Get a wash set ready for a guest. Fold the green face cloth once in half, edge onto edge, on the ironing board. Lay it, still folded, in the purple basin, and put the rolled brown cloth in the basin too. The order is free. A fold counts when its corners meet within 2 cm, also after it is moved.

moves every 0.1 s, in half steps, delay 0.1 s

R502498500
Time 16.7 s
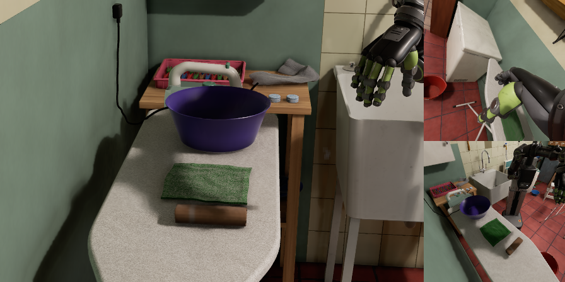C522 R583603558500600500424500435083t516498613i525600610m507602614r489602610l471598591e615565653

hold
Rr499492502l500498501
R502500500r498467499l501481506
Ri501500500r499446480l502457498
Rr500454457l503449477
Rr501476456l503465464
Rr501497471l501487469
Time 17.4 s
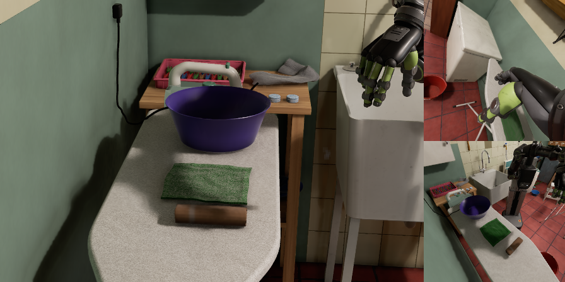C522 R583603558500600500424500435083t516498613i526600610m507602614r487550593l473557590e615565653

Rr500501489l500499486
Rl500501494
R495502503500502500500t500506500i500495502m500494500
R486508510500504500500t500512500i500490503m500488500r500500499
R468518521500508500500i500490503m500488500
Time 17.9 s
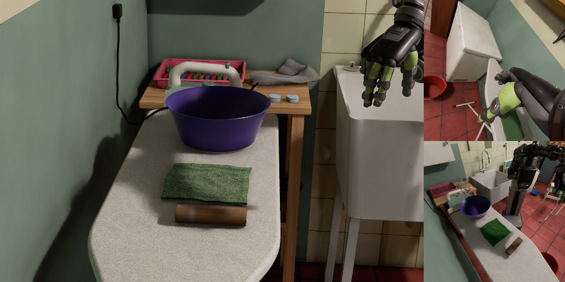C522 R583603558500600500423500436081t516501614i526598610m507599614r488546564l474544558e615564653

R450530534500514502500t500511500i500490502m500488500
R429540547500520502500t500511500i500489502m500488500
R420546554500522502500t500511500i500490501m500489500
R413550556500524500500t500509500i500492501m500495500
R411552558500524500500t500502500i500498500m500496500e474504520
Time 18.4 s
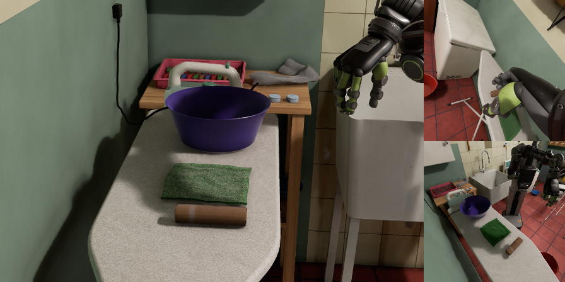C522 R570611566499600500416499446050t516516614i526583614m506582614r488546564l474544558e612564657

R413552556500524502500t500503500i500498500e473508518
R413552558500524502500t500504499m500496499
R413552556500524502500t501517496i499494500m500492498r500500498l500500498
R413550556500524502500t500504499i500499500m500498500r501500500l501500500
R413550556500524502500t500497501i500503500m500502501
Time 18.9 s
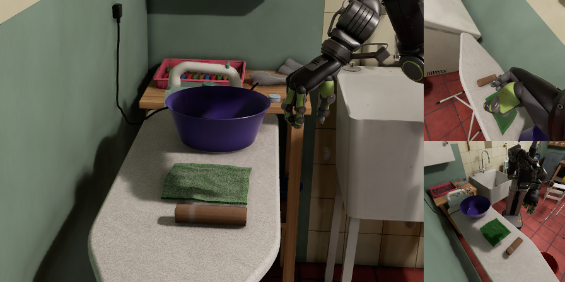C522 R545625582499600499406499466030t517528612i525574614m506574613r488546563l474544557e605566661

R413550556502524502500r500500501l500500501
R414550555500524502500
R416550555500524502500t500498500e462528496
R413550556500524502500
R413550558500524502500
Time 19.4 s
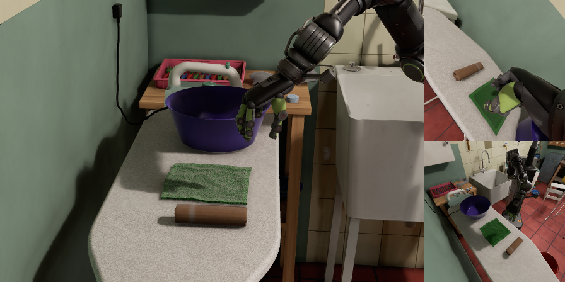C522 R523638596499600500401499486039t516522613i525577614m506578615r488546563l474544558e596572660

R415550557500524502500
R416550555500522502500
R420548554502522502500
R425544550502520502500
R441534539500516502500
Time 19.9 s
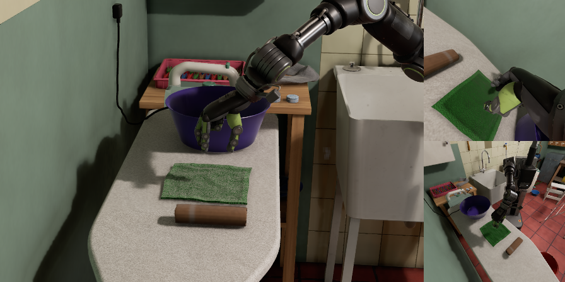C522 R502651610498600500400498505039t516522613i525578614m506578615r488546563l474544558e586585657

R461522526500512502500
R482510513
hold
hold
hold
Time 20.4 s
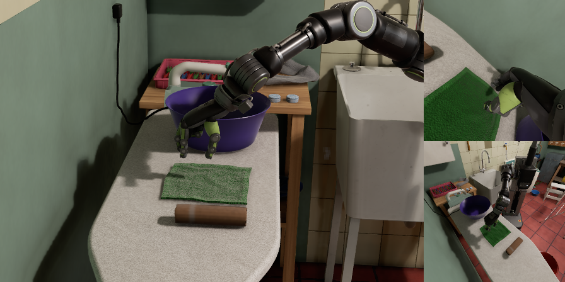C522 R494656615498600500401497512039t516522613i525578614m506578615r488546563l474544558e584590657

hold
hold
R504494499500502500500
hold
hold
R504498499
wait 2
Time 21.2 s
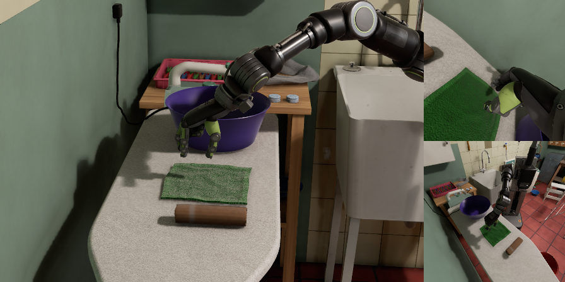C522 R495655615498600501401498513039t516522613i525578614m506578615r488546563l474544558e584589656

R498502500
R492510501
R481524503
R469536505
R466544507
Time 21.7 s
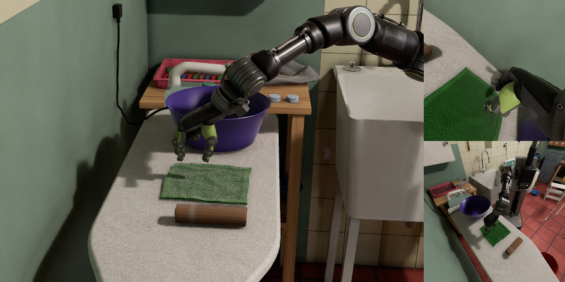C522 R491659615498600501401498513039t516522613i525578614m506578615r488546563l474544558e581595655

R475544504
R486538502
R496528501
R500516500
hold
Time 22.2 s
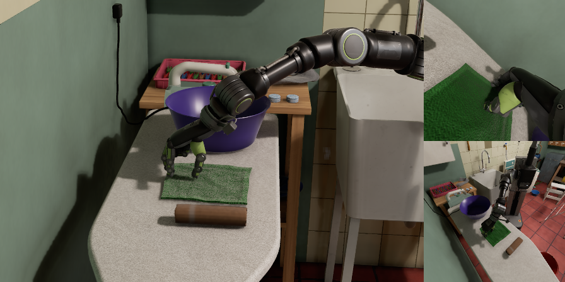C522 R487668616498600501401498513039t516522613i525578614m506578615r488546563l474544558e579605653

hold
R504498499
hold
hold
R502500500
R502504500
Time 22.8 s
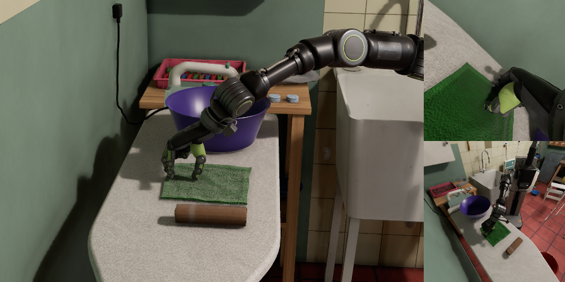C522 R487669616498600501401497513039t516522613i525578614m506578615r488546563l474544558e579605653

hold
hold
hold
R504500501t500503500i500497500m500497500
Rt500505500i500495500m500494500
R502500500t500505500i500495500
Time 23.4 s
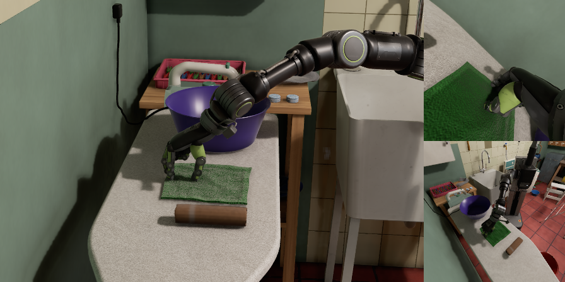C522 R487670616498600501401497513036t516523613i525575614m506576615r488546563l474544558e579606653

Rt500505500i500495500m500494500
Rt500504500i500495500m500494500
Rt500504500i500495500m500494500
Rt500505500i500495500m500494500
Rt500505500i500496500m500494500
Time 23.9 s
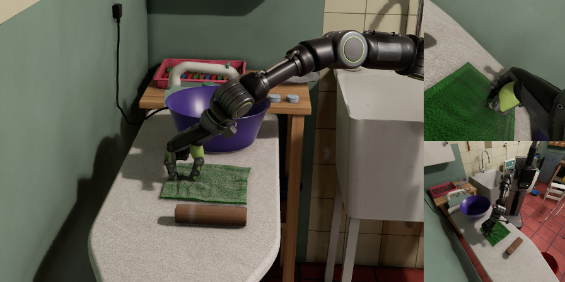C522 R487670616498600501401497513023t516528614i525568613m506567615r488546563l474544558e579606653

Rt500506499i500495499m500493499
R502500502t500506499m500493499
Rt500506500i500495499m500494500
Ri501495499m500495500
Rt500504500i501496499m500495500
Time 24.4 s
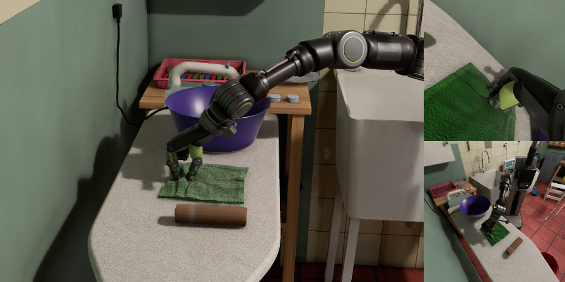C522 R486670616497600500401497513008t516535614i525558612m507559615r488546563l474544558e579606653

Rt500507500i500496499m500493499
Ri500495498
Rt500508499m500494499
R504498499501500504500t500509498
R506494499500500510500t502516495i498496499m499493497r500500499l500500499
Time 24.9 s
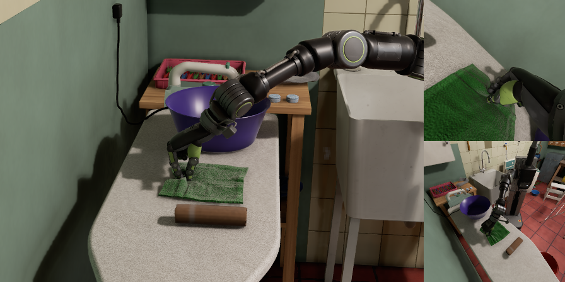C522 R487670616497600501401497513001t516537615i526554610m507555615r488546563l474544558e579605653

R511484496503500521500t504531487i496489496m498485492r500500498l500500498e514454498
R515476496503498529500t507543476i495484492m496479487e525442484
R517470495504498535500t508543475i495483491m497478487r500500498l501500498e542442465
R520468499506500539500r500500498l501500498e557454441
R522472500505502541500r500500498
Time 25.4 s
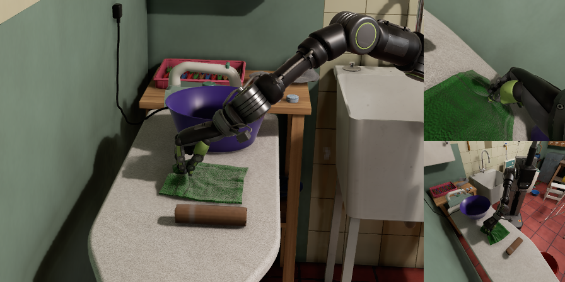C522 R489665615473596504404473511000t515540614i526553610m507555616r488546561l475544555e587593647

R522476500505502541500r500500498l500500498
R523478498503500541500r500500498l500500498e570514420
R525482496503500541500r500500498e557520441
R525484498504502539500r500500498l500500498e541518460
R523486496504502537500r500500498e525518474
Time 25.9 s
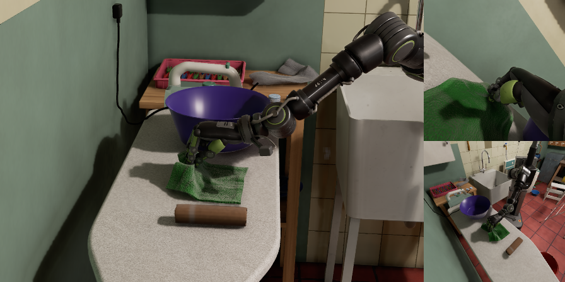C522 R493660615442581508419442510000t515541613i526553610m507555616r488546558l475544553e602595630

R519488497503500531500r500500498e513512486
R515492496500498522500r500501498l500501499e505506495
Ri495484492
R504496501499500504500
R502498500r500501499
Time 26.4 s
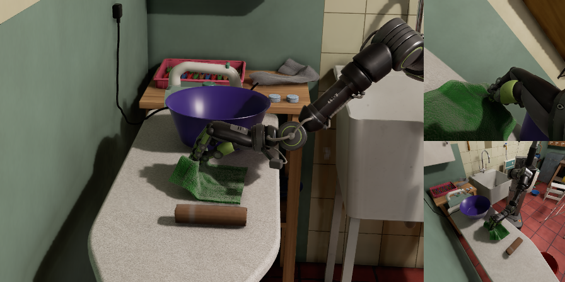C522 R495658615430571508430429509000t515541613i526552610m507555616r488547556l474545551e604596628

hold
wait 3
R504498501
R508500499
R516504499500500498500e497490506
R523508498501500496500e499484508
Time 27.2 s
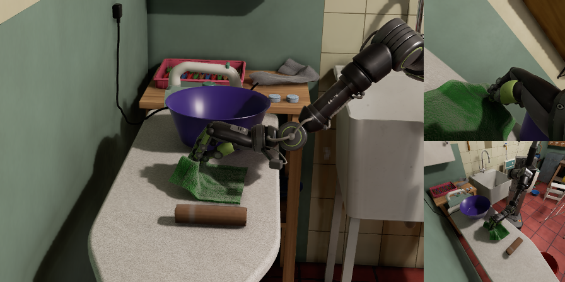C522 R496659615430571509430430509000t515541613i526552610m507555616r488548555l474545551e604596628

R525510498499500494500e501484508
R525510498499500494500e501486506
R521508497e499488508
R512504498500500498500
R506502499500500498500
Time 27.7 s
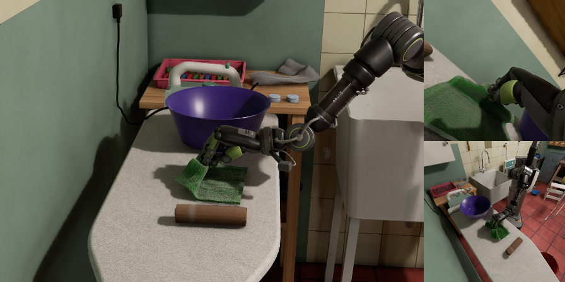C522 R501661614433574508427432509000t515540613i526552610m507555616r488548555l474545551e604593630

hold
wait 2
Rt508540477
Rt506533483i497490495m498484490r500500501l500500501
Rt503513495i500504502m500500497r500499503l500499503
Rt501492500i501517504m500514499r500499507l500499506
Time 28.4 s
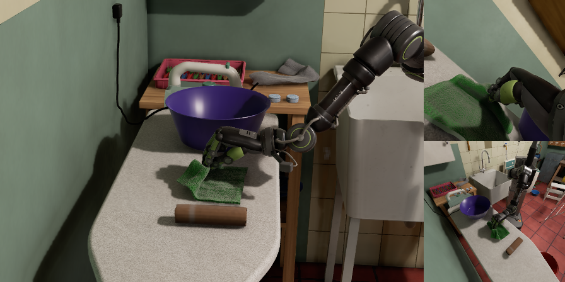C522 R501662614434574509426433509000t515541613i525553610m507555616r488548556l474545552e604593630

Rt502486500i501519503m500517500
Rt501483500i500518502m500516499
Rt500489500i500508500m500508499r500500503l500500502
Rt500496500i500504500m500502499
Rm500499500
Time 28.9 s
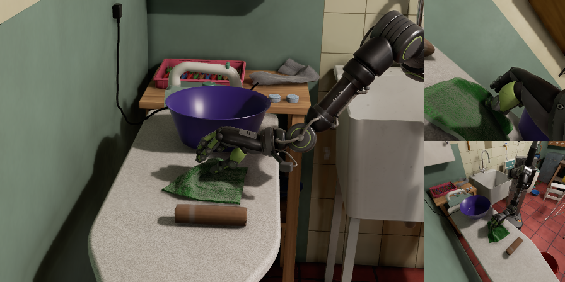C522 R501662614434574509426433509028t516528613i525571614m507573614r488547562l474544557e604593630

Ri500502500
Rt500501500
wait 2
R504490501499500496500t500496500i501507500m500504500
R504480501498500489500t500490500i501513500m500510500e495470519
R504464501497500479500t500485500i501518499m500515500e489450539
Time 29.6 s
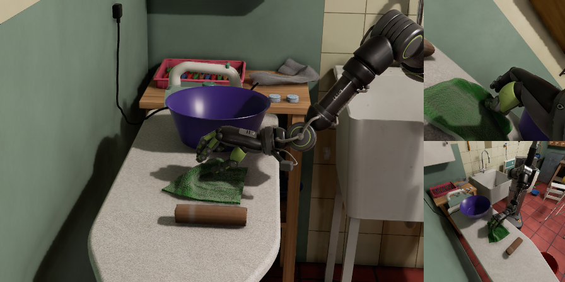C522 R501660614436576508424435510033t516525613i525573614m507576614r488546564l474544558e604590631

R504458501497500471500t500487500i500515499e490442549
R502460500496500465500
R500468500496500463500m500503500
R498478498496500461500
R496486497496500461500
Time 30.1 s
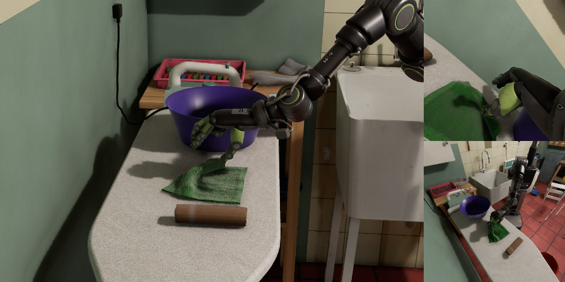C522 R502653614457590506411457512058t516512613i525585613m507588614r488546564l474544558e601580642

R496490499494498461500
R498490502494498461500
R498490502496498461500
R498490502496500461500
R496492501496500461500
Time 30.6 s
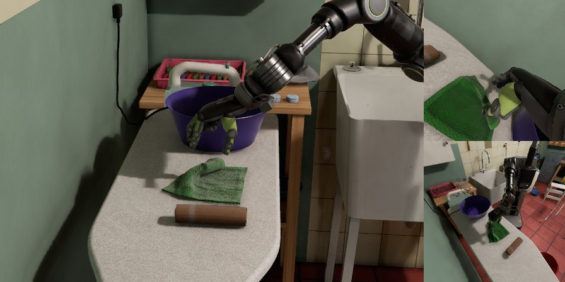C522 R501651614492600501401492513059t516512613i525585613m507588614r488546564l474544558e588582659

R496492499496500461500
R496494501496498463500
R498494502495498467500
R498494502496500475500
R500494500497500483500
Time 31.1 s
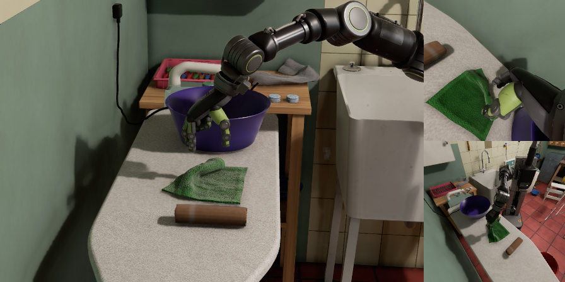C522 R501650614520598498403520512059t516512613i525585613m507588614r488546564l474544558e581592659

hold
hold
R504498499500500500500
hold
hold
hold
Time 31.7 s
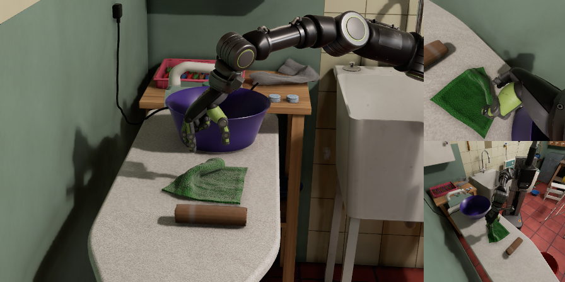C522 R501650614526597496404526512059t516512613i525585613m507588614r488546564l474544558e580598657

Ri500503499
Rt500497501i500507499m500502500r500498504l500500501
Rt500492501i500511498m500507501r500498523l500498512
Rt500488500i500514496m500511500r499518543l499509530
Rt500489500m499512500r498544544l496534537
Rr500557524l496553522
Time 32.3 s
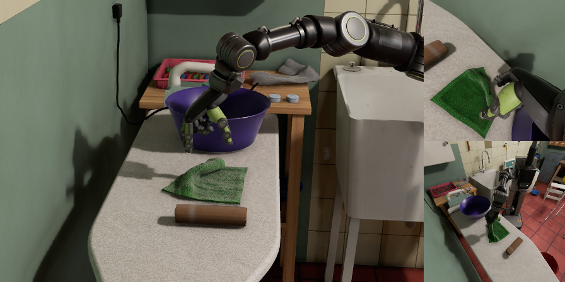C522 R501650614526597497404526512076t516503614i525595611m507596615r487550597l474545579e580598657

Rr502539505l495545505
Rr502520496l499523495
Rl501509495
Rt505503501i500505498r500504499
Rt530520500i501511496m500507498r500504499l500504498
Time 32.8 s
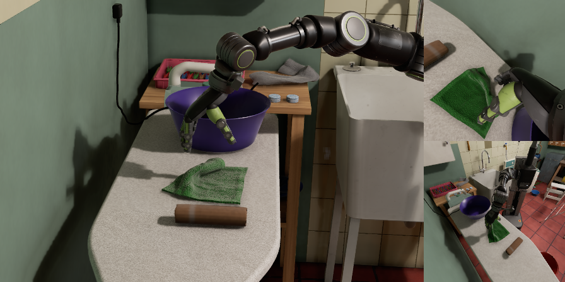C522 R501650614526597496404526512083t517498614i525597611m506602615r488601610l471594593e580598657

Rt550545489i502524487m500520492r498512495l498505498
Rt548567471i503528482m499527487r496519489l494510493
Rt519575458i503524482m499531479r494524483l490514488
Rt490560463m499520484r495522481l489516486
Rr496517484l492510490
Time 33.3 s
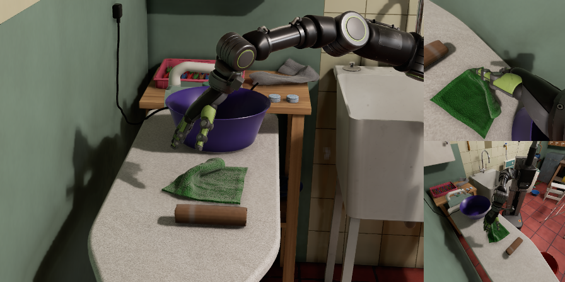C522 R501650614526597496404526512036t570579577i528627592m505636596r483624597l463607584e580598657

Rt488513493i500500499m500503497r498510489l496506493
Rt495503499i499487508m500493506r499503497l499501498
Rt501498502i498468510m500473513r501485510l501494504
Rt502497502i498460504m500455510r503464513l503479509
Rt503496503i498468498m500458501r503453505l505466504
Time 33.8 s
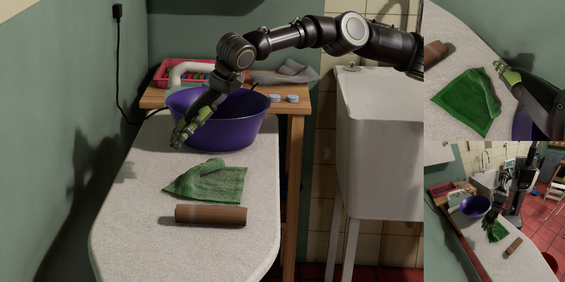C522 R501650614526597497404526512008t558591571i527608600m505623603r482624595l460607584e580598657

Rm500473496r502463496l505466497
Rt502498501i500494498
Rt503498501i500496497m500494497
Rt501498500m500497498l500498498
Rr503494503l499495503
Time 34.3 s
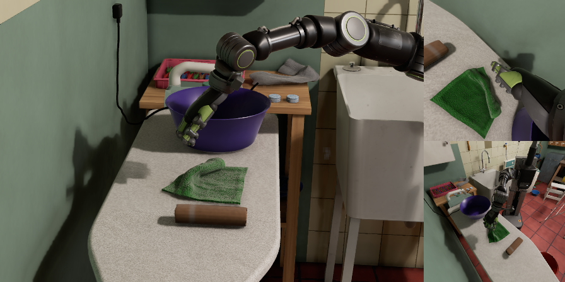C522 R501650614526597496404526512000t562587574i526582595m505585600r485580595l465570583e580598657

Rr501494503l498493500
Rr500489497l499491497
Rr498489496l500491496
Rr499489496l502492496
Rr500490495l502493495
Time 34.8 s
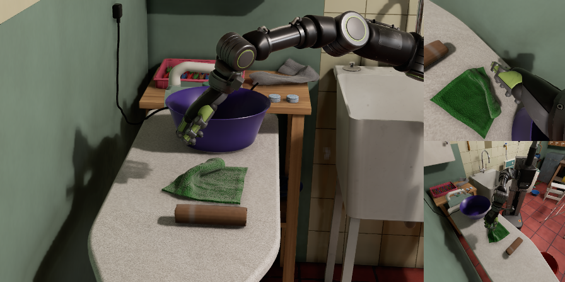C522 R501650614526597496404526512000t561587573i526581594m505585600r485567594l464559581e580598657

Rr501491494l502493495
Rr501491494l502494495
Rr501492493l502495494
Rr501493493l503495494
Rr501494492l502496494
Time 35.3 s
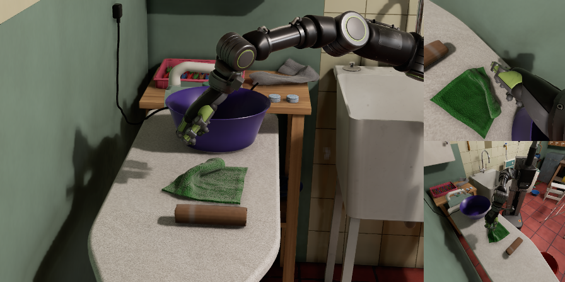C522 R501650614526597496404526512000t561587573i526581594m505585600r487553584l468550572e580598657

Rr501494492l502496494
Rr501495492l501497494
Rr501496492l501497494
R501502504503502505500r501496492l501498494
R499508508507504509500r500497492l501498494
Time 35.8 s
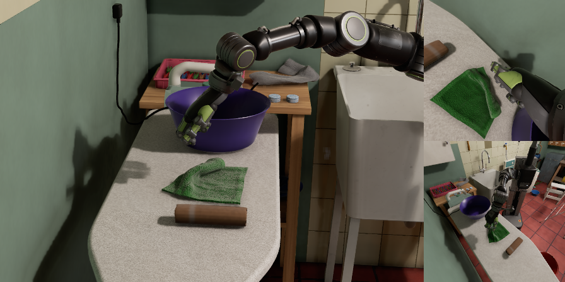C522 R500650614525597497404525513000t561587573i526581594m505585600r488546572l470545563e580597657

R493518515511508516500r500498492l501499494
R490526521515510521500r500498492l501499494
R487532526518514525500r500499492l501499495
R485536528519516530500r500500493l501498496
R485538528521516532500
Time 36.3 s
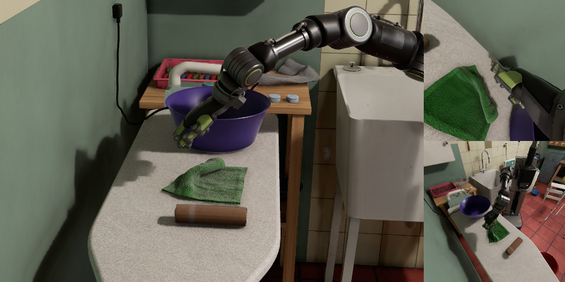C522 R497657620508599508403505524000t561587573i526581594m505585600r488543560l472543555e582594656

R485540528521514530500
R488540524518514527500
R490542521514512523500
R496544513511508516500
R499544508507504509500
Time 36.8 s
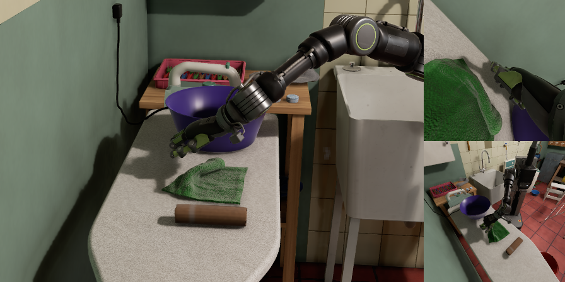C522 R493668626489597522407482533000t561587573i526581594m505585600r488544558l472542554e584598648

R502540500
R505538497
R512526492
R516514487
R517502481
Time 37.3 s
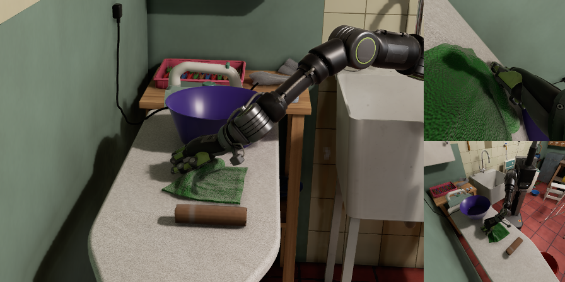C522 R494676625487596523408480533000t561587573i526581594m505585600r488544558l472542554e584602646

R519498481
R519498481
R519496483e503496496
R517494483
R517492485
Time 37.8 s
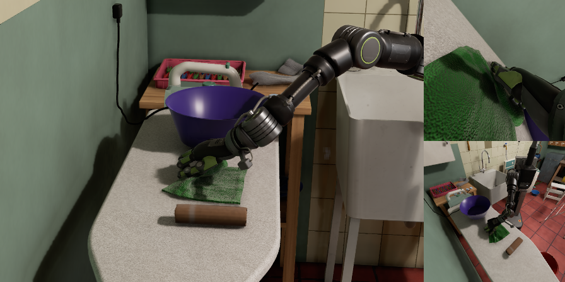C522 R498676620487596523408480533000t561587573i526581594m505585600r488544558l472542554e585602644

R516488489
R514480490
R512476492
R511476494
R511476494
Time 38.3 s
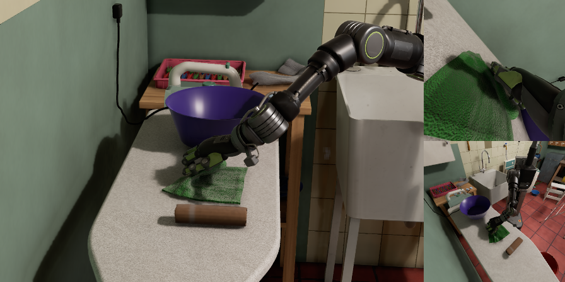C522 R501672618487596523408480533000t561587573i526581594m505585600r488544558l472542554e587599643

R511474494500496502500
R513474494498494502500
R513474494496490501500
R513478494496490501500
R513482494498490502500
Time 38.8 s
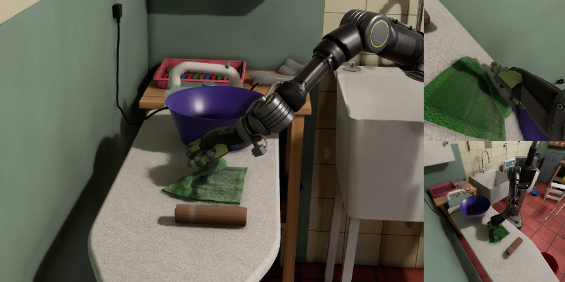C522 R503666616485597520406479528000t561587573i526581594m505585600r488544558l472542554e590591645

hold
R506494499
hold
hold
hold
R502486500
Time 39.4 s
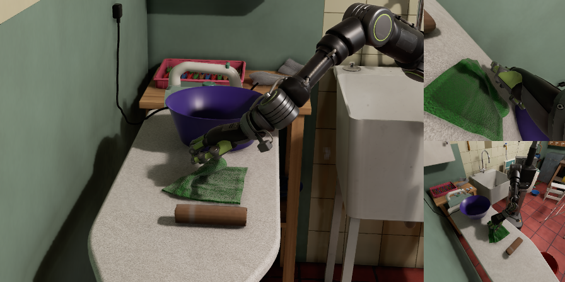C522 R504665616484597520406479526000t561587573i526581594m505585600r488544558l472542554e591589645

R500474498498498500500
R493460491494490497500
R487456484489480494500
R478462476485474493500
R474474473483470491500
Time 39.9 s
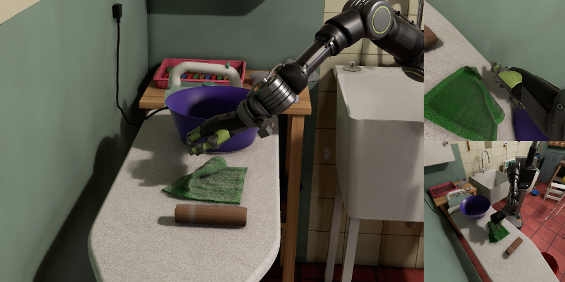C522 R501657613485598512403484517000t561587573i526581594m505585600r488544558l472542554e589586650

R472484473483468491500
R472488473481468491500
R474488473481470493500
R476488476483472493500
R483492483488480496500
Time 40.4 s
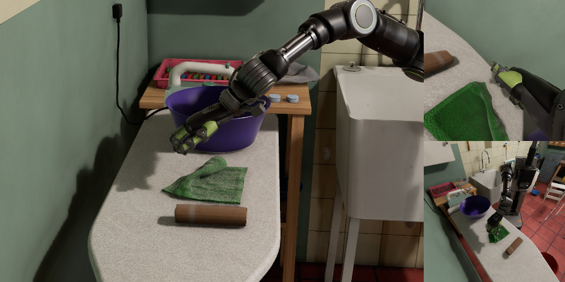C522 R494655606492600494401492493000t561587573i526581594m505585600r488544558l472542554e582590659

R489494490492486497500
R497496493
hold
hold
hold
Ri500500501
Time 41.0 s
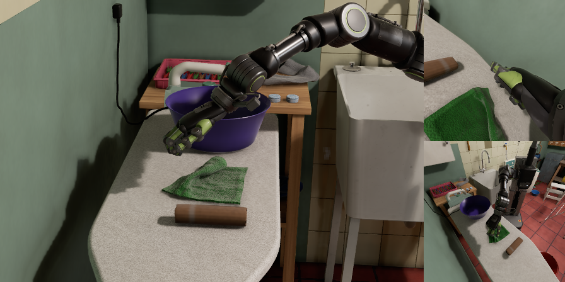C522 R492654604494599491401493487000t561587573i526581594m505585600r488544558l472542554e581593660

Rt506493505i500502505m500501501
Rt509469522i500508513m500504507r500500501
Rt495444536i500517514m501510512r500501503l500501501
Rt463427536i500516510m501514512r500501504l501501503
Rt451437523m501509508r500501504l502501503
Rt460459508m501504503r500502504l502501503
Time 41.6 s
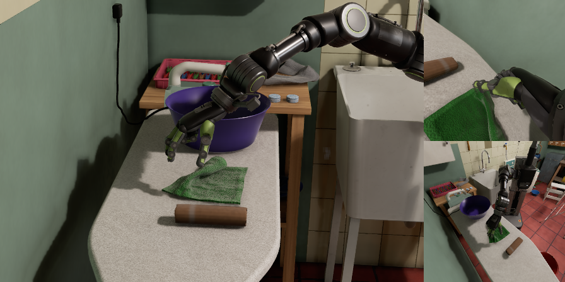C522 R492654604494599491401493487065t541519615i526600610m506599613r488545561l473543556e581593660

Rt480479499m501503501l501501502
Rt488491498
Rt493499499i500498501m500496501
R500502500t495507499i500493502m500489500
R498506502t498511499i500490503m500488500
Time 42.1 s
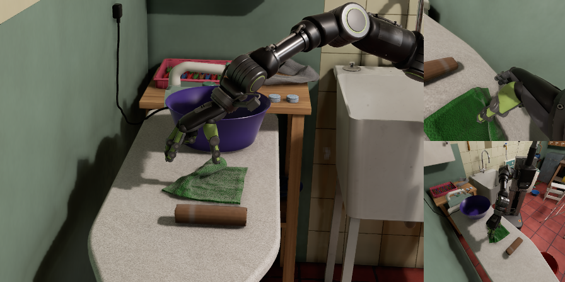C522 R492654604494599491401493487080t517501614i526598610m507597615r488546564l474543558e580593660

R496510501i500491502m500490499
R496512501t500510500i500491502m500488500
R494514499t500512500i500490501m500489500
R494514499t500511500i500492501m500495500
R494516499t500499500i500501500
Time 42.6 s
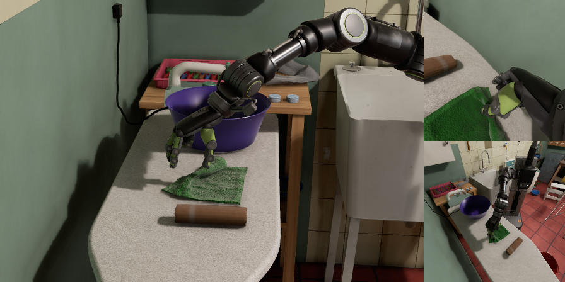C522 R490658604495599491401493487048t516517613i526583613m507581614r488546564l474543558e579597659

R494514501t501508499i500498500m500495499r500500499l500500499
R494514501t500501500i500502500m500498500l500501500
R494514499t500504500i500497500
R494516499i500499500l500500501
R496516499i500498500
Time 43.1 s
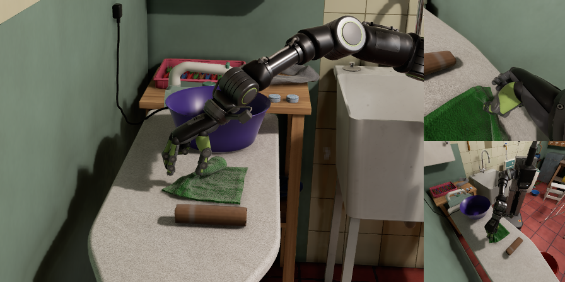C522 R488662604495599491401493487044t516521613i526582613m507579614r488546563l474544558e578601658

R498518500r500500501
R498518500
R500520500
R502520500
R502520500
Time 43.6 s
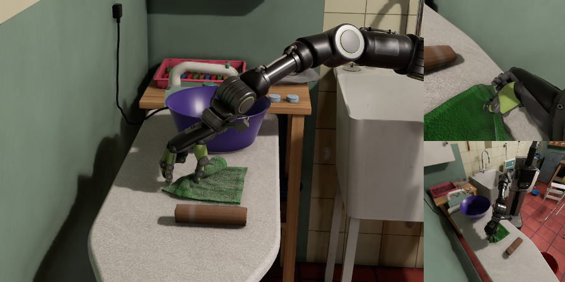C522 R487667604495599491401493487043t516521613i526582613m507579614r488546564l474544558e578605656

R502514500t501512497m500495499r500500499l500500499
R502508500t502525493i499493501m500489498r500500497l500500498
Rt500499500i500500501m500501500r500499500l500500499
Rt499491502i500500501r500500501l500500501
Ri501500500l500500501
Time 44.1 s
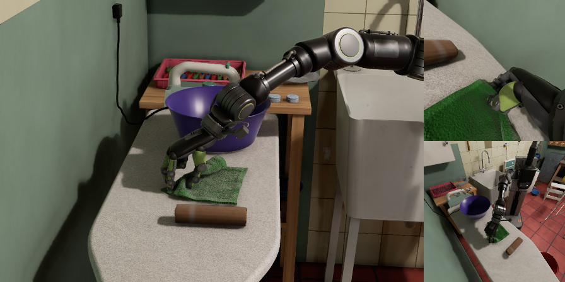C522 R487670604494599491401493487033t517529612i525580614m507576614r488546563l474544557e578606656

Rt499491501i500499500
R504498499t500499500i500501500m500498500
Rt500504500i500498500m500496500
hold
Rm500496500
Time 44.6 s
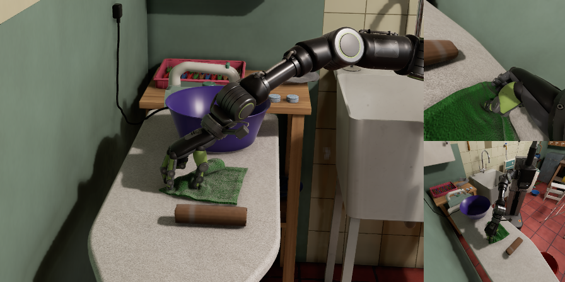C522 R487670604494599491401493487035t516526613i526578614m507576614r488546564l474544558e578606656

Rt500503500m500496500
Rt500503500i500499500m500496500
Rt500503500m500496500
Rt500504500m500496500
Rm500496500
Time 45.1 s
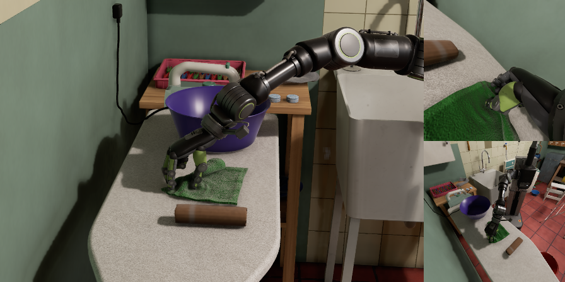C522 R487670604494599491401493487029t516529613i526577614m507571614r488546564l474544558e578606656

Rt500504500i500499500m500496500
Rt500504500i500504500m500496500
Rt500504500m500496500
Rt500504500m500495500
Rt500505500m500495500
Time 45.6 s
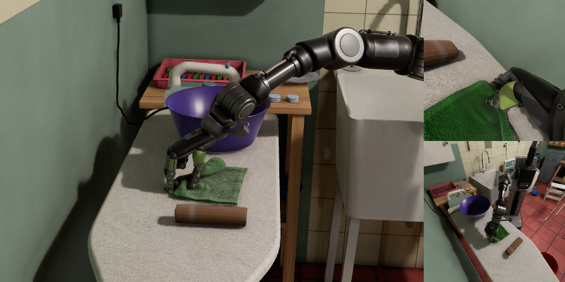C522 R487670604494599491401493487023t516533613i526581614m507565614r488546564l474544558e578606656

Rt500505500m500495500
Rt500505500m500495500
Rt500506500m500495500
Rt500506500m500494500
Rt500506500m500494500
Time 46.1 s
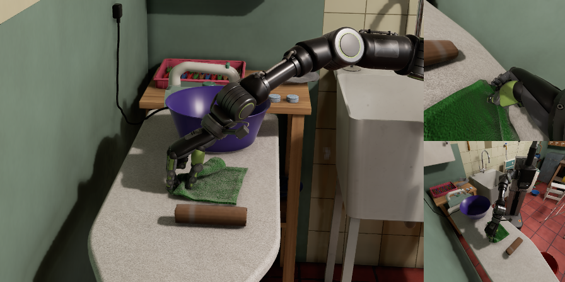C522 R487670604494599491401493487015t516538614i526581614m507559615r488546564l474544558e578606656

Rt500506499m500493499
Rt500509498m500492499
Rt500505499m499496498
Rt502520493i499494500m498490495r500500499l500500499
Rt505534484i499486499m497483490r500500497l500500498
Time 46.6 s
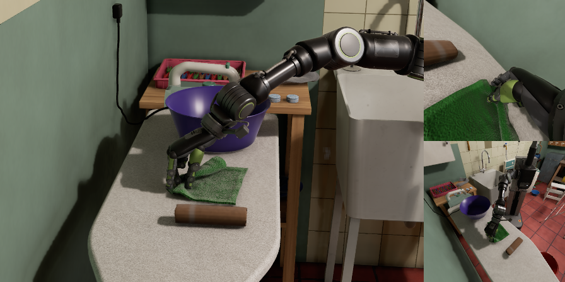C522 R487669604494599491401493487012t516540614i526580614m507557616r488546564l474544558e578606656

Rt508544474i499480498m496476486l501500498
Rt508541475l501500498
Rr500500498l501500498
Rt507539475i499492499m496474486r500500498
Rr500500498l500500498
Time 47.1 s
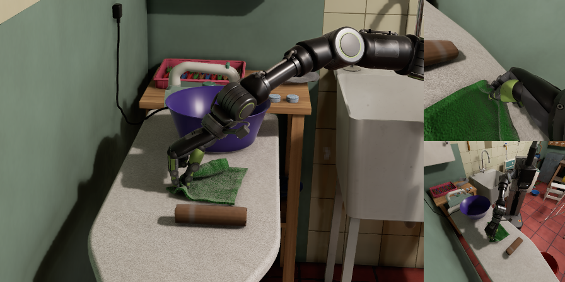C522 R487669604494599491401493487001t516545613i525566613m507558616r488546560l475544555e578606656

Rt507539475r500500498l500500498
Ri499492498m495473485r500500498
Rt507540474r500500498l500500498
Rr500500498e506496491
Rr500500498e511492482
Rl500501499e514492478
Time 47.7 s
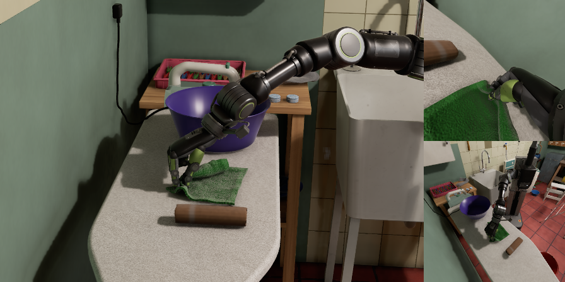C522 R487669604494599491401493487001t516545613i525566613m508558617r488546557l475544552e579605654

Rr500501499e512496478
Rr500501499e512498478
Rl500501500e512500478
Rr500501499e512502478
Re513502480
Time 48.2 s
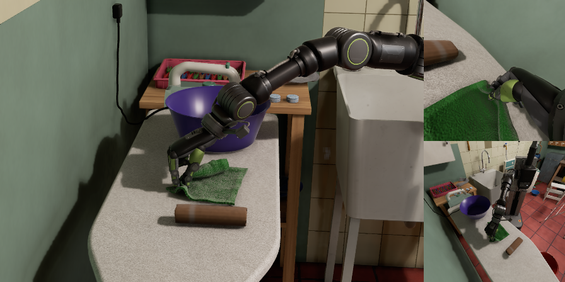C522 R487669604494599491401493487001t516545613i525566613m508558617r488547556l474545551e581605649

Re512504480
Re512506480
Re512508480
R502498498499498504500
R505494497499498508500
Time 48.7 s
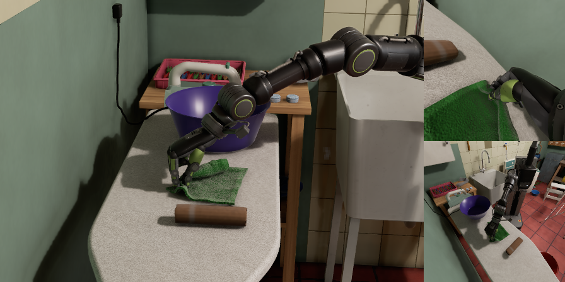C522 R487669604494599491401493487001t516545613i525566613m508558617r488548555l474545551e584605644

R509488493498494514500
R516480490498490522500m495473485
R520474489499488528500
R524472488499486532500
R524476488496484534500
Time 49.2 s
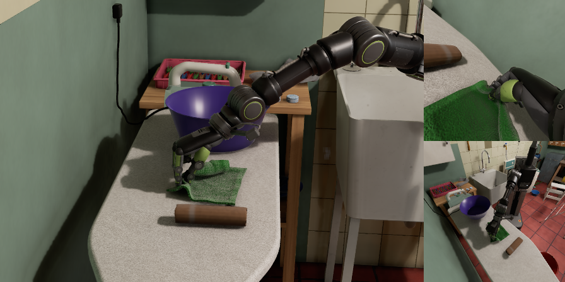C522 R489666602478597489405477480001t517545613i525566613m508558617r488548555l474545551e590595641

R526482488496482534500
R526486488497484532500
R526490488497486530500t507539475e510486500
R522492489496488524500e506490503
R515494494497492516500
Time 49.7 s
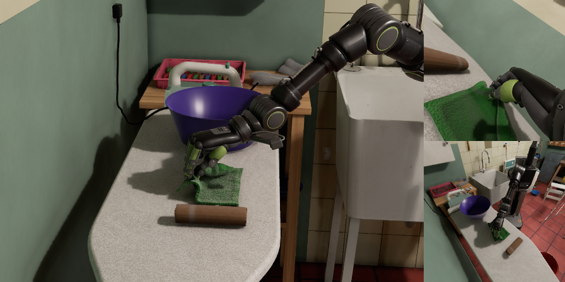C522 R494663600457589483417453470001t517546612i525567613m508559617r488548555l474545551e594590640

R509496497499494508500
hold
hold
hold
R513498496497500504500
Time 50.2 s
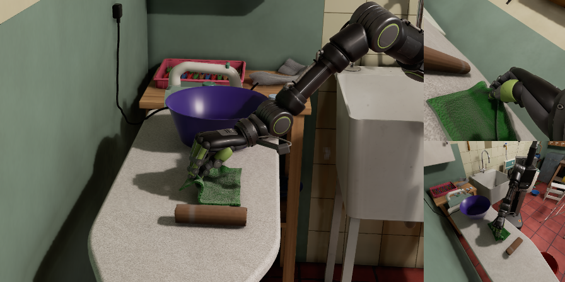C522 R496662599451585480422447467000t517546612i525567613m508559617r488548555l474545551e594590640

R525500494497500508500
R536502494496500510500
R537502494496500510500
R537504494497500508500
R536508494497500506500e514498488
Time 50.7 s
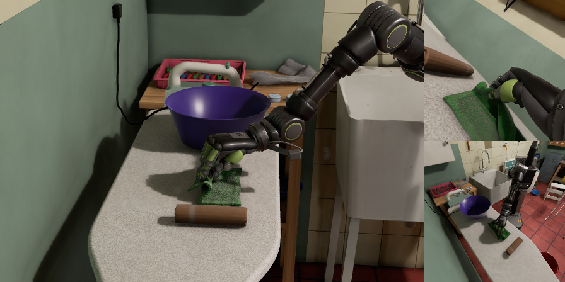C522 R503663597446581477426441469000t517546612i525567613m508559617r488548555l474545551e598589637

R534508493499500506500e507496497
R527508494e502496500
R517502497500500502500
hold
hold
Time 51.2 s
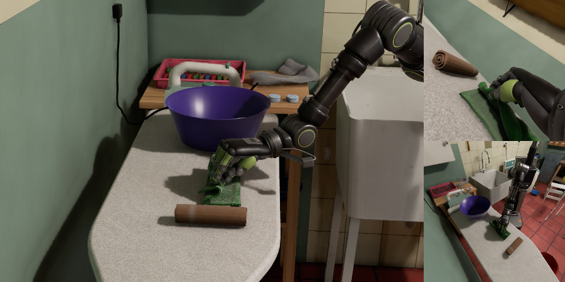C522 R508664596444579476427439469000t517546612i525567613m508559617r488548555l474545551e600588636

hold
R502498500
Rt503527485
Rt497502497
Rt495495499
Rt494492499
Rt493486500
R502498500500500502500t493490499
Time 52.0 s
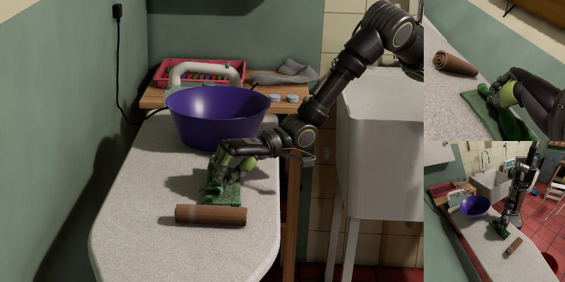C522 R508664596444579476427439469004t515533614i524559612m506548614r488548555l474545551e600588636

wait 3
Rt498504499
hold
hold
R506490499501500496500
R508482499503500492500
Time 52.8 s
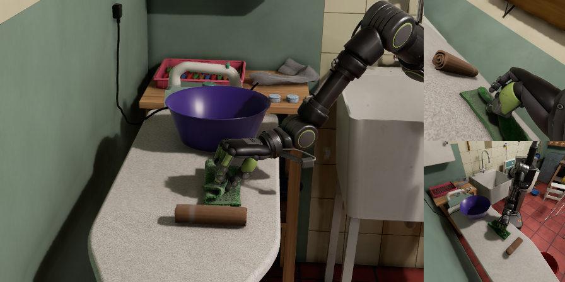C522 R507665596443579476428438469011t510520613i524558611m504538607r488548555l474545551e600588636

R508472499507502485500
R508468501508502479500
R504466501509504473500
R499472504511506469500
R495478503514506466500
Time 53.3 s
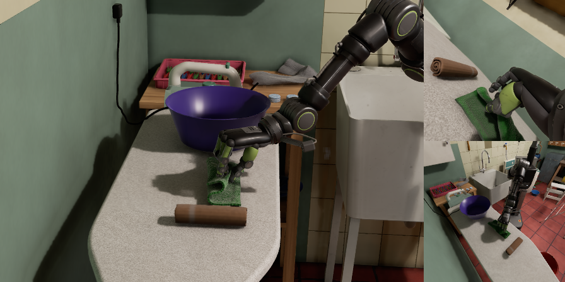C522 R509659597457588482418453468011t510520613i524558611m504537607r488548555l474545551e603581639

R493480503512506465500
R491482503512508465500
R491482503512508465500
R494484501512508467500
R493484503512506467500
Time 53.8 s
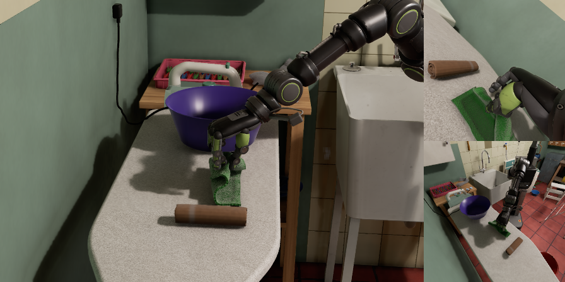C522 R507655598481598492407480469011t510520613i524558611m504537606r488548555l474545551e603581639

R493486503511506469500
R493486503511506471500
R496488501508506479500
R500492502504504487500
R502494502
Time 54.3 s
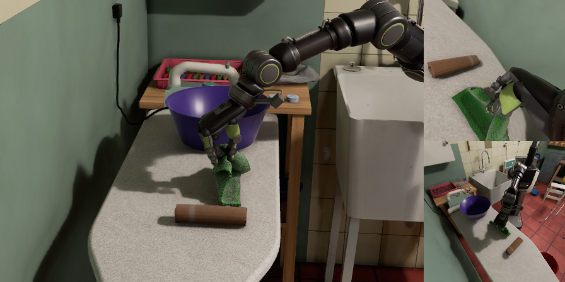C522 R505652598506600501404507474012t509519613i524558611m504536606r488548555l474545551e595589640

hold
hold
hold
hold
hold
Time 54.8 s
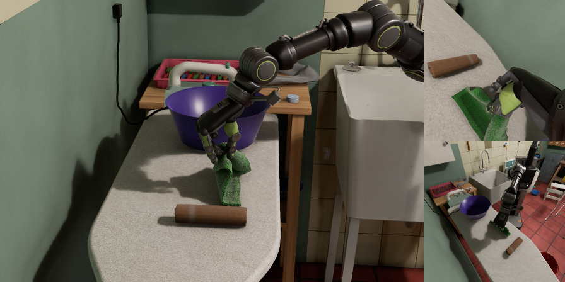C522 R505652599508600502404508475012t509519613i524558611m504536606r488548555l474545551e595589640

hold
R498498498499498504500
R492500497499496508500
R483502495495494515500
R477504494494492521500
R473506493491492527500
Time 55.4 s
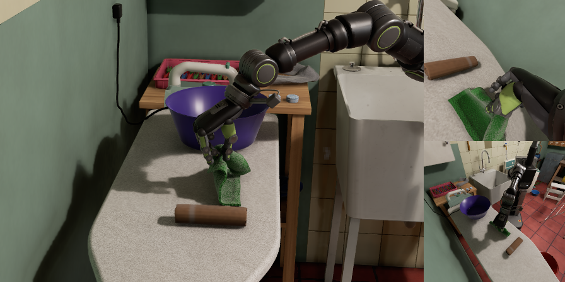C522 R502652598499600500404499471012t509519613i524558611m504536606r488548555l474545551e595589640

R471508491491490529500
R471510491489490529500
R473514493489488529500
R474518496489488529500
R478516496489488527500
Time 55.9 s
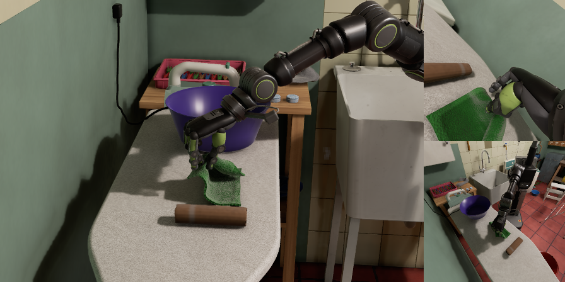C522 R494656596476596490411474463012t509519613i524558611m504536606r488548555l474545551e592590642

R484512497490492521500
R490508498494494513500
R496502497497498508500
hold
hold
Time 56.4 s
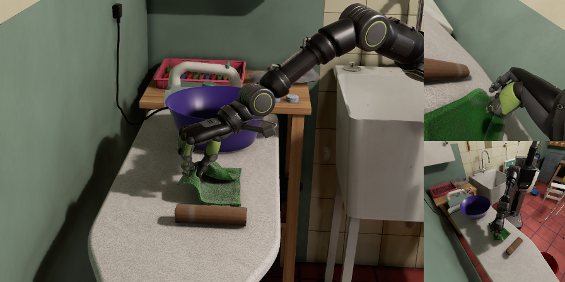C522 R490658595466593484416463461012t509519613i524558611m504536606r488548555l474545551e589591646

hold
hold
R510500502497498504500
R518500501497496508500
R531502499494494511500
R536504500494492513500
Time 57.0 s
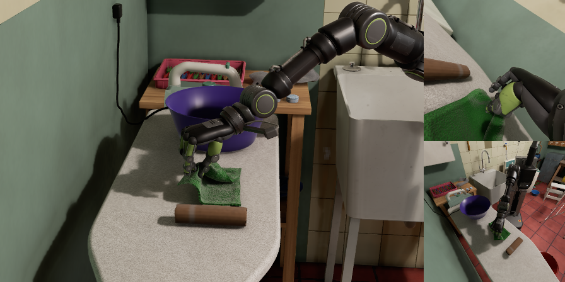C522 R492658595463591482418459461012t509519613i524558611m504536606r488548555l474545551e589588648

R539506498494492513500
R536506500494492511500
R536508502494492511500
R536508504494492509500
R536510506495492507500
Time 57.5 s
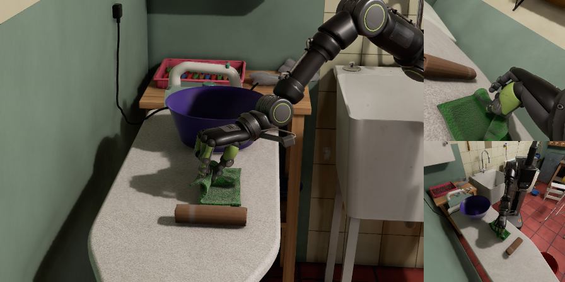C522 R501660595455586475425449458012t509519613i524558611m504536606r488548555l474545551e588585654

R534508506497492506500
R529510507497492506500
R523508506497494506500e492500521
R516504503
R508500501
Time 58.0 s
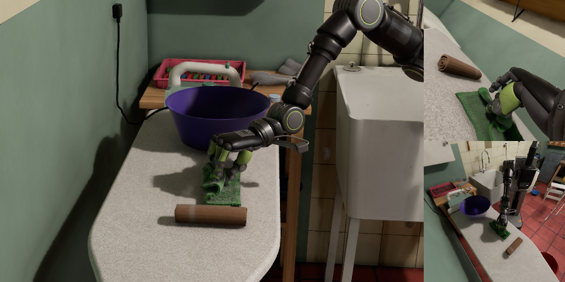C522 R507662596453583470430444455012t510519613i524558611m504536606r488548555l474545551e587584658

hold
hold
hold
Ri501503501m501507503
hold
Rm502507503
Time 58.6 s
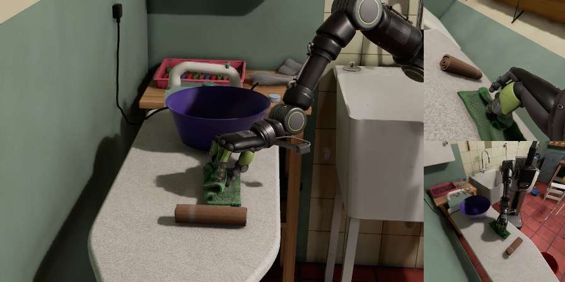C522 R507662597453583470430444455012t509520613i524560612m504539607r488548555l474545551e586584658

Ri500503500m501507502
Ri500502501m501507502
Rm501507502
Rt500502500i500499500m500507502
Ri500499500m500508502
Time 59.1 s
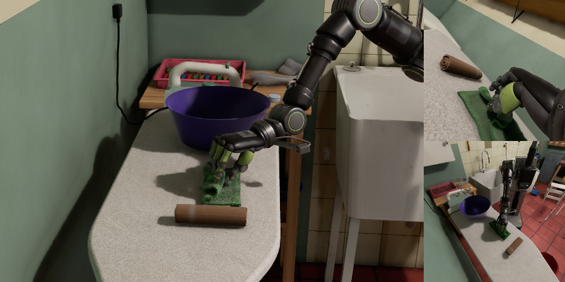C522 R507663597453583470430444455015t509525613i525563613m506550611r488548555l474545551e586584658

Rm500509502
Ri500501500m500510502
Rm501510502
hold
hold
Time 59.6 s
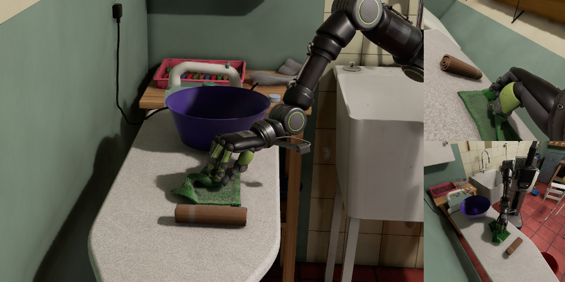C522 R507663597453583470430444455020t509526613i525560612m507564614r488548555l474545551e586584658

R504492501503502496500
R504484501503506492500
R506474501508510489500
R508468501509512485500
R508470501509512485500
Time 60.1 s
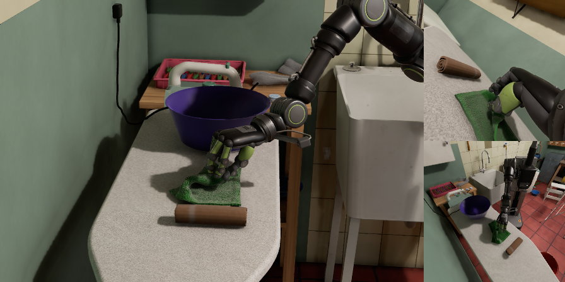C522 R508660597456586475425449457020t509526613i524560612m507565614r488548555l474545551e589581657

R508476501506510489500
R504486501
hold
hold
hold
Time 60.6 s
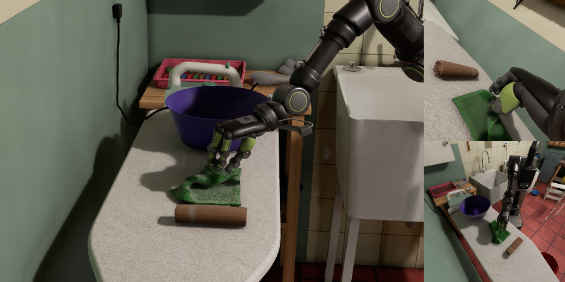C522 R509656597461590480420456459020t509526613i524560612m507565614r488548555l474545551e595577652

hold
Re508500489
Re519500473
Re525504462
R504498499e527506458
Re529510458
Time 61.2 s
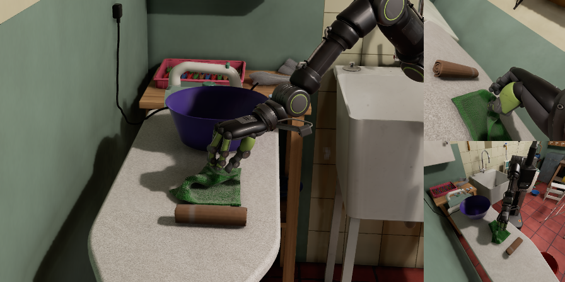C522 R509656597461590480420456459020t509526613i525560612m507565614r488548555l474545551e599578646

Re529512458
Re527514460
Re527516460
Re529522460
Rt502502500i501505501m500502500r500499502l500500501e529526460
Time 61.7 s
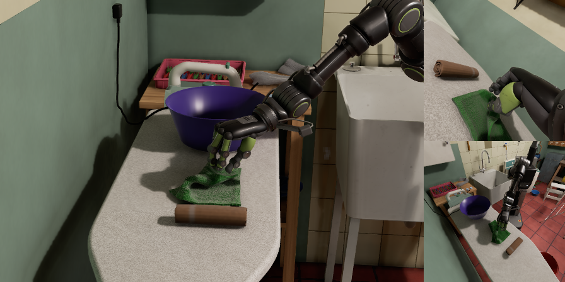C522 R509656597461590480420456459021t509526613i525560612m507565614r488548555l474545551e605580638

R502496500500502498500t507501501i501513502m500509501r500498506l500499505
R502496500501506494500t507495500i501518501m500514500
R499496504504510487500t505494501
R499494506506514479500t502495500r500500504l500499503
R499492508507518473500
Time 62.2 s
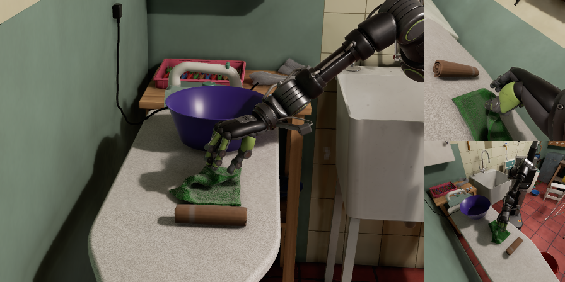C522 R509656598466593484416462462037t516523613i525575614m507578614r488546561l474544556e606581637

R499490508507522471500
R499490508507524471500l500500501
R499490508507524471500
R500492510505528472500
R502494512502532478500
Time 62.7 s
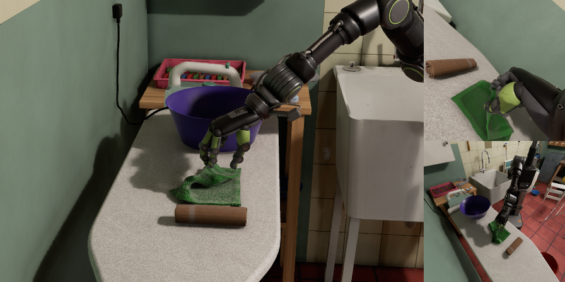C522 R508654600487599493403486478040t516521613i525575614m507579614r488546564l474544558e597579647

R502498512501536484500
R502498511497538491500
R502500512497538495500
R504500513496538497500
R504500513496540497500
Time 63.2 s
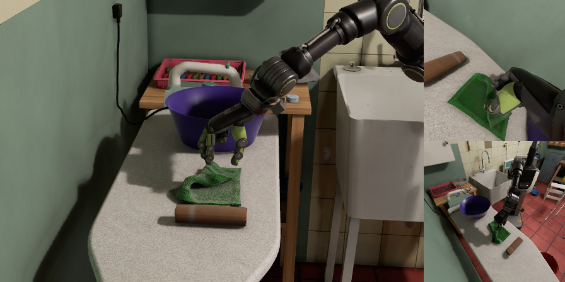C522 R508654603496600494400497509040t516521613i525575614m507579614r488546564l474544558e599582643

R502498511496540497500
R502500512496540497500
R502500512496540497500
R502500512498540498500
R502498512498538498500
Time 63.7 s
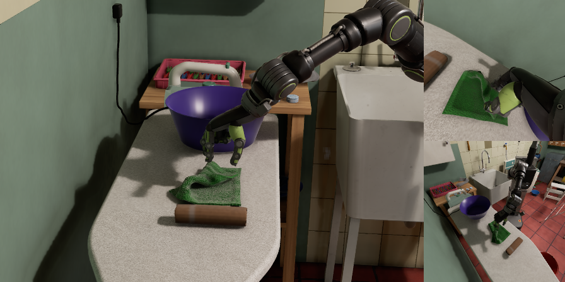C522 R508655606496600492410500543040t516521613i525575614m507579614r488546564l474544558e599587638

R502500512496538497500
R504500513496540497500
R502500512496538497500
R502498511496536499500
R503498509496530499500
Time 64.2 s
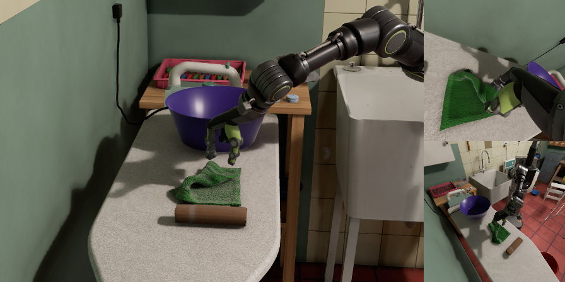C522 R508655609495599490428504570040t516521613i525575614m507579614r488546564l474544558e596593636

R503498507498522500500
hold
R502498502500504500500
hold
hold
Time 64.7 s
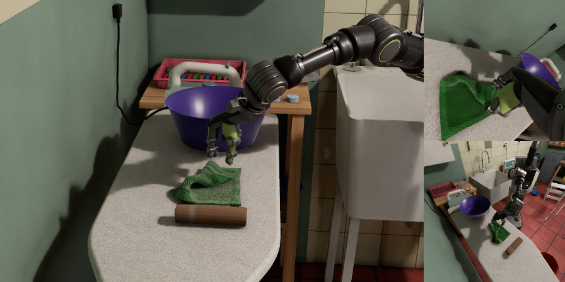C522 R508655610494599489438505579040t516521613i525575614m507579614r488546564l474544558e594596636

hold
R502506498
R502514498
R500526498
R500532498
R500536498
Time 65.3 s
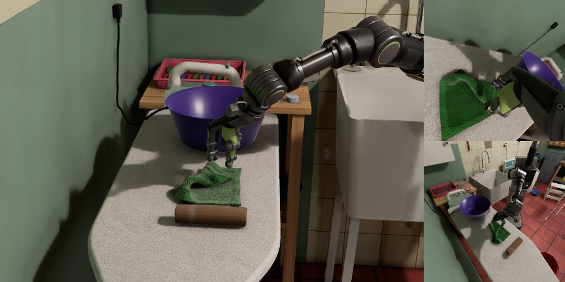C522 R508659610495599490438505579040t516521613i525575614m507579614r488546564l474544558e593598636

R501532496500500500500
R503528496
R502520498
R502510498
hold
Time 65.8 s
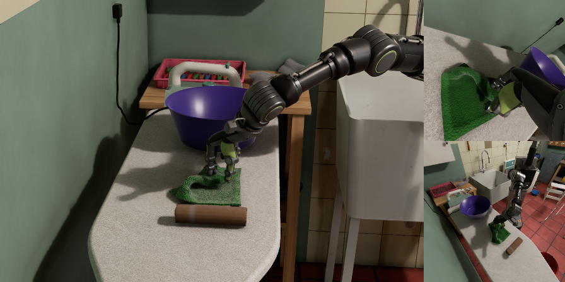C522 R507667610495599490438505579040t516521613i525575614m507579614r488546564l474544558e592602635

R502498500
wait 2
Rt500505500i500494500m500496500
hold
Rt500505500i500494500m500495500
Rt500504500i500495499m500496500
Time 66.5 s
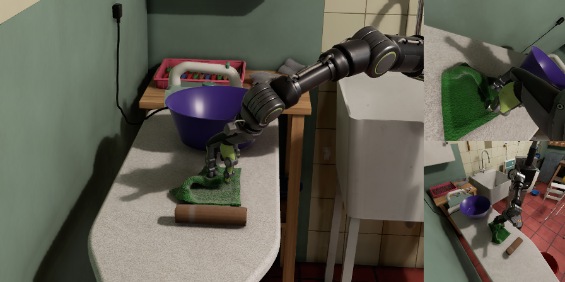C522 R507667610495599490438505579030t516526613i525569614m507575614r488546564l474544558e592602635

Rt500504500i500495499m500496500
Rt500504500i500497500m500496500
Rt500504500i500501500m500496500
Rt500504500i500500501m500496500
Rt500504500i500499500m500496500
Rt500504500m500496500
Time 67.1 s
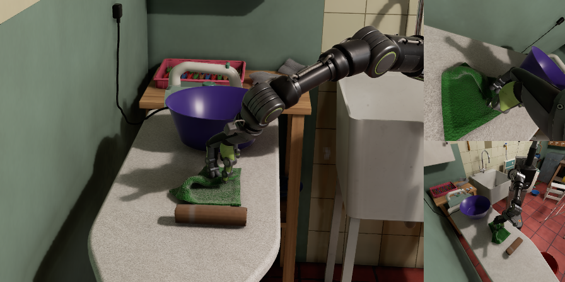C522 R507667610495599490438505579020t516532613i525567613m507569614r488546564l474544558e592602635

Rt500505500i500495499m500496500
Ri500495499m500496500
Rt500505500i500495499m500495500
Rt500505500i501496499m500495500
Rt500505500i501496499m500495500
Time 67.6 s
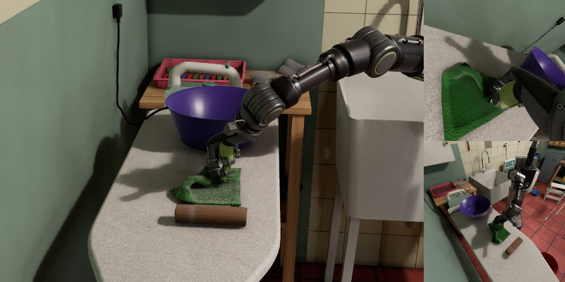C522 R507667610495599490438505579008t516537613i525559612m507564614r488546564l474544558e592602635

Rt500505500i500496499m500495500
Rt500505500i500495499m500495500
Rt500504499m500495500
Rt500507498m500494500
Rm500493499
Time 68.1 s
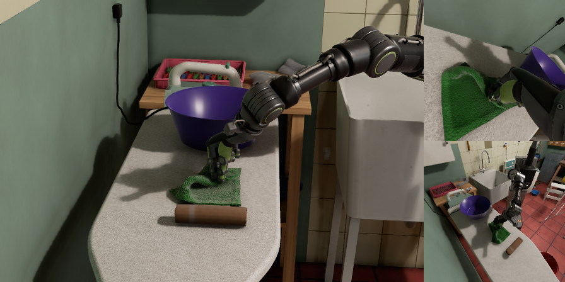C522 R507667610495599490438505579000t516542614i526553610m507557615r488546564l474544558e592602635

Rt501506499
Rt501508498i499497499m499493497
Rt504524490i497491496m497486493r500500498l500500498
Rt506538479i495486493m496479488
Rt508541475i494485492m495477487r500500497l501500498
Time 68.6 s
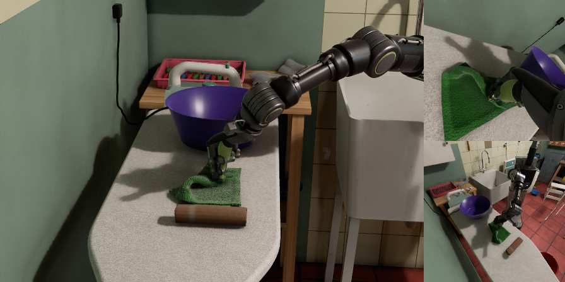C522 R507667610495599490438505579000t516544613i526550609m509556616r488546562l474544557e592602635

Ri495487493m494478487l501500498
Rt509538477r500500498l501500498
Rr500500498
Rr500500498l500500498
Ri495486492r500500498l500500498
R504496501500496500500r500500498
R504492501500490500500r500500498l500500498
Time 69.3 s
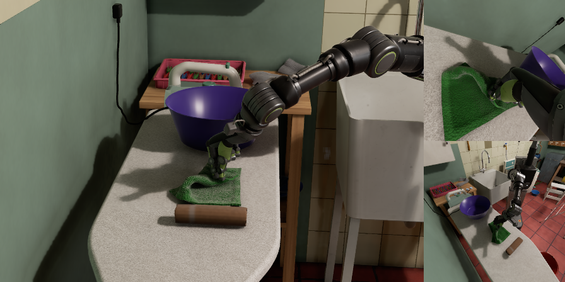C522 R507667610495599490438505579000t514545612i525550609m507555616r488546559l475544553e592602635

R506484501502480498500r500500498
R508480503502472498500i495487493
R507476505502466498500r500501498l500501499e512448514
R507476507503464496500
R507480509503462496500
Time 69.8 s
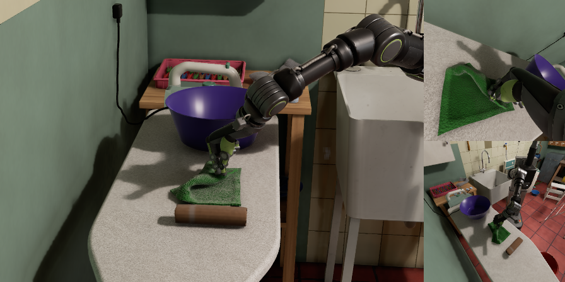C522 R508663610498600490423505564000t514545612i525550609m507555616r488547556l475544551e595592637

R508488512503462496500r500501499
R510492512505462495500l500501500
R510494512505462495500
R511494510503462494500
R512494510503464494500
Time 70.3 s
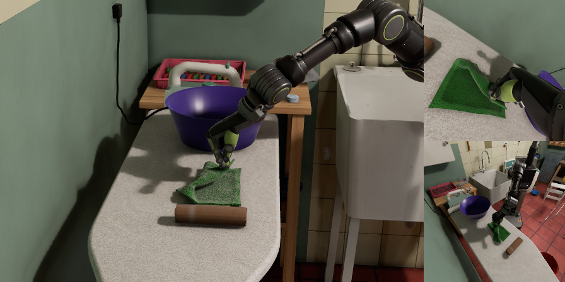C522 R510661613505600494407507536000t514545612i525549609m507555616r488548555l474545551e596583643

R512494510503464494500
R511496510503468496500
R507496507503476496500
R505498505502484498500t509537477
hold
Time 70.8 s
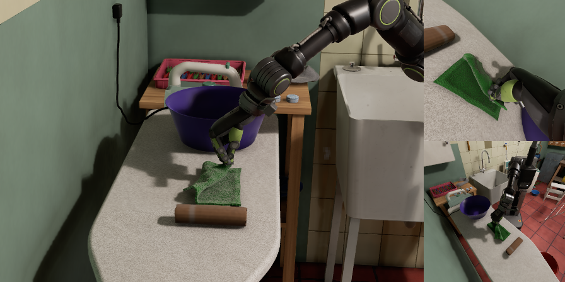C522 R512660615510599499401510511000t514545612i525549609m507555616r488548555l474546551e595579650

R504498501
hold
hold
hold
hold
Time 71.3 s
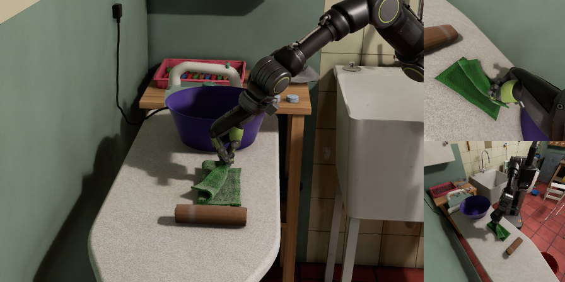C522 R512660616510599499401510509000t514546612i525549609m507555616r488548555l474546551e595579650

hold
hold
Rt509536478m496477486
Rm496479487
hold
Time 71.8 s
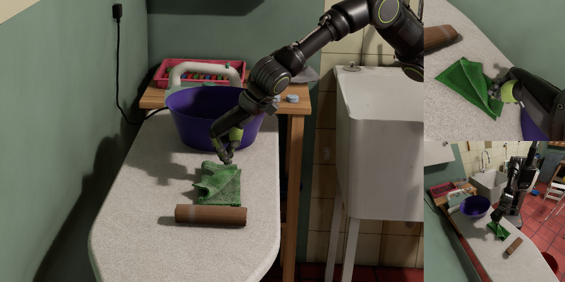C522 R512660616510599499401510509000t513549611i525549609m507555616r488548555l474546551e595579650

Rt507524488i497493496m498485491
Ri498495497m498486491r500500501
Rm498485491l500500501
Rt507525487i497494497m498484491r499500500l499500500
Rt506519490i498495498m498487493r500500498l499500499
Rt505510495i499498500m498491496
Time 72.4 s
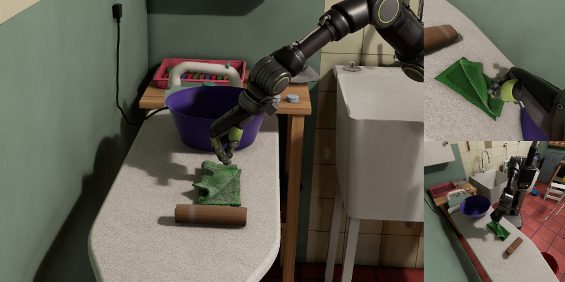C522 R512660616510599499401510509000t514551610i527551609m507556615r488548556l474546551e595579650

Rt503501498i499501500m497495498r500501498
Rt503496500i500502501m496497500r500501500
Rt503497500m499498500r500500502l501500502
Rr500499503l501499503
R504498501500496498500m500498499r500499504
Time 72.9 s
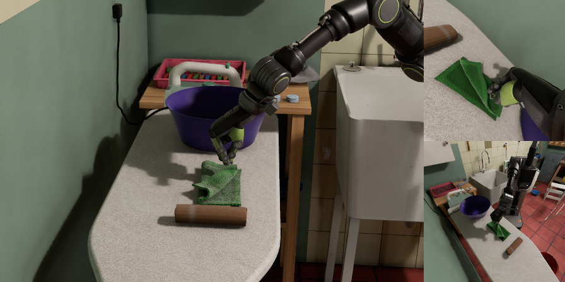C522 R512660616510599499401510509000t516546611i527553610m505556616r488548555l474545551e595579650

R506500501499494494500r500499503l500499502
R508500499500490488500
R510502500499486482500l500500501
R514506500500480478500
R514508502500478474500m501499499
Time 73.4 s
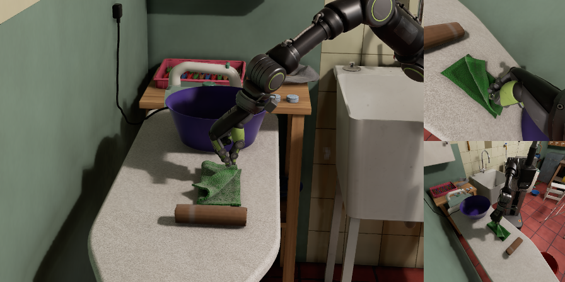C522 R513661616520598500402520501000t516546611i527554610m505555615r488547558l474544554e592580654

R514508502503480472500
R514510500503482470500m501498499
R514512500503488472500
R512514502502492474500
R508512501501496480500t502508498i499495498m499493498r500500501
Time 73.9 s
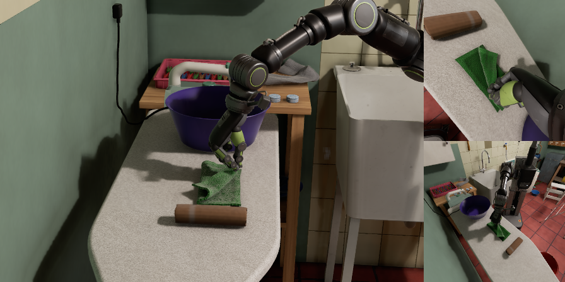C522 R517664616544590507411544488000t516546611i527554611m506555615r488547558l474545554e583589658

R506508501500496486500t504522490i496489495m498486494
Rt507534480i494484492m497480489r500500499l500500499
R504498499500500498500t507534479m497481488r500500498
Ri494487493m496482488l500500498
Ri495485492r500500498
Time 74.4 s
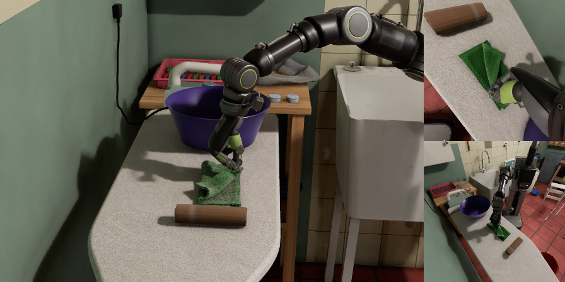C522 R518665616549587507414550487000t516549611i526552610m507551614r488547557l474545553e581593658

Rt507533479i495484491
Rt507531481
R504488499499502504500t505526486i496488494m498488492
R502476498499502508500t503508496i499500500m500500497r500500504l500500502
R495460493497506518500t501488502i500511503m500508499r500499503l500499506
R484454485497510528500t500483503i500513503m501513500r500499506
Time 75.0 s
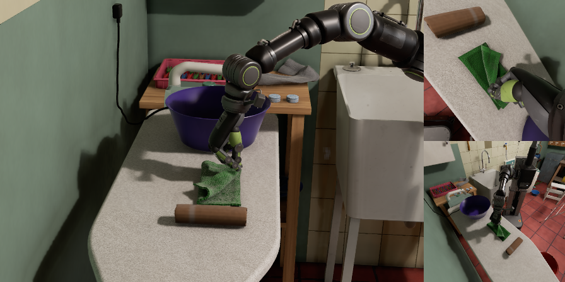C522 R517662616545589506412545488000t516550610i526556611m507556614r488547559l474544554e583589658

R465460476496512534500i500510502r500500505l500500504
R449474467496514538500i499505501m500508501
R437488463496514538500
R434492460498514538500t500499500
R436492461498514538500i500501500
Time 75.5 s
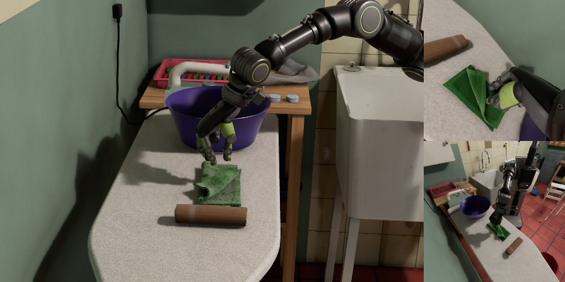C522 R504656608516599500401516498016t516534613i525566613m507567614r488547564l474544558e586589651

R440492461496514536500
R454494470495510530500
R471496479497506520500
R486496489498504512500
hold
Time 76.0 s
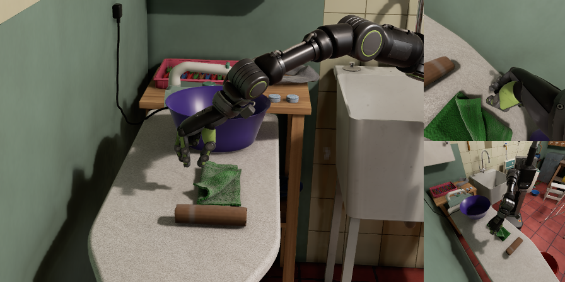C522 R492655602495600497400495505014t516534613i525564613m507567614r488547564l474544558e586598645

hold
hold
Rt512487501i500498500m500495500
Rt513474500
Rt513465500
Rt515473498
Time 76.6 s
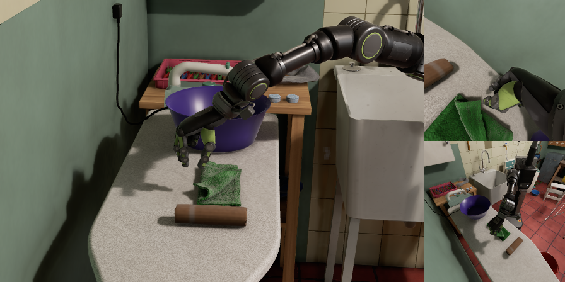C522 R492655601494600497400495506027t526519614i525562613m507563614r488547564l474544558e586598645

Rt517483496
Rt518493495
Rt518497495
Rt517499494
Rt517501493
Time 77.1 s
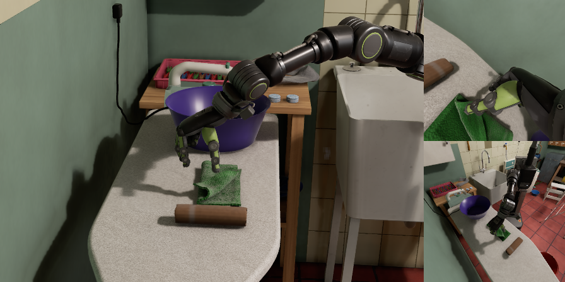C522 R492655601495600497400495506049t548497610i525562612m507562614r488547564l474544558e586598645

Rt517502492
Rt516503492
Rt516503491
Rt515504490
R502504500t514504489
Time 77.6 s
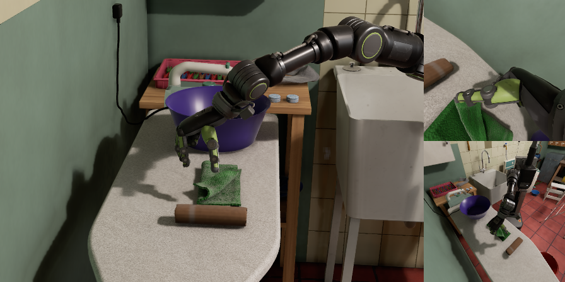C522 R492655601495600497400495506046t576500597i525562612m507562614r488547564l474544558e586598645

R502516500t513505488
R500528500t513505487
R500536500t512505487
R500540502t511506486
R500542502t510507486
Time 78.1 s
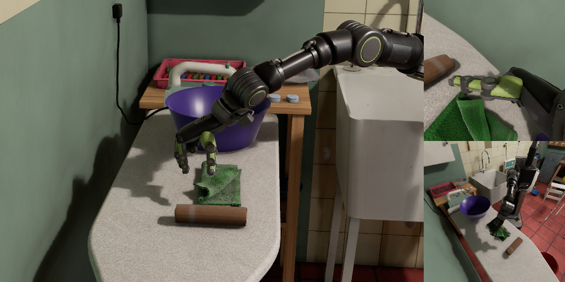C522 R492660601495600497400495506039t594506581i525562612m507562614r488547564l474544558e585601644

R502538500t509507485
R508530499t508507485
R519520497t506507486
R525506496
R525494496
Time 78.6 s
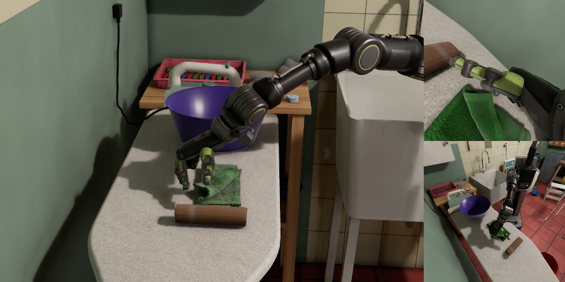C522 R493670602495600497400495506028t608518557i525562612m507562614r488547564l474544558e586602642

R521486497
R519482497
R519478495
R519476495
R521478493
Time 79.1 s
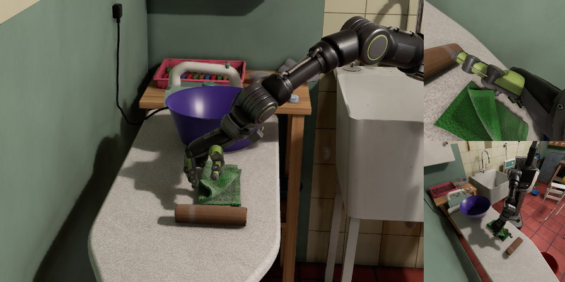C522 R497667601494600496400495506026t609519554i525562613m507562614r488547564l474544558e589597641

R524480490
R526484488
R526486488
R524488488e510484500
R519492493
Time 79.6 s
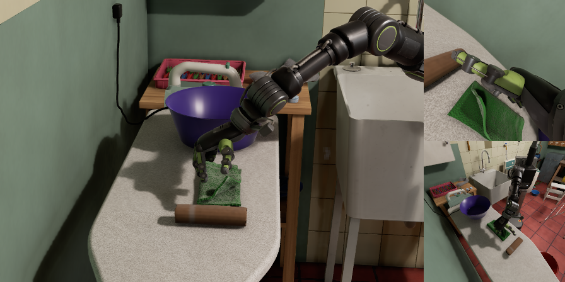C522 R503662598494600497400495506026t609519554i525562613m507562614r488547564l474544558e593591640

hold
R504498499
hold
hold
R511496508t495493513i501515502m500512501
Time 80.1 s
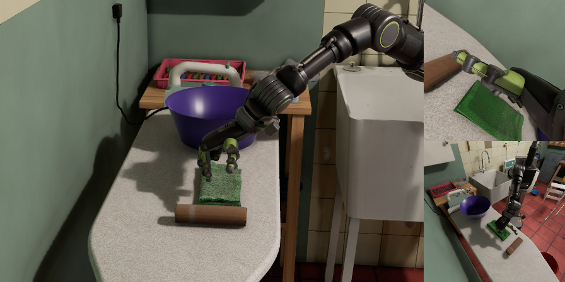C522 R505662597494600497400495506026t609519554i525562612m507562614r488547564l474544558e594590640

R519492517t476485536i501517502m500517500
R528490527t451485550
R533492532502500500500t427494546i500507500
R535496534504500503500t427504527
R535498534506500503500t450508510
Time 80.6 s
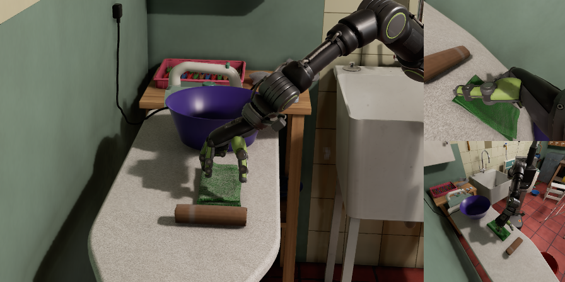C522 R509661602494600497400495506058t567503603i526578614m507578614r488547564l474544558e598584641

R532502528506500503500t475510501
R525502522t492512500
R514502514t498506500i500499500m500498500
R507500507502500500500t500516498i499492500m500492499r500500498l500500499
Rt500503500i500501500m500501500r500499500l500500501
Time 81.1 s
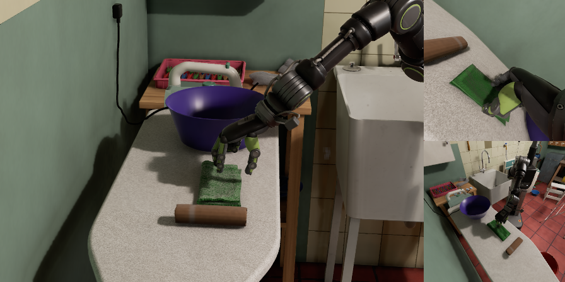C522 R515661608492600500400492505045t517517613i526578614m507578614r488547564l474544558e604579640

R502498498t500509499i500499500m500498499l501500500
Rt499498501i500504500m500505501r500500501l500500501
R502502498m500503500
R504510501
R504516501m500501500
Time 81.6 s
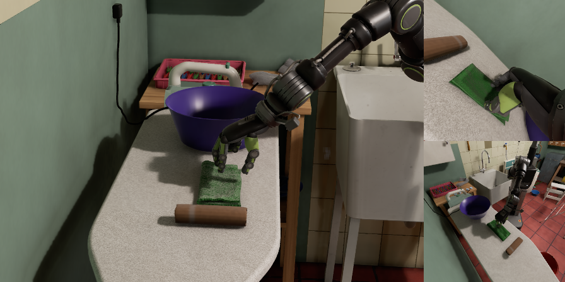C522 R515662608492600500400492505039t516522614i525578614m507578614r488546564l474544558e604579640

R504522501
R502524500
R502524500
R502522500
R504520501
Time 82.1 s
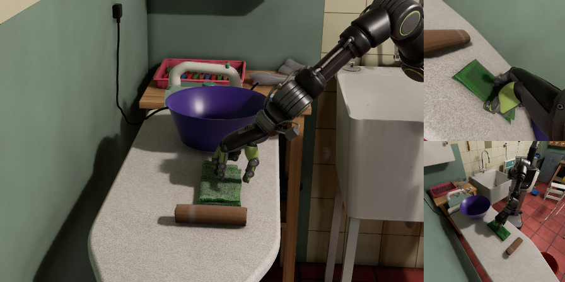C522 R515668608492600500400492505041t516522614i525579614m507579614r488546564l474544558e603583637

R504516501
hold
hold
hold
Rt500504500i500497500m500497500
R502504500500500502500t500506500i500495500m500495500
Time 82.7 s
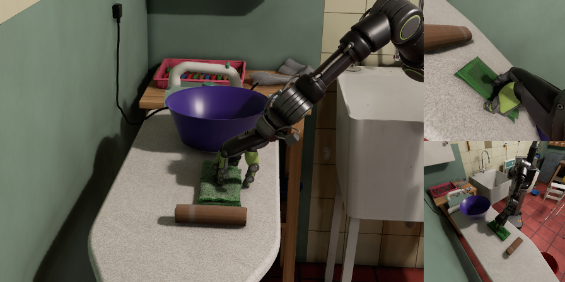C522 R515670609492600500400492505041t516522614i525578614m507579614r488546564l474544558e603583636

hold
R500504502502500502500t500507500m500494500
Rt501506500i500497500m500494500
R500504500502500502500t500506500i500497500m500494500
Rt500507500i500496500m500494500
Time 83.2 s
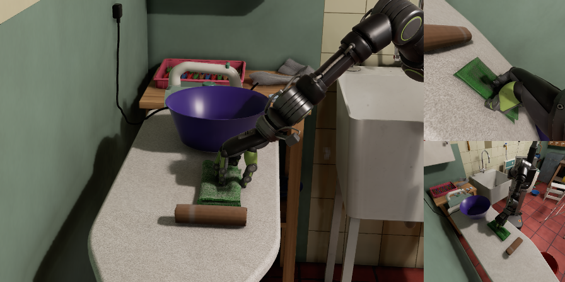C522 R515670609490600500401490505029t516528614i525573614m507573615r488546564l474544558e604584636

R502504500t500507499i500495499m500493499
R502504502500502502500t500508499i500495499m500493499
Rt501507499m500493499
R502502500500500502500i500501501m500494500
Rt500505500i500502501m500494500
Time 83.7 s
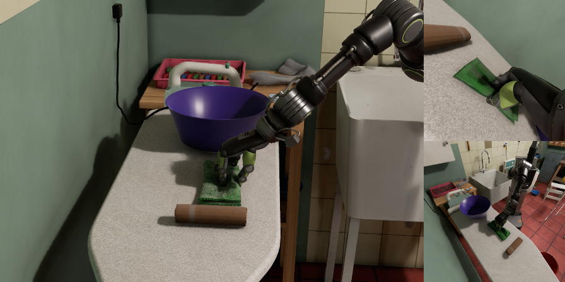C522 R514670609489599500401489506014t516537613i525568613m507567615r488546564l474544558e605584635

R502502500502500502500t500505500m499493499
Rt500505500i500499500
Rt500505500i500495500m499497499
Rt500505499i500495499m500498499
Rt501507498i500495499
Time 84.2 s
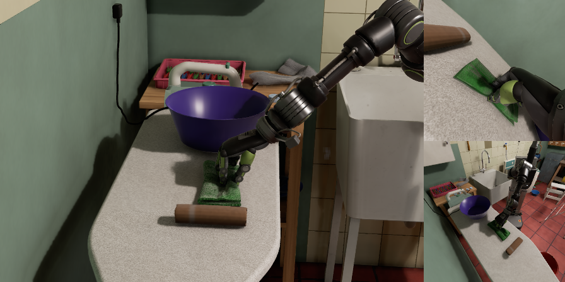C522 R514670609487599501401487505008t516541614i525566613m507565615r488546564l474544558e605585634

Rt501507498i500498500
Ri500500501
Rt500501500i500499500
Ri500496499
Ri500495499
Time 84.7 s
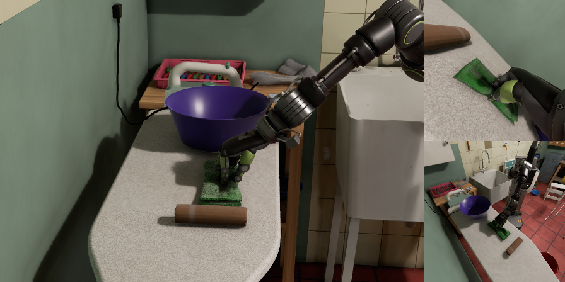C522 R514670609487599501401487505006t516542614i526565613m507565615r488546564l474544558e606585634

Ri500495499
R502496500i500495499
R500490500i500495498
R498482502
R498476502i500496499
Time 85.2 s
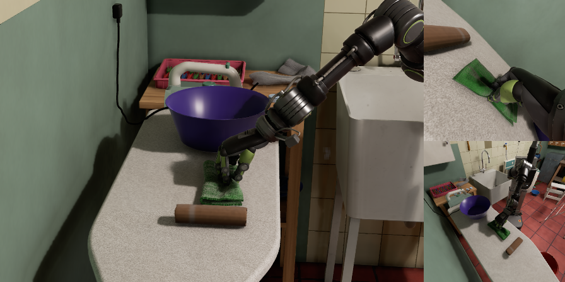C522 R514669609488599501401488505005t515540614i526559612m507564615r488546564l474544558e605584635

R498472502i499500500
R498472500
R496474499i499496499
R498480500i500499500
R500486500
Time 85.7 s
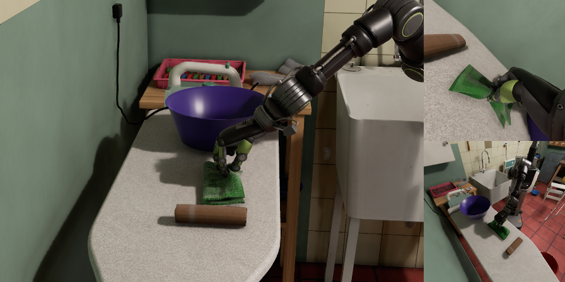C522 R512663609488599501401488505005t515540614i526560612m507564615r488546564l474544558e605581637

R502492500i500496499
hold
Ri500495498
Ri499494498
hold
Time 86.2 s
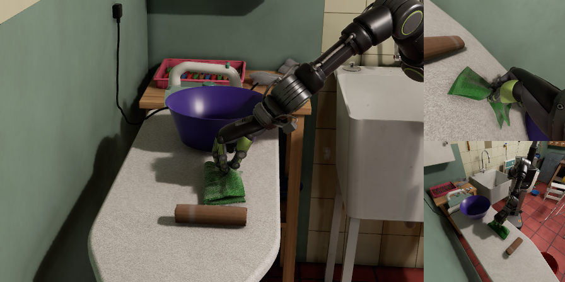C522 R512662609488599501401488505004t515540614i527558612m507564615r488546564l474544558e605581638

Ri499496499
Ri499496499
R498490500i499495498
R494478501500500498500t502515495i498495498m499494498r500500499l500500499
R485460504498500498500t505530487i497489496m499487495r500500498l501500498
R479446507499500496500t508541476i495483492m498482491
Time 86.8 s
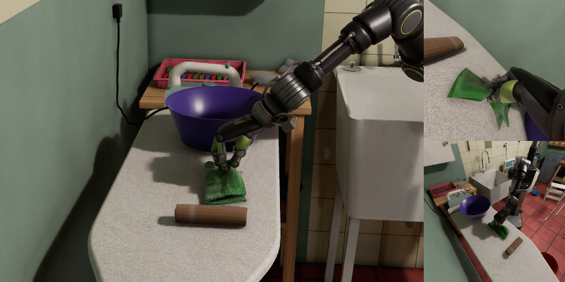C522 R511660609489599501401488505002t515541614i527557611m507562614r488546563l474544558e603580640

R474432508499500494500t508541476i495482492m499482491r500500498l501500498
R476424510499500494500r500500498l501500498
R480416513499500494500m496483491r500500498
R485410516501500494500i495483492r500500498l500500498
R490402523501500494500r500500498l500500498e490480545
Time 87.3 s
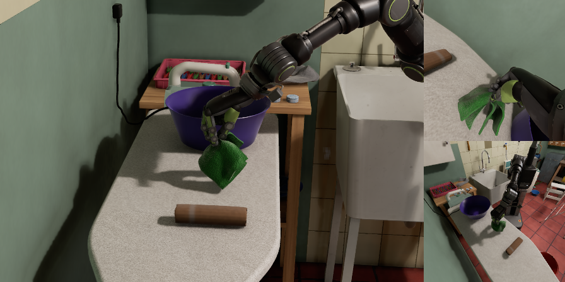C522 R505643612493600500400493506000t512545612i526555611m505561614r488546560l475544555e599575650

R495398528499500494500r500500498
R498400536r500500498l500500498
R499404542501498496500r500500498
R501414557501498496500r500500498
R500428575501500496500
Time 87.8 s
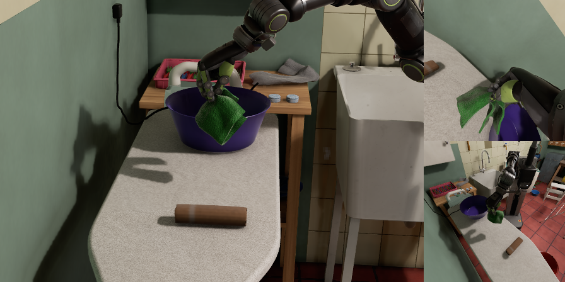C522 R504621619497600500400497506000t513545612i527555611m507561614r488546558l475544552e599571658

R499450591501500496500r500501498l500501499
R502470600
R503486602
R503494604500500500500
R501498604
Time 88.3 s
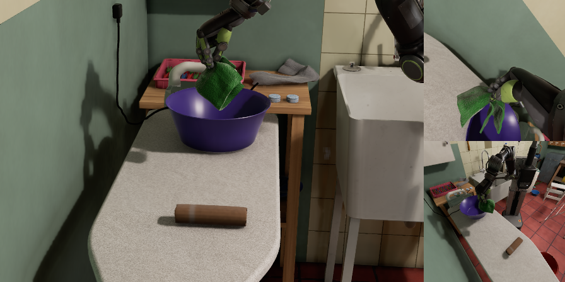C522 R503610643500600500400500505000t513545612i527555611m507561614r488547555l475545551e602565675

R501498606
R501498606e509500566
R501500602e511502557
R502514596e511498528
R502532585e512494504
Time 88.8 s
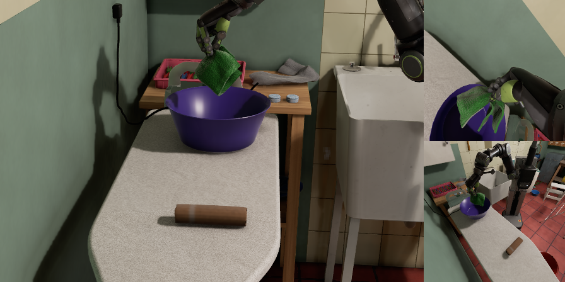C522 R503611669500600499400500505000t513545612i527555611m507561614r488547555l475545551e605564688

R502554559e504496490
R502572535e495500483
R502580514e489504478
R501580504e485506483
R502568500
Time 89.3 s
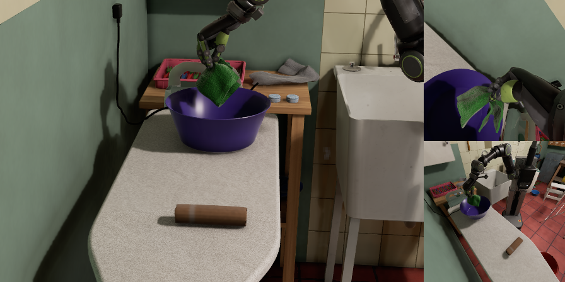C522 R503626680500600500400500505000t513545612i527555611m507561614r488547555l475545551e604564685

R502548500
R502524498
R502508498
hold
hold
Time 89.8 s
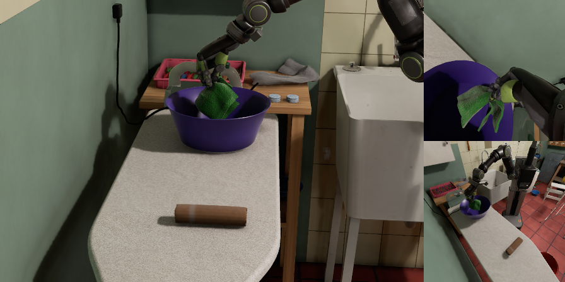C522 R503635681500600500400500505000t513545612i527555611m507561614r488547555l475545551e602565684

R502498498
hold
R503498496
hold
hold
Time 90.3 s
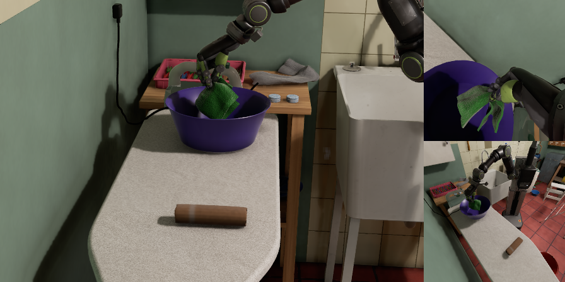C522 R503635680500600500400500505000t513545612i527555611m507561614r488547555l475545551e602565684

hold
hold
hold
hold
hold
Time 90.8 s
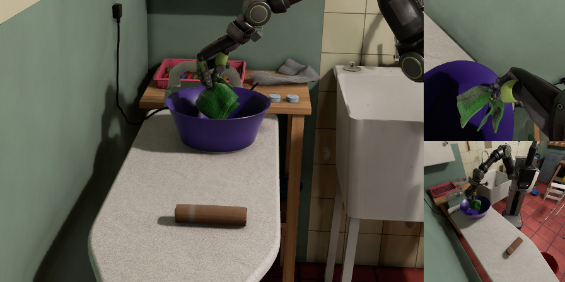C522 R503635680500600500400500505000t513545612i527555611m507561614r488547555l475545551e602565684

hold
hold
hold
hold
hold
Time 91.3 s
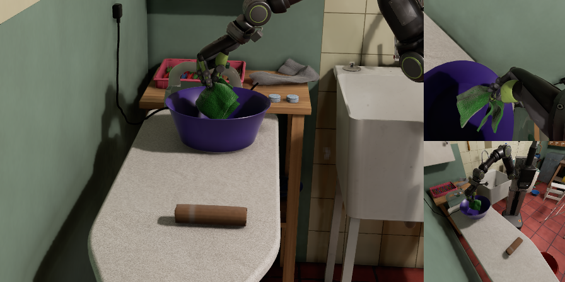C522 R503635680500600500400500505000t513545612i527555611m507561614r488547555l475545551e602565684

hold
hold
hold
hold
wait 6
R511504498
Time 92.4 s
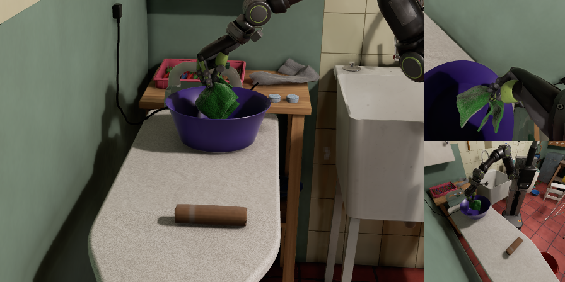C522 R503635680500600500400500505000t513545612i527555611m507561614r488547555l475545551e602565684

R521512497
R535522496
R543528495
R547532496
R545534495
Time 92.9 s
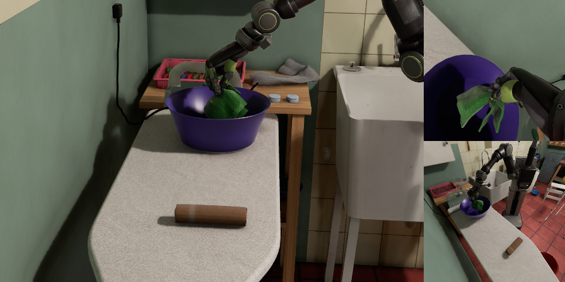C522 R511641680500600500400500505000t513545612i527555611m507561614r488547555l475545551e607562683

R541536497
R533536495
R519536497
R504536499500500498500
R492532499501500496500
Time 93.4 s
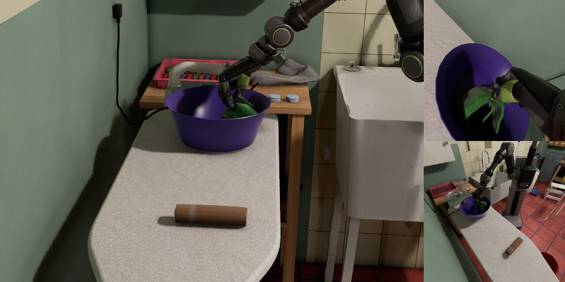C522 R517650679500600500400500505000t513545612i527555611m507561614r488547555l475545551e607562681

R482526499499500496500
R478522498499500494500
R476520500499500494500
R474518500501500494500
R476518500501500494500
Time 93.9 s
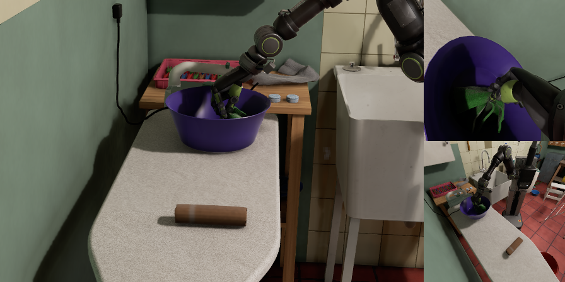C522 R511656679505600500400505506000t513545612i527555611m507561614r488547555l475545551e599567682

R476520500499500492500
R476520500499500492500
R475520502499500494500
R476518500499498496500
R478516500501500496500
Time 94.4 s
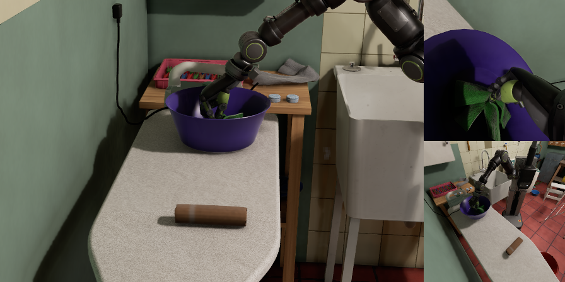C522 R505662679511599499401511505000t513544612i527555611m507561614r488547555l475545551e592573683

R482512499501500496500
R490506498
hold
R502498500500500500500
R502498500
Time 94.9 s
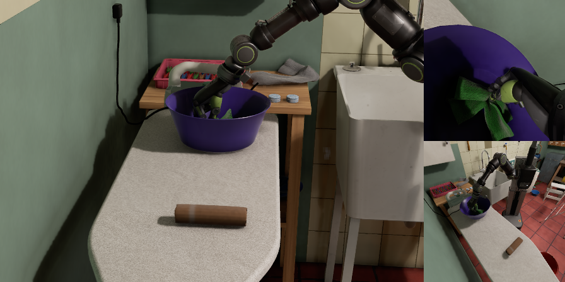C522 R502663679513599499401513506000t513544612i527555611m507561614r488547555l475545551e589576683

hold
hold
hold
R512496498
R525496498
R535494498
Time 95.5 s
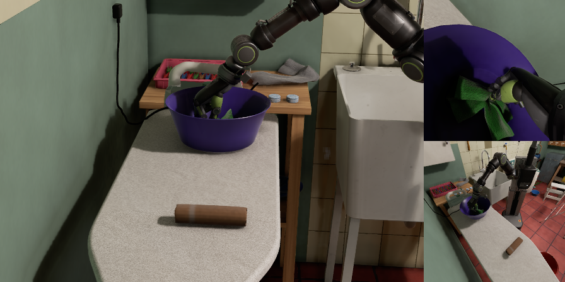C522 R504663679513599499401513506000t513544612i527555611m507561614r488547555l475545551e590575683

R539494498
R539498496500500498500
R539504496
R535508498499500496500
R533510497
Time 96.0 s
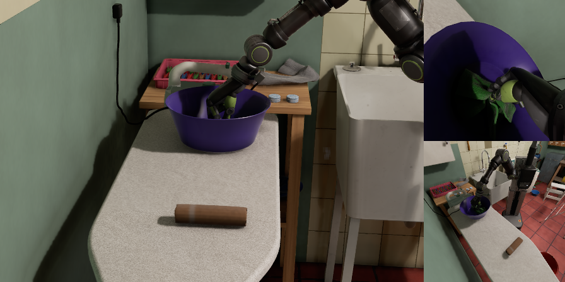C522 R513664679514599499401514506000t513544612i527555611m507561614r488547555l475545551e595570683

R529510497501500496500
R527508498501500496500
R516504499
hold
hold
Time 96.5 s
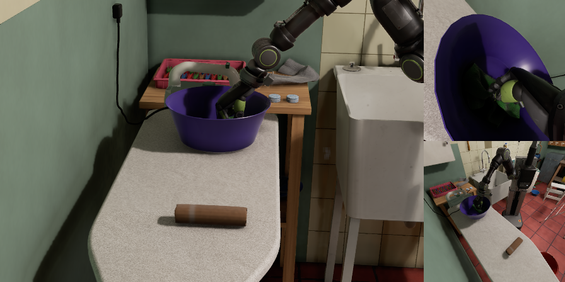C522 R517666679517599499402517506000t513544612i527555611m507561614r488547555l475545551e597569682

R498490500500498502500
R494480499501498508500
R490470500502500512500
R484470499502500514500
R478474500501500516500
R471480501501500518500
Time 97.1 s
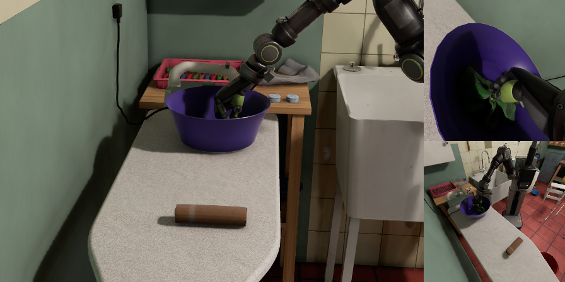C522 R514661679509600500401509505000t513545612i527555611m507561614r488547555l475545551e599567682

R467486501501500516500
R467490501501500516500
R470494499500500514500
R478494500500500512500
R488496500501500508500
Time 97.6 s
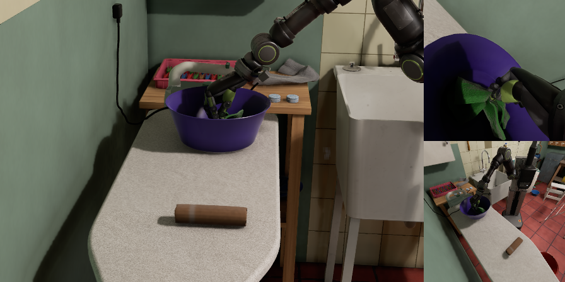C522 R506658679495600500400495506000t513545612i527555611m507561614r488547555l475545551e597569680

hold
hold
hold
hold
Rt502507498i500511503
Rt500498501
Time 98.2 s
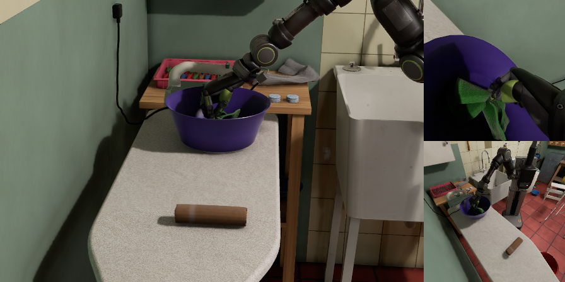C522 R505658679493600501400493506000t513545612i527556611m507561614r488547555l475545551e597569680

Ri500512503
Ri498508501
hold
hold
hold
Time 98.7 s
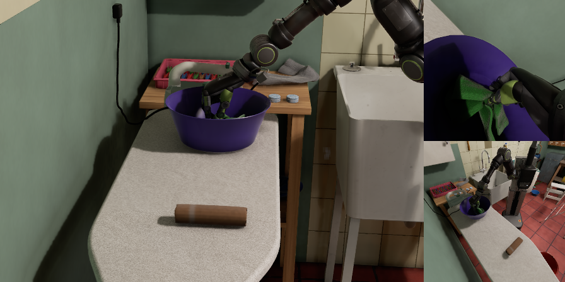C522 R505658679493600501400493506007t512537614i525566613m507555611r488547555l475545551e597569680

hold
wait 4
R498490498499500504500
R494482497501500508500
R488476496500500510500
R480478497500500512500
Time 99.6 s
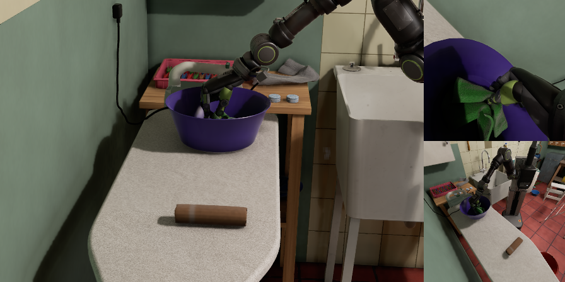C522 R503656679489599501401489506007t512537614i525566613m507554611r488547555l475545551e597568679

R472486497500500512500
R468496497500500510500
R468504497501500508500
R470508495501502508500
R484516497501504506500
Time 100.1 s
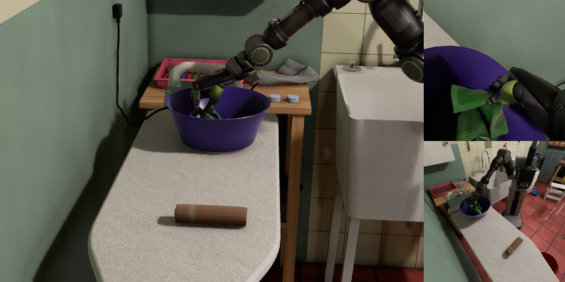C522 R495655678481598501402481506007t512537615i525566613m507554611r488547555l475545551e593571677

R500522500501504504500
R512524502500506502500
R520522503500508500500
R524518504500508498500
R526514504500510498500
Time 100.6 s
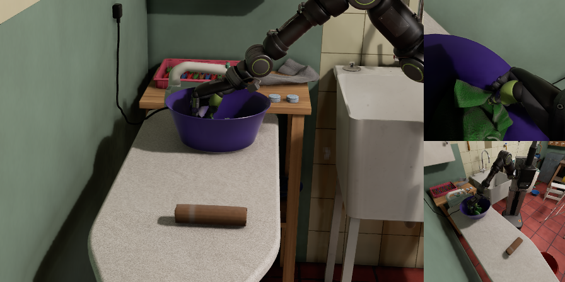C522 R497661679480598502403480511008t512537615i525567613m507554611r488547555l475545551e592573672

R525512506500510498500
R525512506501510496500
R523510506501508496500
R522508504498506498500
R514504502
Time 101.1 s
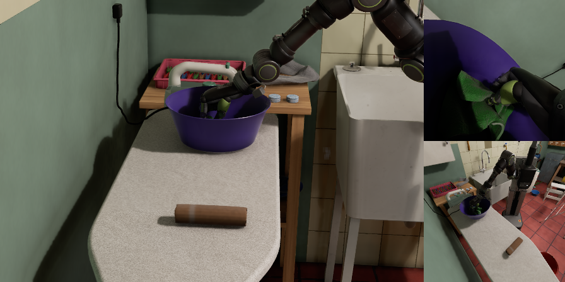C522 R503664680482598503403482518008t512536615i525567613m507554611r488547555l475545551e594572667

R508500501500502500500
R502498500
hold
hold
R502490498499496496500
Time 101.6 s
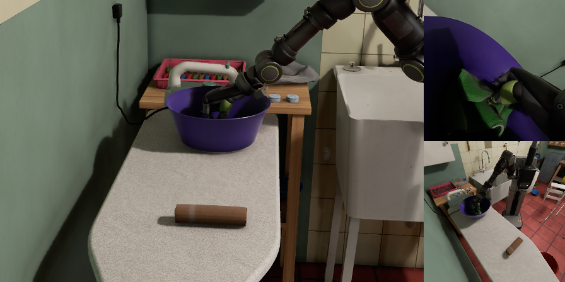C522 R503664681483598503403482519008t512536615i525567613m507554611r488547555l475545551e594572667

R502482498499494492500
R503472496498490486500
R507466497497488479500
R513464496496488475500
R521472497496488475500
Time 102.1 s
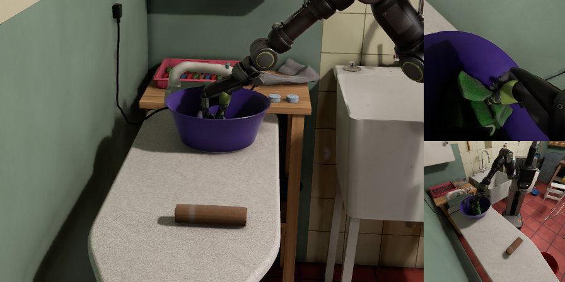C522 R505658680496600501401496512008t512536615i525568613m507554611r488547555l475545551e596569677

R529484497498490477500
R531494497499494480500
R529498497499496484500
R523500498498496488500
R514500498499498492500
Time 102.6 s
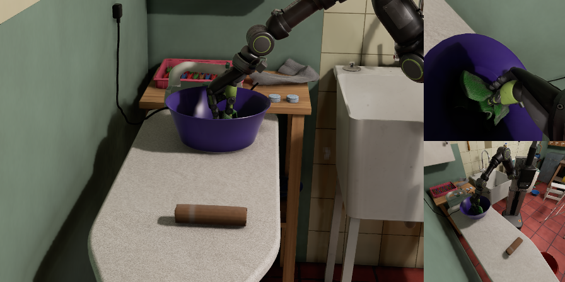C522 R511656680512599499401512506009t512536615i525568613m507554611r488547555l475545551e598568683

R508500499
hold
hold
R498490502
R493480505500502498500
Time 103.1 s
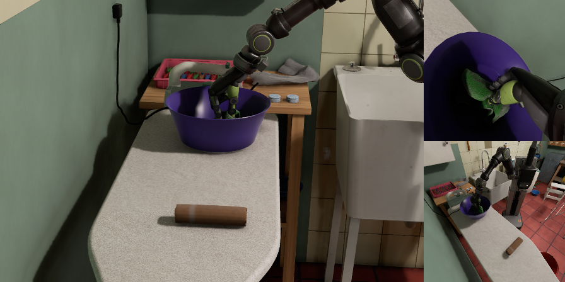C522 R512657680514599499401514506009t512536615i525568613m507553611r488547555l475545551e598568683

R488472508501504496500
R488470508499504496500
R491472507499504496500
R493474507
R495484503
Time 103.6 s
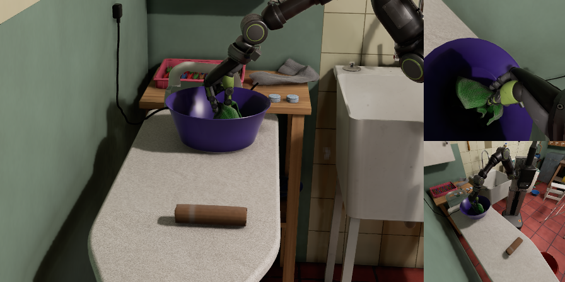C522 R509650682517598498402517508009t512536615i525568613m507553611r488547555l475545551e598568684

hold
hold
R502498498
hold
hold
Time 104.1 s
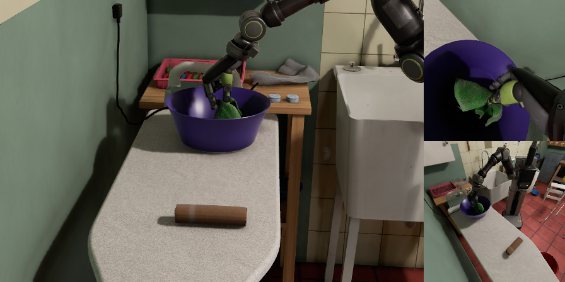C522 R509649682517599498402517508009t512535615i525568613m507553611r488547555l475545551e598568684

hold
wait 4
R502496500
R502486498
R504470499502500502500
R507446497501500506500
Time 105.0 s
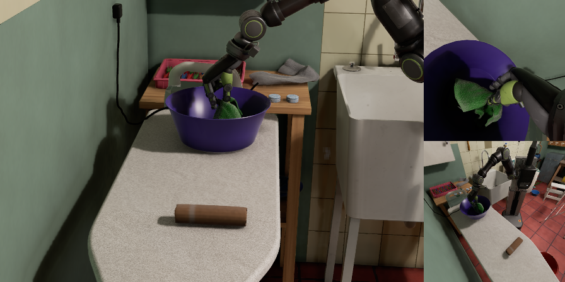C522 R509649682517598498402517508009t512535615i525568613m507553611r488547555l475545551e598568684

R509426495501500508500
R509410495501498508500
R511404496501498506500e535478486
R511404498501498506500e534480469
R509404495501498508500e531484459
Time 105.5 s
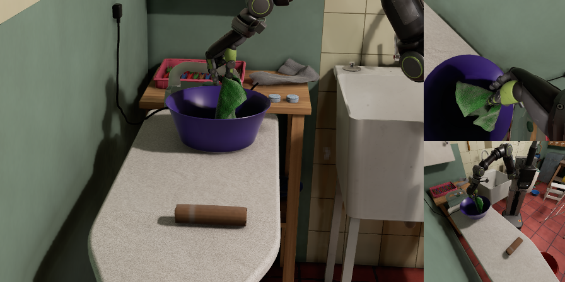C522 R510628681511599499401511508009t512536615i525568613m507553611r488547555l475545551e607562680

R509404493501498508500e527488460
R509404493501498508500e525490472
R509404493501498508500
R510406491501498508500
R513412474501500508500
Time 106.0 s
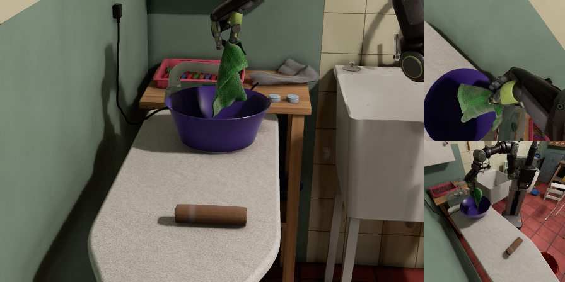C522 R512605680504600500400504506009t512536615i525568613m507553611r488547555l475545551e614559675

R516426450501500506500
R519454422
R518480404500500502500
R518496395500502502500
R518500395
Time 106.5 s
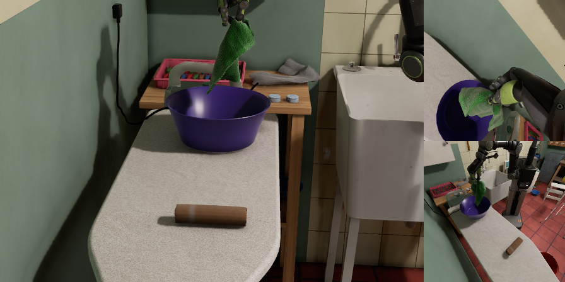C522 R515593664500600500400500506009t512536615i525568613m507553611r488547555l475545551e619559665

R519502396500502500500
R519502396
R519502398
R519502396500502500500
R519506400
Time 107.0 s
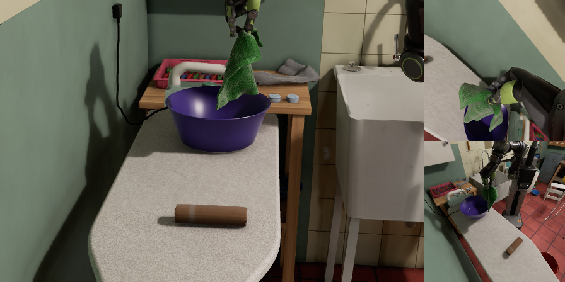C522 R519594639500600500400500508009t512536615i525568613m507553611r488547555l475545551e621562653

R518516404500502500500
R518534416498502500500
R518550426498502500500e505516472
R515562444500502500500e504508487
R514568454500504500500e503504494
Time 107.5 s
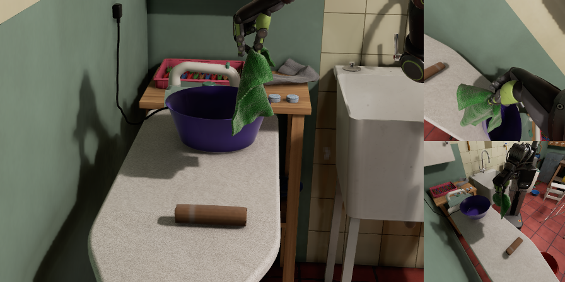C522 R523602617500600500400500510009t512536615i525568613m507553611r488547555l475545551e621567645

R513570462e500502498
R514568466e496502497
R511554473500502500500e496502497
R509536483e496502497
R506518491
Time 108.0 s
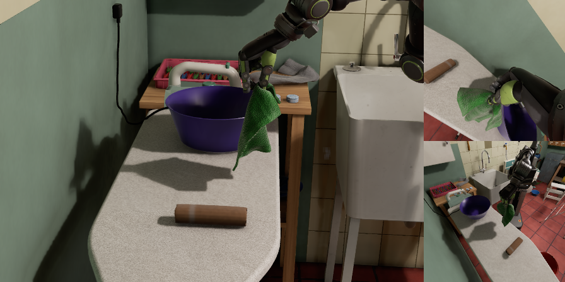C522 R526617609500600500401500512009t512536615i525568613m507553611r488547555l475545551e621567644

hold
R502498500
hold
hold
hold
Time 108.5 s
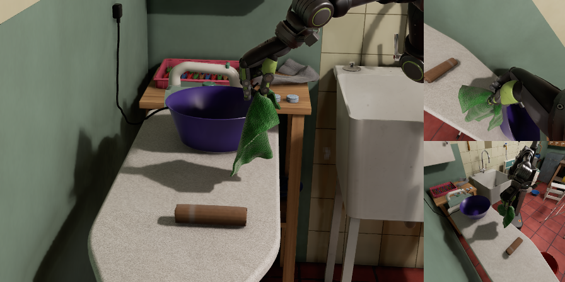C522 R526619608500600500401500512009t512536615i525568613m507553611r488547555l475545551e620567644

hold
hold
hold
hold
hold
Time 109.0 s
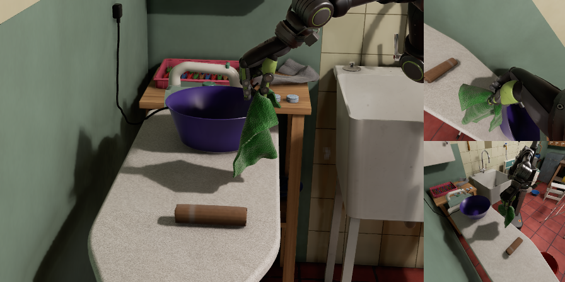C522 R526619608500600500401500512009t512536615i525568613m507553611r488547555l475545551e620567644

hold
hold
hold
hold
hold
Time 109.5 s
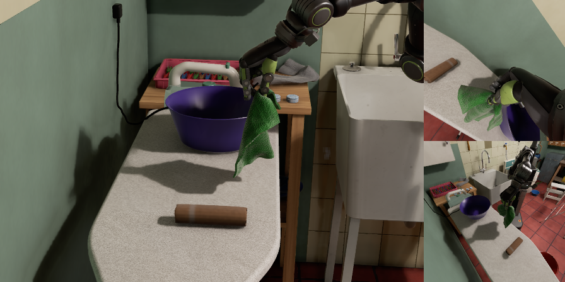C522 R526619608500600500401500512009t512536615i525568613m507553611r488547555l475545551e620567644

hold
hold
hold
hold
hold
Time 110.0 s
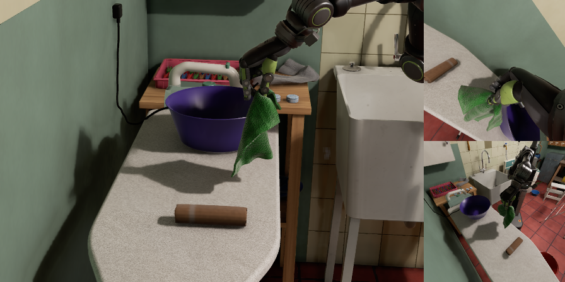C522 R526619608500600500401500512009t512536615i525568613m507553611r488547555l475545551e620567644

hold
hold
hold
hold
hold
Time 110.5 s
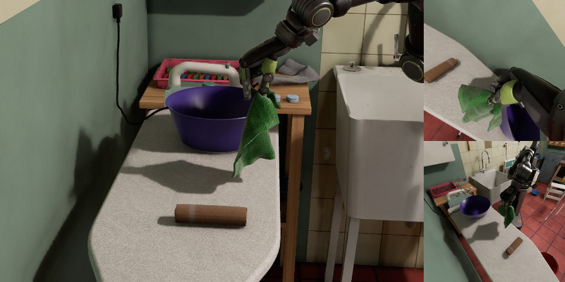C522 R526619608500600500401500512009t512536615i525568613m507553611r488547555l475545551e620567644

hold
hold
hold
hold
hold
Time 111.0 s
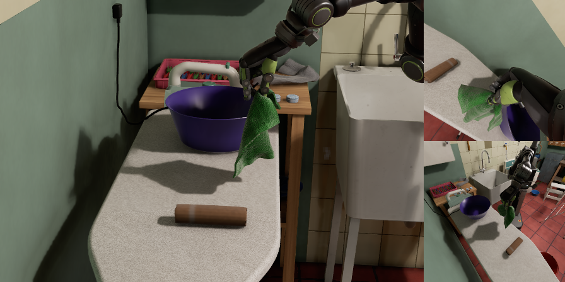C522 R526619608500600500401500512009t512536615i525568613m507553611r488547555l475545551e620567644

hold
hold
hold
hold
hold
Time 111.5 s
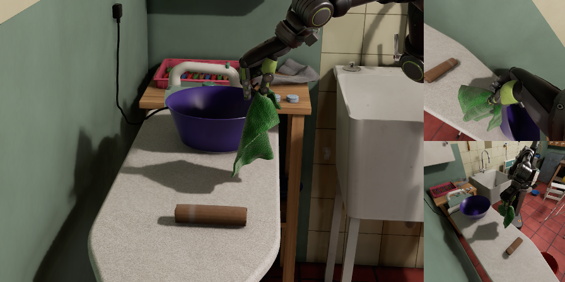C522 R526619608500600500401500512009t512536615i525568613m507553611r488547555l475545551e620567644

hold
hold
hold
hold
hold
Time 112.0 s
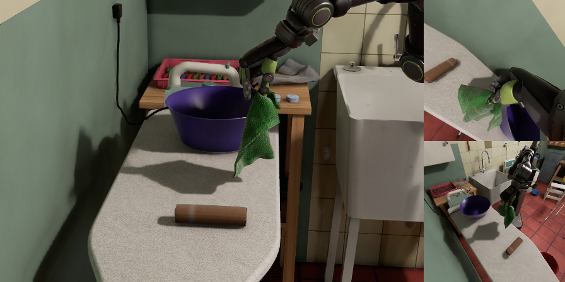C522 R526619608500600500401500512009t512536615i525568613m507553611r488547555l475545551e620567644

hold
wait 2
R504510499e499498504
R506524499e497496508
R508540499e494496509
R504548501e491500507
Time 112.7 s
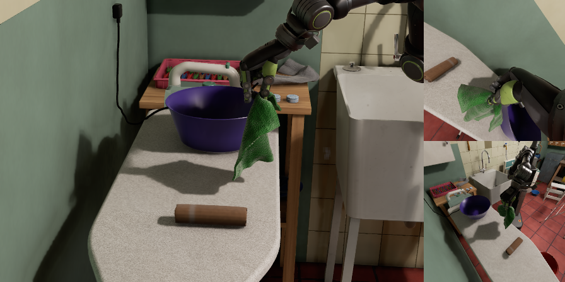C522 R526622608500600500401500512009t512536615i525568613m507553611r488547555l475545551e620567645

R494552501e484506499
R482550501
R471546503
R465542504
R463540506
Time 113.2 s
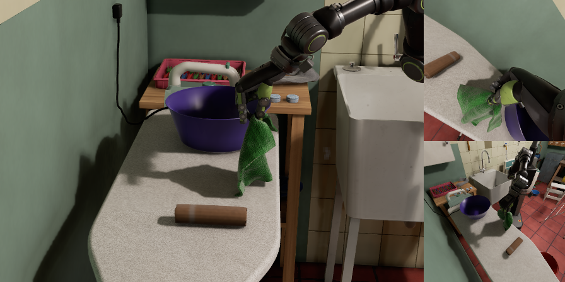C522 R522635609500600500401500512009t512536615i525568613m507553611r488547555l475545551e613570644

R463540506500500502500
R465536504
R465536504
R467534505
R467534505
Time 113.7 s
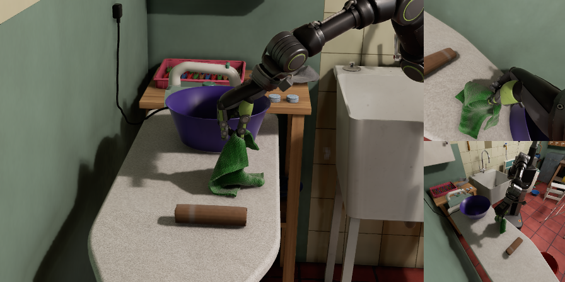C522 R513644610500600500401500512009t512536615i525568613m507553611r488547555l475545551e604577642

R467530505
R467530505
R467530505
R469528505
R473524504
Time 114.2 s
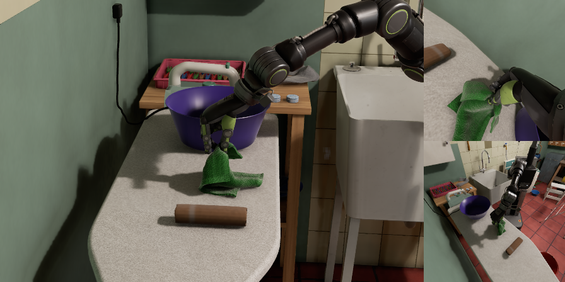C522 R504653611500600500401500512009t512536615i525568613m507553611r488547555l475545551e596584642

R479518503
R490510500
hold
hold
hold
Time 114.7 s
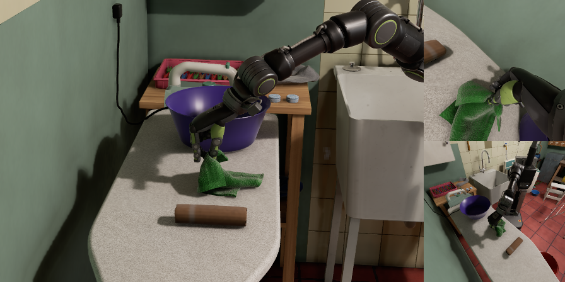C522 R500656612500600500401500512009t512536615i525568613m507553611r488547555l475545551e593588643

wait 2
R493502505
R484506513
R474512520
R468512523
R465512525500500502500
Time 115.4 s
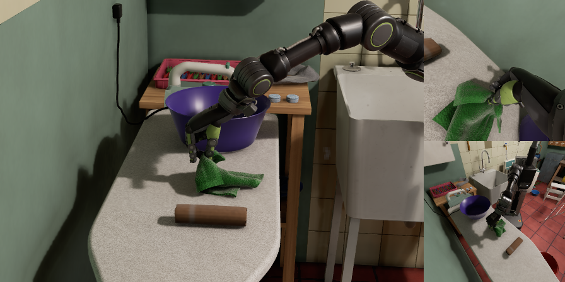C522 R496658614500600500401500512009t512536615i525568613m507553611r488547555l475545551e589592645

R465510527499500504500
R465508527501500506500
R465506525501500506500
R470502521501500506500
R477502518501500506500
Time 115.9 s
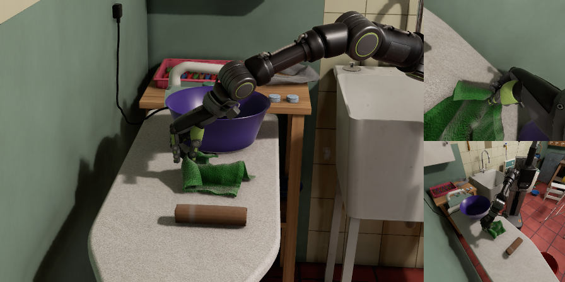C522 R487661620497600500401497512009t512536615i525568613m507553611r488547555l475545551e585597647

R488500512
hold
hold
hold
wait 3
R509504495500500498500
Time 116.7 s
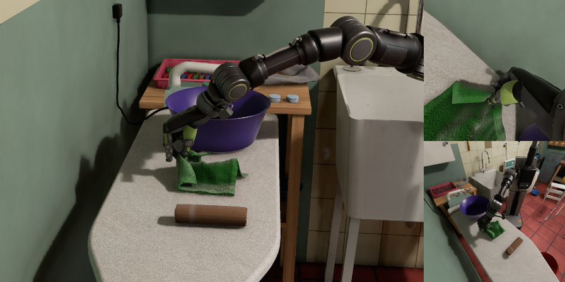C522 R484661623495600501401495512009t512536615i525568613m507553611r488547555l475545551e583599649

R515512492499500494500
R524516492497500491500
R530514491498500489500
R534508490498500488500
R538504490498500486500
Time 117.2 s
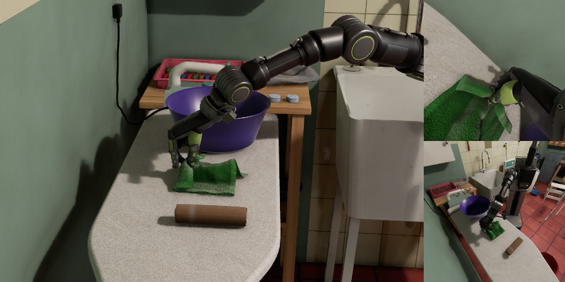C522 R488665621501600500401501512009t512536615i525568613m507553611r488547555l475545551e583599648

R538498490498500488500
R538498490500500488500
R534496491500500488500
R528498492500500490500
R517498495499500494500
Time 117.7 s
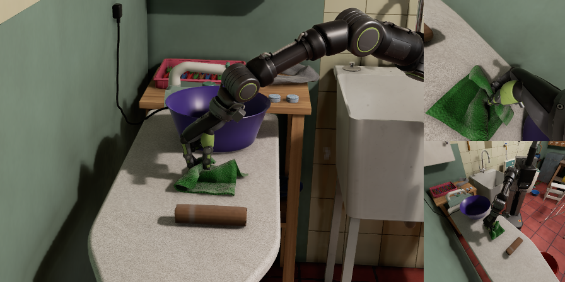C522 R497665618512599499402512512009t512535615i525568613m507553611r488547555l475545551e586594648

hold
R504498501
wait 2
R504498503501500504500
R508498503504500511500
R511500506511500520500
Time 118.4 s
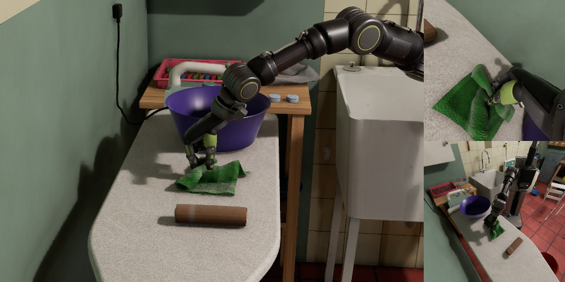C522 R498665618512599499402512512009t512535615i525568613m507553611r488547555l475545551e587592647

R515502509516498525500
R514510511518498527500
R513518508518498525500
R512520504515498519500
R508516501510500514500
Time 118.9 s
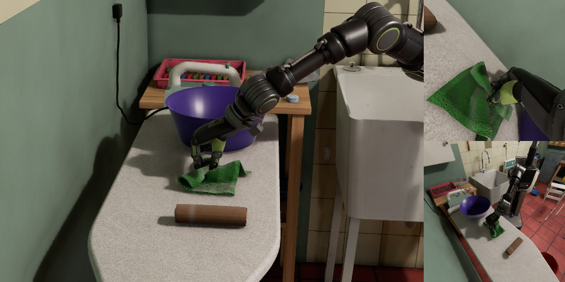C522 R500668621492599512401491511009t512535615i525568613m507553611r488547555l475545551e597592636

R506508501507500507500
hold
hold
R502500500500500500500
hold
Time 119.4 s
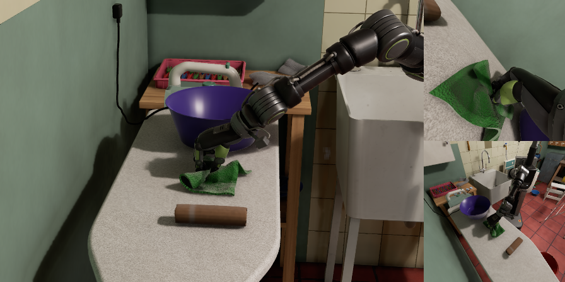C522 R500670621488598516402486510009t512536615i525568613m507553611r488547555l475545551e598593634

R505500505500498500500
R511500510500494500500
R515500517502490500500
R519500521502488500500
R520500524504486501500
R520500526504486499500
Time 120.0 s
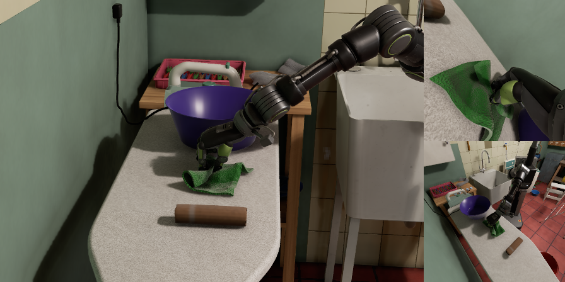C522 R503670624486598516401486504009t512536615i525568614m507553611r488547555l475545551e600589635

R520498524502486500500
R519494521500488502500
R514484513497494508500
R506468503491504515500
R501462496489508516500
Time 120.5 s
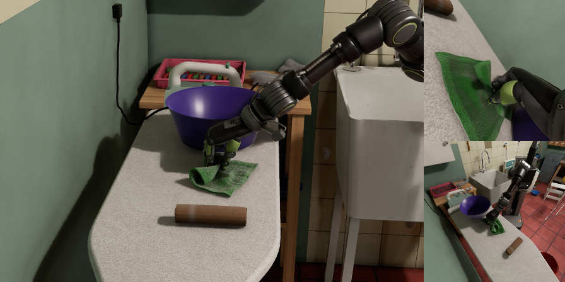C522 R506669629483597515401484495009t512536615i525568614m507553611r488547555l475545551e603585636

R501466494489508514500
R501478496494506509500
R500490498497504506500
hold
R502498500
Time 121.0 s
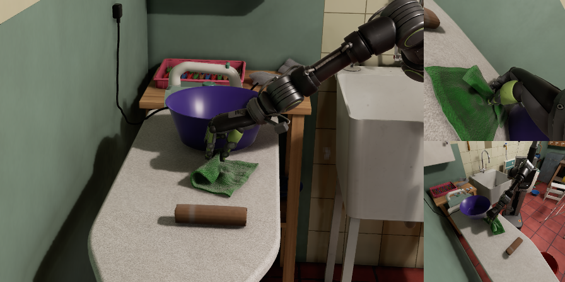C522 R506663628474596509403474502009t512536615i525568614m507553611r488547555l475545551e609585632

hold
hold
hold
R504498501
hold
hold
R502498500
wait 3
Re495494507
hold
hold
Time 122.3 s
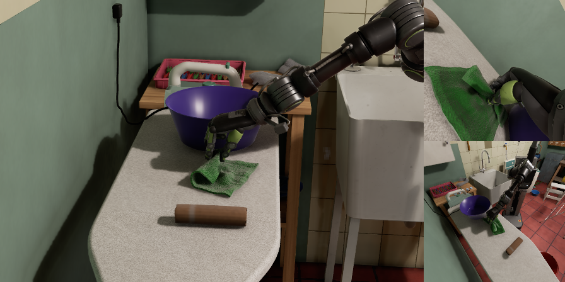C522 R506663628474596510403474502009t512536615i525568614m507553611r488547555l475545551e608585632

Re494490511
hold
Re489486518
hold
Re486484522
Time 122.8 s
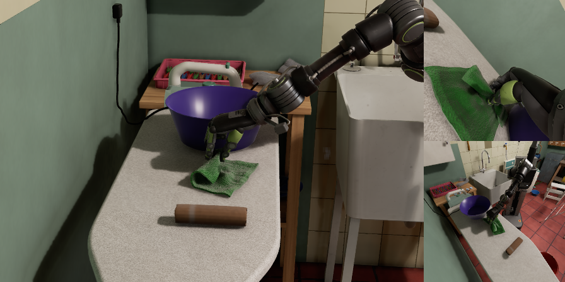C522 R506663628474596510403474502009t512536615i525568614m507553611r488547555l475545551e606582635

Re483482528
Re478480537
Re475480542
Re469480552
R504498501e465482561
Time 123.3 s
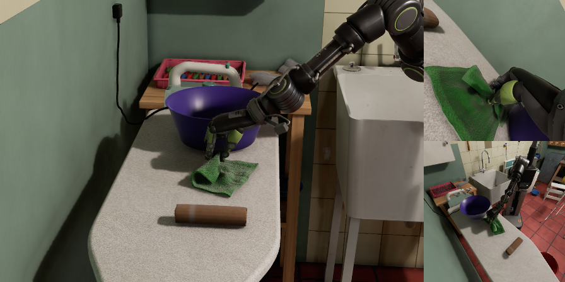C522 R506663628474596510404474502009t512536615i525568614m507553611r488547555l475545551e601578645

Re462488569
R502496498e468494556
R503492496497502504500e486496526
R505490493496508510500
R508486487495514515500
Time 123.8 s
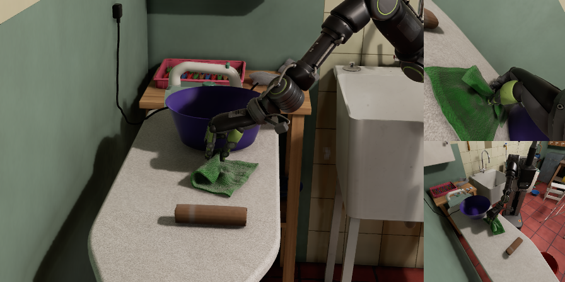C522 R506662628473596509404472503009t512536615i525568614m507553611r488547555l475545551e596576654

R509482483495520519500
R511480482494522523500
R515482480496524524500
R522484477500526524500
R524488476504526525500
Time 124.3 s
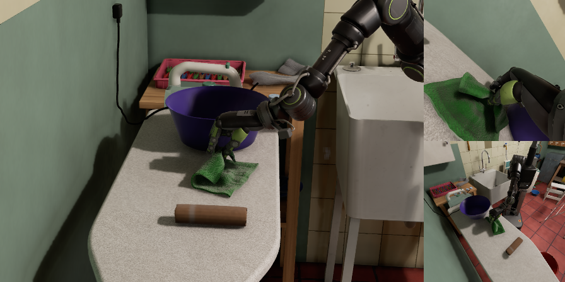C522 R508658624458590511412457521009t512536615i525568614m507553611r488547555l475545551e601578645

R526494476506522523500e510526463
R524496480505518517500e502522476
R516496487504512511500
R512498492503508507500
R507498497
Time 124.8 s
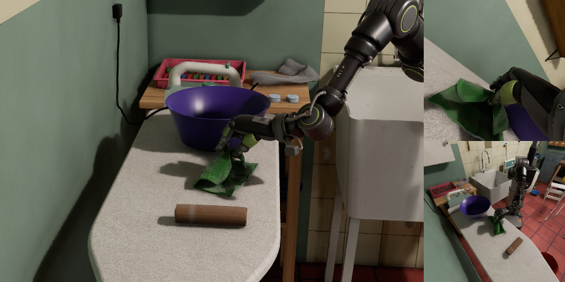C522 R512657619448583521423444531009t512535615i525568614m507553611r488547555l475545551e602582639

hold
hold
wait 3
R500496500
hold
hold
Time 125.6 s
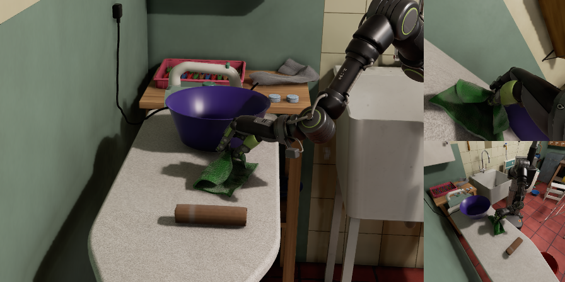C522 R512657619447582523425443532009t512535615i525568614m507553611r488547555l475545551e602583638

hold
hold
R495502505
R488506508498500500500
R480510513498500498500
R475510514499500496500
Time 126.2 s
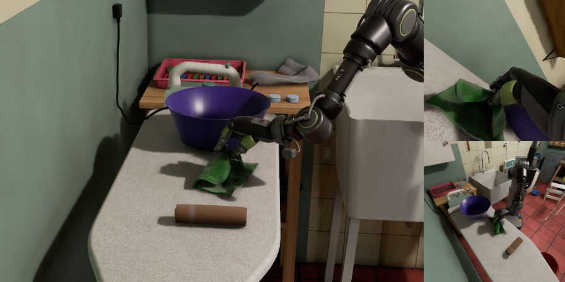C522 R510658620448582522424443533009t512535615i525568614m507553611r488547555l475545551e601584639

R475512516
R475512514498500498500
R478514512
R480514513
R480516513
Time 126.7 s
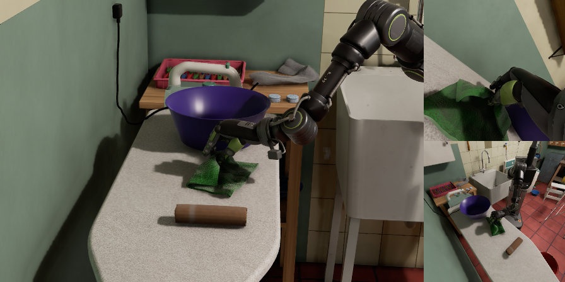C522 R503662624450584522423445533009t511535615i525568614m507553611r488547555l475545551e596587640

R480516511
R482514509
R487510508
hold
R500500502
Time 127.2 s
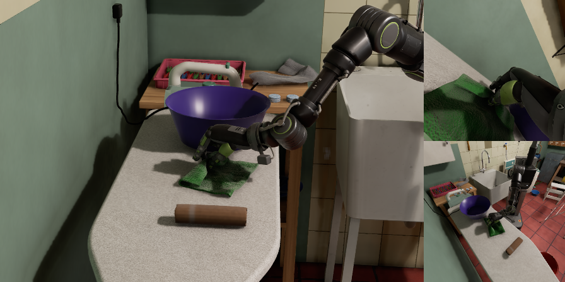C522 R499665626450584522423445533009t511535615i525568614m507553611r488547555l475545551e593591640

hold
hold
R513498496
R522498491500500502500
R529498487502500502500
R533498483501500504500e512494492
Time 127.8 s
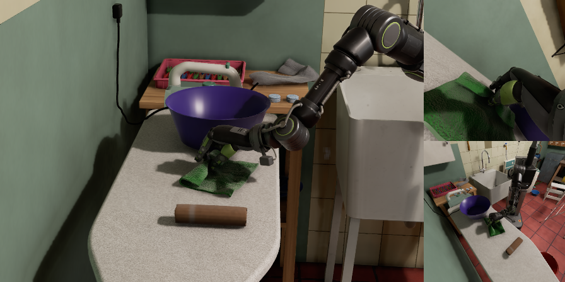C522 R502665625449583522424445533009t511535615i525568614m507553611r488547555l475545551e595590639

R533498483501500504500
R533498483
R533496485502500502500
R535498486502500502500
R531498487501500504500
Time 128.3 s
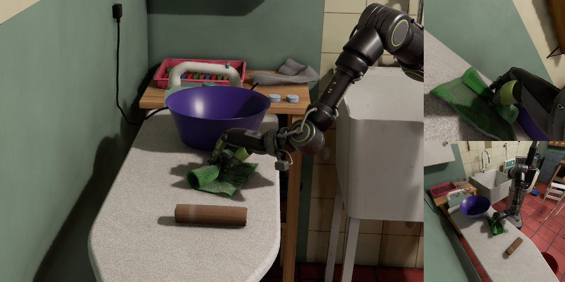C522 R509665621447582522425443532009t512535615i525568614m507553611r488547555l475545551e598589637

R526498488
R515498492502500502500
hold
hold
R502498500
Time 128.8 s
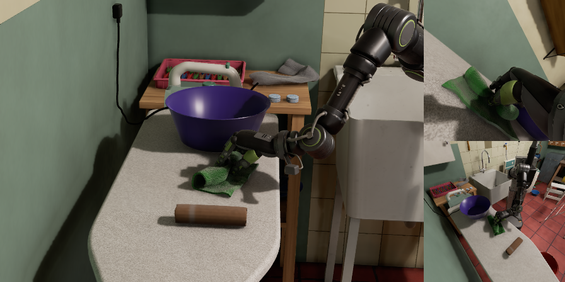C522 R512665619446581523426441532009t512535615i525568614m507553611r488547555l475545551e601588635

hold
R502492502
R497482506
R492470509
R490462511498500498500
R496460513
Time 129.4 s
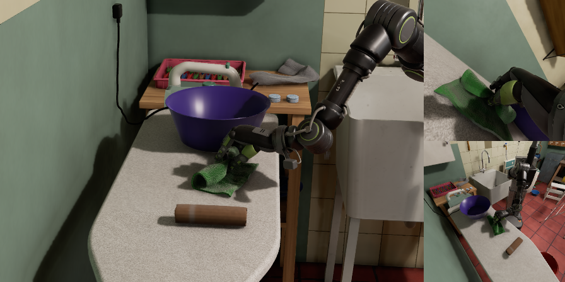C522 R511661621446581523425441532009t512535615i525568614m507553611r488547555l475545551e601585637

R506460513
R519468509
R530478505
R538488502e517480507
R540494503
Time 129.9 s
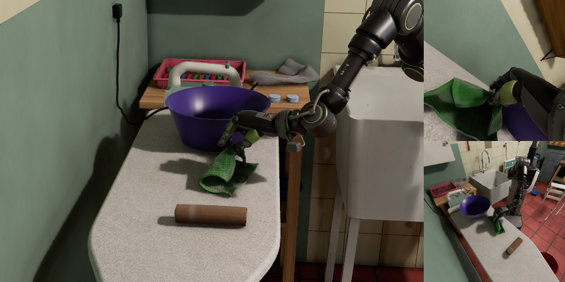C522 R515654623446581522425442532009t512535615i525568614m507553611r488547555l475545551e605579639

R538496502
R532496501e511486508
R524496500e502490511
hold
hold
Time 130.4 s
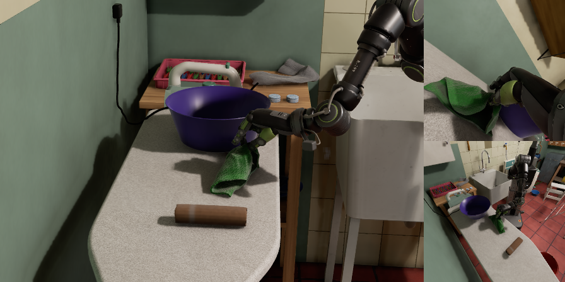C522 R522654623447581522425442532009t512535615i525568614m507553611r488547555l475545551e607576641

R502500500
hold
hold
hold
hold
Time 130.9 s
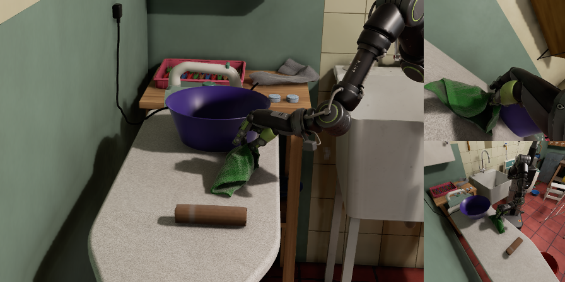C522 R522654623447582523425442532009t512535615i525568614m507553611r488547555l475545551e607576641

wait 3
R490498500499500496500
R476500500495500491500
R457504501494500485500
R449506504493500483500
R444508505491500480500
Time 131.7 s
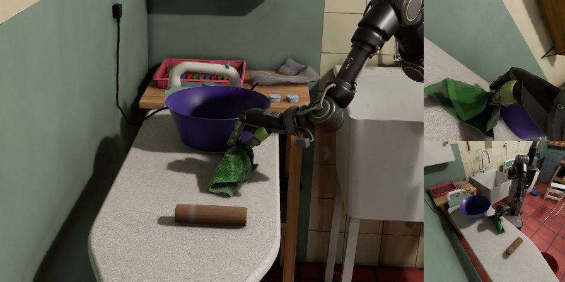C522 R517655623451585521422447533009t511535615i525568614m507553611r488547555l475545551e604577643

R446508507491500480500
R450512508489500478500
R452514508490500476500
R456518511488500476500
R457520513488500476500
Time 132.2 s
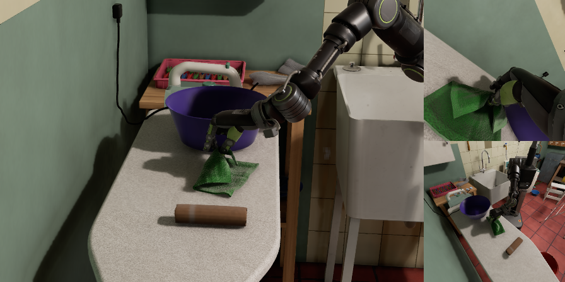C522 R503659625470595513413468537009t511535615i525568614m507553610r488547555l475545551e590582652

R460520511488498474500
R460518511490498476500
R468516509491500480500
R479510507494500487500
R491504503497500493500
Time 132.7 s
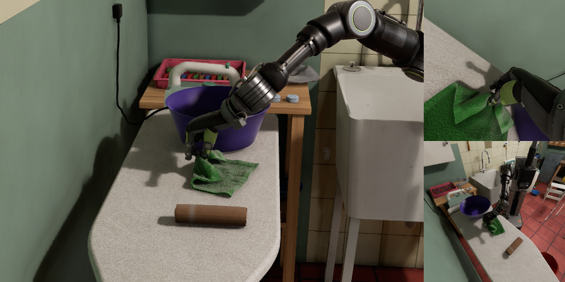C522 R494664627490599504409489539009t511535615i525568614m507553610r488547555l475545551e582592659

hold
hold
hold
hold
hold
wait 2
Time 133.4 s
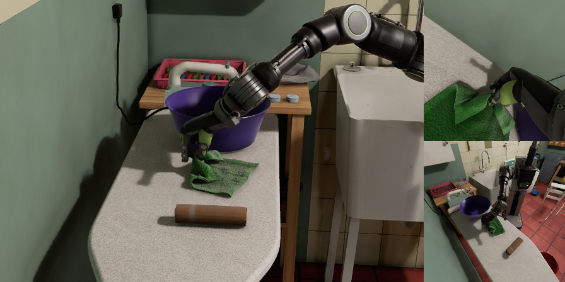C522 R493665628492600504409491539009t511535615i525568614m507553610r488547555l475545551e581593659

hold
R494496501500496500500
R481496503500494500500
R468496507500492500500
R462496510500490500500
R462496510498488500500
R468496509498490498500
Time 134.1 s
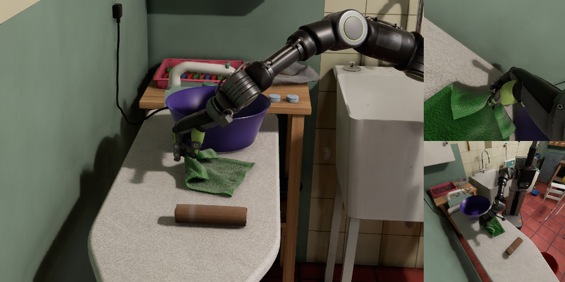C522 R486664629492600503406491533009t512535615i525568614m507553610r488547555l475545551e578598660

R496498501497496493500
R524500492496500487500
R541500487494504485500
R545500487494504485500
R542500489496504487500
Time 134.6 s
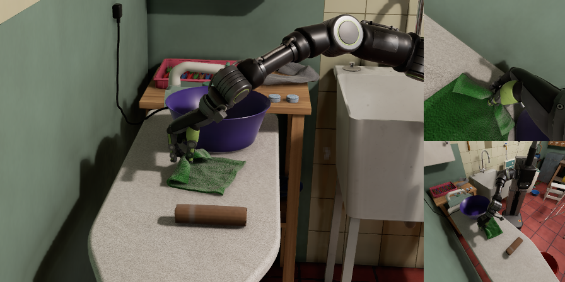C522 R487664628499600500405499531009t512535615i525568614m507552610r488547555l475545551e578599661

R541500487496504489500
R541500487497504491500
R541498485497502491500e504482511
R541496487497502493500e502482511
R541498487497502493500e503484509
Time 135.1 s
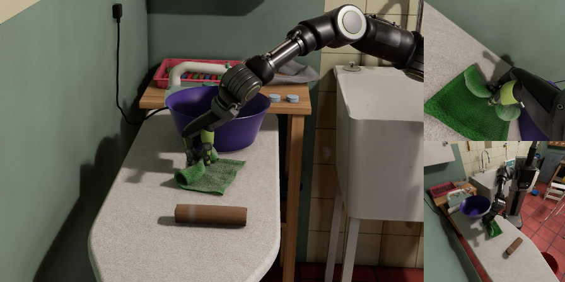C522 R498665625509600497407510534009t512534615i525568614m507552610r488547555l475545551e580593664

R537498488499502494500
R528498489499502496500
R517498493
R509498497
R504498501500500498500
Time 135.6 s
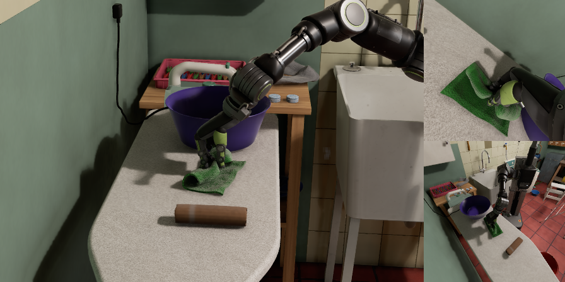C522 R504665622512599495407513536010t512534615i525568614m507552610r488547555l475545551e581590664

hold
hold
hold
R504500499500500502500
R504504499501500506500
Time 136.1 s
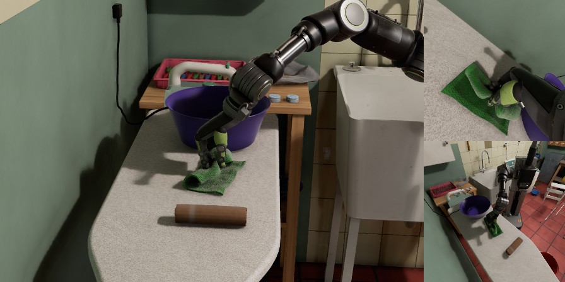C522 R504665622513599495408514536010t512534615i525568614m506552610r488547555l475545551e581591664

R504510499503498509500
R504514499504498511500
R504514499505498509500
R504508499503498509500
R504504499
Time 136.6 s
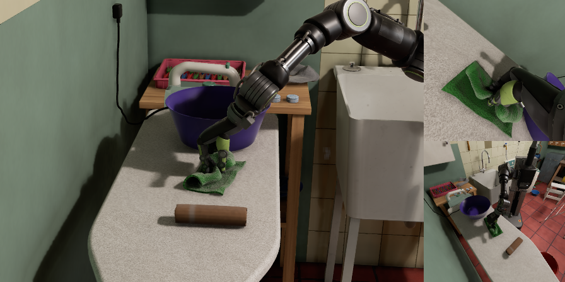C522 R505668622506600498406507535010t512534615i525568614m507552610r488547555l475545551e582590663

hold
R502498500
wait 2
R502502500
R502504500
hold
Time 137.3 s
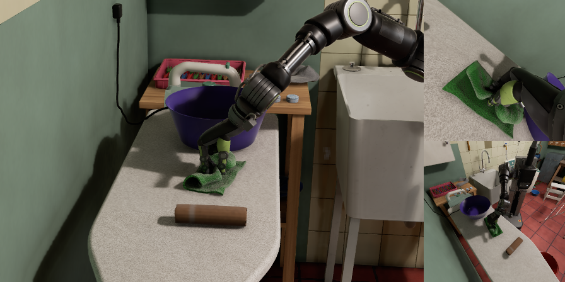C522 R505669622505600498406505534009t512534615i525568613m507552610r488547555l475545551e582589662

hold
hold
R504498490500498500500
R503498482500496500500
R501498472500494500500
R499498467500492500500
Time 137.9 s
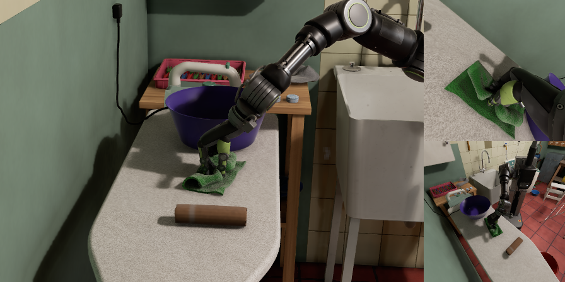C522 R505669620505600498406505533009t512534615i525568613m507552610r488547555l475545551e582591661

R500500464500492500500
R500498465500492500500
R499498467500492502500
R499496467500492502500
R501494472500492500500
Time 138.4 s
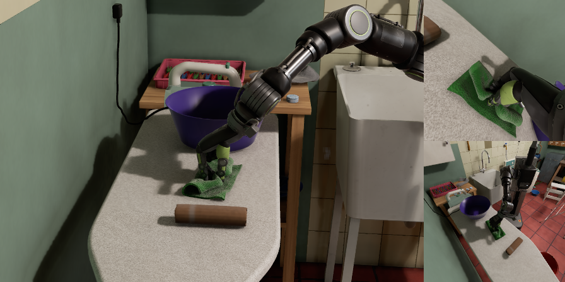C522 R504669612505600499404505526009t512534615i525568613m507552610r488547555l475545551e582594656

R502486478500494500500
R502480488
R503476496
R502480500
hold
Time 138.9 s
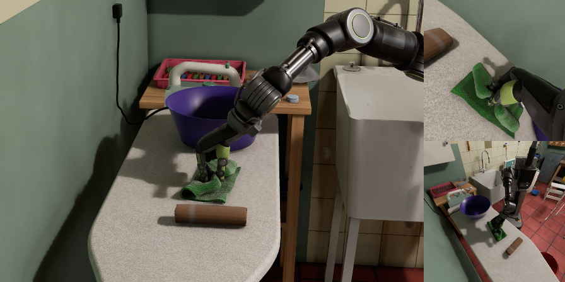C522 R504666608505600499403505523009t512534615i525568613m506552610r488547555l475545551e582594655

hold
hold
R504498501498498498500
R504496503497496493500
R503494505494492487500
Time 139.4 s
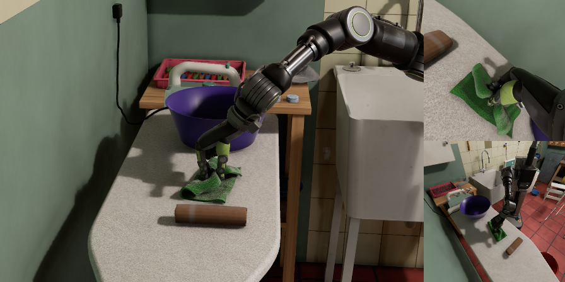C522 R504665608507600498403507522009t512534615i525568613m506552610r488547555l475545551e582594656

R505494507491488482500
R507496509488486476500
R507494509486484473500
R504494511485484471500
R505494509484484473500
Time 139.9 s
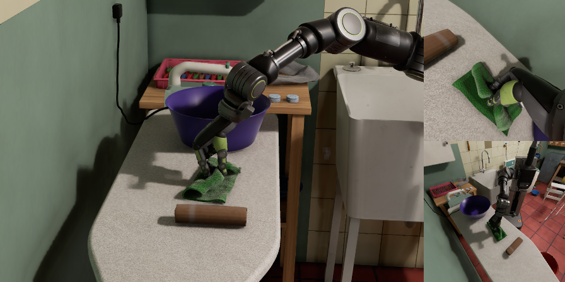C522 R505664610527596490404528508009t512534615i525568613m506552610r488547555l475545551e578598662

R506494511486484475500
R507494507488486478500
R505494507491490482500
R506498503494492489500
hold
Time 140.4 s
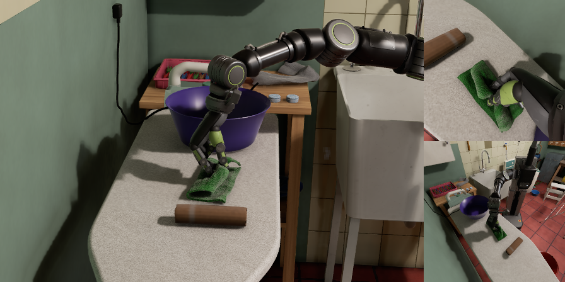C522 R506663612544588485410544495009t512534615i525568613m506551609r488547555l475545551e576605662

hold
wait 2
Rt503505498i501495499m500507503r500499508l500499506
Rt505498497i501501500m500521506
Rt506493496i500506501m499528505
Rt504490496i500509501m499524503l499500503
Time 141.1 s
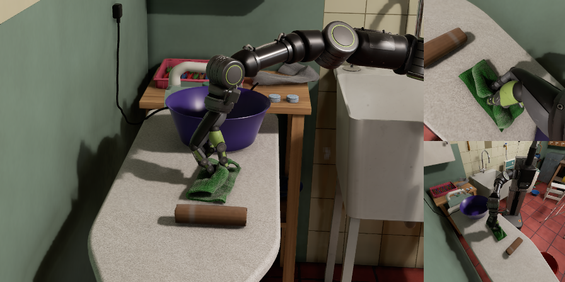C522 R506664612545588485411544495011t516536613i526564613m507563614r488546562l475544556e576606662

Rt500493500m500507500
Rm501497499l500500501
Rt498500502m501494499
Rm500496500
Rm500498500
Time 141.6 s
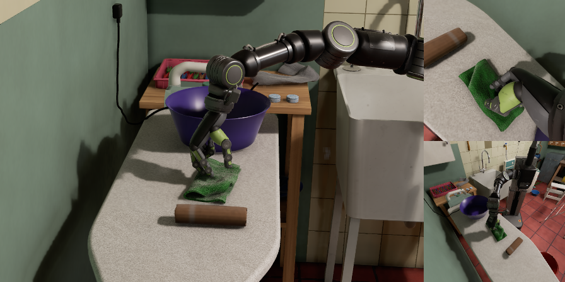C522 R506664612545588485411544495029t517527613i525570614m507574614r488546563l474544558e576606662

hold
hold
R502490500502502502500t500495500i500507500m500505500
R502482498505504507500t500492500i500510500m500508500
R505466497508508515500t500492500
R507458495511512522500
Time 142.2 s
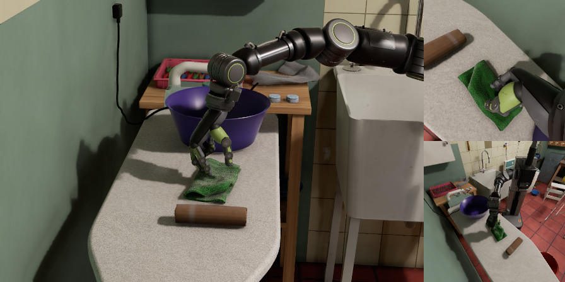C522 R506661611540591486409540498040t516522613i525576614m507579614r488546563l474544558e577602663

R504456488514516527500
R501464480515516529500e518464487
R497472467515516531500
R494480463513516531500
R492484460513516531500
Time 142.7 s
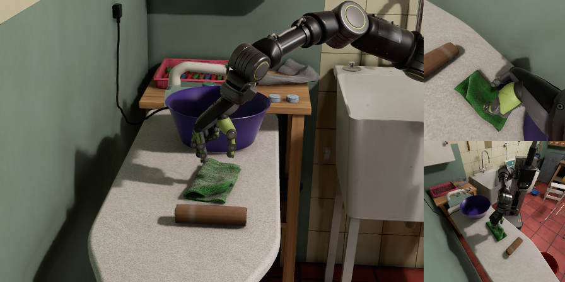C522 R505653606516599494402516515043t516520613i525578614m507581614r488546563l474544558e581593659

R494488464512514526500
R496490473509510520500
R499494482506506513500
hold
hold
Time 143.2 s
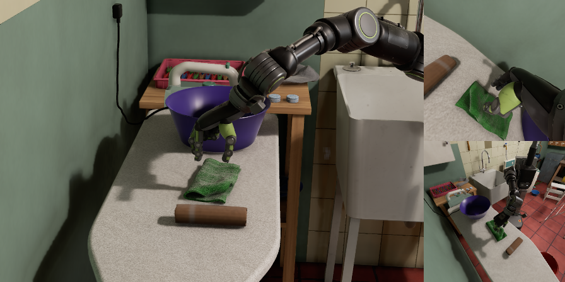C522 R503651600500600500403500523043t516520613i525578614m507581614r488546563l474544558e584594650

R504498501500500502500
hold
hold
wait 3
R502498502
hold
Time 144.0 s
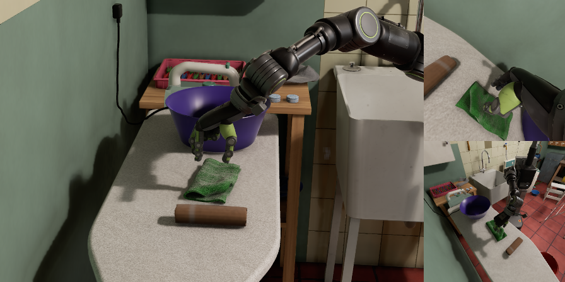C522 R503651600500600500403500523043t516520613i525578614m507581614r488546563l474544558e585593651

hold
hold
R506498499501498504500t500503500i500499500m500497500
R512500500502498511500t500505500i500497500m500498500
R520504499503494519500t501516497i500492500m500493499r500500498l500500498
R529508499504492527500t500503500i500499500m500498500r499500500l500499500
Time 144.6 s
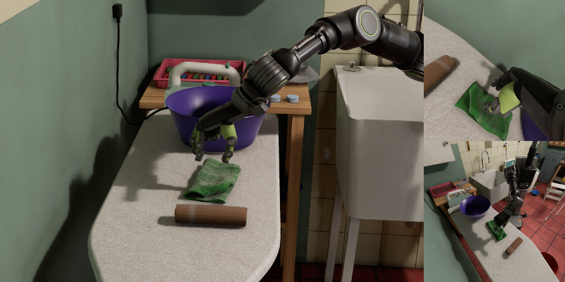C522 R504652601495600501403495522038t516523613i525575614m507579614r488546563l474544558e586590651

R533510499505490533500t500498500i501503500r500500501l500500501
R534512502506490537500l500500501
R536514502506490537500t500496501m500501500e548468467
R536514502506490537500e551480460
R534516502504490537500i500502500e550492454
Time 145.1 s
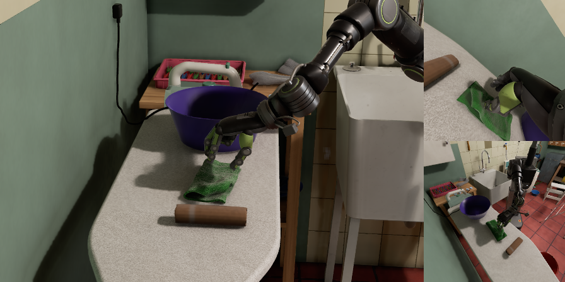C522 R510655601469595504406469513036t516524613i526575614m507577614r488546564l474544558e595581648

R532518501504490535500
R522526502503492529500
R512534502503494521500e502524474
R497536504e477528494
R487530504e471524503
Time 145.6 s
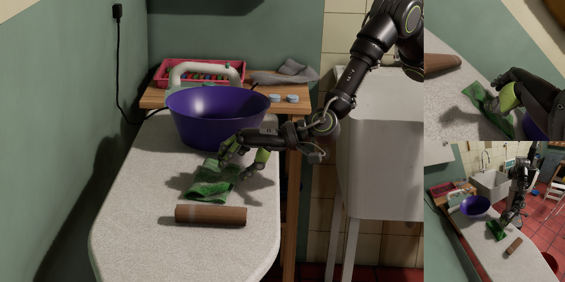C522 R515661601445583503417444504037t516523613i526576614m507577614r488546564l474544558e602584638

R481518503
R483506503
R491500503500500502500
hold
hold
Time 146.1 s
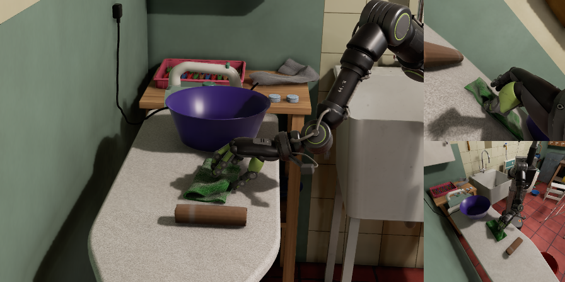C522 R511665602444583503417444505037t516523613i526576614m507577614r488546564l474544558e599587638

hold
R496496499
R488496498
R482496499
R478494498
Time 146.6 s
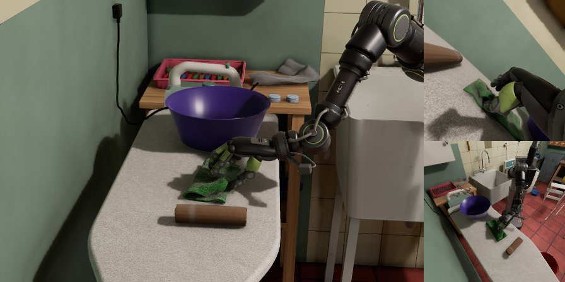C522 R509665602444583503417444505037t516523613i526576614m507577614r488546564l474544558e598588638

R478490498
R480486497
R485486493
R489488494
R495492495
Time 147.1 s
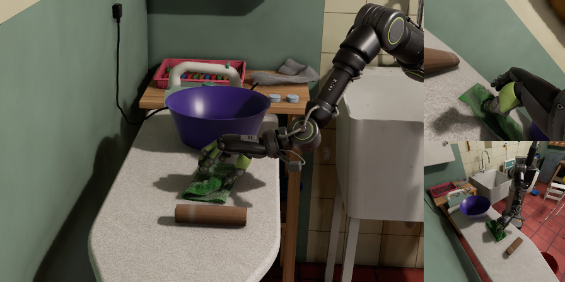C522 R504662601444583503417444505037t516523613i526576614m507577614r488546564l474544558e596589639

hold
hold
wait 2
R496494497
R490492496
R489486494
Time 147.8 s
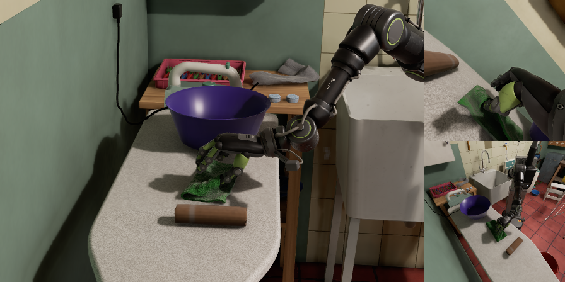C522 R502662600444583503418444505037t516523613i526576614m507577614r488546564l474544558e595589639

R493482491
R498480489
R500482490
R501486494
hold
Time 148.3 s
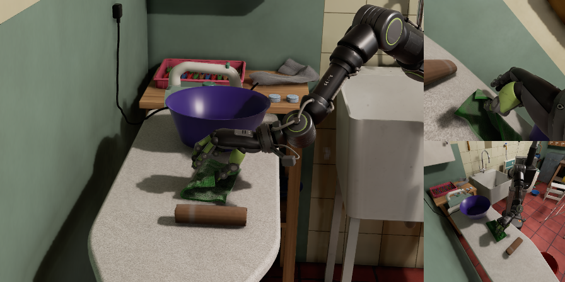C522 R501658598444583503417444505037t516523613i526576614m507577614r488546564l474544558e595589639

hold
hold
R511502498
R517506495
R524508492
R526508490
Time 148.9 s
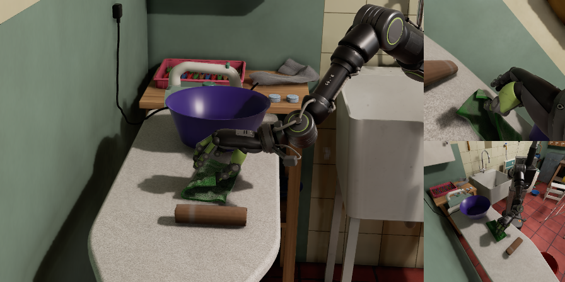C522 R502659598444583503417444505037t516523613i526576614m507577614r488546564l474544558e596589638

R526512492
R524516492
R523518494
R523518494
R527514494
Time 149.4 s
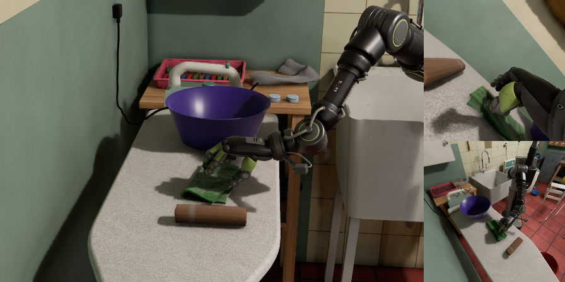C522 R508663596444583503418444505037t516523613i526576614m507577614r488546564l474544558e598590636

R532506493
R533488497
R534472506500500498500
R528456515499502494500
R522450524498506488500e508448538
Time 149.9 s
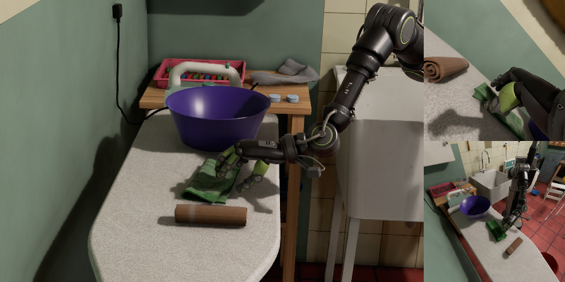C522 R515661595444583503417444505037t516523613i526576614m507577614r488546564l474544558e602584637

R511452532498510477500
R502462537497512469500
R495468540496514465500
R494470537494514463500
R494474537494512464500
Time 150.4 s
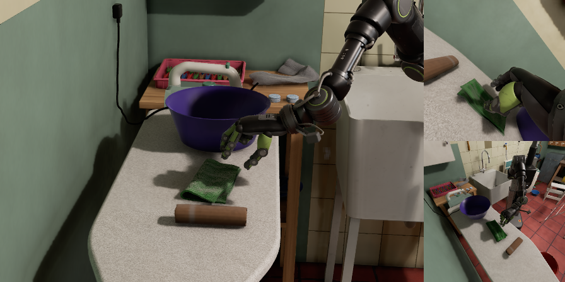C522 R516652604464593505408464514037t516523613i526576614m507577614r488546564l474544558e599575651

R494476534495510469500
R498482526498508475500
R499486516499506484500
R501492508499504492500
hold
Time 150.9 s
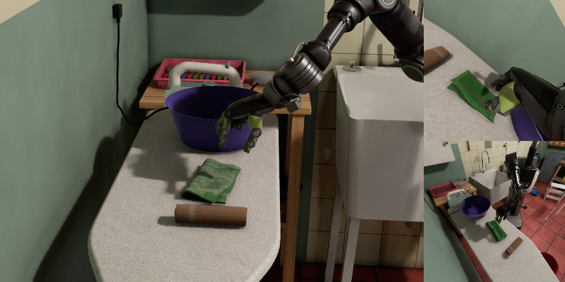C522 R516648610486599503404486522037t516523613i526576614m507577614r488546564l474544558e594574659

hold
hold
R501502492501498506500
R500508486502496511500
R498516475503492521500
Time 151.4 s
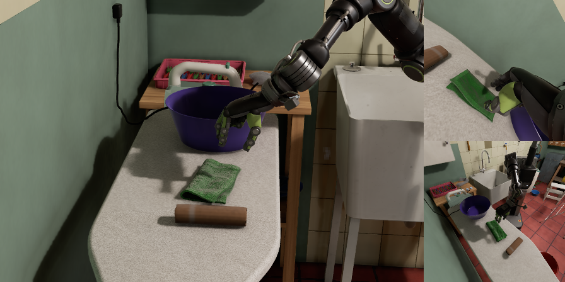C522 R515648610484599503404484522037t516523613i526576614m507577614r488546564l474544558e595575658

R495522467503490529500
R494528461505488533500
R495530457506486536500
R495532457506486537500e519538434
R495532457504486535500
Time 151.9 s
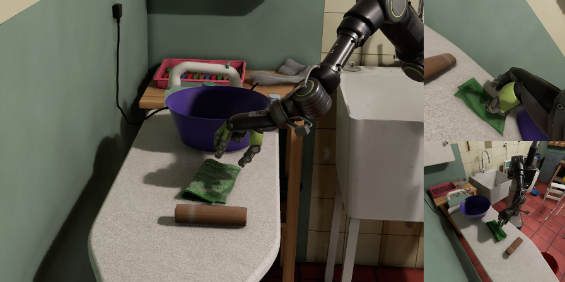C522 R513654602463593505408463513037t516523613i526576614m507577614r488546564l474544558e599578646

R490534466501490529500
R486538475501492520500
R482534487
R480526497501498504500
R479512503
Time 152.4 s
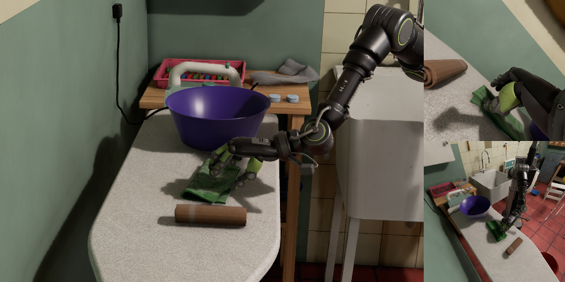C522 R509663594444583503417444505037t516523613i526576614m507577614r488546564l474544558e598591635

R479504505
R479494505
R481490503
R483484503
R485480504
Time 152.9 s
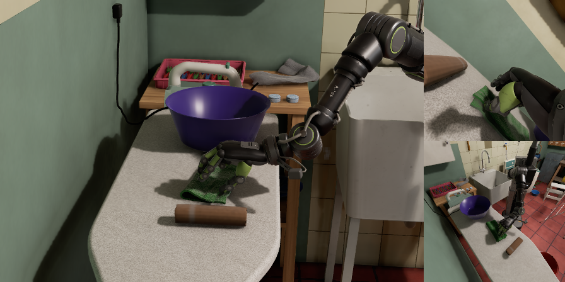C522 R503664595444583503417444504037t516523613i526576614m507577614r488546564l474544558e596593636

R487478504
R487478504
R489480502
R493484503
R498488502
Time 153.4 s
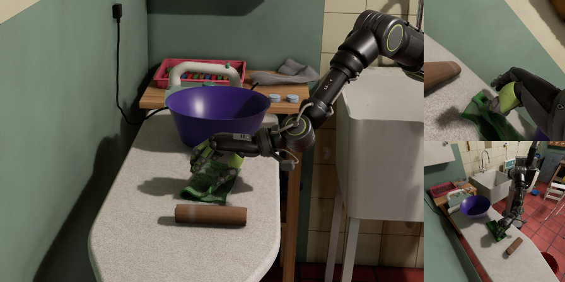C522 R499659596444583503417444504037t516523613i526576614m507577614r488546564l474544558e595592638

hold
hold
hold
R502500490500496500500
R499500480500492498500
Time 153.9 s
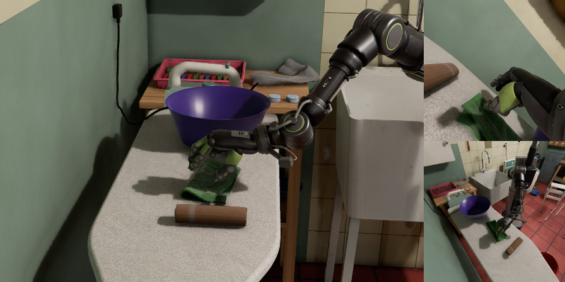C522 R499658596444583503417444504037t516523613i526576614m507577614r488546564l474544558e595592638

R496500465500488498500
R493500456499486496500
R491506454499484496500
R492512460501486496500
R495522471
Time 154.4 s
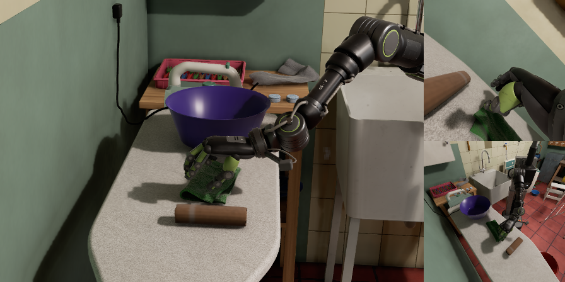C522 R497660586447585497415447494037t516523613i526576614m507577614r488546564l474544558e593597637

R497526483500496500500
R499530494
R502524502
R505514509
R507502517
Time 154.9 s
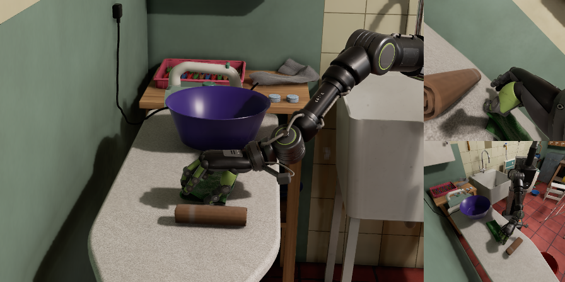C522 R496667584447585496415447493037t516523613i526576614m507577614r488546564l474544558e592603636

R507492519
R509488520
R507488517
R508490513
R505492507
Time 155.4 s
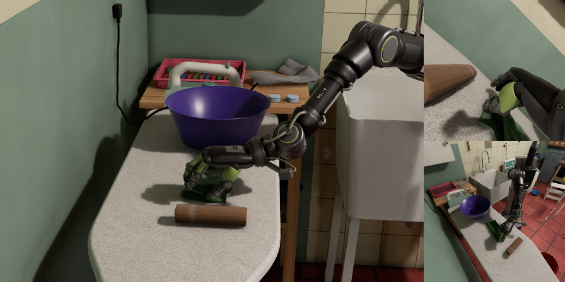C522 R497665589447585496416447493037t516523613i526576614m507577614r488546564l474544558e593597637

R504496503
hold
hold
R508494501e499492506
R516490503
R522490502
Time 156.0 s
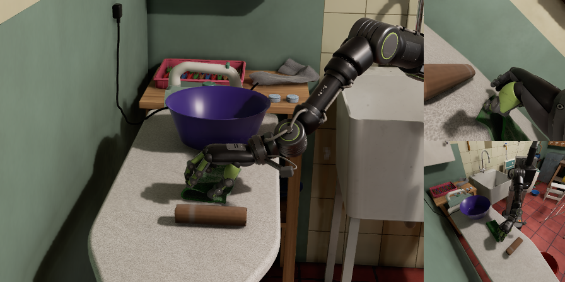C522 R498664589447585496416447493037t516523613i526576614m507577614r488546564l474544558e593596637

R527494498
R525498496
R521500495
R512498498
hold
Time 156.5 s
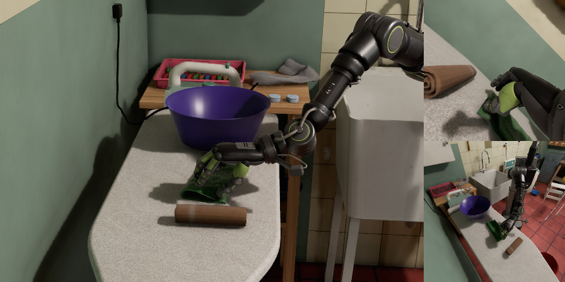C522 R503664589447585496416447493037t516523613i526576614m507577614r488546564l474544558e595593637

hold
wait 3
R504486501t500497500i500504500m500503500
R502472500t500491500i500510499m500509500
R500462502499504494500t500486500i500514498m500514500
R497464508498510488500t500482500i500517497m500517500
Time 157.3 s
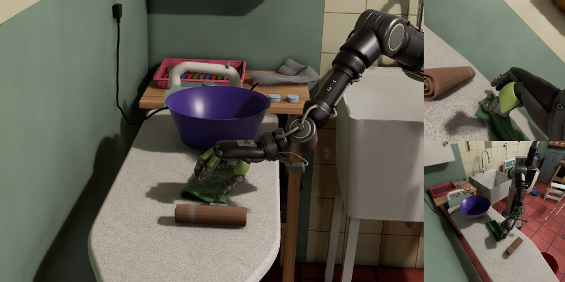C522 R503660589447585496415447493047t516519614i526581614m507582614r488546564l474544558e596590638

R490476512497516479500t500482500i500518496m500518500
R483492515498522473500
R483504517499524469500
R483506517499524469500
R485504518497522469500
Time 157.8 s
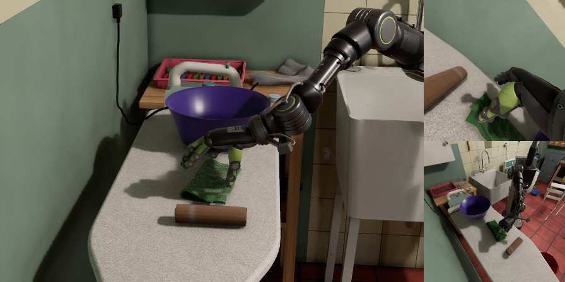C522 R500658592465594501407465508083t516498614i526598610m507602614r488546564l474544558e589593643

R487504518499520471500
R489502514499516480500
R494502509500512486500
hold
hold
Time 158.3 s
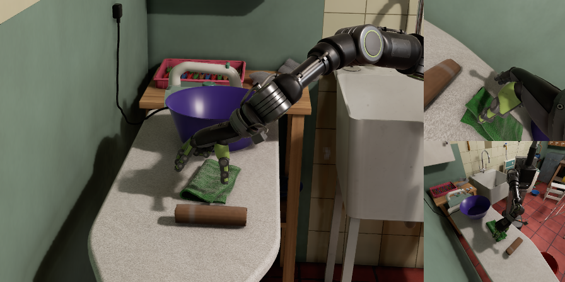C522 R497659596484599504404483522083t516498614i526599610m507602614r488546564l474544558e586602643

hold
hold
R502498500
R502502500
R502508500
R502514500
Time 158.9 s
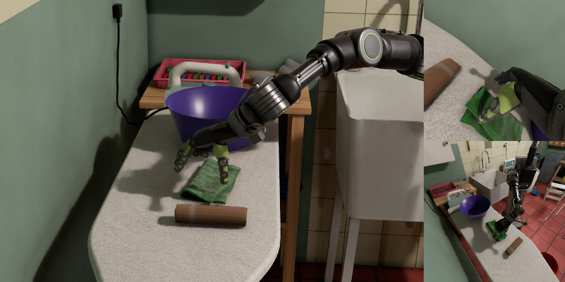C522 R497660596484599504404484522083t516498614i526599610m507602614r488546564l474544558e585603643

R502518500
R502522500
R502522500
R502520500
R502518500
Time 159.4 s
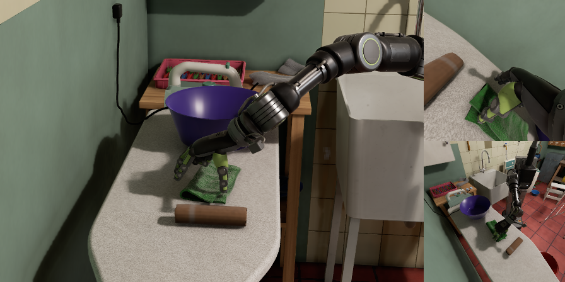C522 R497665596484599504404484522083t516498614i526599610m507602614r488546564l474544558e585606642

R502512500
hold
hold
hold
R504498501498496498500
R506496503499492496500
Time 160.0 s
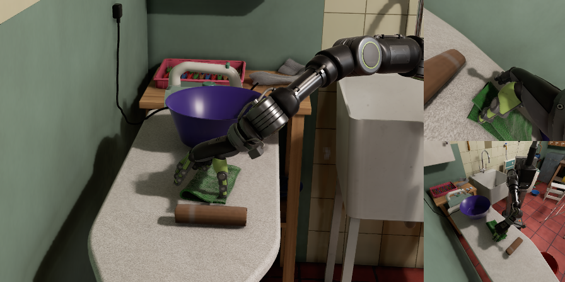C522 R497667596484599504404484522083t516498614i526599610m507602614r488546564l474544558e585607642

R507494507499486492500
R507492507500480490500
R509494508498480489500
R511496506497482491500
R516498501
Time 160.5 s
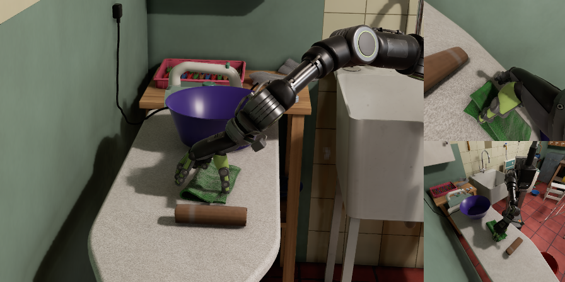C522 R498667597491600501401491509083t516498614i526599610m507602614r488546564l474544558e583600648

R520500499500494498500
R525502496
R525502496500500500500
R525502496
R523500498e503488507
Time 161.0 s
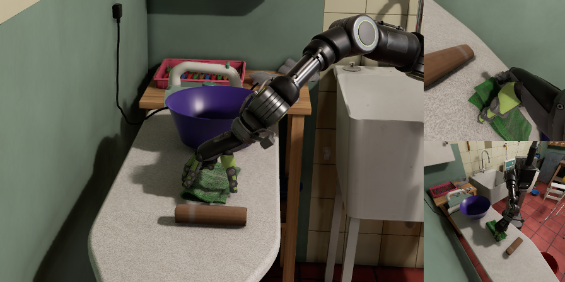C522 R502667597493600501400493505083t516498614i526599610m507602614r488546564l474544558e584597649

R520500499
R516500501
R512498498
hold
hold
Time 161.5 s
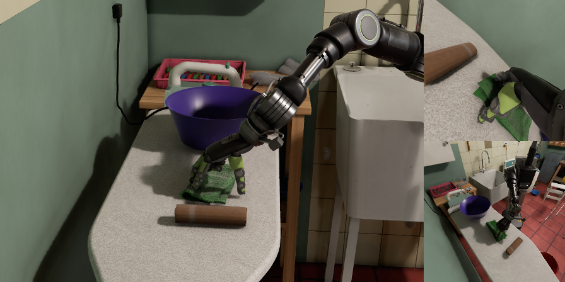C522 R506668596493600500400493506083t516498614i526599610m507602614r488546564l474544558e585594650

R502498500
hold
R500494502500498498500
R495488503499494494500
R491480505500490490500
R485472508500486486500
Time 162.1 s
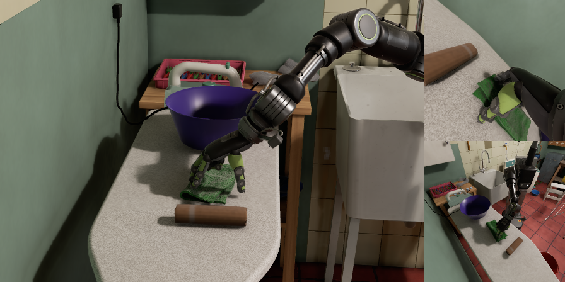C522 R505666597496600500400496502083t516498614i526599610m507602614r488546564l474544558e583594652

R478474509500486486500
R472482508500490490500
R468496507
R469506505
R475514504500500500500
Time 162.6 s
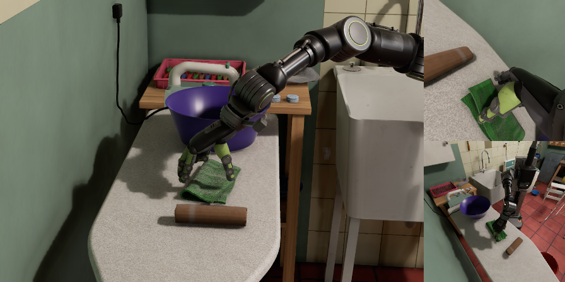C522 R498664599504600500400504495083t516498614i526599610m507602614r488546564l474544558e580602653

R488520502
R502520498
R517512497
R525504496
R527498496
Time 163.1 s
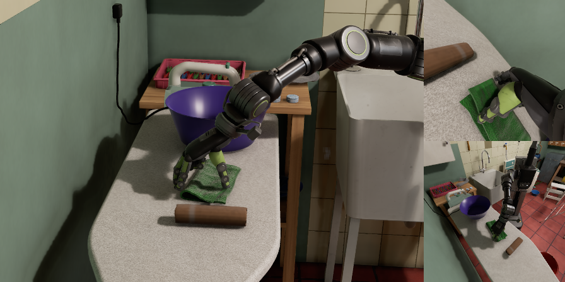C522 R498668599504600500400504495083t516498614i526599610m507602614r488546564l474544558e580605652

R527496496
R523496496
R517498497
R511498498
hold
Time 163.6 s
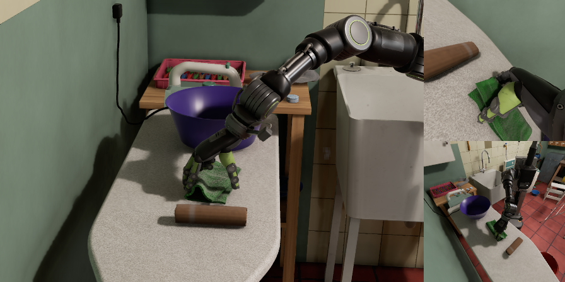C522 R503668598504600500400504495083t516498614i526599610m507602614r488546564l474544558e581599653

R504498501
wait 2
R500496500t500503500i500497501m500497500
R498496498t500505500i500495502m500495500
R498496498500502500500m500495500
Rt500503500i500496501m500495500
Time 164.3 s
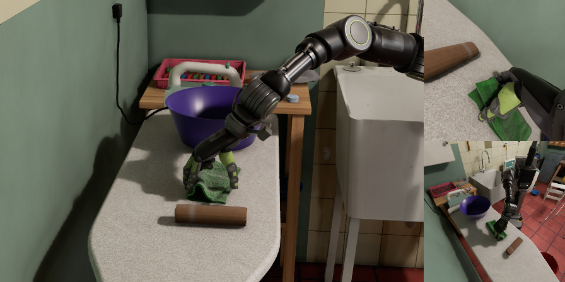C522 R502667598504600500400504495078t516502614i526595611m507598614r488546564l474544558e581599653

R500496500498502500500t500503500m500495500
R498496500t500503500m500495500
Rt500503500i500498501m500495500
R498496498t500503500m500495500
R498496498500502498500t500503500i500497501m500495500
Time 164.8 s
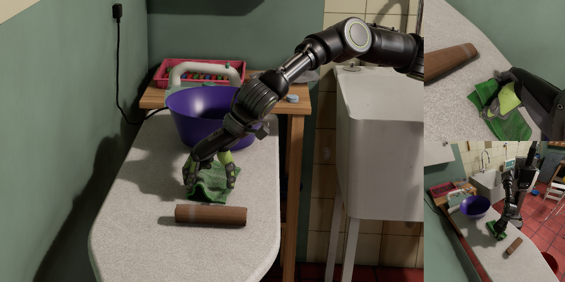C522 R502667597504600499400504496069t516506614i525591612m507591614r488546564l474544558e581600653

Rt500503500i500495501m500495500
R500496498t500503500i500495501m500495500
R500496500t500503500m500495500
R498496500498500500500t500503500i500495501m500495500
R498496500t500503500i500495501m500495500
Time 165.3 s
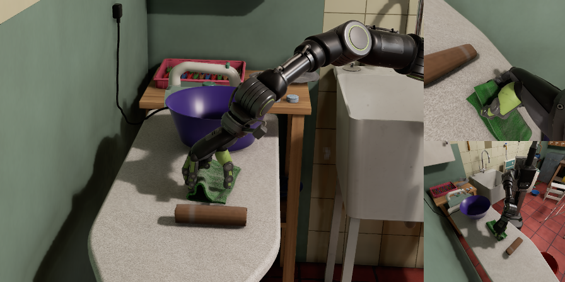C522 R501666597506600499400505497059t517510614i525586613m507585614r488546564l474544558e581602652

R498496498498502500500t500504500m500495500
R498496498i500496500m500495500
R498496498t500504500i500494500m500495500
Rt500504500i500494500m500495500
R500496498500502500500t500505500i501494500m500495500
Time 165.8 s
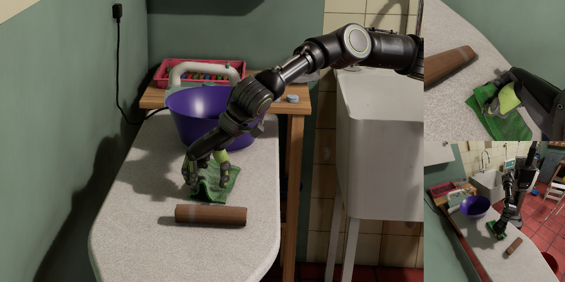C522 R500666597506600498400506498044t517515614i525574614m507577614r488546564l474544558e581604651

R498496498t499505500i501494500m500495500
R498496498t499506500i500495500m500495500
R498496500t500506500i500495500m500495500
R500496500498502500500t500507500i500496500m500495500
R500496500t500507499i500495499m500495500
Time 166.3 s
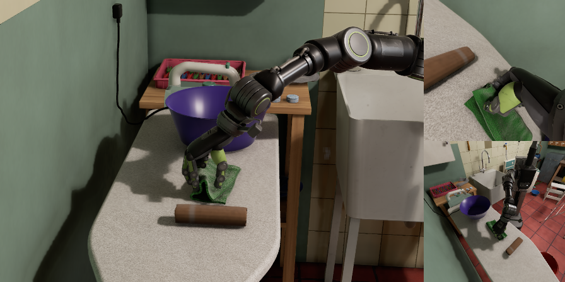C522 R499666596506600498400506499029t516523614i526566613m507569614r488546564l474544558e581605650

R498496500t500507499m500495500
R498496498t500506500i500495499m500495500
R498496498t500505500i500495499m500495500
R500496498t500504500i500496499m500495500
R500496500500502500500t500505500i500496499m500495500
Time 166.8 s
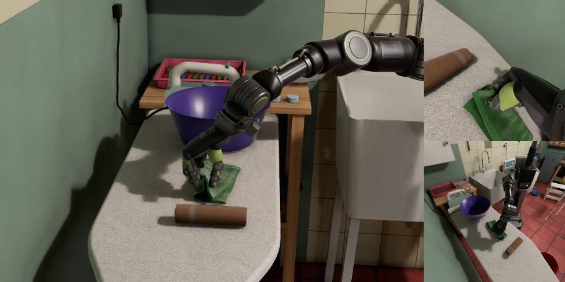C522 R498665596506600497400506500012t516531613i525557611m507562615r488546564l474544558e581607649

Rt500505500i500496499m500494500
Rt500505500m500494500
Rt500506500i500497499m500494500
Rt500506500m500494499
Rt500507499m500494499
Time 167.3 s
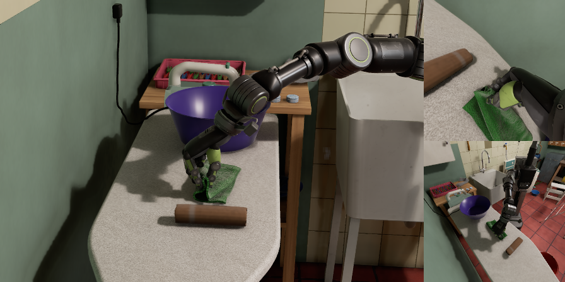C522 R498665596507600497400507501003t516535614i526554611m507555615r488546564l474544558e581608648

Rt500508499m500496499
Rt502519493i498493497m499491495r500500499l500500499
Rt505534484i496487494m497484491r500500497l500500498
Rt508543475i494482491m496479487
Rl501500498
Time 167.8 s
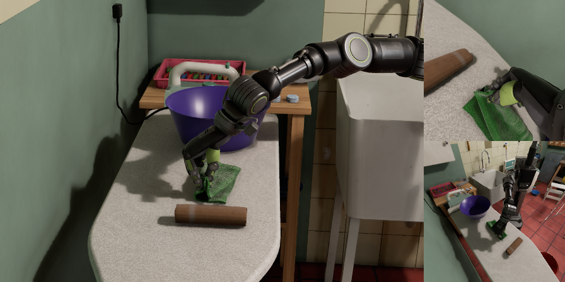C522 R498665596507600497400507501000t515538614i526554610m508554615r488546562l474544557e581608648

Rt508541476r500500498l501500498
Rr500500498
R508494499498500498500r500500498l500500498
R514490500499502496500r500500498l500500498
R522486504501504492500r500500498
R526488504503504492500t508542476r500500498l500500498
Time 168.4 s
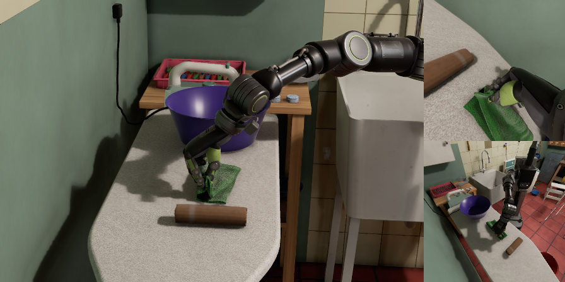C522 R499664596508600496400508501000t515538614i526553610m507554615r488546559l475544554e581606649

R530492505504504490500r500500498
R530498505504504490500r500500498
R528500505503504492500m496479487l500501499
R524500502503502492500r500501499
R516498501
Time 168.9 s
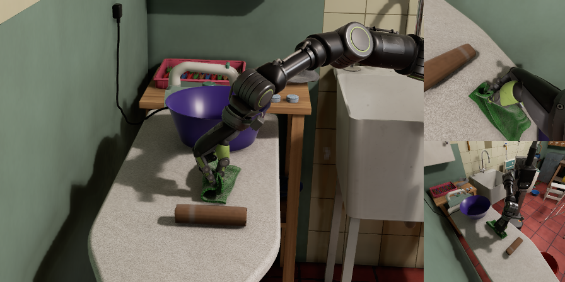C522 R505664597515599499401515505000t514538613i526553610m507554615r488546556l475544552e581602650

hold
Rr499501499
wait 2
R506490503500504498500
R510484504499506496500l500501499
R515480505499506496500
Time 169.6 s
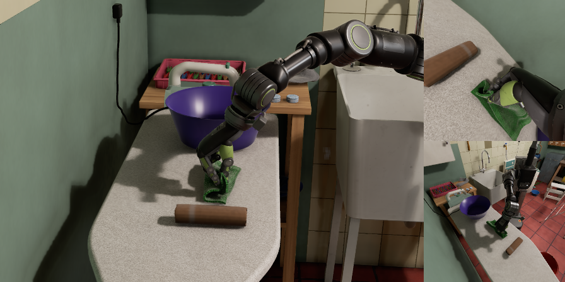C522 R507663598518598499402518507000t514538613i526553610m507554615r488548555l475545551e582601651

R522482504501504496500
R522488502500502498500
R522496500
hold
R508498499
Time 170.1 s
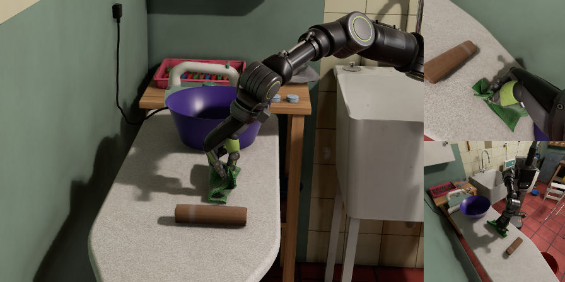C522 R511661598520598498402520509000t514538613i526553610m507554615r488548555l474546550e582596653

hold
hold
R502498500
R502502498
R501510496500502502500
R499516492501504504500
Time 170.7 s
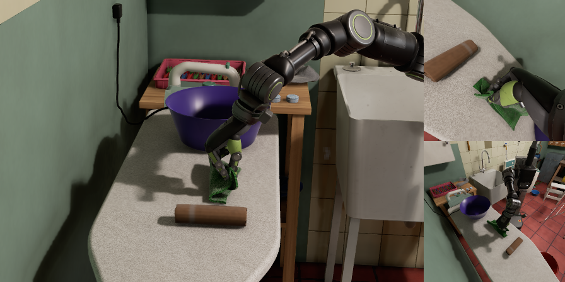C522 R511662598520598498402520509000t514538613i526553610m507554615r488548555l474546550e582597652

R497520491501506508500
R497518491502506514500e499506492
R495516495502504523500
R494510497503504529500
R494508499505504533500
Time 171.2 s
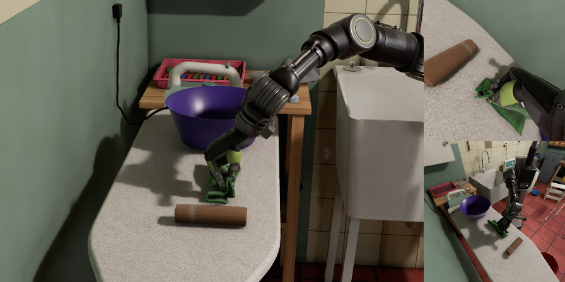C522 R509666596506600499401506514000t514539613i526553610m507554615r488548555l474546550e583596650

R494504499503504529500
R496504499502502523500
R498502500502502512500
hold
hold
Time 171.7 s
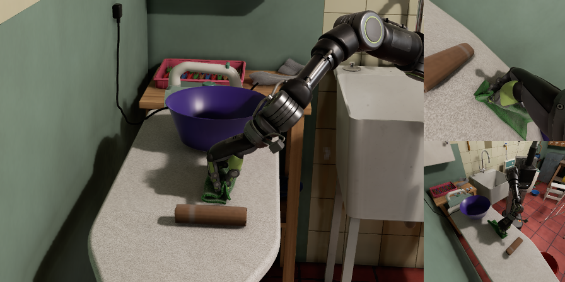C522 R507667596490599502402490516000t514539613i526553610m507554615r488548555l474546550e586594647

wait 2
R504492499499500496500
R507486497497500491500
R511482496497500483500
R515484494496500477500
R519494493496500475500
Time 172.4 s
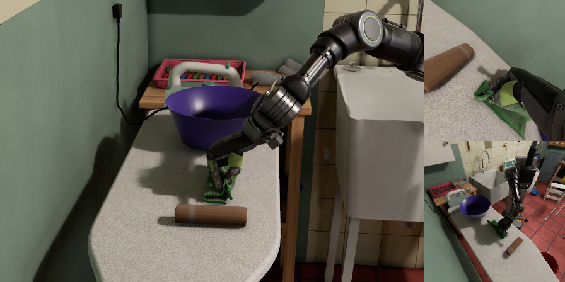C522 R508666596496600500401496516000t514539613i526553610m507554615r488548555l474546550e585594648

R517504493497500479500
R511512496
R504514499
R502510500500500498500
hold
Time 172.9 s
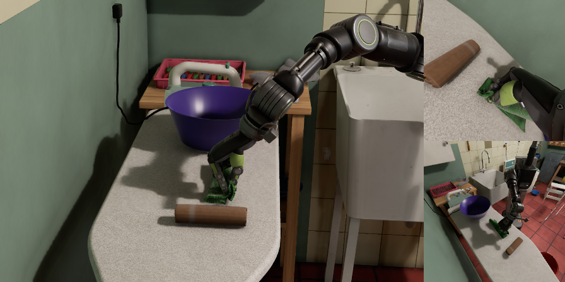C522 R511667594510600499402510516000t514539613i526553610m507554615r488548555l474546550e584598649

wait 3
Rt508541477
Rt506531485i497491496m498487492r500500501l500499501
Rt503507496i500510502m500511500r500499504l500499503
Rt502481500i501527503m500527500r500499505l500498505
Rt502472501i498527503m500527500r500499507
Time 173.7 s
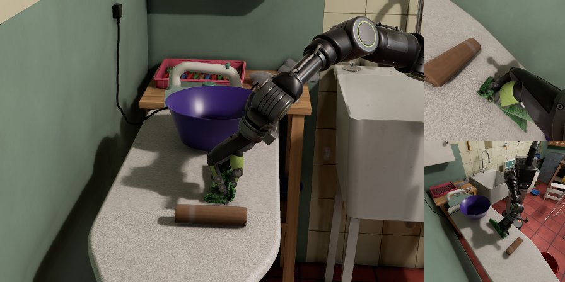C522 R511668594510599499402511516006t516540612i528562612m507563615r488547558l474545553e583599648

Rt501469501i498527501m500524499
Rt500484500i498513500m499522497
Rm500517497r500500502l500500503
Rt500501500i499501500m500513497
hold
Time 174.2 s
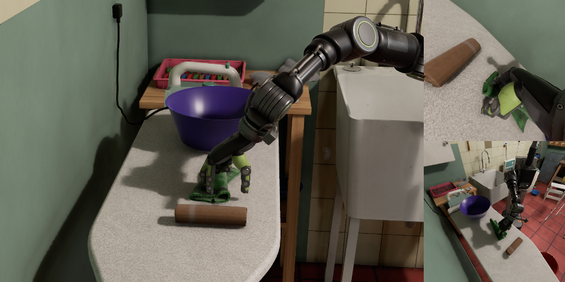C522 R511668595510599499402510516061t516512614i526587613m506593612r488547564l474544557e583599648

Rm500503500
R502498500500500502500i500499500m500499501
R502496500499500504500m500496502
R500496500501500506500m500495502
R498496502501500506500m500494502
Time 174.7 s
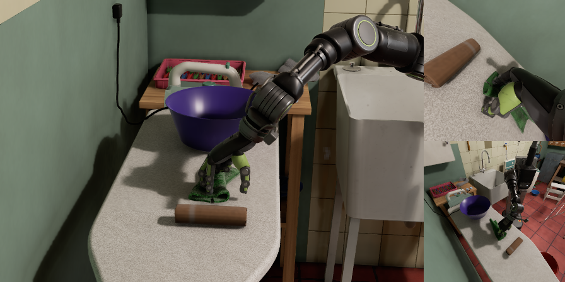C522 R511667595508600499402508516059t517514614i525586613m507593613r488547564l474544558e584598649

R496496501501500508500m500494501
R496494501500500510500m500495501
R498496502502500511500
R498496502502500511500
R496494501502500511500
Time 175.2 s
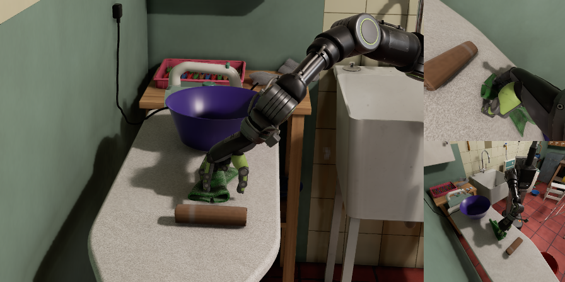C522 R509667595500600500401500516056t517514614i525586613m506587615r488547564l474544558e585596648

R496494501502500511500
R496496501502500511500
R496496501500500510500
R498496502500500510500
R498494502502500511500
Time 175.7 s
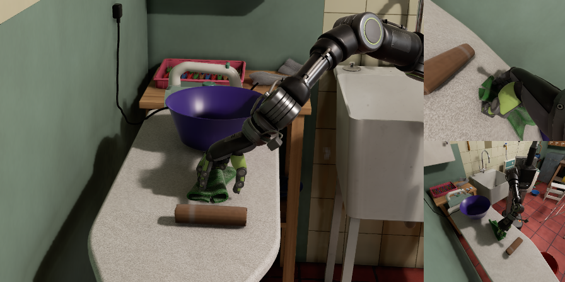C522 R507666595492600501402492516056t517514614i525586613m506586615r488547564l474544558e586595647

R498496502502500511500
R496496501503500509500
R498496500501500506500
hold
hold
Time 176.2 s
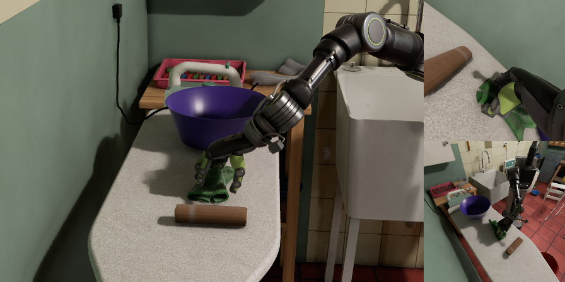C522 R506666596486599503402486516056t517514614i525586613m506586615r488547564l474544558e587594646

R505496507500500502500
R506494515501502504500
R503492521501504506500
R496492522501504506500
R489494518501502506500
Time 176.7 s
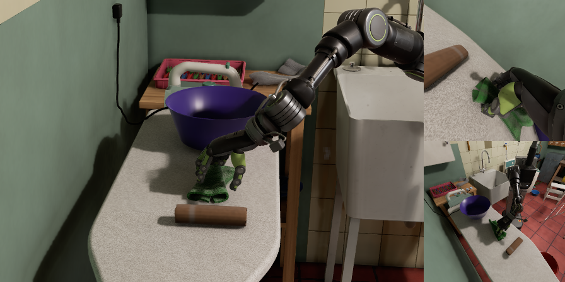C522 R506665599483598503403483517056t517514614i525586613m506586615r488547564l474544558e588592646

R481496515501502504500
R478496512501502504500
R478496512501504504500
R478496512
R478496512501502504500
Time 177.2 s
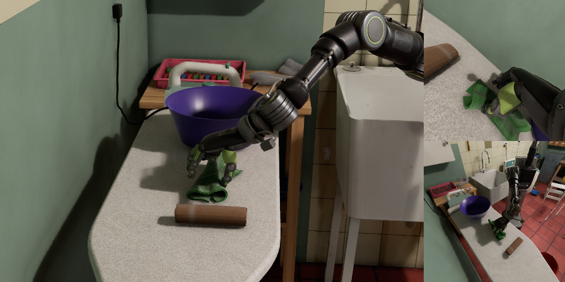C522 R500664603479598505404479520056t517514614i525586613m506586615r488547564l474544558e587594647

R478496512501502506500
R478498512
R478496512499502504500
R478496512499504504500
R482498513501504504500
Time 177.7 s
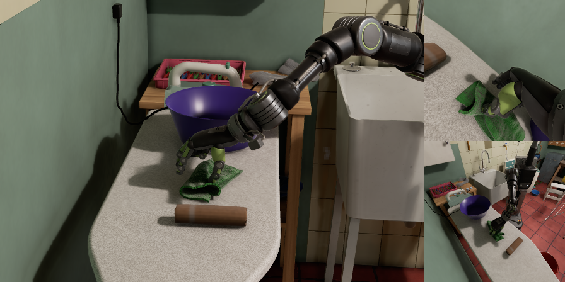C522 R494664606476597505405476521056t517514614i525586613m506586615r488547564l474544558e585597647

R484496510501502504500
hold
R498498502
hold
hold
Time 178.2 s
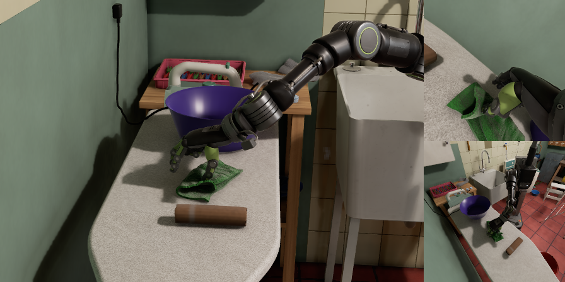C522 R491664607475597506406474522056t517514614i525586613m506586615r488547564l474544558e584599647

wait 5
R512492498500500502500i500503500m500499500e499490504
R523488496501500504500t500506500i500497501m500495500
R533484495503500509500i500491501
R537482494502502511500t499504500i500490501m500495500
R541480495502504512500t500504500i500497501m500495500
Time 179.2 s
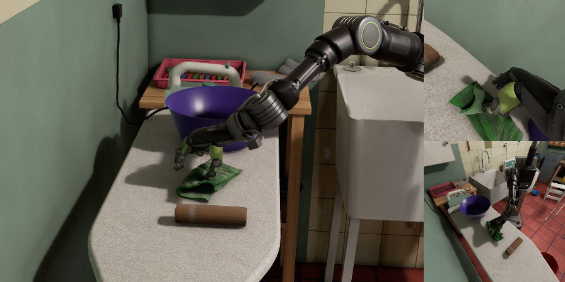C522 R494662607472596507407471522050t517517614i525584614m506583615r488547564l474544558e586595647

R544480493504506513500t500504500i500497500m500495500
R545480495506508515500t501510498i500496500m500495499r500500499l500500499
R546478493506508515500t500502500i500499500m500498500r501500500l500500499
R546478493505508517500l501500500
R546478493505508517500l500500501
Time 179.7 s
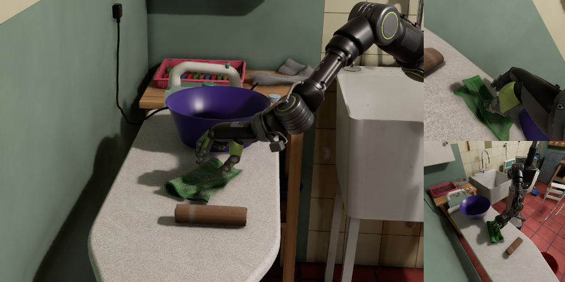C522 R505657605460591512413458526035t517525613i525575614m506577614r488547563l474544557e596586641

R541482495504508513500
R531484497504506511500r499500500
R518490499
hold
hold
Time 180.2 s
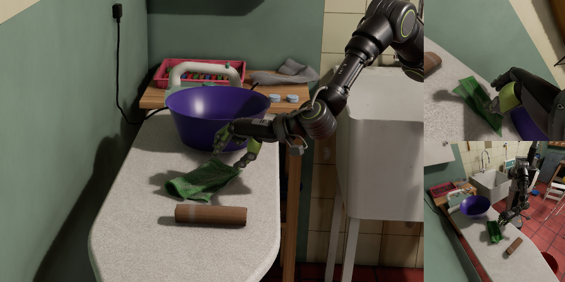C522 R512654604452586517418449528037t516523614i525576614m506577615r488546564l474544558e601584637

hold
hold
hold
R502500498
hold
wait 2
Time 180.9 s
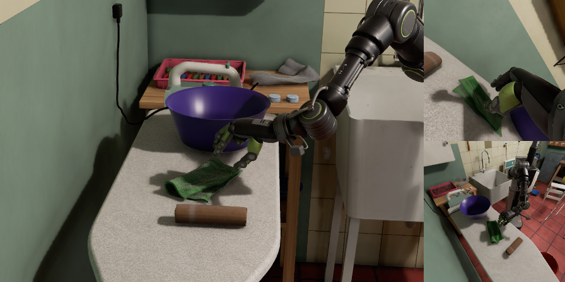C522 R512654604453586517418450528037t516523614i525576614m506577615r488546564l474544558e601585637

R504496501500496498500t500499500i500503500m500502500
R504494503501492494500t500494500i500508500m500506500e495486517
R503492507500482490500
R502492511500474486500
R502490514501468482500
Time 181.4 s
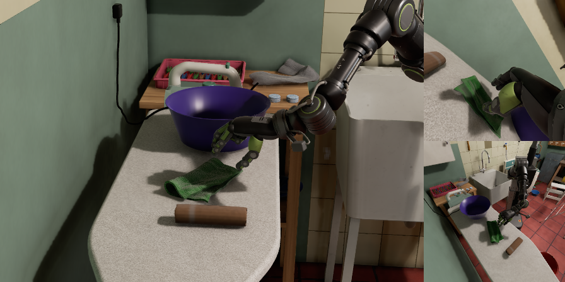C522 R512653605456589513414454521047t516518614i525581614m506582615r488546564l474544558e601582640

R502490514503466480500
R502492514503466480500
R499494516503464480500
R499498518505464483500
R497500520507464485500
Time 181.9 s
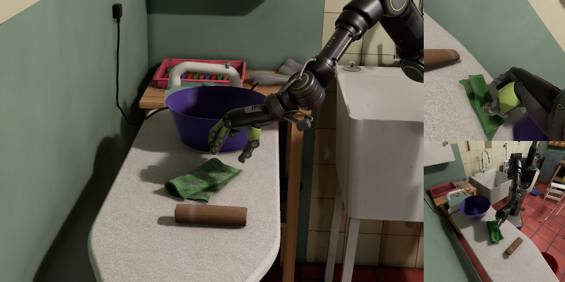C522 R512652609470595504405470490049t516517614i525582614m506583615r488546564l474544558e598573655

R496504522507464485500
R494504523509462485500
R493510527510462488500
R491510527510462489500
R489512527510462491500
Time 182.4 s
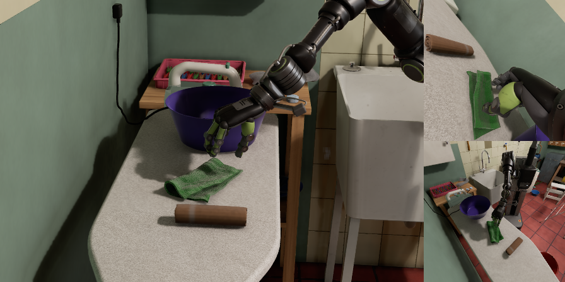C522 R510655615480598503411483458049t516517614i525582614m506583615r488546564l474544558e592574669

R489512527510462491500
R491514529512462492500
R491514529512462492500
R491512527512464492500
R492512525512466492500
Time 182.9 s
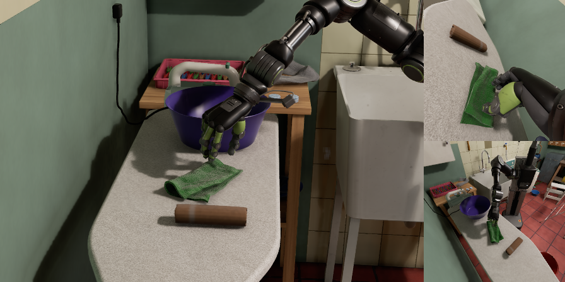C522 R507658621486599506427494432049t516517614i525582614m506583615r488546564l474544558e582586688

R495508519509472495500
R498504512505482497500
R499500506502490498500
hold
hold
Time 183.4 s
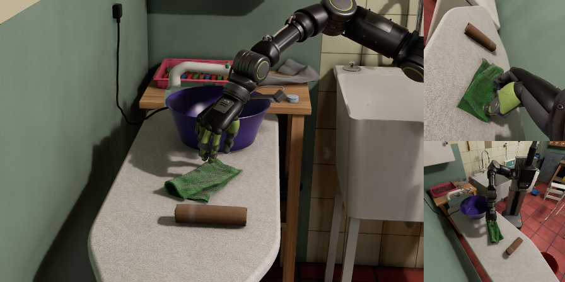C522 R506660624489599508438499422049t516517614i525582614m506583615r488546564l474544558e580592693

hold
R502506498
R502514498
R502522498
R502526498
R502530498
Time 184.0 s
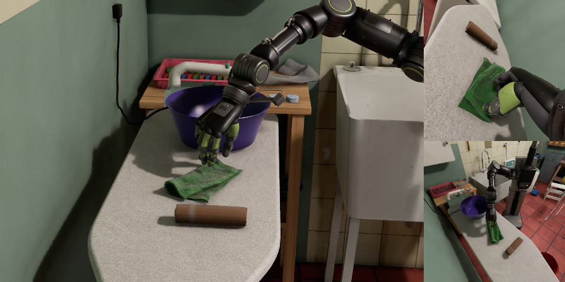C522 R506663624489599508437499422049t516517614i525582614m506583615r488546564l474544558e579593692

R502530500
R500524500
R502520500
R502510498
hold
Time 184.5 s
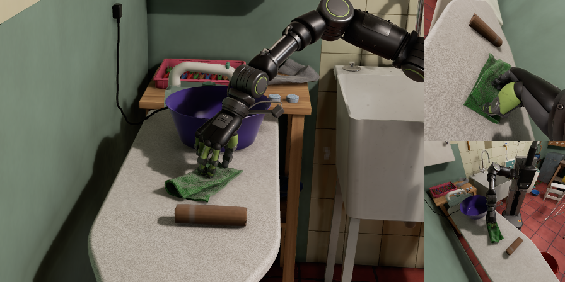C522 R506669624488599508437499422049t516517614i525582614m506583615r488546564l474544558e578595690

hold
Rt500505499i501497500m500497499
Rt500508500i500495501m500495500
Rt500507500i500494500
Ri500495500m500495500
Rt500506500i500498500m500495500
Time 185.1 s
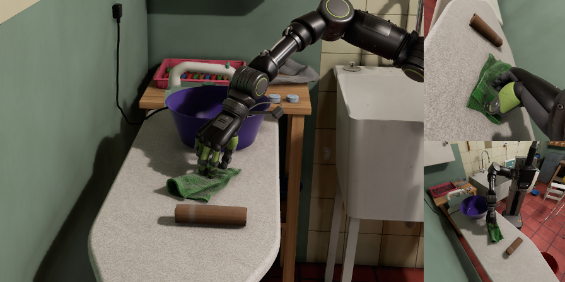C522 R506669624488599508437499422040t516521614i525577614m506578614r488546564l474544558e578595690

Rm500495500
Rt501506500i500497500m500495500
Rt501507499i500498500m500495500
Rt501507499i500497500m500494500
Rt501507500i500497500m500494500
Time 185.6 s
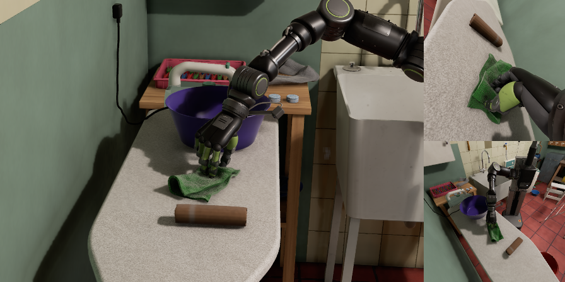C522 R506669624488599508437499422032t516526614i525575614m506572615r488546564l474544558e578595690

Rm500494500
Rt500505500i500496500m500494500
Rt500507499i500495499m500494499
Rt500508499m500493499
Ri500497500m500494500
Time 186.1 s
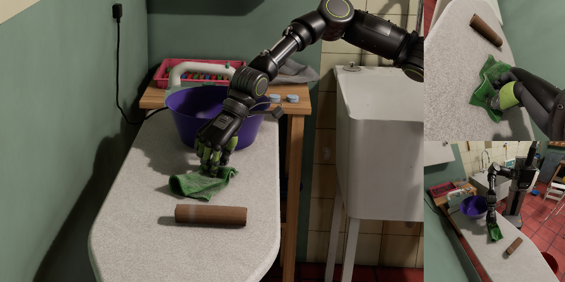C522 R506669624488599508437499422018t516533614i525570613m506564614r488546564l474544558e578595690

Rt501506500i500501501m500495500
Rt501506500m500494500
Rt501507499i500497499m500493499
Rt501508499i500495499m500492499
Ri500495499m500492499
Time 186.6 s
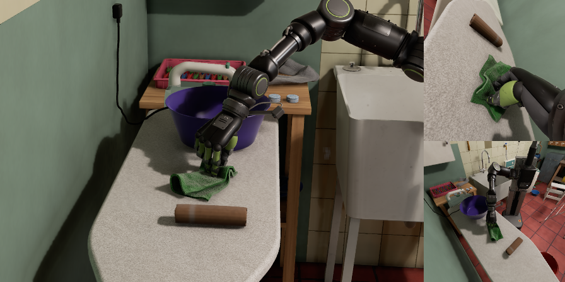C522 R506669624488599508437499422010t515536614i525566613m507559616r488546564l474544558e578595690

Rt501504499i501494499m500497499
Ri501495499
Ri500495499
Ri500495499
Ri500495499
Ri500495499
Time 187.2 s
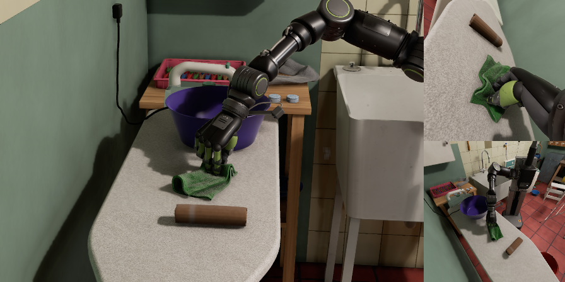C522 R506669624488599508437499422007t516535615i526559612m507558616r488546564l474544558e578595690

Ri499494499
Ri499493498
Rt501506498i499497499m500496498
Rt503521493i498492497m499489495r500500499l500500499
Rt505535484i496486494m498483491r500500498l501500498
Rt508544475i495482492m497478488
Rr500500498l501500498
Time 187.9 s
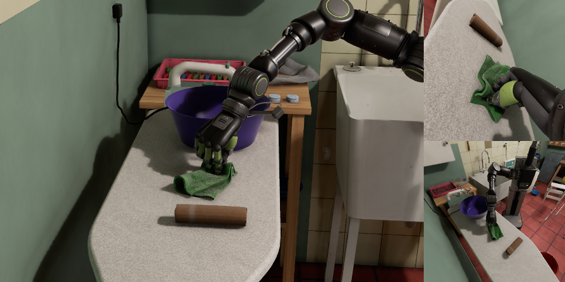C522 R506669624488599508437499422003t515537614i526555611m507556615r488546562l474544557e578595690

Rt508543476r500500498l500500498
Rr500500498l500500498
Rr500500498l500500498
Rt509543476r500500498l500500498
Rm497478487r500500498
Rr500500498l500500498
Rr500500498
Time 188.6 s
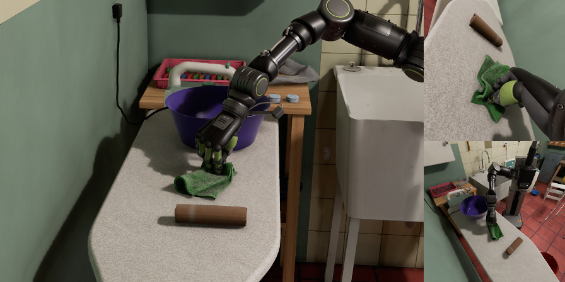C522 R506669624488599508437499422001t514538614i526556611m507556615r488546559l474544553e578595690

Rr500500498
Rl500501499
Rr500501498
hold
Rl500501499
Rr500501499
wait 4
R502492498
R501482494499498496500
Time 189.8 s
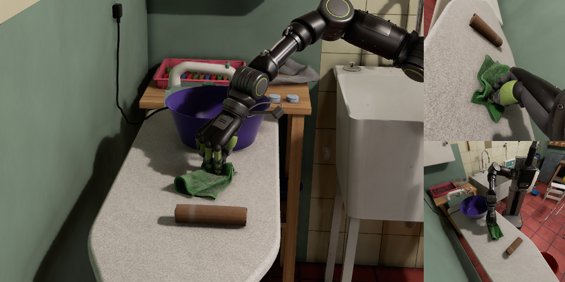C522 R506669624488599508437499422001t515538614i526556611m507556615r488548555l474546551e578595690

R498470489497496493500
R498462488495494493500
R498458488495494495500
R498458488495496495500
R498462489497496495500
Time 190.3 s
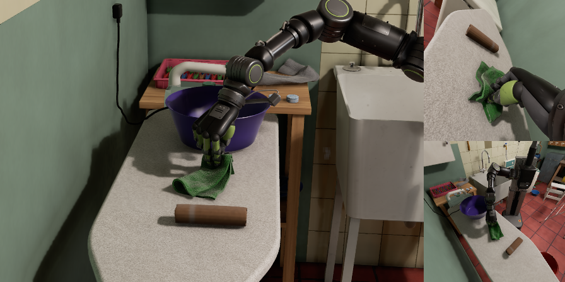C522 R505661621493600504440499420001t515538614i526556611m507556615r488548555l474546551e578596690

R499470492497496495500
R501482494
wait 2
R504498501
hold
R502492498
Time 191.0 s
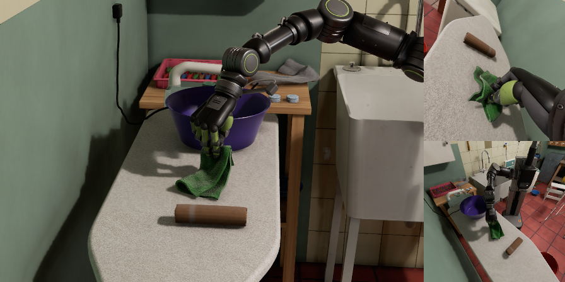C522 R504657620495600503441499419001t515538614i526556611m507556615r488548555l474546551e578596689

R499482492
R495464481
R492450472
R490440464
R490436462500502500500
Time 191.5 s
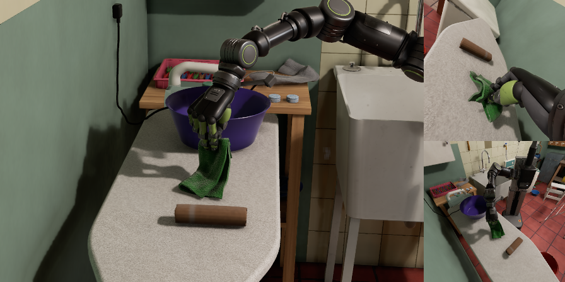C522 R502648615495600503441500419001t515538614i526556611m507556615r488548555l474546551e578594684

R490436460
R490438460500504500500
R492446462500504500500
R495460469
R497474479500502500500
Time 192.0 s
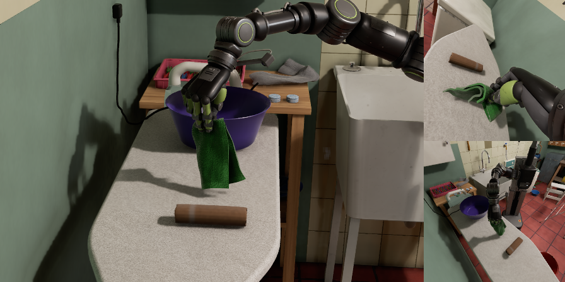C522 R500635606496600503439500421001t515538614i526556611m507556615r488548555l474546551e578593671

hold
hold
hold
hold
hold
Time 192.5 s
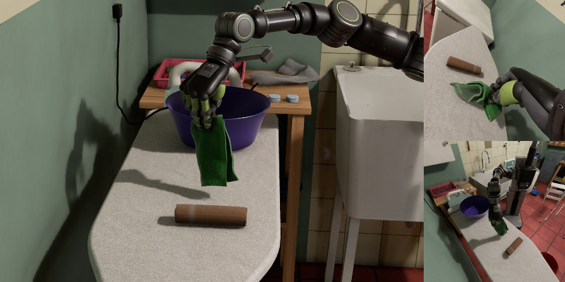C522 R499634605496600503439500421001t515538614i526556611m507556615r488548555l474546551e578594669

hold
hold
hold
hold
hold
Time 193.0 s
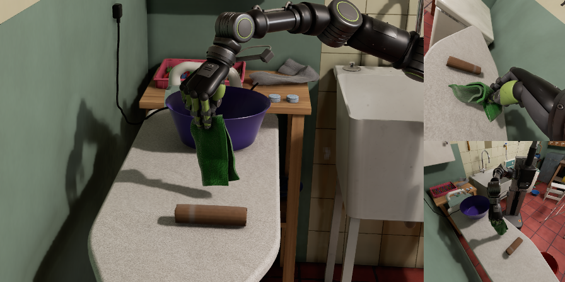C522 R499634605496600503439500421001t515538614i526556611m507556615r488548555l474546551e578594669

hold
hold
hold
hold
R504486499500504500500
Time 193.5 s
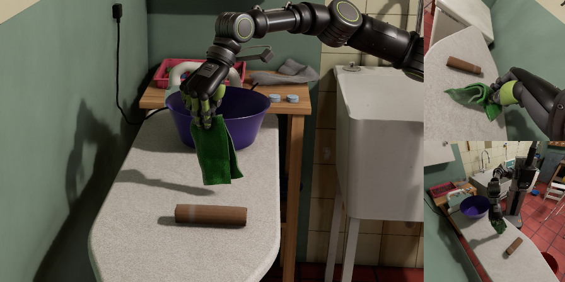C522 R499634605496600503439500421001t515538614i526556611m507556615r488548555l474546551e578594669

R506474499500506500500
R509466497500508502500
R509470497500506502500
R506480499500504500500
hold
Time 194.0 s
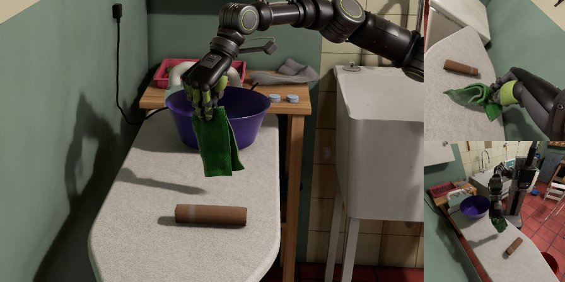C522 R500628605496600503435500424001t514538614i526556611m507557615r488548555l474546551e580591669

hold
R504498499
hold
hold
hold
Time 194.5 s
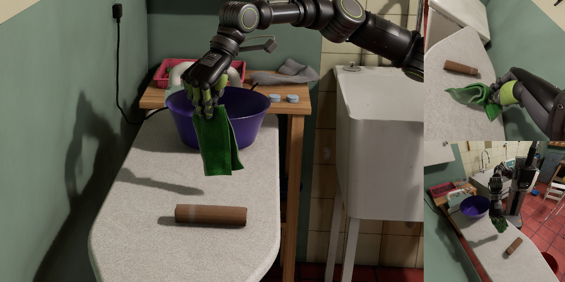C522 R500628605496600503435500424001t514538614i526556611m507556615r488548555l474546551e580591668

hold
hold
hold
hold
hold
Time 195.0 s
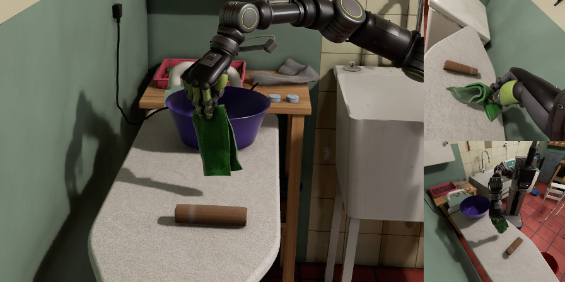C522 R500628605496600503435500424001t514538614i526556611m507556615r488548555l474546551e580591668

hold
R502500500
R504508501500498500500
R504520503500496500500
R507534505500492500500e492510523
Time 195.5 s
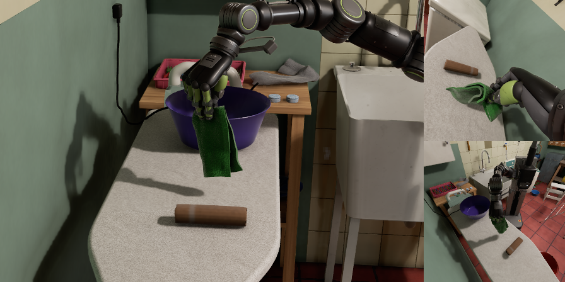C522 R500630605496600503435500424001t514538614i526556611m507556615r488548555l474546551e579591669

R509544510500492500500e491512531
R514544514
R517538521
R521532522
R520532524
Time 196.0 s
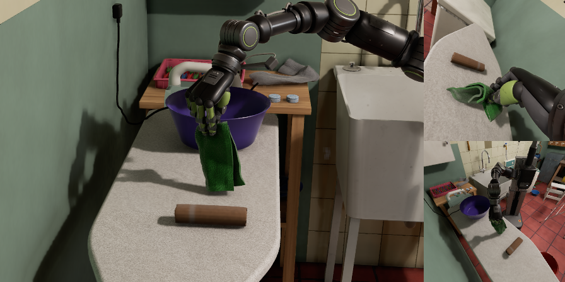C522 R503640609496600503438500421001t515538614i526556611m507556615r488548555l474546551e578592678

R520534524500498500500
R520534524
R517528521
R513520516
R511510508
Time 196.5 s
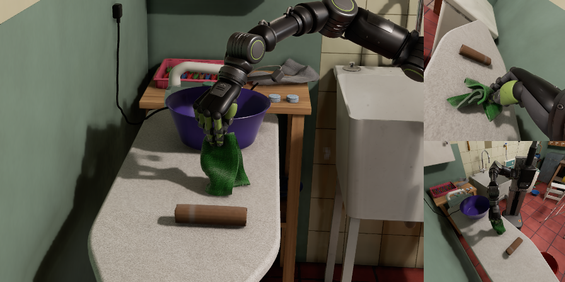C522 R507648614496600503439500421001t515538614i526556611m507556615r488548555l474546551e579592686

R506504503
hold
hold
hold
R507486497500504500500
R509470493500510500500
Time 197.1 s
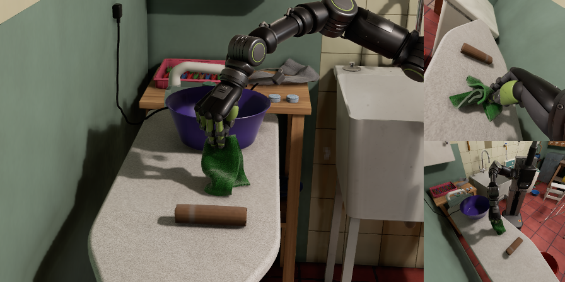C522 R507649614496600503438500421001t515538614i526556611m507556615r488548555l474546551e579591686

R514448486500516500500
R521432483498522500500
R526426480498528500500e524458488
R529430483498534500500e527456486
R533444485498536498500
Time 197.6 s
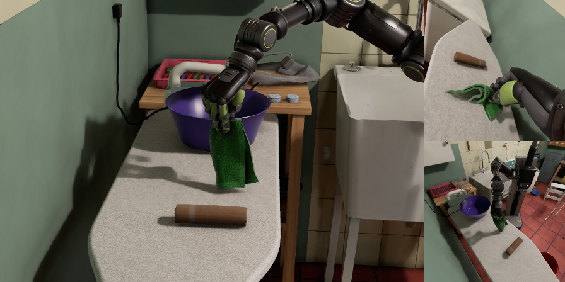C522 R511635611497600503425499433001t514538614i526555611m507557616r488548555l474546551e584582684

R538460490498538498500
R540474492498540500500
R539480496498540500500
R541488499498540500500
R541492499498540498500t510543476
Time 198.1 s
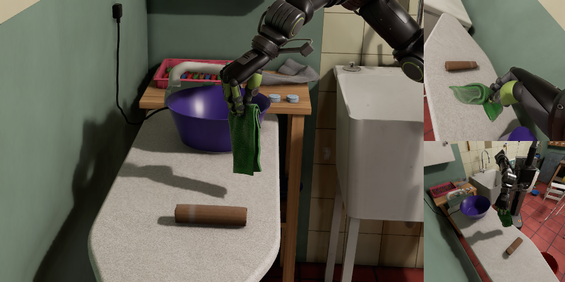C522 R520627609498600502408499461001t513538614i526555611m507557616r488548555l474546551e593571679

R541496499498540500500
R539496498498540500500e533478475
R541498499498540500500e529482474
R540500501498538498500
R538510500500534498500
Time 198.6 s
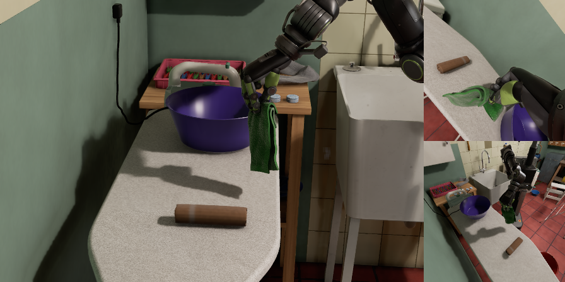C522 R528627609499600500400499491001t511538613i526554610m507557616r488548555l474546551e600566674

R533520497500526500500
R519534497500518500500
R502540500500510500500
R479540503
R463536504500502500500
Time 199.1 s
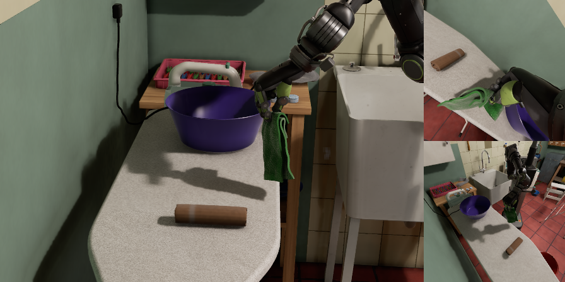C522 R534633609500600500401500512001t510538613i526553610m508557616r488548555l474546551e604565668

R457532505
R455532505
R456530507
R456530507
R456528507
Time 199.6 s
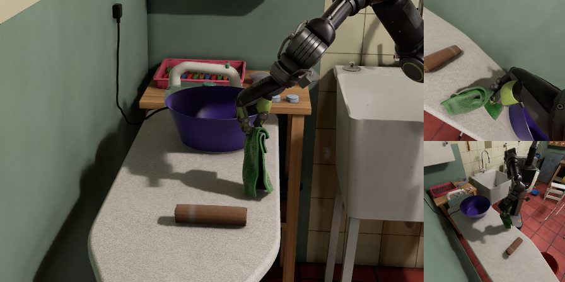C522 R522642610500600500401500513001t510538613i526553610m508557616r488548555l474546551e596571664

R457528505
R455526505
R457524505
R457522505
R457522505
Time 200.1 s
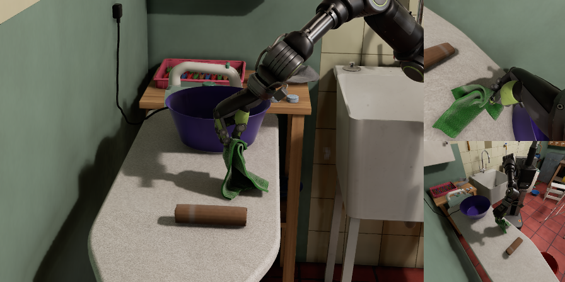C522 R510649612500600500401500513001t510538613i526553610m508557616r488548555l474546551e589579661

R457522505
R457522505
R457522505
R457520505
R457520505
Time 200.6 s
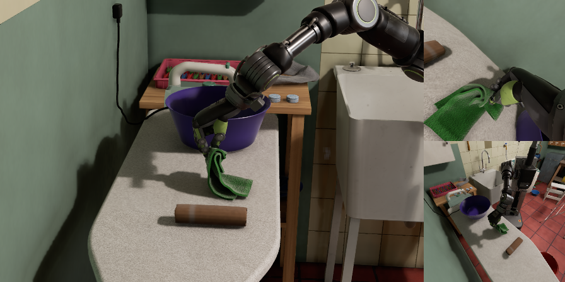C522 R499655613500600500401500513001t510538613i526553610m508557616r488548555l474546551e583589658

R457520505
R463518506
R471514503
R486508502
hold
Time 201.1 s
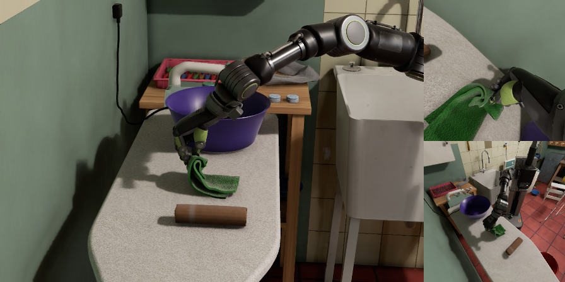C522 R490660614500600500401500513001t510538613i526553610m508557616r488548555l474546551e580599656

hold
R504496501
hold
R500502502498498502500
R495510505498494502500
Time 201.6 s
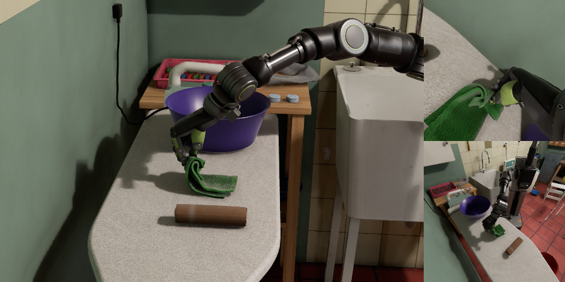C522 R489660614500600500401500513001t510538613i526553610m508557616r488548555l474546551e579600655

R491514507495492503500
R491518507495490503500
R493514505495492503500
R497506504
hold
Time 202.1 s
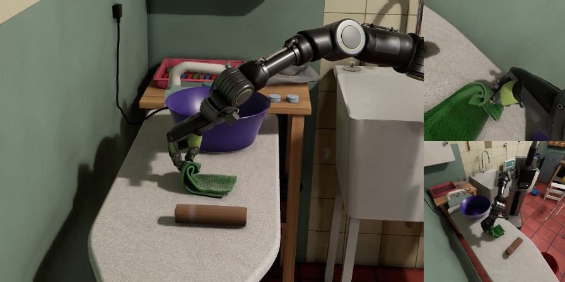C522 R486664616498600497400498506001t511538613i526553610m508557616r488548555l474546551e578602658

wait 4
R502496500
R502496500500498500500
hold
hold
hold
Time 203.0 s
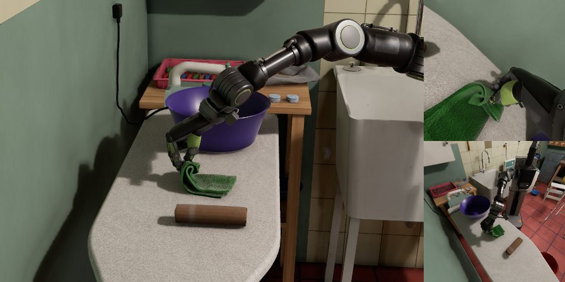C522 R486664616498600497400498505001t511538613i526553610m508557616r488548555l474546551e578602658

Rt511538480i497488494m497481489r500500501l500500501
Rt507519493i499503501m499498497l501499503
Rt506493500i501520504m500516500r500499504l500499505
Rt506481500i501523503m499519499r500499505l500499506
Rt505476500i501525501m499519498r500499504
Rm499514498l500499502
Rt500492500i500508500m500507500r500499504l500500501
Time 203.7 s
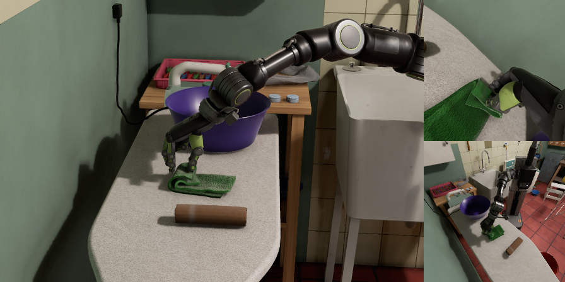C522 R486664616498600497400498505038t517523613i526577614m506577614r488547560l474544557e578602658

Rt500499500i500502500m500502500
Rl500500501
hold
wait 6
R504490501
R506478499
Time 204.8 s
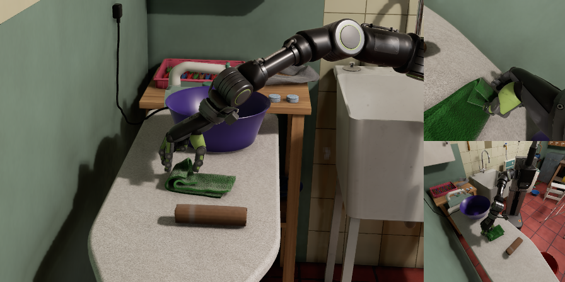C522 R486664616498600497400498505046t517519613i526581614m506581614r488546564l474544558e578601658

R506464499
R508456499
R508450499
R508452499e502484511
R506458499
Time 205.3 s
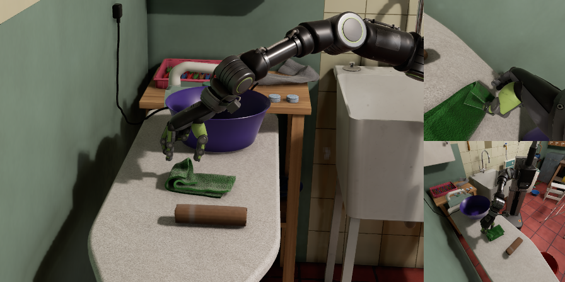C522 R487656616498600497400498505046t517519613i526581614m506581614r488546564l474544558e579597659

R506470501
R504482501
R504492499
hold
hold
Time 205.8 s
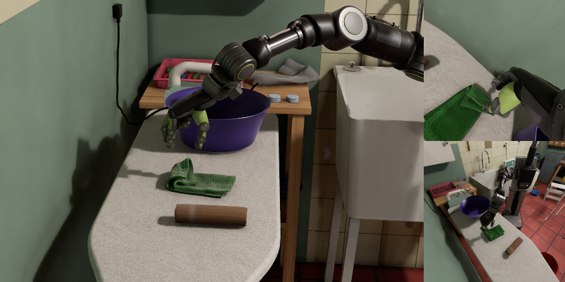C522 R488650616498600497400498505046t517519613i526581614m506581614r488546564l474544558e580595661

hold
R506498501501500504500t499505500i500495500m500495500
R508500499500500510500t499510500m500490500
R514504498501498520500t500507500m500496500
R518508499501496529500t500504500i500498500m500496500
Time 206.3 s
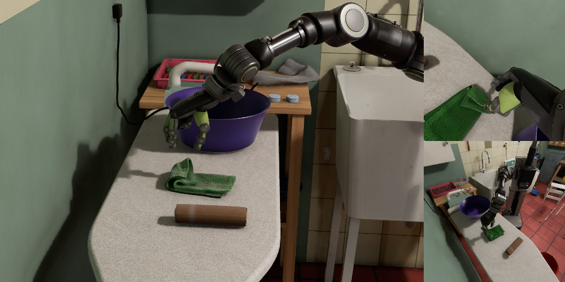C522 R488651615491600497401491505033t516526613i526576614m506574614r488546564l474544558e581591661

R524510500502496535500t500503500m500497500
R526512500502496537500i500498500
R524512502502496537500i500498500e559468427
R522512504502496535500e556488422
R524512504502496535500i500498500e542498442
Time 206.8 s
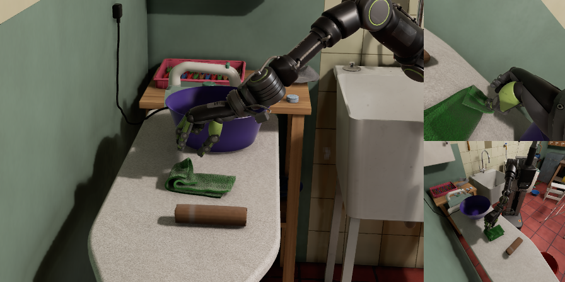C522 R492653616464593498407464501028t516528613i525574614m506571614r488546564l474544558e591582653

R524514504500496536500i500498500
R522516502500496536500t500501500i500502500
R519520497498494534500t501509498i500498500m500496499r500500499l500500499e483516505
R513524496500496526500t500501500m501500500r500501500l500500499e474524508
R503530496499498516500t501506498i500497500m500498499r500500499e475528502
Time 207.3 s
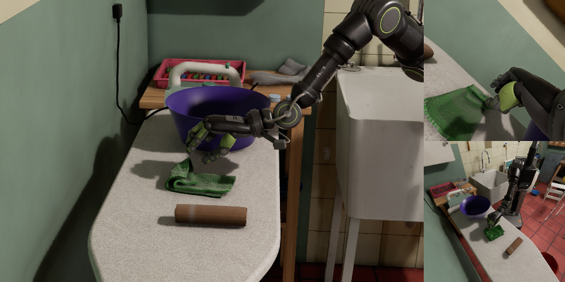C522 R497658616438578497422438497021t517533612i525572614m507569614r488546563l474544558e593584646

R494530497t500496501i500499500m500502501r500500501l500500501
R488524498l500500501
R484514497
R482504499
R480498497
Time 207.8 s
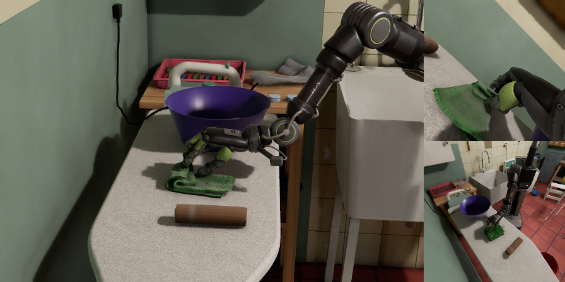C522 R493664616436577497423436496025t517530613i525571614m507571615r488546564l474544558e590590645

R481496495r500500499
R488494488
R497494481
R506494479
R505494481
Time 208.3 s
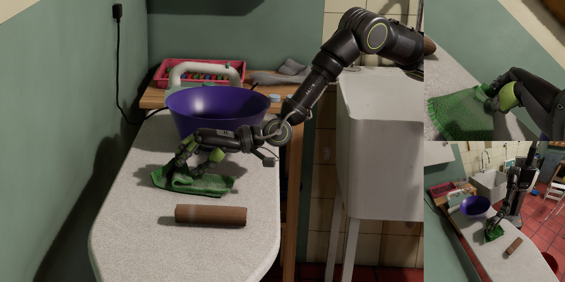C522 R490663613436577497423436496026t516529613i525571614m507571615r488546563l474544558e589593644

R504494487
hold
hold
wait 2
R507498505
R510502514
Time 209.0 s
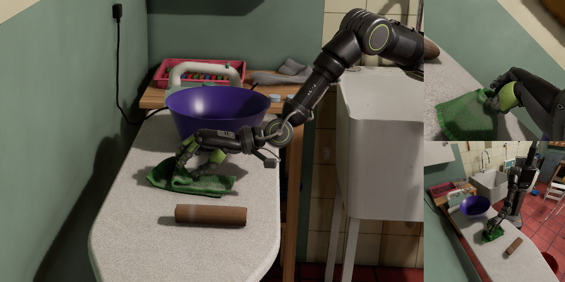C522 R490663611436577497423436496026t516529613i525571614m507571615r488546563l474544558e589593644

R509502522
R502502525
R494502525
R488500522
R486500514
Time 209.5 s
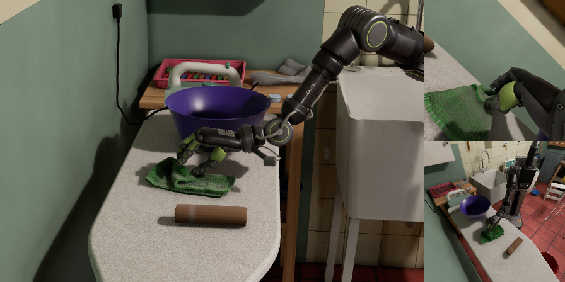C522 R490664617436577497423436497026t516529613i525571614m507571615r488546563l474544558e588592646

R483498505
R482498501
R484496499
hold
hold
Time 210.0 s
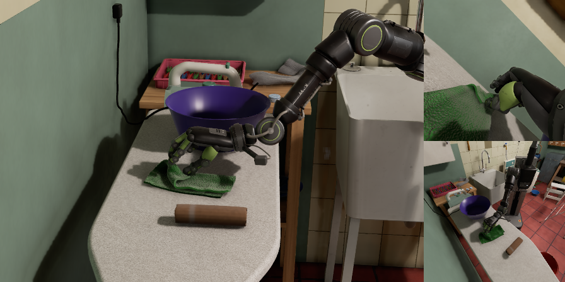C522 R485664617436577497423436496026t516529613i525571614m507571615r488546563l474544558e586594647

R502496498
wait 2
R503494496
R501488494
R499482492
R499482492
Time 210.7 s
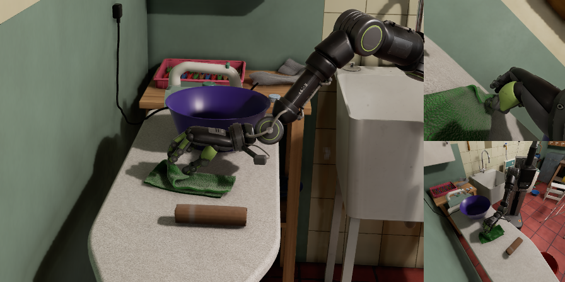C522 R485663617436577497423436497026t516529613i525571614m507571615r488546563l474544558e587594646

R499484492
R499486494
R501490496
hold
hold
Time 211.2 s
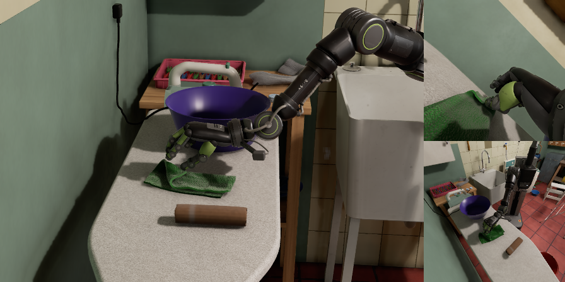C522 R484660615436577497423436496026t516529613i525571614m507571615r488546563l474544558e587593646

hold
R500498498500496498500t500498500i500502500m500502500
R500500498501494494500
R496500497502490486500
R495504495506486479500
R493504495507482473500
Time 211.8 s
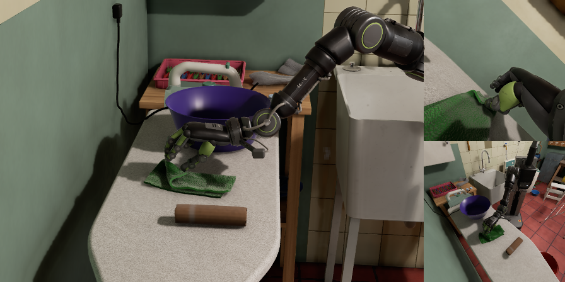C522 R484661615441581495420441492028t516528613i525571614m507573615r488546563l474544558e586592648

R493508495507480471500
R491506494505478468500
R491508494505478468500
R493506493505480472500
R496504489506482477500
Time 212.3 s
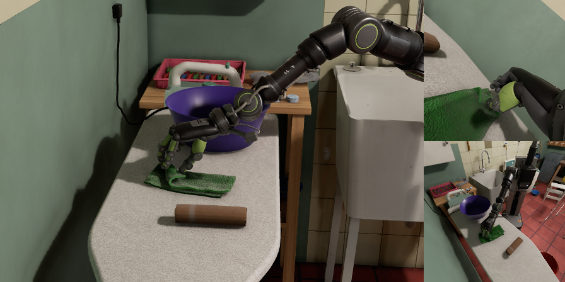C522 R481664613465593491410464474028t516527613i525571614m507573615r488546563l474544558e585595648

R498502489505486483500
R499502494502490486500
hold
hold
hold
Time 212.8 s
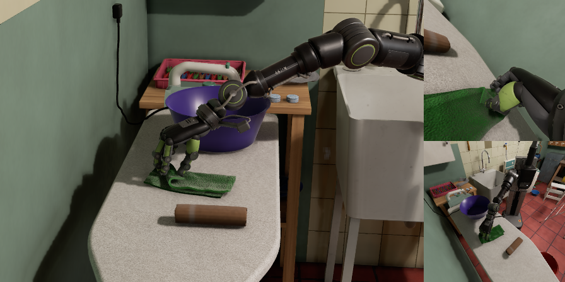C522 R481665612477597491409476465028t516527613i525571614m507573615r488546563l474544558e584601647

hold
R502498500503502496500t500499500i500503500m500501500
R502500500503506492500
R502504500504510487500
R502506502505514483500t500499500
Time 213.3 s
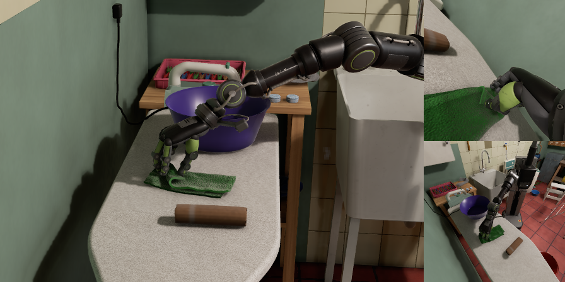C522 R481665612482598493407481468029t516527613i525571614m507574615r488546563l474544558e584604644

R499504504507514485500e495552491
R502504500504510488500
Re499528496
R504498499500502498500
hold
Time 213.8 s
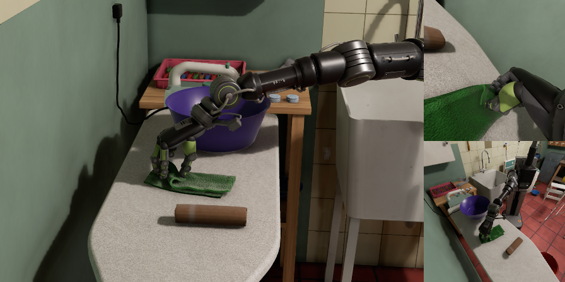C522 R481667612490599497404490475030t516526613i525571614m507574615r488546563l474544558e583612643

R504498501
hold
hold
R504498501500500498500t500506500i501494500m500494500
R506498501
R508498501502500498500m500494500
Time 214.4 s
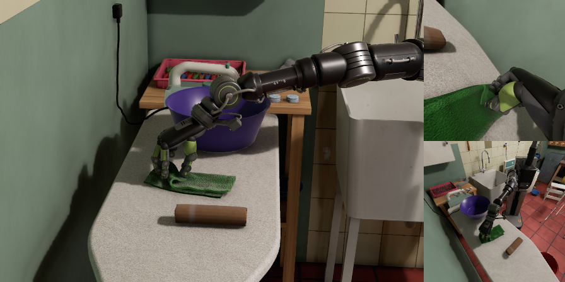C522 R481667612491600498404491475023t516529614i526567613m507570615r488546563l474544558e583612643

R508498501500500498500t500505500m500494500
R508498501500500498500t500505500i500499500m500494500
R508500501501500496500t500505500i500502501m500494500
R508500501t500505500i500504501m500494500
R508500501t500506500m500494500
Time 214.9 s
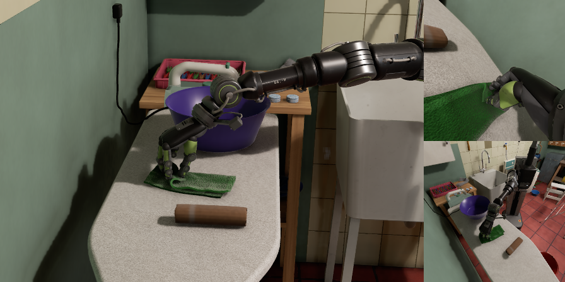C522 R483667613494600498403493475012t516536614i526566613m507562615r488546563l474544558e584612643

R508500501500500498500t500506499m500494499
R508498501501500496500t500506500m500493499
R506498501t500506499i500501500m500493499
R506498501500500498500i500501500
R506500501t500508498i500502500m500493499
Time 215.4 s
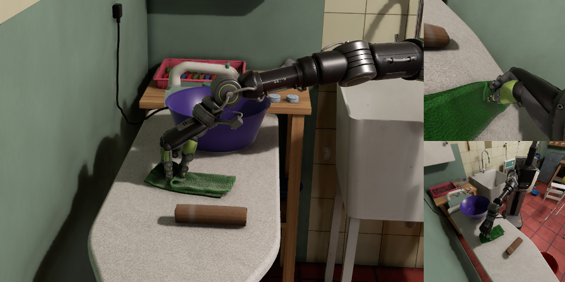C522 R483667613496600499403495475007t516540614i526569614m507557616r488546563l474544558e584611643

Rt501510497i499500500m499494497
Rt503525490i499492499m498487493r500500498l500500498
Rt506538480i498484497m497481488l501500498
Rt507541476i498482496m497477487r500500498
Rt507538476i498486496m497475486r500500498l501500498
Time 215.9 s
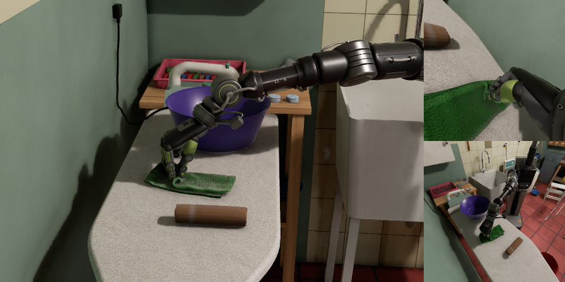C522 R484668613496600499403496475000t516546613i525561612m507559616r488546562l475544557e584611642

R504492499t507538476m497474486r500500498
R504484499500502502500r500500498l500500498
R502478498r500500498l500500498
R502474498499504504500r500500498
R502476498499504504500r500500498l500500498e508496489
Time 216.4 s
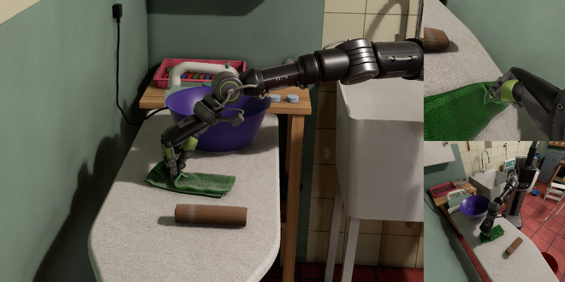C522 R484664613495600499403495476000t516546612i524560612m507558617r488546559l475544554e585609641

R505478497499504504500r500500498l500500498e511498486
R504486499r500500498
Rr500501498
R502496500l500501499
hold
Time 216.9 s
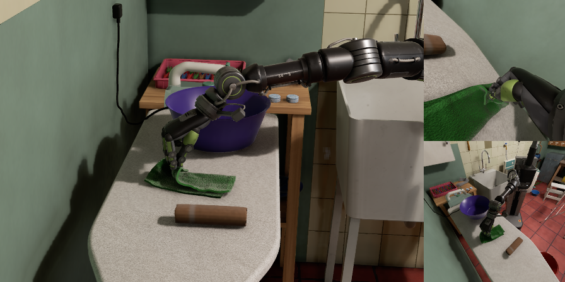C522 R484662613493600498403493478000t516546612i524560612m507558617r488547556l474544552e586609640

Rr500501499
R502496498500500502500
R500490498499502504500l500501500
R498484500499504508500e509508485
R494478499498506510500e513522482
R492480497498506512500e511530482
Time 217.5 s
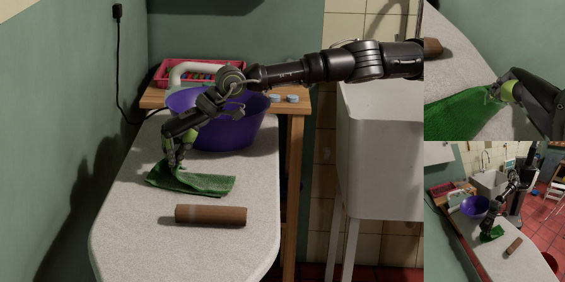C522 R483659613489599498403489480000t516546612i524560612m507558617r488548555l474546551e588611637

R493484495498504510500e506532489
R496492497499502506500e503524494
Re502518498
hold
hold
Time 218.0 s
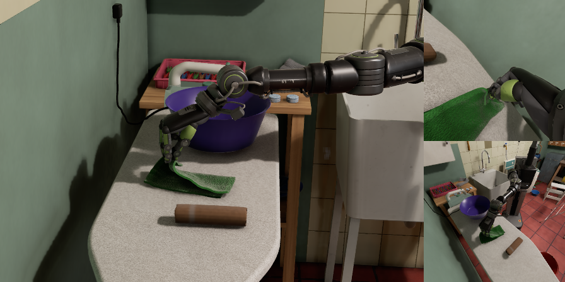C522 R481658612484599497403484482000t516546612i524560612m507558617r488548555l474546551e589615636

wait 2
R500498502496496499500
R493498503492494499500
R487500508488490500500
R482500509484486499500
R484500510486486500500
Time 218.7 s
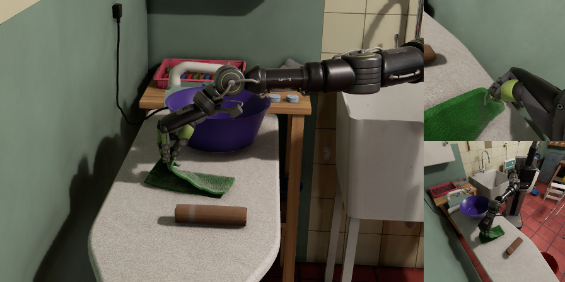C522 R479658612485598491404484478000t516546612i524560612m507558617r488548555l474546551e586615640

R489498506488490500500
R497498504494494499500
hold
hold
hold
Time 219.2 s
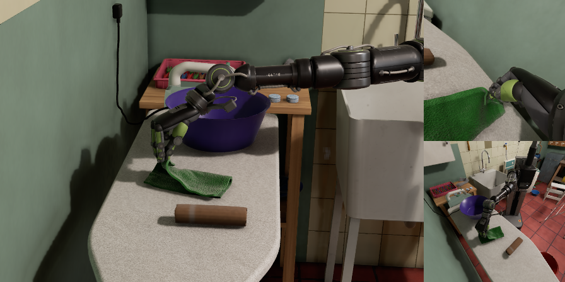C522 R477658613487598484405483473000t516546612i524560612m507558617r488548555l474546551e583615644

R506496501
R512496502
R516494503
R516494503
R512494502
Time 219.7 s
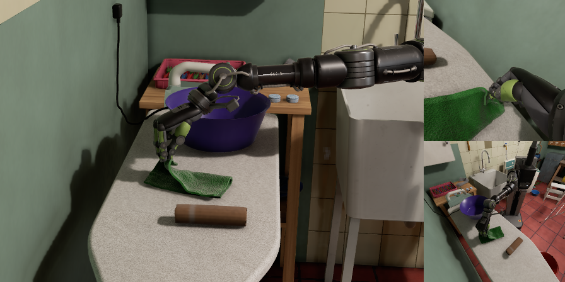C522 R479658614487598483405483473000t516546612i524560612m507558617r488548555l474546551e585613641

hold
hold
hold
R498504502
R491512503
R487516504
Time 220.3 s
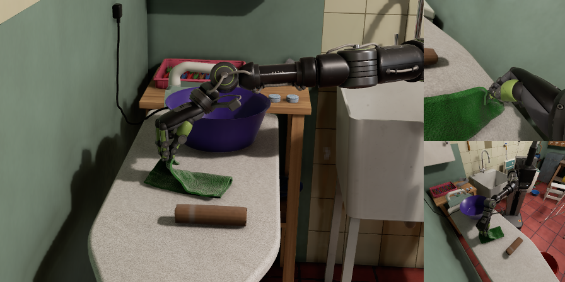C522 R479658614487598484405483473000t516546612i524560612m507558617r488548555l474546551e585614641

R487514504
R494508501
R500502500
hold
hold
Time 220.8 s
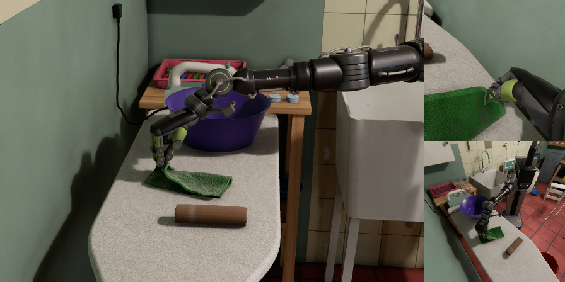C522 R476661615487598484405483473000t516546612i524560612m507558617r488548555l474546551e582616645

hold
Rt506530483i500493498m498480489r500500501
Rt503511494i501503501m500500498r500498503l501498502
Rt501487501i501513502m500513498r500498505l501498504
Rt500480502i501515502m500517498r500499505l500499504
Rt499471502i501514501m500517497l500500503
Rt499481501i500506500m500510499r500500502l500500502
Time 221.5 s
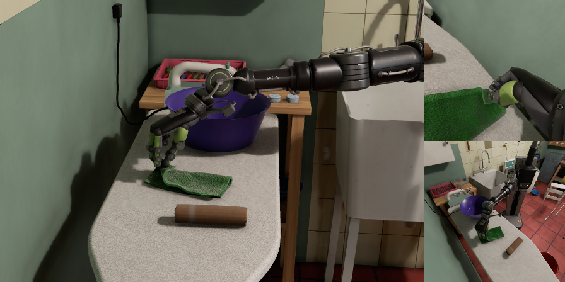C522 R476661615487598484405483473012t517540612i525570614m507567615r488546560l475544554e582616645

Rt500492500i500502500m500503500r500500503l500500503
Rt500500499r500500502l500500501
Rt500502500r500500502l499500502
Rm500499500
Rl500500501
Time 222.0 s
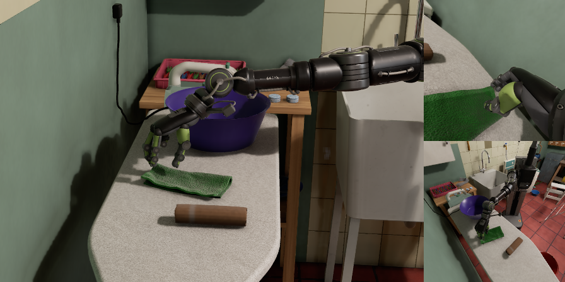C522 R476661615487598484405483473036t516524613i526576614m507576614r488546563l474544557e582616645

hold
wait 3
R505494497497502504500t500504500i500498500m500496500
R507490493494504509500i500497500m500495500
R514486488489506516500i500497500
R521482485486508522500t500501500i500501500m500499500
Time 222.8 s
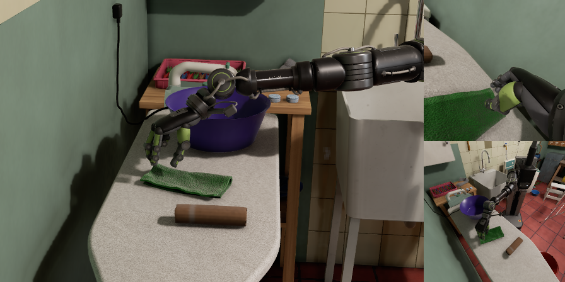C522 R477660614481596480406477476028t516528613i526573614m507572614r488546564l474544558e586615640

R525480484483510528500t501509498i500496500m500496499r500500499l500500499
R528480480481514527500t500501500i500498500m500499500r500501500l500499500
R533480475482520523500t500506498i500496500m500496499r500500499l500500499
R536484469485524518500t499497501i500499500m500502500r500500501l500500501
R533490473491524505500i500501500e538474476
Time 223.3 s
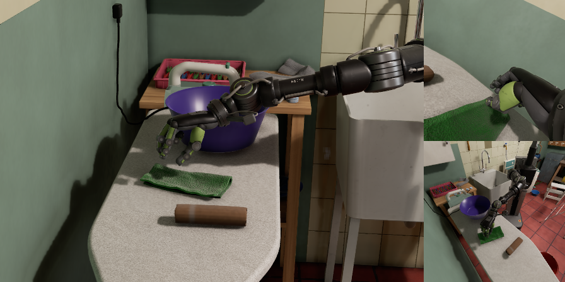C522 R483655608459586471411456494020t516533612i526570614m507569614r488546563l474544558e600612627

R527504484497524491500i500501500e512444502
R522506488500522486500e487414530
R516514489502516488500e463408563
R513510484501508492500l500500499e440416589
R518494479500506488500e436432605
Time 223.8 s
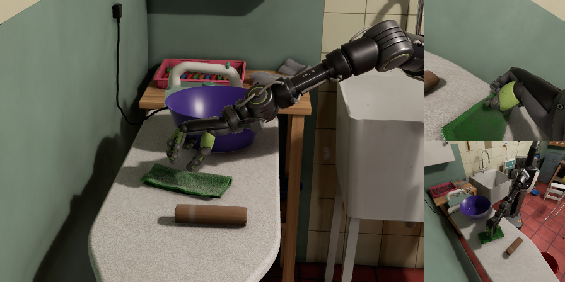C522 R487658605461589478408462509025t516530613i525569614m507572614r488546564l474544559e596594636

R517478472500506490500e454460580
R518484477500506488500e474486546
R519502481503510484500e482506521
R522508477504516476500
R524512476505520470500
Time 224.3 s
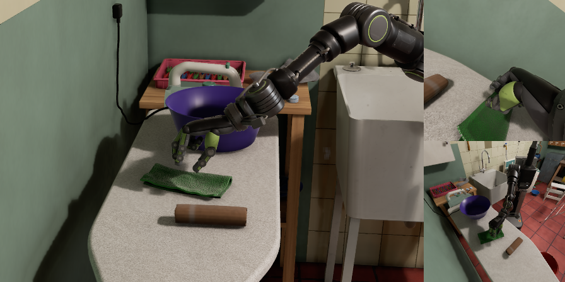C522 R491656599470594481405473517025t516530613i525569614m507572614r488546564l474544558e588591647

R527514474505522468500
R528518476505520470500
R526526478504518474500
R523532484503514482500
R516532490502508490500
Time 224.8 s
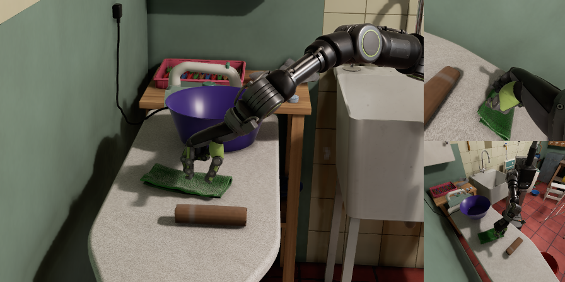C522 R497662594491599488405495532025t516530613i525569614m507572614r488546564l474544558e585603644

R509522495
R504510499
hold
hold
R502506498
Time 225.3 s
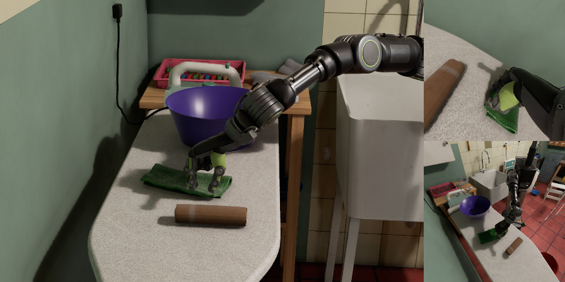C522 R498666593492599488406496533025t516530613i525569614m507572614r488546564l474544558e585606643

R502514498
R502520498
R500518498
R502512498
R502504498
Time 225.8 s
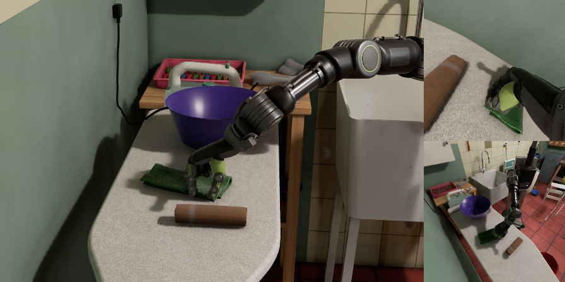C522 R498670593492599488406496533025t516530613i525569614m507571614r488546564l474544558e585609642

hold
Rm500500501
Rt501499500
R504502501
R504506501
R502508500
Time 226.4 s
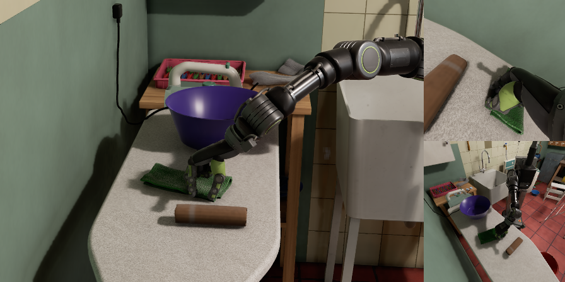C522 R498670593491599488406496533025t517529613i525569614m507571615r488546564l474544558e585609642

hold
hold
hold
R504504499
hold
R502504498
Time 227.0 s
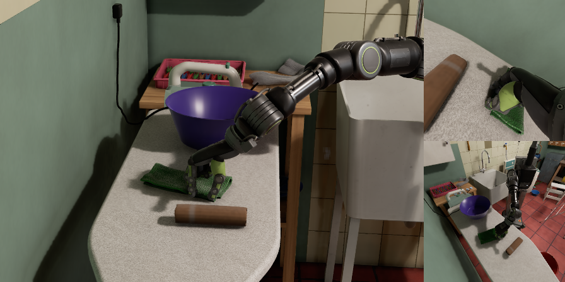C522 R498670593491599488406496533025t516529613i525569614m507571614r488546564l474544558e585609642

hold
hold
hold
Rt500505500i500494499m500495500
hold
Rt500505500i500495499m500494500
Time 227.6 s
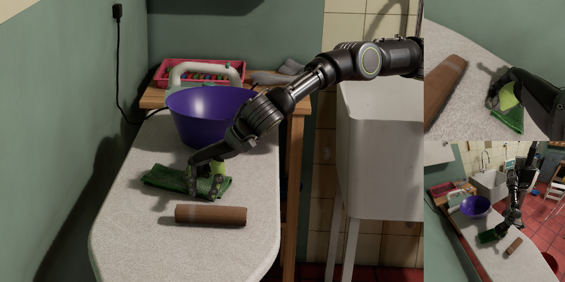C522 R498670593491599488406496533019t517531614i525563613m507569615r488546564l474544558e585610642

R504504499t500505500i501495499m500493500
Rt500505500i501495499m500495499
Rt500505500i501496499m500499499
Rt500506500i500495499
Rt500506500i500495499
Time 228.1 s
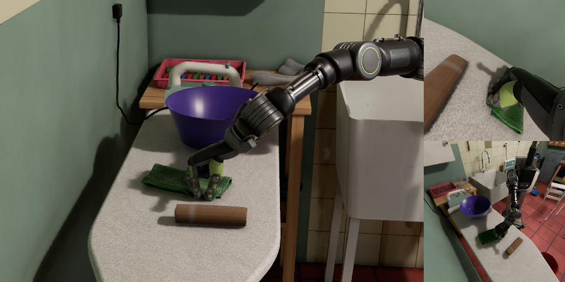C522 R498670593491599488406496533008t516537614i526556611m507567614r488546564l474544558e585610642

Rt500506500
Rt500506499
Rt500508498
Rt500508498
hold
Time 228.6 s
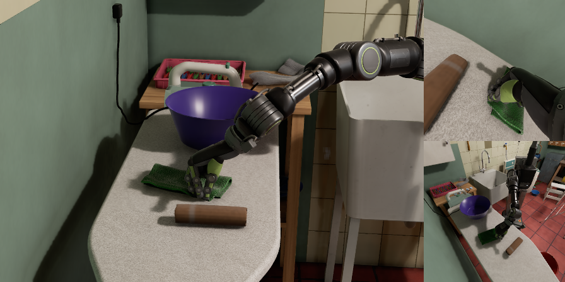C522 R498670593492599488406496533001t516543614i526551610m507567614r488546564l474544558e585610642

Rt501504499
Rt503516494i498494498m499493498r500500498
Rt505530485i496489495m499486495l500500498
Rt508539476i494484492m499482492r500500497
Rt508535477l501500498
Rr500500498l501500498
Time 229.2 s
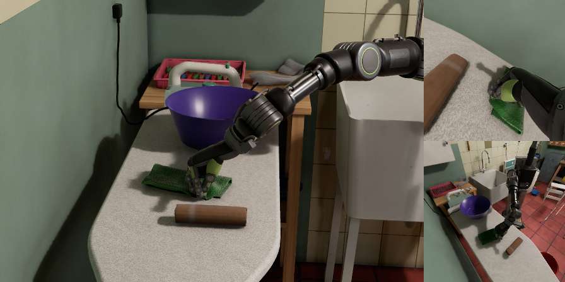C522 R498670593492599488406496533000t514549611i526550609m507563613r488546561l475544556e585610642

Rr500500498
Rr500500498l500500498
Rr500500498l500500498
Rr500500498
Rr500500498l500500498
Rr500500498
Rr500500498
Rr500501498l500501499
hold
R506492501
R508484503r500501499
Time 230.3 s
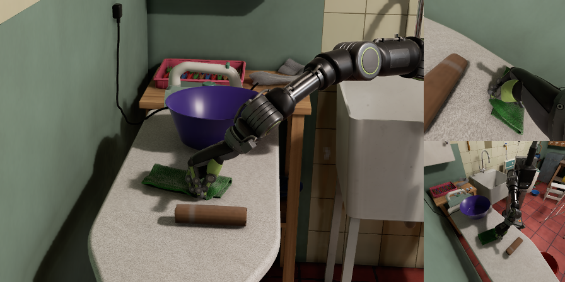C522 R498670593492599488406496533000t514549611i526551609m507563613r488547556l475545551e585610642

R509478506l500501500
R509474506
R510474504
R508478503
R506486503
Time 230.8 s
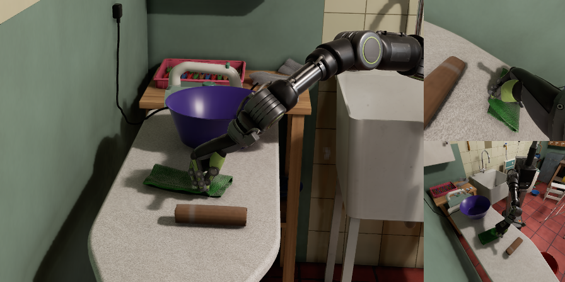C522 R500666594492599488406496533000t514549611i526551609m508563613r488548555l474546551e586602643

hold
hold
hold
R503498505
R504496511
R506496515
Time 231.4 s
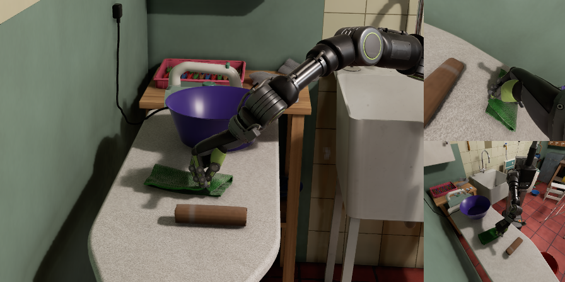C522 R500665595492599488406496533000t514549611i526551609m508563613r488548555l474546551e586600644

R506496515
hold
R504496503
hold
hold
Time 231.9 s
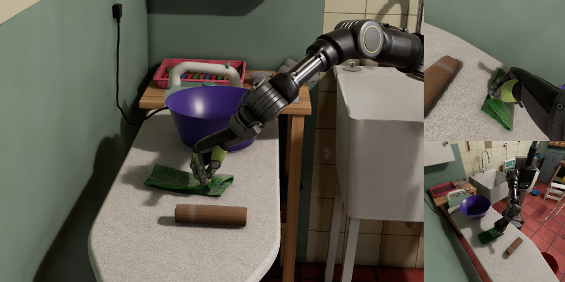C522 R500664597492599488406496533000t514549611i526551609m508563613r488548555l474546551e586598645

Rt508532480
Rt506523487i497493497m498491496r500500501l500499501
Rt503502498i500507502m499500500r500500503l500499503
Rt502483502i501517504m500507501r500498506l500498505
Rt503482502i501518504m501509502r500499507l500499506
Rt502478502m501509501
Rt500488501i500508501m500504501r500500503
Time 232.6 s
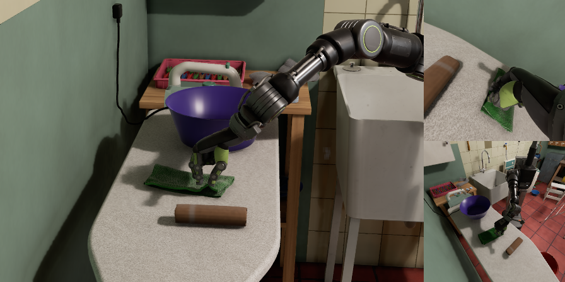C522 R500664597492599488406496533020t517533613i526568614m507571614r488546562l474544557e586598645

Rt500495501m500501500
Rm500499500
Rt500501500
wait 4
Rt500499500i500503500
Rt499489501i500515499m500507500r500499505l500500501
Rt499472500i500526496m500520500r499505524l500498511
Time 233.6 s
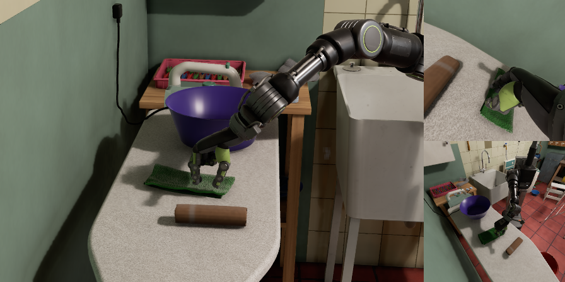C522 R500664597492599488406496533027t516528613i526572614m507572614r488546563l474544558e586598645

Rt500464497i499535490m500536495r497534542l497516532
Rt500465494i499530489m499536492r500565533l493546533
Rt501478494r502562516l493567511
Rt500486494i500511493m499514493r501540498l494554493
Rm500507496r501518494l498528486
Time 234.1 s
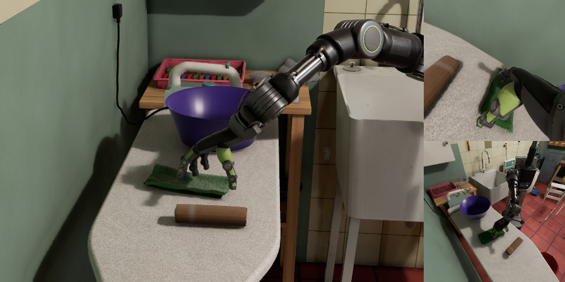C522 R500664597492599488406496533083t516489610i525610604m507610609r488598607l468582595e586598645

Rt500496498r500508496l500508493
R501498506500498498500i500501499r500505497l501503497
R495496515501496496500t500499500
R486494534503490492500
R474494557508484487500
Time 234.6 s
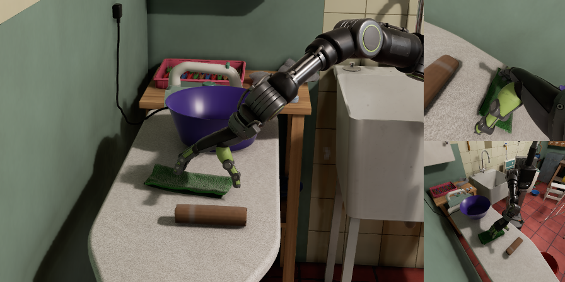C522 R500664598493599488405497532083t516483607i525615600m506617605r488617600l467610581e585598646

R467492574511480484500
R464492583511478482500
R467498576509480483500
R476514559506484487500
R486524536506490491500
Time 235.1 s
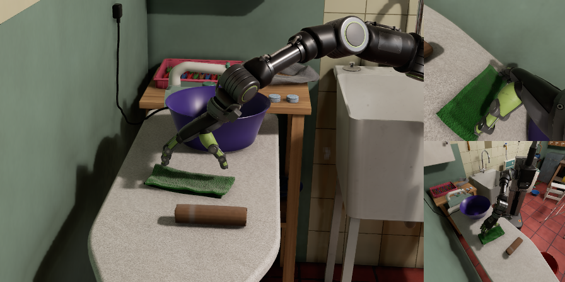C522 R492664617509600496402509516083t516482607i525615600m506617605r488617600l467610581e578602658

R495526515
R502518502
hold
hold
R502498500
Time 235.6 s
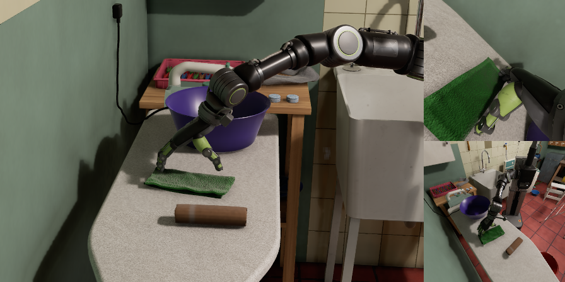C522 R490669620512599499402512513083t516482607i525615600m506617605r488617600l467610581e577605658

hold
hold
R504496503
R505498509
R506498515
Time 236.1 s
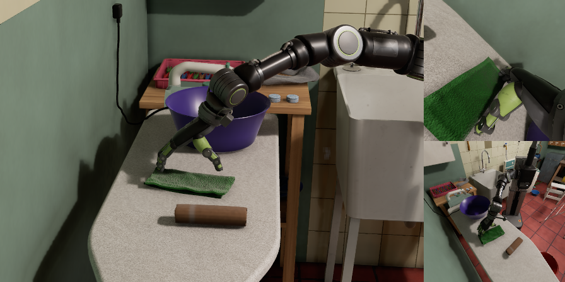C522 R490669621512599499402512513083t516482607i525615600m507617605r488617600l467610581e577604658

R507498517500498500500
R506496515
R504498511500500500500
R503498507
hold
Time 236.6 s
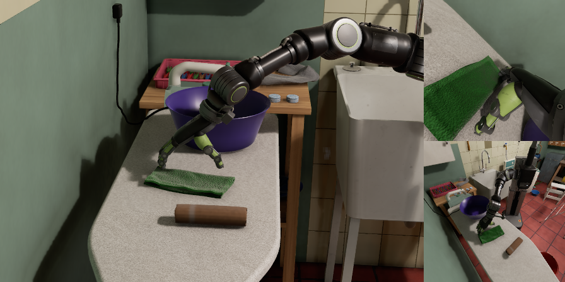C522 R491669624512599498401512512083t516482607i525615600m507617605r488617600l467610581e577601661

R504498501
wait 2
R504498503
R503498507e496500512
R504494511
R504488513
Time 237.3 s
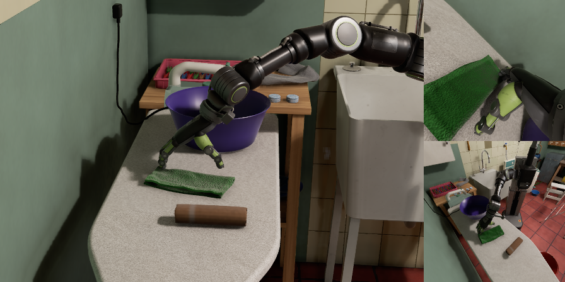C522 R491669625512599498401512512083t516482607i525615600m507617605r488617600l467610581e577601663

R503472507
R505462497500502502500
R504464474497508508500
R504476454492512513500
R502484441491516517500
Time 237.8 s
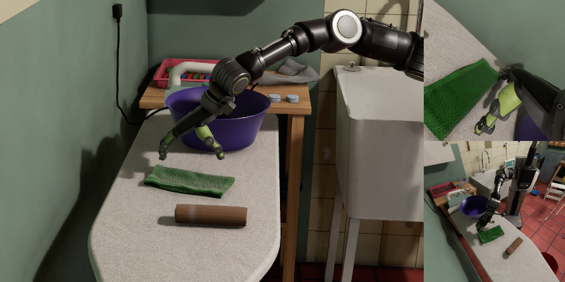C522 R491663623509600497402509515083t516482607i525615600m507617605r488617600l467610581e578597662

R502488441491516517500
R502490452492514513500
R503494468494508509500
R503496484
R503496494500502502500
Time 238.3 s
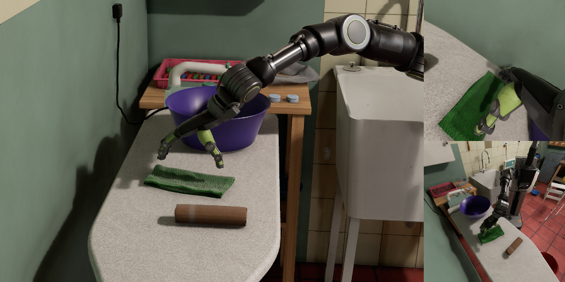C522 R491661612498599490403501525083t516482607i525615600m507617605r488617600l467610581e580598655

hold
hold
hold
R502508500
R500518500500502500500
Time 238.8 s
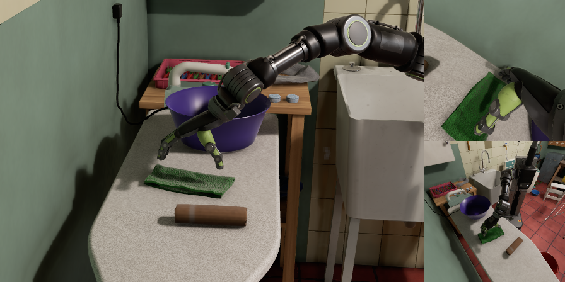C522 R491661611497599490403500526083t516482607i525615600m507617605r488617600l467610581e581598654

R498532498500504500500
R499538496498506498500
R501538496
R502530498500502500500
R502522498
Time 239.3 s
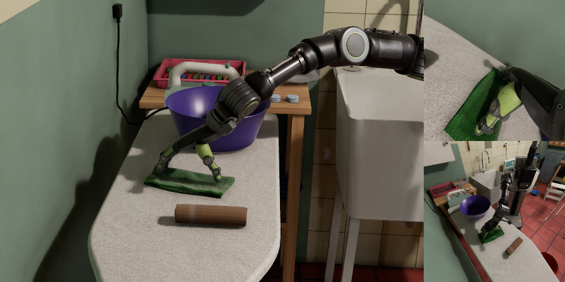C522 R490670611498599489404501529083t516482607i525615600m507617605r488617600l467610581e580605652

R502516500
R502508500
hold
hold
Rt500504500i500497502m500497502r500497502l501497503
R502498500502500502500t500509503i500492506m500491506r500492506l502492507
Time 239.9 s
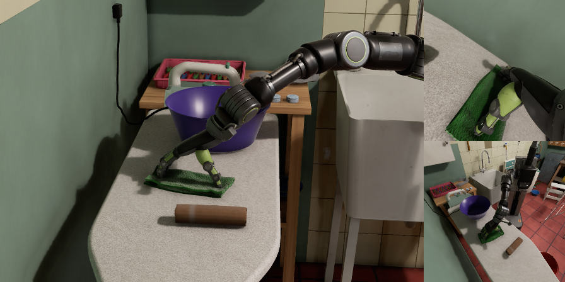C522 R490672611498599490404501529083t516482607i525615600m507617605r488617600l468610581e580606652

R502496500t500513505i500489508m500488508r500488508l503489509
R502496498t500512506i500489507m500487508r500488508l503490507
R504498499500500502500t500510504i500494503m500493503r500493504l501496503
R504500499t500506502i500495503m500492504r500494503l501497502
R504500501502500502500m500493503
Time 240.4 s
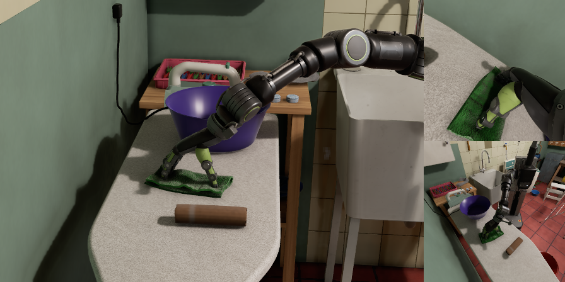C522 R490670611496599490404499529083t516491611i525603608m507608612r489605609l470599590e580605652

R502498500
Rt500506503
Rt500516502i500494502m500493501r500495502l501497502
Rt501533501i499487503m500489502r500495502
Rt502538500i499484504m500487502r500493501l501496502
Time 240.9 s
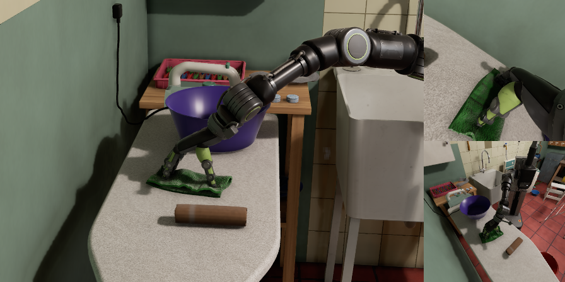C522 R490670610495599490404498529080t516502614i525596611m507601614r489600611l471596592e580604651

Rt501523500i500491502m500491501
Rt501509500i500495501m500492500r500493500l500495503
R502506500t500504498i500492501m500487499r500489500l500491504
Rt500501499m500487499r500485500l500487505
Rt500501499r500487500
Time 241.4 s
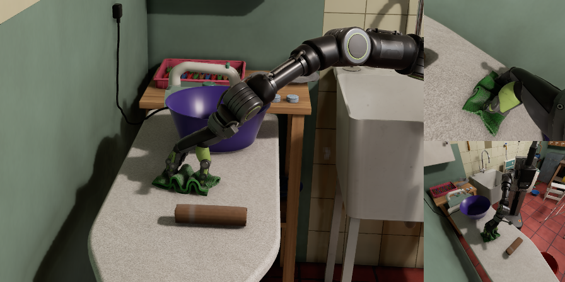C522 R490669610495599490404498529046t517523613i524582614m507587615r489586611l471586596e580604651

Rt500504499i500495500m500491499r500490500l501491502
R504504501500500500500t501517496i500489500m500489499r500493500l501494501
Rt503531489i499482498m499486498r500494500
R504502501502500502500t504533486i499481497m499486498r500495500l500497501
Rt503526488i499482497m499486498r500493500l500494501
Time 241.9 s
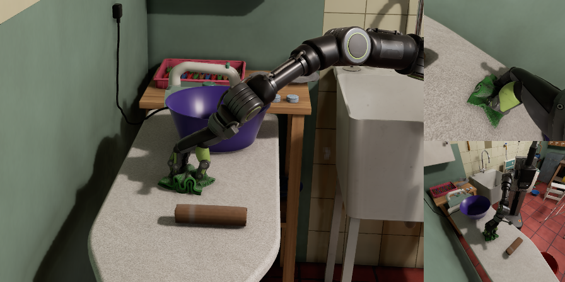C522 R490670611494599490404497529018t517539609i524570614m506575613r489576611l472576599e580604651

R504500499i499483496m500488498r500492500l500493501
R506498499500502500500t503520490i499482496m500489498r500493500l500493501
Rt503522488i499480495m500488497r500493500l500494500
Rt504523488m500488497r500494500
Rt504523487i500479494m500488497l500497500
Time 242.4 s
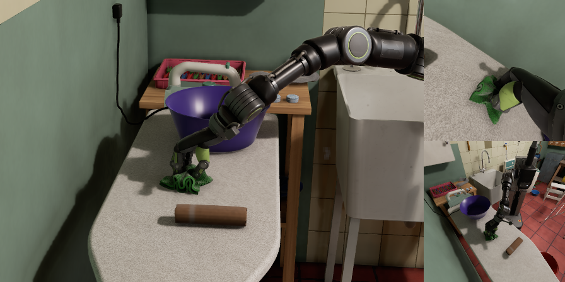C522 R490669611493599491405496530012t517541609i523569614m506570614r489568612l472567599e581603651

R504500501500500502500t504524487m500488497r500495499l500498500
Ri499479494m499487496l500498500
Rt503525486r500496499
Ri497479494m499487496r500496499l500498500
hold
R504502499
Rt504526486
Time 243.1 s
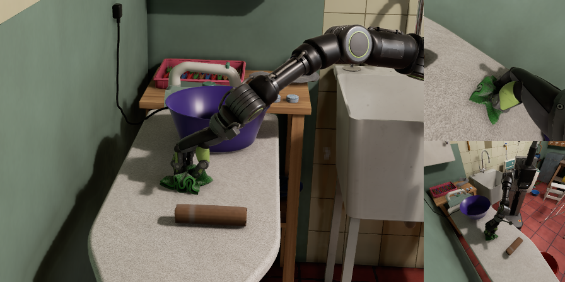C522 R490669611492599491405495530011t517541609i524568613m506569615r489565612l472563599e581602651

Rm500487496r500496500
R504504501t504526485
Ri499477493m500486495l500499500
hold
R502504500500500498500
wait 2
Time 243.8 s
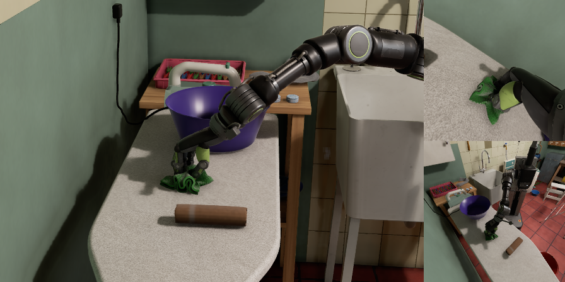C522 R490669611492599491405495530011t517541610i522568613m506569615r489564612l472562599e581603651

hold
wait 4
R504496501
R506486501
R506474503
R506462503
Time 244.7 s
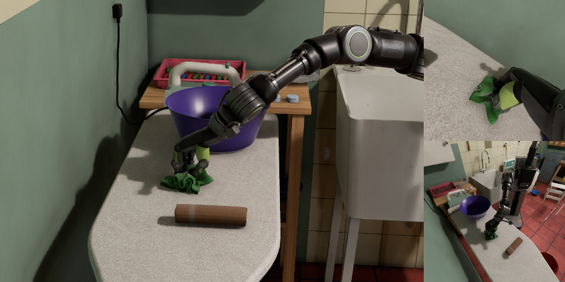C522 R490668611493599491405496530011t517541610i522568613m506568615r489563612l472562599e581601652

R505456505
R505458505
R506464503500500500500
R506472503
R504482501
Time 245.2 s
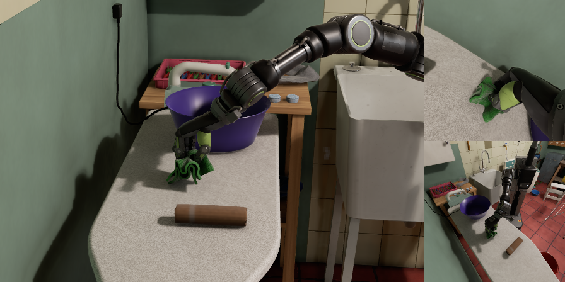C522 R491660612493599491405496530011t517541610i522568613m506568615r489563612l472562599e582596653

hold
hold
hold
hold
hold
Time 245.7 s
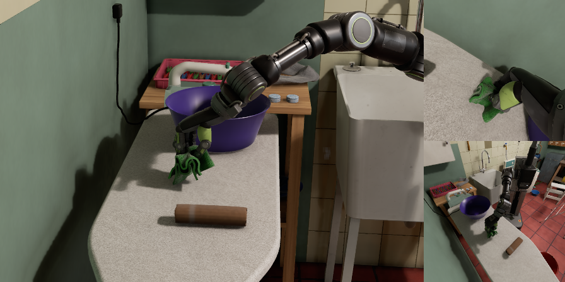C522 R491658612493599491405496530011t517541610i522568613m506568615r489563612l472562599e582595653

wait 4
R503488505500498500500e498494512
R506472511e499482520
R509446522500496500500
R513424533502494500500
R515408543502494500500
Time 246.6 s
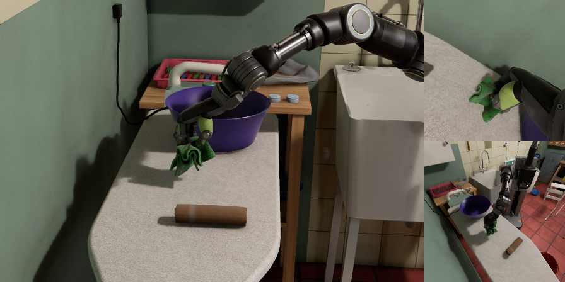C522 R492649615494599491404496527011t517541610i522568613m506568615r489563612l472562599e583589659

R517404556502492500500
R520416572502492500500
R522434587502492500500
R524456601502492498500e527460594
R524476610502492498500e526472598
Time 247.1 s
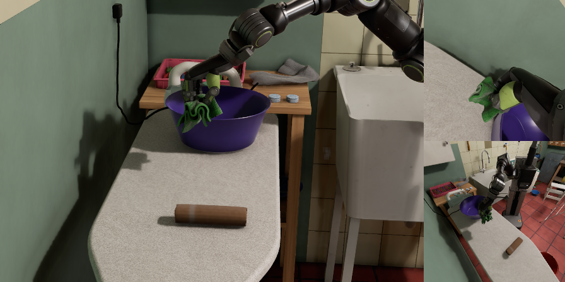C522 R496631634494600492402496521011t517541610i522568613m506568615r489563612l472562599e590575677

R524492613502494500500e528482598
R524498613502494500500
R523500605502494500500
R523502595502494498500e547470524
R521510591502494498500e552452468
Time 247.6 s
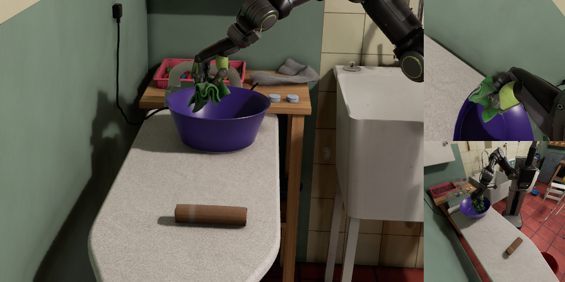C522 R502631661496600492401497515010t517541610i522568613m506568615r489563612l472562599e598571696

R519514590502496500500e547454449
R515532580502498502500e523478471
R510552562e501498496
R506568537502498500500e486510502
R505574517e477514494
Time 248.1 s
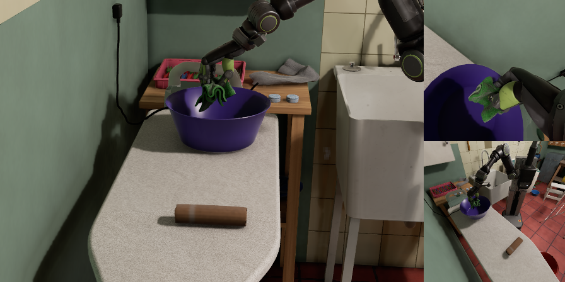C522 R505639677495600493401496513010t518541610i522568613m506568615r489563612l472562599e604565690

R504570503
R502568498
R502566498
R504562499
R511548498
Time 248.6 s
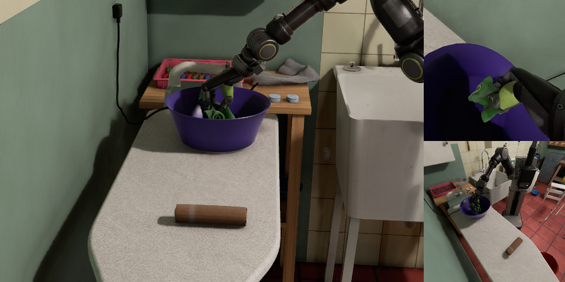C522 R505658679495600494401496513010t518541610i521568613m506568615r489563612l472562599e597570686

R519532497
R521520495
R519514497
R512510498
R508504499
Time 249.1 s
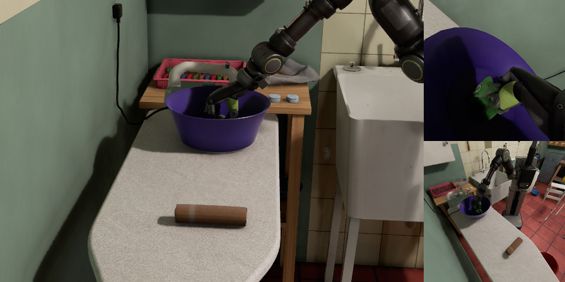C522 R509664678495600494401496513010t518541610i521568613m506568615r489563612l472562599e596570682

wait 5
R500498498
hold
R500500498
hold
hold
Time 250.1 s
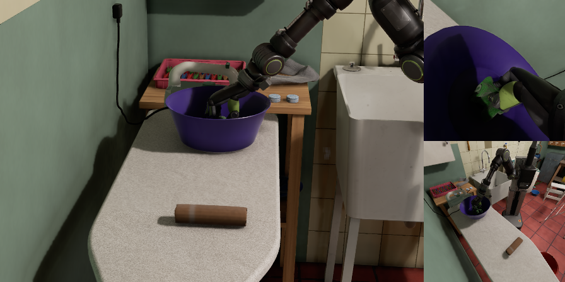C522 R509665678495600494401496513010t518541610i521568613m506568615r489563612l472562599e595570682

R502498498
hold
R498504500
R494510501
R491516503
R494516501
R496514499500500502500
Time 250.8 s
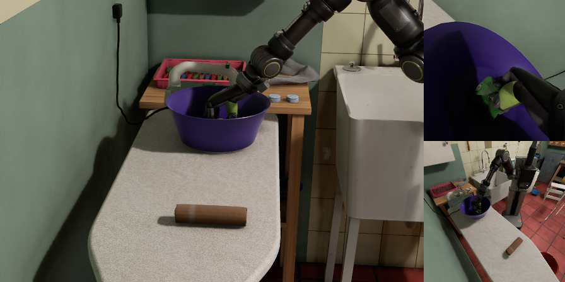C522 R507667678496600494401496513010t518541610i521568613m506568615r489563612l472562599e593572682

R498510500
Rt504526485
R502506500
hold
hold
hold
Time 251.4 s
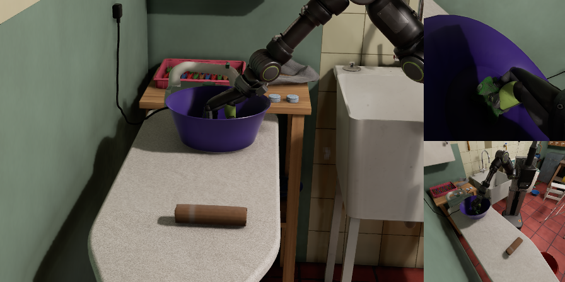C522 R507668678494600494401495513010t518541610i522568613m506568615r489562612l472562599e592573681

R502504498t502520490i502484496m500492497r500503500l500504500
R502502498t499495503i503505501m500510502r500518502l499518499
R502500498t498468505i503526498m500528501r500528501l498530494
Rt498458503i501530496m500532499r500533498l499528493
Rt499455499i501530494m500530497r499528495l501517494
Rt500464494i500514496m500521495
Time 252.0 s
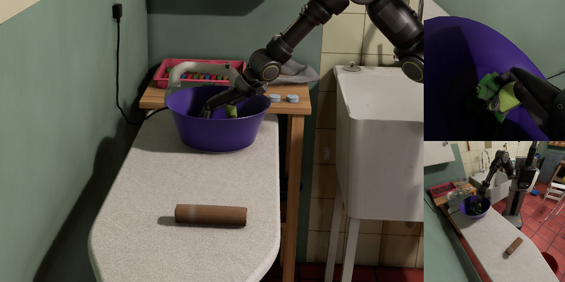C522 R506668678494600494401495513075t516507615i525597611m507599615r489597612l471591594e592572681

R504502501t500475493i500504499m500507498r500506498l500506497
Rm500498500r500501500
Ri500498501m500495502
R502496498t500512504i500498501m500496501r500495502l500499501
Rt500526507i500494502m500495501
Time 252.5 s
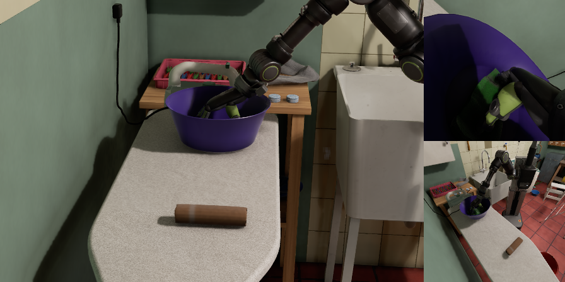C522 R507668679495600494401496513083t516484609i525601610m507604614r489602610l471597591e593572681

Rt500538506i500490503m500493501
Rt501537502i499488503m500492501l500499501
Rt501521500i500493502r500497500l500498501
R500504500500500498500t501506498m500496500r500495500l501496502
Rt500499498i500496500m500492499r500493500l501494503
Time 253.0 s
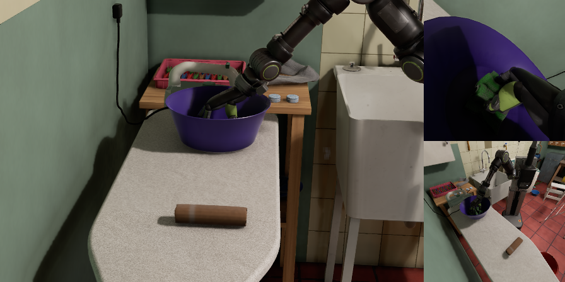C522 R507668678495600494401496513053t517523614i525589613m507595615r489595612l471593594e593572682

Rt500501498i500493501m500489499r500489499l501492503
R502502498t500500499r500488500l500490504
Rm500494500r500490500l500491503
R500502498498500498500m500496500r500493500l500493502
Rt499499500
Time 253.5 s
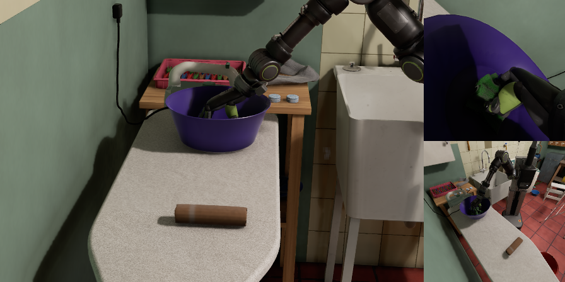C522 R507668678496600493401497513045t517522613i525582614m506584614r489580612l472581598e592573682

Rr500497500
R502502500t500498500r500498500l500499500
Rr500498500l500499500
Rt500499501
hold
Rt500499501
Rt499495500i500503499m500502500r500503500l500503500
R504500499502500502500t499481500i500516496m500516498r500514499l499512496
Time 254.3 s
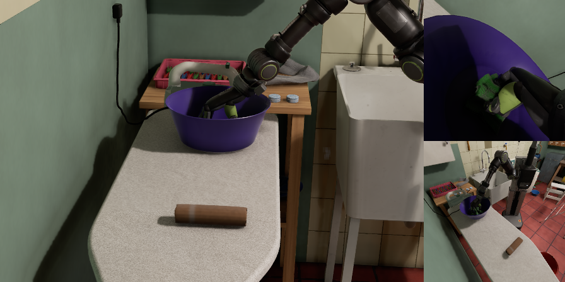C522 R506668678497600493401497512045t517521613i525582614m506583614r489578611l472578598e592573683

Rt500470497i501531489m500529493r500532493l496528486
Rt500465493i500529488m500531491r500535489l496527484
R502500500t500471491i500522488r500526490
Rt500479490i500510492r500512494
Rt500489494r500504497
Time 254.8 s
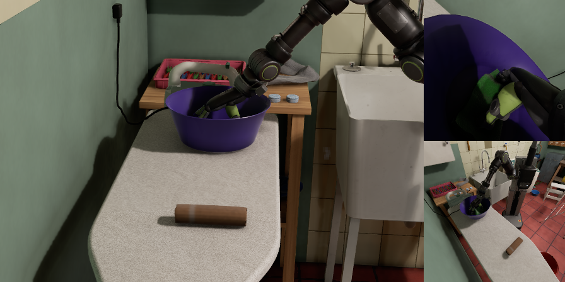C522 R507669678496600494401497512083t516484607i525611603m507615606r489615602l468605585e592573682

Rt500497499
R500498498t499498500l500503497
Rr500501500
hold
Rl499503497
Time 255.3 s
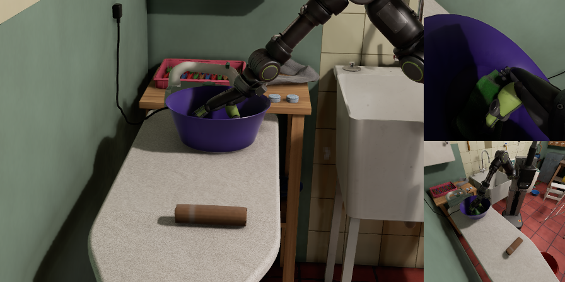C522 R507669678496600494401497512083t516482607i525615600m507617605r489617600l468608583e592573682

hold
hold
R502488498500500498500
R502474498
R500450498502500498500
R500430498504500499500
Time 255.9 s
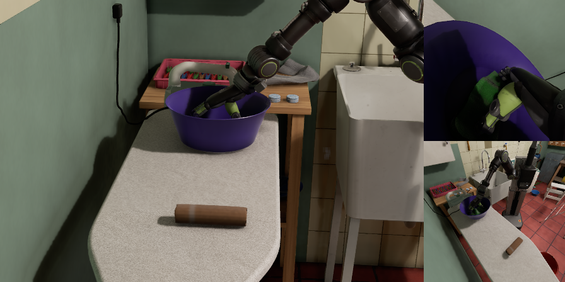C522 R507666678497600494401498512083t516482607i525615600m507617605r489617600l468610581e593572683

R501414496507500497500
R501410496507500497500
R501412496505500497500
R501418496505500497500
R501436496
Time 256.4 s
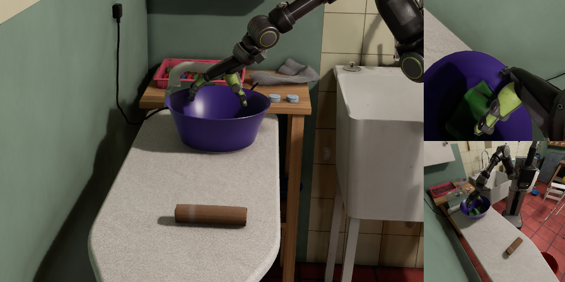C522 R506644678499600499401499513083t516482607i525615600m507617605r489617600l468610581e603565687

R500458498
R502480498502500498500
hold
hold
hold
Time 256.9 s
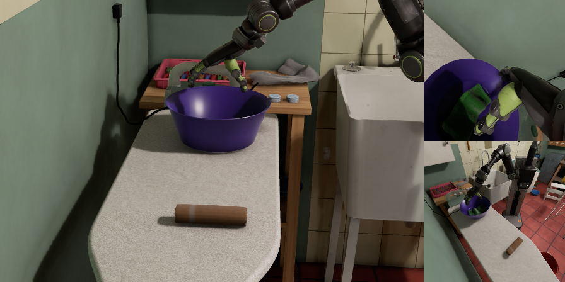C522 R506638678500600500401500512083t516482607i525615600m507617605r489617600l468610581e604565687

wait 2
Rt500502501i500498502m500499501r500498501
Rt500506503i500494505m500496503r499480507l500495504
Rt500511505i501489508m500491506r498447499l502470513
Rt500514505i501488508m500487508r499434475l505443501
Rt500511504m500489507r500450459l506441476
Ri500494503r501478463l504462465
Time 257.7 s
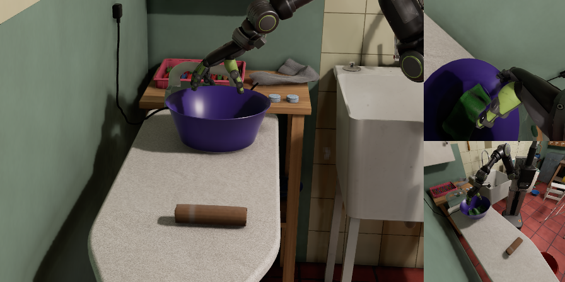C522 R506638678500600500401500512083t516495612i526604608m507606613r487550583l472555586e604565687

Rl502488475
Rl501499491
R500498498500498502500t500503500i500497501m500496500l500501495
R500496486500496502500t500508500i500493502m500491500
R503496470501490504500i500495501m500495500e499500504
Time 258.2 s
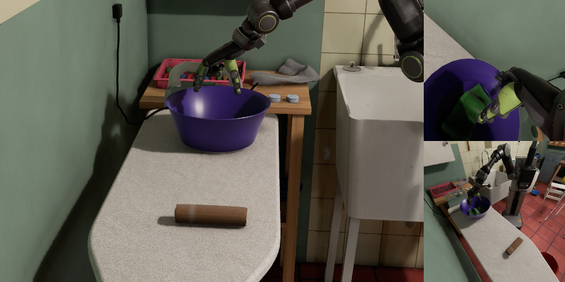C522 R506638677499600500401499511081t516501614i526598610m506599615r488546564l474544559e604565687

R504492442503480507500t500510501i500497501m500496501r500500498e500498498
R504490417502472511500t500500499i500502500m500499500r500500499
R503488399502466512500t500503500i500498501m500496500
R502490391502462512500m500498499
R502488389502462512500t500503500i500495501m500497499
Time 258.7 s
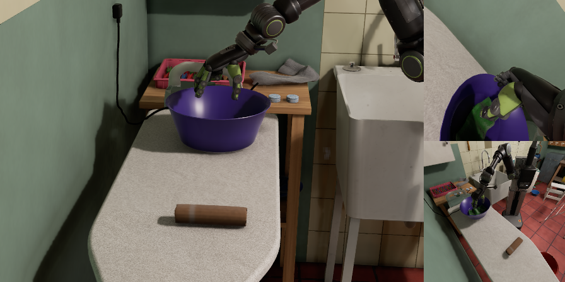C522 R506636657491600501401491487070t516508614i526594612m506593615r488546563l474544558e604564684

R502486391502462514500t500505500i500497501m500498500
R504486391502462514500t501521498i500491502m500490500r500500499l501500499
R504488389502460514500t500501500i500499500m500498500r500500501l500499500
R504492389502462512500t501512499i500495501m500493500r500500499l500500499
R502496393502462512500t499490500i500503500m500503500r500500501l500500501
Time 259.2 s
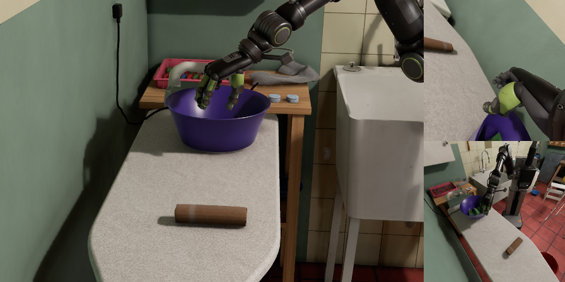C522 R506634630480598499412481456054t517518613i526588613m506588614r488546563l474544557e600566680

R504502393500462514500
R505512395498460514500
R507522398496460513500
R507530400496462513500
R508536402494462511500
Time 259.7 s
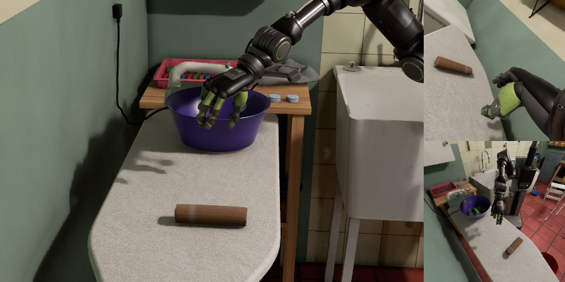C522 R506637604471595490434472430062t516510613i526588613m506590614r488546564l474544558e590575675

R511540400494460511500
R508542402492460513500
R508542402492462513500
R507540408494464513500
R506536416494466511500
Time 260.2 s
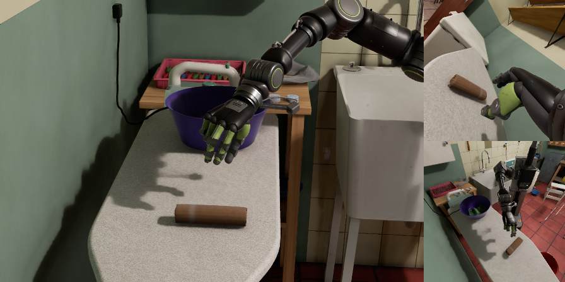C522 R508647579468591475463464415063t516510613i526588613m506590614r488546564l474544558e577595671

R504528438495474507500
R502518462495484505500
R505508481497492504500
hold
R504498499
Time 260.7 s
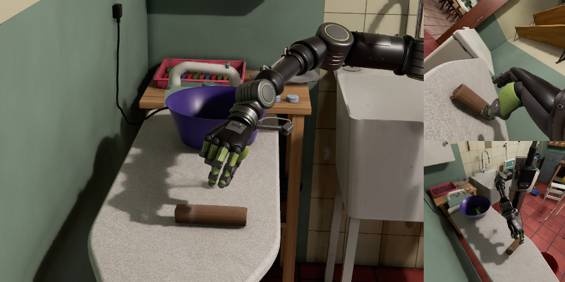C522 R508652570468589469476460411063t516510613i526588613m506590614r488546564l474544558e574608666

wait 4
R504498501
hold
hold
R502508498
R499520496
R495534491
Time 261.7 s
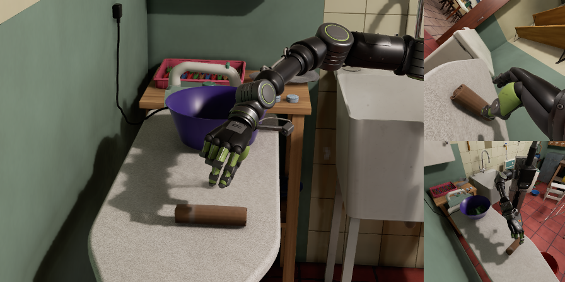C522 R508653570468589469476460411063t516510613i526588613m506590614r488546564l474544558e574609666

R494540489
R494542489
R493540491
R495534491
R495528493
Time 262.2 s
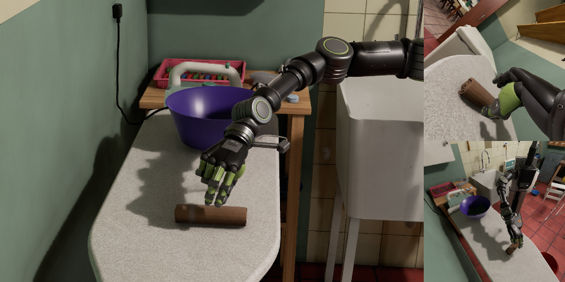C522 R506663567468589469476461411063t516510613i526588613m506590614r488546564l474544558e575617661

R499516496
hold
hold
hold
hold
Rt501504500i500497500m500497500
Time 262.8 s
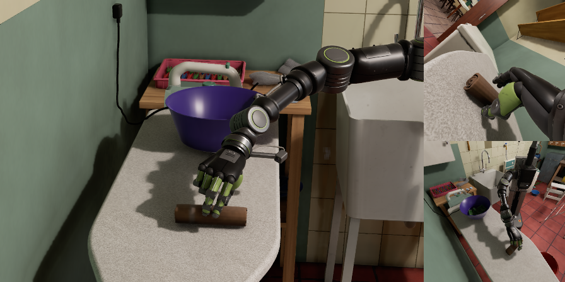C522 R505666566468589469476460411063t516510613i526588613m506590614r488546564l474544558e575620659

Rt501510500i500491501m500492500
Rt500513500i500487501m500488500
Rt500512500i500487500m500488500
Rt500510500i500488500m500488500
Rt500509500i500491499m500488500
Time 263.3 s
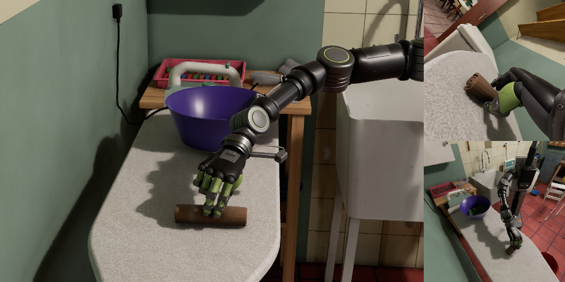C522 R505666566468589469476460412035t516523613i525572614m506576615r488546564l474544558e575620659

Rt500510500i500497500m500495500
Rt500509500i500497500m500494500
Rt501508498i500495499m500495498r500500499
Rt503522492i499486497m500487496r500500498l500500498
Rt505534483i498479494m499481492
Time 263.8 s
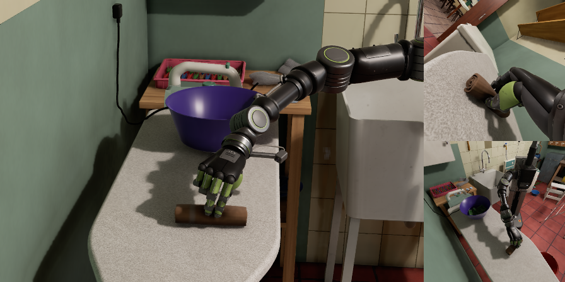C522 R505666566468589469476460412016t516533613i526565613m506566614r488546563l474544558e575620659

Rt505532483m499483493r500500498l501500498
Rt504526487m499487495r500500498l501500498
Rt503520491i497488496m500490497r500500498
Rt503513495i497492497m501493498r500500498l500500498
Rt502510497i498493498m501495499r500500498l500500498
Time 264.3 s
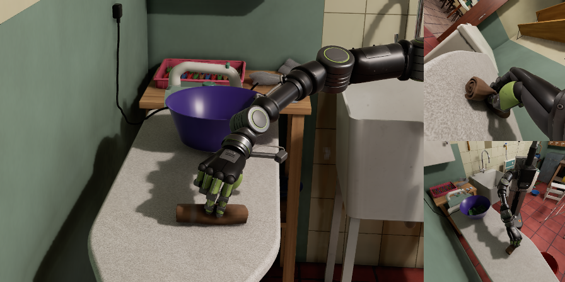C522 R505666566468589469476460412008t515536612i526560612m506561613r488546560l475544555e575620659

Rt502506499i499495499m501497500r500500498
R502490500t501505499i499496499m500498500r500500498l500500498
R502482500t501505499i499496499
R504466501t501506499r500501499
R504452501t501505499r500501501l500500501
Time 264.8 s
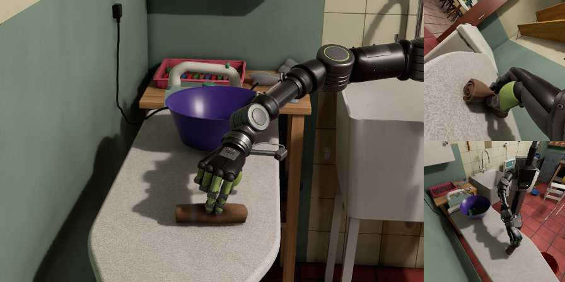C522 R505664566468589469476460411013t515532614i525560612m507562614r488546558l474544552e575618660

R504442501i500497499l500500502
R504444501t502506499m500498500r500500502l500500503
R502454500t501505499i500498500r500500502
R502468500r500500502l500500502
R502482498r500500502
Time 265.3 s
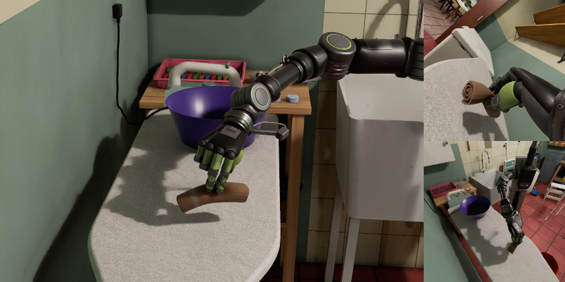C522 R505652567468589469476460412015t515530614i526560612m507562615r488547560l474544555e575611661

Rl500500501
Rt501506499
R504498501r500500501l500500501
hold
hold
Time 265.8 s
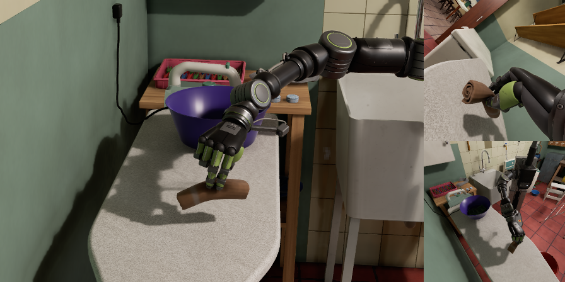C522 R505651566468589469476460411015t515530614i526561612m507562615r488547562l474544557e575611660

hold
hold
hold
hold
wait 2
R504496503
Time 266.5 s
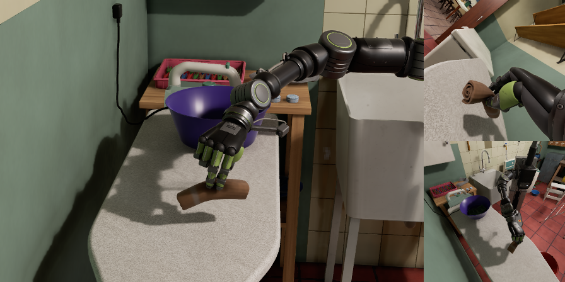C522 R505651566468589469476460411015t515530614i526561612m507562615r488547562l474544557e575611661

R505490509500502500500
R505482521502508498500
R507468544505516497500
R509458566505524495500e511414555
R512448585505532495500e528392553
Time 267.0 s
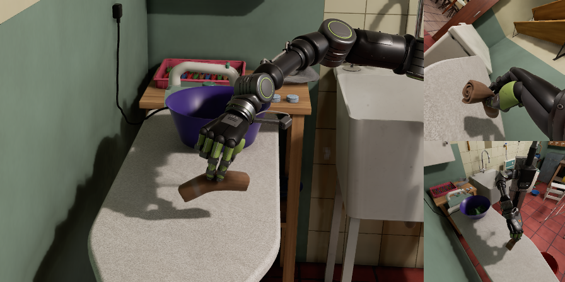C522 R506646574467591474467463413015t515530614i526561612m507562615r488547562l474544557e576600668

R510444595507536493500
R509442601509538493500
R509444601510538491500
R507450603510538491500
R507458603508538491500
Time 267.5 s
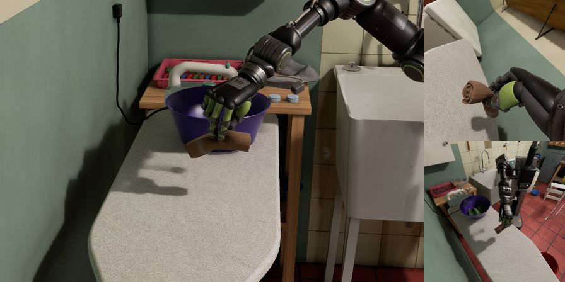C522 R508634599466594489439470426015t515530614i526561612m507562615r488547562l474544557e590575676

R507468603508540491500
R507478601506540491500
R507486601506538491500
R506494600504538490500
R506496600504538490500
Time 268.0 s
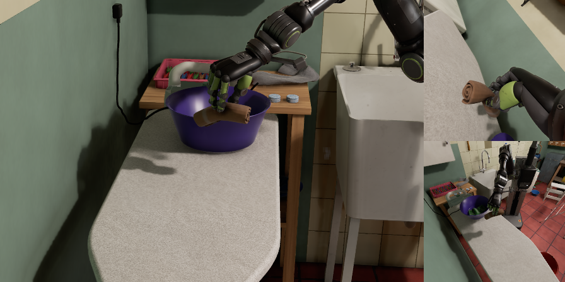C522 R509629625473596502417478449015t515530614i526561612m507562615r488547562l474544557e603564679

R506498600506538491500
R506496600506538491500
R505498602504538490500e520490512
R505498602504538490500
R503498602504538490500e514494500
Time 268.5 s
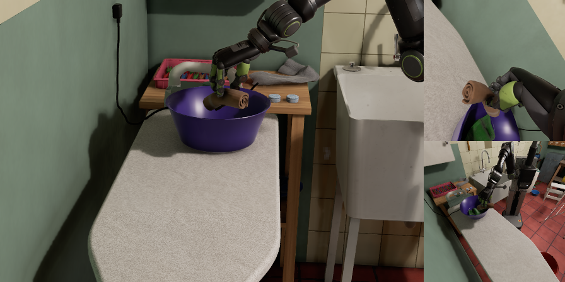C522 R510630651483598512403486479015t515530614i526561612m507562615r488547562l474544557e609561681

R503500602504538490500e512494490
R506506596504538490500
R506526586504534490500
R506550572503528492500
R507570546503516496500
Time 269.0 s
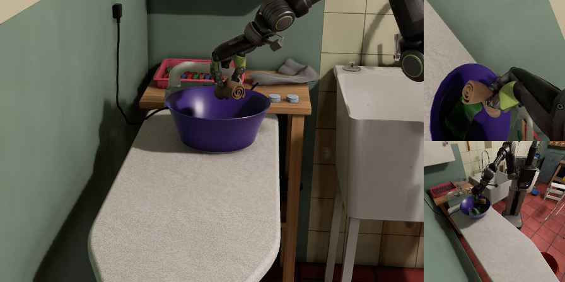C522 R511635674495598517400494508015t515530614i526561612m507562615r488547562l474544557e610561679

R509580520502508498500
R510584504
R509582497
R507572497
R504560499
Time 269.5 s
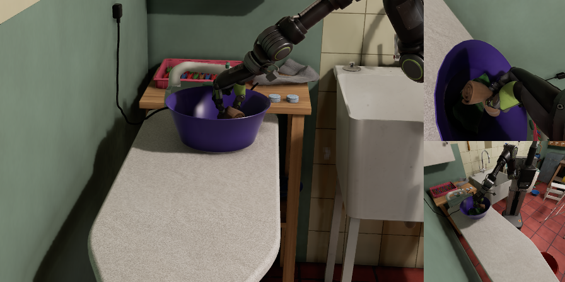C522 R513655677497598518401495511015t515530614i526561612m507562615r488547562l474544557e603565668

R504546499
R504532499
R502516500
hold
hold
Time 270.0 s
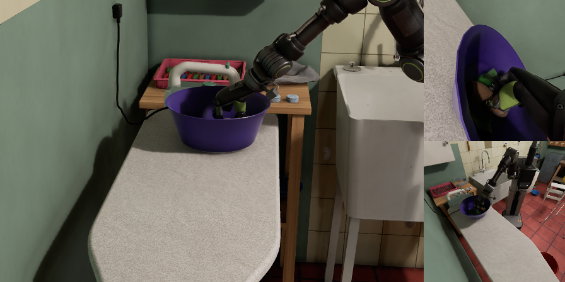C522 R513662677497598518401495511015t515530614i526561612m507562615r488547562l474544557e599569663

hold
R502498498
Rt501501499i500503500m500503500r500500501
Rt501492500i500514502m500514501l500500501
Rt501486499i500522501m500521499
Rt501486499i499521500m500520499
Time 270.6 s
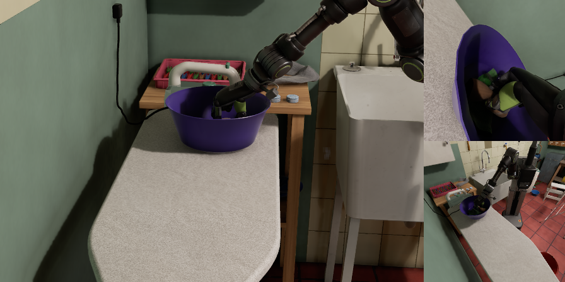C522 R513662677497598518401495511032t516524614i526573614m507573616r488547563l474544558e600569663

Ri499513499
Ri500507500
Rt500498500m500501500
hold
Ri500501500
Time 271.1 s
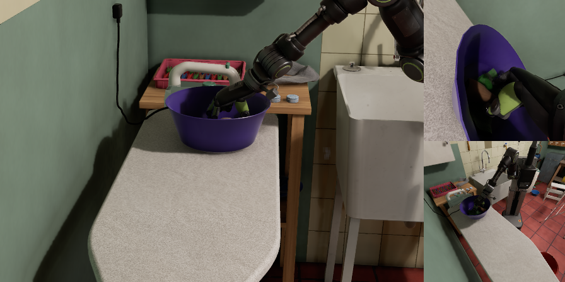C522 R513662677497598518401495511054t516515613i526584613m507585614r488547563l474544558e600569663

hold
hold
hold
hold
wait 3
R502488500
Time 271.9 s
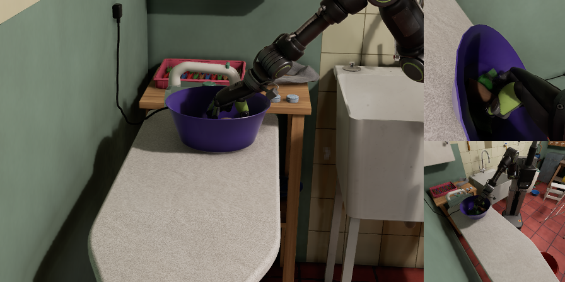C522 R513662677497598518401495511054t516514613i526585613m507585614r488547563l474544558e600569663

R502476500
R500454500
R500438500
R498424498e529474556
R499420496498500500500e529478558
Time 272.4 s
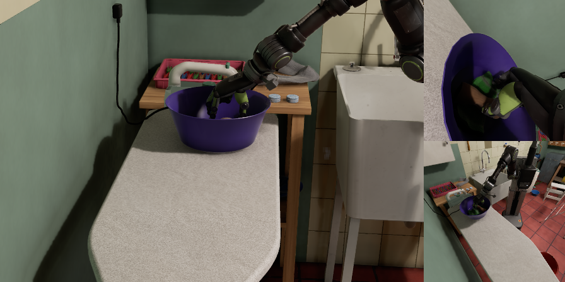C522 R512653677497598518401494511054t516514613i526585613m507585614r488547563l474544558e604564670

R495416491494500499500
R495416483492500499500
R490416472488500498500
R488416463484500497500
R488422463482500497500e501500520
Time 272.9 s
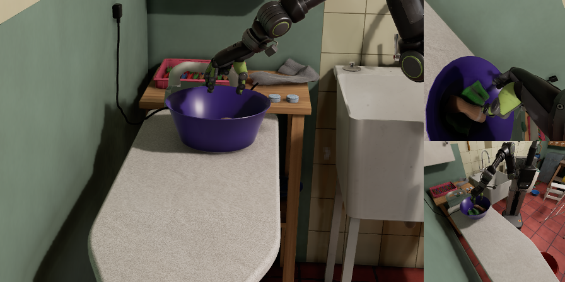C522 R510633673498599512401496512054t516514613i526585613m507585614r488547563l474544558e609561682

R490430466482500497500e499500506
R492450472488500498500
R495466479492500499500
R498484489
R501494496498500500500
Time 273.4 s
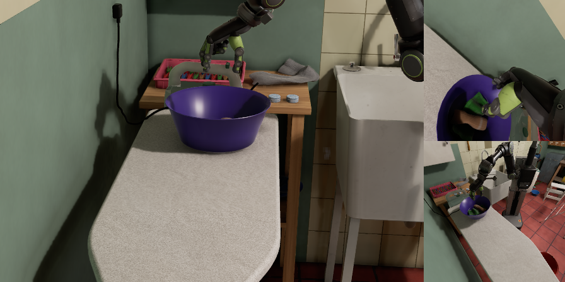C522 R508620666500600501401499512054t516514613i526585613m507585614r488547563l474544558e609561683

R502498500
hold
hold
hold
hold
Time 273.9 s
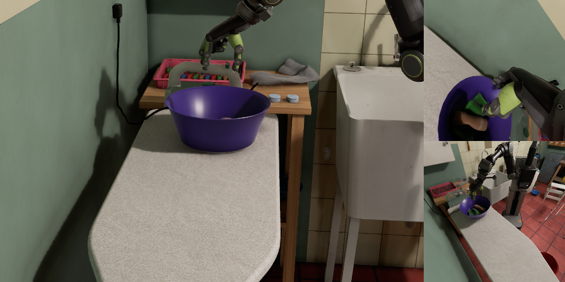C522 R508619666500600500401500512054t516514613i526585613m507585614r488547563l474544558e609561683

hold
hold
hold
hold
hold
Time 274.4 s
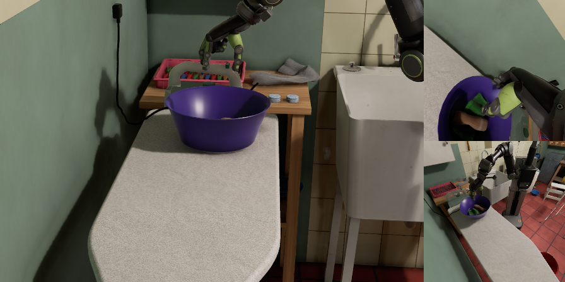C522 R508619666500600500401500512054t516514613i526585613m507585614r488547563l474544558e609561683

done
